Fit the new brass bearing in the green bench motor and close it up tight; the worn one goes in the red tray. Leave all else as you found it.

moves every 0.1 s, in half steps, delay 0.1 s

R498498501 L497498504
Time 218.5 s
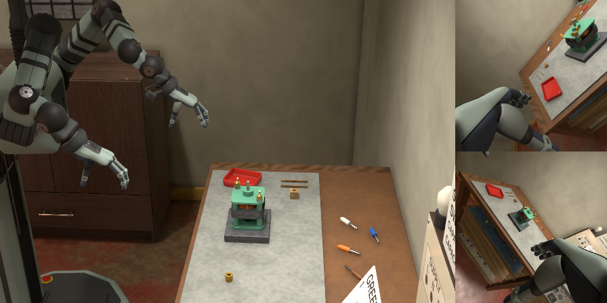C527 R421681580500600500600500502080t513490603i518589604m503590605r489590602e382603630 L464689679500600500400500497081t513510603i518411604m503411605r489410602e401619730

R498494501 L497494504
R497482504e502484499 L498482501e501486497
R497466504e504468498 L498466501e503470496
R496452502e502458499 L496454502e501458497
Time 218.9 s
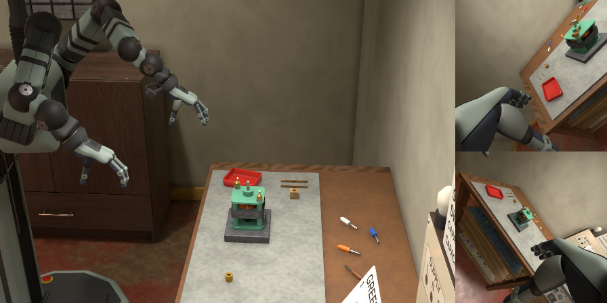C527 R421678580500600500600500502080t513490603i518589604m503590605r489590602e382602630 L464686678500600500400500497081t513510603i518411604m503411605r489410602e401618730

R496444502e496456502 L497446504e497456499
R499448503e498456501 L499448503e499456498
R499454503e502458499 L499454503e501458497
R499460503e504460498 L496460502e503460496
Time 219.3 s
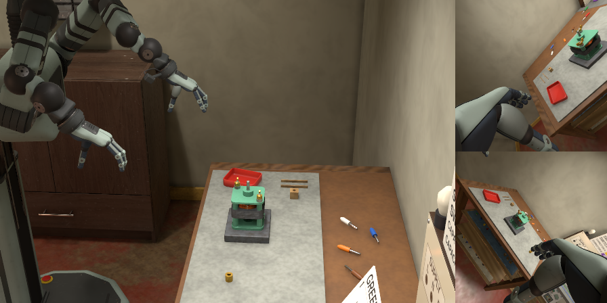C527 R421668580500600500600500502080t513490603i518589604m503590605r489590602e381592631 L464675679500600500400500497081t513510603i518411604m503411605r489410602e400609730

R496458502e504460498 L496458502e502460499
R496456502e502458499 L496456502e502460499
R497458504e501460497 L497458504e502460499
R497462504e505462496 L497462504e504462498
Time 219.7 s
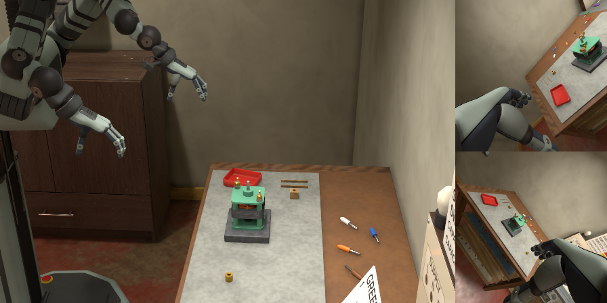C527 R421659580500600500600500502080t513490603i518589604m503590605r489590602e381583631 L464666678500600500400500497081t513510603i518411604m503411605r489410602e400599730

R496472502e508466494 L499474503e505468497
hold
L498498501
hold
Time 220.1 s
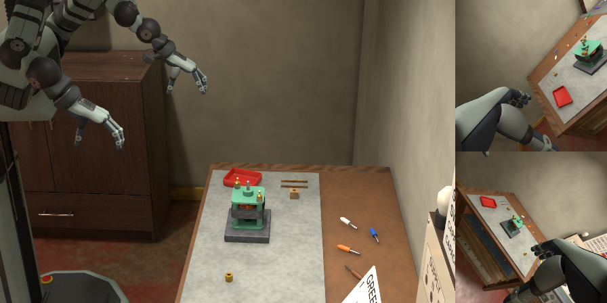C527 R421655580500600501600500502080t513490603i518589604m503590605r489590602e382577630 L464663679500600500400500497081t513510603i518411604m503411605r489410602e401593729

hold
R497496504
hold
B504495499
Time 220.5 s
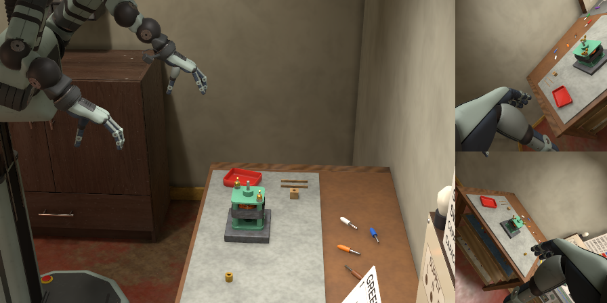C527 R421655580500600500600500502080t513490603i518589604m503590605r489590602e382577630 L464662678500600500400500497081t513510603i518411604m503411605r489410602e401593729

B510486497
B517476495
B523467493
B529459492
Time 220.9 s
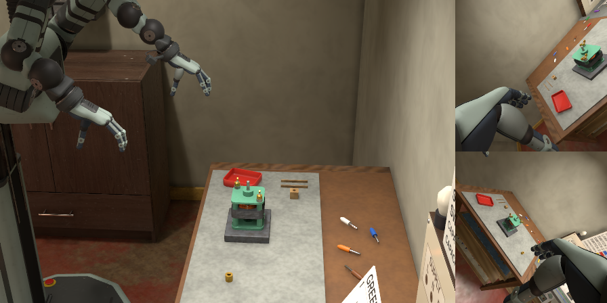C527 R424654573501600500600499501080t513490603i518589604m503590605r489590602e386577624 L468662671500600500400500498081t513510603i518411604m503411605r489410602e405593723

B533453491
B536449490
B538447489
B539445488
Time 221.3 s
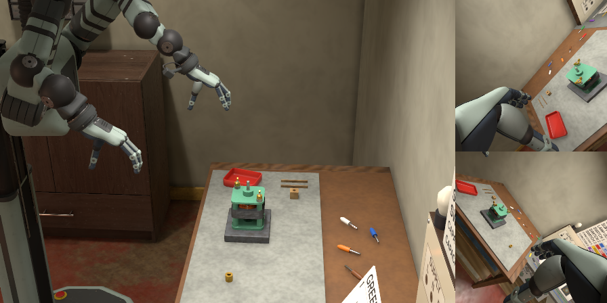C527 R438655546500600500600500498080t513490603i518589604m503590605r489590602e401577598 L485662643500600500400500502081t513510603i518411604m503411605r489410602e424593696

B538446489
B536449489
B533453490
B529458491
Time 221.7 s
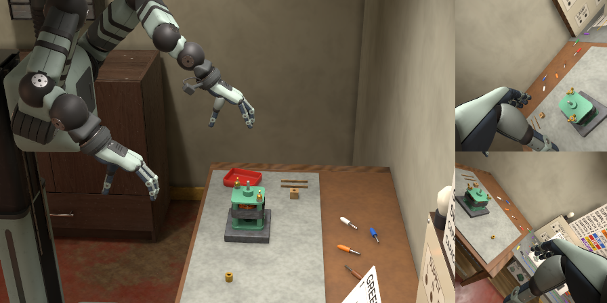C527 R449655520500600501600500495080t513490603i518589604m503590605r489590602e414577574 L499662615500600500400500505081t513510603i518411604m503411605r489410602e440593671

B524466494
B519475495
B512484496
B505493498
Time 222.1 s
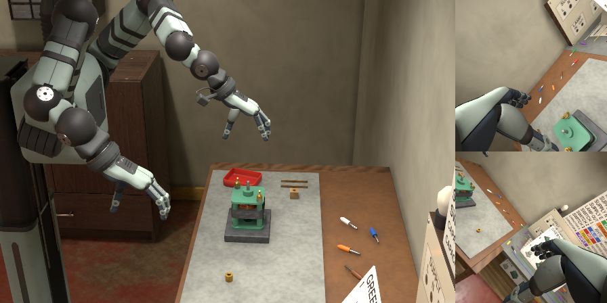C527 R454655507500600501600500493080t513490603i518589604m503590605r489590602e419577563 L506662602500600500400500506081t513510603i518411604m503411605r489410602e447593660

hold
hold
hold
hold
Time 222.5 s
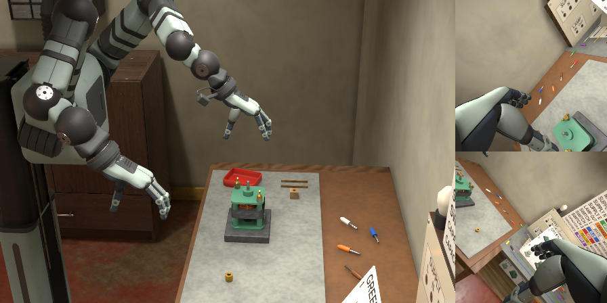C527 R454654508501600500600499493080t513490603i518589604m503590605r489590602e420577561 L506662602500600500400500507081t513510603i518411604m503411605r489410602e448593658

hold
hold
hold
hold
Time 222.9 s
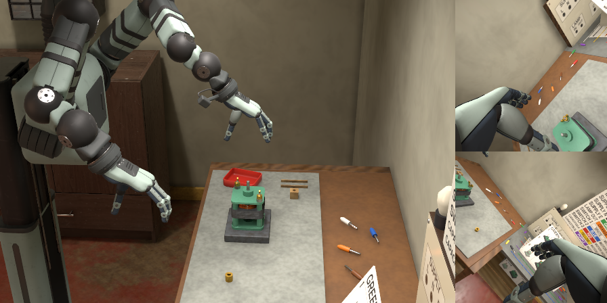C527 R455655507500600501600500493080t513490603i518589604m503590605r489590602e420577561 L507662601500600500400500507081t513510603i518411604m503411605r489410602e448593658

hold
hold
Lt512493502i500495498m500498500
Lt538470498i502485492m500488498r500495498
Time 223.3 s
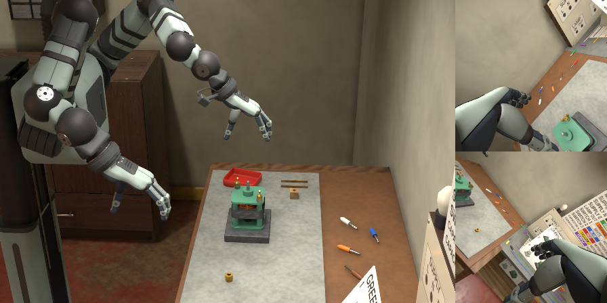C527 R454654507500600500600500493080t513490603i518589604m503590605r489590602e420577561 L506662601500600500400500507081t513510603i518411604m503410605r489410602e448593658

Lt550444484i503478487m500474491r498487494
Lt536426467i504475481m500468485r497474485
Lt503429460i503482485m500474484r497479488
Lt483452472m500487490r497483487
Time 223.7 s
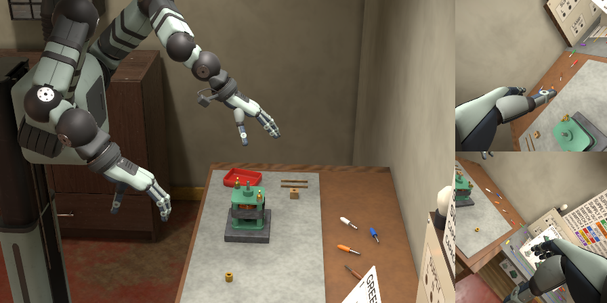C527 R454655507500600500600500493080t513490603i518589604m503590605r489590602e420577561 L506662601500600500400500507052t568449583i521388590m503381595r487391593e448593658

Lt483478487m500494494
Lt490494499i501500500m500503503
Lt494504507i502509507m500539519r501516511
Lt491511512i502514511m501582505r504563515
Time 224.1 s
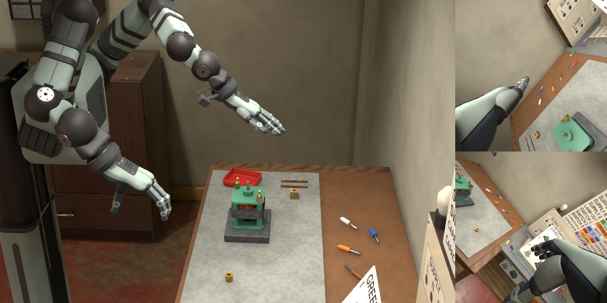C527 R454655507500600500600500493080t513490603i518589604m503590605r489590602e420577561 L506662601500600500400500507024t549416565i522384587m503375590r485380584e448593658

Lt485516513i502516511m501586466r506586484
Lt483514508i501515508m501554448r505567454
Lt488509504r503530454
Lt493504501i500505501
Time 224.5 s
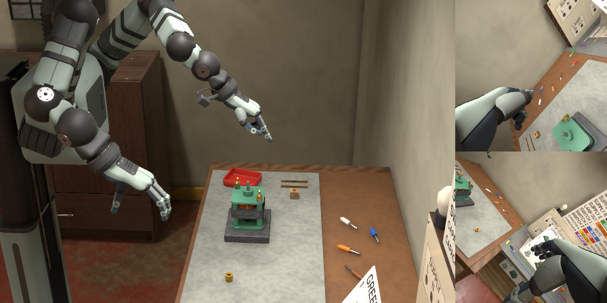C527 R454655507500600500600500493080t513490603i518589604m503590605r489590602e420577561 L506662601500600500400500507000t530432579i524408603m504467558r491469558e448593658

Lt497503501i500500499m500500495r500500494
Lt499502501i500498498r500499495
Rt512507502i500505498m500502500 Lt500501500i501497498
Rt538530498i502515492m500512498r499506498 Li501497498
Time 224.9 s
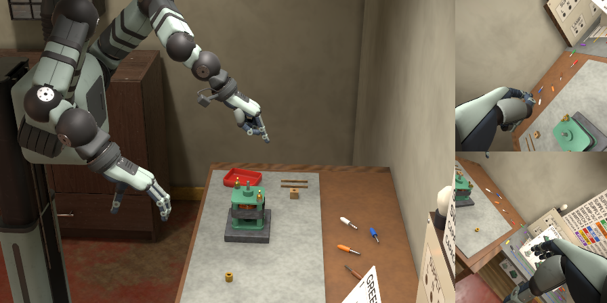C527 R454655507500600500600500493080t513490603i518589604m503590605r489590602e420577561 L506662601500600500400500507000t528434580i524411604m504467554r492469551e448593658

Rt550556484i503522487m500526491r498513494 Li501497498
Rt536574467i504525481m500532485r497526485 Li500497498
Rt503571460i503518485m500526484r497521487 Li500496498
Rt484548471m500512490r498517487
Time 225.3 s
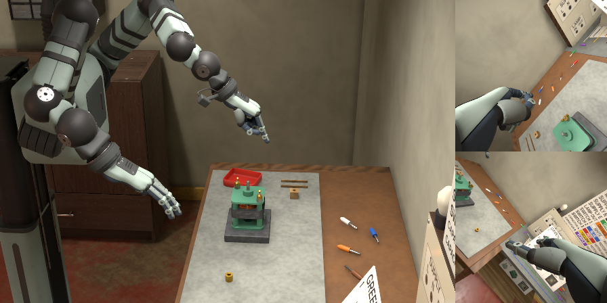C527 R454655507500600500600500493052t568551583i521612590m503619595r487609593e420577561 L506662601500600500400500507000t528434579i524411604m504467553r492468549e448593658

Rt485522488m501505495
Rt491506498i501500500m501497503
Rt494496508i502491507m500461519r501482512
Rt490489512i502486511m500418505r503437514
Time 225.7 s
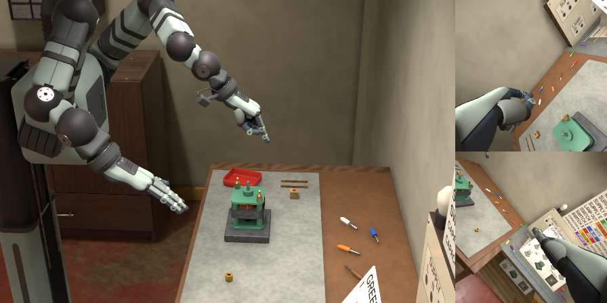C527 R454655507500600500600500493023t550584565i522616587m504625590r486620584e420577561 L506662601500600500400500507000t528434579i524411604m504467553r492468549e448593658

Rt483484513i502484511m501414465r506414483
Rt481486508i501485508m501446448r505434454
Rt486491505r503471455
Rt495496500i500495501
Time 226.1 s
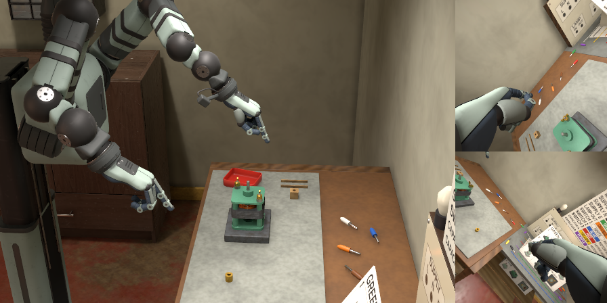C527 R454655507500600500600500493000t531569579i524594602m505533562r492532565e420577561 L506662601500600500400500507000t528434579i524411604m504467553r492468549e448593658

Rt499498500i500500499m500501495r500500494
R500498504t500498500i500502498r500501495 L498500505500502500500
R514500524500496500500i501503498 L492502521500510500500
R533502551500490500500t500499500i501503498 L487506542500520500500
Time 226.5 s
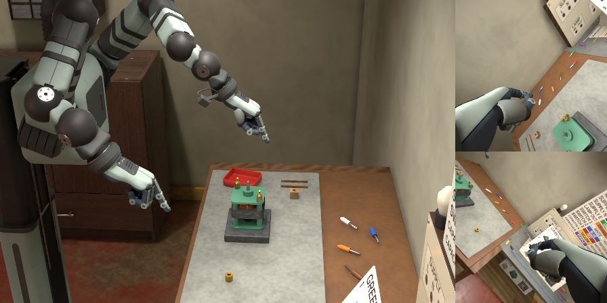C527 R455655507500600500600500493000t528566579i524589604m504534554r492532551e421577561 L506662601500600500400500508000t528434579i524411604m504467553r492468549e448593658

R548510572500484500500t499500500i501503498r500500499 L486516553500528500500
R556520584500478500500i500503498 L487528555500534500500
R556528584500474500500i500504498 L487532546500536500500
R556532580499472498500 L487530537498536501500
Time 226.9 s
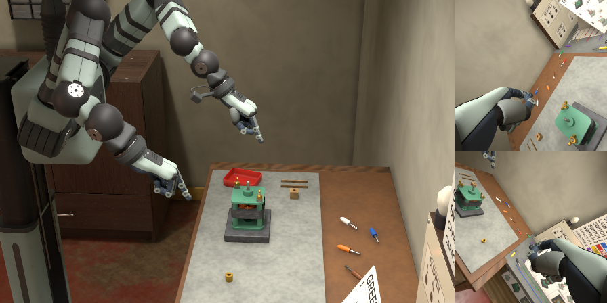C527 R465658523500600500600500507000t527565579i524589604m504534554r492532549e425578569 L504667612500600501404500529000t528434579i524411604m504467553r492468549e451591673

R555534578499470498500 L488530535500536500500
R556534580500468500500 L486532536500536500500
R554534581500468500500e528518517 L488532535500536500500
R554536581499468498500e527518514 L490532534498534501500
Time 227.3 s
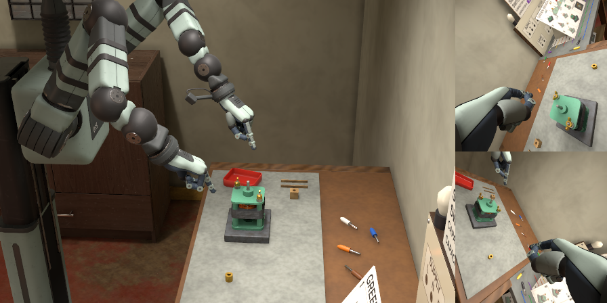C527 R478666540500600500596500529000t527565579i524589604m504534554r492532549e432582575 L501674619500600500416500554000t528434579i524411604m504467553r492468549e454594687

R555536578499466498500e530522512 L490534534498534501500
R555538578500466500500e526520503 L490536534500536500500
R555538578500468500500e526522503 L490544534500536500500
R555538578502468499500e536532510 L489548532500536500500
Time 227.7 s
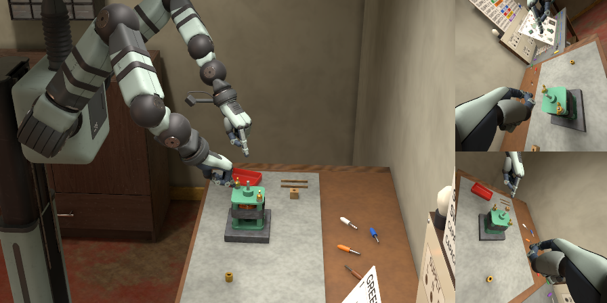C527 R490674557500600500586500552000t527565579i524589604m504534554r492532549e437585578 L499682626500600500433500574000t528434579i524411604m504467553r492468549e456599699

R553540579501470497500e537534507 L491548527500530500500
R553542579499472498500e533532500 L493544519500522500500
R553542574499474498500 L495528509500512500500
R550546571500478500500e538542502
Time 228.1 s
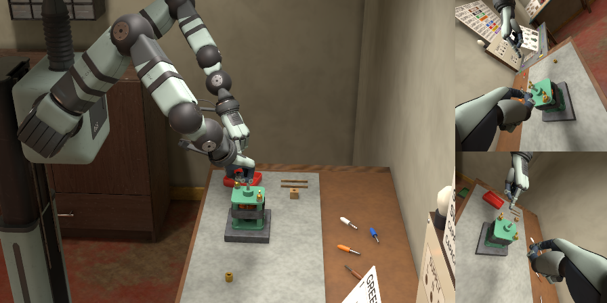C527 R502683574500600500572500569000t527565579i524589604m504534554r492532549e444592580 L498692631500600500448500586000t528434579i524411604m504467553r492468549e458607706

R539544559500484500500e531536494
R529536542500488500500e525530492
R515520522
R503506507501498497500
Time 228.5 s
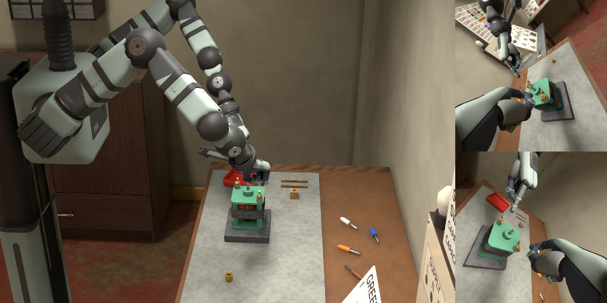C527 R510692585499600500564501577000t527565579i524589604m504534554r492532549e450599580 L498692631500600500449500586000t528434579i524411604m504467553r492468549e459607706

hold
hold
hold
hold
R497498499
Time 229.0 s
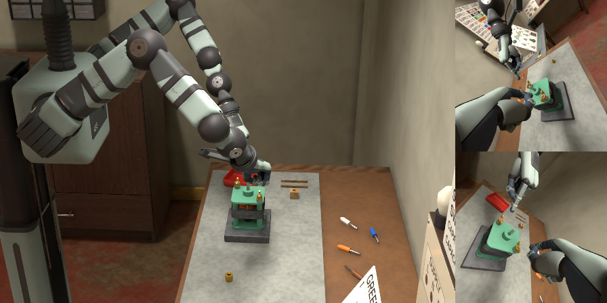C527 R510692585500600500564500577000t527565579i524589604m504534554r492532549e451599580 L498692631500600500449500586000t528434579i524411604m504467553r492468549e459607706

R495498498 L497498499
hold
hold
hold
R503510510 L485512492
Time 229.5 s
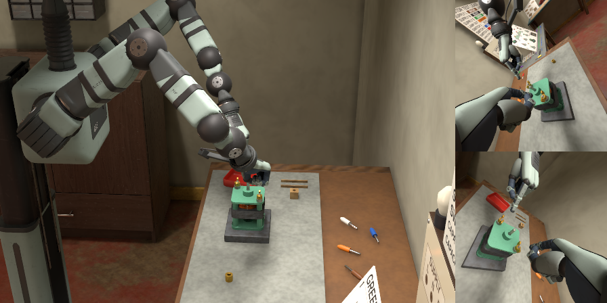C527 R510692585500600500564500577000t527565579i524589604m504534554r492532549e451599580 L498692631500600500449500586000t528434579i524411604m504467553r492468549e459607706

R506524517 L473524484502502499500
R510528520 L467530482
R508526516500500500500 L472528483
R502528513 L481530489
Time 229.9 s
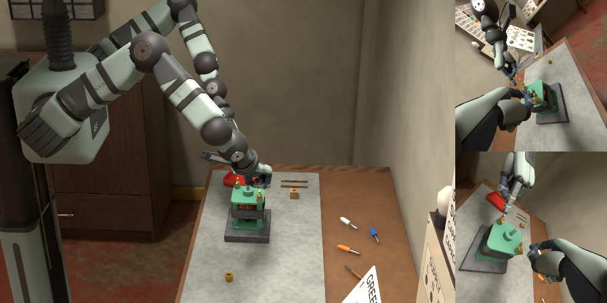C527 R511697588500600500564500577000t527565579i524589604m504534554r492532549e453603581 L493697628500600501450499586000t528434579i524411604m504467553r492468549e461609703

R496528506 L493530495e515526495
R486518507e503506496 L512518492
R474504510e493490495 L526504490
R468496507e490482498 L531496496
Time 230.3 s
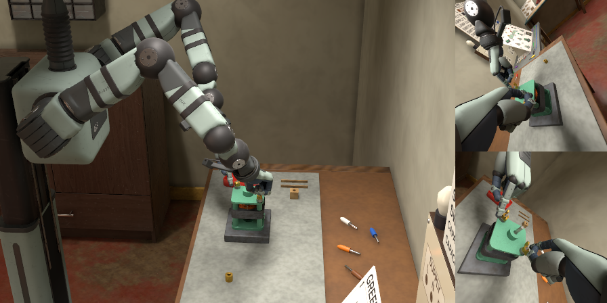C527 R511702590500600500564500577000t527565579i524589604m504534554r492532549e454605581 L493702626500600501450499586000t528434579i524411604m504467553r492468549e463612701

R465494501i501503498e491486500 L530496508i500496497
R470482492i503501498 L526496521i499495497
R478474482i503500498 L518494533499498498500i498495497
R496496464i503500498 L506482535i497497497
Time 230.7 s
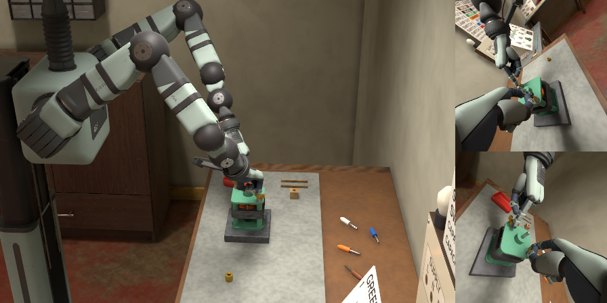C527 R505700590501600500564499577000t527565579i522593603m504534554r492532549e451600581 L498702627499600501451499587000t528434579i528409603m504467553r492468549e464613701

R515520457 L488476530
R527522474i500501499 L467496518i496502499
R530506499i499500501 L453520500
R526498521 L463518482i499501501
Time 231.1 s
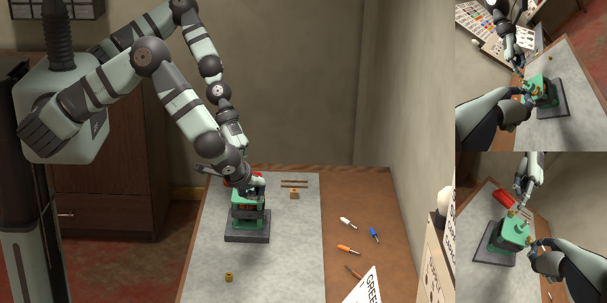C527 R507702583500600500564500577000t527565579i525593601m504534554r492532549e454603576 L496700632500600500450500586000t528434579i524407601m504467553r492468549e460611707

R516496532 L483504470i501501501
R498498537 L506498466
R483500535 L522498472i501500500
R468500522 L532500487
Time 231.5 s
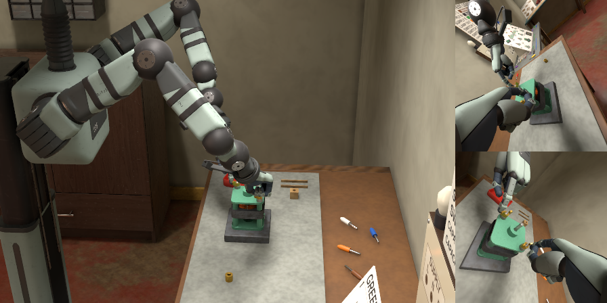C527 R511701588500600500564500577000t527565579i523589603m504534554r492532549e454604578 L492702627500600501450500586000t528434579i523411603m504467553r492468549e462612702

R460496510i503503499 L535498503
R465482497i503503499 L528498522i500496499
R476472483i503501499 L518494533i498496499
R493492463i503500500 L503480534i498497499
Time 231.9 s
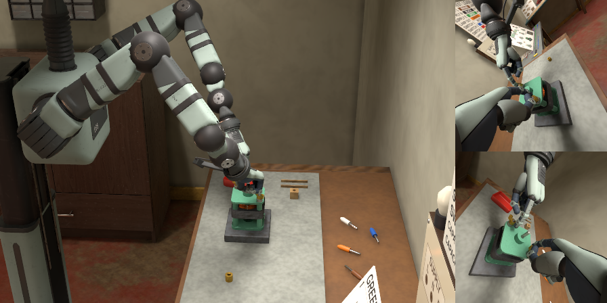C527 R505699590500600500564500577000t527565579i523596601m504534554r492532549e451599580 L499702628500600500450500587000t528434579i527407601m504467553r492468549e463613702

R512518456i501498500 L486472527
R527522474i500497501 L465494515i498501501e491498522
R533508500 L452520501i499502501
R526498521 L464520484i500502501
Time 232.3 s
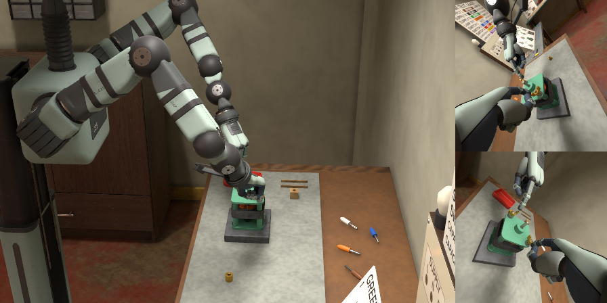C527 R508702583500600500564500577000t527565579i525593601m504534554r492532549e454604575 L495700632500600500450500586000t528434579i524405601m504467553r492468549e461612707

R514496533 L485508469
R498498537 L508498465i501501500
R482498533500500500500i500505498 L522498472
R468498522i501505498 L530498488
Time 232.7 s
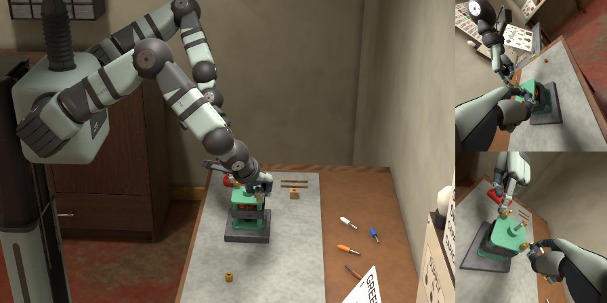C527 R511701588500600500564500577000t527565579i523588603m504534554r492532549e454604578 L492702627500600500450500586000t528434579i523411603m504467553r492468549e463612702

R460496510i502505498 L533498504
R465482497i503504499 L528496522i499496499
R476472483 L518494533i498496499
R494492465i503499501 L503480534
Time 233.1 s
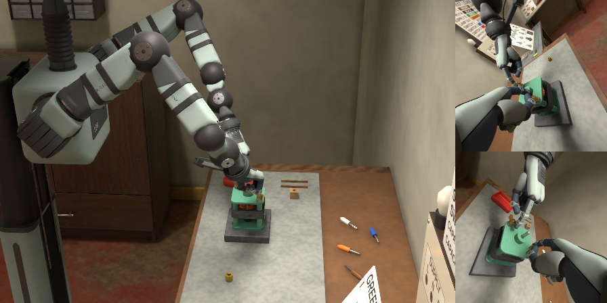C527 R505700590500600500564500577000t527565579i523597600m504534554r492532549e451600581 L498702627500600500450500587000t528434579i526408602m504467553r492468549e463613701

R512520456i501497501 L486474527i497501500
R526522472i500497501 L465494515i498502501
R533506500 L452520501i499502501
R526498521 L464520484i500502501
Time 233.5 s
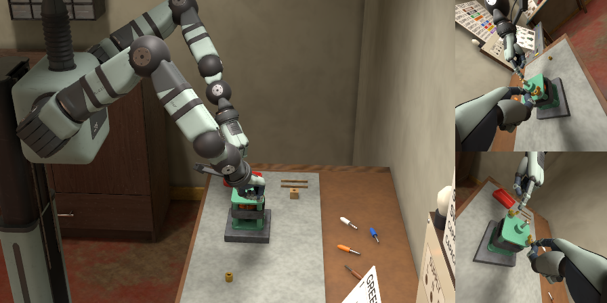C527 R507701583500600500564500577000t527565579i525594602m504534554r492532549e453603575 L496699632500600500450500586000t528434579i524406601m504467553r492468549e460611706

R514496533 L486506471
R498498537 L507498468e515508471
R483500535 L522498472i501498499
R469500524 L531500485
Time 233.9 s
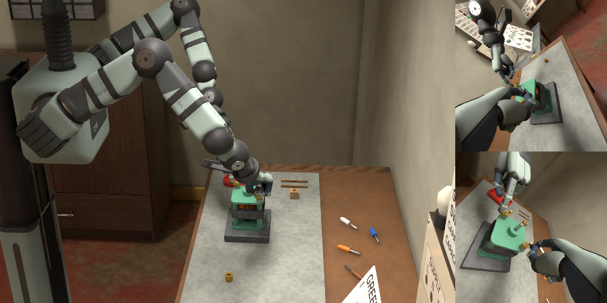C527 R511701588500600500564500577000t527565579i523589603m504534554r492532549e454604578 L492702627500600501450500586000t528434579i523411603m504467553r492468549e462612702

R462496509i502504498 L534498501i501495498
R464482495i503503498 L527496520i500495498
R475472481 L518494533i498496499
R493492463i503499500 L503480534
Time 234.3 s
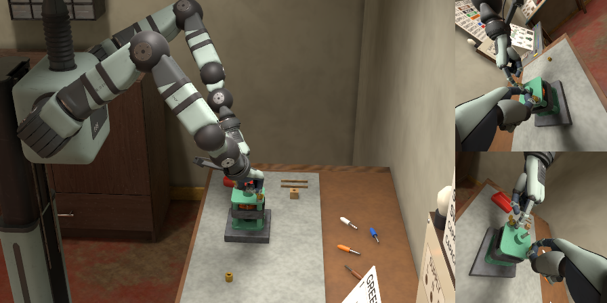C527 R505700590500600500564500577000t527565579i523596600m504534554r492532549e451600580 L498702627500600500450500587000t528434579i527407601m504467553r492468549e463613701

R514520456i501498501 L486472527i497500500
R527522474i499498501 L465494515i498503501
R533506500 L453520500i499503501
R526498521i499499501 L464520484i500502501
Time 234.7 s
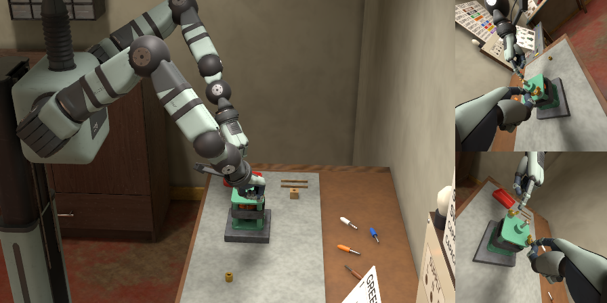C527 R507701583500600500564500577000t527565579i525594601m504534554r492532549e453602575 L496699632500600500450500586000t528434579i524405601m504467553r492468549e460611706

R516496532i499500500 L483506470i501502501
R498498537i500503499e500504529 L509498467
R483500535 L522498472
R468500522 L532500487
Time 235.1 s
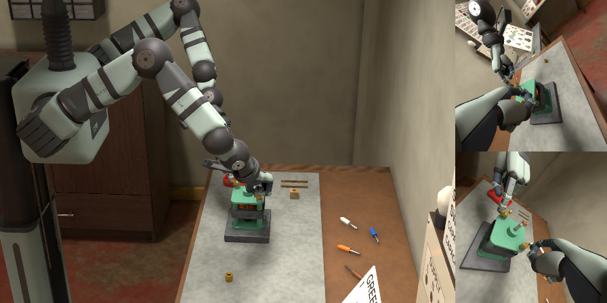C527 R511701588500600500564500577000t527565579i523588603m504534554r492532549e454604578 L492702627500600500450500586000t528434579i523411603m504467553r492468549e462611702

R460496510i502504499 L535498503i500496498
R464482495i503503499 L527498520i499495498
R476470483 L516494534i498495498
R491476467i503498501 L501480535e489498532
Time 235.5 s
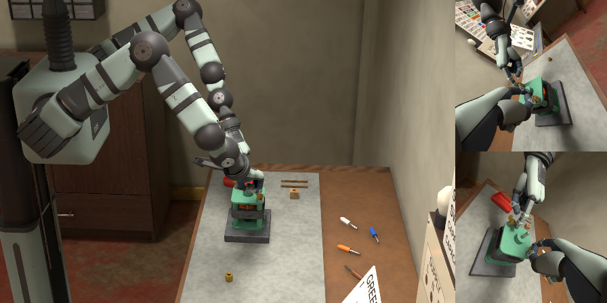C527 R505700590500600500564500577000t527565579i523596600m504534554r492532549e451600581 L499702627500600500450500587000t528434579i527408601m504467553r492468549e463612701

R505490460i501498501 L491470527i497500500
R509500472i500498501 L489478514i498503502
Li499503502
Ri499499500 Li500503501
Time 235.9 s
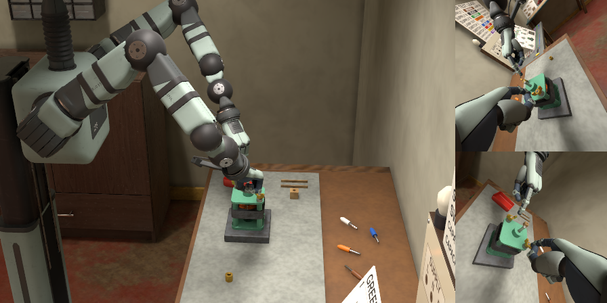C527 R505697584500600500564500577000t527565579i525593602m504534554r492532549e451599576 L498698632500600500450500586000t528434579i524405600m504467553r492468549e460611706

L498498501
Li501501500
hold
hold
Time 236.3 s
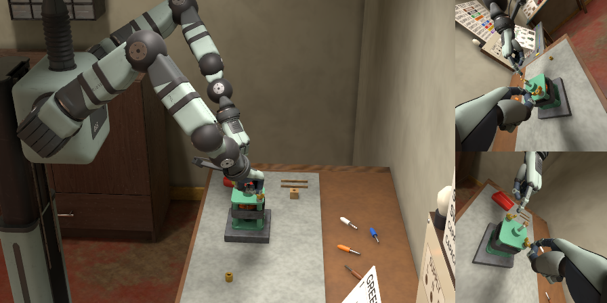C527 R506697583500600500564500577000t527565579i524592602m504534554r492532549e451599576 L498697632500600500450500586000t528434579i524408602m504467553r492468549e460610706

R496498502
hold
R498498501
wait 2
R502516495 L473514500
R507530492 L454528496
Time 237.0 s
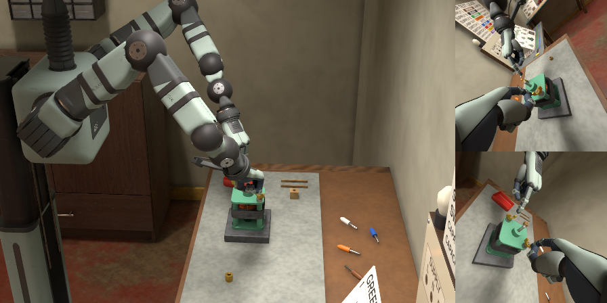C527 R506697584500600500564500577000t527565579i524592602m504534554r492532549e451599576 L498697632500600500450500586000t528434579i524408602m504467553r492468549e460610706

R518522500 L463522482
R528504511 L486506467
R523498525 L508498465
R514498533 L522498472
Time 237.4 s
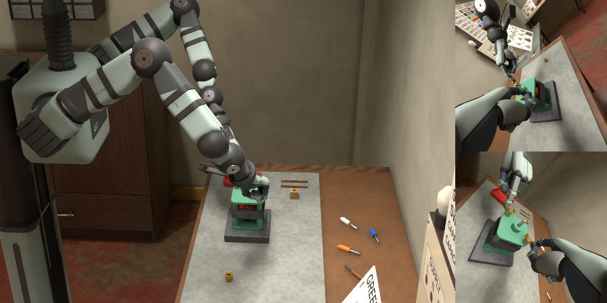C527 R510701584500600500564500577000t527565579i524590603m504534554r492532549e454604576 L492701628500600500450500586000t528434579i523411603m504467553r492468549e462611702

R497500535 L532498487
R482500533 L536498505500498500500i500496499
R468498522i501504499 L528498522i499495498
R462494509 L516496534i498496499
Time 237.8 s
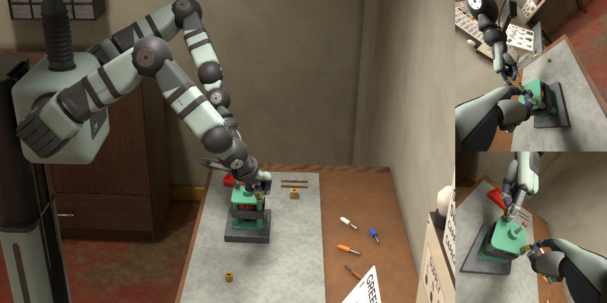C527 R510701590500600500564500577000t527565579i522590603m504534554r492532549e453603579 L497701625500600501450499586000t528434579i526410603m504467553r492468549e463612700

R465482497i503503499 L499482536i497498499
R474472483 L483472528
R492492464i503498501 L460492515i498502501
R511518453i501498501 L449518500i500503501e503512510
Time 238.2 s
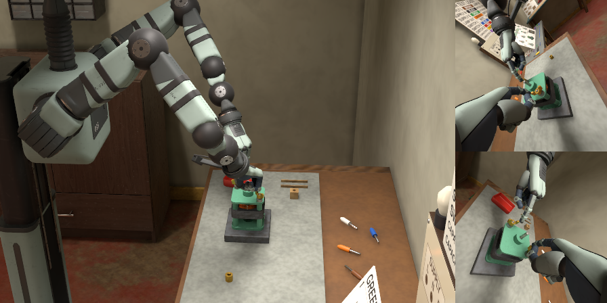C527 R505698589500600500564500577000t527565579i524595601m504534554r492532549e450599580 L498699632500600500449500586000t528434579i524405601m504467553r492468549e461610705

R527522469i500498501 L468522480
R537510498 L493508466i501502501
R528500522 L509500467
R514496533 L518496473i501498499
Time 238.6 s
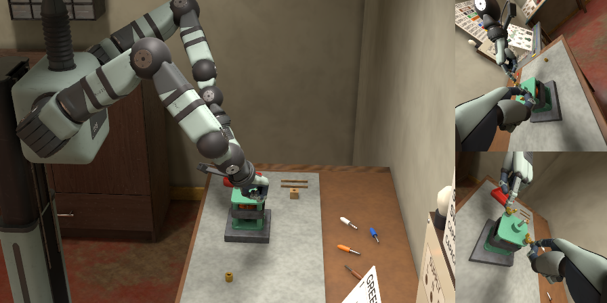C527 R509701583500600500564500577000t527565579i525591603m504534554r492532549e454603575 L492702629500600501449499586000t528434579i523410603m504467553r492468549e462612704

R496496538i499502499 L530496488i501496499
R483498535i500504498 L535498503
R469498524i501505498 L530498521i500494498
R460496510i502504498 L518496533i498496498
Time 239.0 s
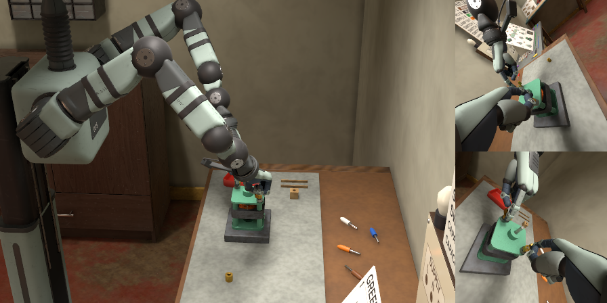C527 R510701590500600500564500577000t527565579i522589603m504534554r492532549e453603579 L497701626500600501450499586000t528434579i526410603m504467553r492468549e464612700

R465482497i503503498 L501482535i498496498
R474470483 L483472528i497500500
R492490464i503499500 L461490516i498501500
R511520453i501498501 L449518500i499503501
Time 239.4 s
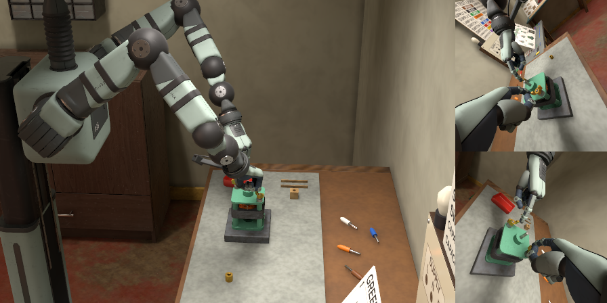C527 R505698589500600500564500577000t527565579i524595600m504534554r492532549e450598580 L498698632500600500449500586000t528434579i524404600m504467553r492468549e461610705

R527524469 L465522479i500503501
R536510496 L492510464
R528498522i500499501 L510500466
R514496533i499500500 L519496475i501498500
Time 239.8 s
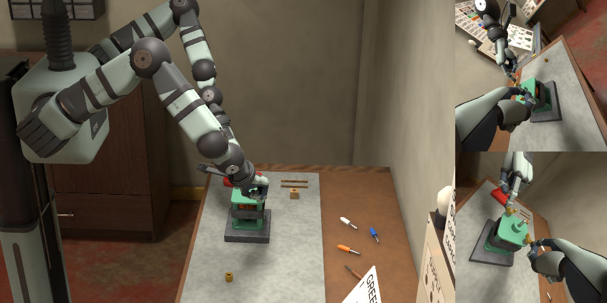C527 R509701584500600500564500577000t527565579i525591602m504534554r492532549e454603574 L492701628500600501449499586000t528434579i523410602m504467553r492468549e462611703

R498496537 L528496489
R483498535i500504499e495496531 L535498503i501495499
R469498524i501504499 L530498521
R461496512i502505499 L519496535
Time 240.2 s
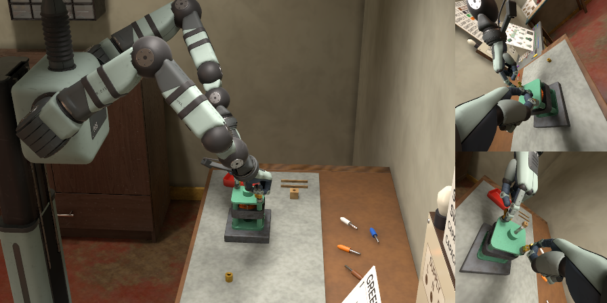C527 R510701590500600500564500577000t527565579i522588603m504534554r492532549e453603579 L497701625500600501450499586000t528434579i526410603m504467553r492468549e463612700

R463482498i503504499 L502482537i498498499
R474472483 L483472528i497501500e483490530
R492492464i503498500 L460492515
R511518455i502498500 L451518499i499502501
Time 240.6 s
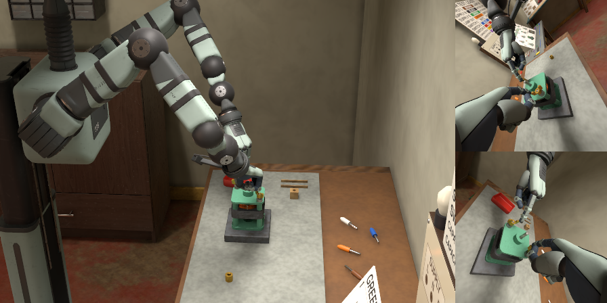C527 R505698589500600500564500577000t527565579i523596601m504534554r492532549e450599580 L498698632500600500449500586000t528434579i525405601m504467553r492468549e461610706

R527522469i500498500 L466522481i500502501
R536510496 L490508465
R527500520i499499501 L510500464
R515496535i499500500 L520498473
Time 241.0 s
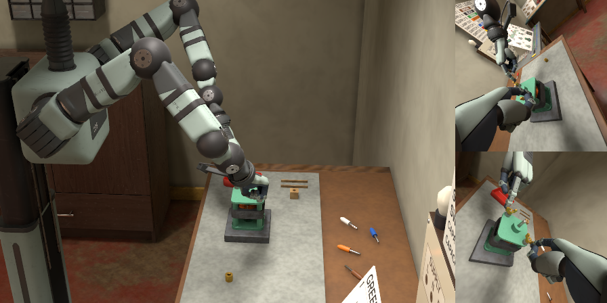C527 R509701583500600500564500577000t527565579i525591602m504534554r492532549e454603575 L492701629500600501449499586000t528434579i523410603m504467553r492468549e462611704

R496496538i499502499 L528498489i501497499
R482498533i500504499 L533496504
R468498522 L526498523i500498499
R460496510i503505499 L514496533i500499499
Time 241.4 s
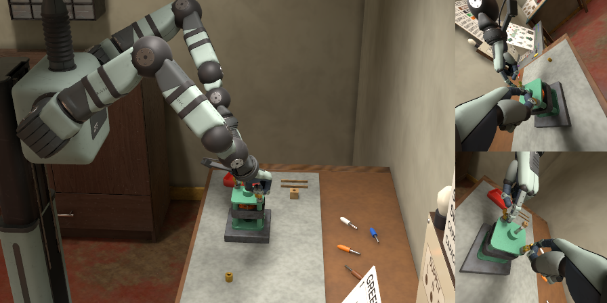C527 R510701590500600500564500577000t527565579i521590603m504534554r492532549e452602580 L499701626500600501449499586000t528434579i524409603m504467553r492468549e463612701

R463482498i503504498 L498482532
R477470480i502501499 L481472525
R497492461i500499500 L461492512
R515522453 L453520498
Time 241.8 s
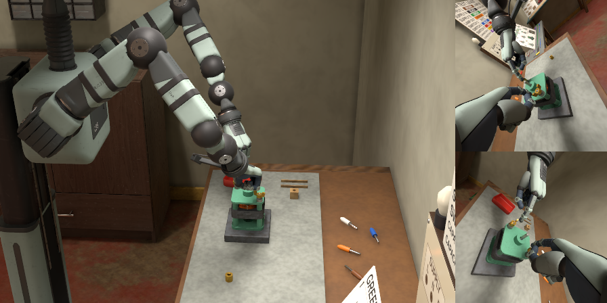C527 R504697589500600500564500577000t527565579i524594601m504534554r492532549e450598580 L498698632500600500449500586000t528434579i524408602m504467553r492468549e460610705

R528524471 L466524481
R534508497 L490510469e514510478
R526498521 L505498469
R514496533 L512496474
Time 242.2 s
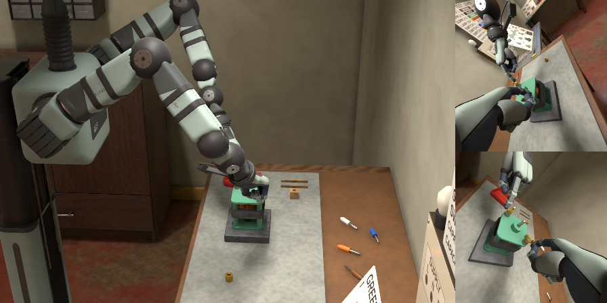C527 R510701584500600500564500577000t527565579i524593602m504534554r492532549e454603575 L492701628500600501449499586000t528434579i524408602m504467553r492468549e462611702

R495496536 L520496486
R482498531 L528498498
R469498519 L526500512
R466498507 L520498519
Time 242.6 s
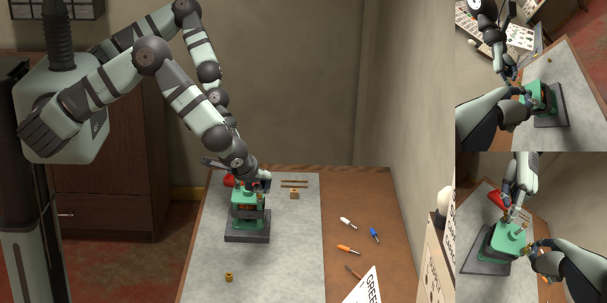C527 R510700590500600500564500577000t527565579i524593602m504534554r492532549e453603579 L497701625500600501449499586000t528434579i524408602m504467553r492468549e463612700

R480496505 L511496510
R499490503 L503490496
R506478495 L494478496
R507466481 L492466506
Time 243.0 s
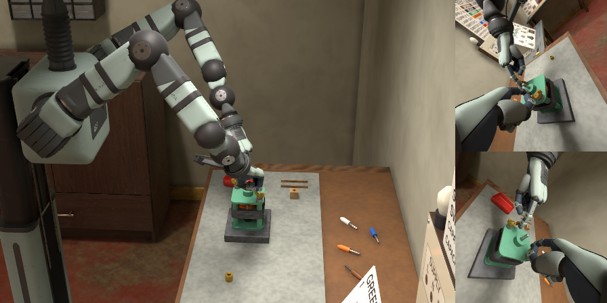C527 R506700592500600500564500577000t527565579i524593602m504534554r492532549e451600581 L500700627500600500449500586000t528434579i524408602m504467553r492468549e463612701

R506466471 L486466518
R506474466 L482474522
R504486476 L488486517
L496494506
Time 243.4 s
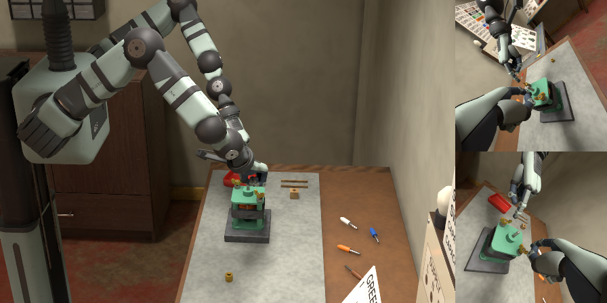C527 R508694586500600500564500577000t527565579i524593602m504534554r492532549e450598577 L497694630500600500449500586000t528434579i524408602m504467553r492468549e459608705

hold
hold
hold
R496498500 Lt499506507i499500501m500500504
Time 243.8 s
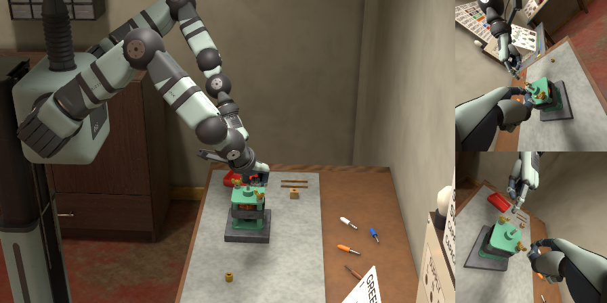C527 R509693585500600500564500577000t527565579i524593602m504534554r492532549e450598576 L497694631500600501449500586000t528434579i524408602m504467553r492468549e459607705

Lt497523520i498501502m500500520r500500501
Lt492552526i497503502m500478544r500499503
Lt488561519i496504502m501450547r500499505
Lt488554506m501451531r500498505
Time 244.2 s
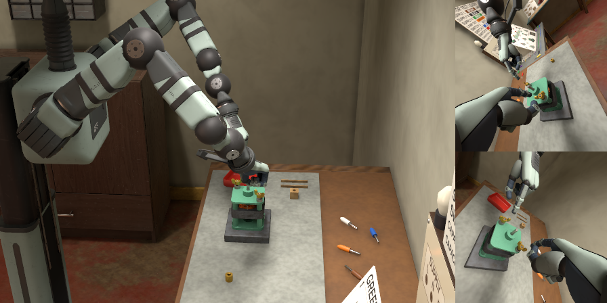C527 R508693585500600500564500577000t527565579i524593602m504534554r492532549e450598576 L497693631500600501449500586005t525455598i523408603m504467575r492468550e459607705

Lt491534498m501466509
Lm500482499r500499502
Lm500490499
hold
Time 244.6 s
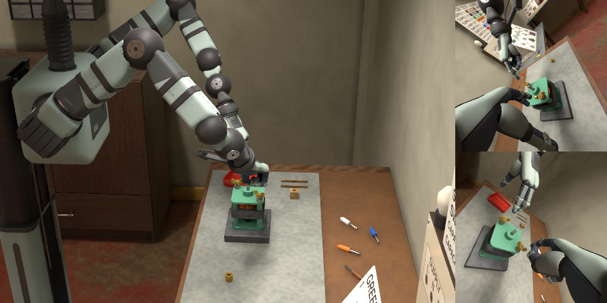C527 R509693585500600500564500577000t527565579i524593602m504534554r492532549e450598576 L497694631500600501449500586081t513508604i520411604m505416606r492466555e459607705

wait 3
Rt500497504i500499500m500499502
Rt499482517i499498502m500499517r500500501
Rt493454527i497498502m500516541r500500503
Rt489438521i496497502m500541547r500501505
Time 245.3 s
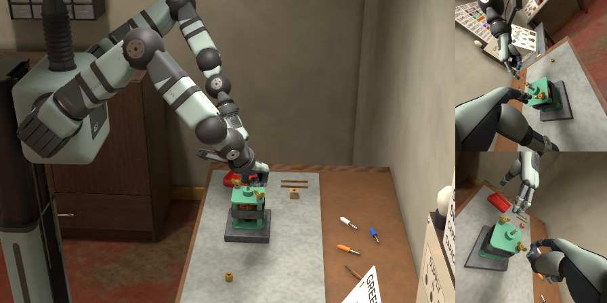C527 R509693585500600500564500577000t527562585i524592602m504532558r492532549e450598576 L497694631500600501449500586081t513510603i520411604m505410605r492466555e459607705

Rt487441508m501551534r500502505
Rt491461498m501543513
Rt495481496m501524501r500501502
hold
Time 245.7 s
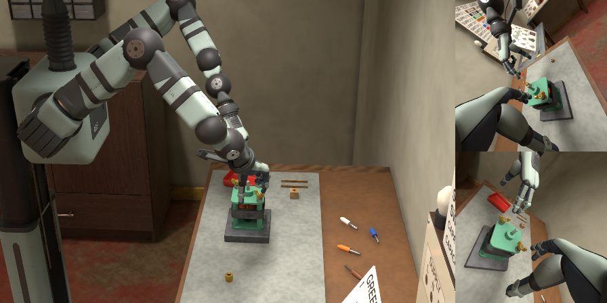C527 R509693585500600500564500577080t514494605i520590604m505583606r492534555e450598576 L497694631500600501449500586081t513510603i520411604m505410605r492466555e459607705

hold
Rm500501500
hold
hold
R504496518t500506501i500496501m500498500
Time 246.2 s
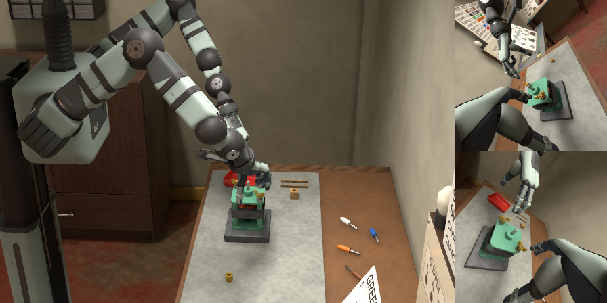C527 R509693585500600500564500577080t513490603i520590604m505590605r492534555e450598576 L497694631500600501449500586081t513510603i520411604m505410605r492466555e459607705

R512494539502502499500t500510501i500493501m500495500
R519502553t500512501i500490501m500492500
R521512559501502497500t500512500i500490500m500490500
R514520549501502497500t500512500i500489500m500489500e512518512
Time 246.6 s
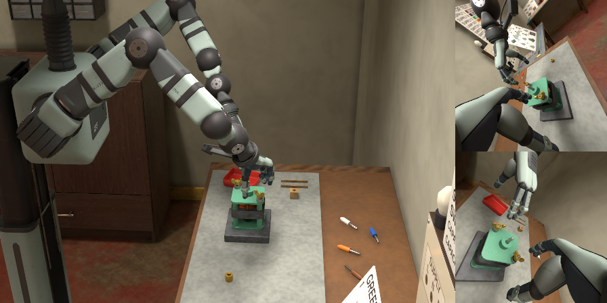C527 R512693594500600501564499577069t513500604i520580605m505583605r492534555e450599580 L497693631500600501449500586081t513510603i520411604m505410605r492466555e459607705

R508520530t500512500i500489500m500489500e511514499
R502512513t500512500i500489500m500489500
R499504503t500506500i500489500m500489500
Rt500504500i500493500m500488500
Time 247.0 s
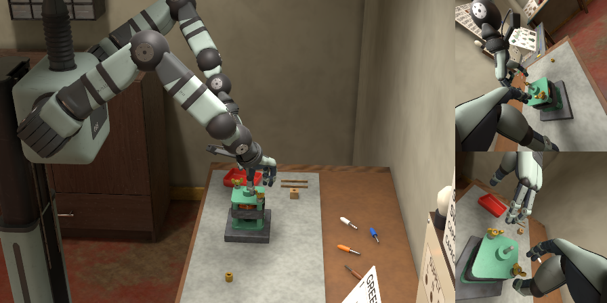C527 R514697600501600501565498576041t513514604i520567605m505570605r492534555e452601582 L497694631500600501449500586081t513510603i520411604m505410605r492466555e459607705

Rt500503500i500495500m500495500
Ri500496500m500495500
Rt500503500m500497500
Rt500504499i500497499m500497499
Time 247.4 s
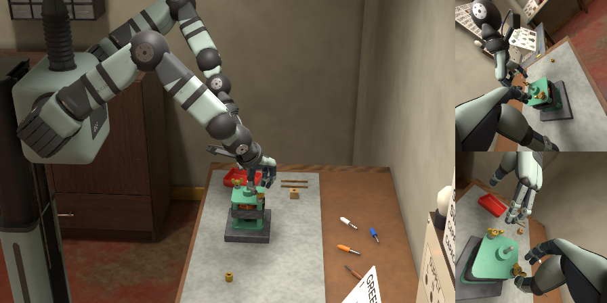C527 R514697600501600501565498576030t513517604i520560605m505561605r492534555e452601582 L497694631500600500449500586081t513510603i520411604m505410605r492466555e459607705

Rt501519495i499490497m500490497r500500498
Rt500501500i500501500m500499500r500500501
Rt500509498i500496499m500495499r500500499
Rt499492503i501505502m500504502r500500501
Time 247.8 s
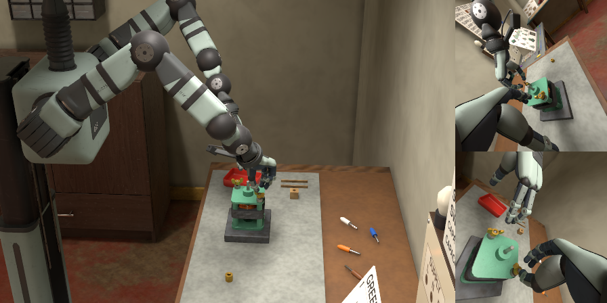C527 R514697600501600501565498576017t513526603i519556604m505556604r492534555e452601582 L497694631500600500449500586081t513510603i520411604m505410605r492466555e459607705

Rt499494502
Ri500504501m500504501
R497502499
R496504500502500499500
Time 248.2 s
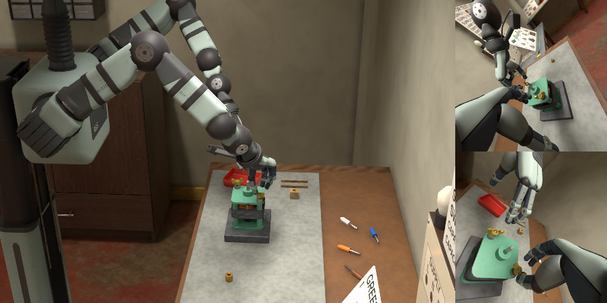C527 R514697600501600501565498576025t512521605i520558606m505558605r492534555e452601582 L497694631500600500449500586081t513510603i520411604m505410605r492466555e459607705

R495508498
R497508499
R497508499
R497508499
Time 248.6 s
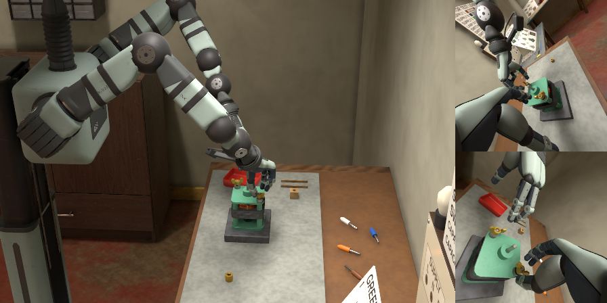C527 R513699599501600502565498576026t512520605i520559605m505559605r492534555e452602581 L497694631500600500449500586081t513510603i520411604m505410605r492466555e459607705

R497508499
R497508499
R497506499
hold
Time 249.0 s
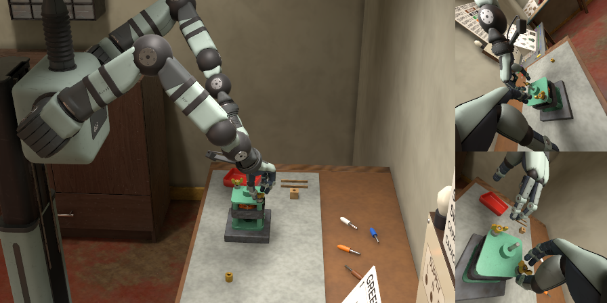C527 R513701599501600502565498576026t512520605i520559605m505559605r492534555e453603581 L497694631500600500449500586081t513510603i520411604m505410605r492466555e459607705

hold
R498498501
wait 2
R497500499t501503500i500499500 Lt500496501i500503501m500501500
Rt501506500i500496500m500496500 Lt500492501i500506501m500505500
R499500498498500501500t500507500i500495500m500495500 Lt500489501i500509501m500508500
Rt500506500i500495500m500495500 Lt500488500i500510500m500510500
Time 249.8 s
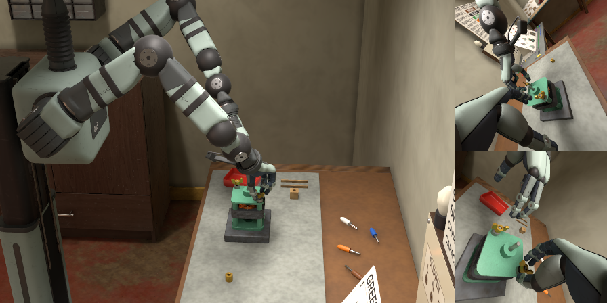C527 R513701599501600502565498576020t513524605i520557605m505557605r492534555e454604581 L497694631500600500449500586078t513505604i519416606m505413605r492466555e459607705

R498500501t500506500i500495500m500495500 Lt500489500i500510500m500511500
Rt500506500i500495500m500495500 Lt500489500i500511500m500511500
Rt500501500i500495500m500495500 Lt500489500i500511500m500511500
Rt500500499i500494500m500495500 Li500511500m500511500
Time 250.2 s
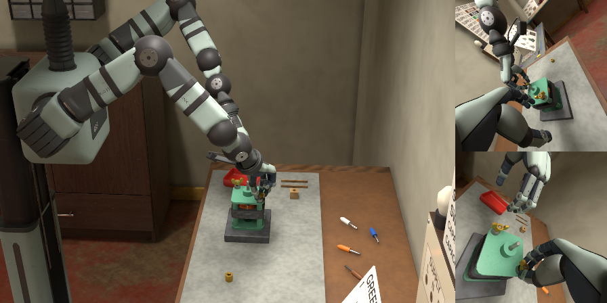C527 R514702599501600501565499576009t512529605i520551606m505551605r492534555e454604581 L497693631500600501449500586051t513491605i519429606m505426605r492466555e459607705

Ri500499500m500495500 Li500510500m500512500
Rm500495500 Lt500497500i500505500m500507500
Rt501502499i500499499m500498499 Lt500497500i500504500m500505500
R497496499t501507499i499495499 L496496497500502500500t500497500m500503500
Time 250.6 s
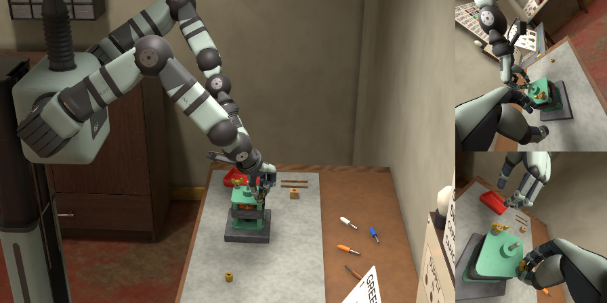C527 R514702599501600501565498576008t512527605i520549606m505546606r492534555e454604581 L497694631500600500449500586033t513485604i519439606m505438605r492466555e459607705

R497488499t501511497i499493498m500498498r500500497 L498480492500506500500t500496500
R496478500m500497498 L499462485500512500500i500502500
R493468495502498499500 L500458478500516500500t500493499i500504499m500503499r500500498
R488468488500496500500r500500498 L502462468497518499500t499500500i501500500m501500500r500500501
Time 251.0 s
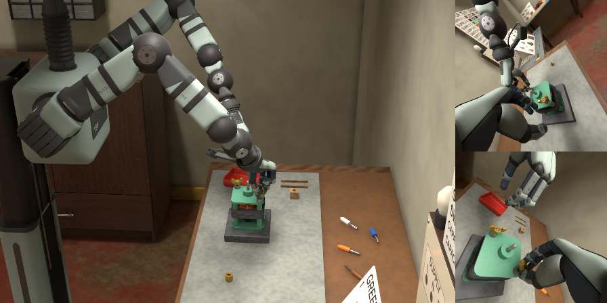C527 R513699599501600501565498576006t512529604i520548606m505546605r492534553e453602582 L498689629500600500454500589027t513481604i519442606m505441605r492466555e458606705

R473492466500490500500r500500498 L503472461497522499500t499500500r500500501
R455526448500484500500 L506486457500524500500i500498500r500500501
R451552439500480500500r500500498 L504508458500524500500t500501500
R454564442500478500500 L503528465500522500500m499500500
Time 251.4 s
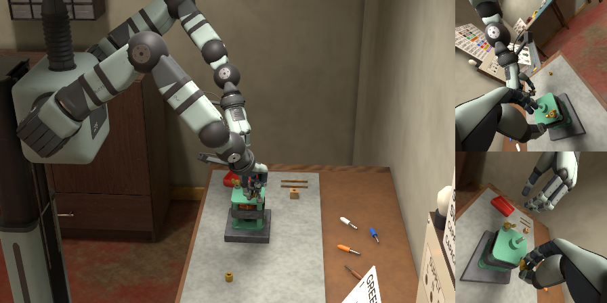C527 R506701590501600501556498583005t512529604i520548606m506546605r492534551e453602575 L499685620500600500471500596026t512480604i520442605m506441605r492466556e460605697

R455570448501476502500r500501498 L502540477497522499500
R457572452501474502500 L500546487497520499500e526540485
R461574456500476500500 L498546496498516501500e523540489
R465576464500480500500r500501499 L497540499500514500500e517532490
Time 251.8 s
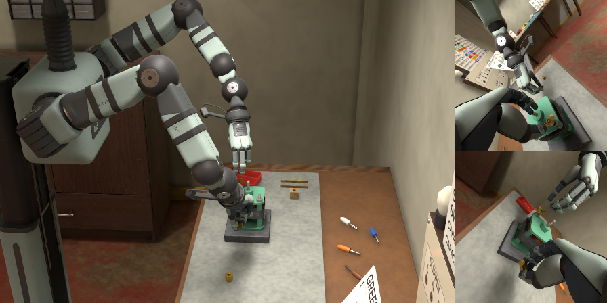C527 R499715580500600502542498591005t512529604i520548606m506546605r492535549e457610568 L500693616500600499484501599027t512480604i520442605m505441605r492466556e464610694

R474566475500486500500 L497524499
R484550485500490500500 L496508502
R493526495
R496508502
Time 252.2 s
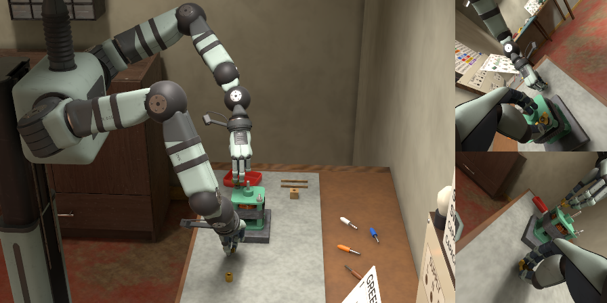C527 R494728575500600502533498594005t512529604i520548606m506546605r492536548e462622561 L500698616500600499489501599027t512480604i520442605m505441605r492466556e466614693

hold
hold
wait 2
L498502501
L498504501
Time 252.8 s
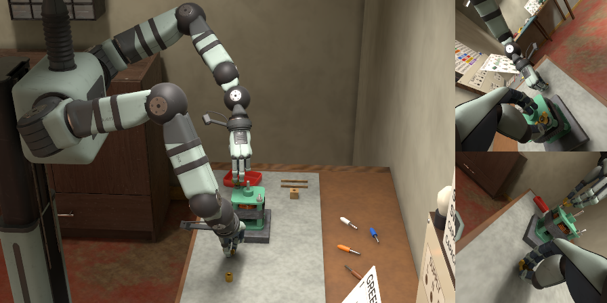C527 R494728575500600502533498594005t512529604i520548606m506546605r492536548e462623561 L500698616500600499489501599027t512480604i520442605m505441605r492466556e466614693

L499508503
L499508503
R498500501499500498500t503508498i498493498r500500499 L498508501
R498504501 L497508499
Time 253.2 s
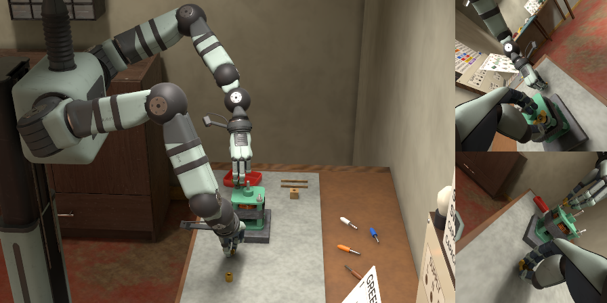C527 R494728575500600502533498594006t512529604i520548606m506546605r492536548e462623561 L500699616500600499489501599027t512480604i520442605m505441605r492466556e467615693

R498508501 L498508501
R498510501 L498508501
R498510501t501509497m500499500 L498506501
R498510501
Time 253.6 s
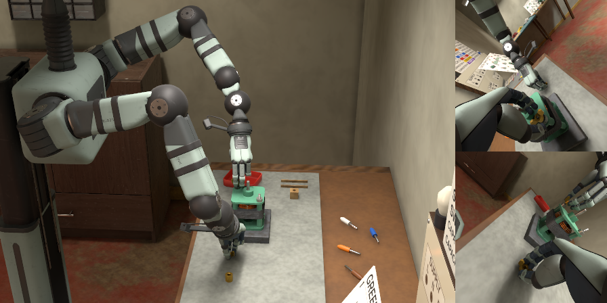C527 R494730575501600502533498594006t513528605i520548606m506546604r492536547e462625561 L500701616500600499489501599027t512480604i520442605m505441605r492466556e467617692

R497508499
R498498501t501511497i499492497m499498499
R497498499r500501500
hold
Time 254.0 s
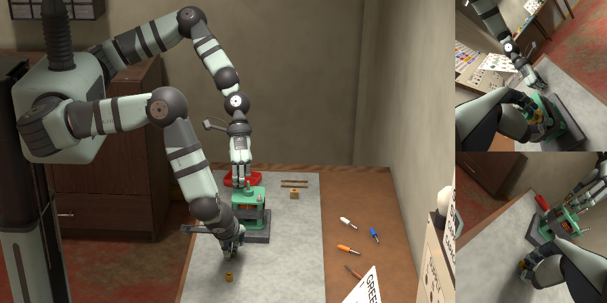C527 R494731575501600502533498594006t512529604i520548606m505546605r492536547e462625561 L500702616500600499489501599027t512480604i520442605m505441605r492466556e467617692

hold
R496498502
hold
R498498501t502506498i499495498 Lt500498500i500502500m500502500
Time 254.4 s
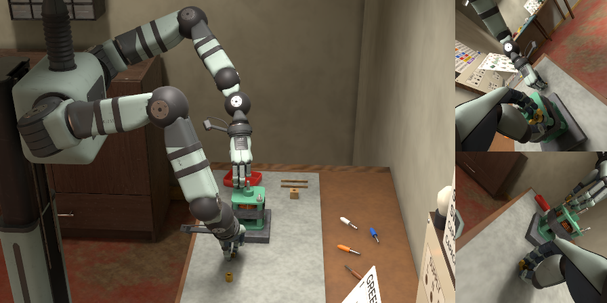C527 R494731575501600502533498594005t512529604i520548606m505546605r492536547e462625561 L500702616500600499489501599027t512480604i520442605m505441605r492466556e467617692

Rt500501500i500499500m500499500 L496500502t500495500i500504500m500504500
R498496501t500499500i500501500m500501500 Li500504500m500504500
L496500502t500496500i500504500m500504500
Rt500499500i500501500m500502500 Lt500496500i500504500m500504500
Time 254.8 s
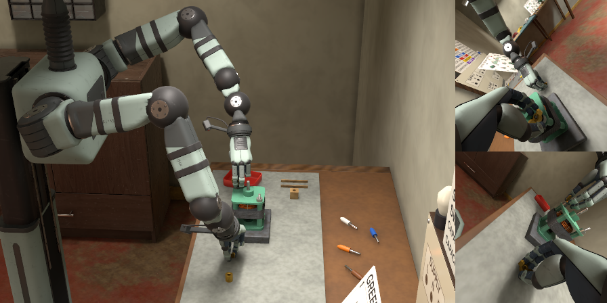C527 R495731575501600502533498594007t512527605i521549606m505547605r492536547e462625561 L500702616500600499489501599020t512477604i520445605m505444605r492466556e467617692

Ri500501500m500502500 Li500504500m500504500
Rt500496500i500504500m500504500 Lt500496500i500505500m500505500
Rt501493499i499508499m500508500r500499503 Lt500496500i500505500m500505500
Rt501493499i499509499m500509500r500498505 Lt500501500i500505500m500505500
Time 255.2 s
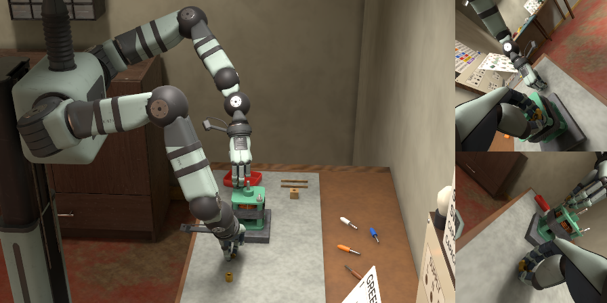C527 R494730575501600502533498594011t511526605i521551606m505549605r492536547e462625561 L500702616500600499489501599012t513473604i520449605m505449605r492466556e467617693

Rt501496500r500498506 Lt500501500i500501500m500505500
R498490501i500503500r500499505 Lt500496499i500501499m500501499
R498466501m501502500 Lt501490498i499502499m500501499r500500499
R501442506500498500500r500500502 L496496502t501488497i499503499r500500497
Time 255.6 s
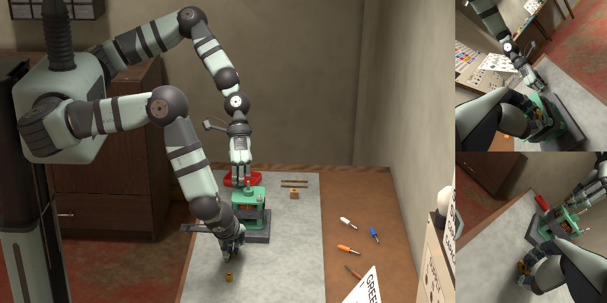C527 R494729575501600502533498594026t512520604i520559605m505558605r492534554e462622561 L500702616500600499489501599009t513473605i520452605m505453605r492466556e467617693

R508424516500492500500 L496484502t501491498i499504499m500502499
R517416527502488499500 L497472504m500503499
R527418538504486498500 L499462507i499505498r500500498
R535422545504484500500 L499468521i499506498m500504498r500500498
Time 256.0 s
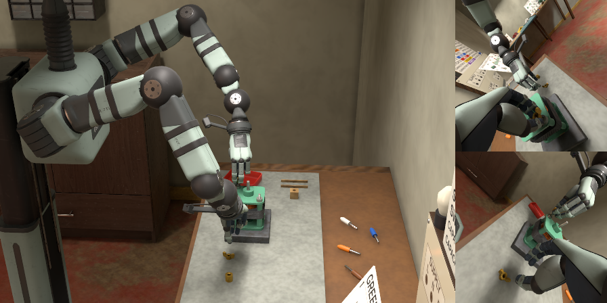C527 R497715578501600502529497596026t512520605i520559605m506559605r492534555e459614564 L500699616500600499489501599007t513471605i520451606m505452605r492466553e466615693

R541428553504482500500 L504492549
R546438560504482498500 L507522574t500491497r500500498
R549450565504484498500 L507548579r500500498
R545468562504488500500 L506566568r500500498
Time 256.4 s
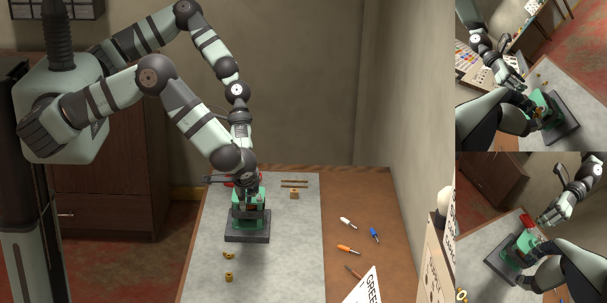C527 R505700589501600505516495599026t512520605i520559605m506559605r492534555e457609567 L500697625500600499489501599007t513471605i520452605m505453605r492466551e464613700

R535498545503492501500 L504578560r500499498
R521516525502494499500 L505580551
L502584541e512560516
R498502501 L499580531499500498500
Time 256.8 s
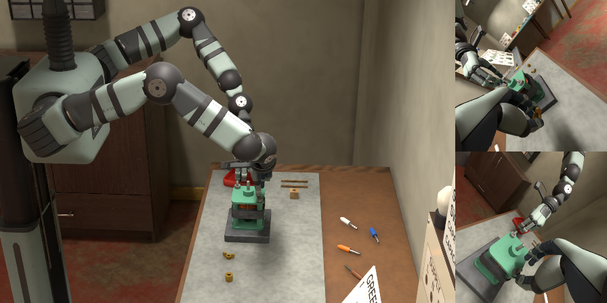C527 R513698599500600507509493599026t512520605i520559605m506559605r492534555e460615568 L502713639500600499489501599006t513471604i520452605m505453605r492465548e465622706

L499568521r500499499
L498546510
L498522501
hold
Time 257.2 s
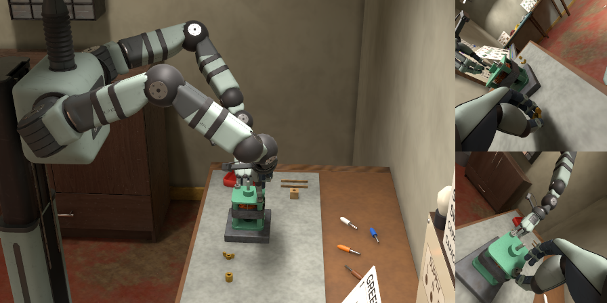C527 R513699600501600507509493599026t512520605i520559605m506559605r492534555e460616568 L502728644500600498489502599006t513471604i520452605m505453605r492464547e467632708

hold
hold
hold
hold
R496502500
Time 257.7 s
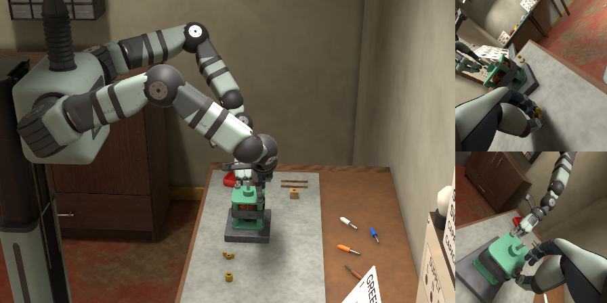C527 R514699600501600507509493599026t512520605i520559605m506559605r492534555e460616568 L502729644500600498489502599006t513471604i520452605m505453605r492464547e467632707

R496506500
R498510501
R498510501
R497510499
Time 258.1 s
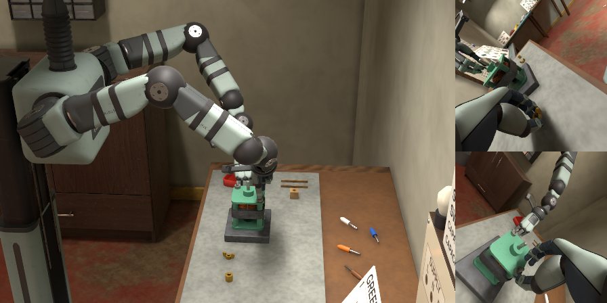C527 R514700600501600507509493599026t512520605i520559605m506559605r492534555e460617568 L502729644500600498489502599006t513471604i520452605m505453605r492464547e467632707

R497508499
R497508499
R496508500
R496510500 L498502501
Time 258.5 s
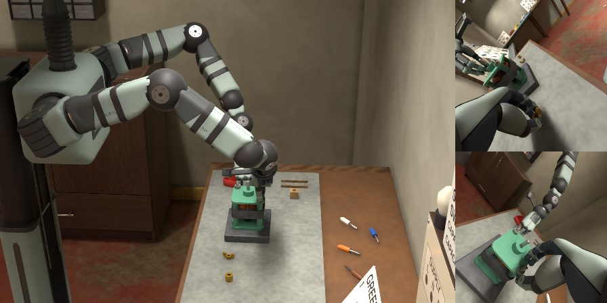C527 R514702600501600507509492599026t512520605i520559605m506559605r492534555e461618568 L502729644500600498489502599006t513471604i520452605m505453605r492464547e467632707

R497510499 L498506501
R497508499 L497510499
R497508499 L497510499
L497510499
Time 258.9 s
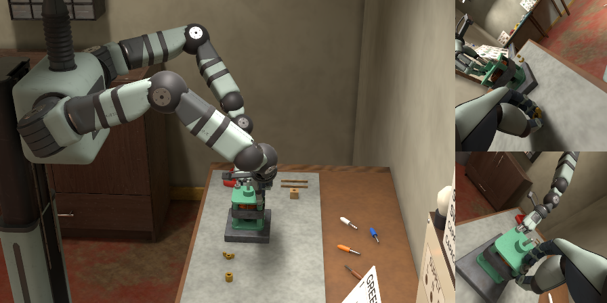C527 R514705600501600508509492599026t512520605i520559605m506559605r492534555e462620568 L502730644500600498489502599006t513471604i520452605m505453605r492464547e468633707

R497498499 L497496499
R497498499
hold
L498498501
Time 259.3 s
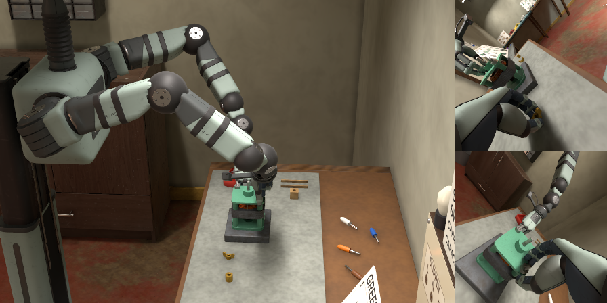C527 R514705600501600508509492599026t512520605i520559605m506559605r492534555e462620568 L502730644500600498489502599007t513471604i520452605m505453605r492464547e468633707

Ri500499500
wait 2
L497502499
L496506497501498502500
L497508499
L497498499500500500500
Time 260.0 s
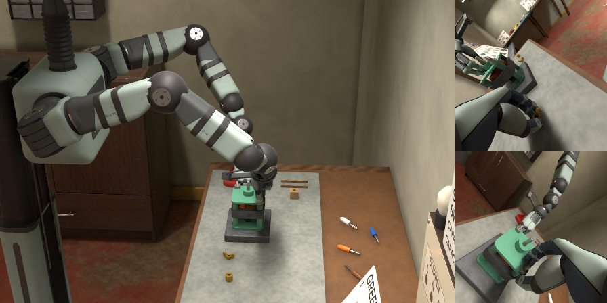C527 R514705600501600507509492599026t512520605i520559605m506559605r492534555e462620568 L502731644500600498488502599007t513471604i520452605m505453605r492464547e468634707

Lt501489496i499506498
hold
hold
Ri500501500 Lt501490497
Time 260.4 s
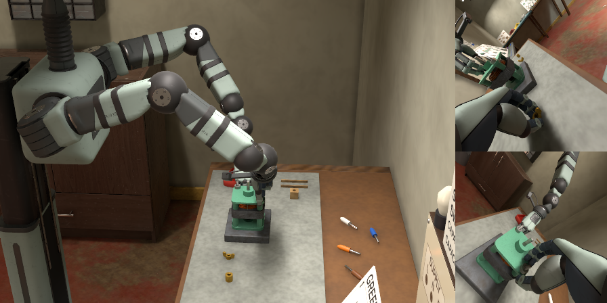C527 R514705600501600507509492599026t512520605i520558605m506559605r492534555e462620568 L502731644500600498488501599006t513471604i520452605m505452605r492464547e468634707

hold
Rt500501500i499500500
R497498499t500504500i500496500m500497500 Lt500495499i499503499m500502499
Rt500506500i500495500m500496500 Lt500500499i500499500m500499500
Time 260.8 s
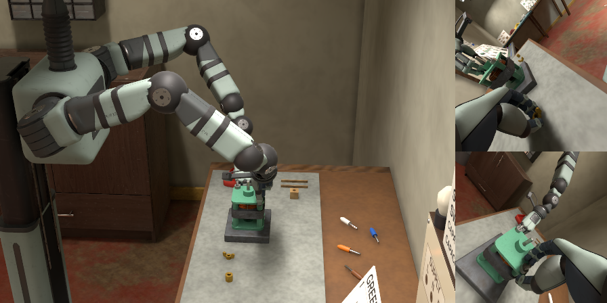C527 R514705600501600507509492599026t512520605i520559605m506559605r492534555e462620568 L502731644500600498488502599006t513471604i520452605m505452605r492464547e468634707

Ri500495500m500495500 L498496501t500501500
Rt500505500i500495500m500495500 Li500499500m500499500
Rt500505500i500495500m500495500 Lt500501500i500499500m500499500
Rt500505500i500495500m500495500 Lt500501500i500498500m500498500
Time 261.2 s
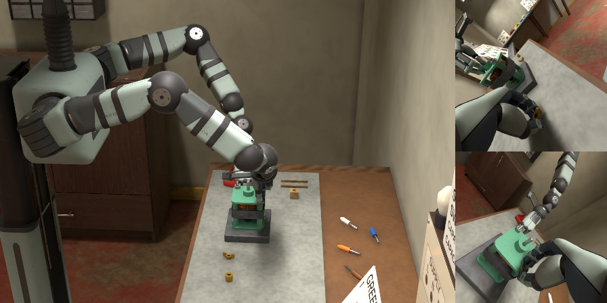C527 R514704599501600507509492599015t513525605i520554605m506554605r492534555e462620568 L502731644500600498488502599010t512473604i520450606m505451605r492464547e468634707

R498500501t500501500i500495500m500495500 Lt500505500i500494500m500494500r500500501
Ri500499499m500495500 Lt500508500i500491500m500491500r500501504
Rt500505498i500498499m500499499 Lt500506500i500493500
Rt501511497i499497499m499499499r500500499 Lr500501505
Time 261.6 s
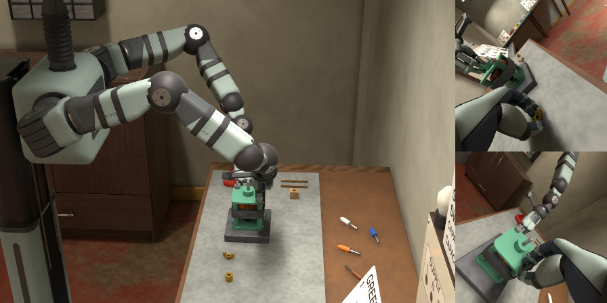C527 R514704600501600508509492599010t512526605i520550606m506549606r492534555e462620568 L502731644500600498488502599019t512477604i520445606m505446605r492465548e468634707

Rt501515495i499495498m499498498r500500498 L497484499r500501504
R497500499i499494498m499496498 L497462499r500501504
Ri499493498r500500498 L498438492500502500500
Rt502512497r500500498 L498424481499506498500
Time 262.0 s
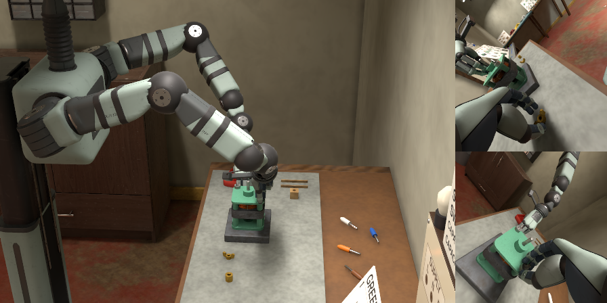C527 R514704599501600507509492599007t512529604i520550605m505548604r492534553e462620568 L502725643500600498489502599026t512480604i520441606m505441605r492466554e466628708

R496494502r500500498 L494418469497510499500
R496484502 L493418457496512500500
R496468502t503512496i498492497r500500498 L492424446496514500500
R496456502 L490430438496514500500
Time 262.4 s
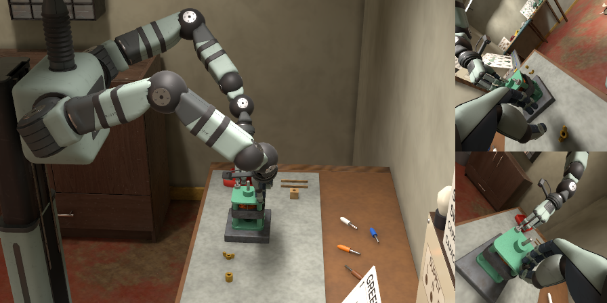C527 R514703599501600507509493599007t511529605i521550606m505548604r492534551e461619568 L502711637500600496495504600027t512480604i520441606m505441605r492466555e465621706

R506458486500506500500 L490440432496514500500
R521470461498516501500r500501498 L491450425496512500500e510492455
R534504442498524501500 L492476433497510499500e513506458
R539544433498532501500 L495506452498506501500
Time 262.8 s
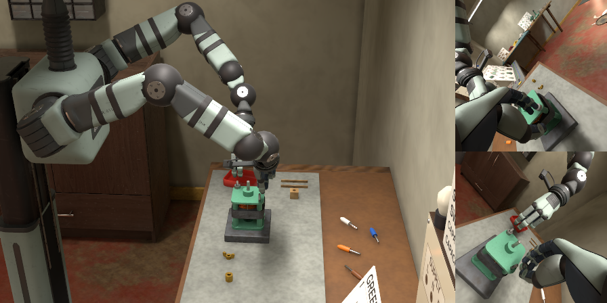C527 R516695596501600507514493599006t512530604i521551606m505547604r492535550e459615566 L500698623500600493505507600027t512480604i520441606m505441605r492466555e465615698

R540572434496536502500i498491497r500501498 L496516473
R538580440494538501500 L498510492
R533584444496536500500
R530586448496534500500
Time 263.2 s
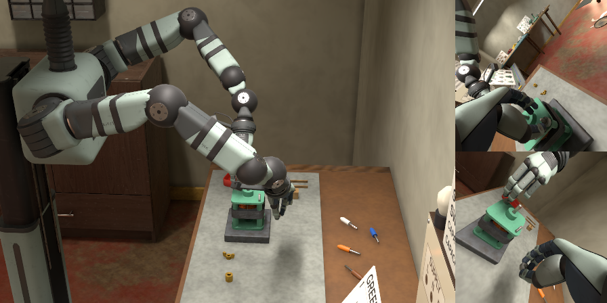C527 R526711581501600504541496591006t512530604i520551606m505547604r492536547e462628558 L500699616499600493508507599027t512480604i520441606m505441605r492466555e467618693

R523580456496528500500 L496498502
R516568468497520499500
R509542482499510498500
R502516495
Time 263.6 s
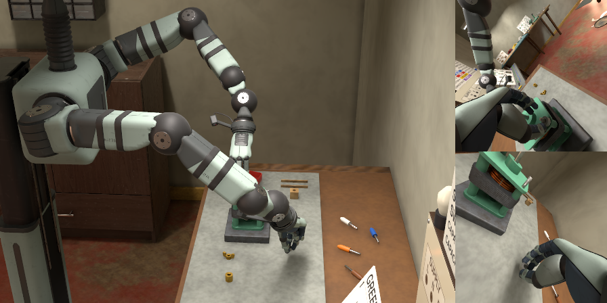C527 R531726573501600502556498583006t512530604i520551606m505547604r492536547e463639555 L500699616499600493507507599027t512480604i520441606m505441605r492466555e467618693

Rt503511497i498490497m501499500
hold
hold
hold
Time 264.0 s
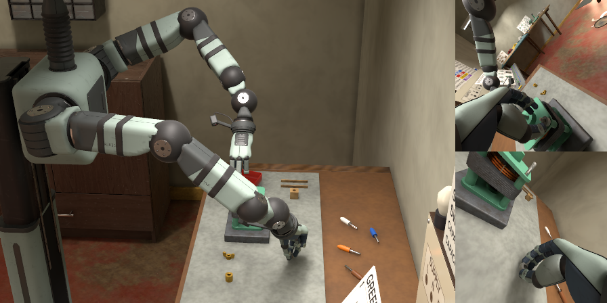C527 R532728572501600502558498582007t512530605i521551606m505548605r492536547e463642555 L500699616499600493508507599027t512480604i520441606m505441605r492466555e467618693

L498500501
L498504501
R496498502 L499506503499502498500
L499508503
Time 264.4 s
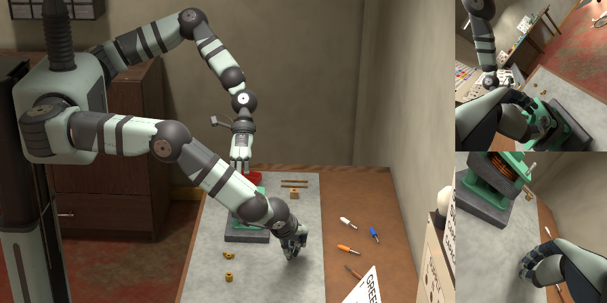C527 R532728572502600502557498582007t512530605i521551606m506548605r492536547e463642555 L500700616499600493508507599027t512480604i520441606m505441605r492466555e468618693

L499508503500500500500
L498510501
L498510501
L498510501
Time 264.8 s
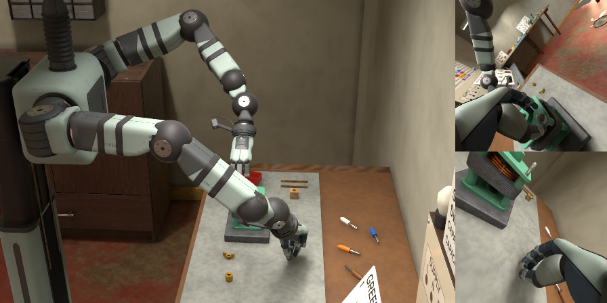C527 R532728572501600502557498582007t512530605i521551606m506548605r492536547e463642555 L500702616500600493508507599027t512480604i520441606m505441605r492466555e468619693

L498508501
R496502502 L496508500
R496508502499500503500 L496508502
R496510502 L498510501
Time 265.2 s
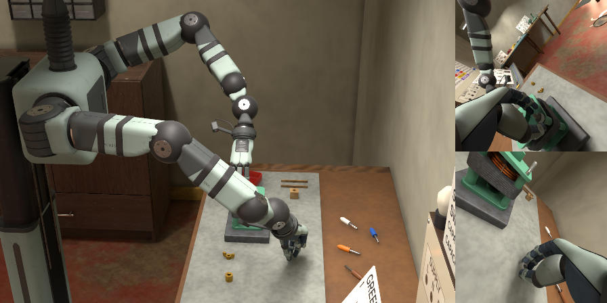C527 R532729572501600502557498582007t512530605i521551606m506548605r492536547e463642555 L500704616500600493508507599027t512480604i520441606m505441605r492466555e469620693

R496508502 L498508501
R496496502 L496498502
hold
hold
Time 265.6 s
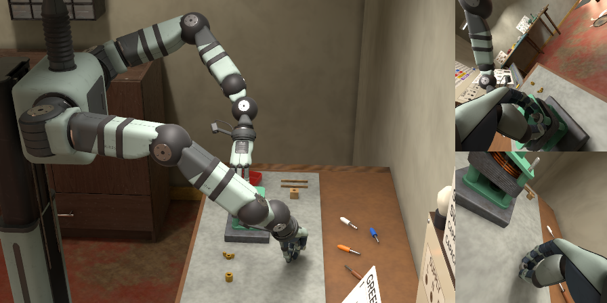C527 R532729572500600501557499582007t512530605i521551606m506548605r492536547e463644555 L500705616500600492508508599026t512480604i520441606m505441605r492466555e469621693

hold
R496498502
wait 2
R496500502501500497500
R496504500
R496508500
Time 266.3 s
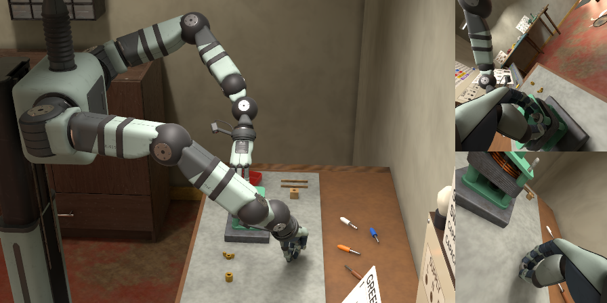C527 R532730572501600502557498582007t512530605i521551606m506548605r492536547e463644555 L500705616500600493508507599026t512480604i520441606m505441605r492466555e469621693

R496508502
R496504502
R496498502
hold
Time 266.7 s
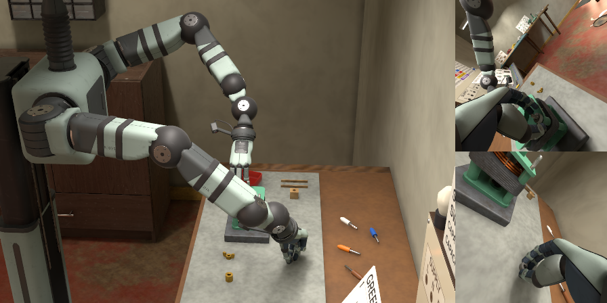C527 R532731572502600502557498582007t512530605i521551606m506548605r492536547e463645554 L500705616500600493508507599026t512480604i520441606m505441605r492466555e469621692

hold
hold
hold
hold
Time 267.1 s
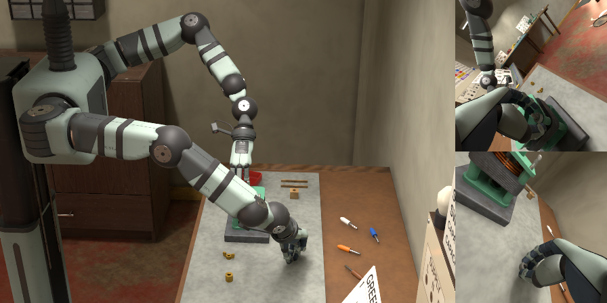C527 R532731572501600502557498582007t512530605i521551606m506548605r492536547e463645554 L500705616500600493508507599026t512480604i520441606m505441605r492466555e469621692

R496496502t502506498i498494498m500499500 Lt500497500i500504500m500503500
Rt500501500i500499500m500499500 L496496502t500496500i500506500m500505500
Rt500499500i500501500m500501500 L496498502t500496500i500506500
Lt500496500i500506500m500505500
Rt500499500i500501500m500502500 L498500501t500497500i500506500m500505500
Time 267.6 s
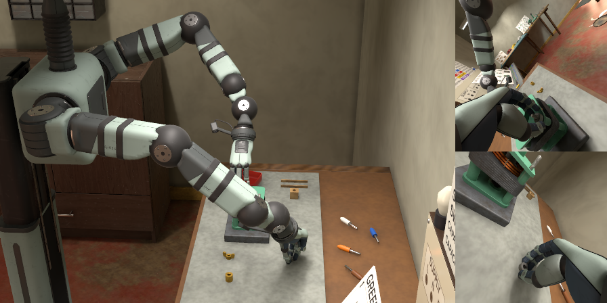C527 R532731572501600502557498582009t512528605i521552606m506548605r492536547e463645554 L500704616500600493508507599018t512476604i520447606m505446605r492466555e469621693

Ri500501500m500502500 Lt500497500i500506499m500505500
Rt500496500i500505500m500506500 Lt500496500i500507499m500505500
Rt500493499i499507499m500508500r500499504 Lt500501500i500503500m500505500
Rt500490499i499508499m500511500 Li499501500m500505500
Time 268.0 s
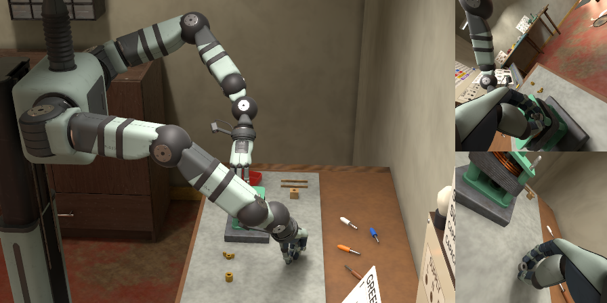C527 R532731572501600502557498582015t512526605i521555606m506553605r492536547e463645554 L500704616500600492508508599011t512475605i521452606m505451605r492466555e469621693

Rt500489499i499509499m500511500r500499504 Lt501495499i499502499m500501499
Rt500491500r500499505 Lt501489497i499504498m500501498r500500499
R497492504i500504500 Lt501487497i499505498m500502498r500500497
R493468508r500499504 Lt501491498i499504499
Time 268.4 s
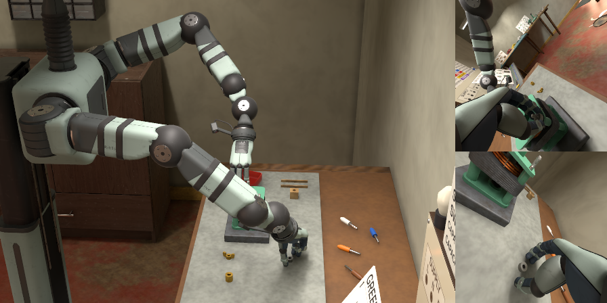C527 R532730572501600502557498582037t512515604i520565605m506564605r492534553e463645554 L500704616500600493508507599009t512474604i520453605m505452605r492466555e469621693

R487440515500496500500 Li499505499
R477422531500488500500 L496490502t501491497i499505498r500500498
R467420547498482501500 L498478501i498506498m500504498r500500498
R461420557498476501500 L498464501t502490497r500500498
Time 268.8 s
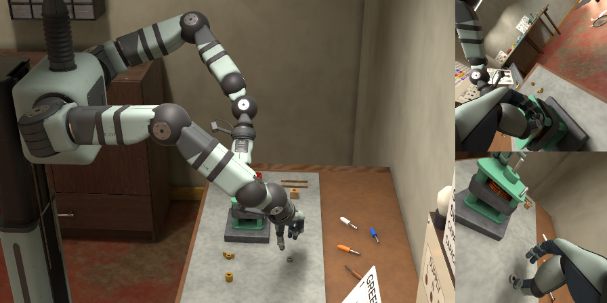C527 R529718576501600502553498585039t512513604i520565605m506565605r492534556e463633557 L500703616500600493508507599008t512473604i521453606m505452605r492466552e469620693

R458420560498474501500 L500458504r500500498
R456424561500472500500 L509462523r500500498
R457428563500470500500 L520480541r500499498
R454434566498470501500 L530518559503498501500i499507497
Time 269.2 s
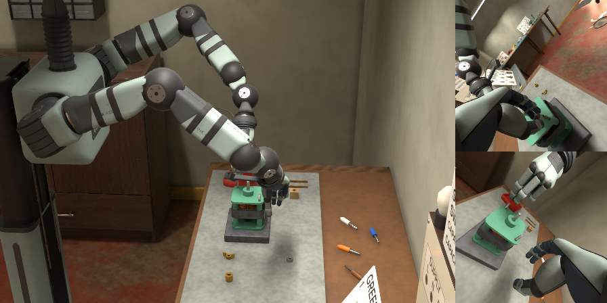C527 R520702588501600501535499594039t512513604i520565605m506565605r492534556e460616565 L501696619500600493508507599008t512473604i520452606m506452605r492466549e466616695

R452442572498472501500 L534556566504498500500t502489497r500499499
R451460574499474503500 L532576567504500500500r500499499
R450482573499478503500 L530582563504502498500
R463514549500484500500 L529586555505500497500r500499499
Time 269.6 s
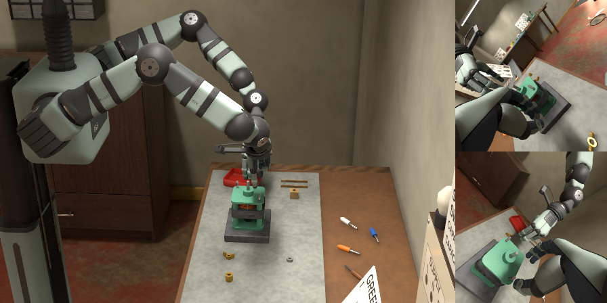C527 R510691603500600500516500599039t512513604i520565605m506565605r492534556e455606575 L508708633499600495508505600008t512473604i520453605m506452605r492465548e467621698

R480536523500490500500 L523588549
R492532506 L516578532504500500500
R497512499500498500500 L509562518
L503532505
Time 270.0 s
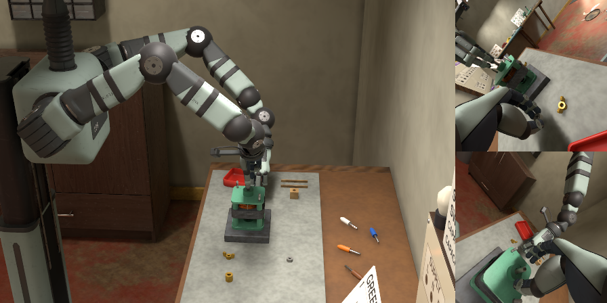C527 R507697608500600499509501600039t512513604i520565605m506565605r492534556e456607580 L513727643499600498508502600008t512473604i520453605m506452605r492464547e471635697

L496508502
hold
hold
R498500501
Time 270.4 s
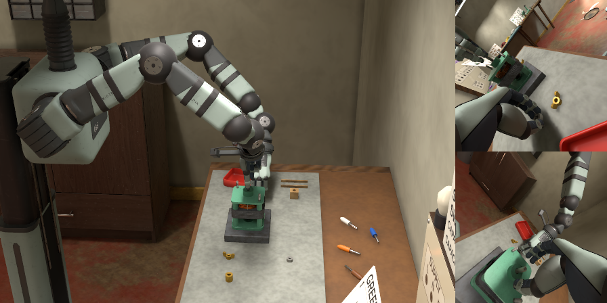C527 R506697608500600499509501600039t512513604i520565605m506565605r492534556e456607580 L513728643500600498508502600008t512473604i520453605m506452605r492464547e471636697

hold
hold
R497500499
hold
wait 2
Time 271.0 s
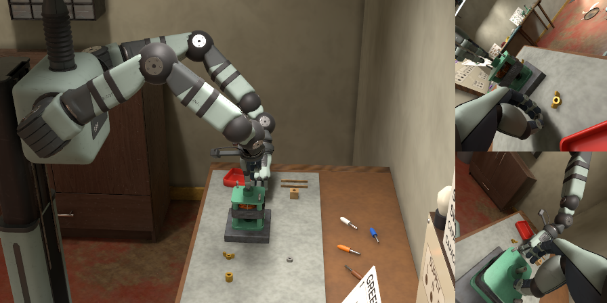C527 R507697608500600499509501600039t512513604i520565605m506565605r492534556e456607580 L513728643500600498508502600008t512473604i520453605m506452605r492464547e471636697

R497500499
R498504496503500501500
R497508495
R496508497
R497508499
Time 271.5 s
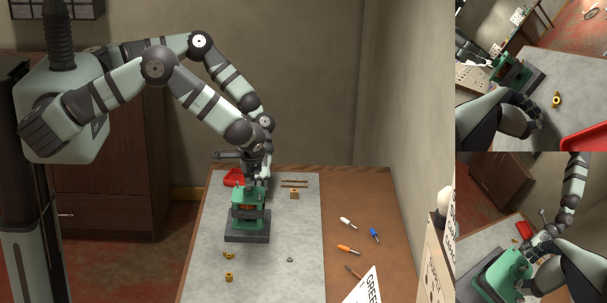C527 R507699608500600501509499600039t512513604i520565605m506565605r492534556e457609579 L513728643500600498508502600008t512473604i520453605m506452605r492464547e471636697

R496510500
R497510499
R497508499
R497508499 L497502499
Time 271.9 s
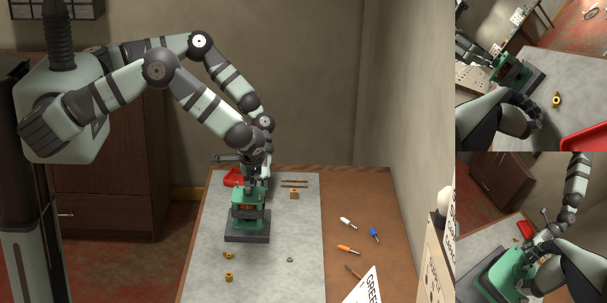C527 R507701608500600500509500600039t512513604i520565605m506565605r492534556e457610579 L513728643500600498508502600008t512473604i520453605m506452605r492464547e471636697

R497508499 L497506499
R497510499 L497508499
R498510501 L498510501
L498510501
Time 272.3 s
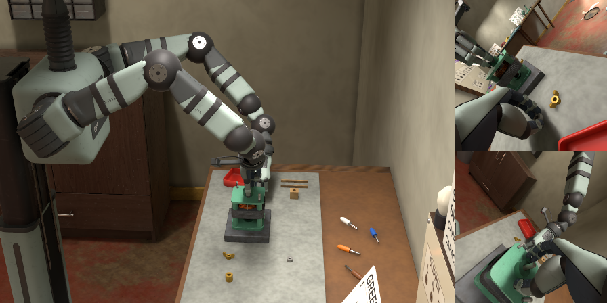C527 R507703608500600500509500600039t512513604i520565605m506565605r492534556e458611579 L513730643500600498508502600008t512473604i520453605m506452605r492464547e471637697

R496502500 L497510499
L497506499
R497498499 L497498499
hold
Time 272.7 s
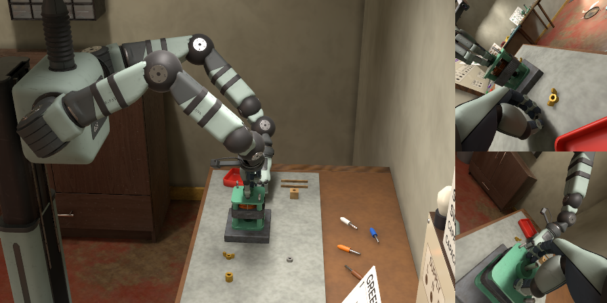C527 R506703608500600500509500600039t512513604i520565605m506565605r492534556e458612579 L513731643500600498508502600008t512473604i520453605m506452605r492464547e471638697

hold
hold
hold
hold
R497500499t500502500i500499500m500499500 Lt503491498i499505499
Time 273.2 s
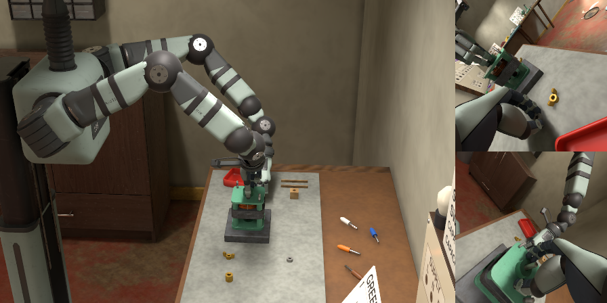C527 R507703608500600501509500600039t512513604i520565605m506565605r492534556e458612579 L513731643500600499508502600008t512473604i520453605m506452605r492464547e471638697

R497502499499500498500t500506500i500495500m500496500 L497496499t501497499i500502499m500501499
Lt500501500i500500499m500499500
Rt500505500i500495500m500496500 Li500499500
Rt500504500i500495500m500496500 Lm500499500
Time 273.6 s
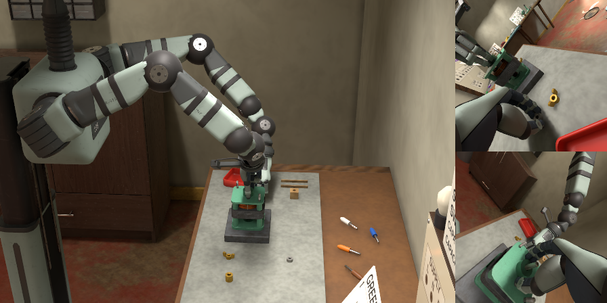C527 R507704608500600500509500600032t512517604i520562605m506562605r492534556e458612579 L513731643500600498508502600010t512474604i521452605m506452605r492464547e471637697

Rt500504500i500495500m500496500 Lt500501500i499499500m500499500
Rt500504500i500495500m500496500 Lt500503500i499498500m500497500
Rt500502500i500497500m500496500 Lt500507500i500492499m500491500r500501502
Rt500499500i500500499m500496501 Lt500507500i500490499m500491500r500501504
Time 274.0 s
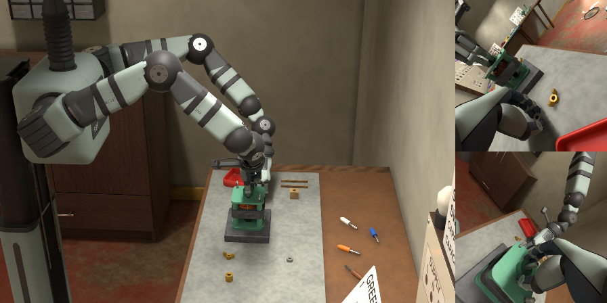C527 R507704608500600500509500600024t512520605i520557606m506558605r492534556e458612579 L513731643500600498508502600013t512476604i520451605m506450605r492464547e471637697

Rt500502499i500498499m499500500 Lt501504500i500492500r500501504
Rt501510498i499495499m500498499r500500499 Lt501500500r500501505
R497498499t502519495i499491498m500494497r500500497 L497494499r500501504
R497488499t503523493i499489497m500491496 L496476497498496505500t500499500r500501504
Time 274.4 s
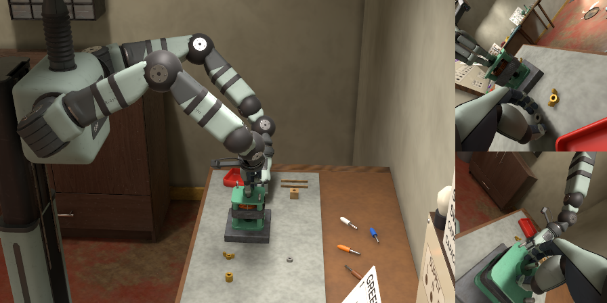C527 R507704608500600500509500600023t512521604i520556605m505556605r492534555e458612579 L513731643500600498508502600028t512481604i520441605m506441605r492465551e471637697

R497478499i499488497 L497456495494490512500
R497472499t502520493m499490496r500500498 L497450488489484519500
R496472500i497487496r500500498 L496454482487482524500
R498470501m500491497r500500498 L497460479486480527500
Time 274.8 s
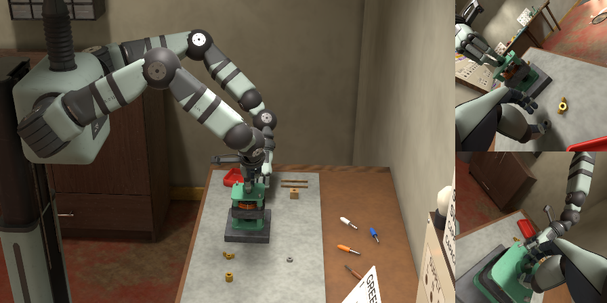C527 R507701608500600500509500600019t512524604i521557606m505555605r492534552e457610579 L513724641492600494501506600027t513480604i520441605m506441605r492466555e471635699

R498468501 L496466478487478528500
R496472500t502513496i499490497m500495498r500500498 L494470478487478528500
R496472500t502514496i499489497 L497472479486478527500
R497468499t502517495i498488497m500493497r500501498 L495474480486480527500
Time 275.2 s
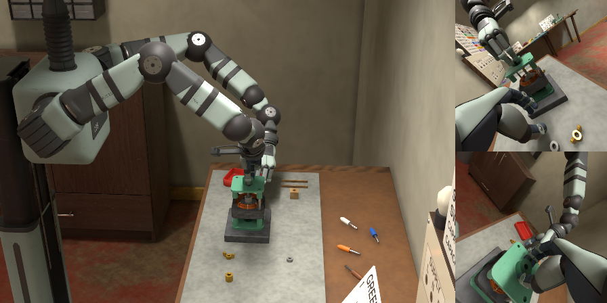C527 R507695608501600500509500600020t512523604i520556606m505555605r492534550e455606579 L512716636474595481483515597027t513480604i520441605m506441605r492466555e470638702

R501460497t502519494i498487496r500501498 L495476480486480527500
R515446486500506500500t503520493m500492497 L495478480486478527500
R534440475500510500500r500501499 L495478480486478527500
R556474460500514500500 L495478480488478526500
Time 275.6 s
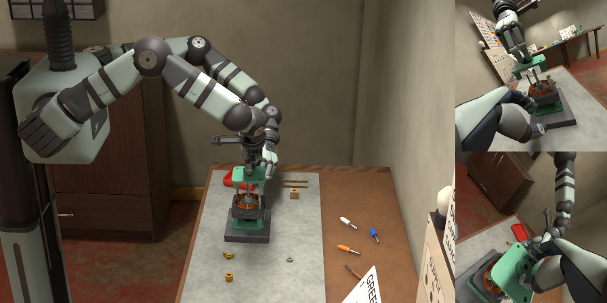C527 R508686607500600500511500599019t512523604i521556606m505554604r492535548e453602577 L511711632460586467465519592027t513480604i520441605m506441605r492466555e469642705

R571520448501518502500 L497478479488480526500
R572554448501520502500 L496482478486480527500
R568570452500520500500 L496482478486478527500
R556580460501520497500 L492480479486478527500
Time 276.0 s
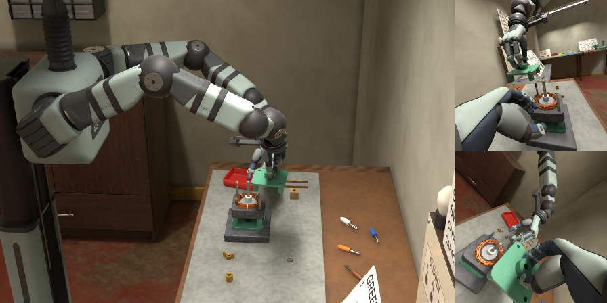C527 R523688598499600500523500597019t512523604i521556606m505554605r492535547e459613568 L511706627451573452447519583027t513480604i520441605m506441605r492466555e468647708

R546588467501520497500 L490478480486478527500
R538592473499518498500 L490478478486480527500
R531594476499516498500 L492478475486480527500
R519584484500514500500 L492480473486478527500
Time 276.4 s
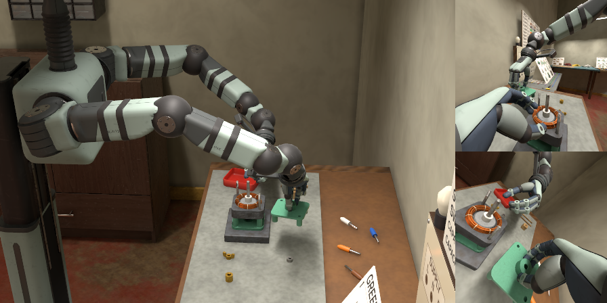C527 R534707590500600500536500593019t512523604i521556606m505554605r492535547e464634562 L510701622447557437431515571027t513480604i520441605m506441605r492466555e466651711

R505566493500508500500 L491480471486478527500
R497534499 L490478469486478527500
L488478466485480525500e492534502
Rt503520494i497486496r500501499 L488486466488484521500
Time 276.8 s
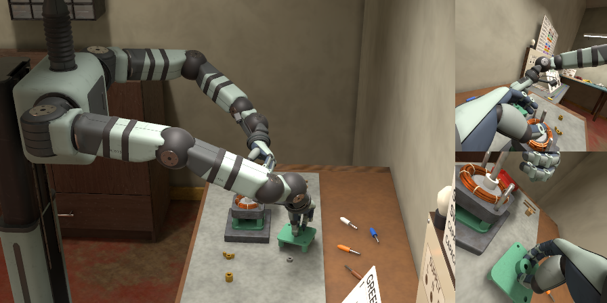C527 R537722588499600500542500591019t512523604i521556606m505554605r492535547e465650561 L509697615449539424419507558027t513480604i520441605m506441605r492466555e465656713

L491498471493488517500
L493500481495492509500
R496498500
hold
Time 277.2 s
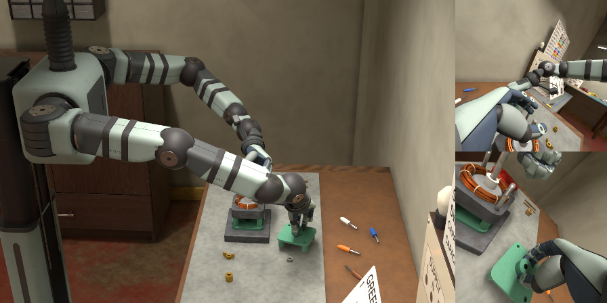C527 R537721588500600500542500591019t512523604i521556606m505554604r492536547e465650561 L507695609452528417413500550027t513480604i520441605m506441605r492466555e464661713

hold
hold
hold
R492494502
R490494503
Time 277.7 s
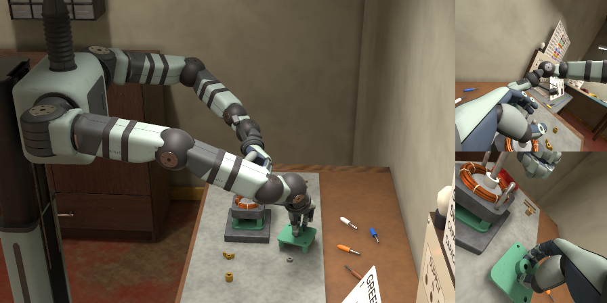C527 R537721588500600500542500591019t512523604i521556606m505554605r492536546e465650561 L507695609453528416413500549027t513480604i520441605m506441605r492466555e464661713

R492494502
hold
hold
Li500501500
L496502500t500497500i500502500m500501500
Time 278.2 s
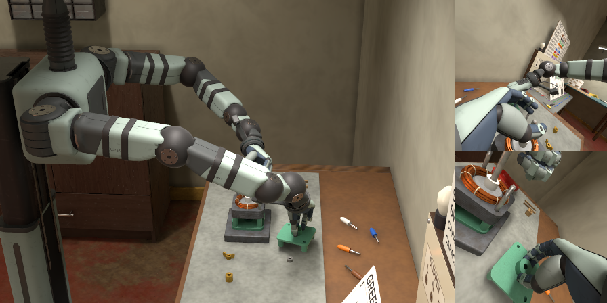C527 R537721588500600500542500591019t512523604i521556606m505554605r492536546e465649561 L507695609453528416413500549027t513480604i520441605m506441605r492466555e464661713

L496506502t500500501i500501500m500500501
L498508501t500497500i500502500m500501500
L498508501t500501500i499500500
L497508499t500500499
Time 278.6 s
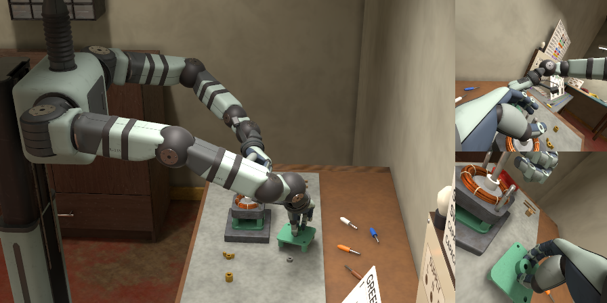C527 R537721588500600500542500591019t512523604i521556606m505554605r492536546e465649561 L507697609453528416413500549024t513479605i520443605m506441605r492466555e464662713

Rt504520493i497486495m500493497 L497508499t500501500i500499500
R494498501503504501500 L498508501
R496502502505508502500 L498508501
R498506501505506502500 L497508499
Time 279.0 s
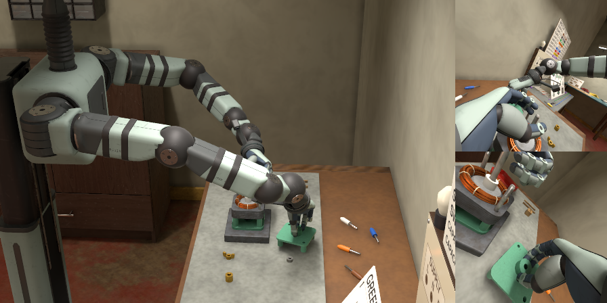C527 R537721588499600502545499590019t513523604i521556606m505554604r492536546e464649561 L507699609453528416413500549025t513480605i520442605m506442605r492466555e464663712

R496508500 L496508500
R496506500 L496508500
R494506501 L498508501
R494506501 L498506501
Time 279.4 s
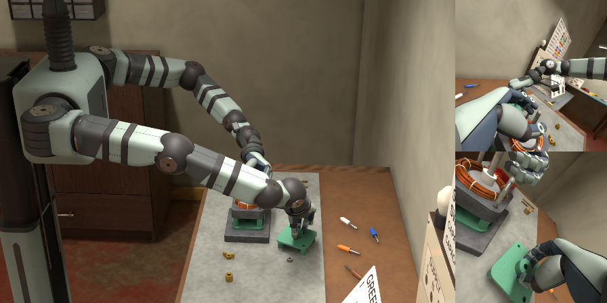C527 R538723588498600503545498589019t513523604i520556606m505554604r492536546e464652560 L507701609453528416413500549025t513480605i520442605m506442605r492466555e464664712

R494506501
R494504501
R494496501
hold
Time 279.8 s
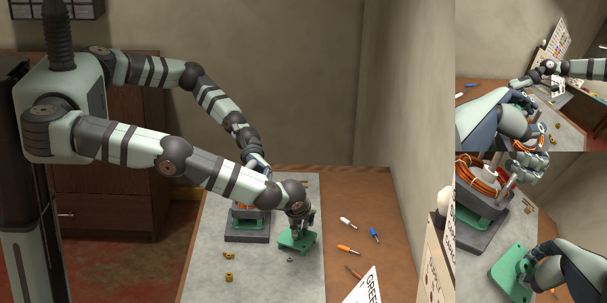C527 R538724588499600504545497589019t513523604i520556606m505554604r492536546e464654560 L507701609453528416413500549025t513480605i520442605m506442605r492466555e464664711

hold
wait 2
Rt502520493i497485495m501494498
Lt500496500i500504500m500503500
L498500501t500494500i500505500m500504500
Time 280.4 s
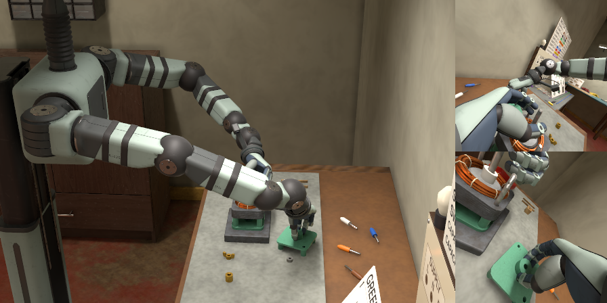C527 R538724588498600503545498589019t513523604i520556606m505554604r492536546e464654560 L507701609453528416413500549025t513480605i520442605m506442605r492466555e464664711

Li500505500m500504500
L498500501t500495500i500506500m500504500
Lt500495500i500506500m500504500
Lt500495500i500506500m500504500
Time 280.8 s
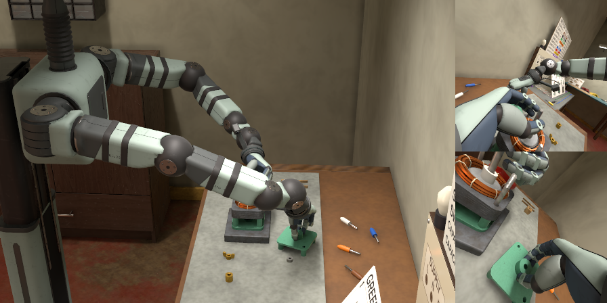C527 R538724588498600503545498589019t513523604i520556606m506554605r492536546e464654560 L508702609453528416413500549013t513473605i520448606m506447605r492466555e464664711

Lt500495500i500506500m500505500
Lt500495500i500506500m500505500
Lt500500499i500501499m500505500
Lt500500499m500505500
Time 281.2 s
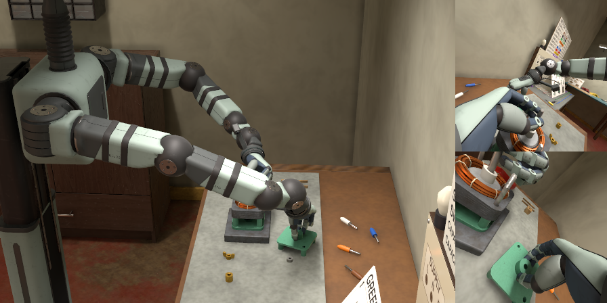C527 R538724588498600503545498589019t513523604i520556606m506554605r492536546e464654560 L508702609453528416413500549005t513470605i521453606m506453605r492466555e464664711

Lt500498499i499502499m500501500
Rt501520494i498486495 Lt500490498i499506499m499501499
Lt501485496i498509498m499503498r500500498
Lt501483494i498510497m499506497
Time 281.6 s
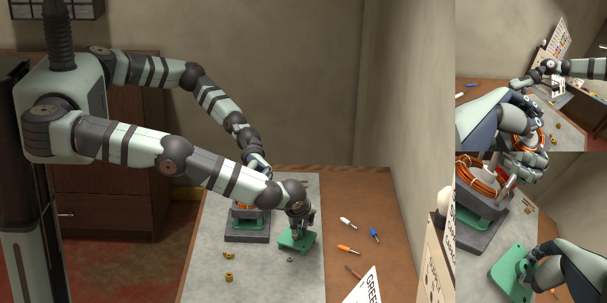C527 R538724588498600503545498589019t512523604i520556605m506554605r492536546e464654560 L508702609453528416413500549004t513470605i521454606m505454605r492466555e464664711

Lr500500497
hold
Li497511496r500500498
Lt501492498i498506498m500503499r500500499
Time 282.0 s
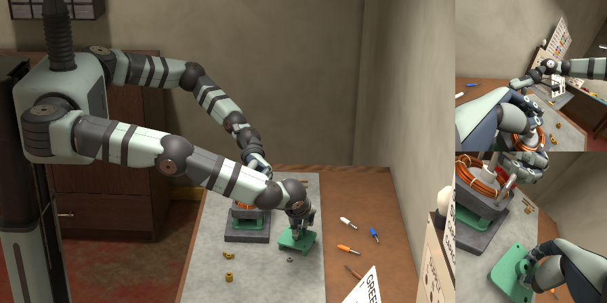C527 R538724588498600503545498589019t511522604i520555605m506554605r492536546e464654560 L508702609453528416413500549001t513468604i521454606m505455605r492466552e464664711

Lt500499500i500501500m500501500r500500501
L497496499t500501500i500499500m500499500
Lm500499500
Rt504521493 L496498497t500500499i500499500m500498500
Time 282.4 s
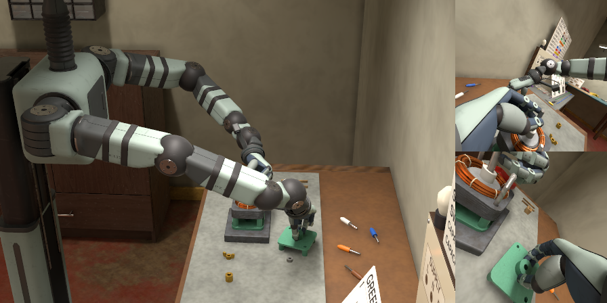C527 R538724588498600503545498589019t511522604i520555605m506554605r492536546e464654560 L508701609453528416413500549005t512471605i521452607m505454605r492466553e464664711

Lt500501500i500498500m500498500
L496500497t500504500i500495500m500495500
Lt500506500i499493499m500492500r500500501
L497498499t500504500i499495499m500494500r500500502
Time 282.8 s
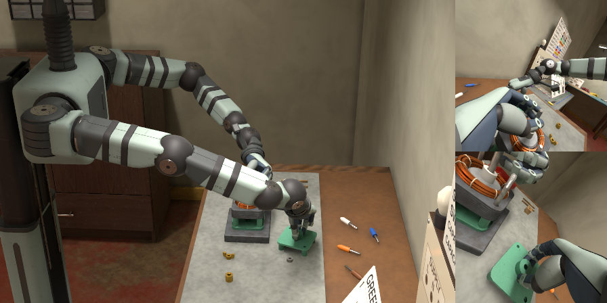C527 R538724588498600503545498589019t512523604i520556605m506554605r492536546e464654560 L507702609453528416413500549010t512473605i521449607m505450605r492466553e464664711

Lt500501500i499498499m500498500
hold
Lt501495500i500505500m500503501r500500501
L498500501t500493500i500506500m500504501
L497502499i500506500m500505500
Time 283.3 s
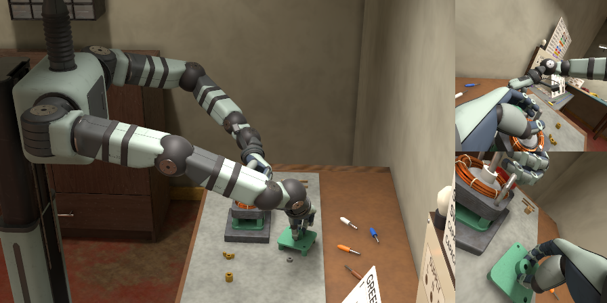C527 R538724588498600503545498589019t512523604i520556605m506554605r492536546e464654560 L507701609453528416413500549013t513473605i520448606m505448606r492466555e464664711

Lt500494500i500507500m500506500
Lt500499500i500506500m500506500
Lt500497499i499503499m500501499
Lt501491497i498503498m500502498r500500499
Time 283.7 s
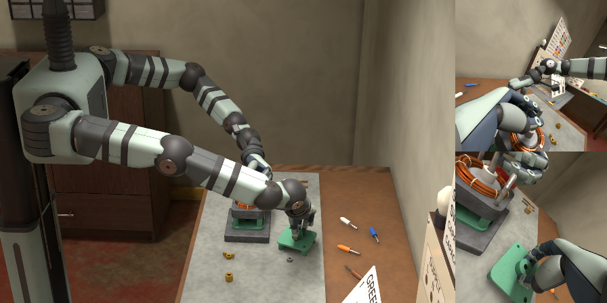C527 R538724588498600503545498589019t512523604i520556605m506554605r492536546e464654560 L507702609453528416413500549005t513470606i521453607m505453606r492466555e464664711

Lt501485494i498504497m500503497r500500498
Lt502483494i498507497m500506497r500500497
hold
Lt501486495r500500498
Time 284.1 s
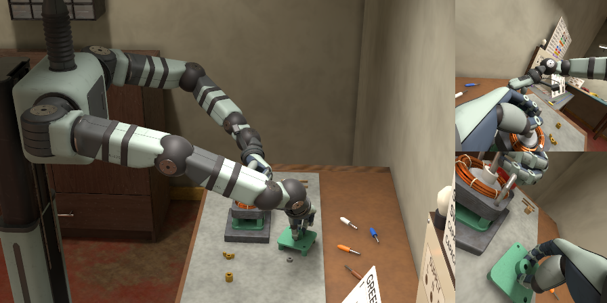C527 R538724588498600503545498589019t512523604i520556605m506554605r492536546e464654560 L507702609453528416413500549003t513468604i520453605m505452605r492466554e464664711

Lm499507497r500500498
Lr500500498
hold
Lr500500498
L498498501t500492498i500504499m500504499r500500499
Lt500499500i500501500m500501500r500500501
L498496501t500501500i500499500m500499500
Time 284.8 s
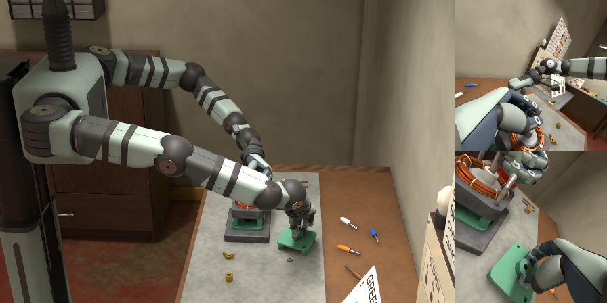C527 R538724588498600503545498589019t512523604i520556605m506554605r492536546e464654560 L507702609453528416413500549003t513468605i520453606m505452605r492466550e464664711

hold
Lt500500499i499499499m500499499
L500498500i500499500m500498500
L502498499t500504500i500495500m500495500
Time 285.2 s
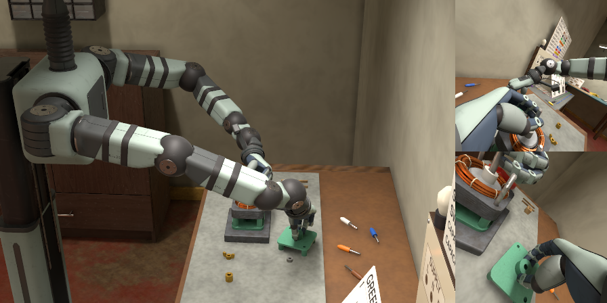C527 R538724588498600503545498589019t512523604i520556605m506554605r492536546e464654560 L508702609453528416413500549006t512470605i520452606m505451605r492466551e464664711

Lt500505500i500495500r500500502
Lt500505500m500498500r500500503
Lt500502500r500500503
Lr500500502
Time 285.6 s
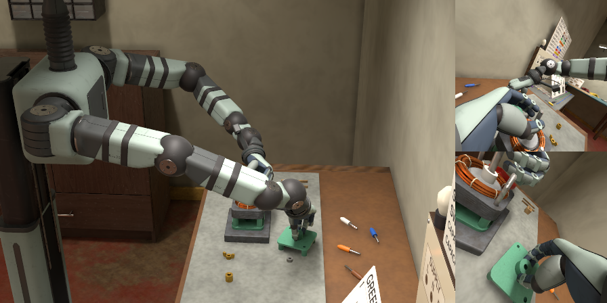C527 R538724588498600503545498589019t512523604i520556605m506554605r492536546e464654560 L508702609453528416413500549015t512475605i519447605m505447605r492466553e464664710

Lt500495500i501504500m500503500r500500502
Lt500494500i501505500m500505500
Lt500494500i500506500m500505500
L498500501t500494500i500506500m500505500
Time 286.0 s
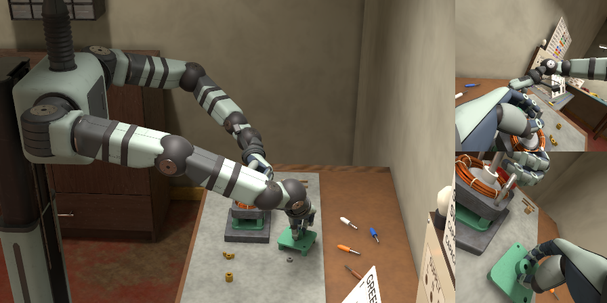C527 R538724588498600503545498589019t512523604i520556605m506554605r492536546e464654560 L508702609453528416413500549007t512471605i520451606m505451605r492466556e464664710

Lt500499500i500506500m500505500
Li500502500m500505500
Rt505521493 Lt500494498i499503499m500501499
Lt501487496i499504498m500502498r500500498
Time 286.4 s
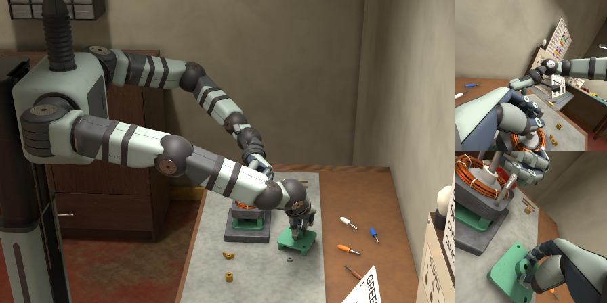C527 R538724588498600503545498589020t512523604i520556605m506554605r492536546e464654560 L508702609453528416413500549005t512472605i520454606m505454606r492466556e464664710

Lt502482494i498506497m500504497
Li498508497m500506497r500500497
hold
Lm499506497r500500498
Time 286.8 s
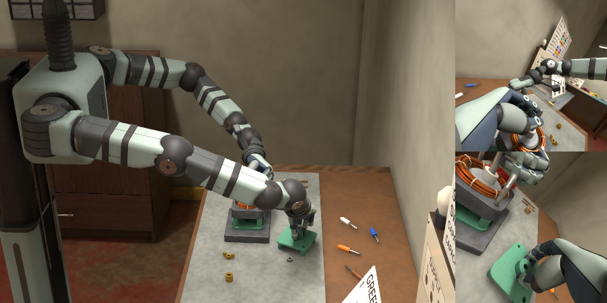C527 R538724588498600503545498589020t514523604i520556605m506554605r492536546e464654560 L508702609453528416413500549003t513469605i520453606m506454605r492466553e464664710

Rt502521493 Lr500500498
Lr500500498
hold
Lt500491497i499505498m500503498
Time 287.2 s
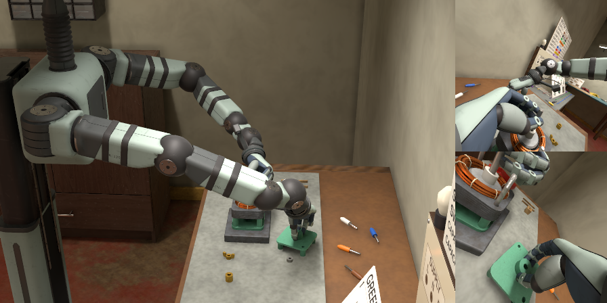C527 R538724588498600503545498589020t514523604i520556605m506554605r492536546e464654560 L508702609453528416413500549003t513469605i520454606m505454605r492466551e464664710

L497498499t500499500i500501500m500501500r500500501
L497496499t500501500i500499500m500499500
hold
Lt500500499i500499500m500499500
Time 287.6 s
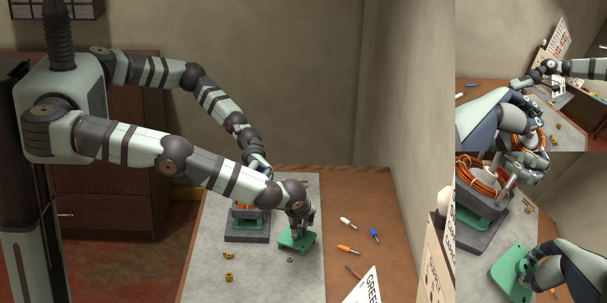C527 R538724588498600503545498589020t513523604i520556605m506554605r492536546e464654560 L508702609453528416413500549006t513471605i520453606m505453605r492466551e464664710

L496498500t500501500i500498500m500498500
Rt501520493 L495498498t500504500i500495500m500495500
Lt500505500i499494500m500495500r500500502
Lt500503499i500496499r500500503
Lt500501499r500500503
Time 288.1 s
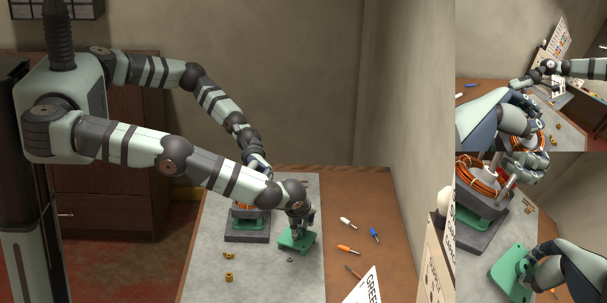C527 R538724588498600503545498589020t513523604i520556605m506554605r492536546e464654560 L508702608453528416413500549013t512474605i520448606m505449605r492466552e464664711

Lt500499500
L498500501t500495500i500505500m500504500r500500501
Li500504500m500505500r500500501
L498500501t500495500i500505500m500505500
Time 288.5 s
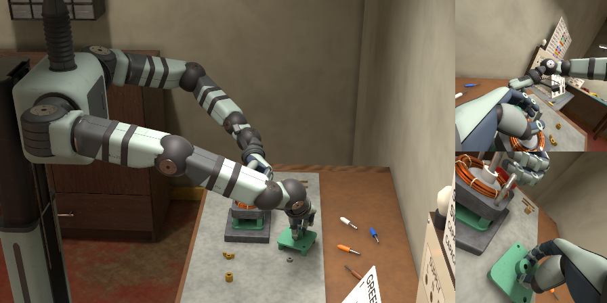C527 R538724588498600503545498589019t512523604i520556605m506554605r492536546e464654560 L508702608453528416413500549012t512473605i520449605m505449605r492466555e464664710

Lt500495500i500505500m500506500
L497500499t500495500i500505500m500505500
Lt500501500i499506500m500501500
Lt500495498i499502499m500502498
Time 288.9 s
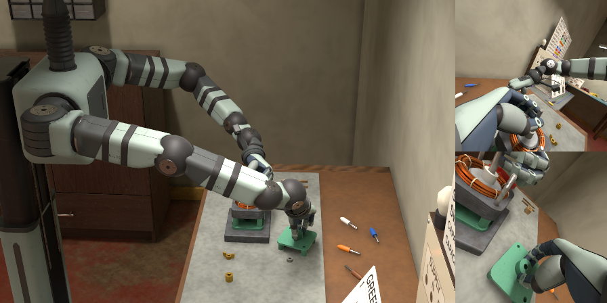C527 R538724588498600503545498589019t512523604i520556605m506554605r492536546e464654560 L508702608453528416413500549005t513471605i521453606m506453606r492466555e464664710

Lt501489496i499503498m499504497r500500499
Lt501483494i499504497m499506497r500500497
Li499506497m499507497
Li498506498
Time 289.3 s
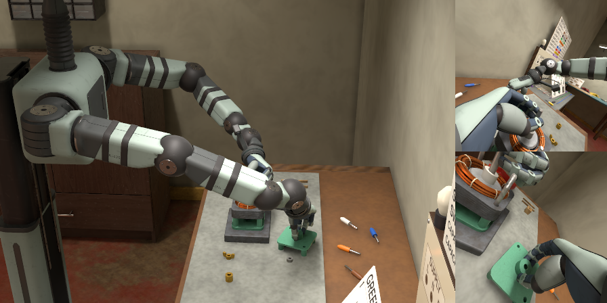C527 R538724588498600503545498589019t512523604i520556605m506554605r492536546e464654560 L508702608453528416413500549003t513470604i520454605m505454605r492466554e464664710

Lr500500498
Lr500500498
Lr500500498
hold
Lt500492498i500503499m500504499
L498498501t500499500i500501500m500501500r500500501
L498496501t500501500i500499500m500499500
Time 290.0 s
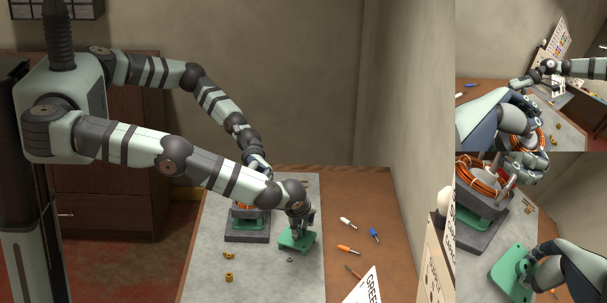C527 R538724588498600503545498589019t512523604i520556605m506554605r492536546e464654560 L508702608453528416413500549003t513469604i520454605m505454605r492466551e464664710

hold
Lt500500499i500499500m500499500
Lt500500499i500498500m500498500
Lt500504500i500495500m500495500
L498498501t500505500
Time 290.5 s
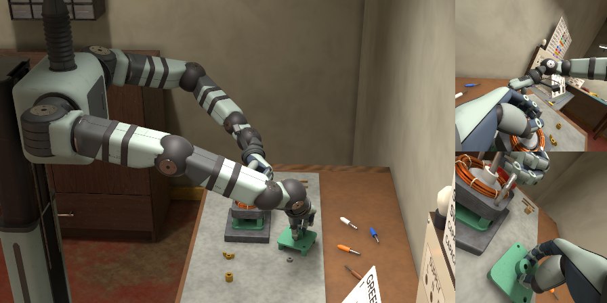C527 R538724588498600503545498589019t512523604i520556605m506554605r492536546e464654560 L508702608453528416413500549007t512472604i520452606m505452606r492466552e464664710

Lt500503500i500497500
Li500498500r500500501
Lt500499500r500500502
Lt500496500i500504500m501504500r500500504
L497500499t500495500i500505500m501506500
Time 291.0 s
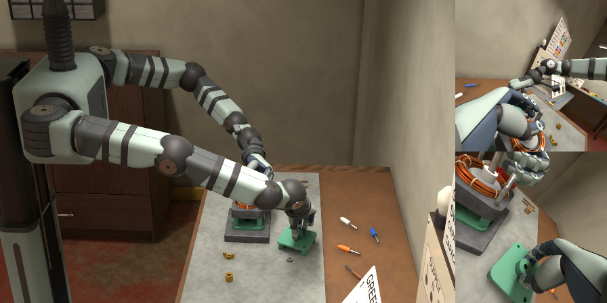C527 R538724588498600503545498589019t512523604i520556605m506554605r492536546e464654560 L508702609453528416413500549015t512475604i520448605m505447606r492466552e464664710

Lt500495500i500506500
Lt500495500i500506499m500506499
L498500501t500499500i500506500m500506499
Lt500497499i500502499m499502499
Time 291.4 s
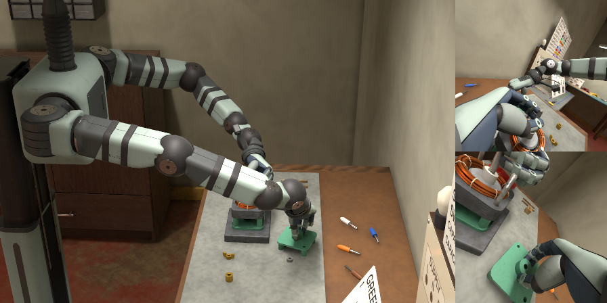C527 R538724588498600503545498589019t512523604i520556605m506554605r492536546e464654560 L508702608453528416413500549006t512471605i520453606m506453606r492466556e464664710

Lt501491497i499503498m499503498r500500498
Lt502485494i498504497m499504497
Lt501485495m500505497r500500497
Li499506498m500506497
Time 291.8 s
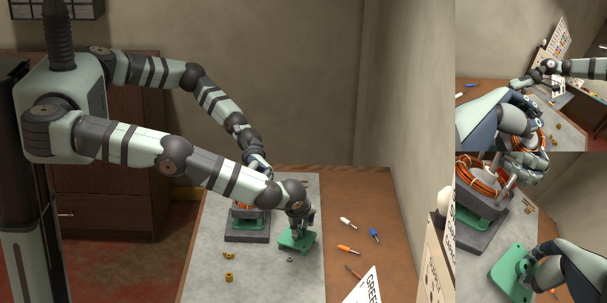C527 R538724588498600503545498589019t512523604i520556605m506554605r492536546e464654560 L508702609453528416413500549004t513470604i520454605m505454605r492466554e464664710

Lt501488496m499507497r500500498
Lr500500498
Lr500500498
hold
Li498507497r500500498
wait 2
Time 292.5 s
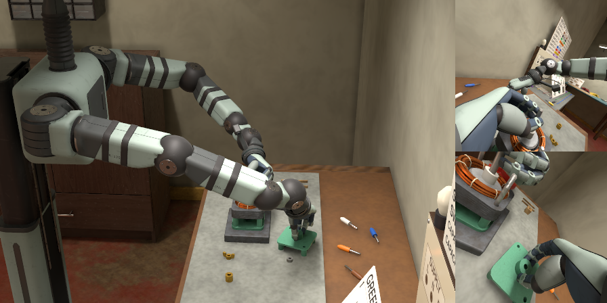C527 R538724588498600503545498589019t512523604i520556605m506554605r492536546e464654560 L508702608453528416413500549003t513470604i520454605m505454605r492466550e464664710

Lr500499498
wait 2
Rt502512497i499492498m499496499 L497492499
R492496502t500502500i500499500m500499500 L497484499t500487495m500506497r500499499
Rt500499500i500501500m500501500 L498474501
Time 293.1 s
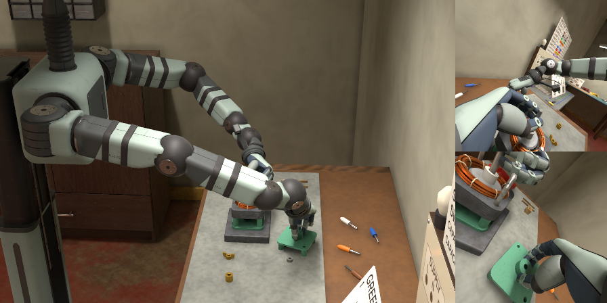C527 R538724588498600503545498589020t512522604i520556605m505554605r492536546e464654560 L508702608453528416413500549003t512470604i520455605m505454605r492465548e464664710

L498466501
Rt500500499i500501500m500501500 L497462499
R494496501t500499500m500501500 L497458499
Rt500496500i500504500m501505500 L497452499
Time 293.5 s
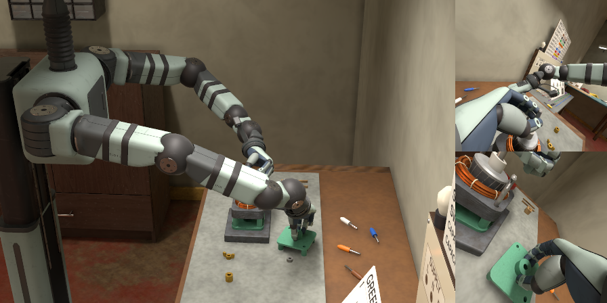C527 R538724588498600503545498589024t512520604i520558606m506556605r492536546e464653560 L508695608453528416413500549003t511470604i520455605m505454605r492464547e464661712

R494494501t500492500i500507500m500509500r500499504 L498448501
R492472502 L497444504500498500500
R487446506500496500500t501496500r500499504 L499440507
R474426515502488499500r500499505 L502438519498494501500
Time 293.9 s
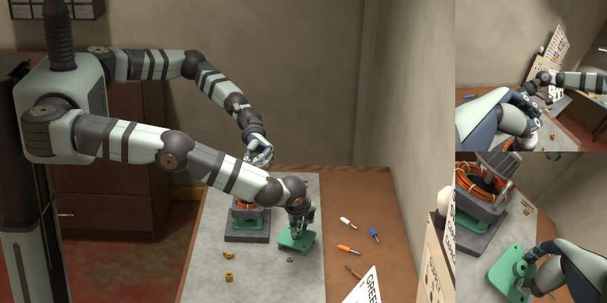C527 R538720588498600503545498589038t512514604i520564606m506564605r492535550e464651560 L508685609453528416413500549003t511470604i520455605m505454605r492464547e464655714

R456422523502482499500 L506444531498492501500t503487496i499506498r499499500
R440426533502478499500r500499504 L508458545500492500500e485484529
R430436540504474500500 L514470557500492500500e479490535
R423450543504474500500 L517486563500490500500e478500533
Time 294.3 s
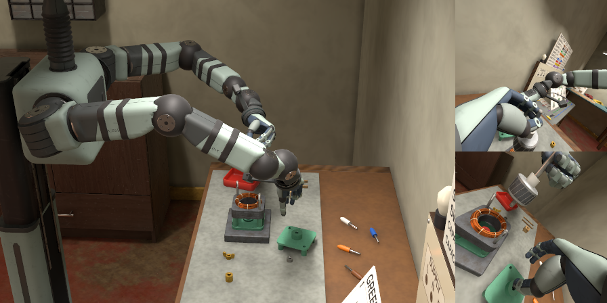C527 R528705594499600505532496595039t513513604i520565606m506565605r492534555e464630563 L510674616458527413410500544003t511470604i520455605m505454605r491464547e462650720

R422458546504474500500 L519496562500490500500
R419466548504474500500 L517504563500488500500
R420476545504478500500 L516510561500488500500
R433492536503484501500 L515514559500488500500
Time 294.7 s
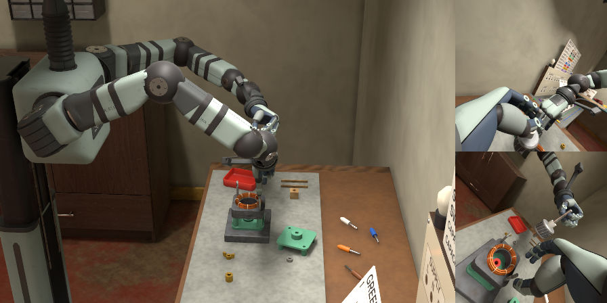C527 R510696604498600508512492599039t513513604i520565606m506565605r492534555e458611572 L515675631466527410406500535003t511470604i520455605m505454605r491464547e455650729

R452506525503490501500 L517516558500488500500
R474508510 L517520558500486500500
R490504503500498500500 L516522557500486500500
R496500497 L516524557500486500500
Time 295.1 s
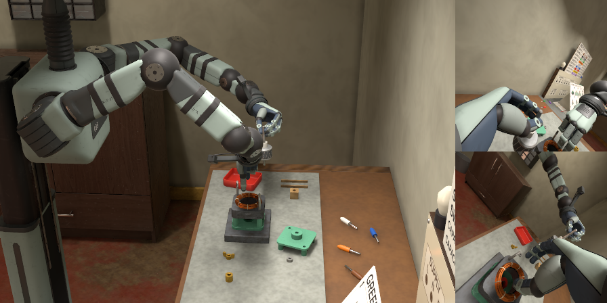C527 R504697608497600509508491599039t513513604i520565606m506565605r492534555e457609575 L519679643474527407404499527003t511470604i520455605m505454605r491464547e451650733

L516524557502486499500
L514526553502488499500
L513528554500488500500
L514530553500488500500
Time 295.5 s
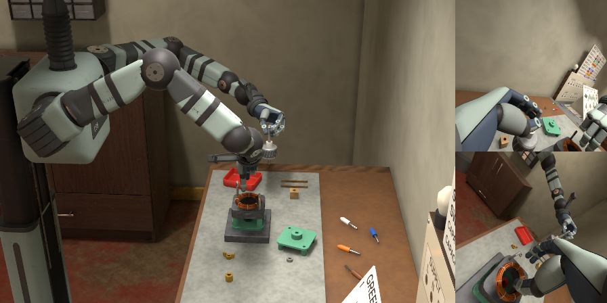C527 R504698608497600508508492599039t513513604i520565606m506565605r492534555e457609576 L523685655483528405402499517003t511470604i520455605m505454605r491464547e446652737

L514532553500488500500
L513532551499488498500t504487495
L513534549500488500500
L512534548500488500500
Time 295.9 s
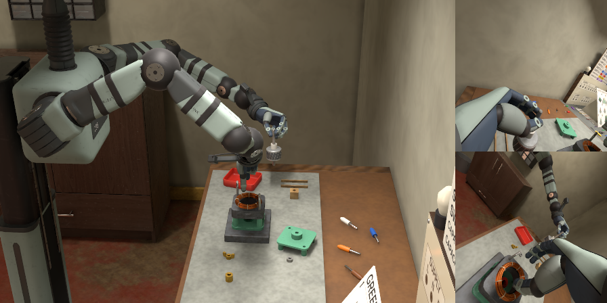C527 R504698608497600508508492599039t513513604i520565606m506565605r492534555e457609576 L527692667492527404400500509003t512470604i520455605m505454605r491464547e443655739

L512536548500490500500
L512540543500492500500
L511540537500492500500e500534491
L507538528500494500500e502530490
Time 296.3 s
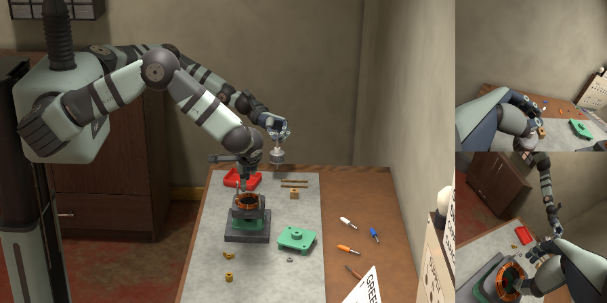C527 R504698608497600508508492599039t513513604i520565606m506565605r492534555e457609576 L530702678499527404400499501003t512470604i520455605m505454605r491464547e442660738

L502530517500496500500
L500514504
L497502499i498507497
hold
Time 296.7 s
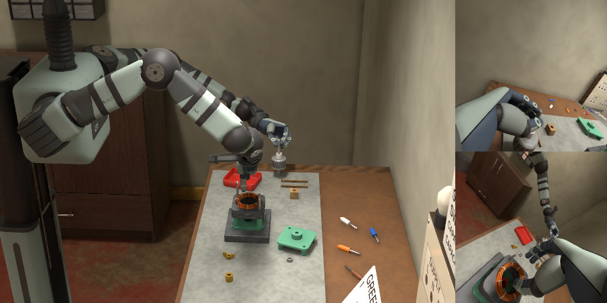C527 R504698608497600508508492599039t513513604i520565606m506565605r492534555e457609576 L531707680501527404400499499003t512470604i520455605m505454605r491464547e443663737

hold
hold
L497496499
R499500498
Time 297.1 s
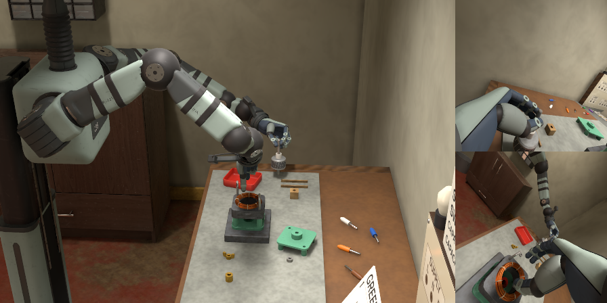C527 R504698608497600508508492599039t513513604i520565606m506565605r492534555e457609576 L531707680501527404400499499003t512470604i520455605m505454605r491464547e443663737

L498494496
hold
hold
hold
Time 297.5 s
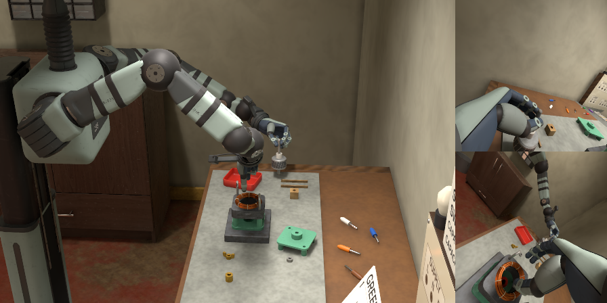C527 R504698608497600508508492599039t513513604i520565606m506565605r492534555e457610575 L531707680501527404400499499003t512470604i520455605m505454605r491464547e443663737

Rt500499500i500503499m500501500
Rt500489501i500515498m500508500r500500505
Rt498472497i499530493m499523497r499506523
Rt500463489i498538487m498537491r497540541
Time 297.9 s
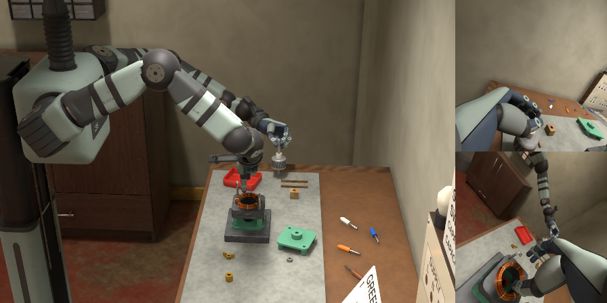C527 R504698608497600508508492599051t513507605i520574605m506569605r492534558e457610575 L531707680501527404400499499003t512470604i520455605m505454605r491464547e443663737

Rt499467485i497531486m498535488r496569530
Rr497566511
Rt501491492m499512492r502539494
Rt501497496i500502498r502516492
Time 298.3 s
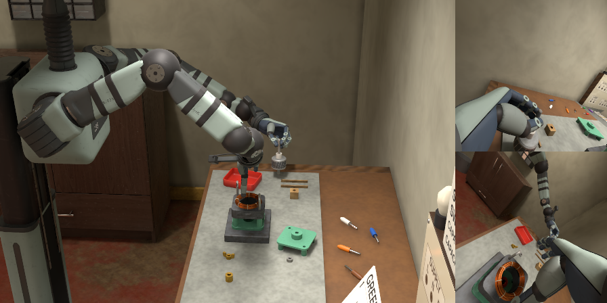C527 R504698608497600508508492599080t512470591i517610590m504608593r488602593e457610575 L531707680501527404400499499003t512470604i520455605m505454605r491464547e443663737

Rr502509495
R496502497t500503502i500495504m500495504r501498503
R496506497t500506506i500491507m500491508r500492507
R498508496t500509508i500489509m500488509r500489508 L496498497
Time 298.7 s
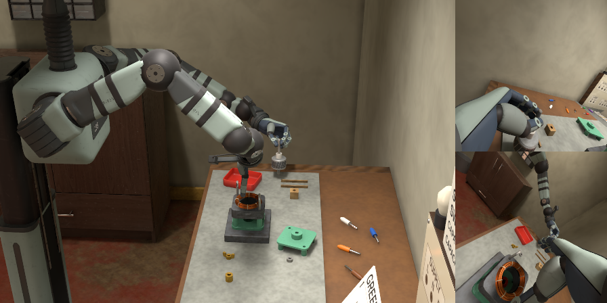C527 R504698608497600508508492599080t513470590i517608592m503608593r490607591e458610575 L531707680501527404400499499003t512470604i520455605m505454605r491464547e443663737

R498510496t500510507i500495504m500495504r500495503 L496500497499500498500
R496510497i500495504m500495503r500497502
R496510497502500499500t500499499i500497501m500498500
R496510497t500494496i500497502m500498501 L497498499
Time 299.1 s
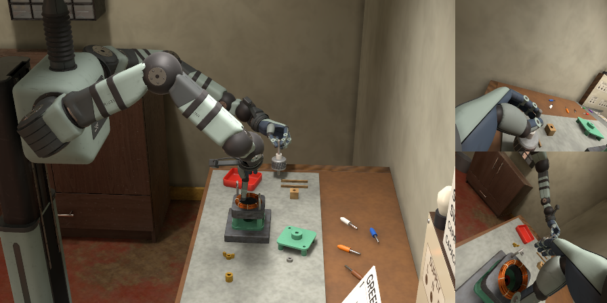C527 R504701607497600508508492599080t513481598i517600599m503600600r490599597e458611575 L531707680501527404400500499003t512470604i520455605m505454605r491464547e443663737

R496510497t500497498m500499501 L496500497502500499500
R496510497t500503502
R496510497t500504503 L496498497
R497510499t500504503
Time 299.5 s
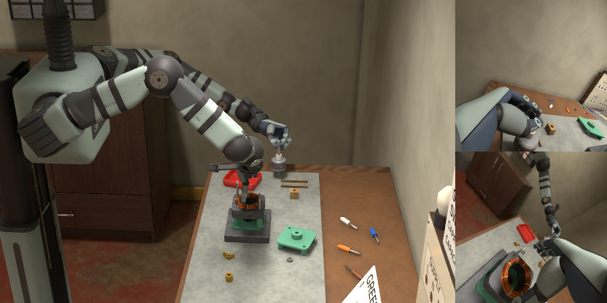C527 R504703607497600509508491599080t513479598i517597600m503598601r489598598e459613575 L531708680501528404400500499003t512470604i520455605m505454605r491464547e443663737

R497510499t500499499 L497498499
R495510498t500501501 L497498499
R495510498t500501500
R496510497 L496498497
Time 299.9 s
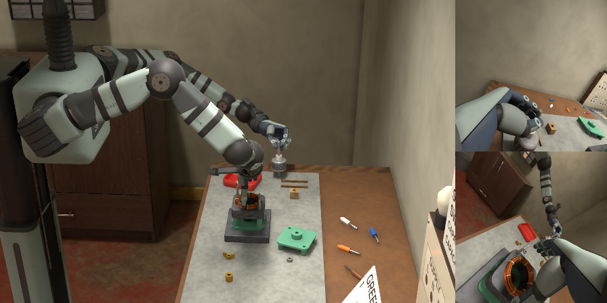C527 R504706607497600509508491599080t513481599i517597600m503598601r489598598e460615575 L531708680501528404400500499003t512470604i520455605m505454605r491463547e443664737

R497510499 L497498499
R497510499 L497498499
R497510499 L497498499
R496510497 L496498497t502487495
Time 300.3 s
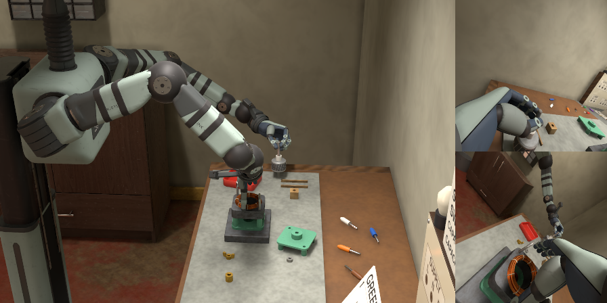C527 R504708607497600509508491599080t513482599i517597600m503598601r489598598e461616575 L531709680501528404400500499003t512470604i520455605m505454605r491464547e443664737

R496510497 L496498497
R496510497 L496498497
R497510499 L497500499
R497510499
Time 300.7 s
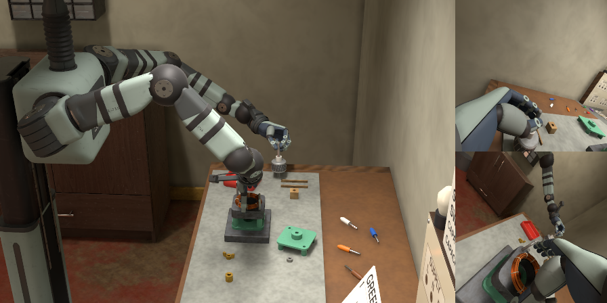C527 R504711607497600509508491599080t513482599i517597600m503598601r489598598e461618575 L531709680501528404400500499003t511470604i520455605m505454605r491464547e443664737

R497510499 L497500499
R496510497
R497498499 L497496499
hold
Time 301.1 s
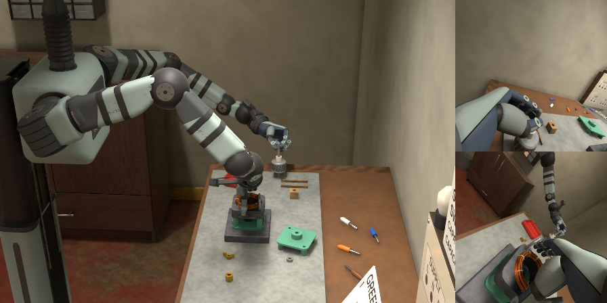C527 R504713607497600509508491599080t513482599i517597600m503598601r489598598e462620575 L531709680501528404400500499003t512470604i520455605m505454605r491464547e443664736

R497494499
hold
R496498497
hold
Lt502488497m500505498
L496496497t502490497i499505498m500504498
Lt502492498i499504499m500504499
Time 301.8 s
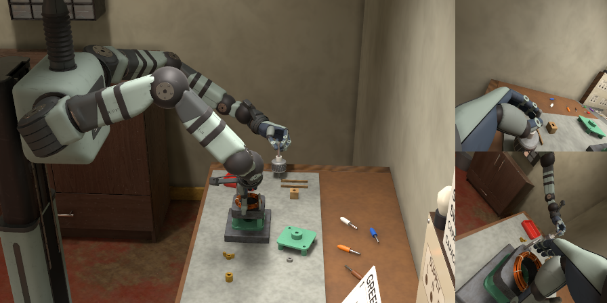C527 R504712607497600509508491599080t513482599i517597600m503598601r489598598e462620575 L531709680501528404400500499003t512470604i520455605m505454605r491464547e443664736

L496498497497500499500t502493498i499503499m500503499
L498498496493500499500r501501501
L497498495489500501500t502494499i500503499
L498500496487500500500r500501502
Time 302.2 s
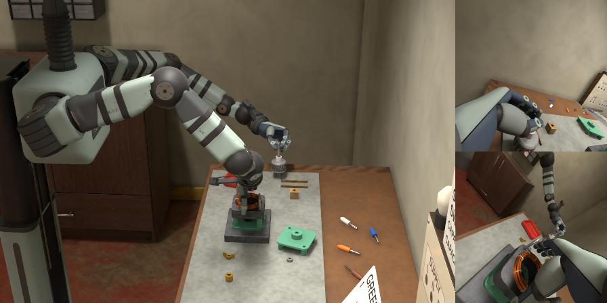C527 R504712607497600509508491599080t513482599i517597600m503598601r489598598e462620575 L531709680501525403400501499004t512471604i519455605m505454606r491464547e443665736

L497500495487500500500i500502499m500502499
L497500495487500500500t502494498r500500502
L497498495485500501500
L497498495487500500500t501495498
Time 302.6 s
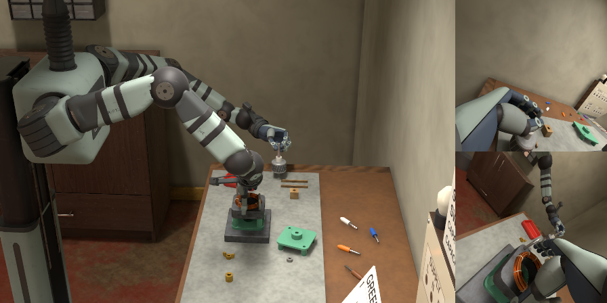C527 R504712607497600509508491599080t513482599i517597600m503598601r489598598e462620575 L531709679501516401400500499004t512471605i520454605m506454606r491465549e443669734

L497498495488500499500
L498498496491500500500r500501501
hold
hold
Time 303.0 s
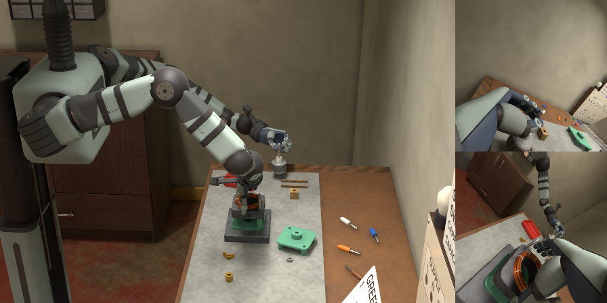C527 R504712607497600509508491599080t513482599i517597600m503598601r489598598e462620575 L531710678501507400400500499004t512471604i520454605m506454606r492465550e444674732

R497510499500498500500 L496498497t502495499
R496520497
R498516496
hold
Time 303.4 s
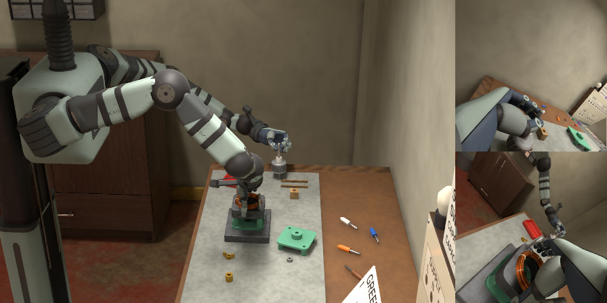C527 R504714607497600509507491599080t513482599i517597600m503598601r489598598e462621575 L531710678501507400400500499005t512471604i520454605m506454606r492465551e444674732

hold
R496498500
Rt500501500i500495502m500498501r500498501
R497500499t500504502i500492504m500494503r500495503
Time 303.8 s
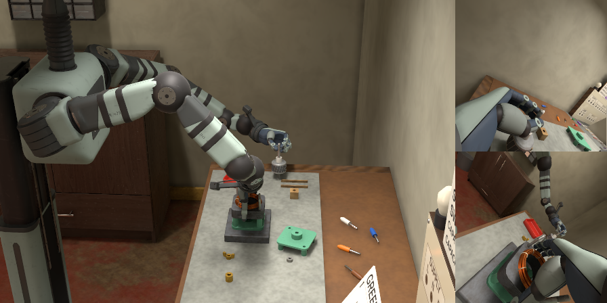C527 R504715607497600509507491599080t513482599i517597600m503598601r489598598e463622575 L531710678501507400400500499005t512471604i520454605m506454606r492465551e444674732

R499502498r500495503
Rt500503502i500495503m500495503r500495503
Ri501500500m500495502r500495502
Rt500502502m500495502r500494501
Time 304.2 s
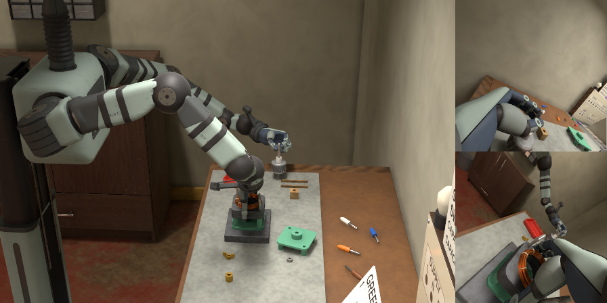C527 R504715608497600509507491599080t513485601i517591603m503592604r490593601e463623575 L531710678501507400400500499005t512471604i520454605m506454606r492465551e444674732

Rt500503502m500495501r500495501
Rt500505502m500495500r500495500
Rt500507502m499500500r500499500
Rm500501500
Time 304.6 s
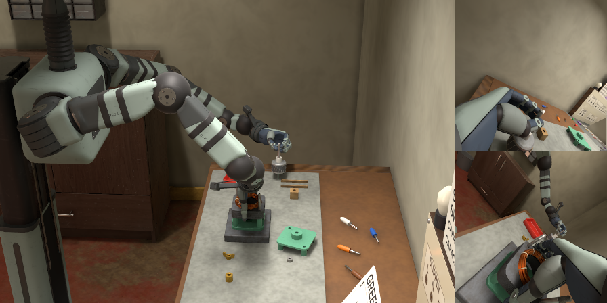C527 R504715608497600509507491599080t513488603i518592603m504588605r490588602e463623574 L531710678501507400400500499005t512471604i520454605m506454606r492465551e444674732

Rt500507502i499495502m500497501r500497501
Rt500526503i499484504m500488501r500493502
Rt501545499i499473504m500482500r500490502
R496500497500502500500t502551495i499470503m500480499r500490502
R496500497t502553494i499469503m501478498
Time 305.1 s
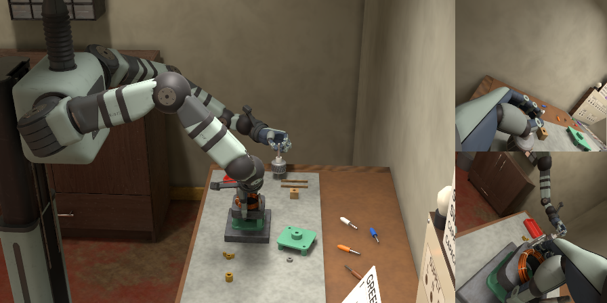C527 R504715608497600509507491599080t513495604i518589604m503587606r489587602e463622574 L531710678501507400400500499005t512471604i520454605m506454606r492465551e444674732

Rr501490502
Ri499469504
hold
hold
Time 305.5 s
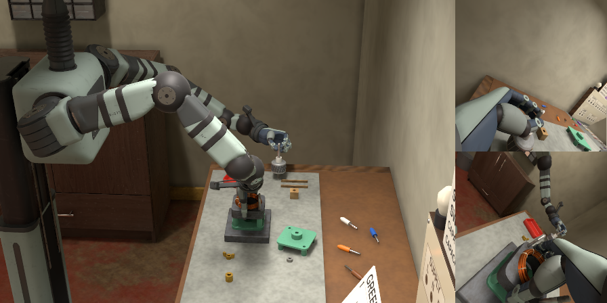C527 R504715607497600509507491599080t512495605i518589604m503587605r490587602e463622575 L531710678501507400400500499005t512471604i520454605m506454606r492465551e444674732

hold
R497496499500500500500
R497492499
R497488499
R497484499
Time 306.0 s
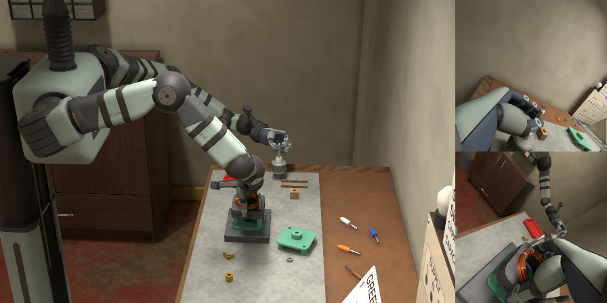C527 R504715607496600509507491599080t513495605i518589604m503587605r490587603e463622574 L531710678501507400400500499005t513471604i520454605m506454606r492465551e444674732

R497484499
hold
hold
hold
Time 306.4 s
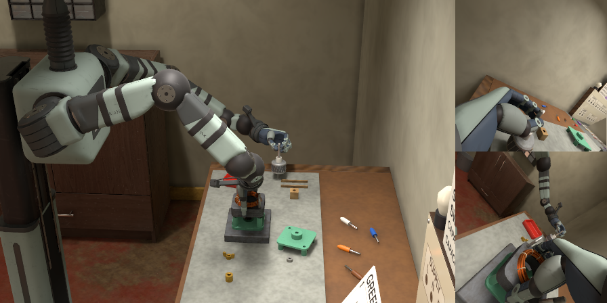C527 R504714607496600509507491599080t513495605i518589604m503587605r490587603e462621575 L531710678501507400400500499005t513471604i520454605m506454606r492465551e444674732

hold
R498490496501500502500
R498482496502500504500
R498480496
R497482499503500501500
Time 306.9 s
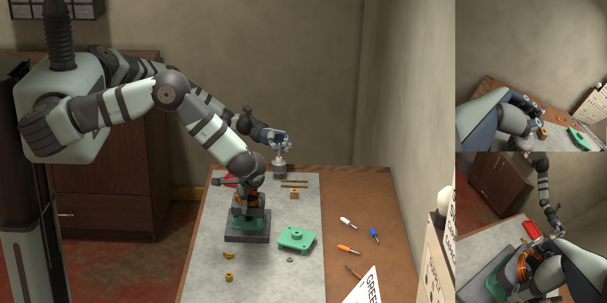C527 R504712607494599509507491599080t513495605i518589604m503587605r490587603e462621574 L531710678501507400400500499005t513471604i520454605m506454606r492465551e444674732

R497484499
R497484499t501552495r500491501
hold
hold
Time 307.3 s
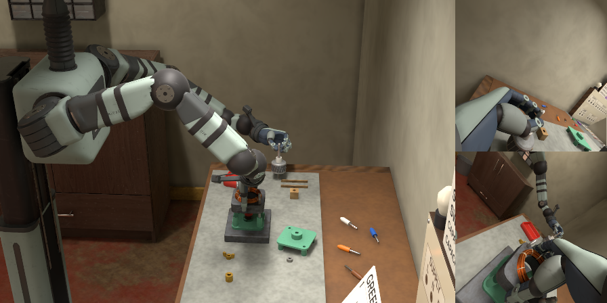C527 R504710607494599510507490599080t513495605i518589604m503586605r489587603e462620573 L531710678501507400400500499005t513471604i520454605m506454606r492465551e444674732

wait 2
R496490497500500500500t500552495
R496486497498500501500
R497484499
R497484499
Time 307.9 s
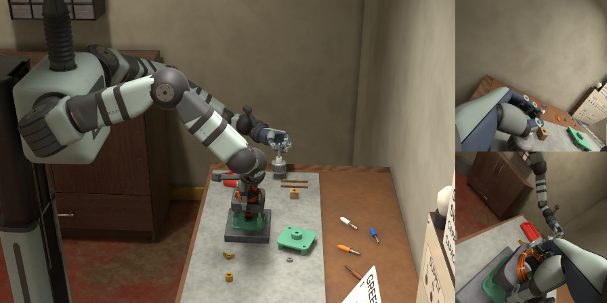C527 R504709607493599510507491599080t513495605i518589604m503586605r489586603e462619574 L531710678501507400400500499005t513471604i520454605m506454606r492465551e444674732

R496484497
R496484497
R496484497
R496484497t499552495i500469504m501478499r501491501
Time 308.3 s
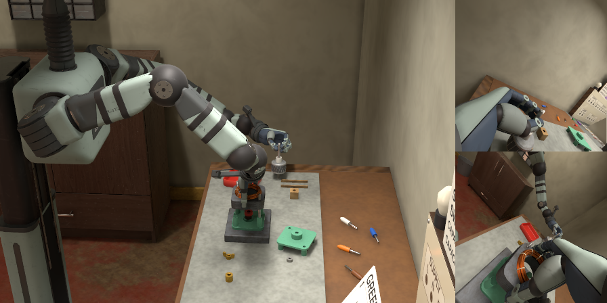C527 R504707607493599509507491599080t513495605i518589604m503586605r489586602e461618574 L531710678501507400400500499005t513471604i520454605m506454606r492465551e444674732

hold
hold
hold
hold
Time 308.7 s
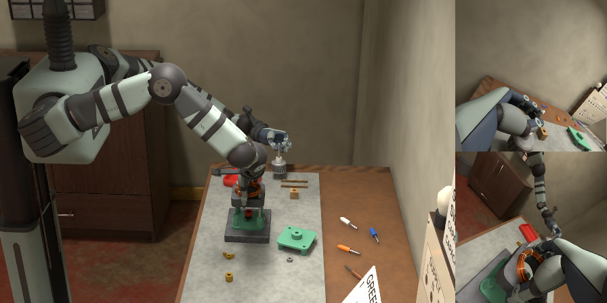C527 R504706607493599509507491599080t512495605i519589604m503586606r490587602e461617574 L531710678501507400400500499005t513471604i520454605m506454606r492465551e444674732

R499490498501500502500
R499486498503500505500
R499484498
R497484499
R497484499
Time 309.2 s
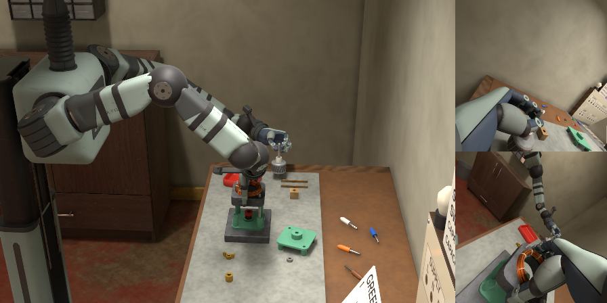C527 R504705607490599510507490599080t512495605i519589604m503586606r490586602e461618572 L531710678501507400400500499005t513471604i520454605m506454606r492465551e444674732

R497484499
hold
R496492497
hold
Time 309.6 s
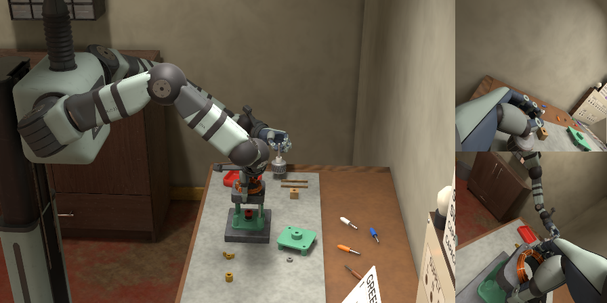C527 R504703608490599510507490599080t512495605i519588605m504586606r490586602e461617572 L531710678501507400400500499005t513471604i520454605m506454606r492465551e444674732

hold
R496486497
R496480497
R497474499t501551495i499470503m500478499r500490502
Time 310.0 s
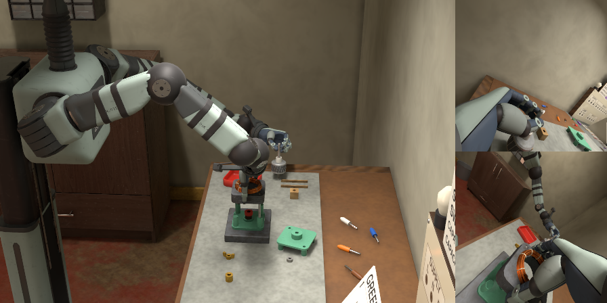C527 R504703607490599510507490599080t512495605i519588605m504586606r490586602e460616572 L531710678501507400400500499005t513471604i520454605m506454606r492465551e444674732

R497474499 Lt500495498
R497474499
R496476497
R496472497
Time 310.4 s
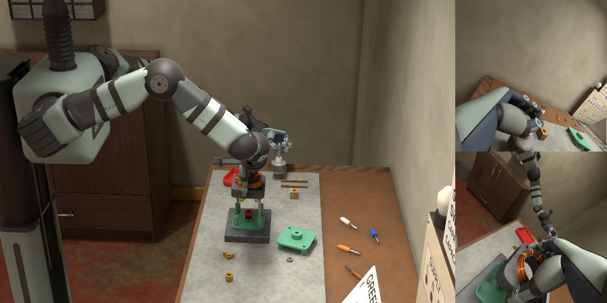C527 R504699607491599510507490599079t512495605i518588605m503586606r489586603e459614572 L531710678501507400400500499004t512471604i520454605m506454606r492465551e444674732

R497468493
R502468463500496500500
R507470428500494500500
R515484402500490500500
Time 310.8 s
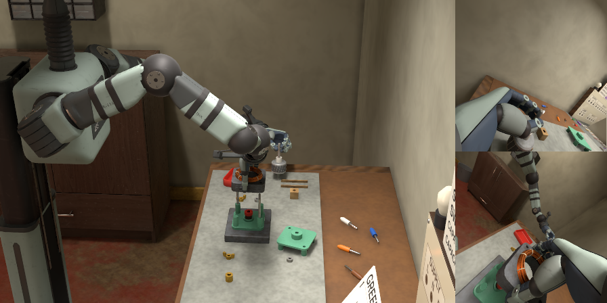C527 R505693605490599510506491599079t512495605i518588605m503586606r489586603e458611570 L531710678501507400400500499004t512471604i520454605m506454606r492465551e444674732

R516502395502488499500
R515524397500486500500
R512542405499484498500e507608417
R510562420499484498500e499622434
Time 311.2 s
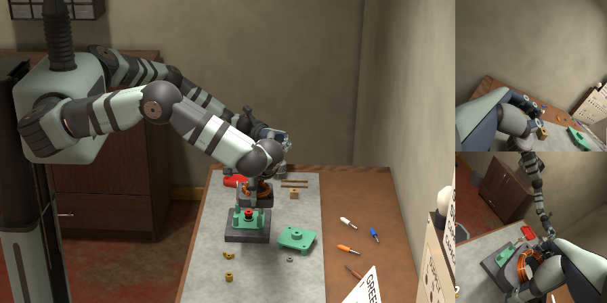C527 R509694584489599509497490599079t512495605i518588605m503586606r489586603e460623553 L531710678501507400400500499004t512471604i520454605m506454606r492465551e444674732

R508578434499486498500e496626455
R504590454499488498500
R501594471499488498500
R498580487499490498500
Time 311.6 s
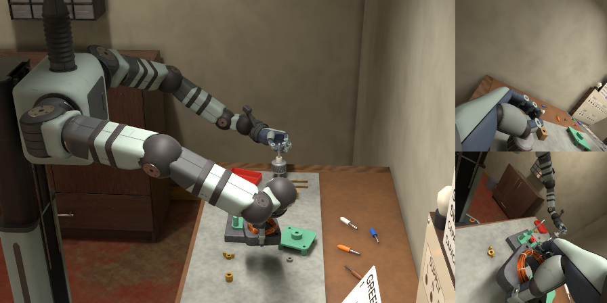C527 R512712569489599508487491599079t512495605i518588605m503586606r489586603e459648543 L531710678501507400400500499004t512471604i520454605m506454606r492465551e443674732

R496560497500494500500
R497528504
R495504504
hold
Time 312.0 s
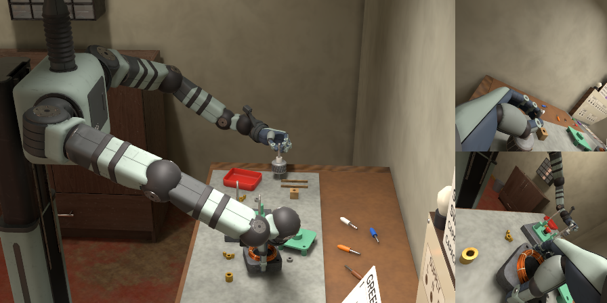C527 R513727567488599507482491598079t512495605i518588605m503586606r489586603e458662547 L531710678501507400400500499004t512471604i520454605m506454606r492465551e443674732

hold
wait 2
Lt502495499
R495492504i499471503m501477498r501491501
hold
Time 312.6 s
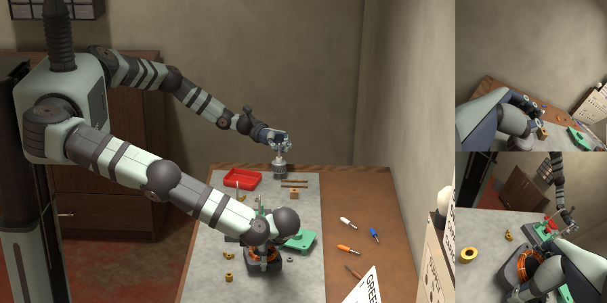C527 R513726567488599507482491598079t512495605i518588605m503586606r489586603e458662547 L531710678501507400400500499004t512471604i520454605m506454606r492465551e443674732

hold
hold
R493494499501500497500
R491498500501498493500
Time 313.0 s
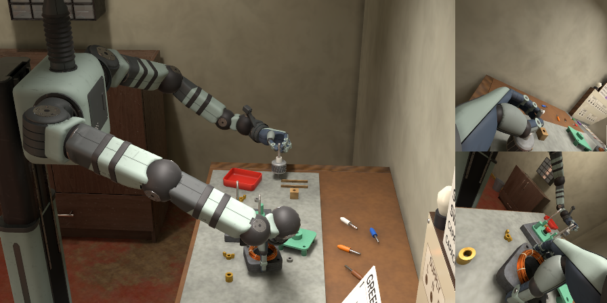C527 R513726567488599507482491598079t512495605i518588605m503586606r489586603e459661547 L531710678501507400400500499004t512471604i520454605m506454606r492465551e443674732

R491500500501498493500
R493502499
R496502500
R496502500
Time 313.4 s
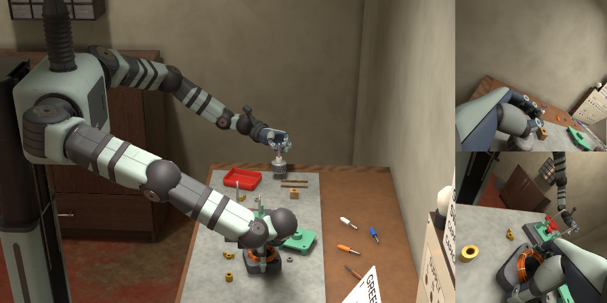C527 R512728567492599508481491598079t512495605i518588605m503586606r489586603e458661546 L531710678501507400400500499005t512471604i520454605m506454606r492465551e443674732

R495502503
R495502503
R496500500
R494492501
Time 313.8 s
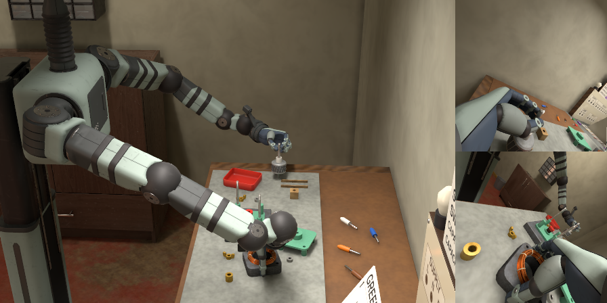C527 R512729567492599508481491598079t512495605i518588605m503586606r489586603e458663546 L531710678501507400400500499005t512471604i520454605m506454606r492465551e443674732

hold
hold
hold
hold
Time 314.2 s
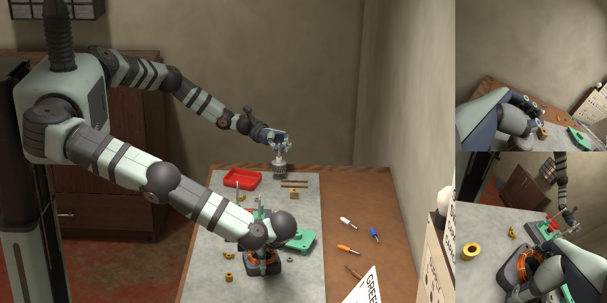C527 R512729567492599508481491598079t512495605i518588605m503586606r489586603e458663546 L531710678501507400400500499005t513471604i520454605m506454606r492465551e444674732

Ri499472504m501477499r500490501
R496498500t500534501i499482504m501485500r500494501
R496496500t500508501i500496501m500496500r500499500
Rt500499500i500499500m500501500r500501500
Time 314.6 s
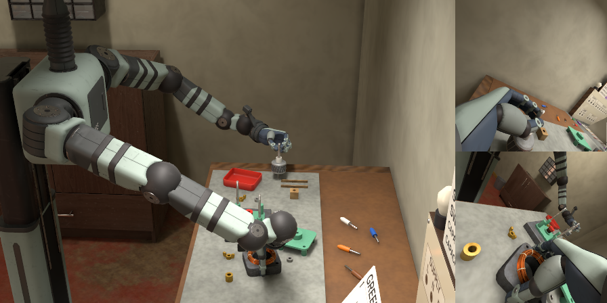C527 R512729567492599508481491598080t513495605i518589604m503586606r489586603e458663546 L531710678501507400400500499005t513471604i520454605m506454606r492465551e443674732

R496496500i500499500
Rt500501500i501500500m500501500r500501500
Rt500502501i500501500m500501500r500502500
Rt499500500i500504498m500504499r500504499
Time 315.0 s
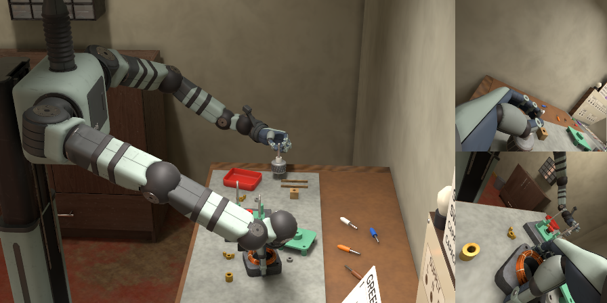C527 R512729567492599508481491598080t513490603i518589604m503587606r489587602e458663546 L531710678501507400400500499005t513471604i520454605m506454606r492465551e444674732

Rt500494497i500508495m500508496r500508497
R494490501t499489494i500509494m500511494r500510495 L497496499
R494470501t500491495i500506497m500507496r500507496
R496454500t500496498i500502499
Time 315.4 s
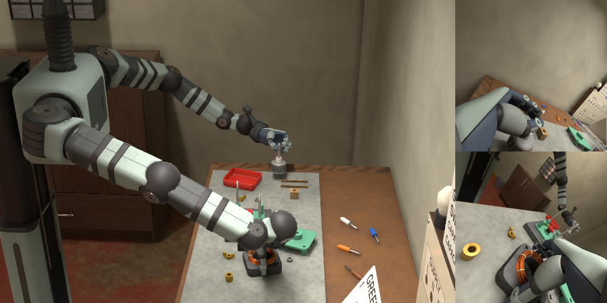C527 R512728567492599508481491598080t512483600i518597599m503596601r489597599e458661546 L531710678501507400400500499005t513471604i520454605m506454606r492465551e444674732

R496452500t501500500
R494462501
R494478501
hold
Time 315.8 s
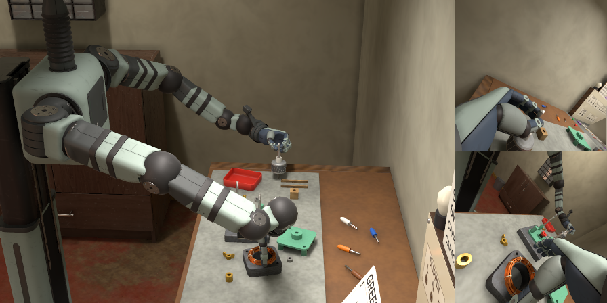C527 R512720567492599507481491598080t513482599i518597599m503598601r489598598e459655544 L531710678501507400400500499005t513471604i520454605m506454606r492465551e444674732

hold
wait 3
R495500498
hold
hold
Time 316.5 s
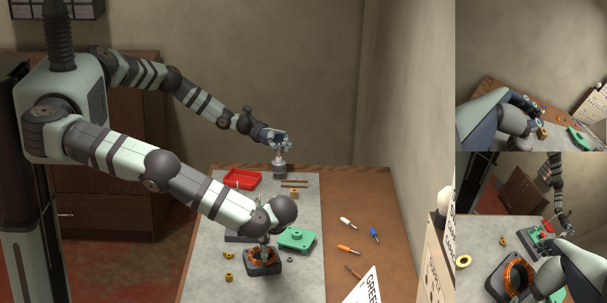C527 R512719567492599508481491598080t513481599i518597599m503598601r489598598e459654544 L531710678501507400400500499005t513471604i520454605m506454606r492465551e444674732

hold
Ri500499500
Rt500502501i501497502m501498501r500488503
Rt500505503i501495504m501496503r501458498
Rt500507504i502493504m502493504r502440477
Rt500506503i501494503m502494503r502450461
Rr502476460
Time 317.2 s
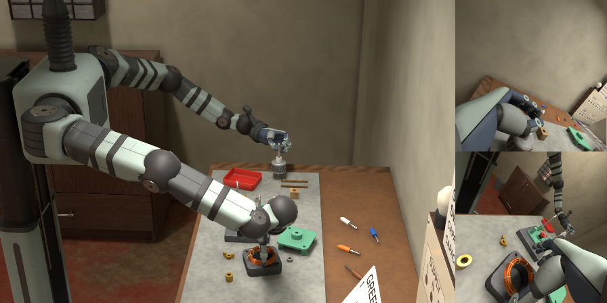C527 R512719567492599508481491598080t513486602i520591603m505593604r490546588e459655544 L531710678501507400400500499005t513471604i520454605m506454606r492465551e444674732

Rt500502501m500498501
hold
hold
R495470509499504498500t500501500i500497501m500499500
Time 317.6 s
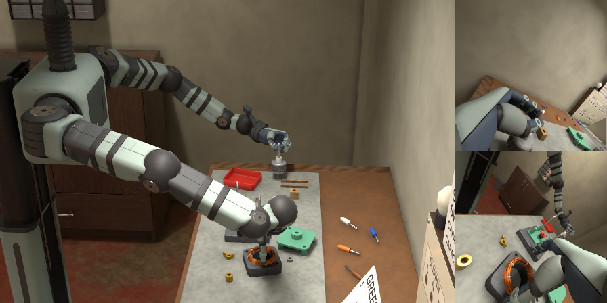C527 R512719567492599508481491598080t513489603i520589604m505590605r492534556e459655544 L531710678501507400400500499005t513471604i520454605m506454606r492465551e444674732

R492442521499506498500t500504501i500492501m500495500
R489426543498510496500t500508501i500489501m500492500
R486428560498512496500t500510501i500488500m500490500e510386544
R485432571496516497500t500511501i500489500m500489500
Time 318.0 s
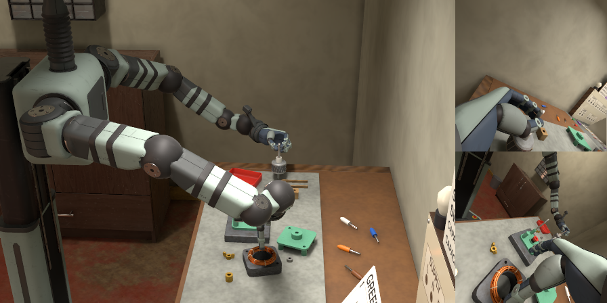C527 R512710572494600507485492599079t513492604i520581605m505585605r492534556e460643545 L531709678501507400400500499005t512471604i520454605m506454606r492465551e443674732

R484442578496518495500i500490500m500489500
R484454583496518495500i500489500m500489500
R483462586496518495500t500504498i500495500m500489500
R484474587496516497500t500506499i500495500m500493500
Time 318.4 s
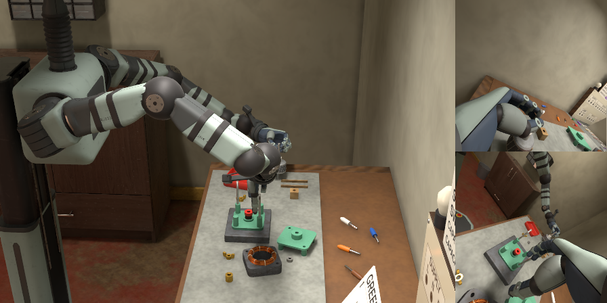C527 R509697588497600505497495600054t513504605i520568605m505572605r492534556e460617562 L531710678501507400400500499005t512471604i520454605m506454606r492465551e444674732

R486486587498514496500t500509500i500497500m500495500
R488506568498510496500t500506500i500499500m500499500
R491520542499506498500t500512499i500494499m500493499r500500499
R494518516t499500500i500499500m500499500r501500500
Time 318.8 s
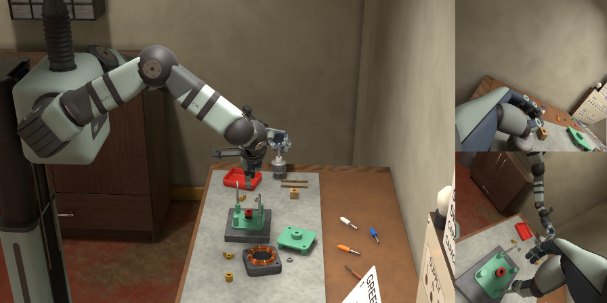C527 R507695605500600502508498600040t513511605i520564605m505565605r492534556e456608577 L531710678501507400400500499005t512471604i520454605m506454606r492465551e444674732

Rt500501500m500499500r500500501
R496500497t500500501r500500501
Rt500502500
R496502500
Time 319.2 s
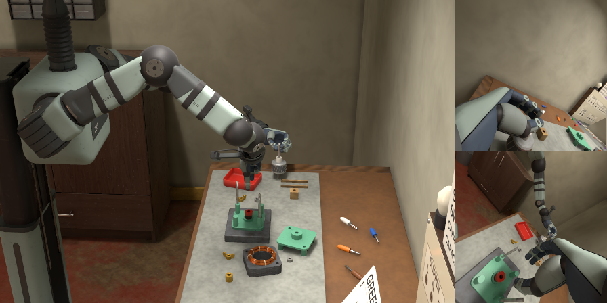C527 R506697607500600502509498600035t513514605i520562605m505562605r492534556e457609579 L531710678501507400400500499005t512471604i520454605m506454606r492465551e444674732

R497522499499502498500
R499546498
R498558496
R498560496 Lt500495499
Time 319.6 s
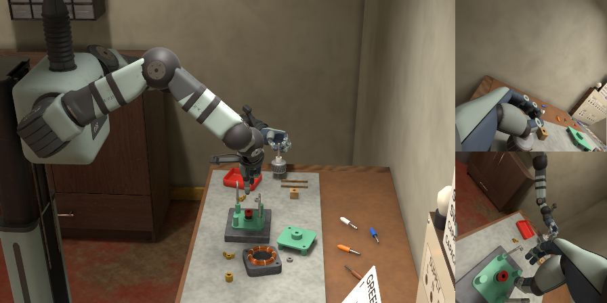C527 R506702608501600502510498600033t513516605i520562605m505562605r492534556e458611580 L531710678501507400400500499005t512471604i520454605m506454606r492465551e444674732

R496558497
R495554498
R496544497
R497530499
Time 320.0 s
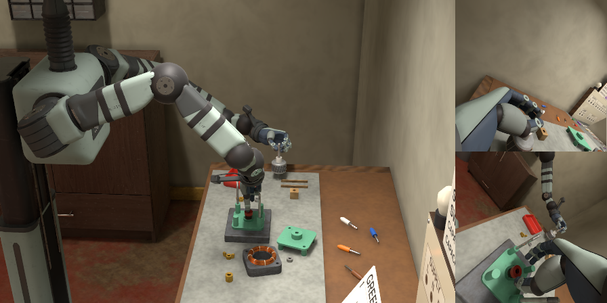C527 R506715608501600502510498600033t513516605i520562605m505562605r492534556e461620579 L531709678501507400400500499005t512471604i520454605m506454606r492465551e444674732

R497514499
R497504499
hold
hold
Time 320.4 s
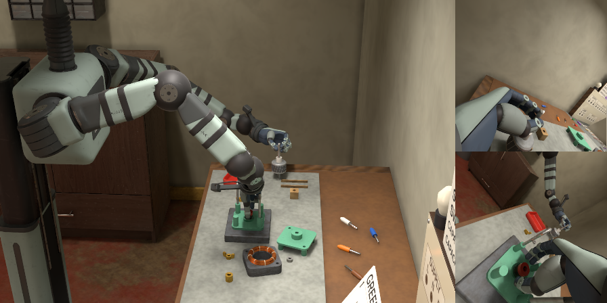C527 R506719608501600502510498600033t513516605i520562605m505562605r492534556e463623579 L531709678501507400400500499005t512471604i520454605m506454606r492465551e444674732

hold
hold
R498498496
hold
R498498496
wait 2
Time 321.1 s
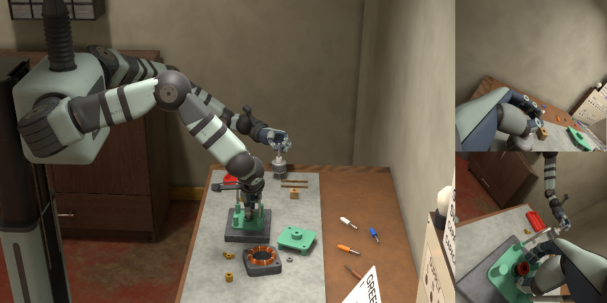C527 R507719607501600502510498600033t513516605i520562605m505562605r492534556e463623579 L531709678501507400400500499005t512471604i520454605m506454606r492465551e444674732

hold
R497500499498498501500t500504500i500497500m500497500
R497502499t500505500i500495500m500496500
Rt500505500m500495500
Rt500505500i500495500m500496500
Rt500504500i500495500m500496500
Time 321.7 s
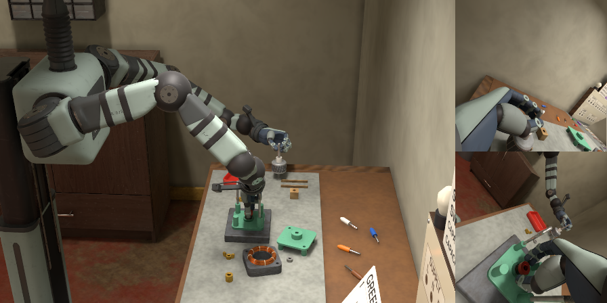C527 R507719607500600501509499600025t513520605i520558605m505559605r492534556e463624579 L531709678501507400400500499005t512471604i520454605m506454606r492465551e444674732

Rt500504500i500495500m500496500
Rt500504500i500495500m500496500 Lt502495499
Rt500499500i500499500m500495500
Rt500499500m500495500
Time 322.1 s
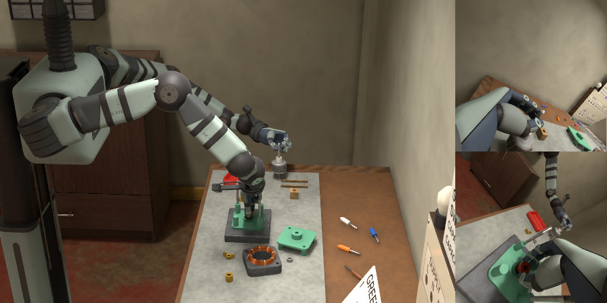C527 R507719607500600501509499600017t513524605i520554606m505554605r492534556e463624579 L531709678501507400400500499005t512471604i520454605m506454606r492465551e444674732

Ri500501500m500498500
Rt500508498i500496499m500500499r500500499
R496498497t501511497i500494498m500498498r500500497
R496488497t500507498i500496499m500499499
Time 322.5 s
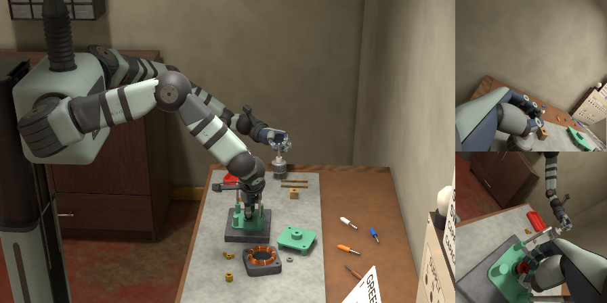C527 R507719607500600501509499600016t513523605i520553606m505551605r492534556e463624579 L531710678501507400400500499005t512471605i520454605m506454606r492465551e444674732

R497472499t501506499i499496499m500498499
R497448499t501507499i499495499m500498499r500500498
R501430502500502500500m500497499r500500498
R522432509500508500500t501508498r500500498
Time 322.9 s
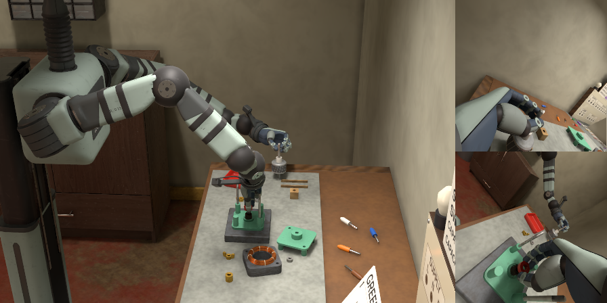C527 R507714607500600501509499600014t512525604i520553605m505551604r492534553e461619579 L531710678501507400400500499005t512471605i520454605m506454606r492465551e444674732

R549448519502518499500r500500498
R570486526502526499500
R581522530500532500500i499494498r500500498
R581544530500536500500t502508498r500501498
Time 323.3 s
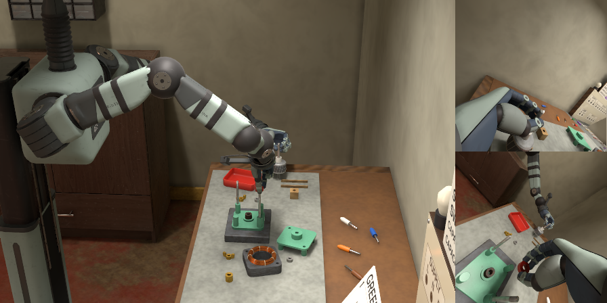C527 R516704611501600501520498598014t512525604i520553606m505551604r492534550e461617579 L531709678501507400400500499005t512471605i520454605m506454606r492465551e444674732

R573554527502538499500t502509498i499493498
R563568525501538497500t502511497m500497499r500501498
R552578521499534498500i498493498
R536576514499526498500r500501499
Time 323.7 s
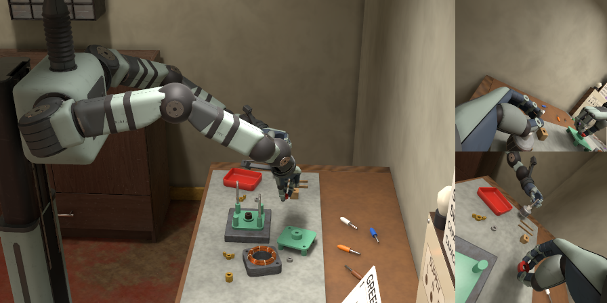C527 R533715618500600501545499589014t513525605i521553605m505551604r492535548e465633580 L531710678501507400400500499005t513471605i520454605m506454606r492465551e444674732

R518562505501518497500
R504534500t501509498i499493498
R497510499t501507498i499494498m500498499
hold
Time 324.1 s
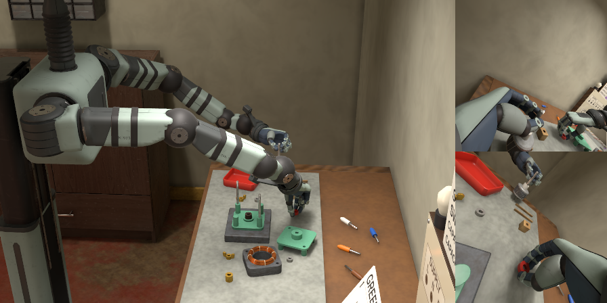C527 R538728620501600502557498582014t513525604i520553606m505551604r492536547e465648582 L531710678501507400400500499005t513471605i520454605m506454606r492465551e444674732

hold
Rm500499500
hold
R495498498
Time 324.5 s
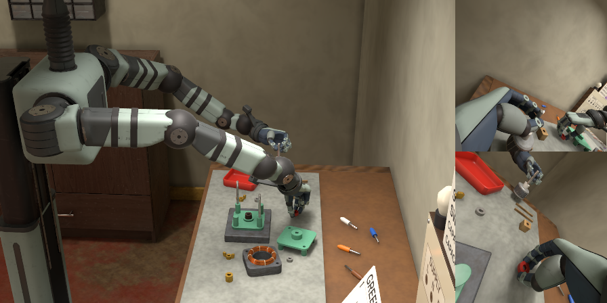C527 R538728620501600501557498582014t513525604i519553605m505551604r492536547e465648582 L531710678501507400400500499005t513471605i520454605m506454606r492465551e444674732

hold
hold
hold
R495502498500502500500
R495506498
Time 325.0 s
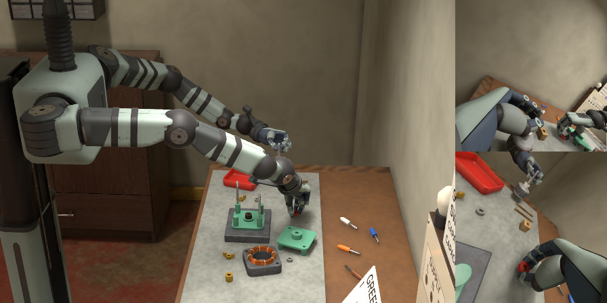C527 R538729620501600501558498582014t513525604i520553605m505551605r492536547e465648582 L531710678501507400400500499005t513471605i520454605m506454606r492465551e444674732

R495510498
R495508498
R495508498
R495508498
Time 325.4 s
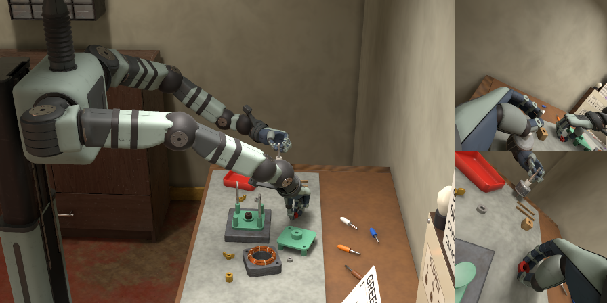C527 R538731620501600501558498582014t513525604i520553605m505551605r492536547e465650582 L531710678501507400400500499005t513471605i520454605m506454606r492465551e444674732

hold
R495498498t501509498m500498499
hold
hold
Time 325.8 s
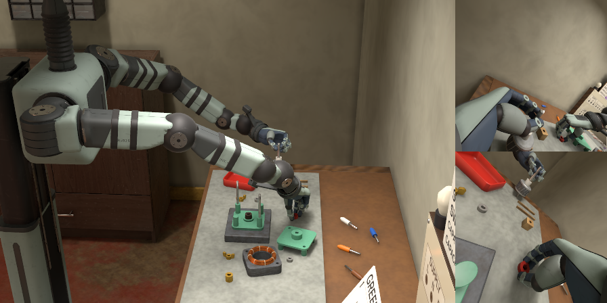C527 R538731620501600501558498582014t513525604i520553605m505551605r492536547e465650582 L531710678501507400400500499005t513471605i520454605m506454606r492465551e444674732

hold
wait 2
R496496500t501505499i500497499m500499500
Rt501500500i500499500m500499500
R496496497t500499500i500501500m500501500
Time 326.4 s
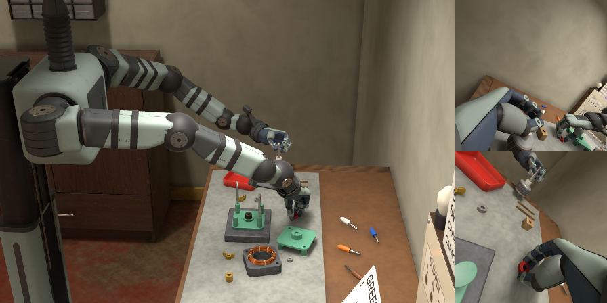C527 R538731620501600501558498582014t513525604i520553605m505551605r492536547e465650582 L531710678501507400400500499005t513471605i520454605m506454606r492465551e444674732

hold
Rt500499500i500501500m500502500
Ri500501500m500502500
Rt500495500i500505500m500505500
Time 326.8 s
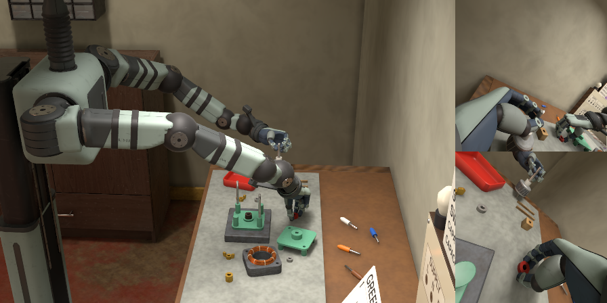C527 R538731620501600501558498582017t513523605i520554606m505552605r492536547e465650582 L531710678501507400400500499005t513471605i520454605m506454606r492465551e444674732

R493492499t500493500i500508500m500509500r500499504
R488472497500496500500
R479448492500490500500r500499505
R462432485500482500500r500499505
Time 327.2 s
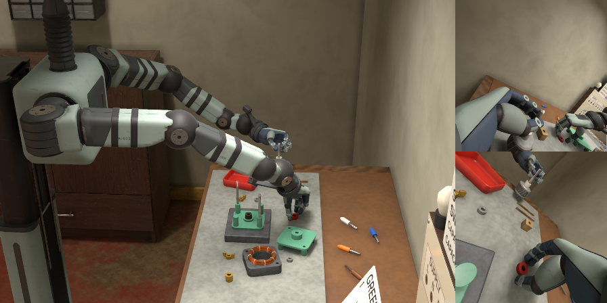C527 R537729620501600501557498582030t513517605i520561606m505560605r492535550e465647582 L531710678501507400400500499005t513471605i520454605m506454606r492465551e444674732

R446428479500476500500
R440432478498470501500
R440438478499468503500
R440442478499468503500
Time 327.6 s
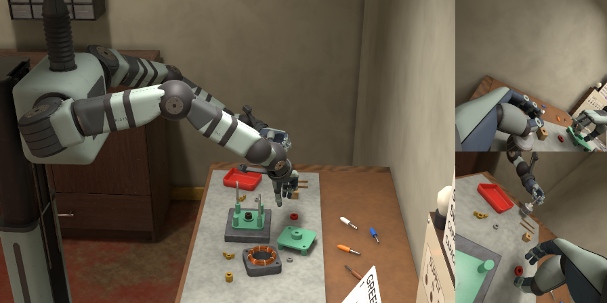C527 R528714616501600501542499591033t513516605i520563606m505562605r492534555e464628581 L531709678501507400400500499005t512471605i520454605m506454606r492465551e444674732

R440442476500468500500
R434442474500468500500
R432446475499470503500
R441464479499478503500
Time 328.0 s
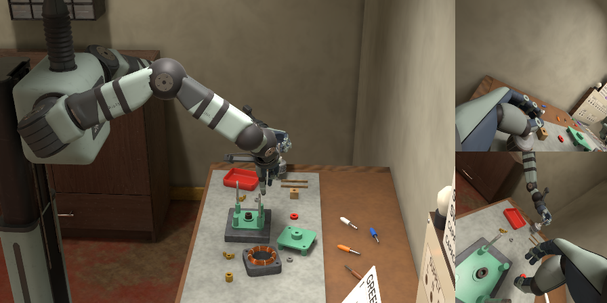C527 R516702611501600501520499598033t513516605i520563606m505562605r492534555e459615580 L531710678501507400400500499005t513471605i520454605m506454606r492465551e444674732

R455484484501486502500
R474496488
R490498494
Lt500495498i500501499
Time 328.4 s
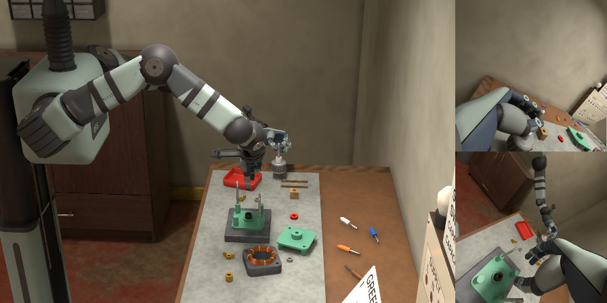C527 R506697608500600500509500600033t513516605i520563606m505562605r492534555e456608580 L531710678501507400400500499005t512471605i520454605m506454606r492465551e444674732

hold
hold
hold
R497500499
hold
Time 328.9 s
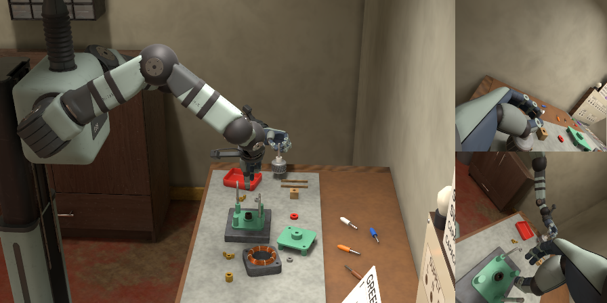C527 R506697608500600500509500600033t513516605i520563606m505562605r492534555e456608580 L531709678501507400400500499004t512471604i520454605m506454606r492465551e444674732

R499500498
hold
R497500499
hold
R496510500499500498500t500503499i500498499
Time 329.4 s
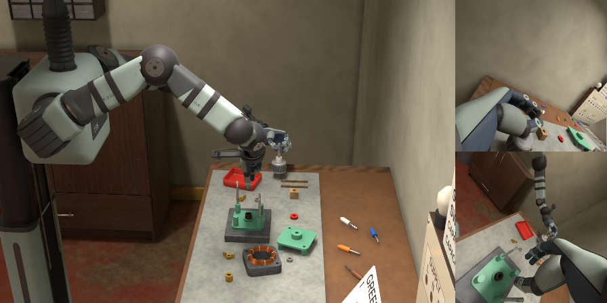C527 R507698608500600500509500600033t513516605i520563606m505562605r492534555e457609580 L531709678501507400400500499004t512471604i520454605m506454606r492465551e444674732

R495530498t500509498i500495499m500497499
R496546497t500503500i500499500m500500501
R498552496t500508499i500497500m500497500r500500499
R498552496500498500500t500496501i500501501m500500501r500500501
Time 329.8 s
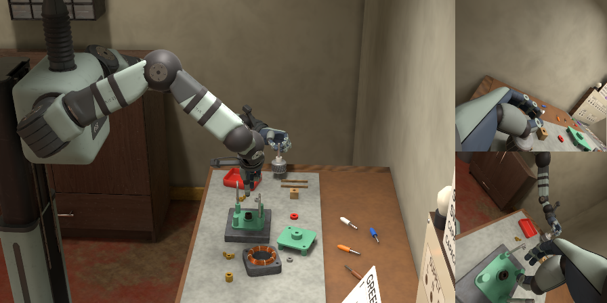C527 R506705608500600500509500600026t513521604i520560605m505561605r492534555e458612580 L531709678501507400400500499004t512471604i520454605m506454606r492465551e444674732

R496550497i500501500
R497548499t500495501m500501500r500500501
R497546499 Lt502495499i499502500
R497540499
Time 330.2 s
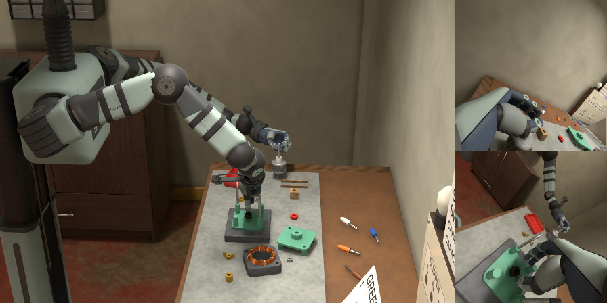C527 R506716608500600500508500600029t513519605i520561605m505560605r492534556e461620580 L531709678501507400400500499004t512471604i520454605m506454606r492465551e444674732

R496530497
R496518497
hold
hold
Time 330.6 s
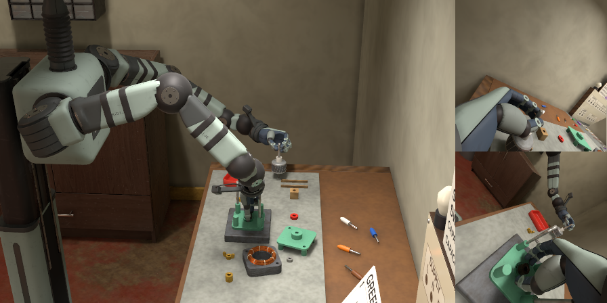C527 R506722608500600500508500600030t513518605i520561605m505560605r492534556e463625580 L531709678501507400400500499004t512471604i520454605m506454606r492465551e444674732

R497498499
hold
R499500498t500505500i500497500m500497500
Rt500506500i500496500m500495500
R499500498500502500500t500506500i500496500
R497500499t500505500i500496500m500495500
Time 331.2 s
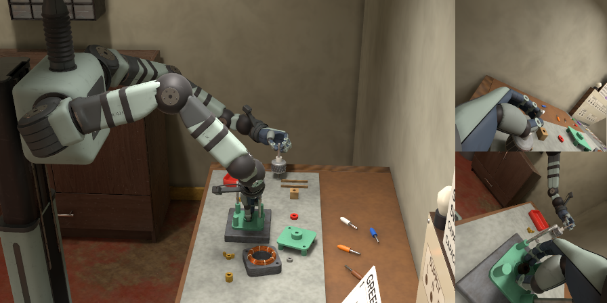C527 R507722608500600500508500600024t513521605i520559605m505558605r492534556e463625580 L531709678501507400400500499004t512471604i520454605m506454606r492465551e444674732

Rt500504500i500496500m500495500
Rt500505500i500496500m500495500
Rt500500499i500495500m500495500
Ri500495500m500495500
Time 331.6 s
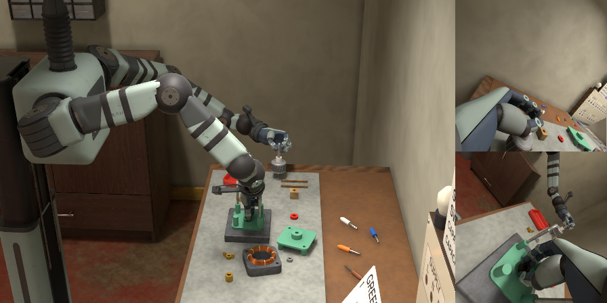C527 R507722608500600500509500600014t513526605i520554605m505552605r492534556e463625580 L531709678501507400400500499004t512471604i520454605m506454606r492465551e444674732

Rt500499500i500495500m501500500
Rt500506499i500500499m500499499
Rt501513497i499499499m500498498r500500498
Rt502516495i499497498m499495497
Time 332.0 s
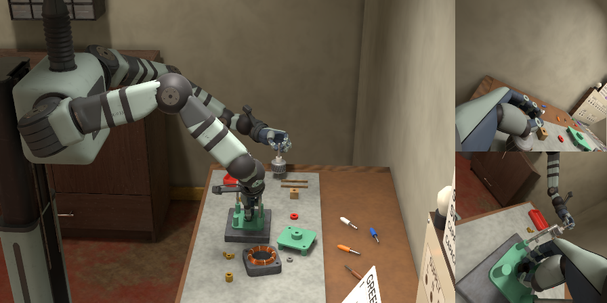C527 R507722608500600500509500600013t512525605i520550606m506550605r492534556e463625580 L531709678501507400400500499004t512471604i520454605m506454606r492465551e444674732

R496494497t501511497m500496498r500500497
R497484499m500495498
R497464499i499494498r500500498
R497444499r500500498
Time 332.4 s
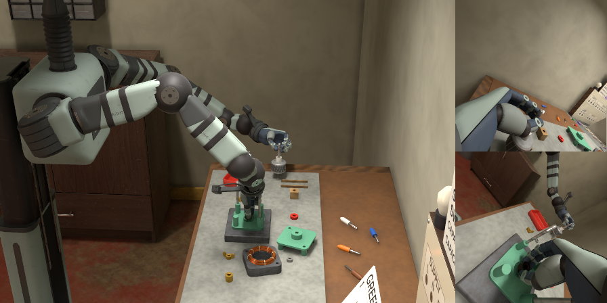C527 R507721608500600500509500600010t513528604i520552605m505550605r492534553e463624580 L531709678501507400400500499004t512471604i520454605m506454606r492465551e444674732

R496426502r500500498
R497414508t501510497r500500498
R496430533t501511497r500500498
R496470571r500500498
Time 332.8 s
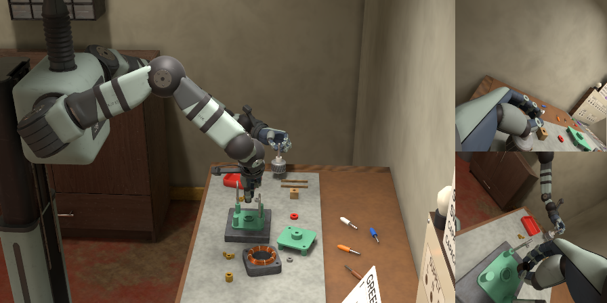C527 R507706609500600500509500600010t513528604i520552605m506550605r492534551e459614581 L531709678501507400400500499004t512471604i520454605m506454606r492465551e444674732

R496504597r500501498e500508529
R497520606t501511496i499494498m499495498e506518517
R498524603t501512496i499493498m499494498e509526514
R495526600t501513496r500501499e513536518
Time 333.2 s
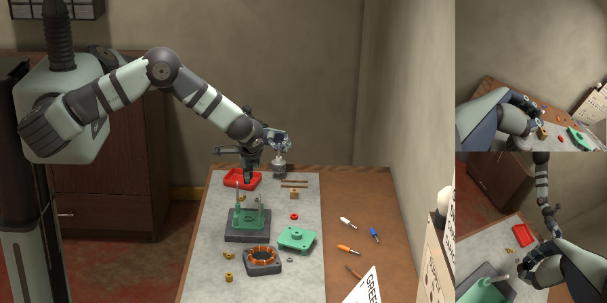C527 R506705627500600499509501600010t513528604i520552605m505550605r492535548e458613587 L531710679501507400400500499004t513471604i520454605m506454606r492465551e444674732

R495528600e513544523 L496496497
R496530602e515554526
R497534599e515566531
R497538597e510576540
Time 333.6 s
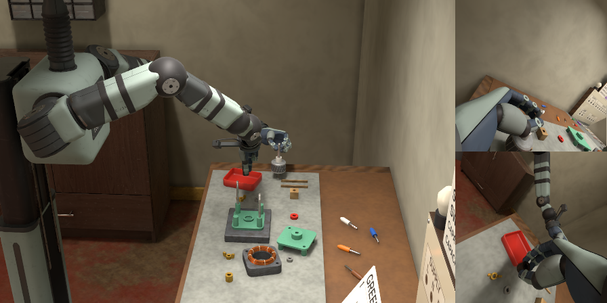C527 R505711649500600500509500600008t513529604i520552605m505548605r492536547e460621591 L531709678501507400400500499004t513471604i520454605m506454606r492465551e444674732

R496540584e505578538
R494538563e503572534
R495528536
R498512514t501511496i498491497r500501500
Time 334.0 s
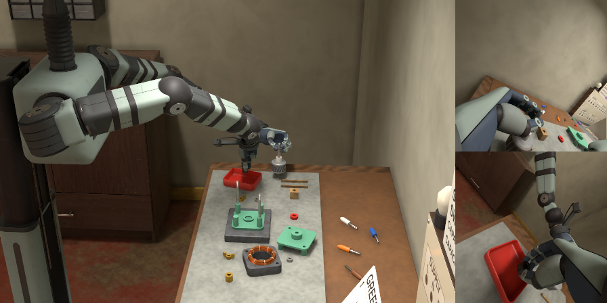C527 R505720668500600500509500600008t513529604i520552605m504548605r492536547e461636599 L531709678501507400400500499004t513471604i520454605m506454606r492465551e444674732

hold
hold
hold
R496498497
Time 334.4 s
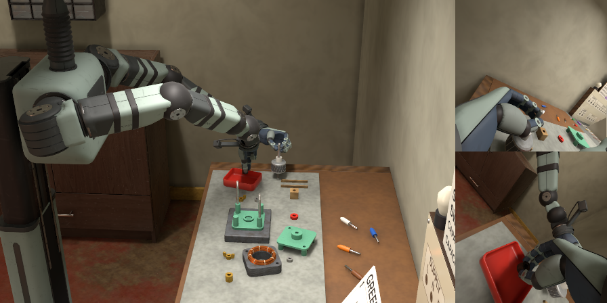C527 R505722670500600500509500600008t513529604i520552605m504548605r492536547e461638601 L531709678501507400400500499004t513471604i520454605m506454606r492465551e444674732

hold
R493500495
R492502493
R493506495 Lt500495499
R496508495
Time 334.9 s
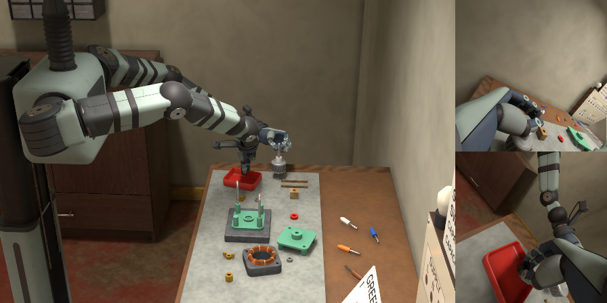C527 R504722669500600500509500600008t513529604i520552605m504548605r492537547e461638600 L531709678501507400400500499004t513471604i520454605m506454606r492465551e444674732

R496510497
R497508499
R496508500
R496510497
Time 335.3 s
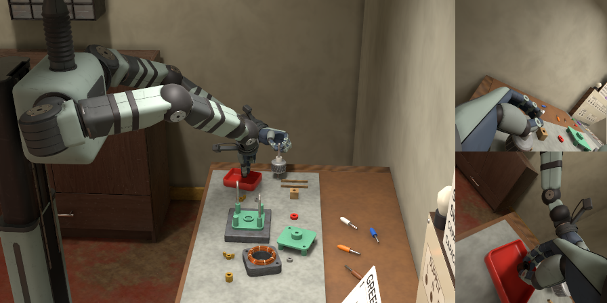C527 R504725669500600500509500600008t513529604i520552605m504548605r492537547e461639600 L531709678501507400400500499004t512471604i520454605m506454606r492465551e444674732

R496510497
R496508497
R496508497
R496510497
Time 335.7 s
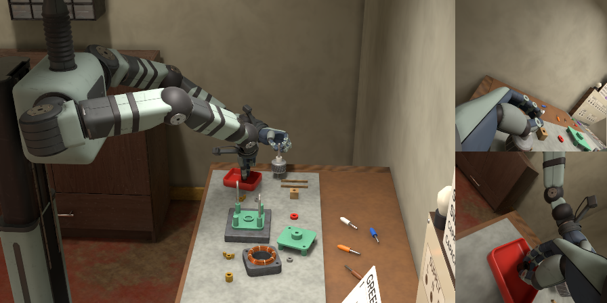C527 R504727669500600500509500600008t513529604i520552605m504548605r492537547e461642601 L531709678501507400400500499004t512471604i520454605m506454606r492465551e444674732

R497510499
R497508499
R496498497
hold
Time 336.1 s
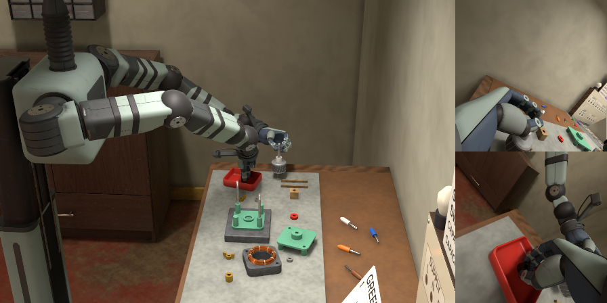C527 R504729669500600500509500600008t513529604i520552605m504548604r492537547e461644601 L531709678501507400400500499004t512471604i520454605m506454606r492465551e444674732

Rt500512496m501497499
hold
hold
hold
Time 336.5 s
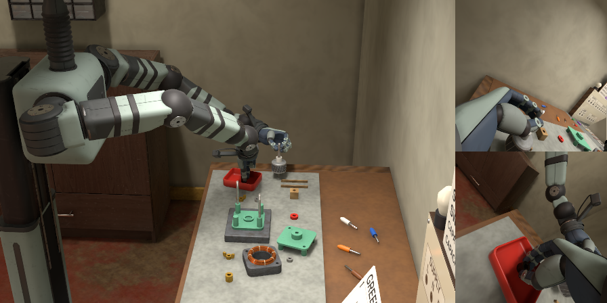C527 R504729669500600500509500600008t512529604i520552605m505548605r492537547e461643601 L531709678501507400400500499004t512471604i520454605m506454606r492465551e444674732

Rt501511496
R496496497t500505499i499496499m500499500
Rt501500500i500501500m499500500
Rt500499500m500501500
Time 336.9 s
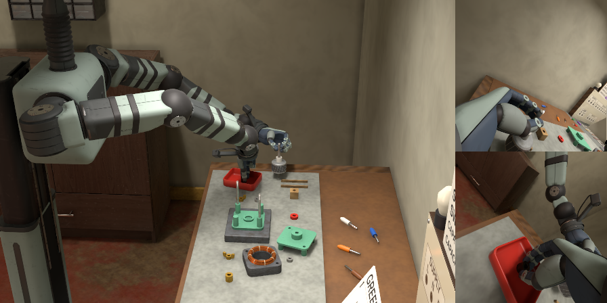C527 R504728669500600500509500600009t512528604i520552605m505548605r492537547e461643601 L531709678501507400400500499004t512471604i520454605m506454606r492465551e444674732

Ri500501500
Rt500499500i500501500m501501500
Rt500499500i500501500m500502500
Rt500495500i500505500m500507500r500500501
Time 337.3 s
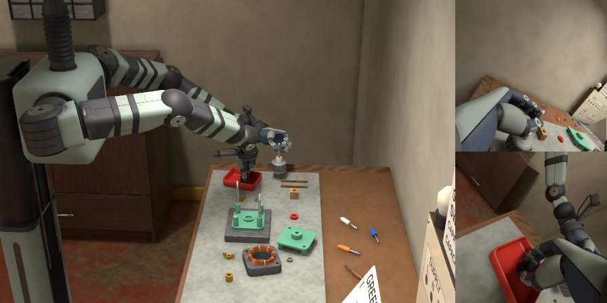C527 R504728669500600500509500600012t512527604i520554605m505549605r492537547e461643601 L531709678501507400400500499004t512471604i520454605m506454606r492465551e444674732

R496494497t500492500i500508500m500511500r500499504
R496472497i500506500r500499504
R498446496m500507500r500499504e503466488
R498422492t501498500r500499504
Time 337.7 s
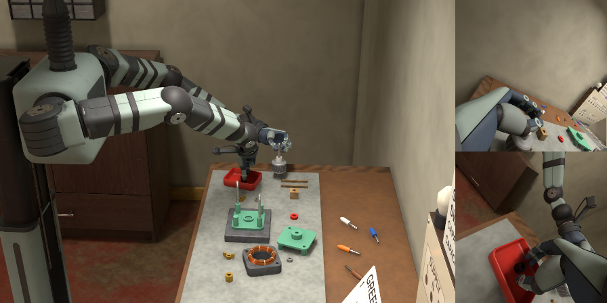C527 R504725669500600500509500600028t512520604i520561605m505559605r492536551e461641601 L531709678501507400400500499004t512471604i520454605m506454606r492465551e444674732

R495410480m500501500 Lt502495499
R492410460r500499503 L496496497
R490418438m500499500
R491434420
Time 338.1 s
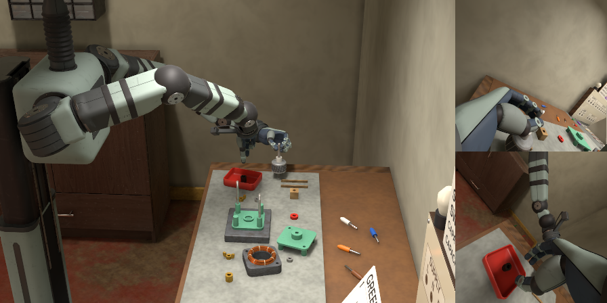C527 R504705661501600500509500600030t513518604i520561605m505561605r492534555e460621591 L531709678501507400400500499004t512471605i520454605m506454606r492465551e444674732

R489450408
R488464401
R488472397
R487484395e488476424
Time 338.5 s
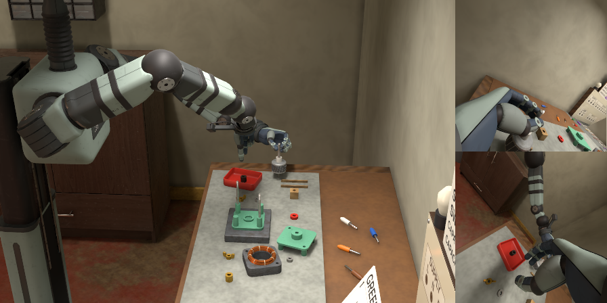C527 R502697644501600500509500600029t513518604i520561605m505560605r492534555e458611580 L531709678501507400400500499004t512471605i520454605m506454606r492465551e444674732

R487490395
R487498393
R487502395
R489506394
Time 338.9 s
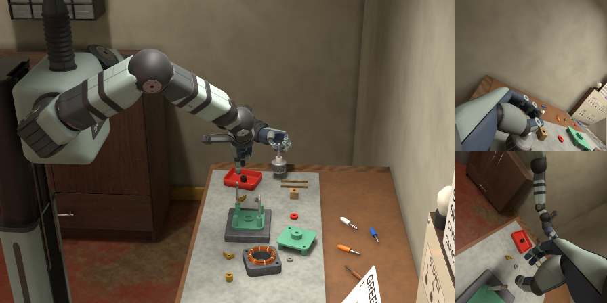C527 R501696621501600500509500600029t513518604i520561605m505560605r492534555e454606564 L531709678501507400400500499004t512471605i520454605m506454606r492465551e444674732

R487512395
R487516395
R488518397
R488522397501498502500
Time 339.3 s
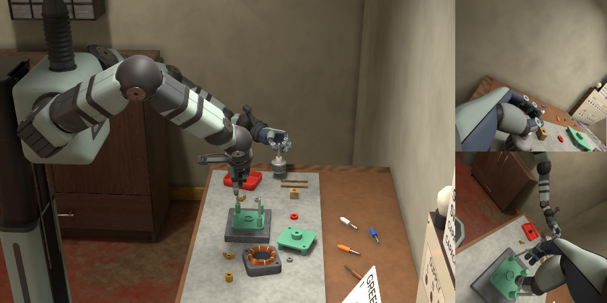C527 R499699599501600500509500600029t513518604i520561605m505560605r492534555e450605551 L531709678501507400400500499004t512471605i520454605m506454606r492465551e444674732

R489526399
R487532400
R488536401
R490540405
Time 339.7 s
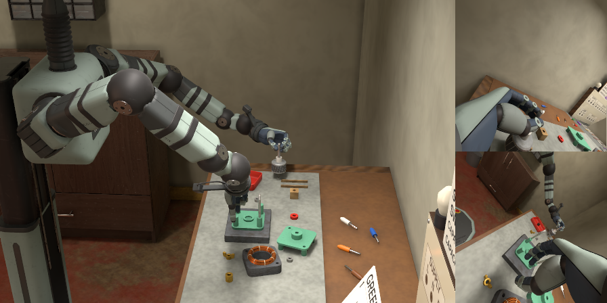C527 R497705578500600500508500600029t513518604i520561605m505560605r492534555e447608540 L531709678501507400400500499004t512471605i520454605m506454606r492465551e444674732

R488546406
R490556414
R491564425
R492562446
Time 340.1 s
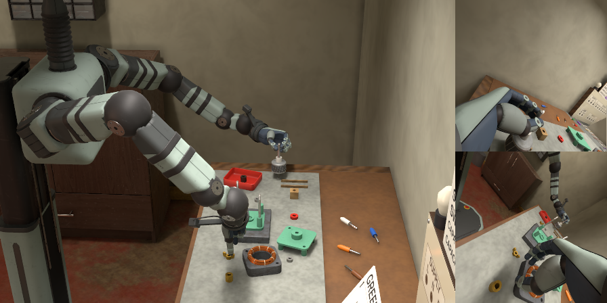C527 R496716558500600500508500600029t513518604i520561605m505560605r492534555e447616533 L531709678501507400400500499004t512471605i520454605m506454606r492465551e444674732

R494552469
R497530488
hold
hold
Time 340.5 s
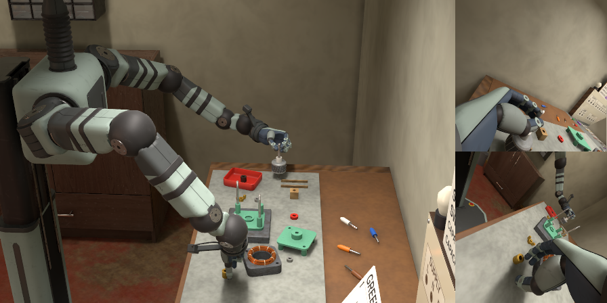C527 R496725552500600500508500600029t513518604i520561605m505560605r492534555e448625530 L531709678501507400400500499004t512471605i520454605m506454606r492465551e444674732

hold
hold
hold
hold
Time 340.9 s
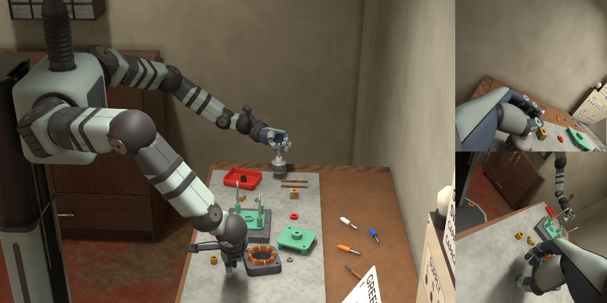C527 R495725553500600500508500600029t513518604i520561605m505560605r492534555e448625530 L531709678501507400400500499004t512471605i520454605m506454606r492465551e444674732

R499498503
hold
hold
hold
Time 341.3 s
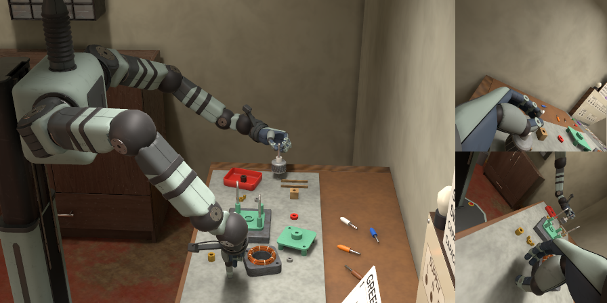C527 R496725553500600500508500600029t513518604i520561605m505560605r492534555e448625530 L531709678501507400400500499004t512471605i520454605m506454606r492465551e444674732

R494472505
R486450518e484460499
R472456544
R460482566
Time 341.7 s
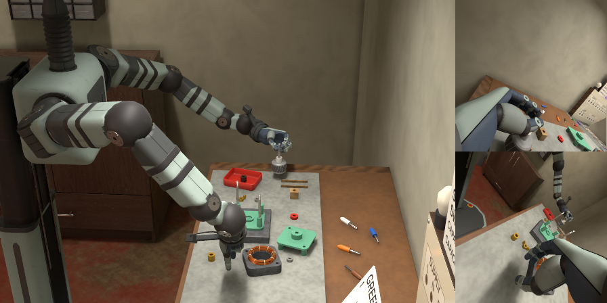C527 R494719555500600500508500600029t513518604i520561605m505560605r492534555e447620530 L531709678501507400400500499004t512471605i520454605m506454606r492465551e444674732

R456508574
R459528571
R468534553
R479532535
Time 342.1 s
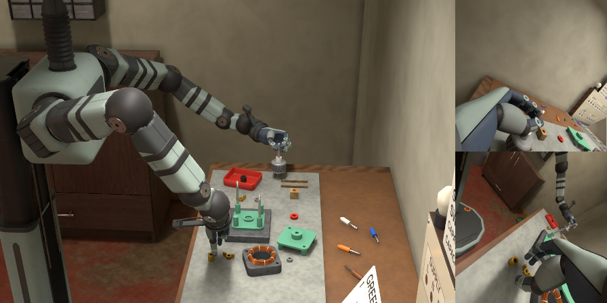C527 R485721571500600500508500600029t513518604i520561605m505560605r492534555e447615534 L531709678501507400400500499004t512470605i520454605m506454606r492465551e444674732

R488520517
hold
hold
hold
R496500497499502498500
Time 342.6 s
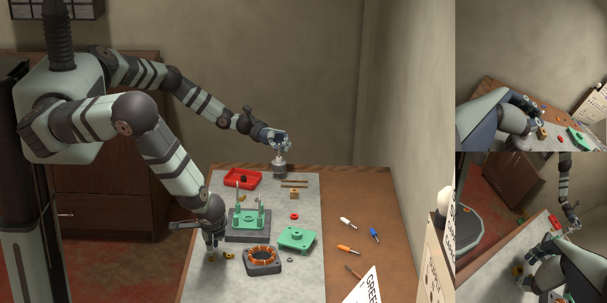C527 R483725574500600500508500600029t513518604i520561605m505560605r492534555e449618535 L531709678501507400400500499004t512470605i520454605m506454606r492465551e444674732

R496504497
R498506496
R499508498
R497508499
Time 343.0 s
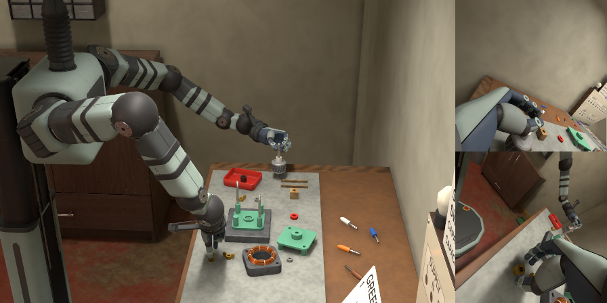C527 R484726573501600500509500600029t513518604i520561605m505560605r492534555e449618535 L531709678501507400400500499004t512470605i520454605m506454606r492465551e444674732

R497508499
R497508499
R497508499
R497506499
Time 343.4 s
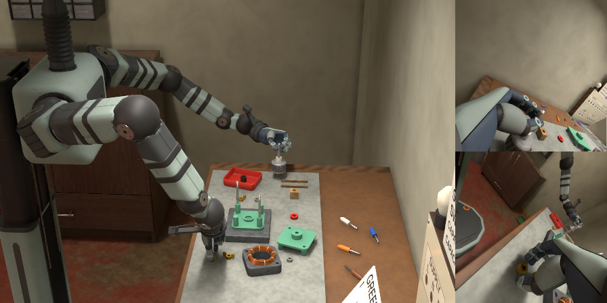C527 R483728573501600500509500600029t513518604i520561605m505560605r492534555e450620535 L531709678501507400400500499004t512470605i520454605m506454606r492465551e444674732

hold
hold
hold
R497502499t500503500i500496500m500497500
Rt500504500i500495500m500496500
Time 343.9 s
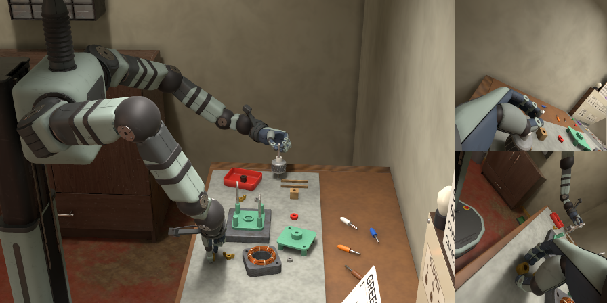C527 R483729573501600500509500600028t513519604i520560605m505560605r492534555e451621535 L531709678501507400400500499004t512470605i520454605m506454606r492465551e444674732

R498502501t500504500i500495500m500496500
Rt500504500i500495500m500496500
Rt500504500i500495500m500496500
Ri500495500m500496500
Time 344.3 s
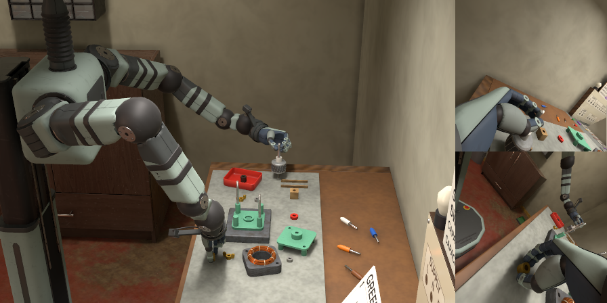C527 R483730574501600500509500600019t513523604i520555605m505555605r492534555e451621536 L531709678501507400400500499004t512470605i520454605m506454606r492465551e444674732

Rt500503500i500494500m500496500
Rt500504500i500494500m500496500
Rt500499500i499499500m500496500
Rm500496500
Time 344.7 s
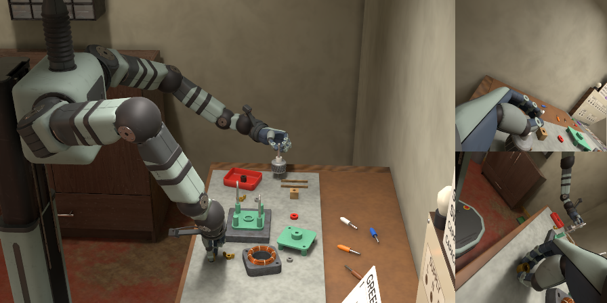C527 R484729574501600500509500600012t512525605i521550606m505550605r492534555e451621536 L531709678501507400400500499004t512470605i520454605m506454606r492465551e444674732

Rm500495500
R497498499t500502499i500497499m500501500
R497492499t500508498i500495499m500499499r500500499
R498484501t500509498r500500497
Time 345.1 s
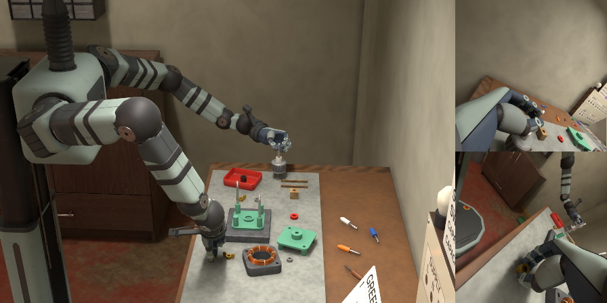C527 R484729573501600500509500600012t512524604i520549606m505549605r492534555e451621535 L531709678501507400400500499004t512470605i520454605m506454606r492465551e444674732

R503472505m500498499
R510462515t501508498i499495498m500497498
R521448534t502509498i498494498m499496498r500500498
R533436551t502510498i498493498r500500498
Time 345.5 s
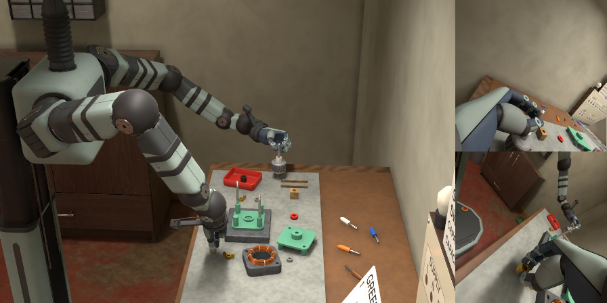C527 R485723576501600500509500600010t512526604i520549606m506548605r492534552e450617536 L531709678501507400400500499004t512470605i520454605m506454606r492465551e444674732

R539432559r500500498 Lt500495498
R541432562m500497499r500500498
R545434565t502510497i499493497r500500498
R545436567
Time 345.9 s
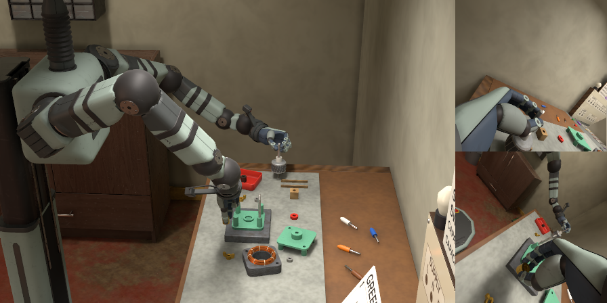C527 R494709589500600500509500600010t512526604i520550606m505548605r492534550e450610543 L531709678501507400400500499004t512470604i520454605m506454606r492465551e444674732

R545442567t502511497r500501498
R545448565
R538466557i498492497m500496498
R527484542r499501499
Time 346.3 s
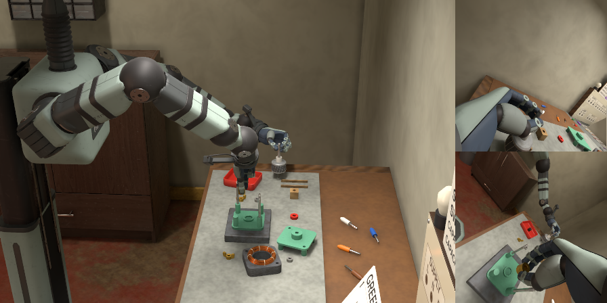C527 R504697604500600500509500600010t512526604i520550606m505548605r492535548e452606552 L531709678501507400400500499004t512470604i520454605m506454606r492465551e444674732

R512494521t502512496
R502498504502500499500
hold
Ri499491497
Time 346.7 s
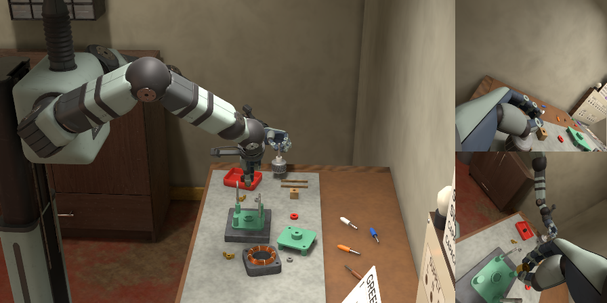C527 R507696608500600500509500600009t512526604i520550605m505548604r491536547e454608556 L531709678501507400400500499004t512470604i520454605m506454606r492465551e444674732

hold
Rt502513496m500496498
hold
hold
hold
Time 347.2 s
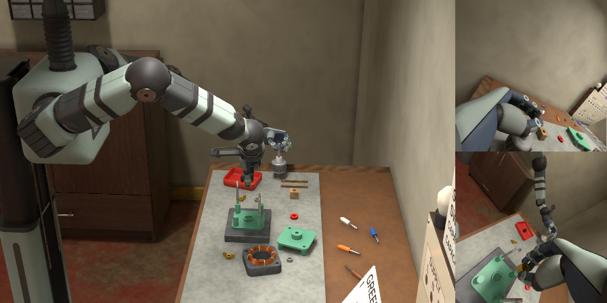C527 R507696608500600500509500600009t512526604i520549606m505548604r491536547e454608556 L531709678501507400400500499004t512470604i520454605m506454606r492465551e444674732

R498524496
R499548498e522540500
R500562500499500503500
R499562498498500501500
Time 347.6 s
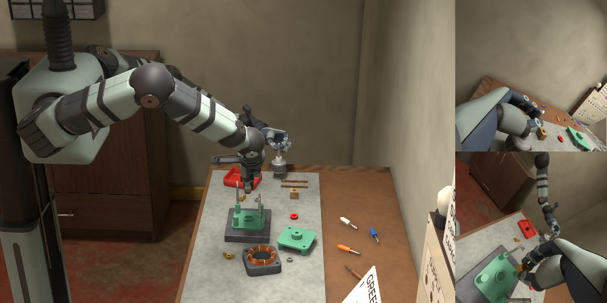C527 R507705608500600500509500600009t512526604i520549606m505548604r491536547e457614556 L531709678501507400400500499004t512470604i520454605m506454606r492465551e444674732

R498560501487500500500
R497556504474500501500
R496546506468500502500 Lt502495499
R499534507470500501500
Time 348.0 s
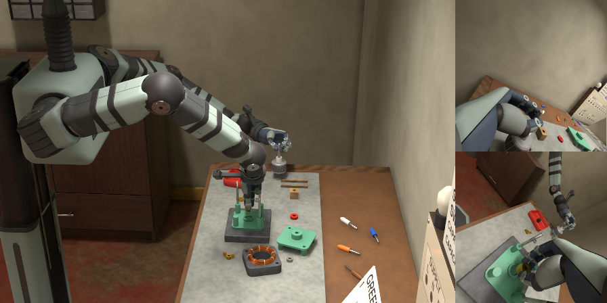C527 R507716608498599487509513599009t512526604i520549606m505548604r491536547e460618563 L531709678501507400400500499004t512470604i520454605m506454606r492465551e444674732

R497518504480500501500
hold
hold
hold
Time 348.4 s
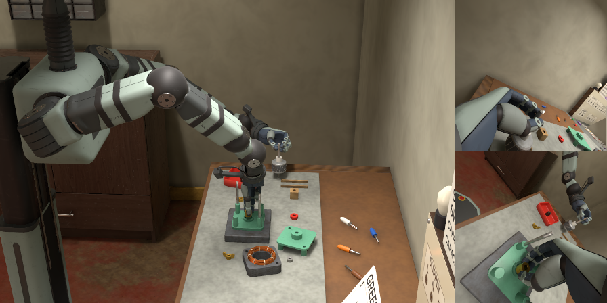C527 R507720609498597476509524597009t512526604i520549606m505548604r491536547e461618571 L531709678501507400400500499004t512470604i520454605m506454606r492465551e444674732

hold
R498502501t503513496i498490497
R500504500501500502500
R499506498
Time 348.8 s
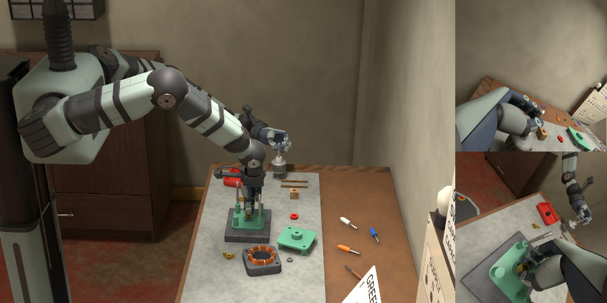C527 R507720609498597476509524597009t513526604i521549606m505548604r491536547e461619571 L531709678501507400400500499004t512470604i520454605m506454606r492465551e444674732

R497504499
R497502504
R498500505502500499500
R498500501514500498500
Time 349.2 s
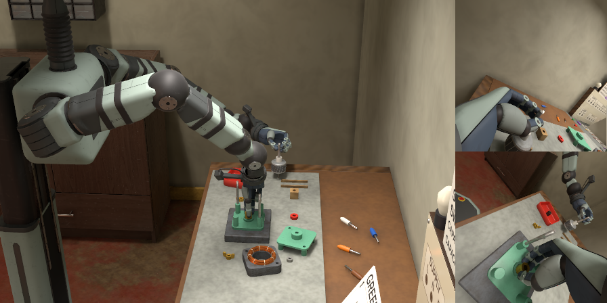C527 R507721609497597476508524597009t513526604i521549606m505548604r491536547e462620572 L531709678501507400400500499004t512470604i520454605m506454606r492465551e444674732

R497500493527500496500
R496502487533500495500
R496504487531500496500
R497504493520500499500t503514496i497490496m500497500
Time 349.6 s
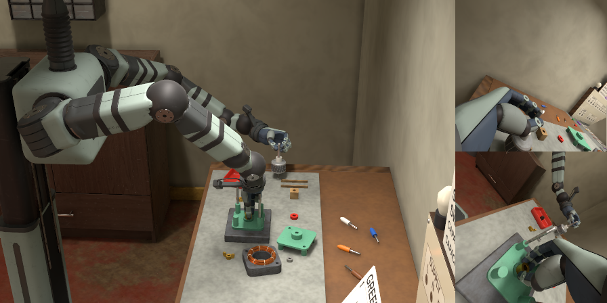C527 R507722608500600495509505599009t513526604i521549606m505547604r491536547e462623563 L531709678501507400400500499004t512470604i520454605m506454606r492465551e444674732

hold
R496500497
hold
Rt502511497i499493497m500498499
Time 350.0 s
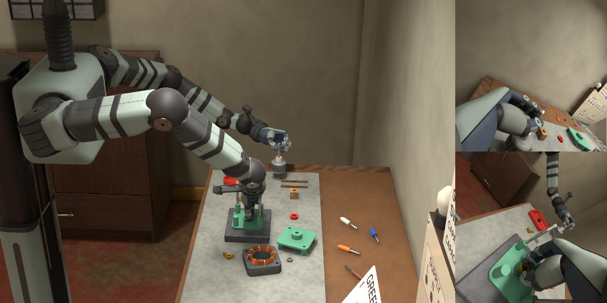C527 R507722608499600500509500600009t513526604i520549606m506547605r491536547e462626559 L531709678501507400400500499004t512470604i520454605m506454606r492465551e444674732

Rt501504499i500497499m500499499
R496498497t500499500i500500501m500501500
Ri499500500
R497498499t500499500i499500500m500501500
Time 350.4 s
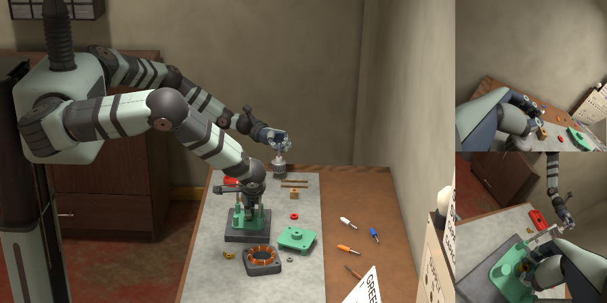C527 R507722608499600500509500600012t513525604i520551607m506548605r491536547e462625559 L531709678501507400400500499004t512470604i520454605m506454606r492465551e444674732

Rt500499500i500501499m500501500
Rt500497500i500503499m500503500
Rt500493500i500509499m500509500r500499502
R497494499t500492500i500510500m500511500r500498505
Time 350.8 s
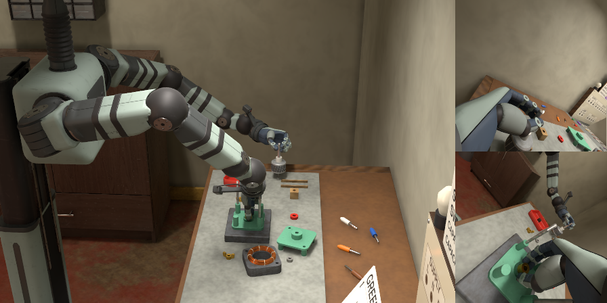C527 R507722608499600500509500600016t513522605i520552606m506550605r491536547e462625559 L531709678501507400400500499004t512470604i520454605m506454606r492465551e444674732

R497472499t500495500i500507500r501498506
R497448499t500499500
R499436498t500501500r500500504
R500436500
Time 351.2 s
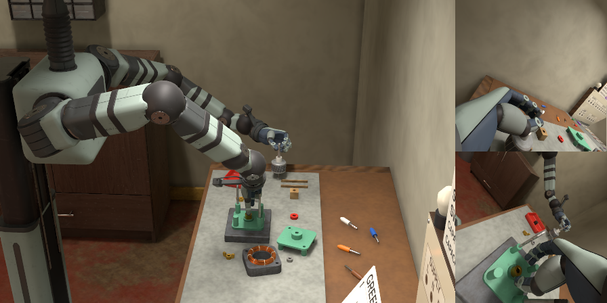C527 R507715608499600500509500600031t513517605i520561605m506560605r492534553e460621558 L531709678501507400400500499004t512470604i520454605m506454606r492465551e444674732

R520444506500508500500t500501500r500500502
R543462515502518499500
R560498522502526499500
R565532524500532500500
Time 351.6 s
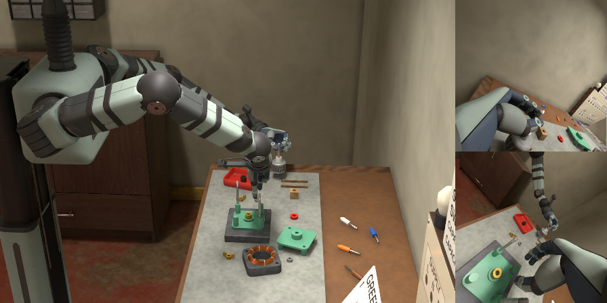C527 R513705611500600501517499598030t513518605i520561605m506560605r492534555e459616559 L531709678501507400400500499004t512470604i520454605m506454606r492465551e444674732

R564548523499536498500
R561550522501536497500
R560554522501534497500
R559558521501534497500
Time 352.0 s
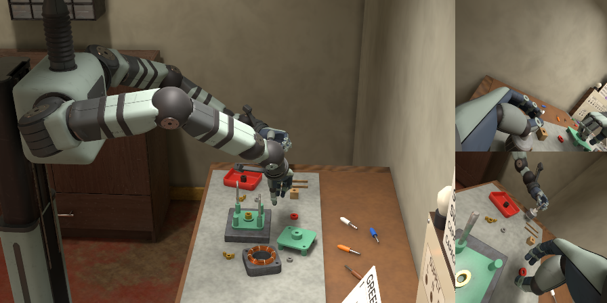C527 R529717617500600501545499590030t513518605i520561605m506560605r492534555e465632568 L531709678501507400400500499004t512470604i520454605m506454606r492465551e444674732

R548554517501528497500
R535544512501518497500
R516524506
R503506501
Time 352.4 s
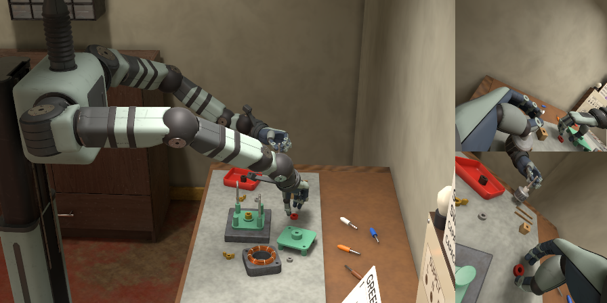C527 R537727620501600502557498582030t513518605i520561605m506560605r492534555e466643574 L531709678501507400400500499004t513470604i520454605m506454606r492465551e443674732

Lt500495498
R495498498500500500500
Rt500499500i500502500m500502500
R496502497
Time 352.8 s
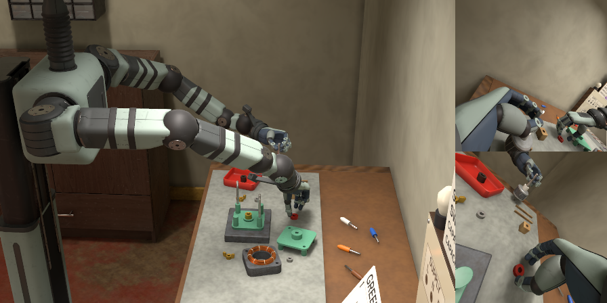C527 R538727620501600501557498582030t513518605i520561605m506561605r492534555e466645575 L531709678501507400400500499004t512470604i520454605m506454606r492465551e443674732

R496506497500502500500
R495508498t500499500
R496508500
R497508499
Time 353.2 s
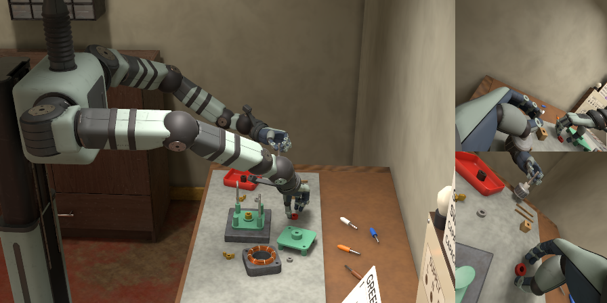C527 R538728620501600501558498582033t513517605i520563605m506562605r492534555e466646575 L531709678501507400400500499004t512470604i520454605m506454606r492465551e443674732

R496508497
R496506497
R496506497
R496508497
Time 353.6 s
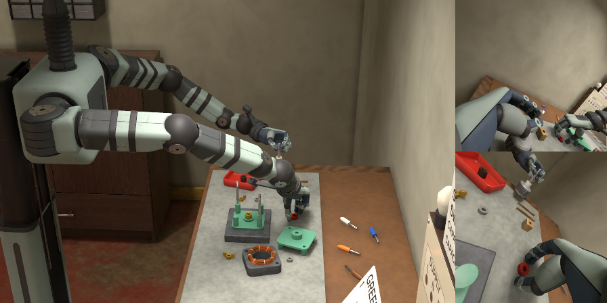C527 R538730620501600501558498582033t513517605i520563605m506562605r492534555e466648575 L531709678501507400400500499004t512470604i520454605m506454606r492465551e444674732

R496508497
R495498498
hold
hold
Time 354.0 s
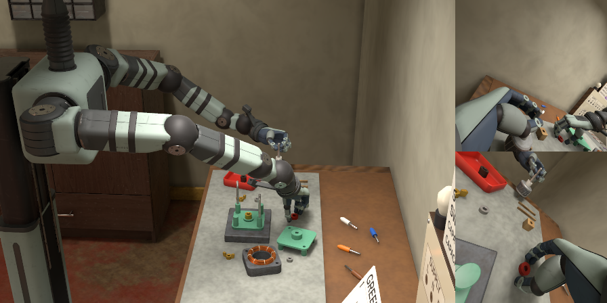C527 R537731621501600501558499582033t513516604i520563605m506562605r492534555e466649576 L531709678501507400400500499004t512470604i520454605m506454606r492465551e444674732

hold
hold
hold
R499498498t500502500i500498500m500498500
R499498498501498497500t500505500i500495500m500495500
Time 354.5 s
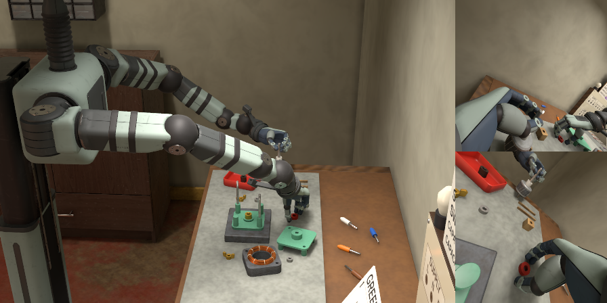C527 R538731620501600501558499582033t513516605i520563605m506562605r492534555e466649576 L531709678501507400400500499004t512470604i520454605m506454606r492465551e444674732

Ri500495500 Lt502496499
R496500497t500505500i500495500m500495500
R496500497500500500500t500505500i500495500m500495500
Rt499505500i500495500m500495500
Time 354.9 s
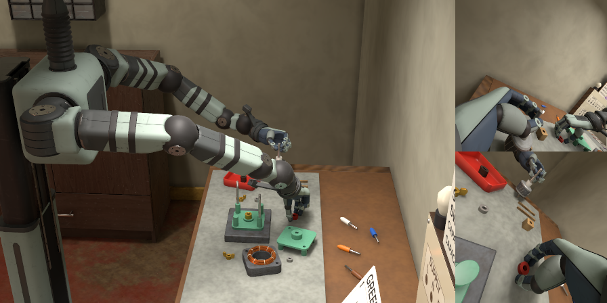C527 R538731620502600501557498582023t513520605i520556606m506556605r492534555e466649575 L531709678501507400400500499004t512470604i520454605m506454606r492465551e444674732

Rt499506500i500494500m500495500
Rt499507500i500494500m500495500
Rt499508499i500494500m500495500
Rt500504499i500499500m500497500
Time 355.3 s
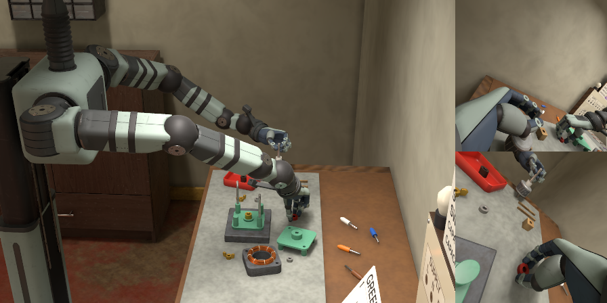C527 R538731620501600501557498582016t513521606i520551606m506551606r492534555e466649576 L531709678501507400400500499004t512470604i520454605m506454606r492465551e444674732

Rt500509498i500497499m499498499
Rt501514496i499495498m499497498r500500498
Rt501517495i499494497m499495497
R497500499r500500497
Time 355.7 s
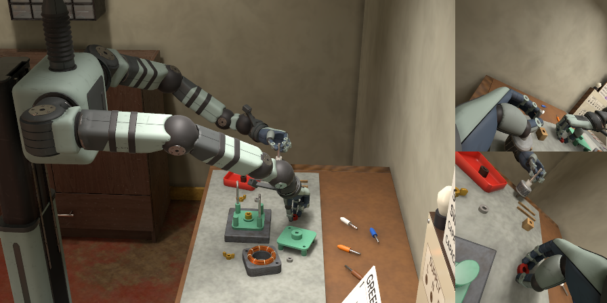C527 R538731620501600501557498582015t513522605i520550606m505550605r492534554e466649576 L531709678501507400400500499004t512470604i520454605m506454606r492465551e444674732

R497494499t501515496i499493498
R496486500r500500498
R491474495500498500500t501512497i499493498m500496498r500500498
R483462493500494500500t500510498m500497499r500500498
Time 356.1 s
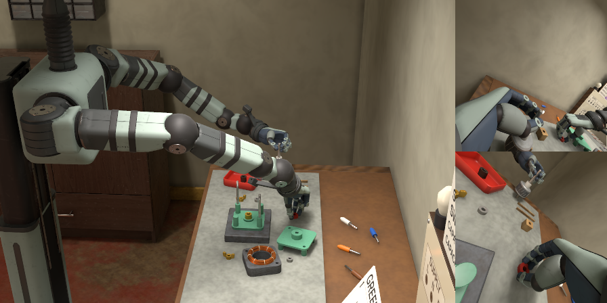C527 R538729620501600501557498582014t513524605i520551606m505550605r492534552e466648575 L531709678501507400400500499004t513470604i520454605m506454606r492465551e444674732

R466446485500484500500r500500498 L496496497
R450436479500476500500i499494498r500500498
R442432477502472499500t502511497m500496498r500501498
R440434476503468501500t502513497
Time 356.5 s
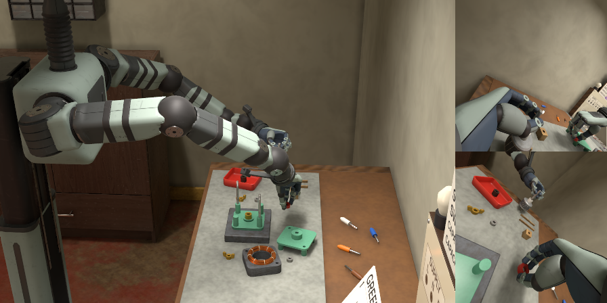C527 R531718617502600501546498589014t512523605i520550606m505551605r492534549e465635569 L531709678501507400400500499004t513470604i520454605m506454606r492465551e444673732

R440436476501466502500t502514496i498493498m500495498r500501499
R437440475498466501500t502514496i498492497r500501499
R434440474500468500500
R432444473501470502500r500501499
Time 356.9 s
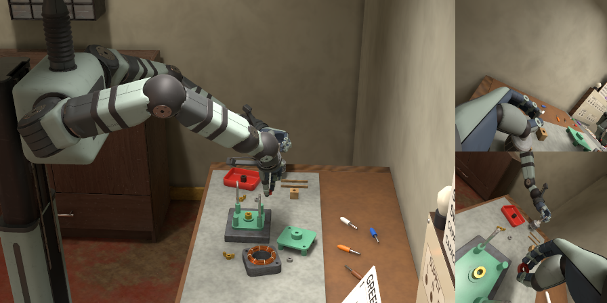C527 R516703611501600502520498598014t513524605i520551606m505551605r492535548e459616560 L531709678501507400400500499004t513470604i520454605m506454606r492465551e444674732

R440462476501478502500
R456482481500486500500 Lt500497499i500502499
R475494490t502512497i499493498 Lm500501499
Rt501510498m500496499
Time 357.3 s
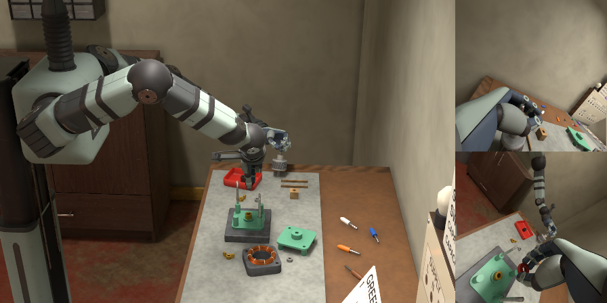C527 R507698608501600502509498600014t513524605i520551605m505550605r492536547e455609557 L531709678501507400400500499000t513467603i519456605m505456605r492465551e444674732

hold
hold
Rt501511497m500497498
R496498497
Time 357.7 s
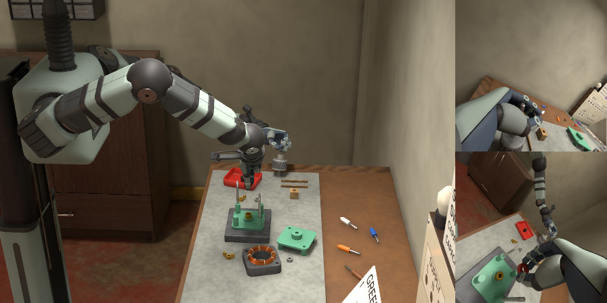C527 R507698607501600502509498600014t513523605i520551606m505550605r492536547e454609557 L531709678501507400400500499000t513467603i520456604m505456604r492465551e444674732

hold
hold
hold
hold
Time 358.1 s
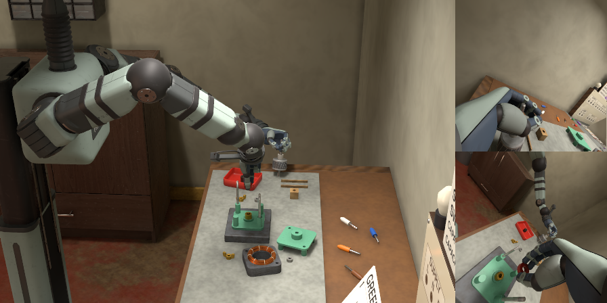C527 R507698607501600502509498600014t513523605i520551606m505551605r492536547e454609557 L531709678501507400400500499000t513467603i520456604m505456604r492465551e444674732

hold
hold
hold
hold
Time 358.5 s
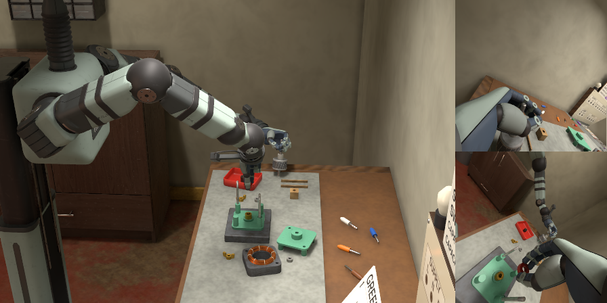C527 R507698607501600502509498600014t513523605i520551606m505551605r492536547e454609557 L531709678501507400400500499000t513467603i520456604m505456604r492465551e444674732

hold
hold
hold
hold
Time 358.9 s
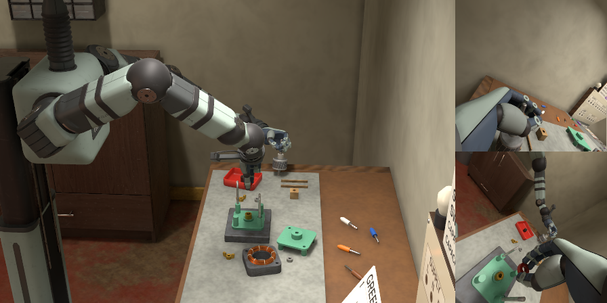C527 R507698607501600502509498600014t513523605i520551606m505551605r492536547e454609557 L531709678501507400400500499000t513467603i520456604m505456604r492465551e444674732

hold
hold
R498500501
hold
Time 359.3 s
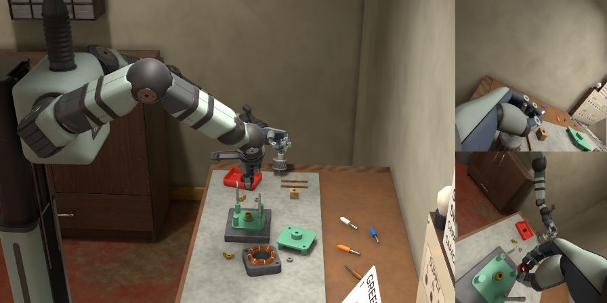C527 R507698607501600502509498600014t513523605i520551606m505551605r492536547e454609557 L531709678501507400400500499000t513467603i520456604m505456604r492465551e444674732

hold
hold
hold
hold
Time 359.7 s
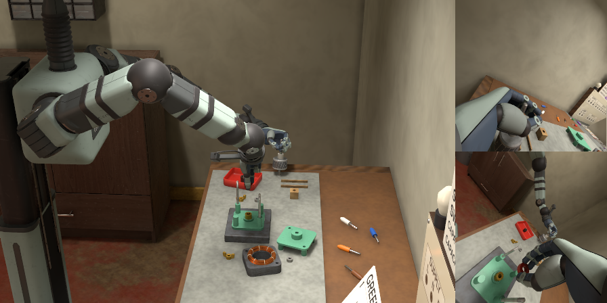C527 R507698608501600502509498600014t513523605i520551606m505551605r492536547e455609557 L531709678501507400400500499000t513467603i520456604m505456604r492465551e444674732

R497520499498500501500
R496542502
R498552501
R498552501
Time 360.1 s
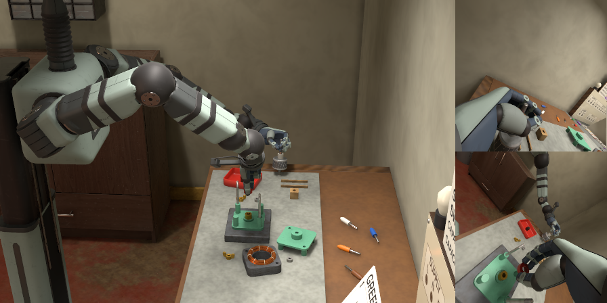C527 R506704608500600501509499600014t513523605i520551606m505551605r492536547e456611558 L531709678501507400400500499000t513467603i520456604m505456604r492465551e444674732

R497552499
R496548497
R498538496
R496528497
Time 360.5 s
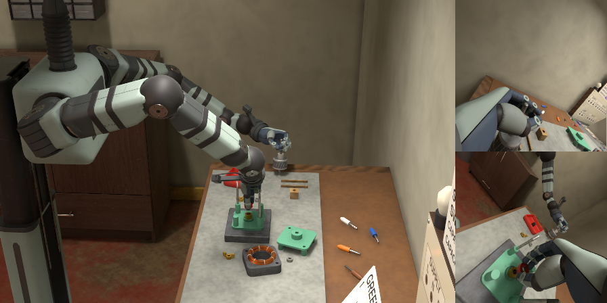C527 R507716608500600501509499600014t513523605i520551606m505551605r492536547e460620559 L531709678501507400400500499000t513467603i520456604m505456604r492465551e444674732

R497514499
Rt502510497m500497499
R497498499
hold
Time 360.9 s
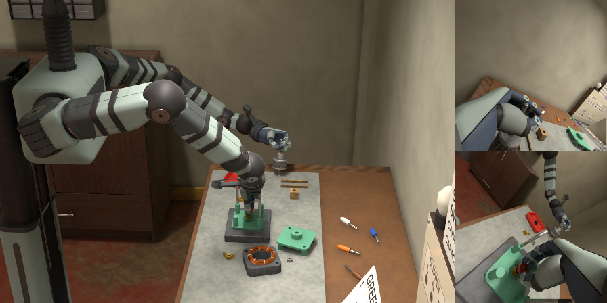C527 R507718608500600501509499600015t513523605i520551606m505551605r492536547e461621560 L531709678501507400400500499000t513467603i520456604m505456604r492465551e444674732

hold
hold
hold
hold
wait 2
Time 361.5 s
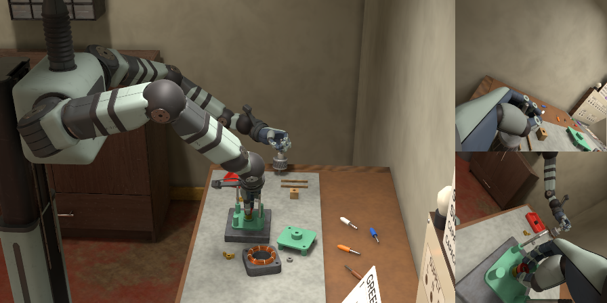C527 R507717608500600501509499600015t513523605i520551606m505551605r492536547e461621559 L531709678501507400400500499000t513467603i520456604m505456604r492465551e444674732

hold
Lt499504502i500499501m500499501r500501505
R497502499503498501500 Lt499500502i500502501m500502501
R499506498 Lt500499501
R499508498 Lt500495500i500503500
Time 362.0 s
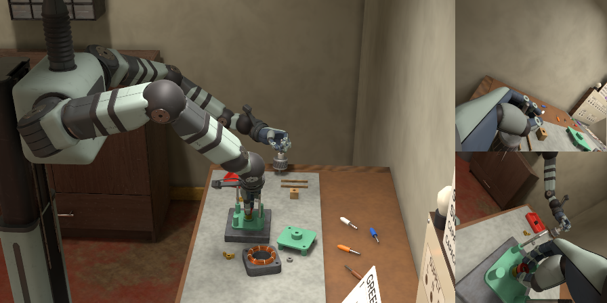C527 R507718608500600502509498600015t513523605i520551606m505551605r492536547e461622559 L531709678501507400400500499001t512469604i520455605m506456605r492466554e444674732

R497506499 Lt500497499
R497504499 Lt500495498i500503499m500502499r500499498
Lr500500498
Lr500500497
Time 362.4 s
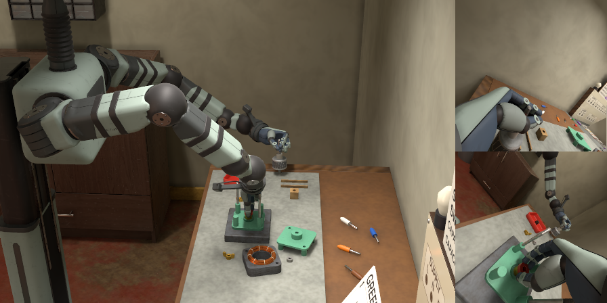C527 R507719608500600502508498600014t513523605i520551606m505550605r492536547e461623559 L531709678501507400400500499000t513466604i520458605m506458605r492466554e444674732

Lr500500498
Lm499502499
Lr500499499
Rt501511497i498492497 Lr500499499
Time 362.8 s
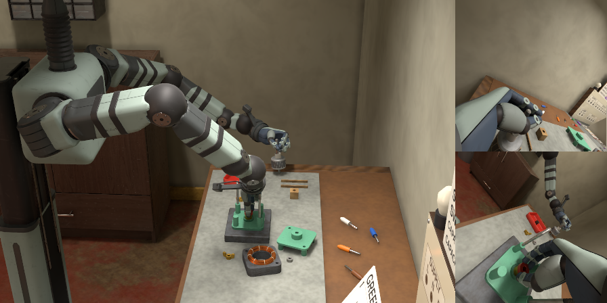C527 R507719608500600502508498600014t513523605i520551606m505550605r492536547e461623559 L531709678501507400400500499000t513466604i520459605m505458605r492466552e444674732

Rt501513497m500496499
hold
Rt501510498i499493498m500497499
Rt502511498
Rt501508498i499495498m500498499
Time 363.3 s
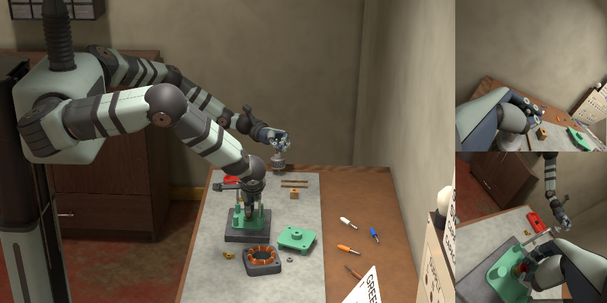C527 R507719608500600502508498600014t513523605i520551605m505550605r492536547e461623559 L531709678501507400400500499000t512466604i520459605m505458605r492465551e444674732

R497498499t500503500i500498500m500499500
Rt500500499i500501500m500501500
Rt500499500
Ri499501500m500501500
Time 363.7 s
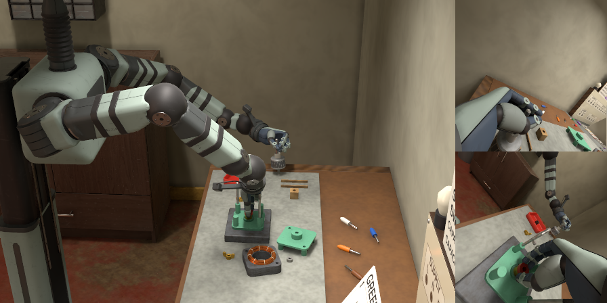C527 R507719608500600502508498600017t513522605i520552606m506551605r492536547e461623559 L531709678501507400400500499000t512466604i520459605m505458605r492465551e444674732

Rt500499500i500501500m500501500
Rt500497500i500504500m500504500
Rt500494500i500508500m500509500r500499503
R496492497t500494500i500509500m500510500r500498505
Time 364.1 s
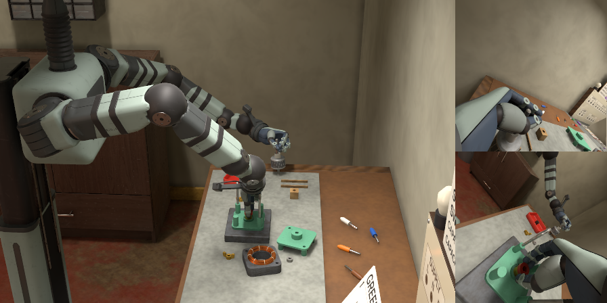C527 R507719608500600502508498600020t513520605i520553606m506553605r492536547e461623559 L531709678501507400400500499000t512466604i520459605m505458605r492465551e444674732

R496472497t500497499r500498505
R499448498r500499505
R499434498
R498430492r500500503
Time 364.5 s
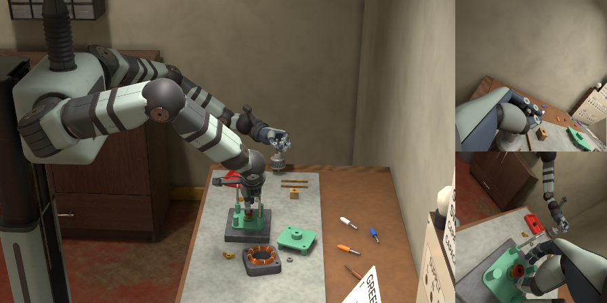C527 R507714608500600502508498600033t513516604i520562606m506562605r492534553e460619559 L531709678501507400400500499000t512466604i520459605m505458605r492465551e444674732

R499426474503494501500
R503430452503490501500
R507456426503488501500
R507488408504486503500
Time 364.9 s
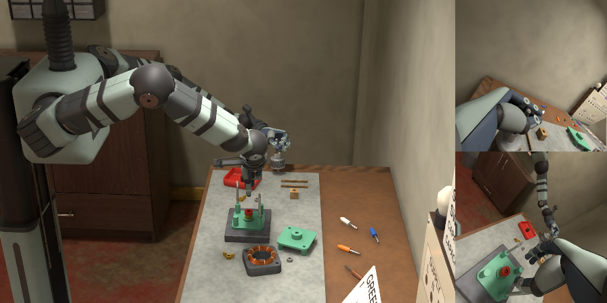C527 R507699603499600503504497600034t513516604i520562606m506563605r492534555e455611555 L531709678501507400400500499000t512466604i520459605m505458605r492465551e444674732

R509518403504484503500
R509536407504484503500
R508548414504484503500
R505558422505486502500
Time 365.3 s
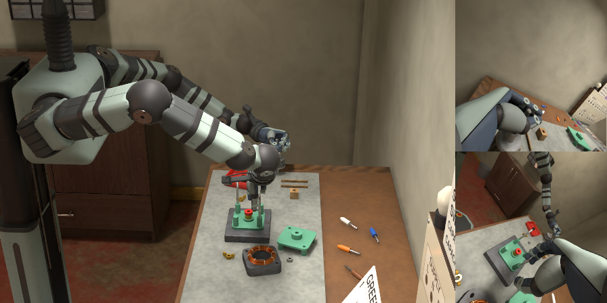C527 R510701584497600505493494600034t513516604i520562606m506563605r492534556e455618546 L531709678501507400400500499000t512466604i520459605m505458605r492465551e444674732

R504568429504486500500
R503572441503488501500
R501566464501492502500
R498550483500496500500
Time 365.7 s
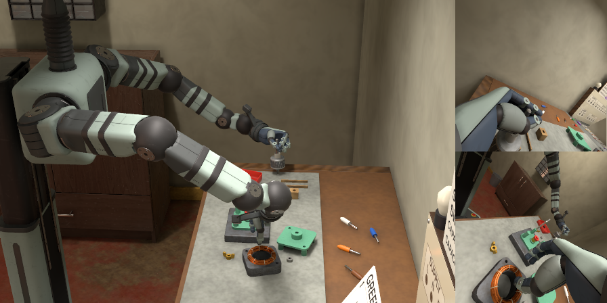C527 R512715569495600508483491598034t513516604i520562606m506563605r492534556e458637541 L531709678501507400400500499000t512466604i520459605m505458605r492465551e444673732

R497526495
hold
hold
hold
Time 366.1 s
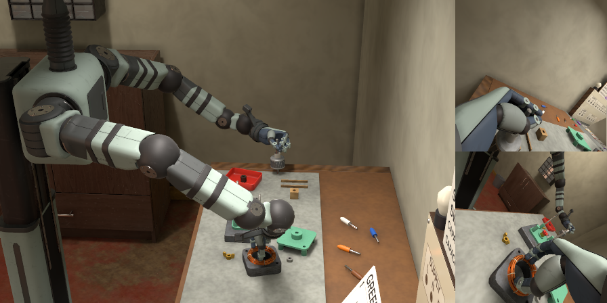C527 R512722567495600508481491598034t513516604i520562606m506563605r492534556e458644541 L531709678501507400400500499000t512466604i520459605m505458605r492465551e444673732

hold
hold
R496498502
hold
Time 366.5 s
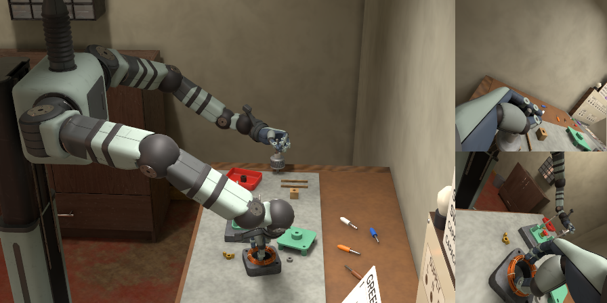C527 R512722567495600508482491598034t513516604i520562606m506563605r492534556e458644541 L531709678501507400400500499000t512466604i520459605m505458605r492465551e444674732

R496498502
R498498501
hold
hold
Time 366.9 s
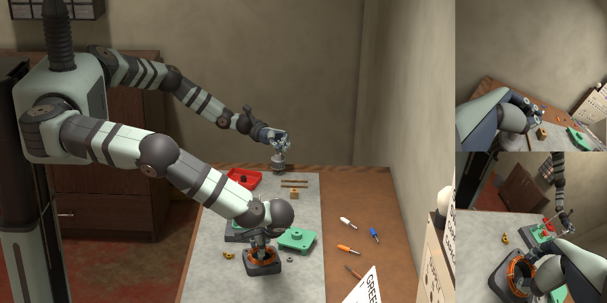C527 R512722567495600508482491598034t513516604i520562606m506563605r492534556e458644541 L531709678501507400400500499000t512466604i520459605m505458605r492465551e444674732

hold
hold
hold
Rt499498501i500504500m500501500
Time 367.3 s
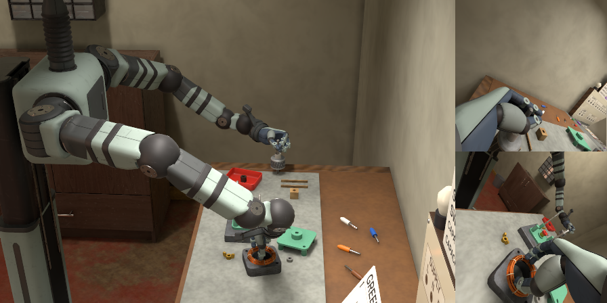C527 R512722567495600508482491598034t513516604i520562606m506563605r492534556e458644542 L531709678501507400400500499000t512466604i520459605m505458605r492465551e444674732

Rt499486501i500517498m500510500r500500506
Rt499470497i499534493m499523498r498508526
Rt499461489i498536488m498537491r497544541
Rt500466484i498531485m498535488r496567530
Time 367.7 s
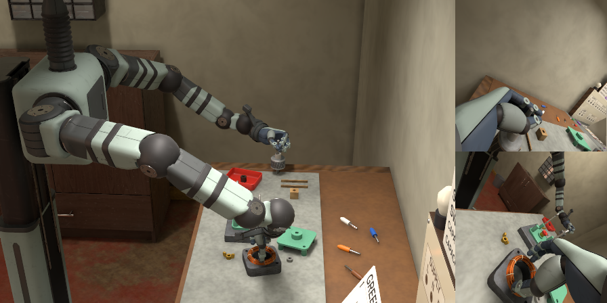C527 R512722567495600508482491598059t512503605i520579604m505572605r492533564e458644542 L531709678501507400400500499000t512466604i520459605m505458605r492465551e444674732

Rt500480487r496566507
Rt501491492m499514492r502536493
Ri500503498r502516492
Ri500501500m500502499r502506497
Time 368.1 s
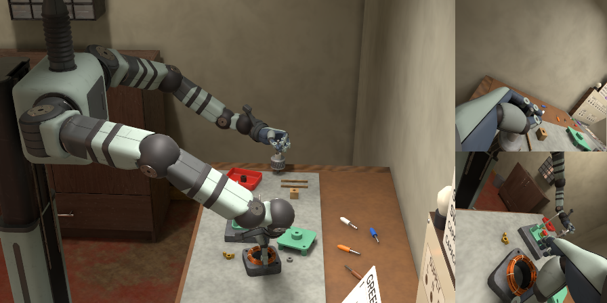C527 R512722567495600508482491598080t512470590i518609590m504607593r487603593e458644542 L531709678501507400400500499000t512466604i520459605m505458605r492465551e444674732

R496512500500498500500t500503503i500497503m500494504r501498503
R496532500t500507506i500493506m500490507r500492507
R496538500t500510508i500490508m500489508r500493506
R496530502t500510507i500492506m500496504r500495503
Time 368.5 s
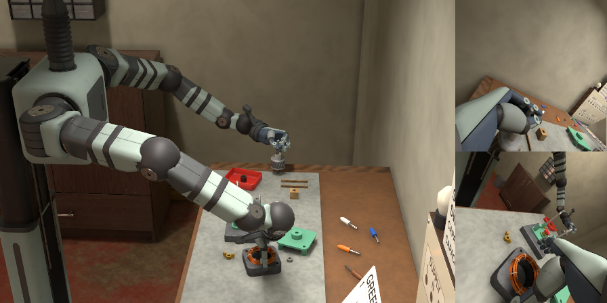C527 R512725567495600508481491598080t513472592i518607592m503605595r489604593e459647542 L531709678501507400400500499000t512466604i520459605m505458605r492465551e444674732

R496516502m500496503r500497502
R496506500t500503502i500497501m500498500
Rt500511503i500489504m500492502
Rt500496497i500498502m500499501
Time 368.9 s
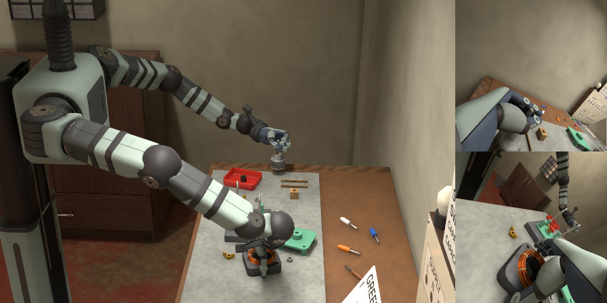C527 R512729567495600508481491598080t513482599i518599598m503598600r489599597e459651543 L531709678501507400400500499000t512466604i520459605m505458605r492465551e444674732

Rt500497499r500499500
R497498499t500498500i500500501m500499502r500496502
R499500498i500495503m500496503r500495503
Rt500503502i500494504m500495503
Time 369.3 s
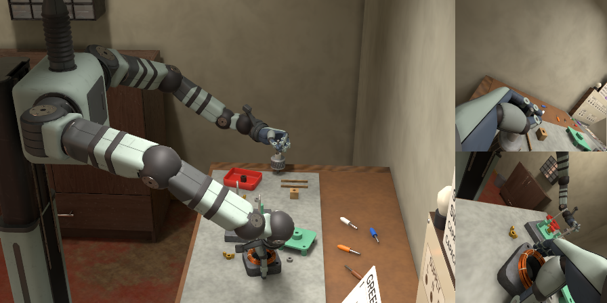C527 R512729567495600508481491598080t513481599i518596601m503597602r489597598e459652543 L531709678501507400400500499000t512466604i520459605m505458605r492465551e444674732

R496500502t500504502i500494503m500495503r500496503
Rt500504502i500498500m500494501r500495502
Rt500506503m500494501r500494502
Rt500505502m500495500r500494501
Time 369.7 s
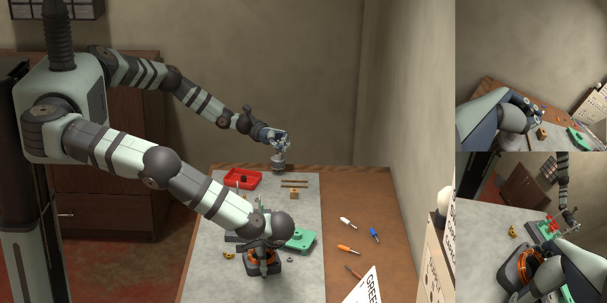C527 R512730567495600508481491598080t513486601i518591603m503590605r489592601e459652543 L531709678501507400400500499000t512466604i520459605m505458605r492465551e444674732

Rt500505502m500499500r500495500
Rt500505501r500498500
R496502497500500500500t500509502i500493502m500496500
Rt501529503i499481505m500489501r500495501
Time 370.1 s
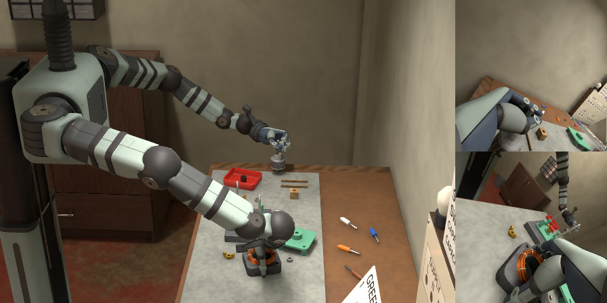C527 R512730567495600508481491598080t513491604i518591603m503588605r489587602e459653543 L531709678501507400400500499000t512466604i520459605m505458605r492465551e444674732

Rt502547498i499470504m500483500r500491502
R496502495t502552495i499468504m500482500r500491501
Rt502555494i499465502m500479499
Rr501491501
hold
Rr501490501
hold
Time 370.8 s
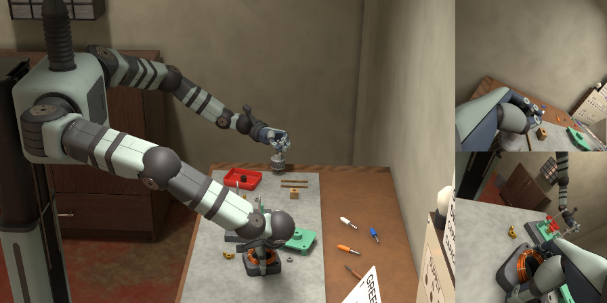C527 R512729567495600508480491598079t513495604i517588605m503586605r489586602e459653543 L531709678501507400400500499000t512466604i520459605m505458605r492465551e444674732

hold
R496494497
R496486497
R496468497
R496446502501502497500
R495420509501506497500
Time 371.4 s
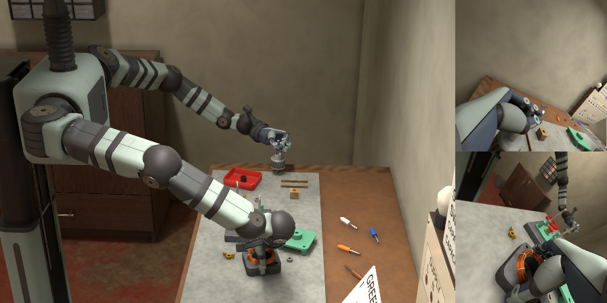C527 R512726567494599508481491598079t513494604i517587605m503586605r489586602e459647542 L531709678501507400400500499000t512466604i520459605m505458605r492465551e444673732

R493398519499510498500
R492392530499512498500
R489398541502514499500t501554494i500467502m501479499r500490501
R487410555502514499500
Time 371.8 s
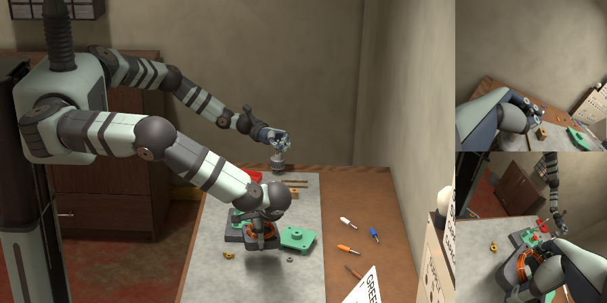C527 R511707571496600509488491599079t513494604i517587605m503586605r489586602e456626541 L531709678501507400400500499000t512466604i520459605m505458605r492465551e443673732

R485422570500514500500e482428513
R481438585500514500500
R480454592502514499500
R480476596502512499500t500554494i500468502
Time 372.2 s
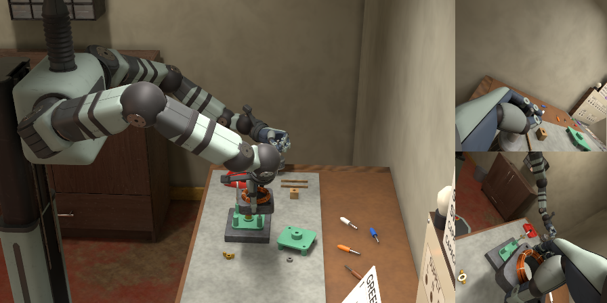C527 R508693587497600509499491600079t513494604i517587605m503585605r489586602e452611545 L531709678501507400400500499000t512466604i520459605m505458605r492465551e443674732

R480494596500510500500
R483512575500508500500
R488520550501506497500
R493514523
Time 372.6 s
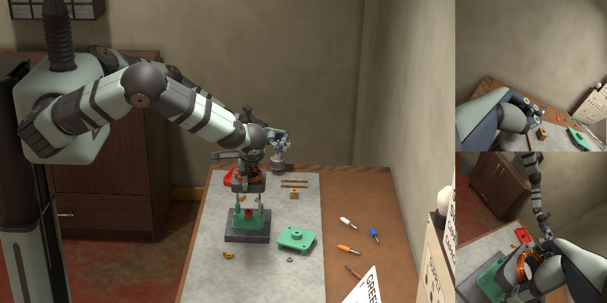C527 R504694605497600509506491599079t513494604i518587605m503585605r489586602e453609552 L531709678501507400400500499000t512466604i520459605m505458605r492465551e444674732

Rt499554494r501489502
hold
hold
hold
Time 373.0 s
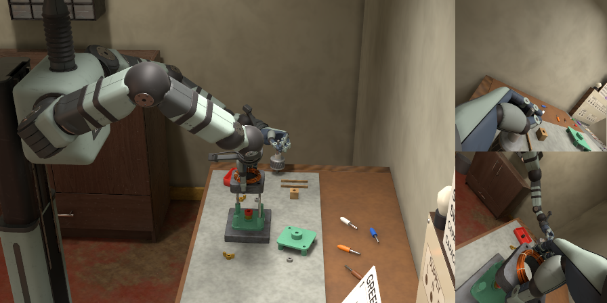C527 R504696607498599510507490599079t512494604i518587605m503585605r489586602e454609553 L531709678501507400400500499000t512466604i520459605m505458605r492465551e443674732

Rr501490501
R496494497
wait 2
R496494497
hold
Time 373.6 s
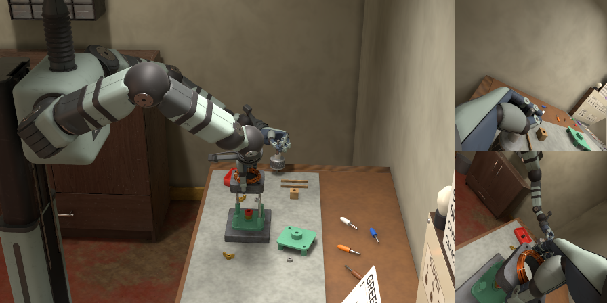C527 R504696607498599510507490599079t512494604i518587605m503586605r490586602e453609553 L531709678501507400400500499000t512466604i520459605m505458605r492465551e443674732

hold
R498494501500500500500
R502498504499500503500
R502500504
R500504500
R497504499
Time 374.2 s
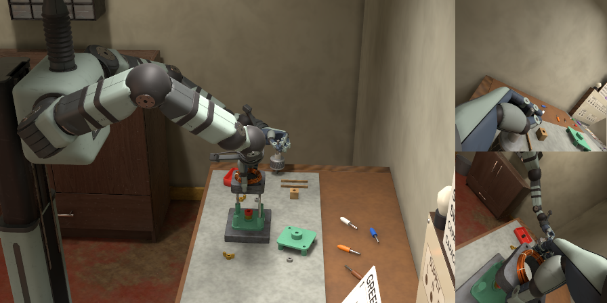C527 R505696608496599509507491599079t512494604i518587605m503586605r490586602e455611554 L531709678501507400400500499000t512466604i520459605m505458605r492465551e443674732

R496506497t501553495i499469503
R496506497
R496506497500502500500
R497506499
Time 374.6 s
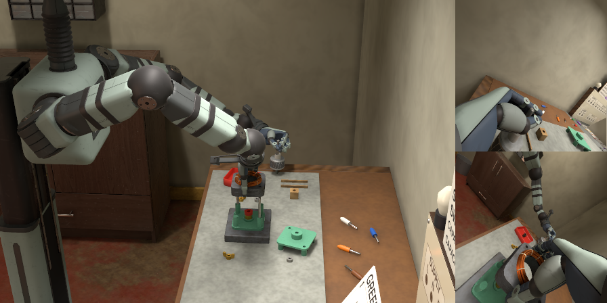C527 R505699608496599509507491599079t512494604i518587605m503586605r490586602e455612554 L531709678501507400400500499000t512466604i520459605m505458605r492465551e443674732

R497504499
R497504499
R497504499
R497506499
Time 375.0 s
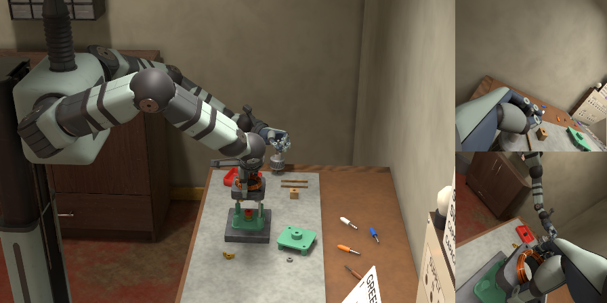C527 R505701608496599509508491599079t512494604i518587605m503586605r490586602e456613554 L531709678501507400400500499000t512466604i520459605m505458605r492465551e443674732

R496506497
R496506497
R497504499
R497506499
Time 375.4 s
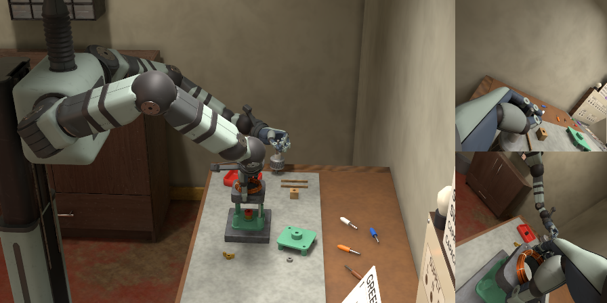C527 R505704608496599510508491599079t512494604i518587605m503586605r490586602e457615554 L531709678501507400400500499000t512466604i520459605m505458605r492465551e443674732

R497506499
R497506499
R497504499
R497506499
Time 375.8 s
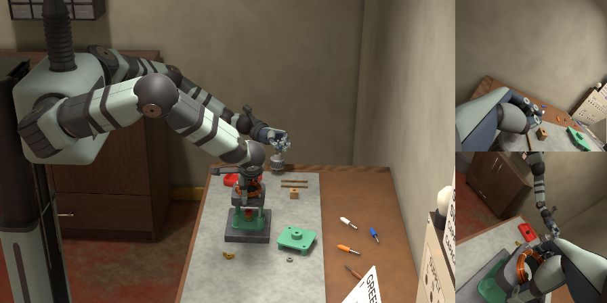C527 R505706608496599509508491599079t512494604i518587605m503586605r490586602e457616555 L531709678501507400400500499000t512466604i520459605m505458605r492465551e443674732

R497506499t502553495i499469503m500478499r500489502
R497506499
R497504499
R497506499
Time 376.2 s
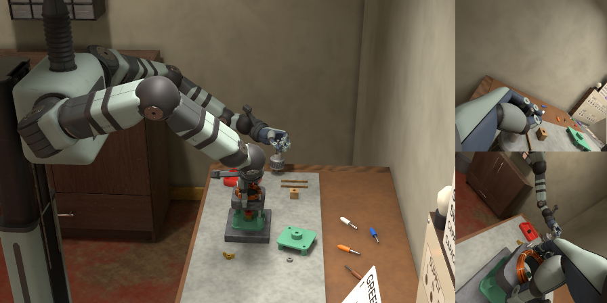C527 R505708608496599510508491599079t512494604i517587605m503585605r489586603e458618555 L531709678501507400400500499000t512466604i520459605m505458605r492465551e443674732

R499506498
R499506498
R497506499
R497508499
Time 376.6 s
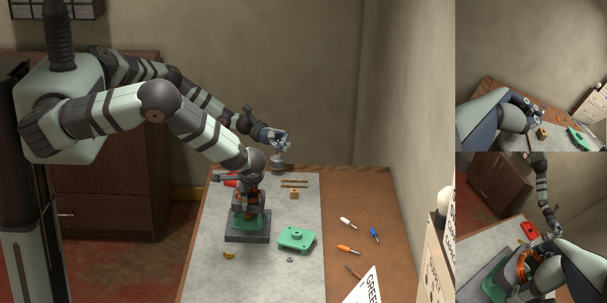C527 R505710608496599510508491599079t513494604i517587605m503585605r489586603e459619555 L531709678501507400400500499000t512466604i520459605m505458605r492465551e444674732

R497508499
R497506499
R497506499
R496506497
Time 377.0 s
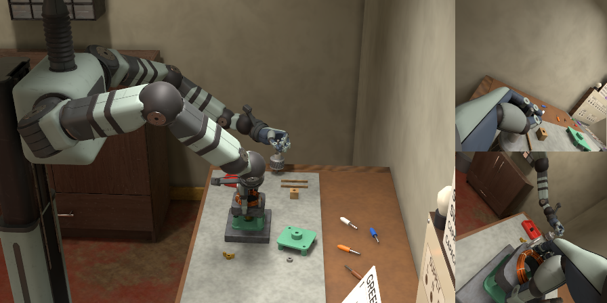C527 R505713608496599510508491599079t513494604i517587605m503585605r489586603e460621555 L531709678501507400400500499000t512466604i520459605m505458605r492465551e444674732

R498506496
R499504498
hold
Rt500553495i500470503m501478499r501490501
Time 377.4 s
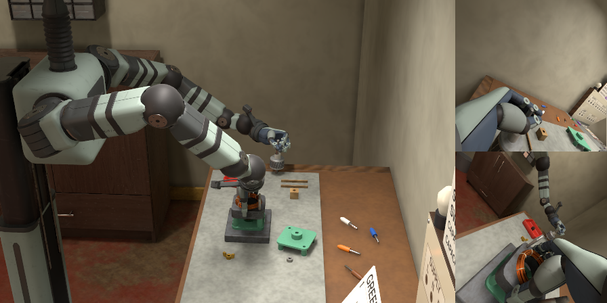C527 R505715608496599510508490599079t513494604i517588605m503585605r489586603e460622555 L531709678501507400400500499000t512466604i520459605m505458605r492465551e444674732

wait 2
R497502499t499527502i500485503m500489500r500495501
R497500499t500501500i499500500m499500500r499500500
Rt500499500m500501500r500501500
Ri500501500
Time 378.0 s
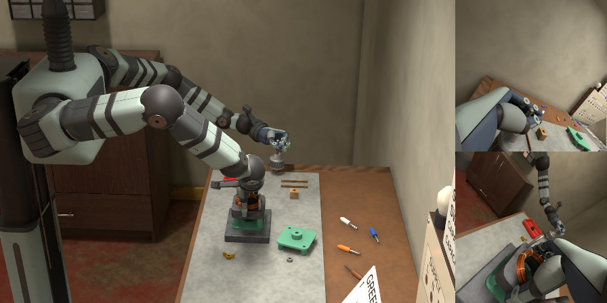C527 R505715608496599510508490599080t513492604i517589604m503586605r489586603e460622555 L531709678501507400400500499000t512466604i520459605m505458605r492465551e444674732

Rt500501500m500501500r500501500
Rt500502500i500501500m500501500r500501500
R496500497t500498499i500504498m500505499r500505498
R496496497t500492496i500509494m500508496r500509496
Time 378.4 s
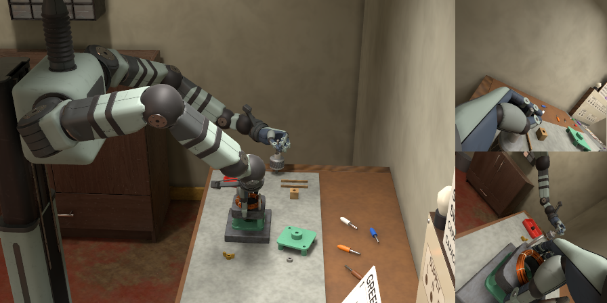C527 R505715608496599510508491599080t513491603i517591603m503589605r489589602e460622556 L531709678501507400400500499000t512466604i520459605m505458605r492465551e444674732

R496474497t500489495i500509494m500509496r500510495
R499450498t500493496i500505496
R505438496i500501500
R516440488498504501500i500499501
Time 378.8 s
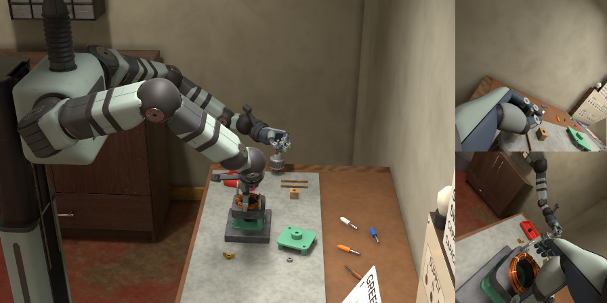C527 R505708608496599509508491599080t513481599i517598598m503597601r489598598e459619555 L531709678501507400400500499000t512466604i520459605m505458605r492465551e444674732

R543466470497514499500
R567496455495522498500
R579518447493528499500
R580524449492530497500
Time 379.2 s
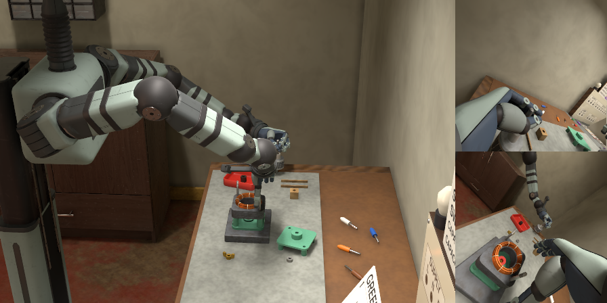C527 R516703601498600507519494598080t513482599i517598599m503597601r489598597e458617554 L531709678501507400400500499000t512466604i520459605m505458605r492465551e444674732

R576530450492530497500
R571532455492528497500
R557530462495520498500
R538526473497512499500
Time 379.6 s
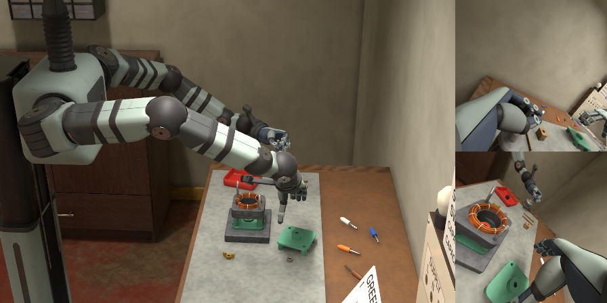C527 R533710591500600501539499592080t513482599i517598599m503597601r489598597e462629555 L531709678501507400400500499000t512466604i520459605m505458605r492465551e444674732

R517516485497506499500
hold
R497498499
hold
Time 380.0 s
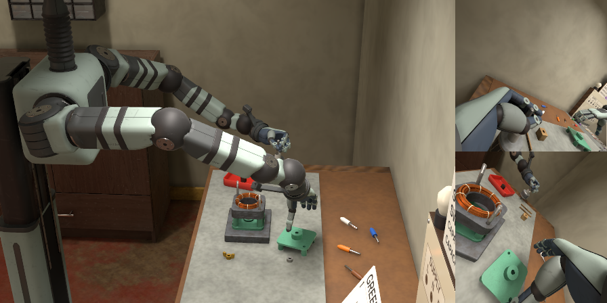C527 R537713588500600500543500590080t513482599i517598599m503597601r489599597e463636556 L531709678501507400400500499000t512466604i520459605m505458605r492465551e443674732

hold
hold
Rt500501501i501498501r501498501
Rt500503502i501496503m501498501r500484503
Rt500506504i502494504m502495503r501451494
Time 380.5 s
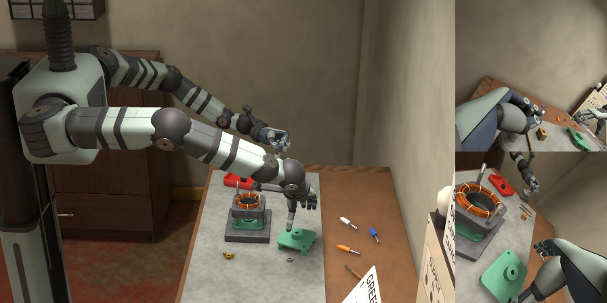C527 R537713589500600500543500590080t513482599i518596600m503597601r489594599e463636557 L531709678501507400400500499000t512466604i520459605m505458605r492465551e444674732

Rt500507504i502493504m502493504r502439468
Rr502456459
Rr502482465
hold
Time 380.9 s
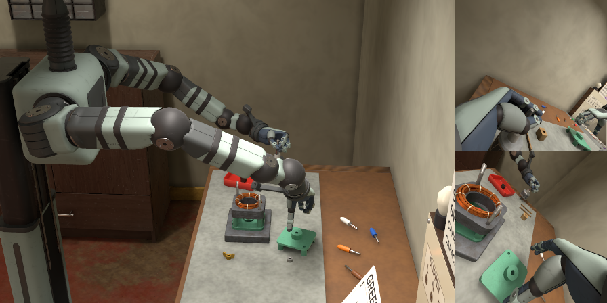C527 R537713589500600500543500590080t513488603i520590604m505591605r491535566e463636557 L531709678501507400400500499000t512466604i520459605m505458605r492465551e443674732

Rm500499500r500500494
Rr500500497
L496498502
L494498505
L494498505
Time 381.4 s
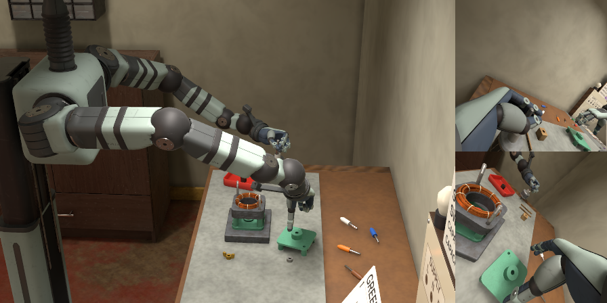C527 R537713589500600500543500590080t513489603i520589604m505590605r492534555e463636557 L531709678501507400400500499000t512466604i520459605m505458605r492465551e443674732

L493496503
L493496503
L493498503
hold
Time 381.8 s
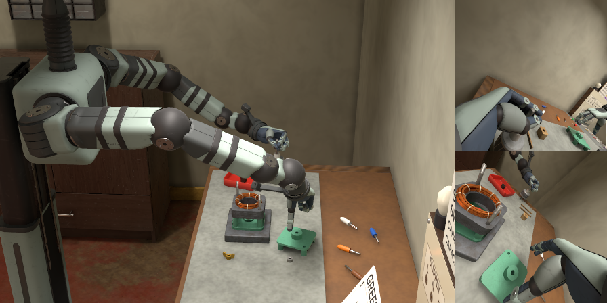C527 R537713589500600500543500590080t513489603i520589604m505590605r492534555e463636556 L530709680501507400400500499000t512466604i520459605m505458605r492465551e443673733

hold
L497498499
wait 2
L498498496
L499498494
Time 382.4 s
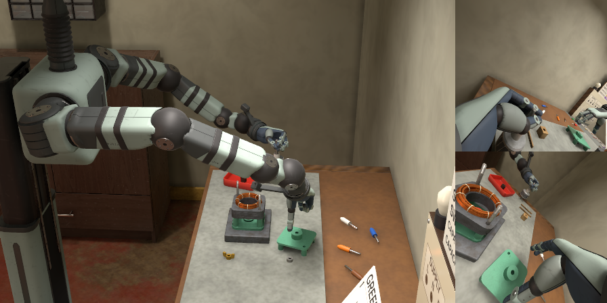C527 R537713589500600500543500590080t513489603i520589604m505590605r492534555e463636557 L530709680501507400400500499000t512466604i520459605m505458605r492465551e442673733

L501496493
L501496493
L500498491
L500498491
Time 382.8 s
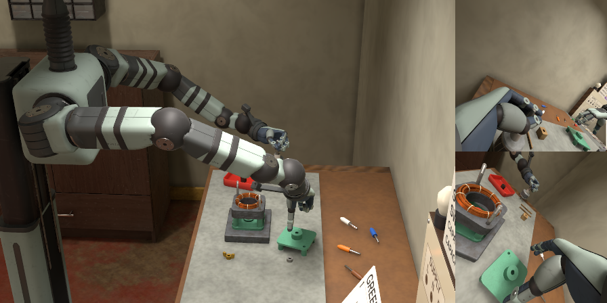C527 R537713589500600500543500590080t513489603i520589604m505590605r492534555e463636557 L530709679501507400400500499000t512466604i520459605m505458605r492465551e443673733

L500498491
L501498493
L499498494
L499498494
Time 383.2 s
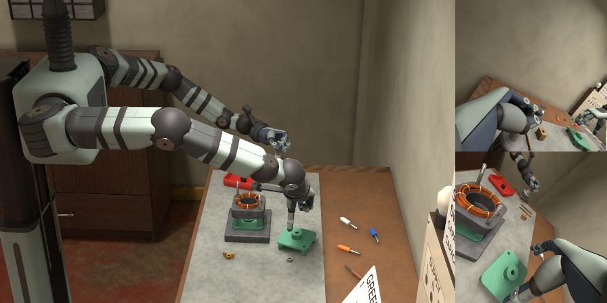C527 R537713589500600500543500590080t513489603i520589604m505590605r492534555e463636557 L531709678501507400400500499000t512466604i520459605m505458605r492465551e444673732

hold
hold
hold
Lt500503500
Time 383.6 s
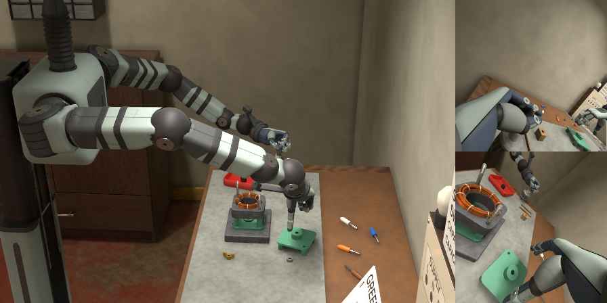C527 R537713589500600500543500590080t513489603i520589604m505590605r492534555e463636557 L531709677501507400400500499000t512466604i520459605m505458605r492465551e444674732

hold
Lt500503500
Lt500502501
hold
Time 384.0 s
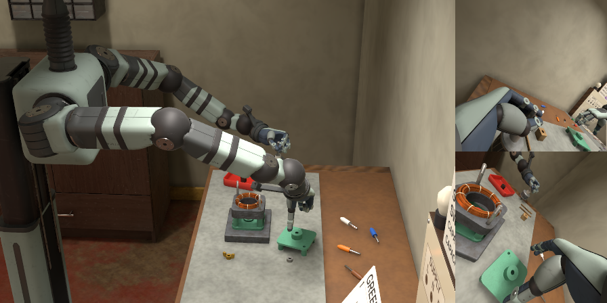C527 R537713589500600500543500590080t513489603i520589604m505590605r492534555e463636556 L531709677501507400400500499000t512469604i520460605m505460604r492465551e444674732

hold
hold
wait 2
Li500499500m500499500
hold
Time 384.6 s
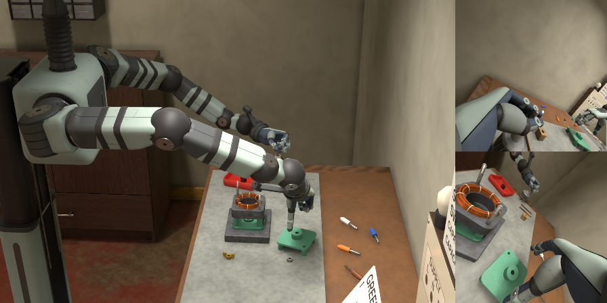C527 R537713589500600500543500590080t513489603i520589604m505590605r492534555e463636556 L531709677501507400400500499000t512470605i520460605m505460604r492465551e444674732

hold
Li500499500m500499500
Li500499500m500499500
Lm500499500
Li500499500m500498500
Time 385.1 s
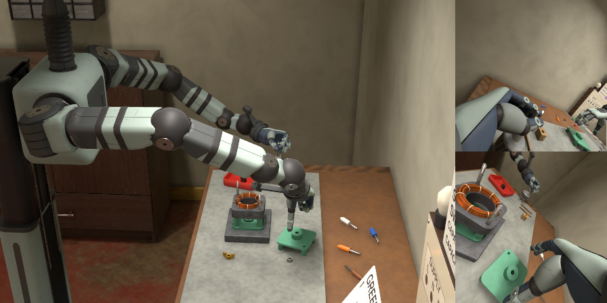C527 R537713589500600500543500590080t513489603i520589604m505590605r492534555e463636557 L531709677501507400400500499000t512470605i520459605m505458604r492465551e444674732

Li500499500
Lm500498501
Li500499500m500498501
Li500499500m500498501
hold
Li500498501
Li500498501
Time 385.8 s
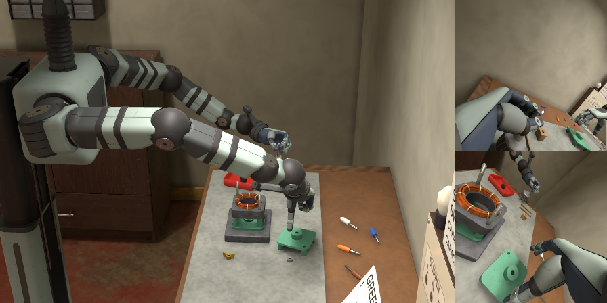C527 R537713589500600500543500590080t513489603i520589604m505590605r492534555e463636557 L531709677501507400400500499002t512470605i520457605m505455605r492465551e444674732

hold
Li500499500
Li500499500
hold
Li500499500
Li500499500
hold
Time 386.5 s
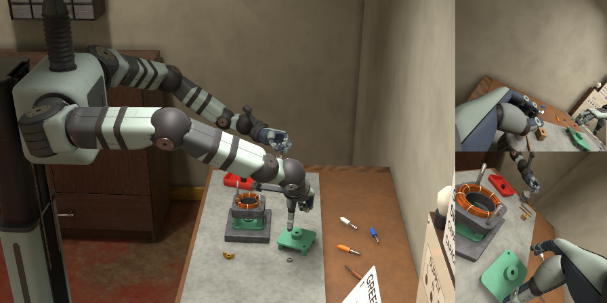C527 R537713589500600500543500590080t513489603i520589604m505590605r492534555e463636557 L531709677501507400400500499003t512470605i520454605m505455605r492465551e444674732

Li500499500
Li500499500
hold
Li500499500
Li500499500
hold
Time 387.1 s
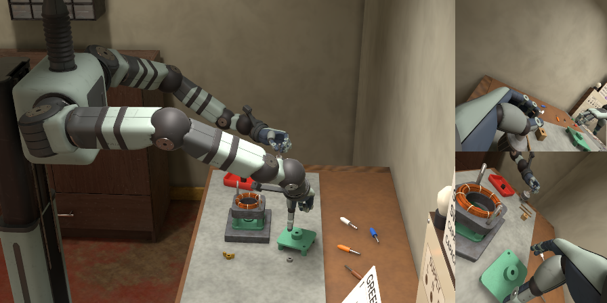C527 R537713589500600500543500590080t513489603i520589604m505590605r492534555e463636557 L531709677501507400400500499004t512470605i520452605m505455605r492465551e444674732

Li500499500
hold
Lt501495499i499502499m500502499
hold
Lt501495499
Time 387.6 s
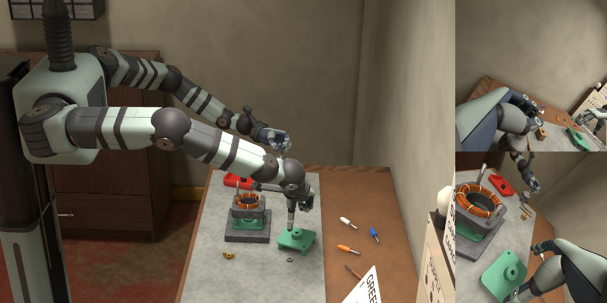C527 R537713589500600500543500590080t513489603i520589604m505590605r492534555e463636557 L531709677501507400400500499002t513468605i519453605m505455605r492465551e444674732

Lt501495498i499502499m500502499
Li499502499m500502499
Lt500497499i499502499m500502499
Li499502499m500502499
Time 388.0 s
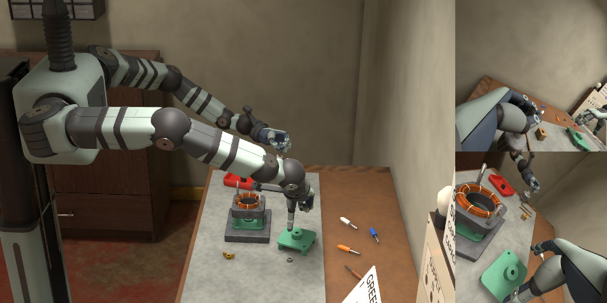C527 R537713589500600500543500590080t513489603i520589604m505590605r492534555e463636557 L531709677501507400400500499000t513464603i518454604m505457604r492465551e444674732

Li500502499m500502499
Li500502499
Li500502499m500502499
Li500502499
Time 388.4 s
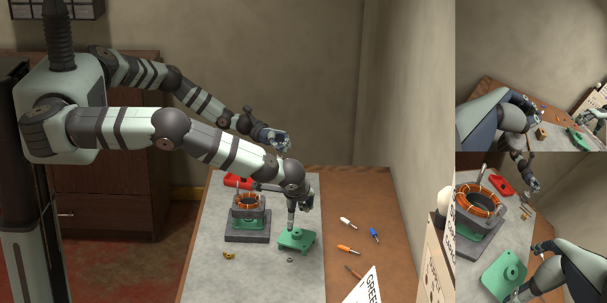C527 R537713589500600500543500590080t513489603i520589604m505590605r492534555e463636557 L531709677501507400400500499000t513464604i518455604m505458604r492465551e444674732

hold
Li500502499
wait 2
Lt500503500i499500500m500498501
hold
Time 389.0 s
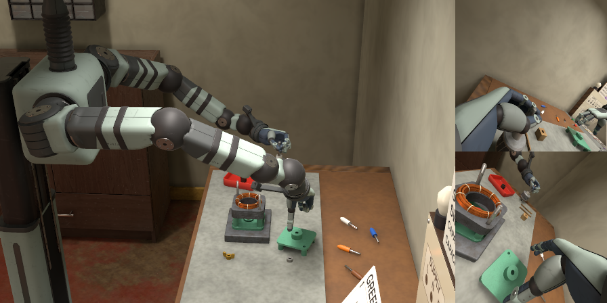C527 R537713589500600500543500590080t513489603i520589604m505590605r492534555e463636557 L531709677501507400400500499000t513464604i518455603m505458604r492465551e444674732

Lm500498501
Lt499504501m500498501
hold
hold
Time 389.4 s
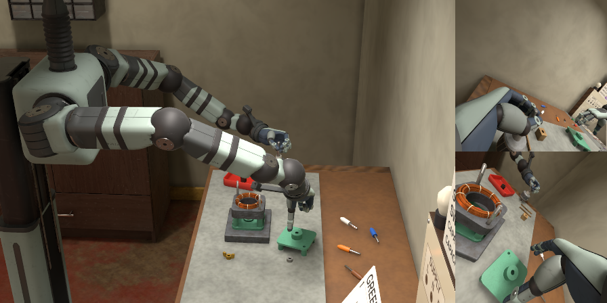C527 R537713589500600500543500590080t513489603i520589604m505590605r492534555e463636557 L531709677501507400400500499000t513468604i517455603m505456605r492465551e444674732

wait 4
L496498500
L495498503
L495498503
hold
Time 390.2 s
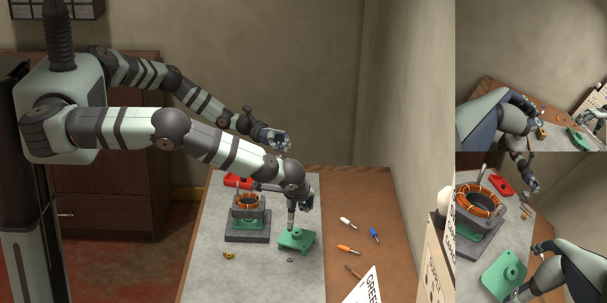C527 R537713589500600500543500590080t513489603i520589604m505590605r492534555e463636557 L531709678501507400400500499003t512470605i517455603m505455605r492465551e444673732

hold
L497498499m500499500
Lt500510502i501490504m500489503r500501501
Lt500525502i502473505m500475504r500501503
Lt501534500i502461501m500459500r500501504
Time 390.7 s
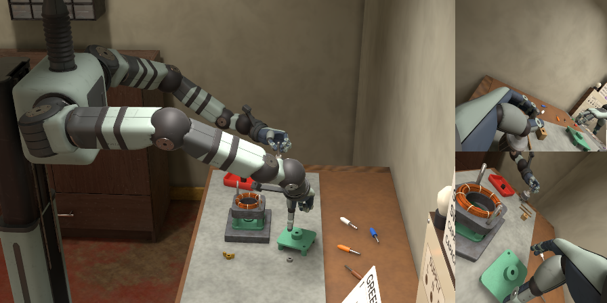C527 R537713589500600500543500590080t513489603i520589604m505590605r492534555e463636557 L531709678501507400400500499013t512475606i518450606m505449607r492466552e443673732

Lt501531497i501472499
Li501481496
Li501491498m500492498
hold
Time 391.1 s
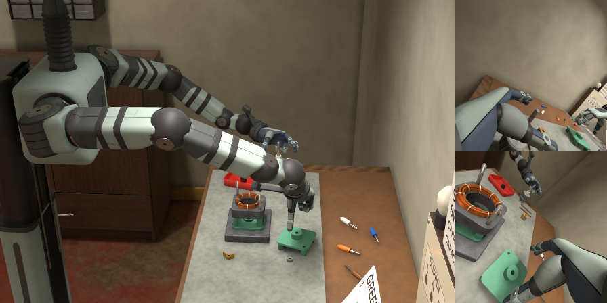C527 R537713589500600500543500590080t513489603i520589604m505590605r492534555e463636557 L531709678501507400400500499081t513508604i519415606m505412606r492466555e443673732

hold
L496498502t500499500i500502500m500501499
L498498505t500495501i500506501m500505500
L497500508t500492501i500509501m500508500
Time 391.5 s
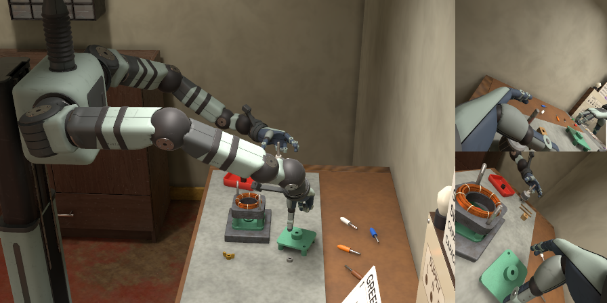C527 R537713589500600500543500590080t513489603i520589604m505590605r492534555e463636557 L530709678501507400400500499081t513509604i520413605m505411605r492466555e443673732

L497500508t500490501i500510500m500510500
L499500507t499489500i500511500m500511500
L498498505t499489500i500511500m500511500
L496498502t500489500i500511500m500511500
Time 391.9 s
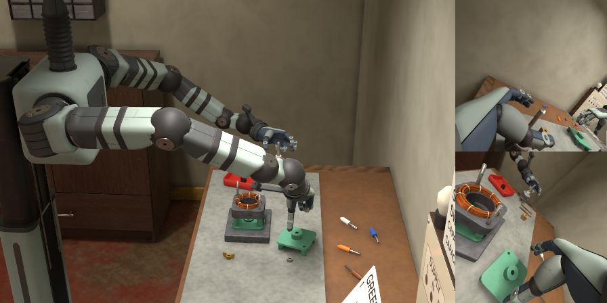C527 R537713589500600500543500590080t513489603i520589604m505590605r492534555e463636557 L531710680501507400400500499060t513497605i520426605m505423605r492466555e443674732

Lt500489500i500511500m500512500
L497498499t500489500i500511500m500512500
Lt500490500i500511500m500512500
Lt500490500i500506500m500505500
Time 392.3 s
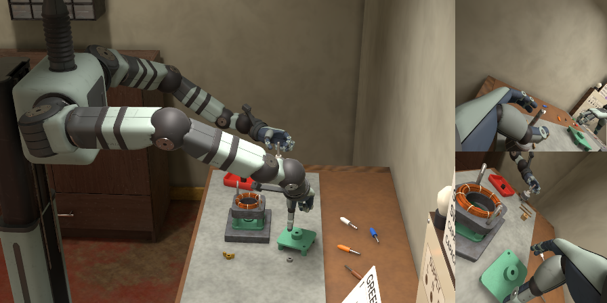C527 R537713589500600500543500590080t513489603i520589604m505590605r492534555e463636557 L531710681501507400400500499030t512483605i520441606m505439605r492466555e443674732

Lt500497500i500504500m500505500
Lt500496500m500504500
Lt500496499i500504499m500503499
Lt501484495i499508497m500508497r500500498
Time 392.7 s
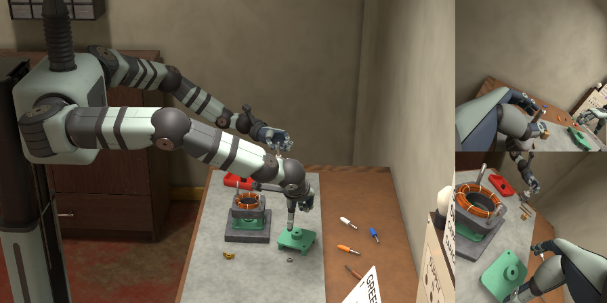C527 R537713589500600500543500590080t513489603i520589604m505590605r492534555e463636557 L531710681501507400400500499021t512478605i520445606m505444605r492466555e443674732

Lt500499500i500501500m500501500r500500501
Li500497501r500500501
Lr500500501
hold
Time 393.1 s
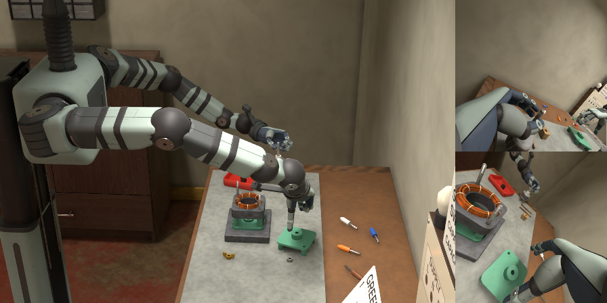C527 R537713589500600500543500590080t513489603i520589604m505590605r492534555e463636557 L531710681501507400400500499015t513474604i520447605m505447605r492466556e443674732

hold
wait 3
Lt500495500i500504500m500503500
Lt500494500i500505500m500505500
Lt500494500i500506500
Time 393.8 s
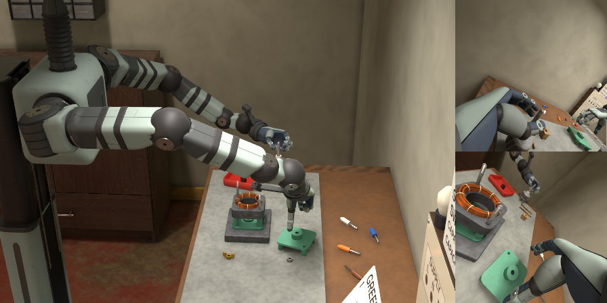C527 R537713589500600500543500590080t513489603i520589604m505590605r492534555e463636557 L531710681501507400400500499014t512474605i520447606m505447605r492466555e443674732

Lt500495500i500506500m500505500
Lt500495500i500506500m500505500
Lt500499500m500505500
Lt500496498i499503499m500501499
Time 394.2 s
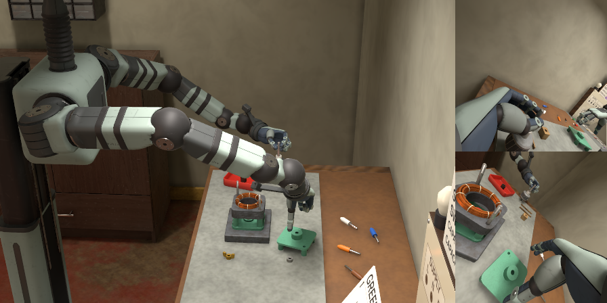C527 R537713589500600500543500590080t513489603i520589604m505590605r492534555e463636557 L531710681501507400400500499005t512470605i520452606m505452606r492466555e443674732

Lt501491497i499503498m500501498r500500498
hold
Li500504499m500503499r500500497
Li499505499
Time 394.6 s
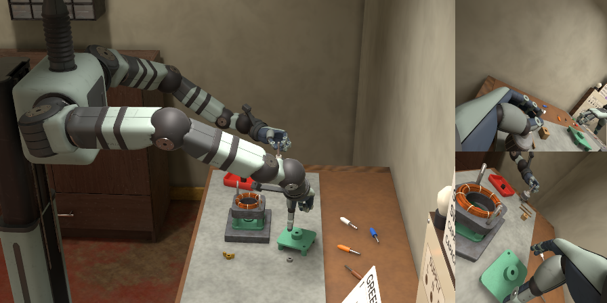C527 R537713589500600500543500590080t513489603i520589604m505590605r492534555e463636557 L531710681501507400400500499004t513469605i520453606m505452605r492466554e443674732

hold
Lr500500498
R497506499t500503501i500494501m500497500 Lt501488497i499506498m500505498
R499522498t500507501i500491501m500493500 L497496499t502485495i498508497m499507497r500500498
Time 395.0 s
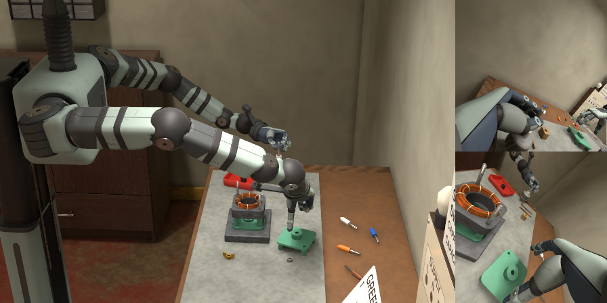C527 R537713589500600500543500590080t513489603i520589604m505590605r492534555e463636557 L531710681501507400400500499004t513469605i520453606m505453605r492466552e443674732

R497530499t500510501i500489501m500490500 Lr500500498
R496530497t499511500i500490500m500489500 Lt502485494r500500498
R496520497t499511500i500489500m500489500 L498492496r500499498
Rt500511500i500489500m500489500 L496484497
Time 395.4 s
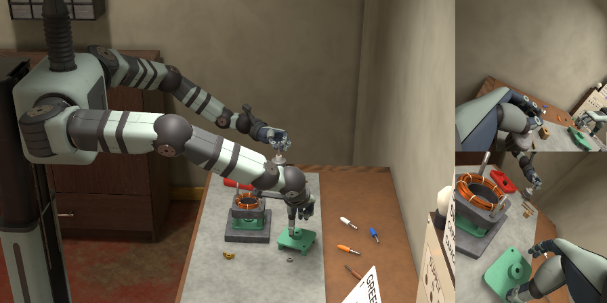C527 R537718588500600500543500590066t513499604i520577606m505580605r492534555e464641557 L531710681501507400400500499003t512468605i520453606m505453605r492466549e443674732

R496500500t500506500i500496500m500489500 L497476499
Rt500506500i500496500m500495500 L497468499
Rt500505500i500497500m500496500 L496460497r500499499
L497450495500504500500
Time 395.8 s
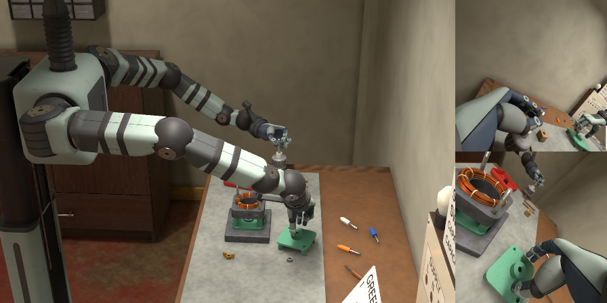C527 R537720588500600500543500590046t513509604i520568606m505567605r492534555e464642557 L531706681501507400400500499003t512468605i519454606m505453606r492465548e442671734

Rt500503500m500497500 L495440489500506500500
Rt500501500m500499500 L493428481500508500500
Rt500501500 L488424470500512500500
L483426455500514500500
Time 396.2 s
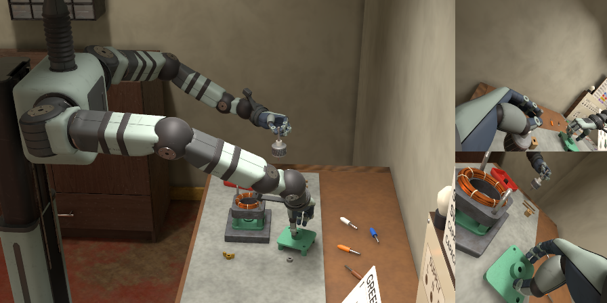C527 R537720588500600500543500590040t513513604i520565606m505565605r492534555e464642557 L530694679497507400400500503003t512468605i519454606m505453606r492464547e442664738

L479436441500514500500
L475446430502516499500
L474458422502518499500
L472468418500518500500e523498482
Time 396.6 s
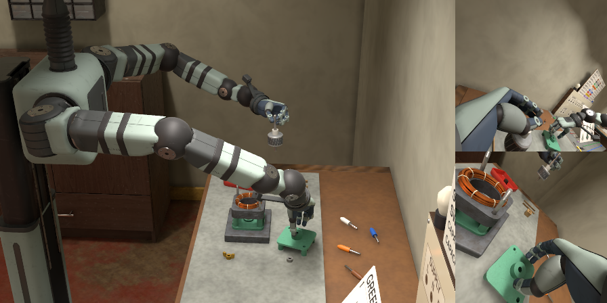C527 R537720588500600500543500590039t513513604i520565606m505565605r492534555e464642557 L526680665485507401401500515003t512468605i519454606m505453606r492464547e444656738

L471478416499518498500
L471486416500518500500
L469494413500518500500
L469498413500516500500
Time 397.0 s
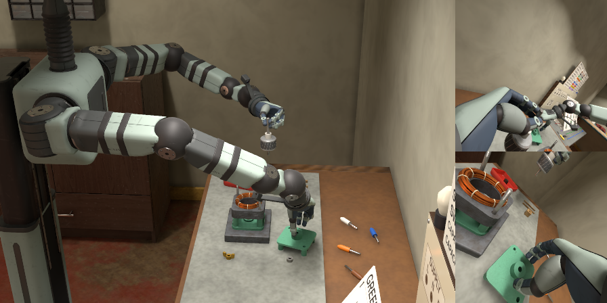C527 R537720588500600500543500590039t513513604i520565606m505565605r492534555e464642557 L521677650473507404404500527003t511468605i519454606m505453606r492464547e447656735

L470502415500516500500
L471506416500516500500
L471512416500516500500
L471514416500514500500
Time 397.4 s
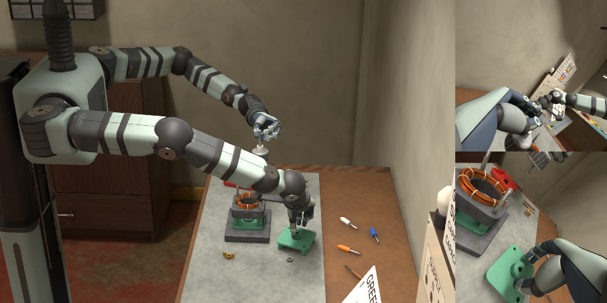C527 R537720588500600500543500590039t513513604i520565606m505565605r492534555e464642557 L515678632462507408408500538003t511468605i519454606m505453606r492464547e455658728

L471516421500512500500e528524451
L475518430500510500500
L479518443500508500500
L482516458
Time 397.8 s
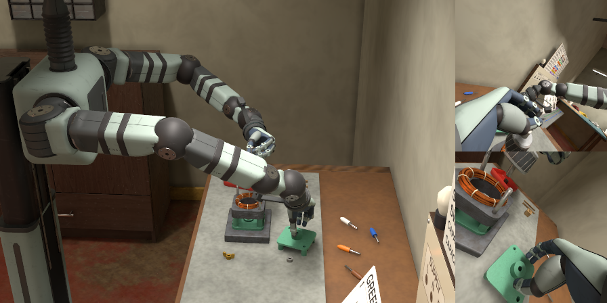C527 R537720588500600500543500590039t513513604i520565606m505565605r492534555e464642557 L509682615453507412412499547003t511468604i519454606m505453606r492464547e461662718

L488510475500502500500
L493502490
hold
Lt504486495i499508497m500508496
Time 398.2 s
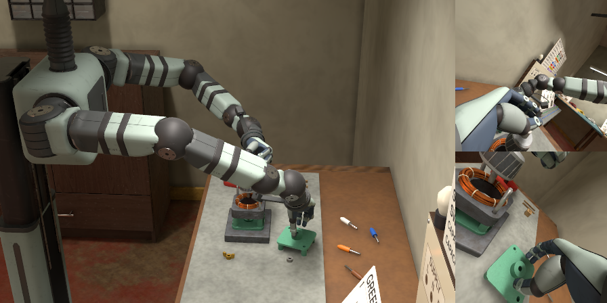C527 R537720588500600500543500590039t513513604i520565606m505565605r492534555e464642557 L507685609451507413413499549003t511468604i519454606m505453606r492464547e463663714

hold
hold
hold
R494498501
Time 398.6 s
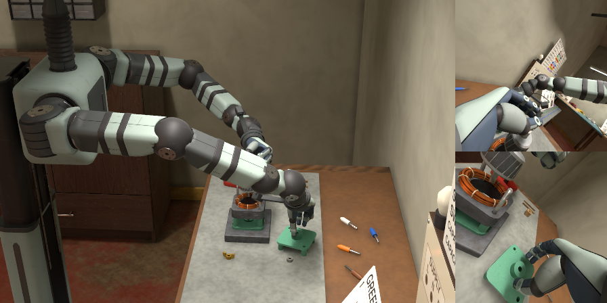C527 R537720588500600500543500590039t513513604i520565606m505565605r492534555e464642557 L507685609451507413413499549003t512469605i520454606m505453605r492464547e463663714

hold
hold
hold
R496500502
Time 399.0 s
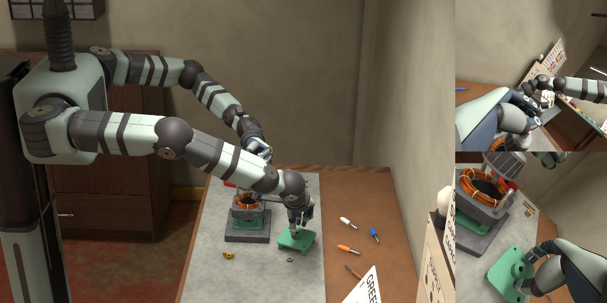C527 R537720588500600500543500590039t513513604i520565606m505565605r492534555e464641557 L507685609451507413413499549003t512469605i520454606m505453605r492464547e463663714

R495504503
R495506503
R494506501
R496506500501500497500
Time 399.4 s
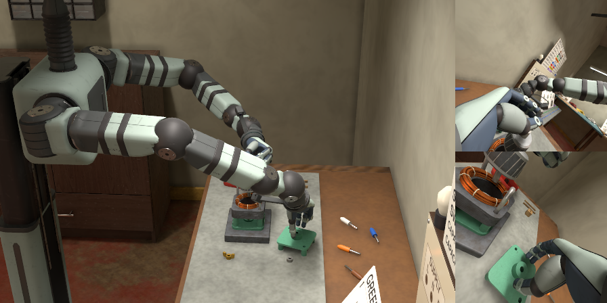C527 R537721588500600500543500590039t513513604i520565606m505565605r492534555e464642557 L507685609451507413413499549003t512469605i520454606m505453605r492464547e463663714

R496506500
R496506500 L497500499
L498504501
R496502502 L496508502
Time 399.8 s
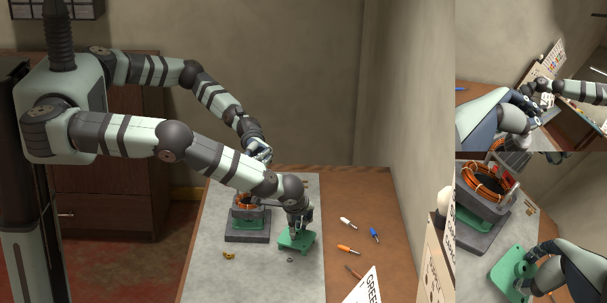C527 R537723588501600501543499590039t513513604i520565606m505565605r492534555e464643557 L507685609451507413413499549003t512469605i520454606m505453605r492464547e463663714

L496510500
R496502500 L496510500
R496500500 L496508500
L497508499
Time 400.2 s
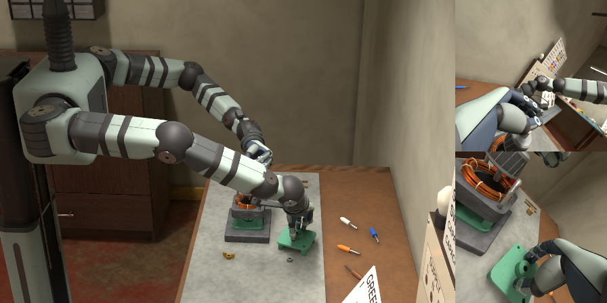C527 R537723589501600501543499590039t513513604i520565606m505565605r492534555e464644558 L507687609451507413413499549003t512469605i520454606m505453605r492464547e462665713

L498508501
R496498500 L498510501
L496508500
L496504500
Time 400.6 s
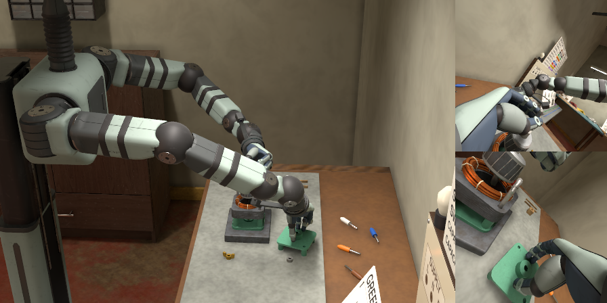C527 R537724589501600501543499590039t513513604i520565606m505565605r492534555e464644558 L507690609451507413413499549003t512469605i520454606m505453605r492464547e462666713

hold
hold
hold
hold
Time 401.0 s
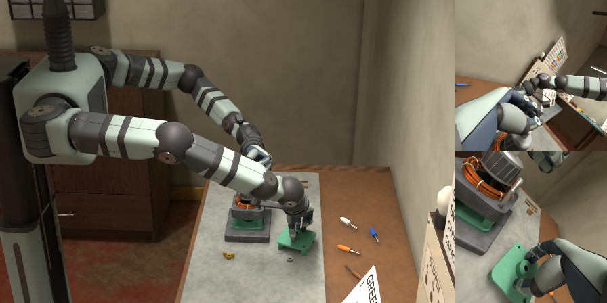C527 R537724589501600501543499590039t513513604i520565606m505565605r492534555e464644558 L507691609451507413413499549003t512469605i520454606m505453605r492464547e462666713

hold
L498498501t505485495
hold
hold
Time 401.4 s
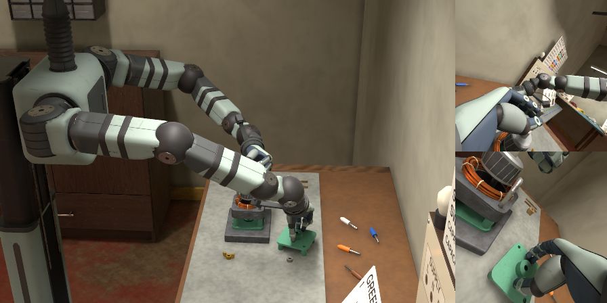C527 R537724588501600501543499590039t513513604i520565606m505565605r492534555e464644558 L507691609451507413413499549003t512469605i520454606m505453605r492464547e462666713

L496496502
hold
hold
L499500498
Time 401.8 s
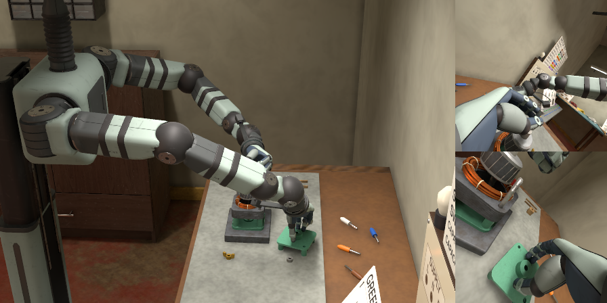C527 R537724588501600501543499590039t513513604i520565606m505565605r492534555e464644558 L507691609451507413413499549003t513469605i520454606m505453605r492464547e462666713

L498504496
L498506496
L497508499
L497506499
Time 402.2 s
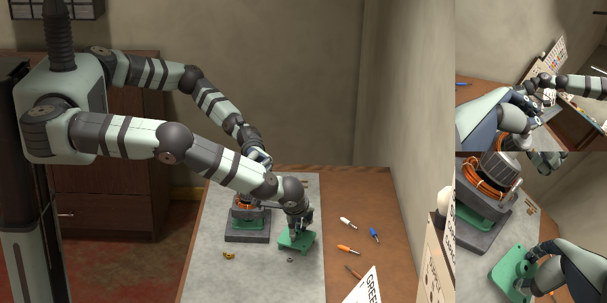C527 R537724588501600501543499590039t513513604i520565606m505565605r492534555e464644558 L508692609451507413413499549003t513469605i520454606m505453605r492464547e462667712

L496506500
L497506499
L498508501
L498504501
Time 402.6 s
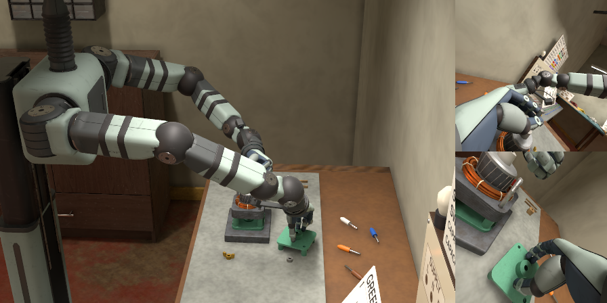C527 R537724589501600501543499590039t513513604i520565606m505565605r492534555e464644558 L508694609451507413413499549003t513469605i520454606m505454605r492464547e462668711

L496502500t503485495
L496502500
L496504500
L498502501
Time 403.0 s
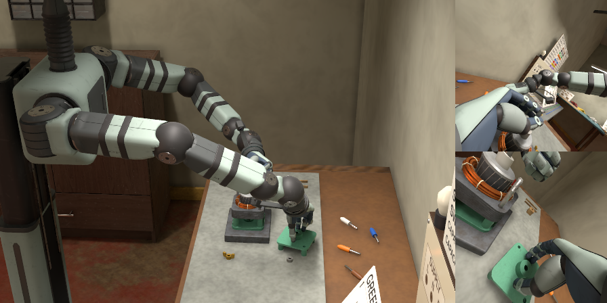C527 R537724589501600501543499590039t513513604i520565606m505565605r492534555e464644558 L507696609451507413413499549003t513469605i520454606m505453605r492464547e462669711

L498502501
L497502499
L497502499
L498502501
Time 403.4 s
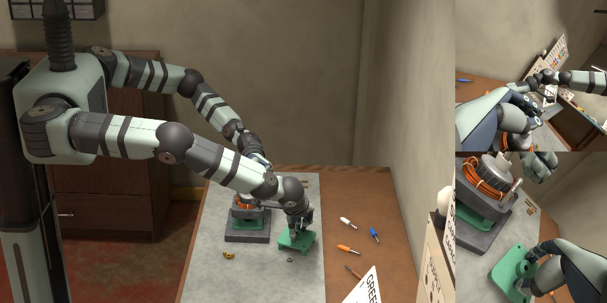C527 R537724588501600501543499590039t513513604i520565606m505565605r492534555e464644558 L507697609451507413413499549003t512469605i520454606m505453605r492464547e462669710

L498502501
L497502499
L497502499
L496502500
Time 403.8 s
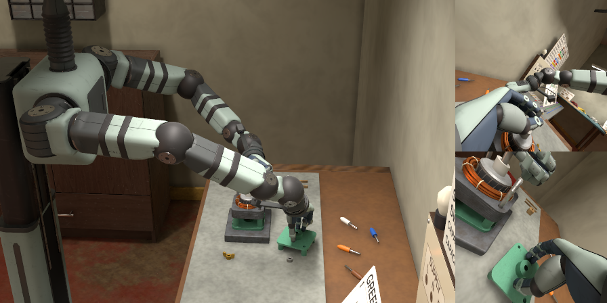C527 R537724589501600501543499590039t513513604i520565606m505565605r492534555e464644558 L508698609451507413413499549003t512469605i520454606m505453605r492464547e462670710

L496502502
L496502502504502498500
L497504499508502494500
L497504499514500491500
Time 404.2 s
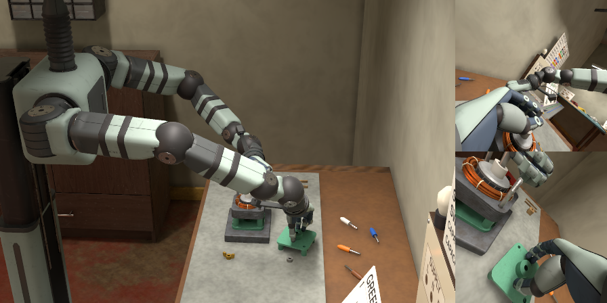C527 R537724589501600501543499590039t513513604i520565606m505565605r492534555e464644558 L508699609450509414413499550003t512469605i520454606m505453605r492464547e463669710

L497504499515500490500
L497504499515500490500
L498506501514500493500
L496502502509500496500
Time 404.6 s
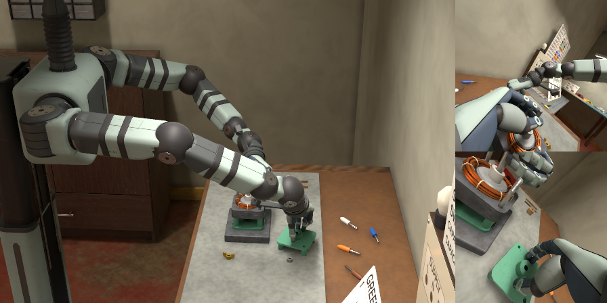C527 R537724588501600501543499590039t513513604i520565606m505565605r492534555e464644558 L508701609451520415413499550002t513469605i520454606m505453605r492464547e464666710

hold
hold
hold
R496500500498500501500t500503500i500496500m500496500 Lt501492498i499504499m500503499
Rt500505500i500494500m500495500 Lt499500500i500501500m500501500
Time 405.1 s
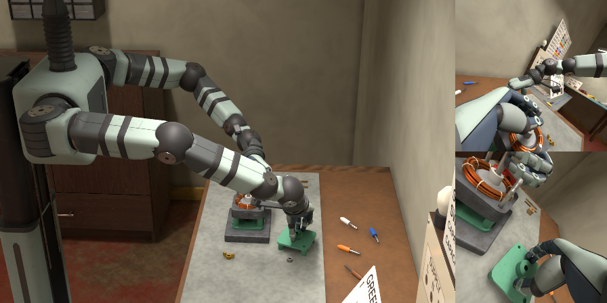C527 R537724588501600501543499590039t513513604i520565606m505565605r492534555e464645558 L507702609452524416413499550002t513469605i520455606m505453605r492464547e464664710

Rm500495500 L498496501t500501500i500499500m500499500
Rt500504500i500494500m500495500
Rt500504500i500494500m500495500 Lt501500500i500499500m500499500
Rt500504500i500494500m500495500 Lt501501500i500498500m500499500
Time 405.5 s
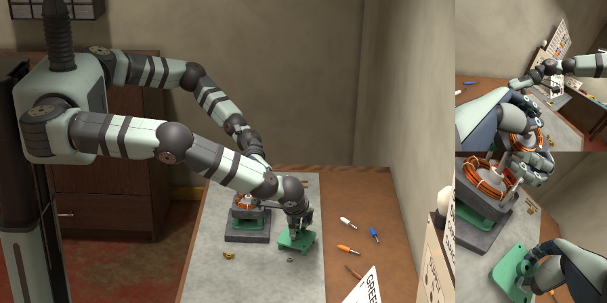C527 R537724588500600500543500590029t513518604i520559606m505560605r492534555e464645558 L508701609452524416413499550006t512471605i520454606m505452606r492464547e464664710

Rt500504500i500499500m500495500 Lt501504500i500495500m500495500
Rt500499500m500495500 L497496499t500507499i500491499m500492499r500501504
Rt500508498i499494498m500497498 L497474499t500508499i500490500m500491500r500502505
Rt501516496i499490498m500494497r500500498 L497450504501502497500i500493500m500494500r500502506
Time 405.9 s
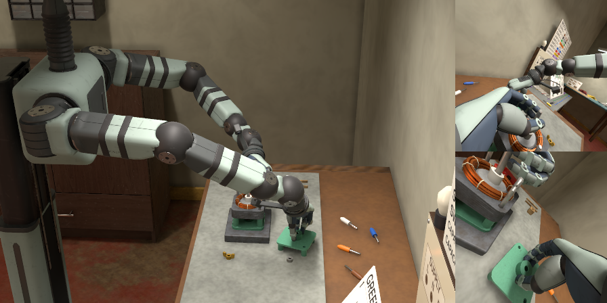C527 R537724588500600500543500590024t513519605i520556606m505555606r492534555e464645558 L508701609452524416413499550013t513474605i520449606m505448605r492465548e464664710

Rt501517496i499491498 L500444513506508488500t500503500r500501504
Rr500500497 L502454523510514480500r500500503
R497492499t501516496m500493498 L505478533512520474500
R497482499t501517495i499491497r500500498 L507502539514522473500
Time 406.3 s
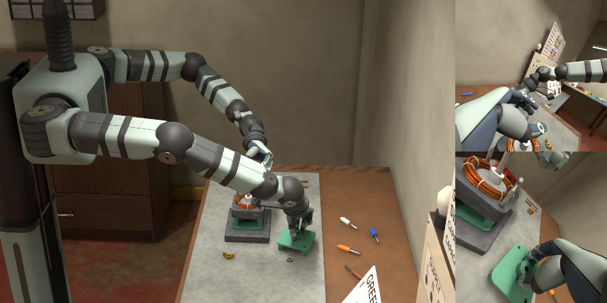C527 R537724588500600500543500590021t513521604i520554606m505555605r492534553e464645558 L508691611449531420416504554025t513480605i520442606m505442605r492466554e465656713

R498466501500498500500m500493497r500500498 L507514537513522472500r500500501
R495450503t502517495m500492497r500500498 L504516531511520472500
R489426505500494500500t502518495i498490497m500491496r500500498 L502518528513520472500
R482406509500490500500t503520494i498489497r500500498 L501518526514520473500
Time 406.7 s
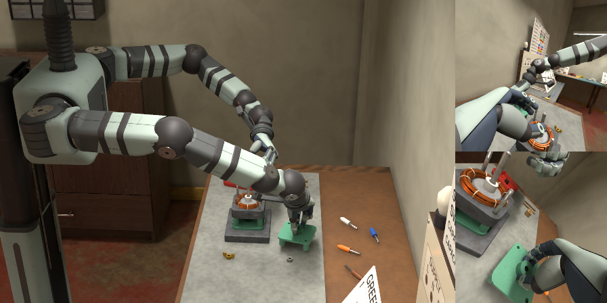C527 R537718588500600500542500591021t512521604i521554606m505555605r492534551e464640557 L510694619446548431427513567025t513480605i520442606m505442605r492466555e466650712

R472400516500486500500t503522493i498489496m499490496r500501498 L502518523514522473500
R464404522500482500500 L501520521514522473500
R454410529500480500500r500501499e477432493 L501520521513520472500
R442418537500480500500r500501499 L501520521513520472500
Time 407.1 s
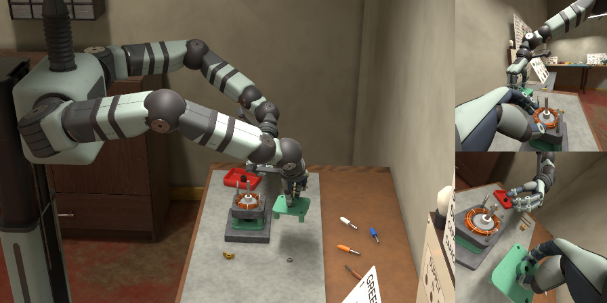C527 R532699591500600500533500595020t513521604i520554605m505555605r492535548e461623556 L511699625447565446442519579025t513480605i520442606m505442605r492466556e468645709

R430430544501480502500 L500520522514520473500
R424446550501480502500 L499520521514522473500
R420474551500482500500 L500520518513522472500
R422502551500484500500 L500522518513520472500
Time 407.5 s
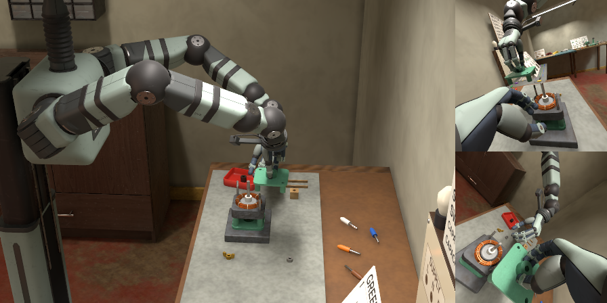C527 R519684600500600500518500598020t513521604i520554605m505555605r492535547e453607556 L511704630455580461459520589025t513480605i520442606m505442605r492466556e469641706

R443528534500488500500 L501524520512520474500
R470542517500492500500 L501524520512520474500
R489530505 L500528518513520472500
R496510502 L500528518513520472500
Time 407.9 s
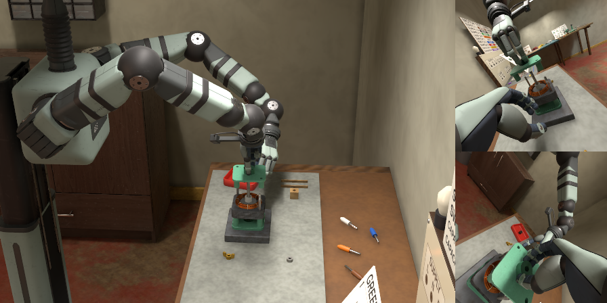C527 R507688608501600499509500600020t513521604i520554605m505555605r492536547e451603558 L512710635467591475477518596025t513480605i520442606m505442605r492466556e470637702

L498528519514520473500
L496530520514520473500e506496484
L496536520514522473500
L499540521512520474500
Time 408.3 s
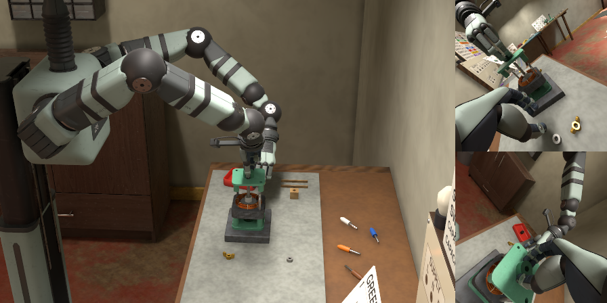C527 R507690608500600500509500600020t513521604i520554605m505555605r492536547e452603558 L513717640483598488495511599025t513480605i520442606m505442605r492466556e470633700

L499540516509516478500
L498536510507512483500
R497498499 L497522504506506490500
L497506499503502496500
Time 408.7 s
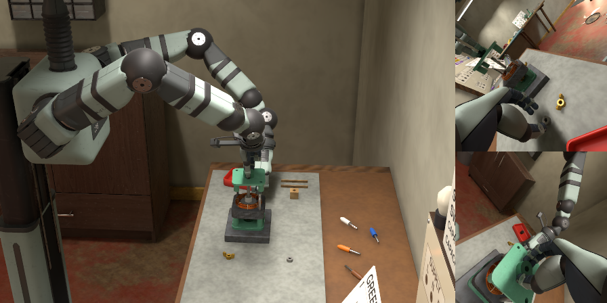C527 R507690608500600500509500600020t513521604i520554605m505555605r492536547e452603558 L514726643498600497509503600025t513480605i520442606m505442605r492466556e471634697

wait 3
L498498501
hold
R498498501
hold
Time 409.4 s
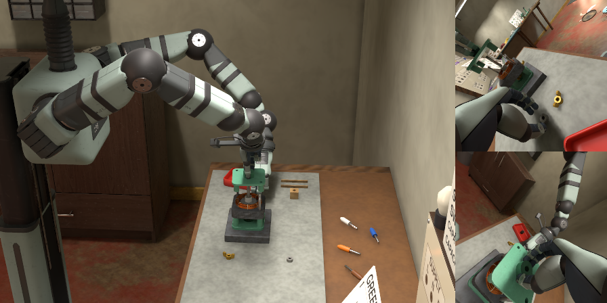C527 R507690608500600500509500600020t513521604i520554605m505555605r492536547e452603558 L514727643500600498510502600025t513480605i520442606m505442605r492466556e471634696

hold
R497498499
hold
R497500499500504500500 L496500500i500499500m500499500
R496504500503512501500 L495504498
R496506500503514501500 L495508498
R496506500 L495508498
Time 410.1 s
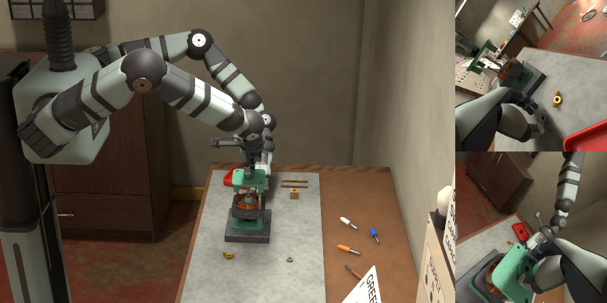C527 R507691608500600500513500599020t513521604i520554605m505555605r492536547e452603558 L514727643500600498510502600026t513480605i520442606m505441605r492466556e471634696

R498508501 L497508499
R498510501 L498510501
R498510501 L498510501
R497510499t504521493i498488496r500501499 L497508499
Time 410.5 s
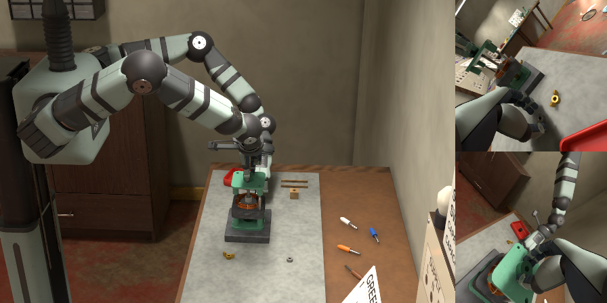C527 R507693608500600501516499599020t513521604i520554605m505555605r492536547e452604558 L513729643500600498510502600026t513480605i520441606m505441605r492466556e471636696

R497510499 L497508499
R497508499 L496510500
R497508499 L496508502
R498494501 L498498501
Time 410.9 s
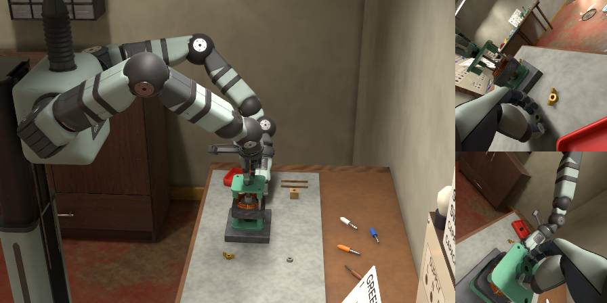C527 R507695608500600501516499599020t514521604i520554605m505555605r492536546e453606558 L513731643500600498510502600026t513480605i520441606m505441605r492466556e472637695

Lt500501500
L497498499
hold
hold
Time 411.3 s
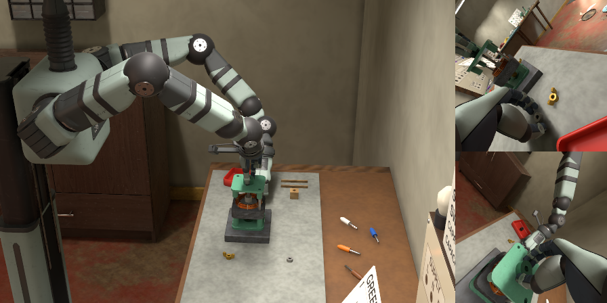C527 R507695608500600501516499599020t514521604i520554605m505555605r492536546e453605558 L514731643500600498510502600027t513480605i520441606m505441605r492466556e472637695

hold
R497500499
R497504499497500499500
R497508499
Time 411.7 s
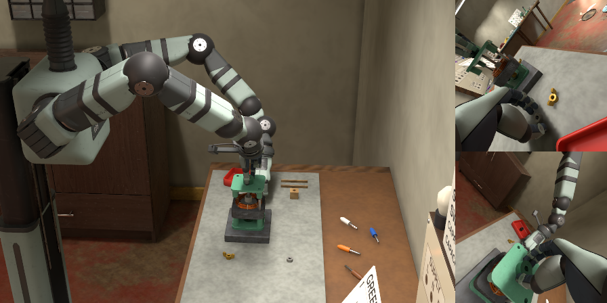C527 R507695608500600501516499599020t514521604i520554605m505555605r492536546e453605558 L513731643500600498510502600027t513481605i520441606m505441605r492466556e472637695

R497510499
R497510499
R497510499
R497510499
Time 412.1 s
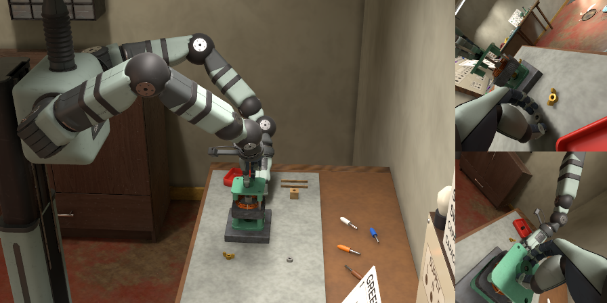C527 R507697608500600500516500599020t514521604i520554605m505555605r492536546e454606559 L513731643500600498510502600027t513481605i520441606m505441605r492466556e472637695

R497510499
R497510499t502521493
R497510499
R497510499
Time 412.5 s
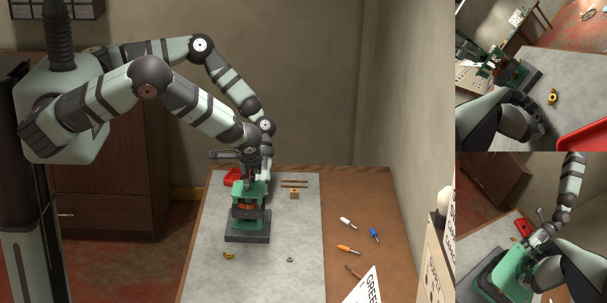C527 R507699608500600500516500599020t514522604i520554605m505555605r492536546e454608559 L513731643500600498510502600027t513481605i520441606m505441605r492466556e472637695

R497510499
R497510499
R497510499
R497510499
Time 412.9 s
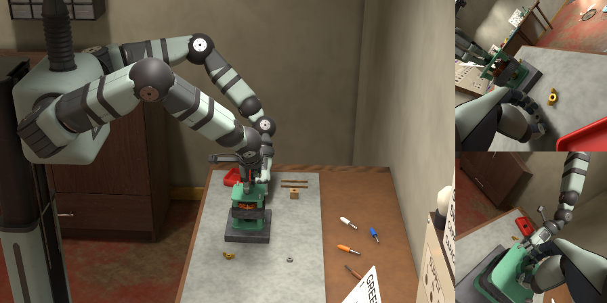C527 R506702608500600500516500599020t513522604i520554605m505555605r492536546e456609559 L513731643500600498510502600027t513481605i520441606m505441605r492466556e472637695

R499508498
R499506498
hold
R497498499
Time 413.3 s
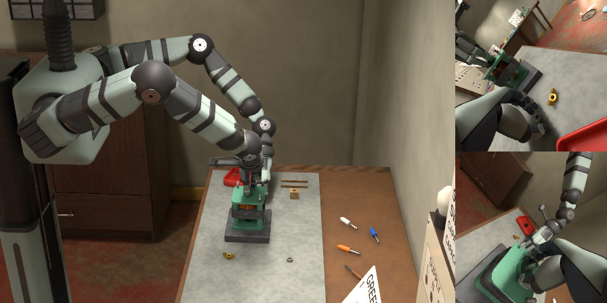C527 R507704608500600500516500599020t513522604i520554605m505555605r492536546e456610559 L513731643500600498510502600027t513481605i520441606m505441605r492466556e472637695

hold
hold
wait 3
Rt501515496i498491498m500493498 Lt500497500i500503500m500502500
R497496499t500504499i499497499m500498499 L497496499t500495500i500506500m500505500
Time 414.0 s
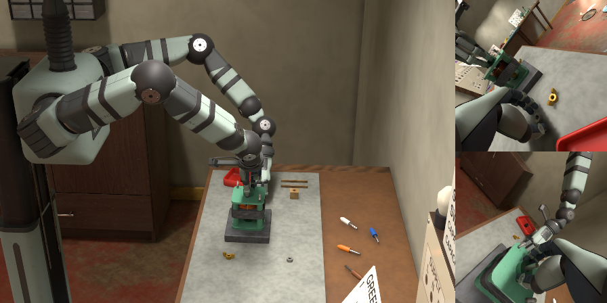C527 R507704608500600500516500599020t513521604i520554605m505555605r492536546e456610559 L513731643500600498510502600026t513480605i520442606m505441605r492466556e472637695

Rt500499500i500501500m500501500 L497498499t500495500i500506500m500505500
L497500499t500495500i500506500m500505500
Ri500501500 Lt500496500i500506500m500505500
Rt500499500m500501500 Lt500495500i500506500m500505500
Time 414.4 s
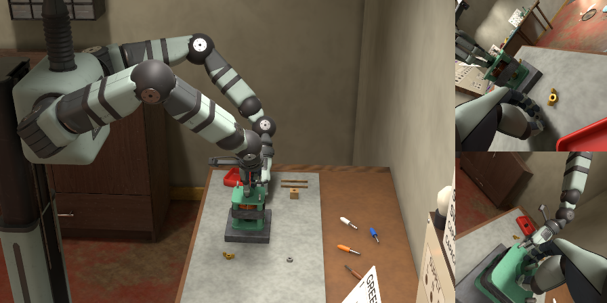C527 R507703608500600500516500599024t513519605i520556606m505557606r492536546e456610559 L513731643500600498510502600015t513475605i520448606m505447605r492466556e472637695

Rt500497500i500503500m500503500 Lt500495500i500507500m500505500
R498494501t500493499i500508499m500508499r500499503 Lt500499500m500505500
R498470501t500493500i500509500m500508500r500499504 Lt500496499i499503499m500501499
R497440499t500496500r500499504 Lt501491497i498504498m500502498r500500499
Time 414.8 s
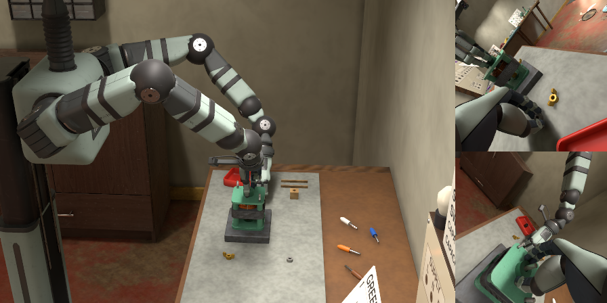C527 R507703608500600500516500599033t513515604i520561605m505562605r492536548e456610559 L513731643500600498510502600009t513474605i521453607m505451606r492466556e472637695

R502414495500502500500r500499505 Lt501486495i498505497m500503497r500500497
R508410485500504500500r500499504 Lm500505498
R525446459500506500500m501500500r500499504 Li499507497
R540492434500506500500 Lt502489497r500500498
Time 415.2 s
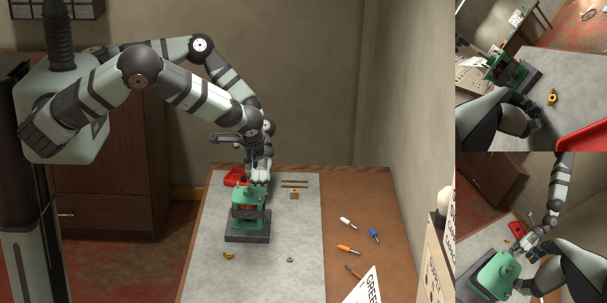C527 R509685604501600499519500598040t513513604i520566606m505565606r492534554e450601556 L513731643500600498510502600007t512471604i520452606m505450605r492466553e472637695

R549536426503508501500 L499494498r500500498
R546560429503510501500 L499486498
R540572436500510500500 L497472499r500500498
R536576441499510498500 L494460496
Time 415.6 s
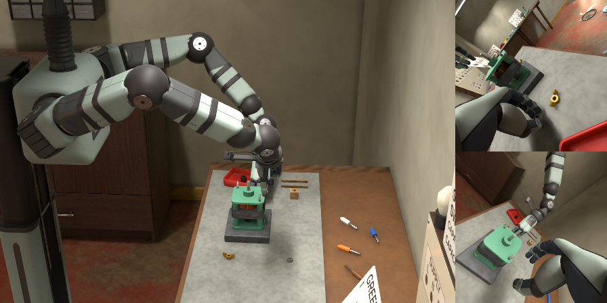C527 R519694591500600501524499597040t513513604i520566606m506565606r492534555e454610552 L513729643500600498510502600007t512472604i521453605m505451605r492466551e472636695

R531580445501510497500 L489440487
R530582448502510499500 L484424476r500499498
R531584450500508500500 L478416464
R529584453500506500500 L471420454
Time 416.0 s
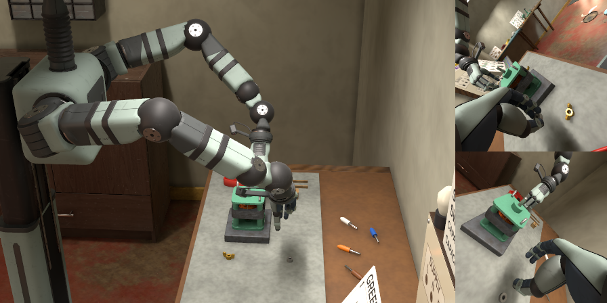C527 R528714578500600501531499595040t513513604i520566606m506565606r492534555e460632548 L511714638500600498510502600007t513472604i521453605m505451605r492465548e469623696

R522572463499506498500 L468424447
R513554476 L466430443m499506497r500499499
R505528491 L461438437
L461450437
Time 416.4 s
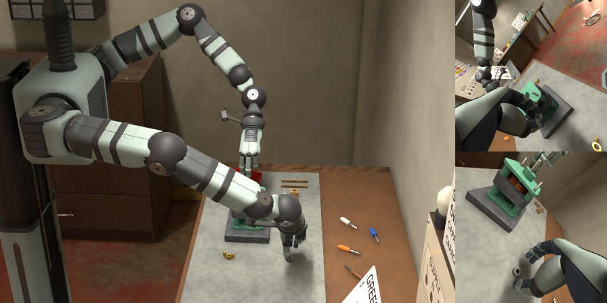C527 R532726572500600501534499594040t513513604i520566606m506565606r492534555e461646548 L505700627500600498510502600007t513472604i521453605m505451605r492465548e466615693

L468478447e501494475
L478506464
R497498504500502500500 L488514484
hold
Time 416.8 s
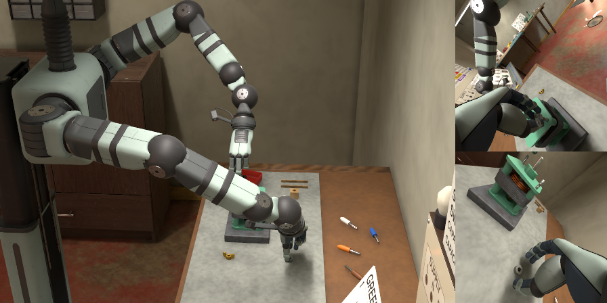C527 R532726572501600501534499594040t513513604i520566606m506565606r492534555e461648548 L500697617500600499510501600007t513472604i521453605m504451605r492464547e465611688

R496498502
hold
hold
hold
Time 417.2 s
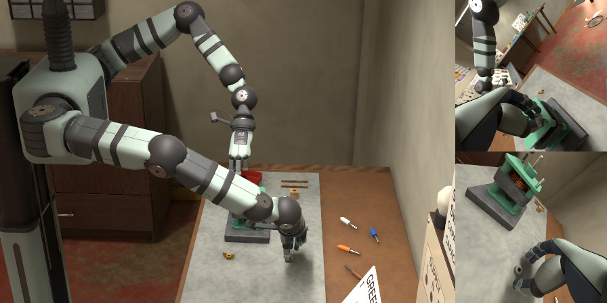C527 R532727572500600501535499594040t513513604i520566606m506565606r492534555e461648548 L499698616500600498510502600007t513472604i521453605m504451605r492464547e466612688

hold
hold
R495496504 L499500503
hold
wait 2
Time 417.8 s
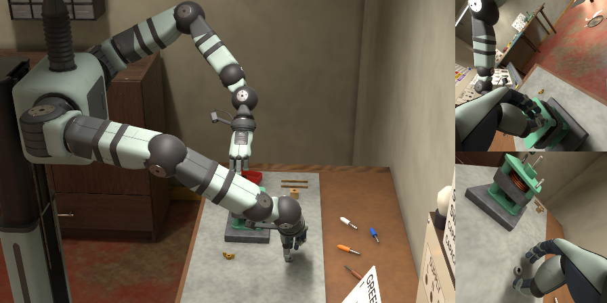C527 R532727572500600501535499594040t513513604i520566606m506565606r492534555e461647548 L500698617500600498510502600007t513472604i521453605m504451605r492464547e466612688

L498500501500498500500
L500504500
L500508500502498499500t502489496i497507497m501504498
L498508501
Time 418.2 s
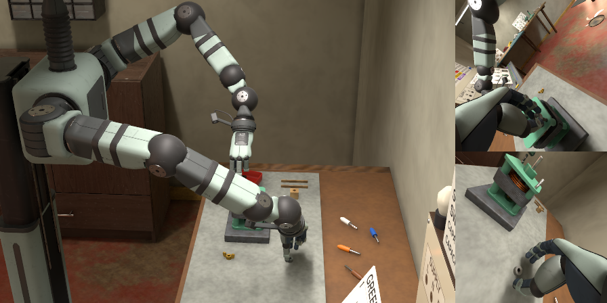C527 R532726572500600501535499594040t513513604i520566606m506565606r492534555e461647548 L500699616500600498509502600007t513472604i521453605m504451605r492464547e466612688

L496506502
hold
hold
hold
R496500502t500504500i500495500m500496500
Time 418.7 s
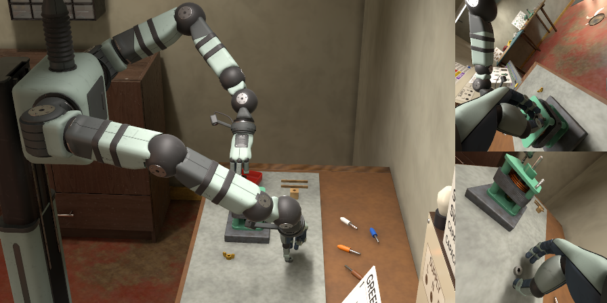C527 R532727572500600501535499594040t513513604i520566606m506565606r492534555e461647548 L500700616500600499508501600008t513472604i520453605m506451605r492464547e466613687

R496504500502498499500t500505500i500494500m500494500
R494506501i500494500
R494508501t500504500
R496508502i499497499m500498499 L498502501
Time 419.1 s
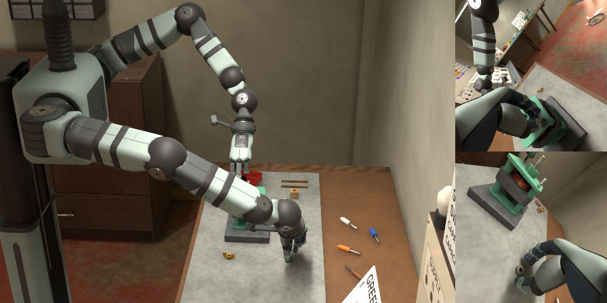C527 R532728572501600502534498594029t513517604i520559606m506560606r492534555e461649548 L500700616500600499508501600008t513472604i520453605m506451605r492464547e466613687

R496508502t500507499i499496499m500496499r500500499 L498506501498500501500
R496506502t500501500i499500500m500499500r500500501 L498510501
R495508503i500501500m500501500 L498510501
R495508503r500500501 L496510502
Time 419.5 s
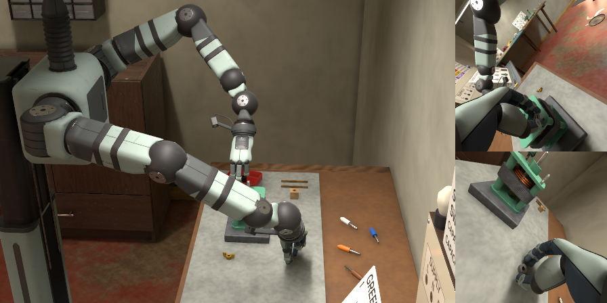C527 R532730572501600502534498594023t513521604i519557605m506557605r492534555e461651549 L500702616499600498508502600008t513472604i520453605m506451605r492464547e467614687

R496506502 L496510502
R495498503 L498498501
Rt499500500
hold
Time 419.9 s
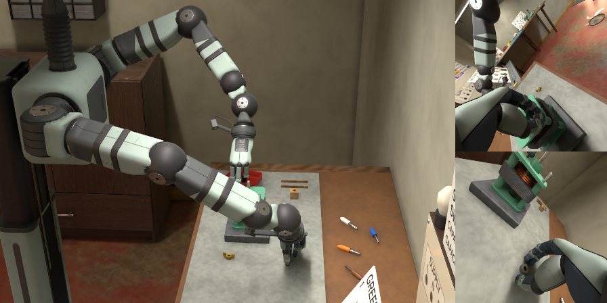C527 R531731572501600502534498594026t513520604i520558605m506559605r492534556e461652549 L500702616500600498508502600008t513472604i520453605m506451605r492464547e467615687

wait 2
Rt499500500
hold
L496502502
L496506502499500498500
L496508502
L496510502
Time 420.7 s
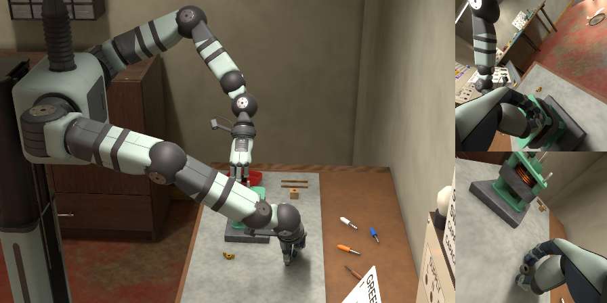C527 R531731572501600502534498594026t513520604i520558605m506559605r492534556e461652549 L500703616500600498508502600008t513472604i520453605m506451605r492464547e467615687

hold
L498502501
Rt498500500
hold
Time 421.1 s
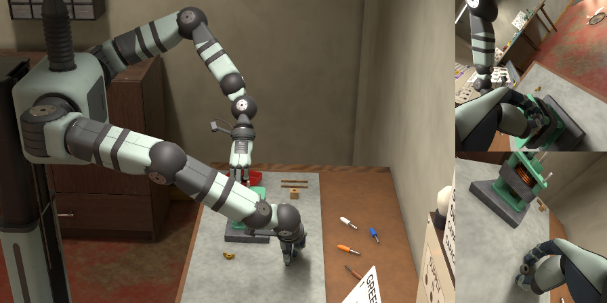C527 R531731572501600502534498594026t512520604i520558605m506559605r492534556e461652549 L500704616500600498508502600008t513472604i520453605m506451605r492464547e468616687

hold
Li499507498m499505498
R498498501t500502500i500499500m500498500 Lt501492498i499504499m499503499
Rt501504500i500496500m500496500 Lt500498500i500501500m500501500
R498498501500502500500t501504500m500496500 L498498501t500501500i500499500m501499500
Rt501504500i500496500m500496500
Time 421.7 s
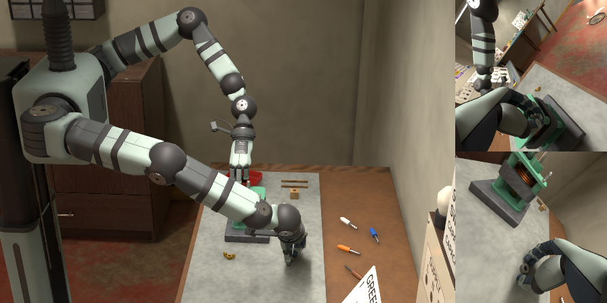C527 R532731572501600502534498594022t512522604i520556605m506557605r492534556e461652549 L500704616500600498508502600009t512473605i520453606m505451605r492464547e468615687

Rt500504500i500496500m500496500 Lt500501500i500499500m500499500
Rt500504500i500496500m500496500 Li499499500m500498500
Rt500505500i500496500m500496500 Lt501504500i499496500m500496500
Rt500505500i500496500m500496500 Lt501507500i500489499m500491500r500501503
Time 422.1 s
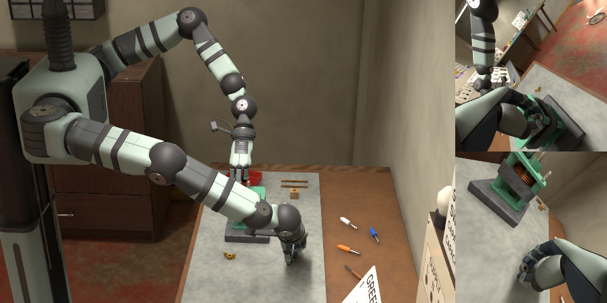C527 R532731572501600502535498594015t513524605i520552605m506553605r492534556e461652549 L500704616500600498508502600012t512474605i520451606m505449605r492464547e468615687

Rt500505500i500496500m500495500 L496492502t500506500m500493500r500502505
Rt500501499i500501500m500495500 L496466502t500503500i500494500r500502505
Rt500503499i500499500m499500500 L499446507500498500500r500501505
Rt501508498i499497499m499499499r500500499 L502444528500492500500
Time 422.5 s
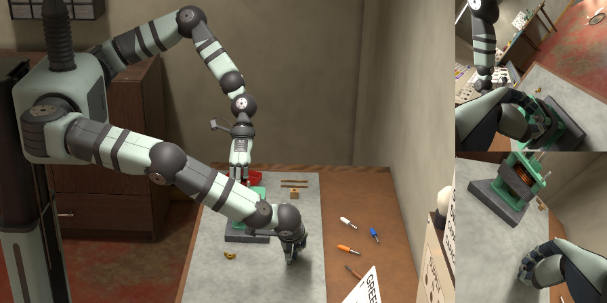C527 R532731572501600502535498594010t513526605i520550606m506548606r492534556e461652549 L500702616500600498508502600027t513480605i520441605m506441605r492466552e467614687

Rt501512497i499495499m499498498r500500497 L503470547500486500500
Ri499495498m500496498 L504518564500478500500r500500501
L507562570500472500500r500500501
R497490504i499494498r500500498 L506584568500468500500
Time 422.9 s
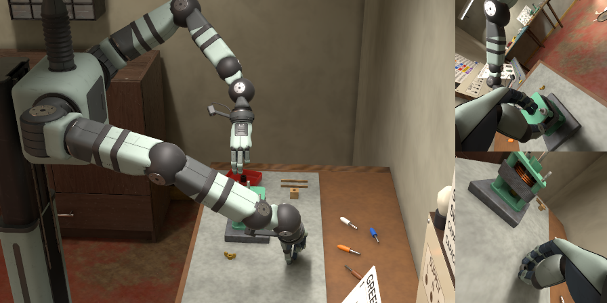C527 R532731572501600502535498594008t513528604i520550606m505549605r492534553e461652549 L500696625501600498498502600027t513480605i519441605m506441605r492466555e463609695

R496480502r500500498 L505588562500468500500
R495466503499498498500t500510497m500495498r500500498 L503590556500470500500e515562535
R490452507499496498500r500500498 L502586550500474500500
R484432521500492500500t500511497r500500498 L500572538500480500500
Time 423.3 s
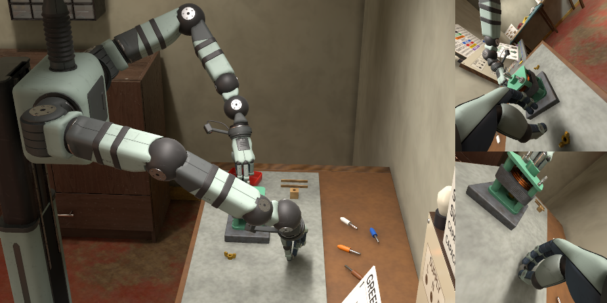C527 R532727572501600502534498594008t513528605i520549605m505549605r492534551e461648548 L502715638501600498475502597027t513480605i519441605m506441605r492466555e465619703

R478420533500488500500r500500498 L500554524500488500500
R470416543500484500500t501512496i499494498r500501498 L500528509
R464420550500482500500
R459424557501482502500r500501498 L497498499
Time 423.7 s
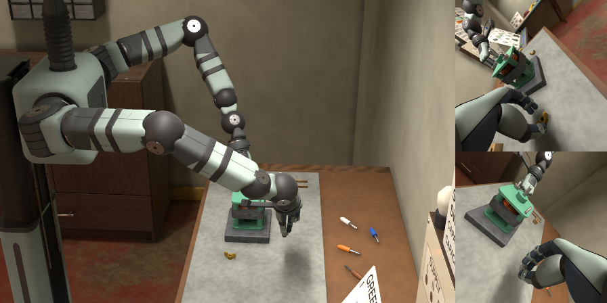C527 R528712578501600502526498596008t512528605i520549605m505549605r492534549e460631548 L502727644500600498466502594027t513480605i519441605m506441605r492466555e467627706

R457432563501484502500t501511497r500501499
R455442568500484500500
R457458567500486500500
R465486552500490500500
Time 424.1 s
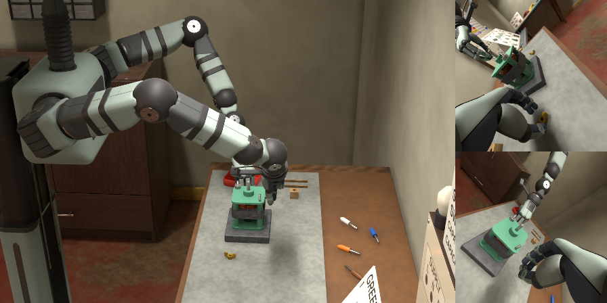C527 R518697593501600502513498599007t512529605i520549605m505549605r492536547e456613554 L502727644500600498466502594027t513480605i519441605m506441605r492466555e467627706

R477508535500494500500
R487512515
R495504503
hold
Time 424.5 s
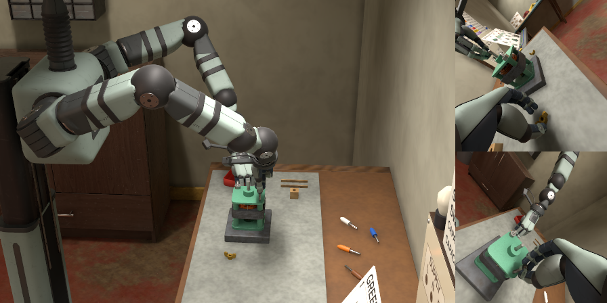C527 R514697599500600502509498600007t512529605i520549605m505549605r492536547e456612557 L502727644500600498466502594027t513480605i519441605m506441605r492466555e467627706

hold
hold
hold
L497498499
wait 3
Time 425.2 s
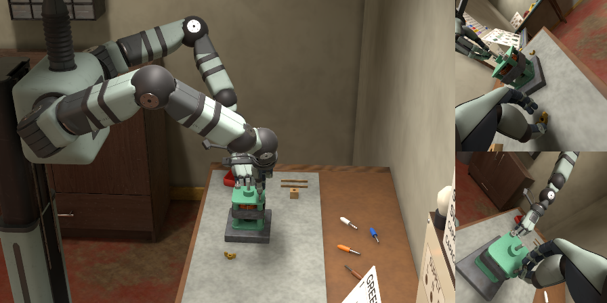C527 R514697599500600502509498600007t512529605i520549605m505549605r492536547e456612557 L502727643500600498466502594027t513480605i519441605m506441605r492466555e467627706

L498498501499492498500
L498500501499484498500
L496502502500480500500
L497504504502480499500
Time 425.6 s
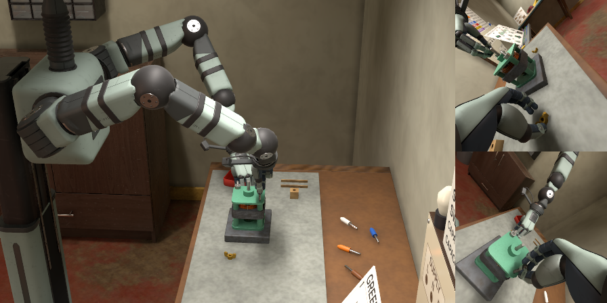C527 R514697599500600502509498600007t512529605i520549605m505549605r492536547e456612557 L502727644501600498457502590027t513480605i519441605m506441605r492466555e467627707

L497504504502488499500
L498506501
L497510499
L497510499
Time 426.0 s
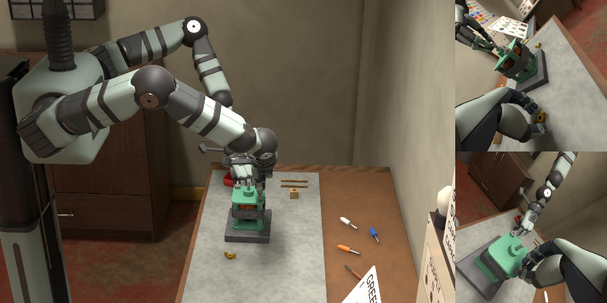C527 R514697599500600502509498600007t512529605i520549605m505549605r492536547e456612557 L502729644501600499453502588027t513480605i519441605m506441605r492466555e467628706

L498508501
L498508501
R497498499 L498508501
L497508499
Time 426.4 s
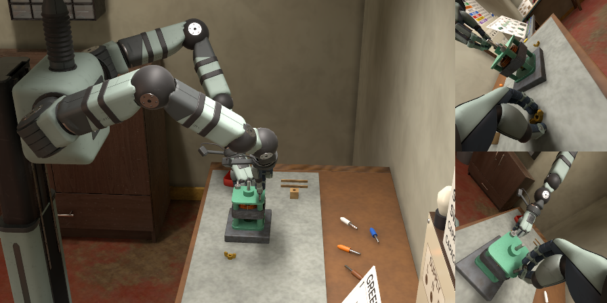C527 R514697599500600502509498600007t512529605i520549605m505549605r492536547e456612557 L502731644501600499453502588027t513480605i519441605m506441605r492466555e467629706

L497498499
R498500501
hold
L498500501
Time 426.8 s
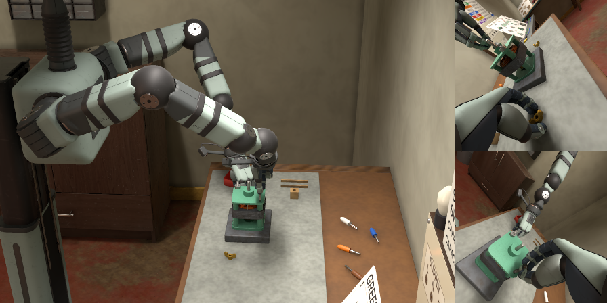C527 R514697599500600502509498600007t512529605i520549605m505549605r492536547e456612556 L502731644501600499453501588027t513480605i519441605m506441605r492466555e467629706

hold
hold
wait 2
R497502499
R496506497
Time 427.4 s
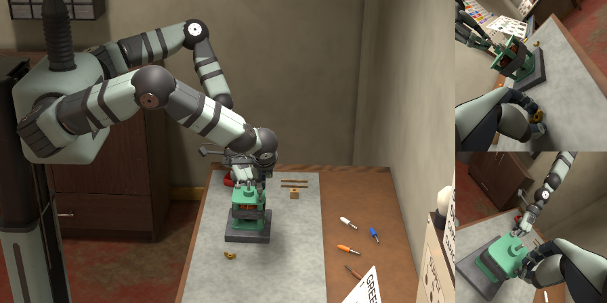C527 R514697599500600502509498600007t512529605i520549605m505549605r492536547e456612557 L502731644501600499453501588026t513480605i519441605m506441605r492466555e467629706

R496506497
R497506499 Lt499501500
R498506501t500511496m500494497
R498506501
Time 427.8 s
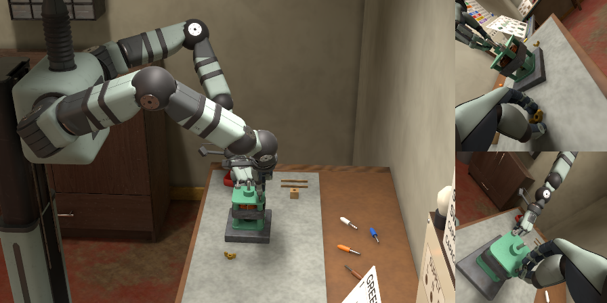C527 R514699599500600502509498600007t512529605i520549605m505549605r492536547e457613556 L502731644501600499453501588026t513480605i519441605m506441605r492466555e467629706

R496504502
hold
R497502499
hold
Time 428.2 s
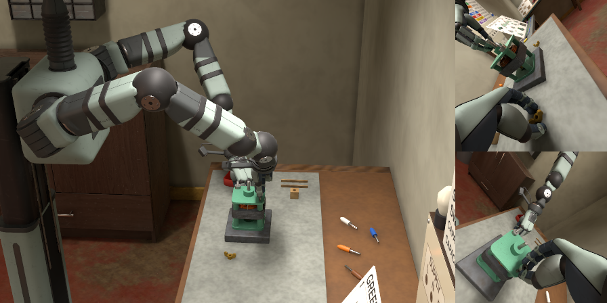C527 R514700599500600502509498600008t512529604i520549605m506549605r492536547e457613557 L502731644501600499453502588026t512480604i519441605m506441605r492466555e467629706

hold
R497502499
R499508498
R499510498 Lt500501500
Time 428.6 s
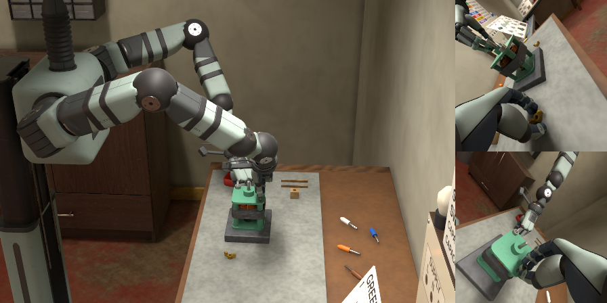C527 R514700599500600502509498600007t512529604i520549605m506549605r492536547e457614557 L502731644501600499453501588027t512480604i519441605m506441605r492466555e467629706

R497510499
R497510499
R497512499
R497512499
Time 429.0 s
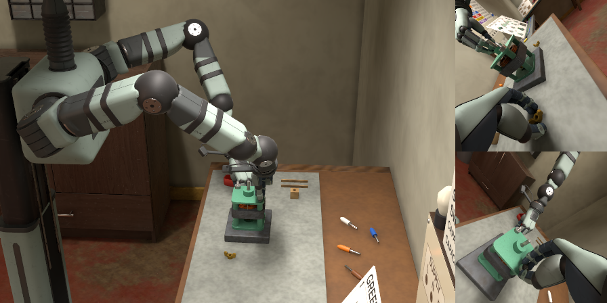C527 R514702599500600502509498600007t512529604i520549605m506549605r492536547e458615557 L502731644501600499453502588027t512480604i519441605m506441605r492466555e467629706

R497510499
hold
R497498499
hold
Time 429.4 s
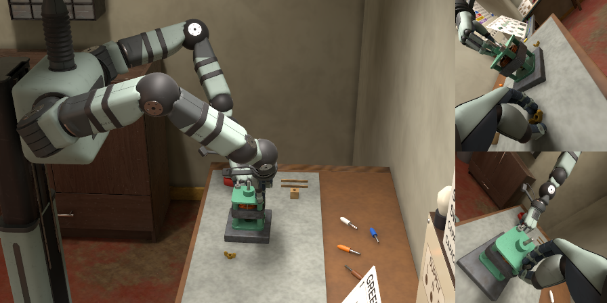C527 R514704599501600502509498600007t512529604i520549605m506549605r492536547e458616557 L502731644501600499453502588027t512480604i519441605m506441605r492466555e467629706

Lt501500500
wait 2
Rt501510497i498493497
Rt501509498i499494498m499495498 Li500501500
Rt500504499i499497499m500498499 L497498499t500496500i500505500m500504500
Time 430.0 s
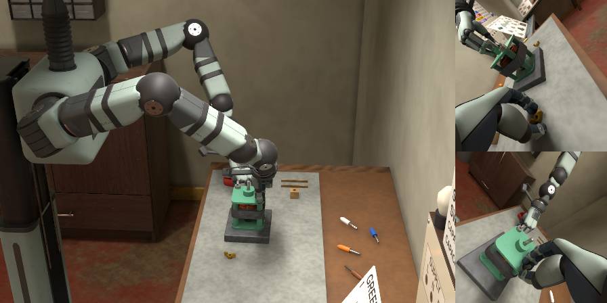C527 R514704599500600502509498600007t512529604i520549605m506549605r492536547e458616557 L502731644501600499453501588027t513481604i519441605m506441605r492466555e467629706

R499498498t499500500i501500500m500501500 L497496499498500501500t500495500m500505500
Ri500501500 L499498498i500506500
Rt500499500m500501500 L499500498t500496500i500506500m500505500
R497498499i499501500m500501500 Lt500496500i500506500m500505500
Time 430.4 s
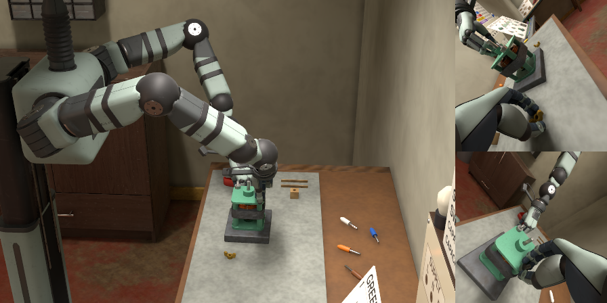C527 R514704599500600502509498600010t512528605i521551606m506550605r492536547e458616557 L502731644501600498453502588018t513476604i519446606m506445605r492466555e467629706

Rt500498500i499502500m500502500 L497500499t500496500i500506500m500505500
Rt500495500i500506500m500506500r500499501 Lt500495500i500506500m500505500
Rt500493500i500509499m500508500r500499504 Lt500495500i500506500m500505500
R497478499i500506500r500499504 Lt500499500i500503500m500505500
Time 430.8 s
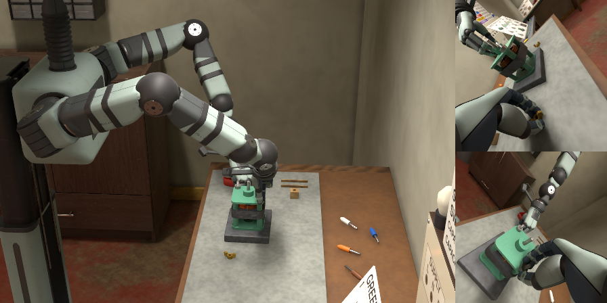C527 R514704599500600502509498600017t512524605i520555606m506554605r492535548e458616557 L502731644501600498453502588009t513474605i520453606m506451605r492466555e467630706

R497452499500502500500r500499505 Lt500495498i500503498m500501499
R484442485500504500500r500499504 Lt501490497i499505498m499503498r500499498
R466452465500506500500i500499500r500499504 Lt501485495i499504497m499504497r500500497
R454494451500510500500 Li499502498
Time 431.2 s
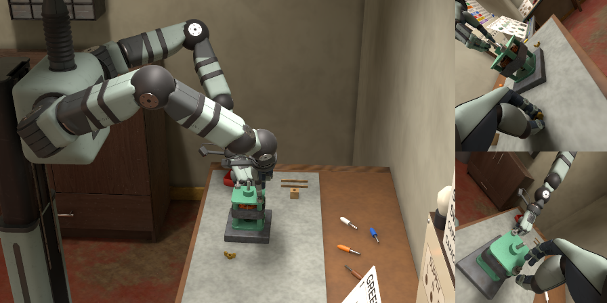C527 R513696598500600502511498599026t512520605i520560606m506559605r492534553e455610556 L502731644501600498453502588007t513474605i520457606m506453605r492466555e467630706

R450542442500512500500 Lt501488496i499503498m500505498r500500498
R452576441500514500500 L499494498t501490498r500500498
R454586446500514500500 L500488500t501491498i499505499r500500498
R457588452500514500500 L500476500r500500498
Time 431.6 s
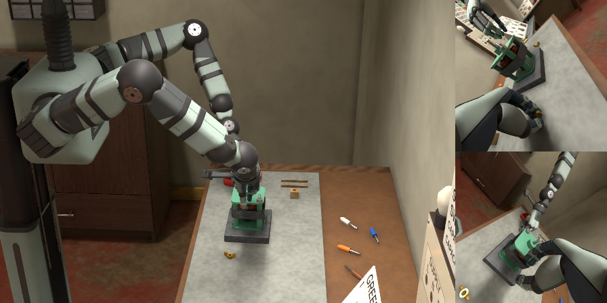C527 R503702586501600502519498598026t512520605i520559606m506559605r492533555e451607549 L502731644501600498453502588005t513471604i520455606m505452606r492466552e467629706

R459590455498512501500 L498466501r500500498
R467580465498510501500 L496446495500502500500t500490497i499505498r500500498
R475568476500506500500 L496426487500508500500r500499498
R487542486 L495416471500516500500t501489497m499507497
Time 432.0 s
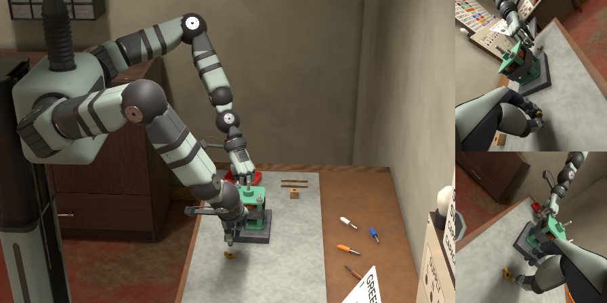C527 R496721577500600501528499596026t512520605i520559606m506559605r492533555e453616543 L502724643501600498453502588005t513472605i520456606m505452606r492466549e466624707

L494418456500524500500r500499499
L493422444500528500500i498505498r500499499
L494426436500530500500t501488496
L492434428500528500500r500499499
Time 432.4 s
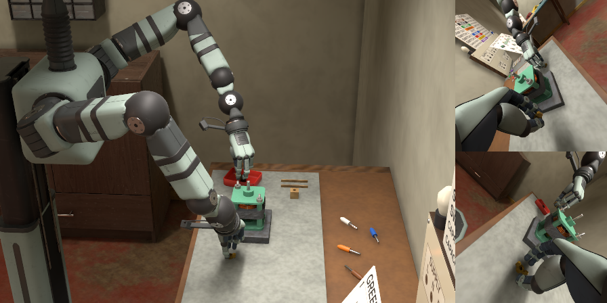C527 R494727575501600502529498596026t512520605i520559606m506559605r492533555e454620542 L501706635501600498468502595005t513472605i520456606m505452605r492465548e463613703

L490444423500526500500e506486448
L490470434500522500500i499506498
L494502454500514500500
L497512475m500507497
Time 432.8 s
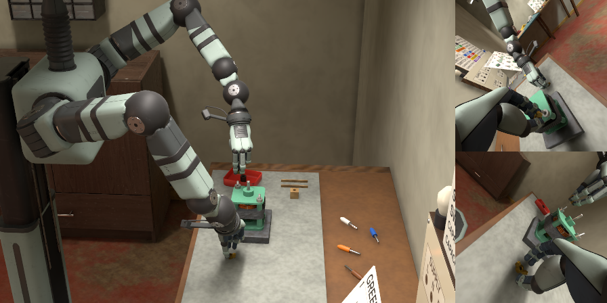C527 R494727575501600502529498596026t512520605i520559606m506559605r492533555e454620542 L500695619500600498486502599005t513471605i520456606m505452606r492464547e463609692

Lt500487496
R497498504
L497500504
hold
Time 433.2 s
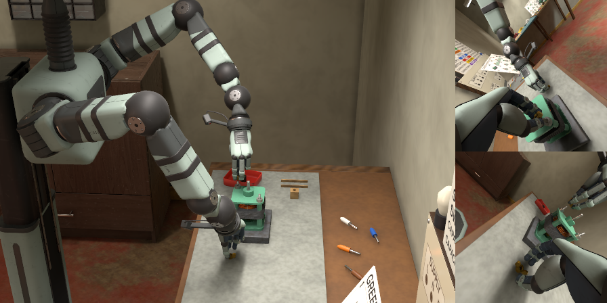C527 R494727575501600502529498596026t512520605i520559606m506559605r492533555e454620542 L500697616500600498489502599005t513471605i520456606m505452606r492464547e465610689

L498500501500502500500
L496500502
L495502503500502500500
L495504504500504500500
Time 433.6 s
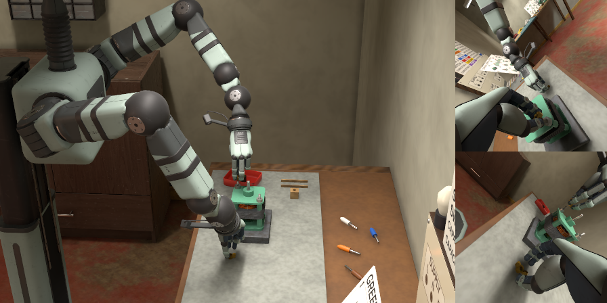C527 R494727575501600502529498596026t512520605i520559606m506559605r492533555e454620542 L500697616500600498490502599005t512471605i520456606m505452606r492464547e465610689

L497506504
L496508502
L496508502
L496508502
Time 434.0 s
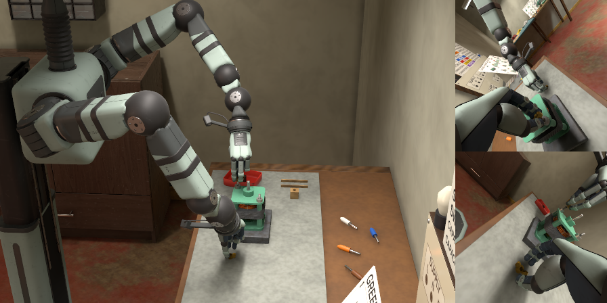C527 R494727575501600502529498596026t512520605i520559606m506559605r492533555e454620542 L500699616500600498491502600005t512471605i520456606m505452606r492464547e465611689

L498504501
hold
Lt501487496m500508496
hold
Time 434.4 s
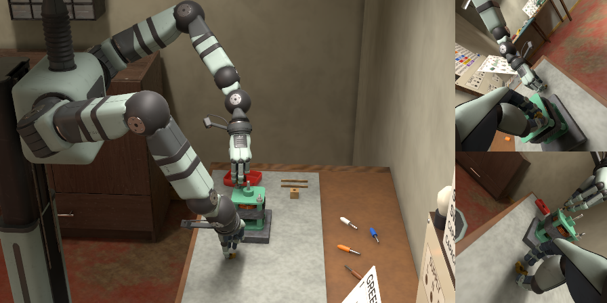C527 R494727575501600502529498596026t512520605i520559606m506559605r492533555e454620542 L500700616500600498491502600005t512471605i520456606m505452606r492464547e466612689

R498500501500504500500
R500502504500510500500
R501504506500512500500
R501506506
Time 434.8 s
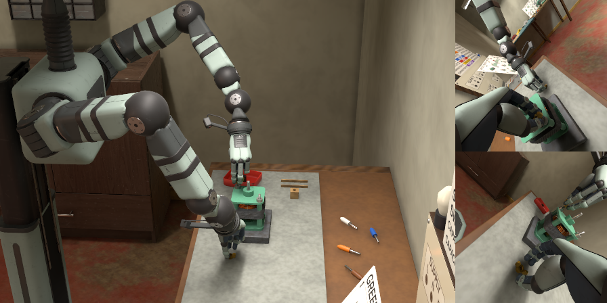C527 R494727575500600502532498595026t512520605i520559606m506559605r492533555e454620542 L500700616500600498491502600005t512472605i520457606m506452606r492464547e466612689

R499508503
R498508501
R498508501
R499510503
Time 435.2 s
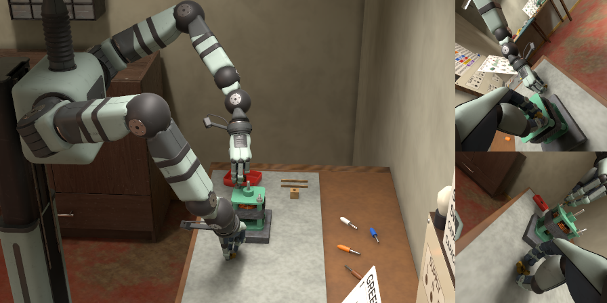C527 R495729575500600502535498594026t512520605i520559606m506559605r492533555e455621542 L500700616500600498491502600005t512472605i520457606m506452606r492464547e466612689

R499510503
R496508502 L496502502
R498498501 L498498501
L498498501
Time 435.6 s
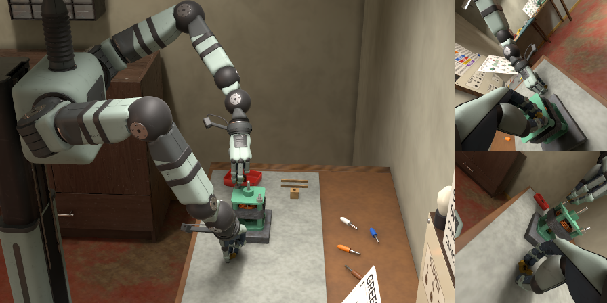C527 R495731576501600502535498594027t512520605i520559606m506559605r492533555e455623542 L500700616500600498491502600005t512472605i520457606m506452606r492464547e466612689

Rt501500500
Lt502487496
hold
hold
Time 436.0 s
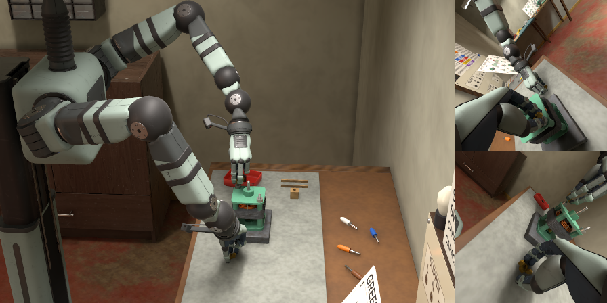C527 R495731575501600502535498594026t512520605i520559606m506559605r492533555e455623542 L500700616500600498491502600005t513472605i520457606m506452606r492464547e466612689

hold
hold
L497500504499498498500
L497506504
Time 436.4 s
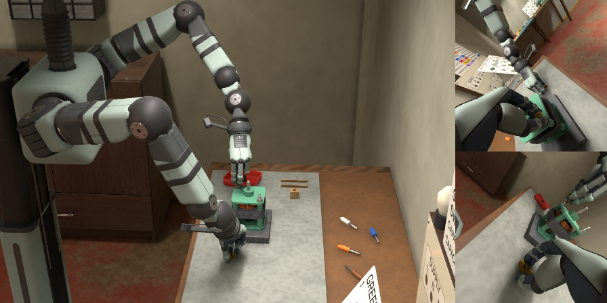C527 R495731575501600502535498594026t513520605i520559606m506559605r492533555e455623542 L500700616500600498491502600005t513472605i520457606m506452605r492464547e466612689

L496510502500498500500
L496508502
hold
L497498504
hold
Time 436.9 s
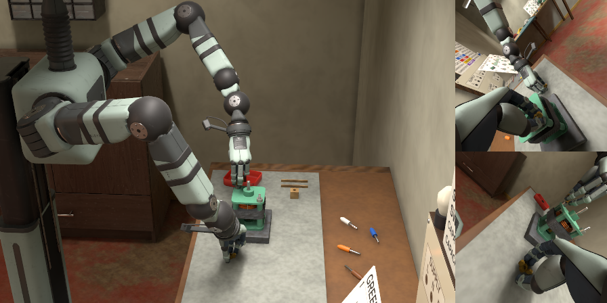C527 R495731575501600502535498594026t513520605i520559606m506559605r492533555e455623542 L500701616500600498490502599005t514471605i520457606m506452605r492464547e466612689

hold
hold
Rt499500500
hold
hold
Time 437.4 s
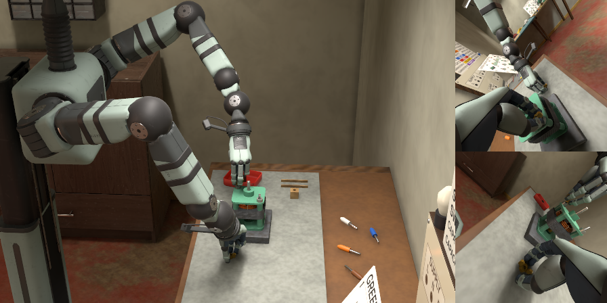C527 R495731575501600502535498594026t513520605i520559606m506559605r492533555e455623542 L500701616500600498490502599005t514471605i520457606m506452605r492464547e466612689

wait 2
Rt500503500i500497500m500497500 Lt500492498i499504499m500505498
R497500504t500506500i500494500m500495500 L497498504t500499500i500501500m500501500
Rm500495500 Lt500501500i500499500m500499500
Rt500506500i500494500m500495500
R497500504t500507500i500494500m500495500 Lt500501499i500499499m500499499
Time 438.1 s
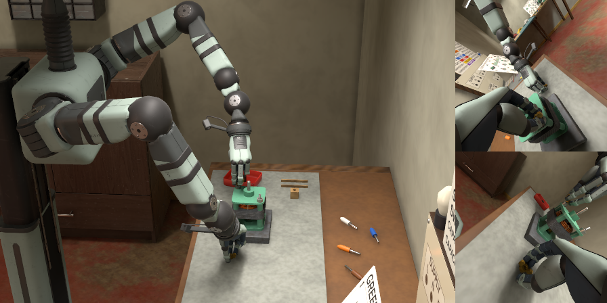C527 R495731575501600502535498594020t512522605i520554606m506555605r492533555e455623542 L500701616500600498490502599007t513472605i521456606m506451606r492464547e466612689

Rt500507500i500494500m500495500 Lt500501500i500499500
Rt500508499i500494500m500495500 Lt500504500i500496500m500496500
Rt501510499i500493500m500495500 L497494504t500507500i499489499m500493499r500501503
Rt501505499m500495500 L497474504500498500500t500508500i500487500m499490500r500501504
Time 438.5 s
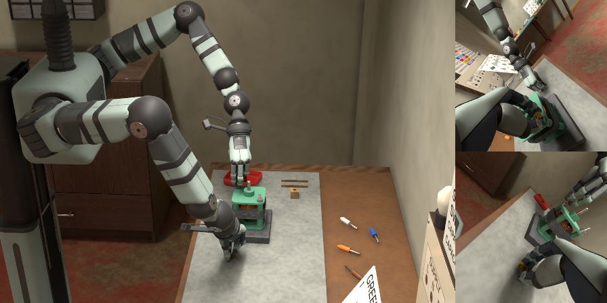C527 R495731575501600502535498594010t512526606i520548606m506549605r492533555e455623542 L499701616500600498490502599010t513474605i521454606m506449605r492464547e466612689

Rt501507498i499497499m500499499 L497454508500494500500t500505500i500490500m499494500r500501504
Rt501511497i498496498m499497498r500501499 L492452526500484500500t499502500i500495500m500498500r500501505
Rt502516495i498495497m499496497r500500497 L488460544502474499500r500501504
Ri499495497m499495497 L486474553502470499500r500501504
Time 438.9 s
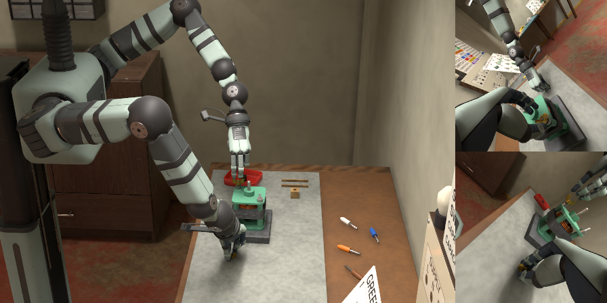C527 R495731576501600502535498594007t512527606i520545606m506548605r492534555e455623542 L499694619500600498484502599027t513481605i520442606m505440605r492465552e463607692

Rt503516495i499496498r500500498 L486484553500468500500
R498494501i499497498r500500498 L485494556500468500500
R499484503i499497498r500500498 L484502554503470501500
R503472505t503513496i499498498m500496499r500500498 L487512546503474501500
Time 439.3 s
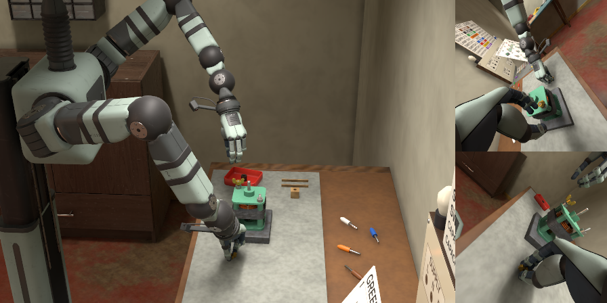C527 R495730576500600502535498594005t511528605i520543606m505547605r492534552e455623542 L496690630501600499462501592027t512481605i520441605m506441605r492466555e456601702

R507460510t503512497m500497499r500500498 L490518534500482500500
R515442522r500500498 L493514519500490500500
R525426533500498500500i500498498m500496498r500501498
R531418541i500498498
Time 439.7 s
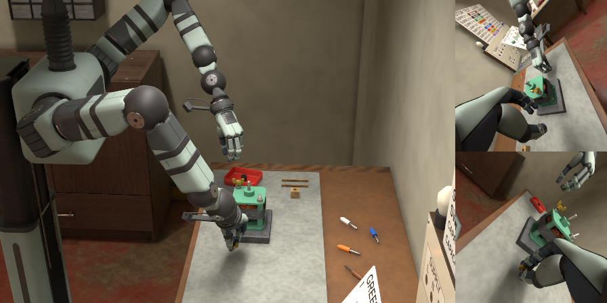C527 R497722578501600502535498594005t511528605i519544606m505548605r492534550e454616544 L494693637500600500449500586027t512481605i520441605m506441605r492466555e454601707

R534418544
R538418546
R539422548t503512496i499498498r500501499
R541430553
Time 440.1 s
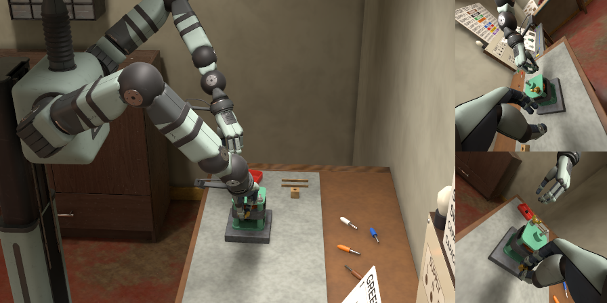C527 R504705587500600502534498594005t511528605i520544606m505548605r492535548e451607550 L494693637500600500449500586027t512481605i520441605m506441605r492466555e454601706

R542444555
R534480544
R519516526
R508522512
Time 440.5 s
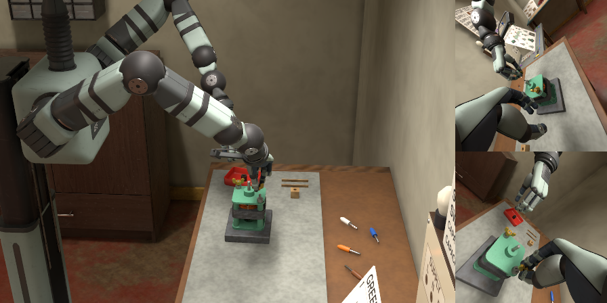C527 R513694598500600501534499594005t511528605i520544606m505548605r492536548e452605556 L494693637500600500449500586027t512481605i520441605m506441605r492466555e454601706

hold
hold
hold
hold
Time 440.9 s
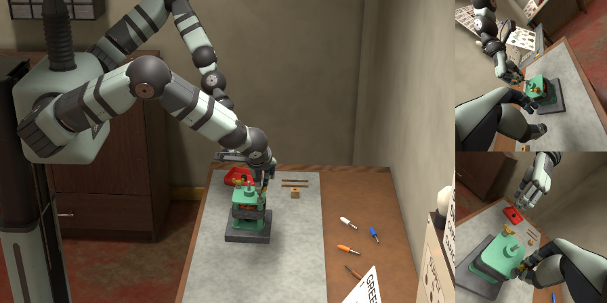C527 R514697600500600502534498594005t511528605i520544606m505548605r492536548e454607557 L494693637500600500449500586027t512481605i520441605m506441605r492466555e454601706

hold
R497502499
R497506499499498498500
R496508500
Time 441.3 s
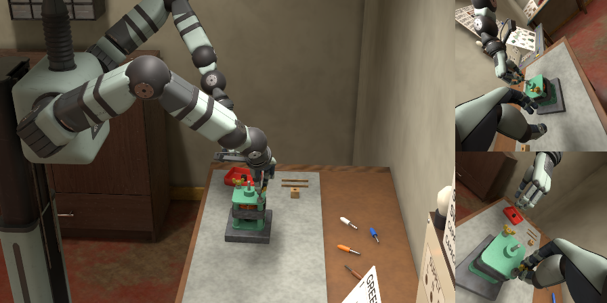C527 R514697599500600502534498594005t511528605i520544606m505548605r492536548e454607557 L494693637500600500449500586027t512481605i520441605m506441605r492466555e454601706

R496510502
R498508501
hold
hold
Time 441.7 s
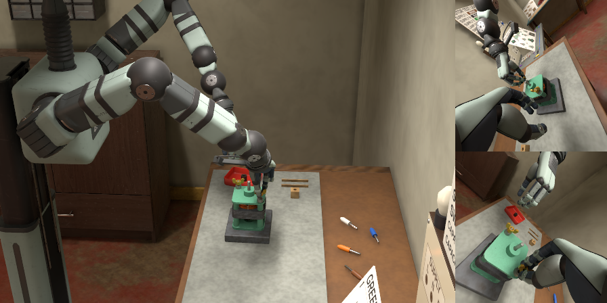C527 R514700600501600501533498594005t511528605i520544606m505548605r492536548e455608558 L494693637500600500449500586027t512481605i520441605m506441605r492466555e454601706

hold
R498502501i499497498
R498504501
R498506501
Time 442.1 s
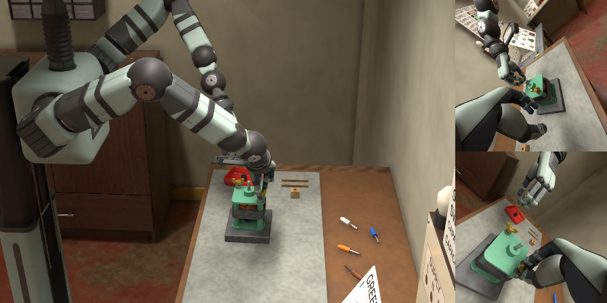C527 R514700600501600501533498594005t511528605i520544606m505548605r492536548e455608558 L494693637500600500449500586027t512481605i520441605m506441605r492466555e454601706

R497508499
R497506499
hold
Ri499496498
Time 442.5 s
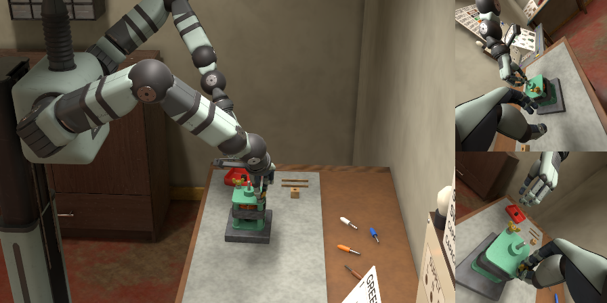C527 R514701600501600501533498594005t511528605i520544606m505548605r492536548e455609558 L494693637500600500449500586027t512481605i520441605m506441605r492466555e454601706

Rt504514496i499496497m500496498
Rt504515495i499495497m500495498
Rt502508498i499497499m500497499
R498498501t499500500i500499500m500499500
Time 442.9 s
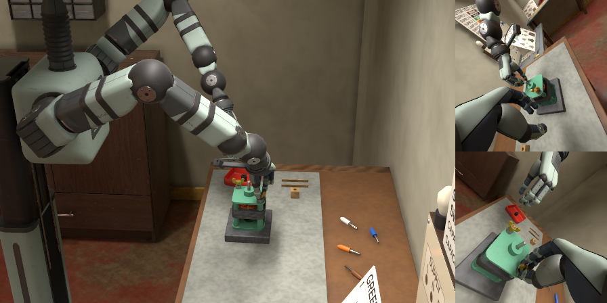C527 R514701599501600501533498594005t512528605i520545606m505548605r492536548e455609558 L494693637500600500449500586027t512481605i520441605m506441605r492466555e454601706

Rt499499500i499500501m500501500
Rt500499500
Rt500499500i499501501m500501500
Rt500499500m500502500
Rt501495500i499505500m500505500
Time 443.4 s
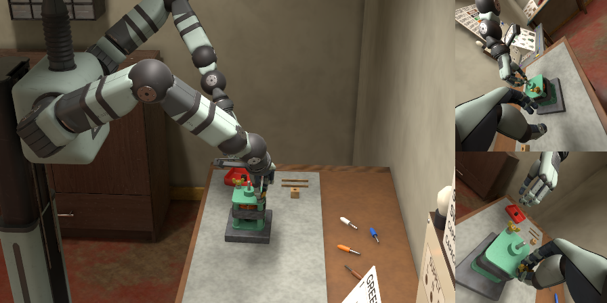C527 R514701600501600501533498594009t511526605i520546607m505549605r492536548e455609558 L494693637500600500449500586027t512481605i520441605m506441605r492466555e454601706

Rt501493499i499511498m500508500r500499504
R497486499501502502500t501492499i500518497m500510500r500498505
R496462497501504502500t501496499i501515498m500507500r500498505
R493450486500512500500t501500500i501506499m500503500r500499504
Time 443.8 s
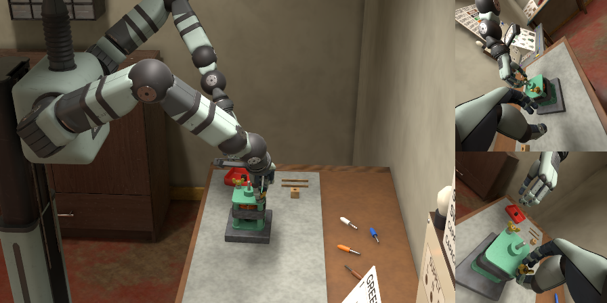C527 R514699599500600502534498594026t512519604i519558605m505558605r492534551e454607557 L494693637500600500449500586027t512481605i520441605m506441605r492466555e454601706

R485458469499524498500i501499500r500500503
R481472456498532501500i500496500m500499500
R480484450498534501500
R484498452498530501500
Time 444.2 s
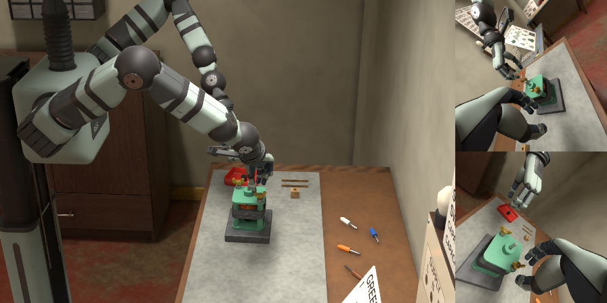C527 R512692594501600501548499588027t512520605i520560605m505560605r492534555e448600554 L494693637500600500449500586027t512481605i520441605m506441605r492466555e454601706

R486510458498524501500
R489510472500516500500
R494504487500508500500
hold
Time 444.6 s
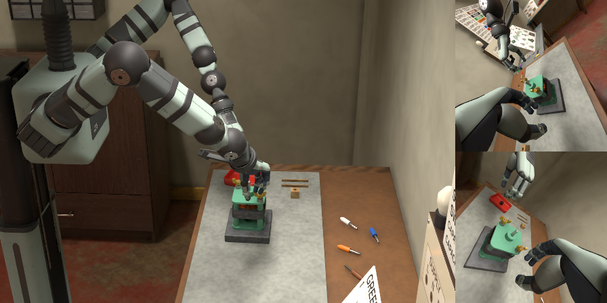C527 R509693585500600501563499577026t513520605i520559605m505559605r492534555e444597550 L494693637500600500449500586027t512481605i520441605m506441605r492466555e454601706

hold
hold
hold
Lt504498500i500496500m500500501
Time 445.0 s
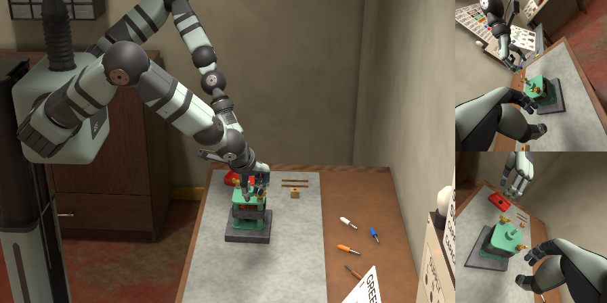C527 R509693585500600500564500577026t513520605i520559605m505559605r492534555e444597551 L494693637500600500449500586027t512481605i520441605m506441605r492466555e454601706

Lt523488498i501481500m500489503r500501505
Lt540471488i502461493m500467502r499493528
Lt540456474i502452484m499443489r496458545
Lt519448464i501459479m498445480r494421527
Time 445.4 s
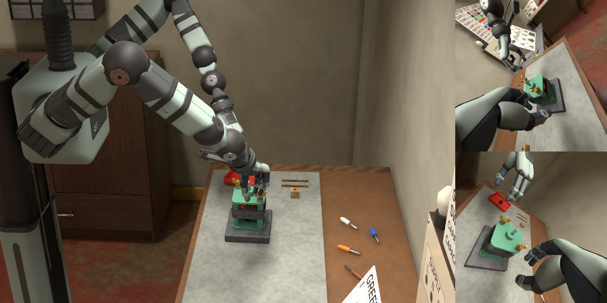C527 R509693585500600500563500577026t513520605i520559605m505559605r492534555e445597551 L494693637500600500449500586035t543465600i522414603m506420609r491466573e454601706

Lt498456466i500478485m498464480r495419498
Lt488473479
Lt493491493i500499499m499497497r499485490
Lt495501504i501506505m500519513r500503503
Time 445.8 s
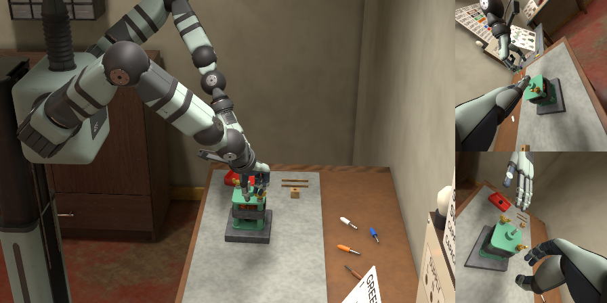C527 R509693585500600500563500577026t513520605i520559605m505559605r492534555e445597551 L494693637500600500449500586024t551415563i522383586m504374588r486382585e454601706

Lt493509511i502515512m500567514r502544518
Lt487514514i502519513m501589481r505580497
Lt481515511i501515509m501569451r506577463
Lt485511506r504545451
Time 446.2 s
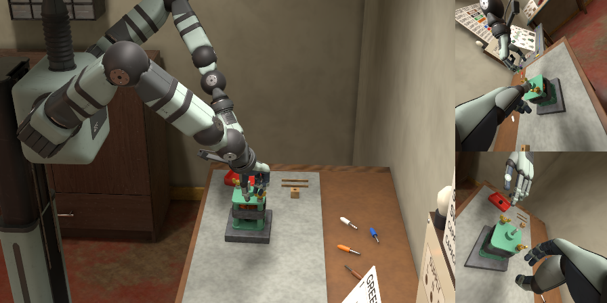C527 R509693585500600500563500577026t513520605i520559605m505559605r492534555e445597551 L494693637500600500449500586000t541425575i524399598m504454591r490444597e454601706

Lt491507503i500506503
Lt496503500m500499494
Lt499502501m500500498r500500495
Rt504502500i501504501m500501500 Lr500499496
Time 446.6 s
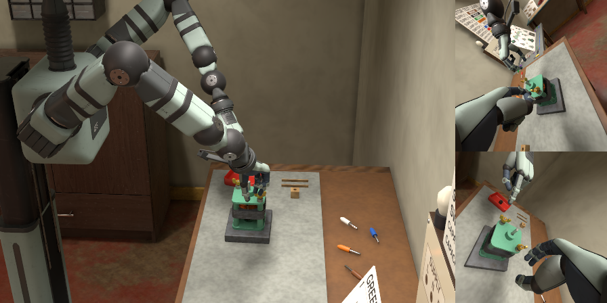C527 R509693585500600500563500577026t513520605i520559605m505559605r492534555e445597551 L494693637500600500449500586000t528433579i524407602m505466554r492469553e454601706

Rt523512498i501516501m500511503r500499506 Lt500501500i500501500
Rt540529488i502538494m500534502r499506528
Rt540544474i502553479m499550494r496541545
Rt519551464i501543478m499556479r494579528
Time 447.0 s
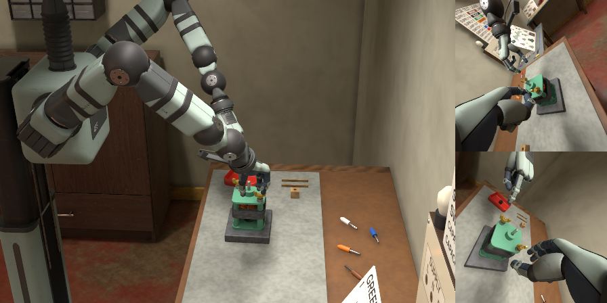C527 R509693585500600500563500577034t543536600i521585604m505580609r491534573e445597551 L494693637500600500449500586000t528434579i524408602m505466554r492468550e454601706

Rt496544466i500522485r495579502
Ri500508493
Rt491511491i500501499m499504496
Rt496499504i501494505m499479514r500498501
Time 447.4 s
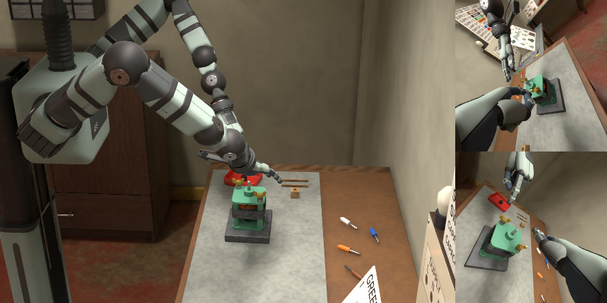C527 R509693585500600500563500577024t550585563i522618585m504627588r486616588e445597551 L494693637500600500449500586000t528434579i524408602m505466554r492468550e454601706

Rt495491511i502485512m500432514r502455515
Rt488485515i502481514m501411481r505419494
Rt482482514i502485510m501432451r506424461
Rt484488506r503457451
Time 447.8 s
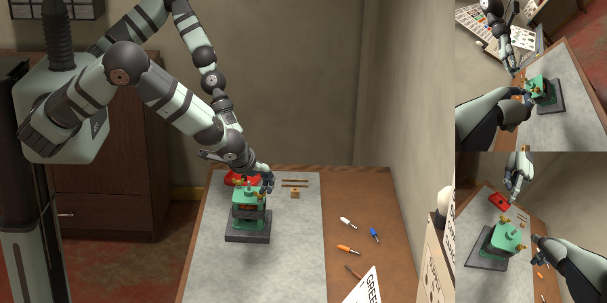C527 R509693585500600500563500577000t541575576i524602597m504546591r490554596e445597551 L494693637500600500449500586000t528434579i524408602m505466554r492468550e454601706

Ri500493503
Rm500500493
Rt499498501r500501495
Rt500499500r500501496 L502494495
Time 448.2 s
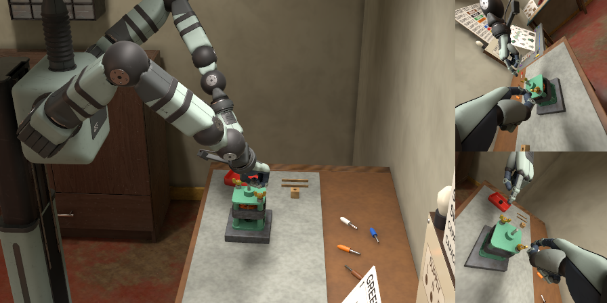C527 R509693585500600500563500577000t528567579i524593601m505534555r492530553e445597551 L494693637500600500449500586000t528434579i524408602m505466554r492468550e454601706

Rr500501497 L510486480
L513490472
R497500499 L512504474
L507512483
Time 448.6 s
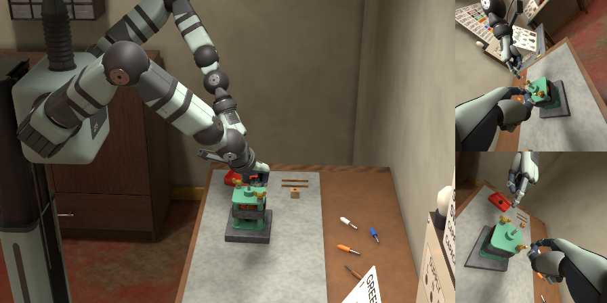C527 R509693585500600500563500577000t528566579i524593602m505534554r492531549e445597551 L496692633500600500449500586000t528434579i524408602m505466554r492468550e455600703

hold
hold
hold
hold
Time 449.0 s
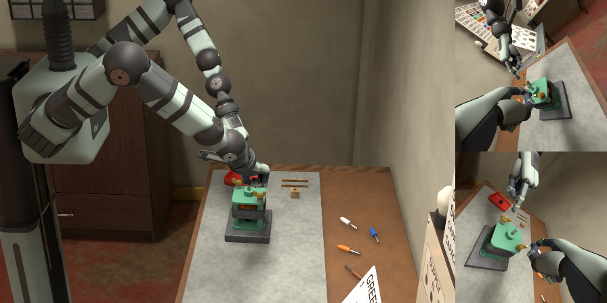C527 R509693585500600500563500577000t528566579i524593602m505534554r492531549e445597551 L497693631500600500449500586000t528434579i524408602m505466554r492468550e457602701

R502506513 L505514506
R506514526 L510530511501500502500
R506518531 L509536509
R504518527 L503532501
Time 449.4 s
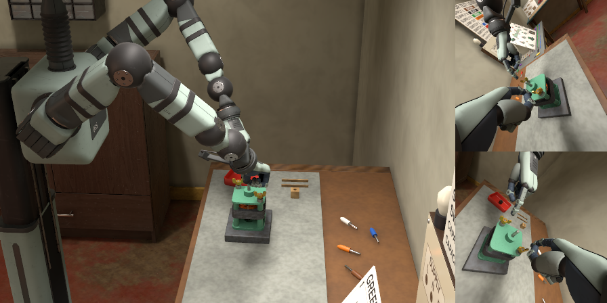C527 R510695588500600500563500577000t528566579i524593602m505534554r492531549e446598552 L499697633499600501449499586000t528434579i524408602m505466554r492468550e458604701

R502522517 L503518488
R499526503 L501504475e514514482
R502516486 L499498470
R504504476 L492498469
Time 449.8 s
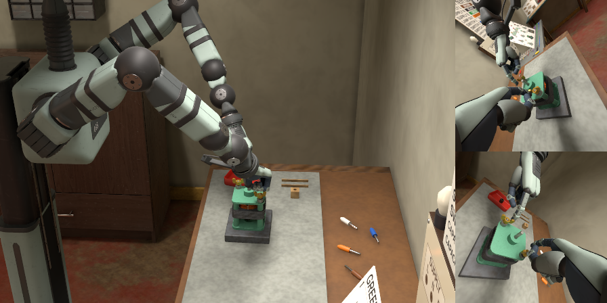C527 R511700591500600500563500577000t528566579i524593602m505534554r492531549e449601554 L500701630500600501449499586000t528434579i523410602m505466554r492468550e461607699

R503498474 L482498476
R500496476 L473498482
R491482476i498498501 L467496491
R479472479e478482482 L465494501i503498499
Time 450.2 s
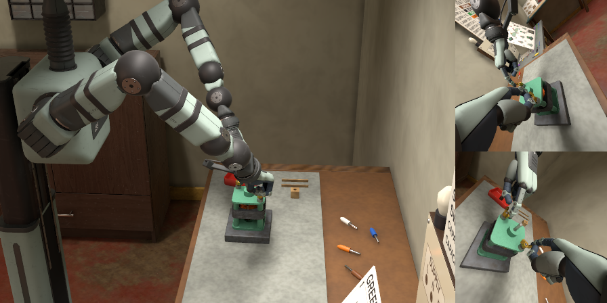C527 R512700586500600500563500578000t528566579i525595601m505534554r492531549e449603552 L497701626500600501448499586000t528434579i521409602m505466554r492468550e462607695

R459492493i499496502e483486484 L468480513i503499500
R450518511i500499501 L480472523i504500501
R468520526 L503494539i503501501
R495508536 L523522544i500502501
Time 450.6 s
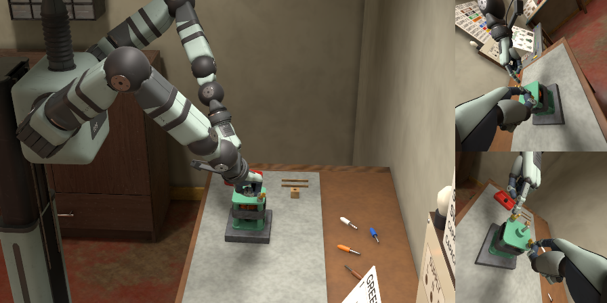C527 R504700585500600500564500577000t528566579i524592602m505534554r492531549e446599549 L492697628500600501449499586000t528434579i525405601m505466554r492468550e459603698

R518500533 L535522523i499501500
R529500524 L533508495i498501500
R532500507i501505498 L520498473i499501500
R530498488i500506497 L507498463
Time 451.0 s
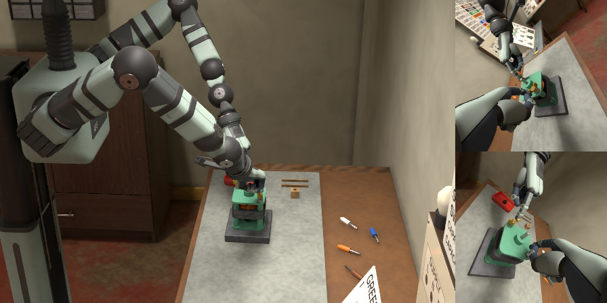C527 R508701591500600500563500578000t528566579i525589604m505534554r492531549e449601553 L499701631499600500449499586000t528434579i524410603m505466554r492468550e461607699

R523496474 L492498464i500497499
R513494463i498503498 L478498468
R497482466i497500500 L465498482i502495498
R479472475i497499500 L458494496i503495498
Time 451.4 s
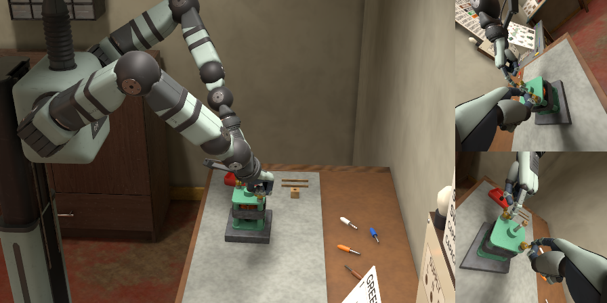C527 R512700586500600500563500578000t528566579i526597600m505534554r492531549e449603552 L498701626500600500449499586000t528434579i521410603m505466554r492468550e462607695

R457492494i498497501 L463480511i503496498
R447518510i500498501 L477472526i503500500
R466520525 L502494541i502501500
R497508535i501499501 L525522543i500502501
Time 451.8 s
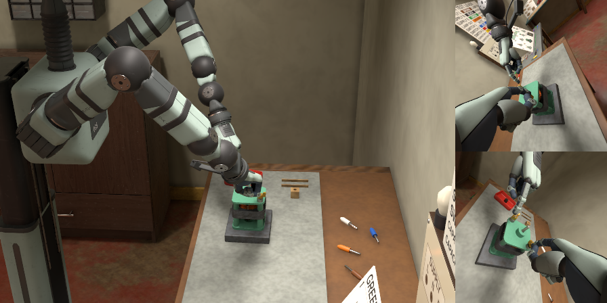C527 R504700585500600500564500577000t528566579i523593601m505534554r492531549e446599549 L492697629500600500449500586000t528434579i525405601m505466554r492468550e459603698

R518502533 L535524523i499502501
R530500526 L535508494i499502501e514520493
R532498507 L521500474
R532498489 L508498465
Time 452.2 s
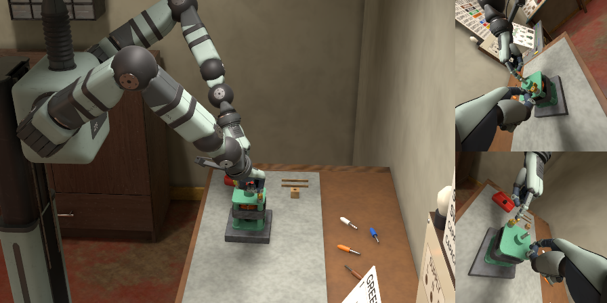C527 R508701591500600500563500577000t528566579i525589603m505534554r492531549e448601553 L499701632499600500449499586000t528434579i525410603m505466554r492468550e460607700

R525498473i499505498 L490498465
R512496461i498505498 L476498469
R496482464 L465498482i501495498
R479472475i497499500 L458494496i503495498
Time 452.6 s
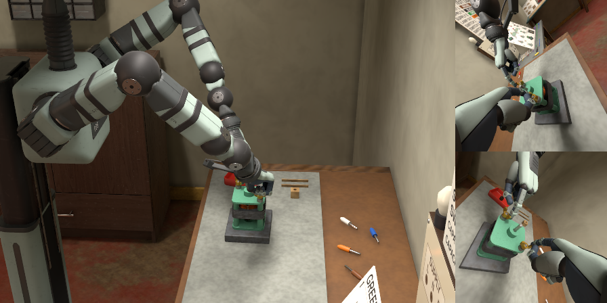C527 R512700586500600500563500578000t528566579i526596600m505534554r492531549e449603552 L498701626500600500449499586000t528434579i521410603m505466554r492468550e462607696

R456492492i499498501 L463480511i503496499
R447518510i500498501 L476472525
R466520527 L501494539i503502501
R495508536 L523522544i501503501
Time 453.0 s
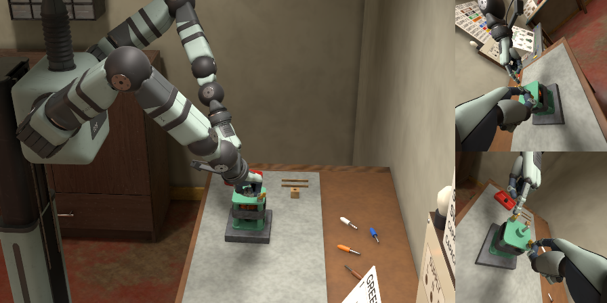C527 R504700585500600500564499577000t528566579i524594601m505534554r492531549e446599549 L492698629500600500449500586000t528434579i524404601m505466554r492468550e459604699

R518502533i500499500 L535522523i500503501
R529500524 L533508495
R534498506i501503499 L522498472
R532498489i500505499 L509498463
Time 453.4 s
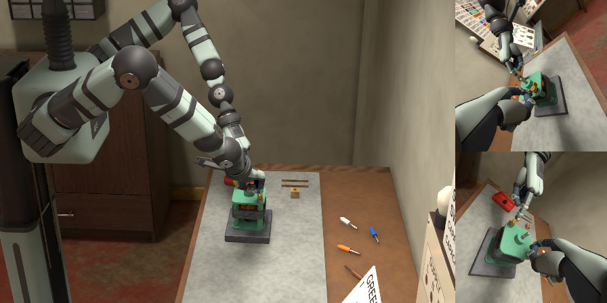C527 R507701591500600500563500577000t528566579i524589603m505534554r492531549e448601553 L499701632499600500449499586000t528434579i525409603m505466554r492468550e460607701

R525498473 L492498464i499497499
R513496463i498504499 L476498469i500497499
R496482464i497502499 L463498482i501496498
R477472475 L456494497
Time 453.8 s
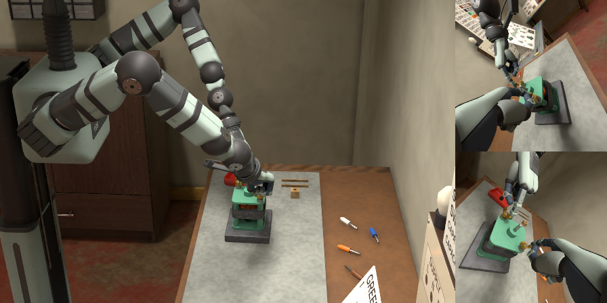C527 R512700585500600500563500578000t528566579i525596601m505534554r492531549e449602551 L497701626500600500449499586000t528434579i521409603m505466554r492468550e462606695

R456492492i499497501 L463480511i503496498
R447518510i500497501 L479472526
R466520527 L502494541i503500500
R495508536 L523522544i501502501e507528532
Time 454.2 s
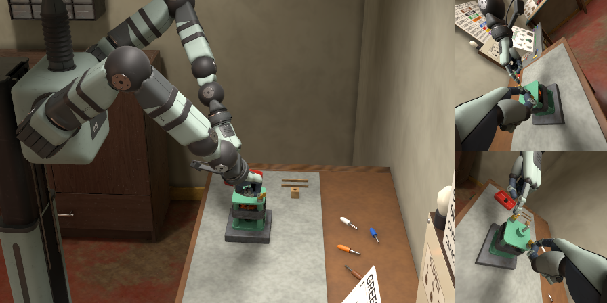C527 R504700585500600500564499577000t528566579i524593602m505534554r492531549e446599550 L492698629500600501449500586000t528434579i524405601m505466554r492468550e459603698

R518502533 L535524523i500503501
R530500526i501502499 L534510497
R534498506 L520498473
R532496489i500505498 L507498463i499500500
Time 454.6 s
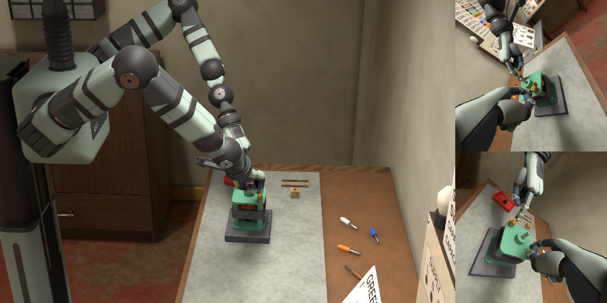C527 R508701591500600500563500578000t528566579i525589603m505534554r492531549e449601554 L499701631499600500449499586000t528434579i524411603m505466554r492468550e461608699

R522498472 L492498464
R511496464 L476498469
R495482467i498501500 L465498482i502496499
R483468475i497500500 L456496497i503496499
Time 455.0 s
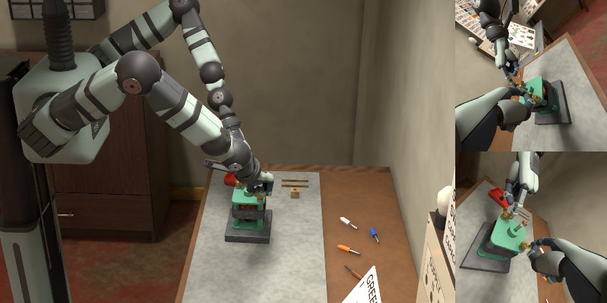C527 R512700586500600500563500578000t528566579i526596600m505534554r492531549e450603552 L498701626500600501449499586000t528434579i521411603m505466554r492468550e462607696

R482474486i498498501 L461480512i503497499
R489488496i500498501 L476468525i503498500
Ri501498501 L500478538i503501501
Ri501498501 L517494541i501502501
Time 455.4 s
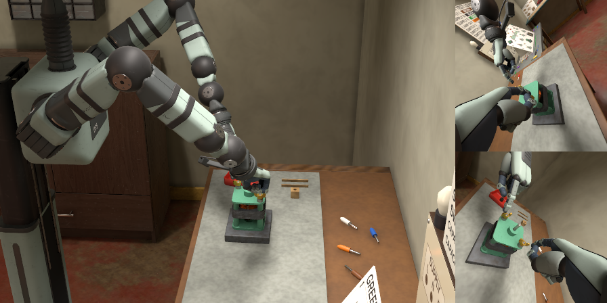C527 R509696583500600500563500577000t528566579i524594601m505534554r492531549e446599550 L492697629500600500449500586000t528434579i524405601m505466554r492468550e459604699

L517502527
hold
hold
hold
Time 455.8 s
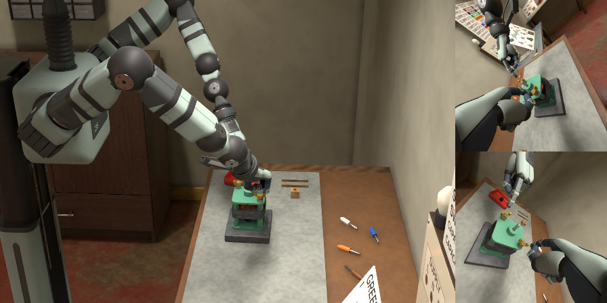C527 R510697584500600500563500577000t528566579i524592602m505534554r492531549e446600550 L495698633499600500449499586000t528434579i525408602m505466554r492468550e458604703

L496496500
hold
R487508502 L502508504
R466526503 L506524504499500498500
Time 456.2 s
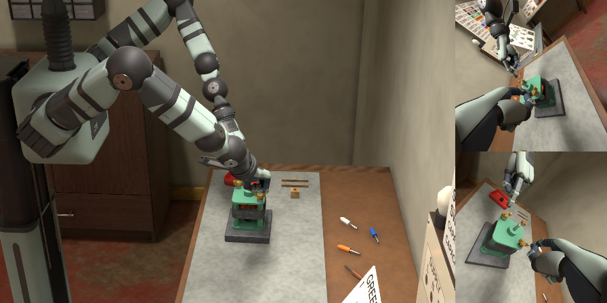C527 R509697584500600500563500577000t528566579i524592602m505534554r492531549e446600550 L495698633499600500449499586000t528434579i525408602m505466554r492468550e458604703

R461528512e502506495 L513526498
R475514523e504504505 L521512488
R494502529e509502514 L520500477
R506498531 L512496470
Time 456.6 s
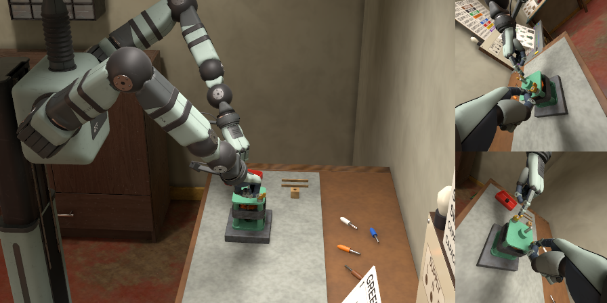C527 R504701586500600500564500577000t528566579i524592602m505534554r492531549e446600550 L499701632500600500449500586000t528434579i525409603m505466554r492468550e460607701

R517498525 L500498467i499498499
R526500517500500500500 L484500468i500495498
R530498503 L472498478
R528498489i500505498 L461498492
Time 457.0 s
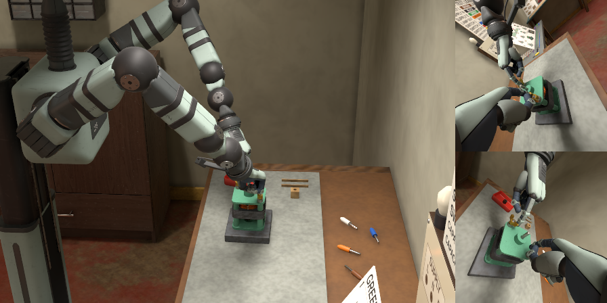C527 R508701591500600500563500577000t528566579i525588603m505534554r492531549e449601553 L498701626500600500449500586000t528434579i522411603m505466554r492468550e462607696

R520496477499502498500i499505498 L461490507500502500500i503496498
R511496468i498505498 L471474518e484486527
R498488468 L491480533i503501500
R487474473i497500500 L514508542i501502501
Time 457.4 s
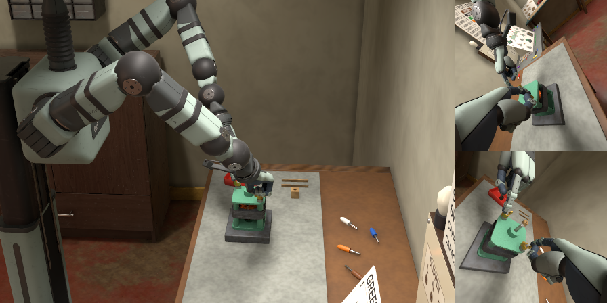C527 R511700586500600500564500577000t528566579i525597600m505534554r492531549e449602551 L493698629500600500449500586000t528434579i525405601m505466554r492468550e459604700

R473482486i498499501 L529524533i500502501
R454512502i499497501 L532514507i499502501
R457524516i500497501 L528502484
R481512529 L516498468
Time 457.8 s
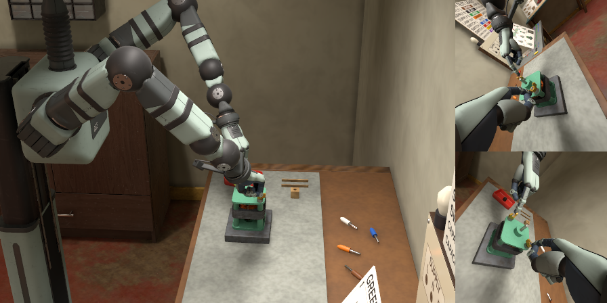C527 R505700585500600500564500577000t528566579i523594601m505534554r492531549e446600550 L498701633500600500449500586000t528434579i525409602m505466554r492468550e460607702

R505502533i501499501 L501498464
R523500529i501500500 L484500468
R530500517 L471500476i501495498
R535498499 L461500492
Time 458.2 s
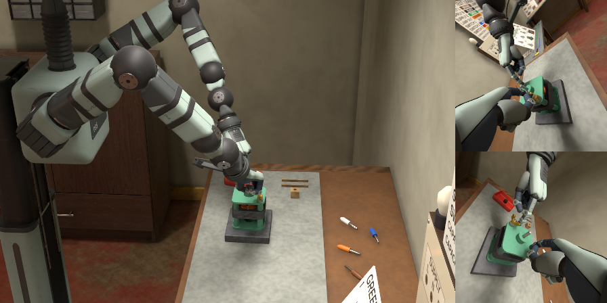C527 R507701591500600500564500577000t528566579i524588603m505534554r492531549e448600553 L498701626500600500449500586000t528434579i522411603m505466554r492468550e462608696

R528496480i500505498 L461490507i503496499
R518496467i499505498 L471472518
R502488463i498503499 L490480529i503501501
R488474470i497501500 L514510542i501503501
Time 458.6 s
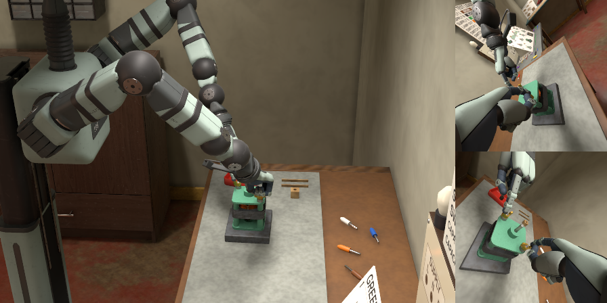C527 R512701587500600500564500577000t528566579i526595600m505534554r492531549e450603553 L493698628500600500449500586000t528434579i524405601m505466554r492468550e460604698

R471482485i497501500 L529524533i500503501
R454512502i499498501 L532514507
R459524515i500497501 L527502483i499501500
R480514527 L516498468
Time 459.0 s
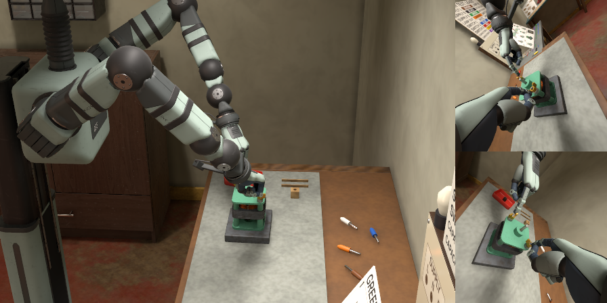C527 R505700585500600500564500577000t528566579i523595601m505534554r492531549e446600550 L498702632500600500449500586000t528434579i525409602m505466554r492468550e460607701

R505502533 L501498464e512510474
R521498530 L484498468
R530498517i501503499 L472498478i501495498
R535498499i501505499 L461498492i502495498
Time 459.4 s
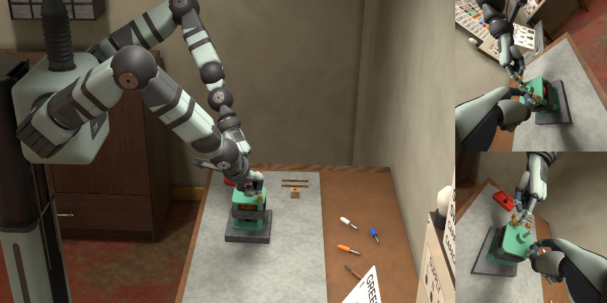C527 R507701591500600500564500577000t528566579i524588603m505534554r492531549e448600553 L498701626500600500449500586000t528434579i522411603m505466554r492468550e462608697

R528496480 L461490506i503495498
R517496465i499505499 L470474517
R502488463 L490480529i503499500
R488474470i497502499 L514508542i502502501
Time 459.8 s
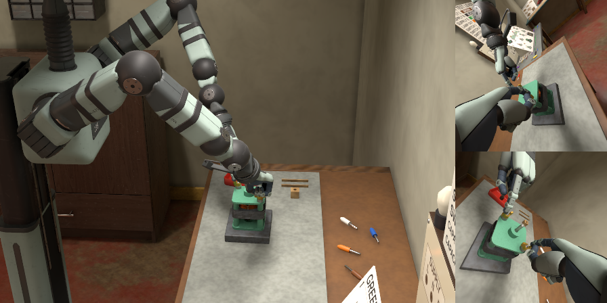C527 R511701587500600500564500577000t528566579i526596601m505534554r492531549e450603553 L493698628500600500449500586000t528434579i524405600m505466554r492468550e460605698

R473482484i498499500 L527524534i500503501
R454512502i499498500 L530514508
R459524517i500497501 L525502488i499502501
R481512529i500497501 L514498473
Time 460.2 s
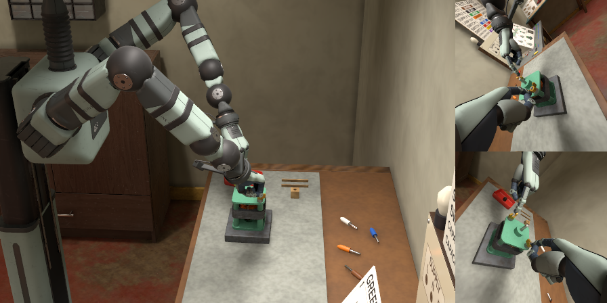C527 R504701585500600500564500577000t528566579i524594601m505534554r492531549e446600550 L499702632500600500450500586000t528434579i524409602m505466554r492468550e461608701

R505500533 L503498470i500499500
R521498530i501500500 L492500473
R530500517 L488500479i501496499
R535500499 L489500487i502495498
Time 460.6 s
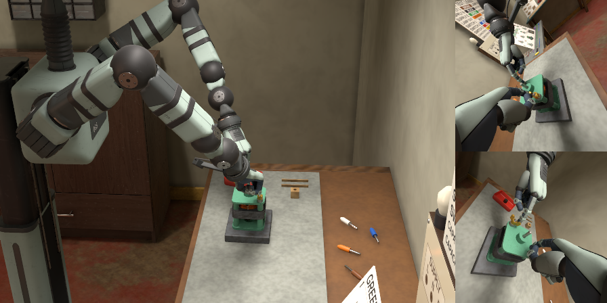C527 R506701591500600500564500577000t528566579i524588603m505534554r492531549e448600554 L499701628500600500449500586000t528434579i522412603m505466554r492468550e462608697

R531498481i500505498
R519496466i499506498 Li504494498
R503488461 Li504493498
R487474468i497501500 Li505493497
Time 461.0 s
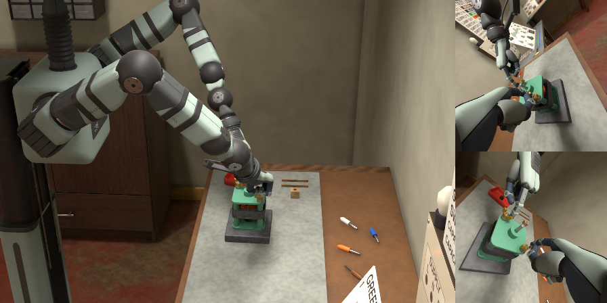C527 R512701587500600500563500577000t528566579i527596600m505534554r492531549e450603553 L499702627500600500449500586000t528434579i521411603m505466554r492468550e462608697

R469480482i497499501 Li505494497
R451508499i499497501e489492485 Li505494497
R455522513i500497501 Li506494497
R479514521
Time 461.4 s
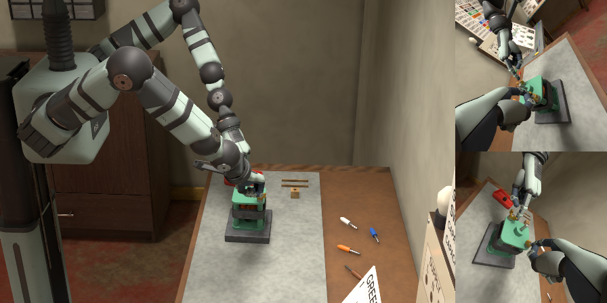C527 R505701585500600500564500577000t528566579i524594601m505534554r492531549e446600550 L498702627500600501449500586000t528434579i522408602m505466554r492468550e462608696

R500502524
R509498523 Li505495498
R509498518
Li505496498
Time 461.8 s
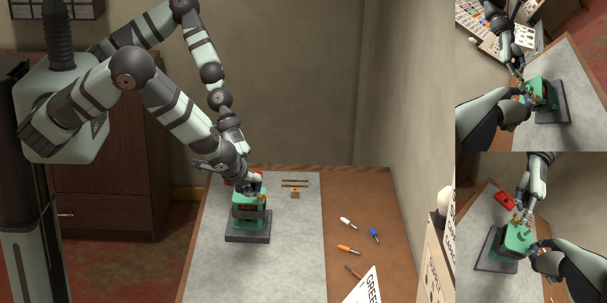C527 R505701589500600500564500577000t528566579i523585604m505534554r492531549e447600552 L498702627500600501449500586000t528434579i524407602m505466554r492468550e462608696

Ri502506498
Ri502508498
Ri502509497
R503500505i502510497 L491498495i505497498
R506500508i503511496 L488498493
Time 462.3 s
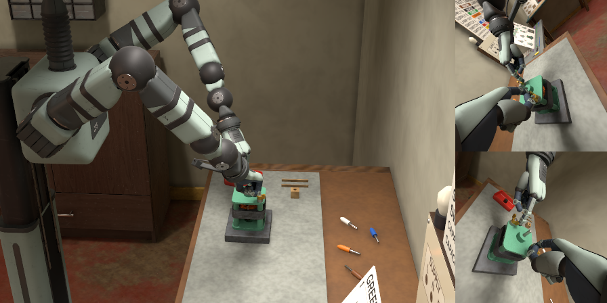C527 R505701589500600500564500577000t528566579i523584605m505534554r492531549e448600552 L498702627500600501448500586000t528434579i524407601m505466554r492468550e462608696

R510500511 L482498491i506497499
R513500509i502513495 L480498494
R512500507i501515495 L480498496
Ri501517494 Li506499499
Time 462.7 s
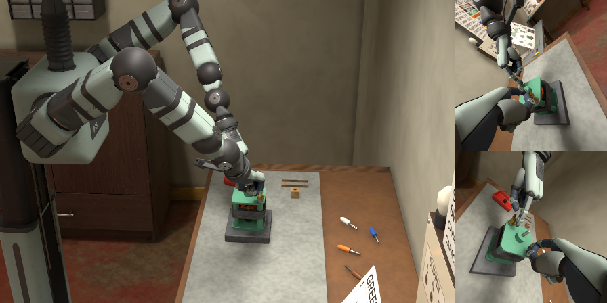C527 R507701589500600500564500577000t528566579i525582605m505534554r492531549e448601552 L497702626501600501448500585000t528434579i523405601m505466554r492468550e462607696

Ri501519494 Li507501500
Ri501520493 L489498496
R506500508i500521492
Ri499521491 Li508502500
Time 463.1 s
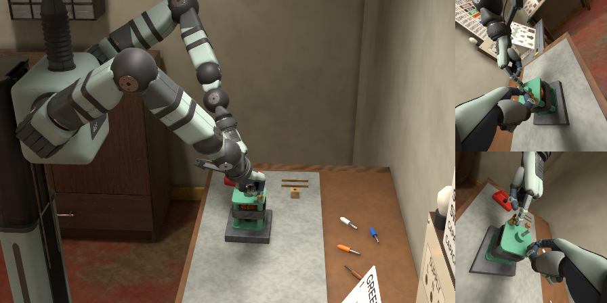C527 R507701589500600500563500577000t528566579i527584605m505534554r492531549e448601552 L497702626501600501447500585000t528434579i523405601m505466554r492468550e462607696

Ri498522490
Ri497522490 Li509502500
R502496508i496522489 L486498498
R495496507i497522489 L482498500
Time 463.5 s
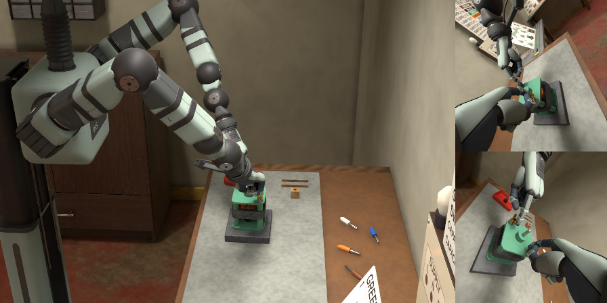C527 R507702589500600500563500577000t528566579i526586604m505534554r492531549e449601553 L497702626501600501447500585000t528434579i523405601m505466554r492468550e462607696

R489486505i496522489 L479498501i510502499
R492466506i497522488
R496458506i497520489 Li510504500
R498470505i497515491
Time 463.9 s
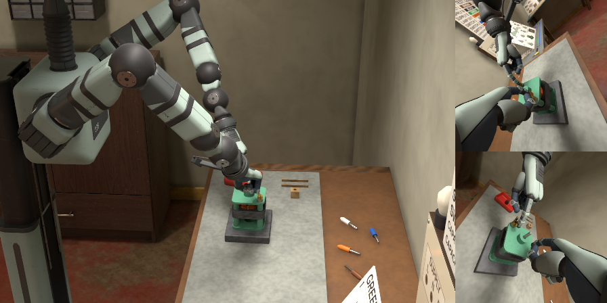C527 R505698590500600500563500577000t528566579i523603597m505534554r492531549e446599552 L496702627501600501447500585000t528434579i523403600m505466554r492468550e461606696

Ri501490506 Li510505501
Ri502483510 Li510506502
Ri502485508 Li510507502
Ri501492504
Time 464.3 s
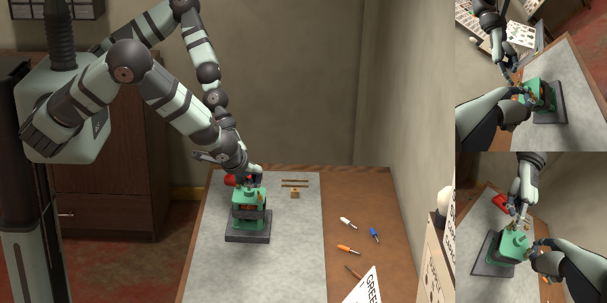C527 R505697590500600500564500577000t528566579i523598600m505534554r492531549e445596553 L496702627501600501447500585000t528434579i524403600m505466554r492468550e461606696

Li509509502
R493496499 Li509509503
Li509510503
hold
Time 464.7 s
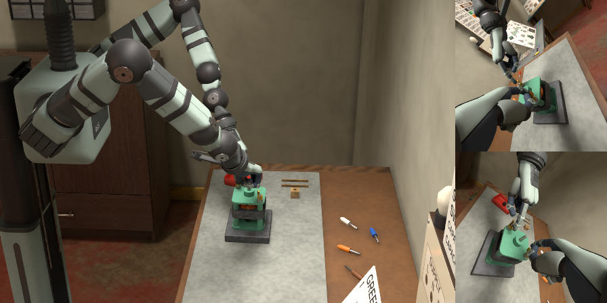C527 R505696590500600500564500577000t528566579i524593602m505534554r492531549e444596552 L496702627501600501447500585000t528434579i524404601m505466554r492468550e461606696

Li509512503
Li509512503
R494494501 Li509513503
R490472489 L481498493499510503500
R483448475 L481496487497514504500i508513503
R474438450 L481482487
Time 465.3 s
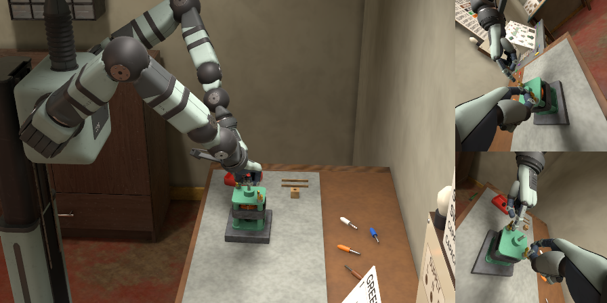C527 R504691587500600500564500577000t528566579i524593602m505534554r492531549e441593551 L497701626500600500448500586000t528434579i524408602m505466554r492468550e462606696

R466444430 L480464492i508511503
R465454426 L479446499
R470464437 L489442514i500499500e477478526
R487480464501498502500 L490452538i496492498e472482544
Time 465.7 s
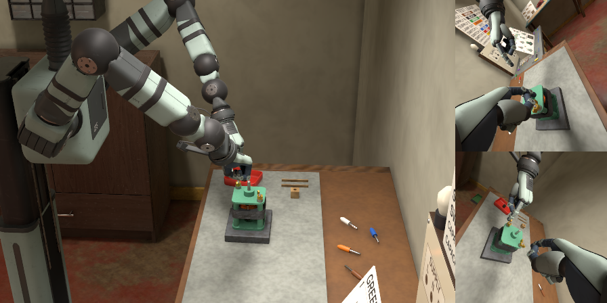C527 R498682574501600500564499577000t528566579i524593602m505534554r492531549e432589545 L494693625500600499451500587000t528434579i532418605m505466554r492468550e459603697

L486464562500502500500i495491498
L483466575i496494498
L478464575i496497499
L477468562
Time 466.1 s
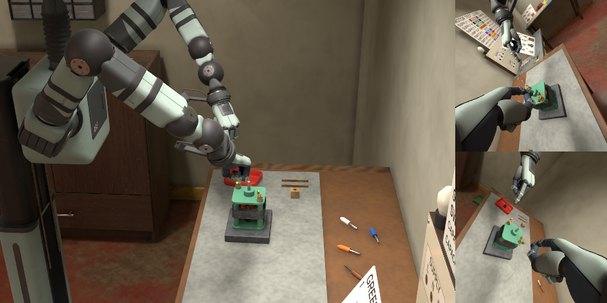C527 R498681571500600500563500577000t528566579i524593602m505534554r492531549e429588542 L491685638500600499452501588000t528434579i526409602m505466554r492468550e451599709

L478474546
L488486526
hold
L500500500
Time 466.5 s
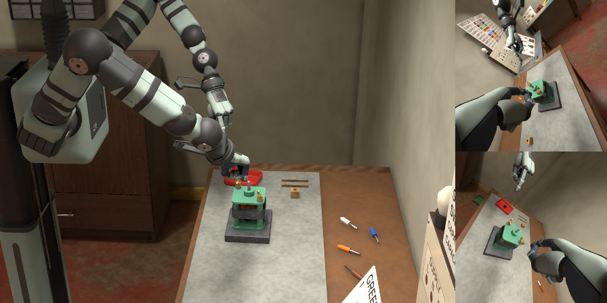C527 R497680571500600500563500577000t528566579i524593602m505534554r492531549e429588542 L487681646500600499452501588000t528434579i524408602m505466554r492468550e442597719

hold
hold
hold
L496498502
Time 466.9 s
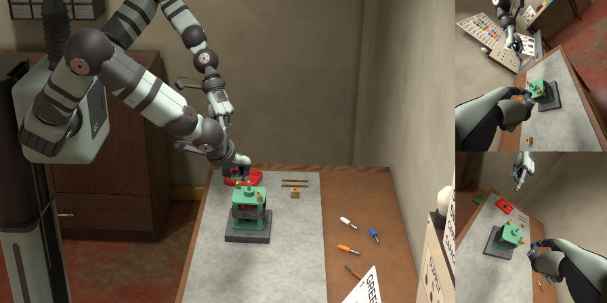C527 R497681571500600500563500577000t528566579i524593602m505534554r492531549e429588542 L487681646499600499452500588000t528434579i524408602m505466554r492468550e442597718

hold
L498498501
L498498501
R498498501
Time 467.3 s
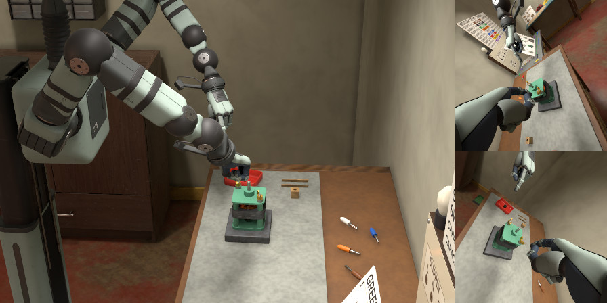C527 R498681571500600500563500577000t528566579i524593602m505534554r492531549e429588542 L487681646499600499452500588000t528434579i524408602m505466554r492468550e442597719

hold
Lt500501502
Lt499512513i498500501m500501509r500501503
Lt495535525i496501501m499494530r499502520
Lt491559525i495503502m499470547r498480547
Lt488564513i495503502m500450541r497448549
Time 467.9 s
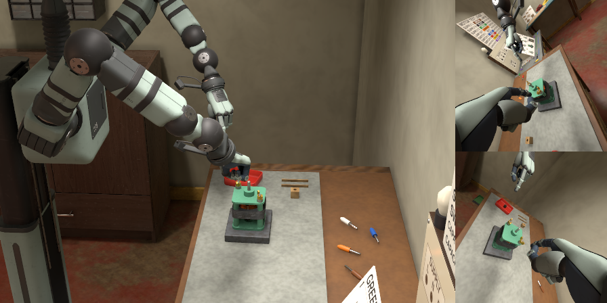C527 R498680571500600500563500577000t528566579i524593602m505534554r492531549e429588542 L487681646499600499452500588000t527445591i522408603m504468565r492471555e442597719

Lt489547501i497502501m501454523r498445532
Lm498472505r499458507
Lt496510497m499485499r500481498
Lm499492499
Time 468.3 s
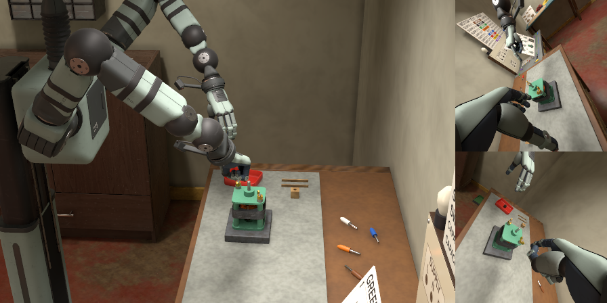C527 R498680571500600500563500577000t528566579i524593602m505534554r492531549e429588542 L487681646499600499452500588079t514507604i518412605m504419606r489419604e442597719

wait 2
Lr500499500
Rt500499501
Rt499491510i499499501m500499506r500500502
Rt496470523i497498501m500502523r500496514
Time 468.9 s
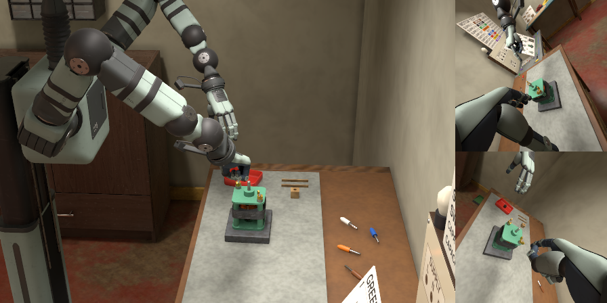C527 R498680571500600500563500577000t528566579i524593602m505533554r492531549e429588542 L487681646499600499452500588081t512511603i518412605m503411605r489410602e442597719

Rt492448526i495497502m499523545r499513543
Rt489438516i495497501m499550544r498541551
Rt488448503m499549527r498557537
Rm500533507r499549512
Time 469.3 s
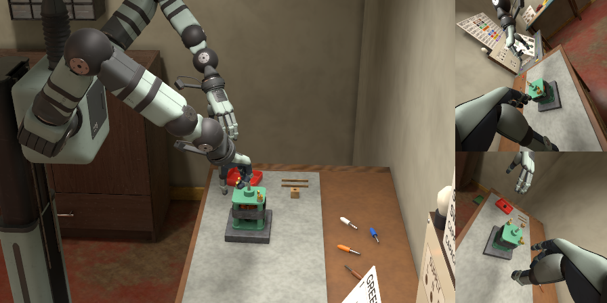C527 R498681571500600500563500577052t519511607i519590604m504563603r490551599e429588542 L487681646499600499452500588081t512511603i518412605m503411605r489410602e442597719

Rm500517500
Rr500511498
hold
hold
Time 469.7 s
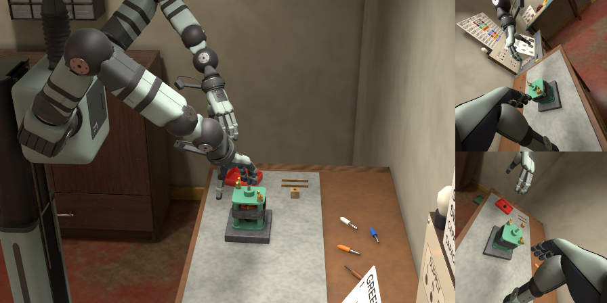C527 R498681571500600500563500577080t513490603i518589604m504589605r490589602e429588542 L487681646499600499452500588081t512511603i518412605m503411605r489410602e442597719

hold
hold
hold
hold
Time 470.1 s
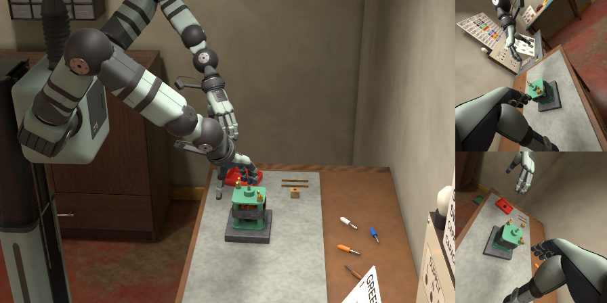C527 R498680571500600500563500577080t513489603i518589604m504589605r490590602e429588542 L487681646499600499452500588081t512511603i518412605m503411605r489410602e442597719

hold
hold
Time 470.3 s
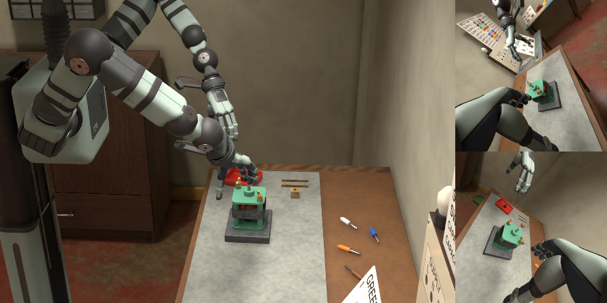C527 R498680571500600500563500577080t513489603i518589604m504589605r490590602e429588542 L487681646499600499452500588081t512511603i518412605m503411605r489410602e442597719

hold
hold
hold
hold
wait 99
done
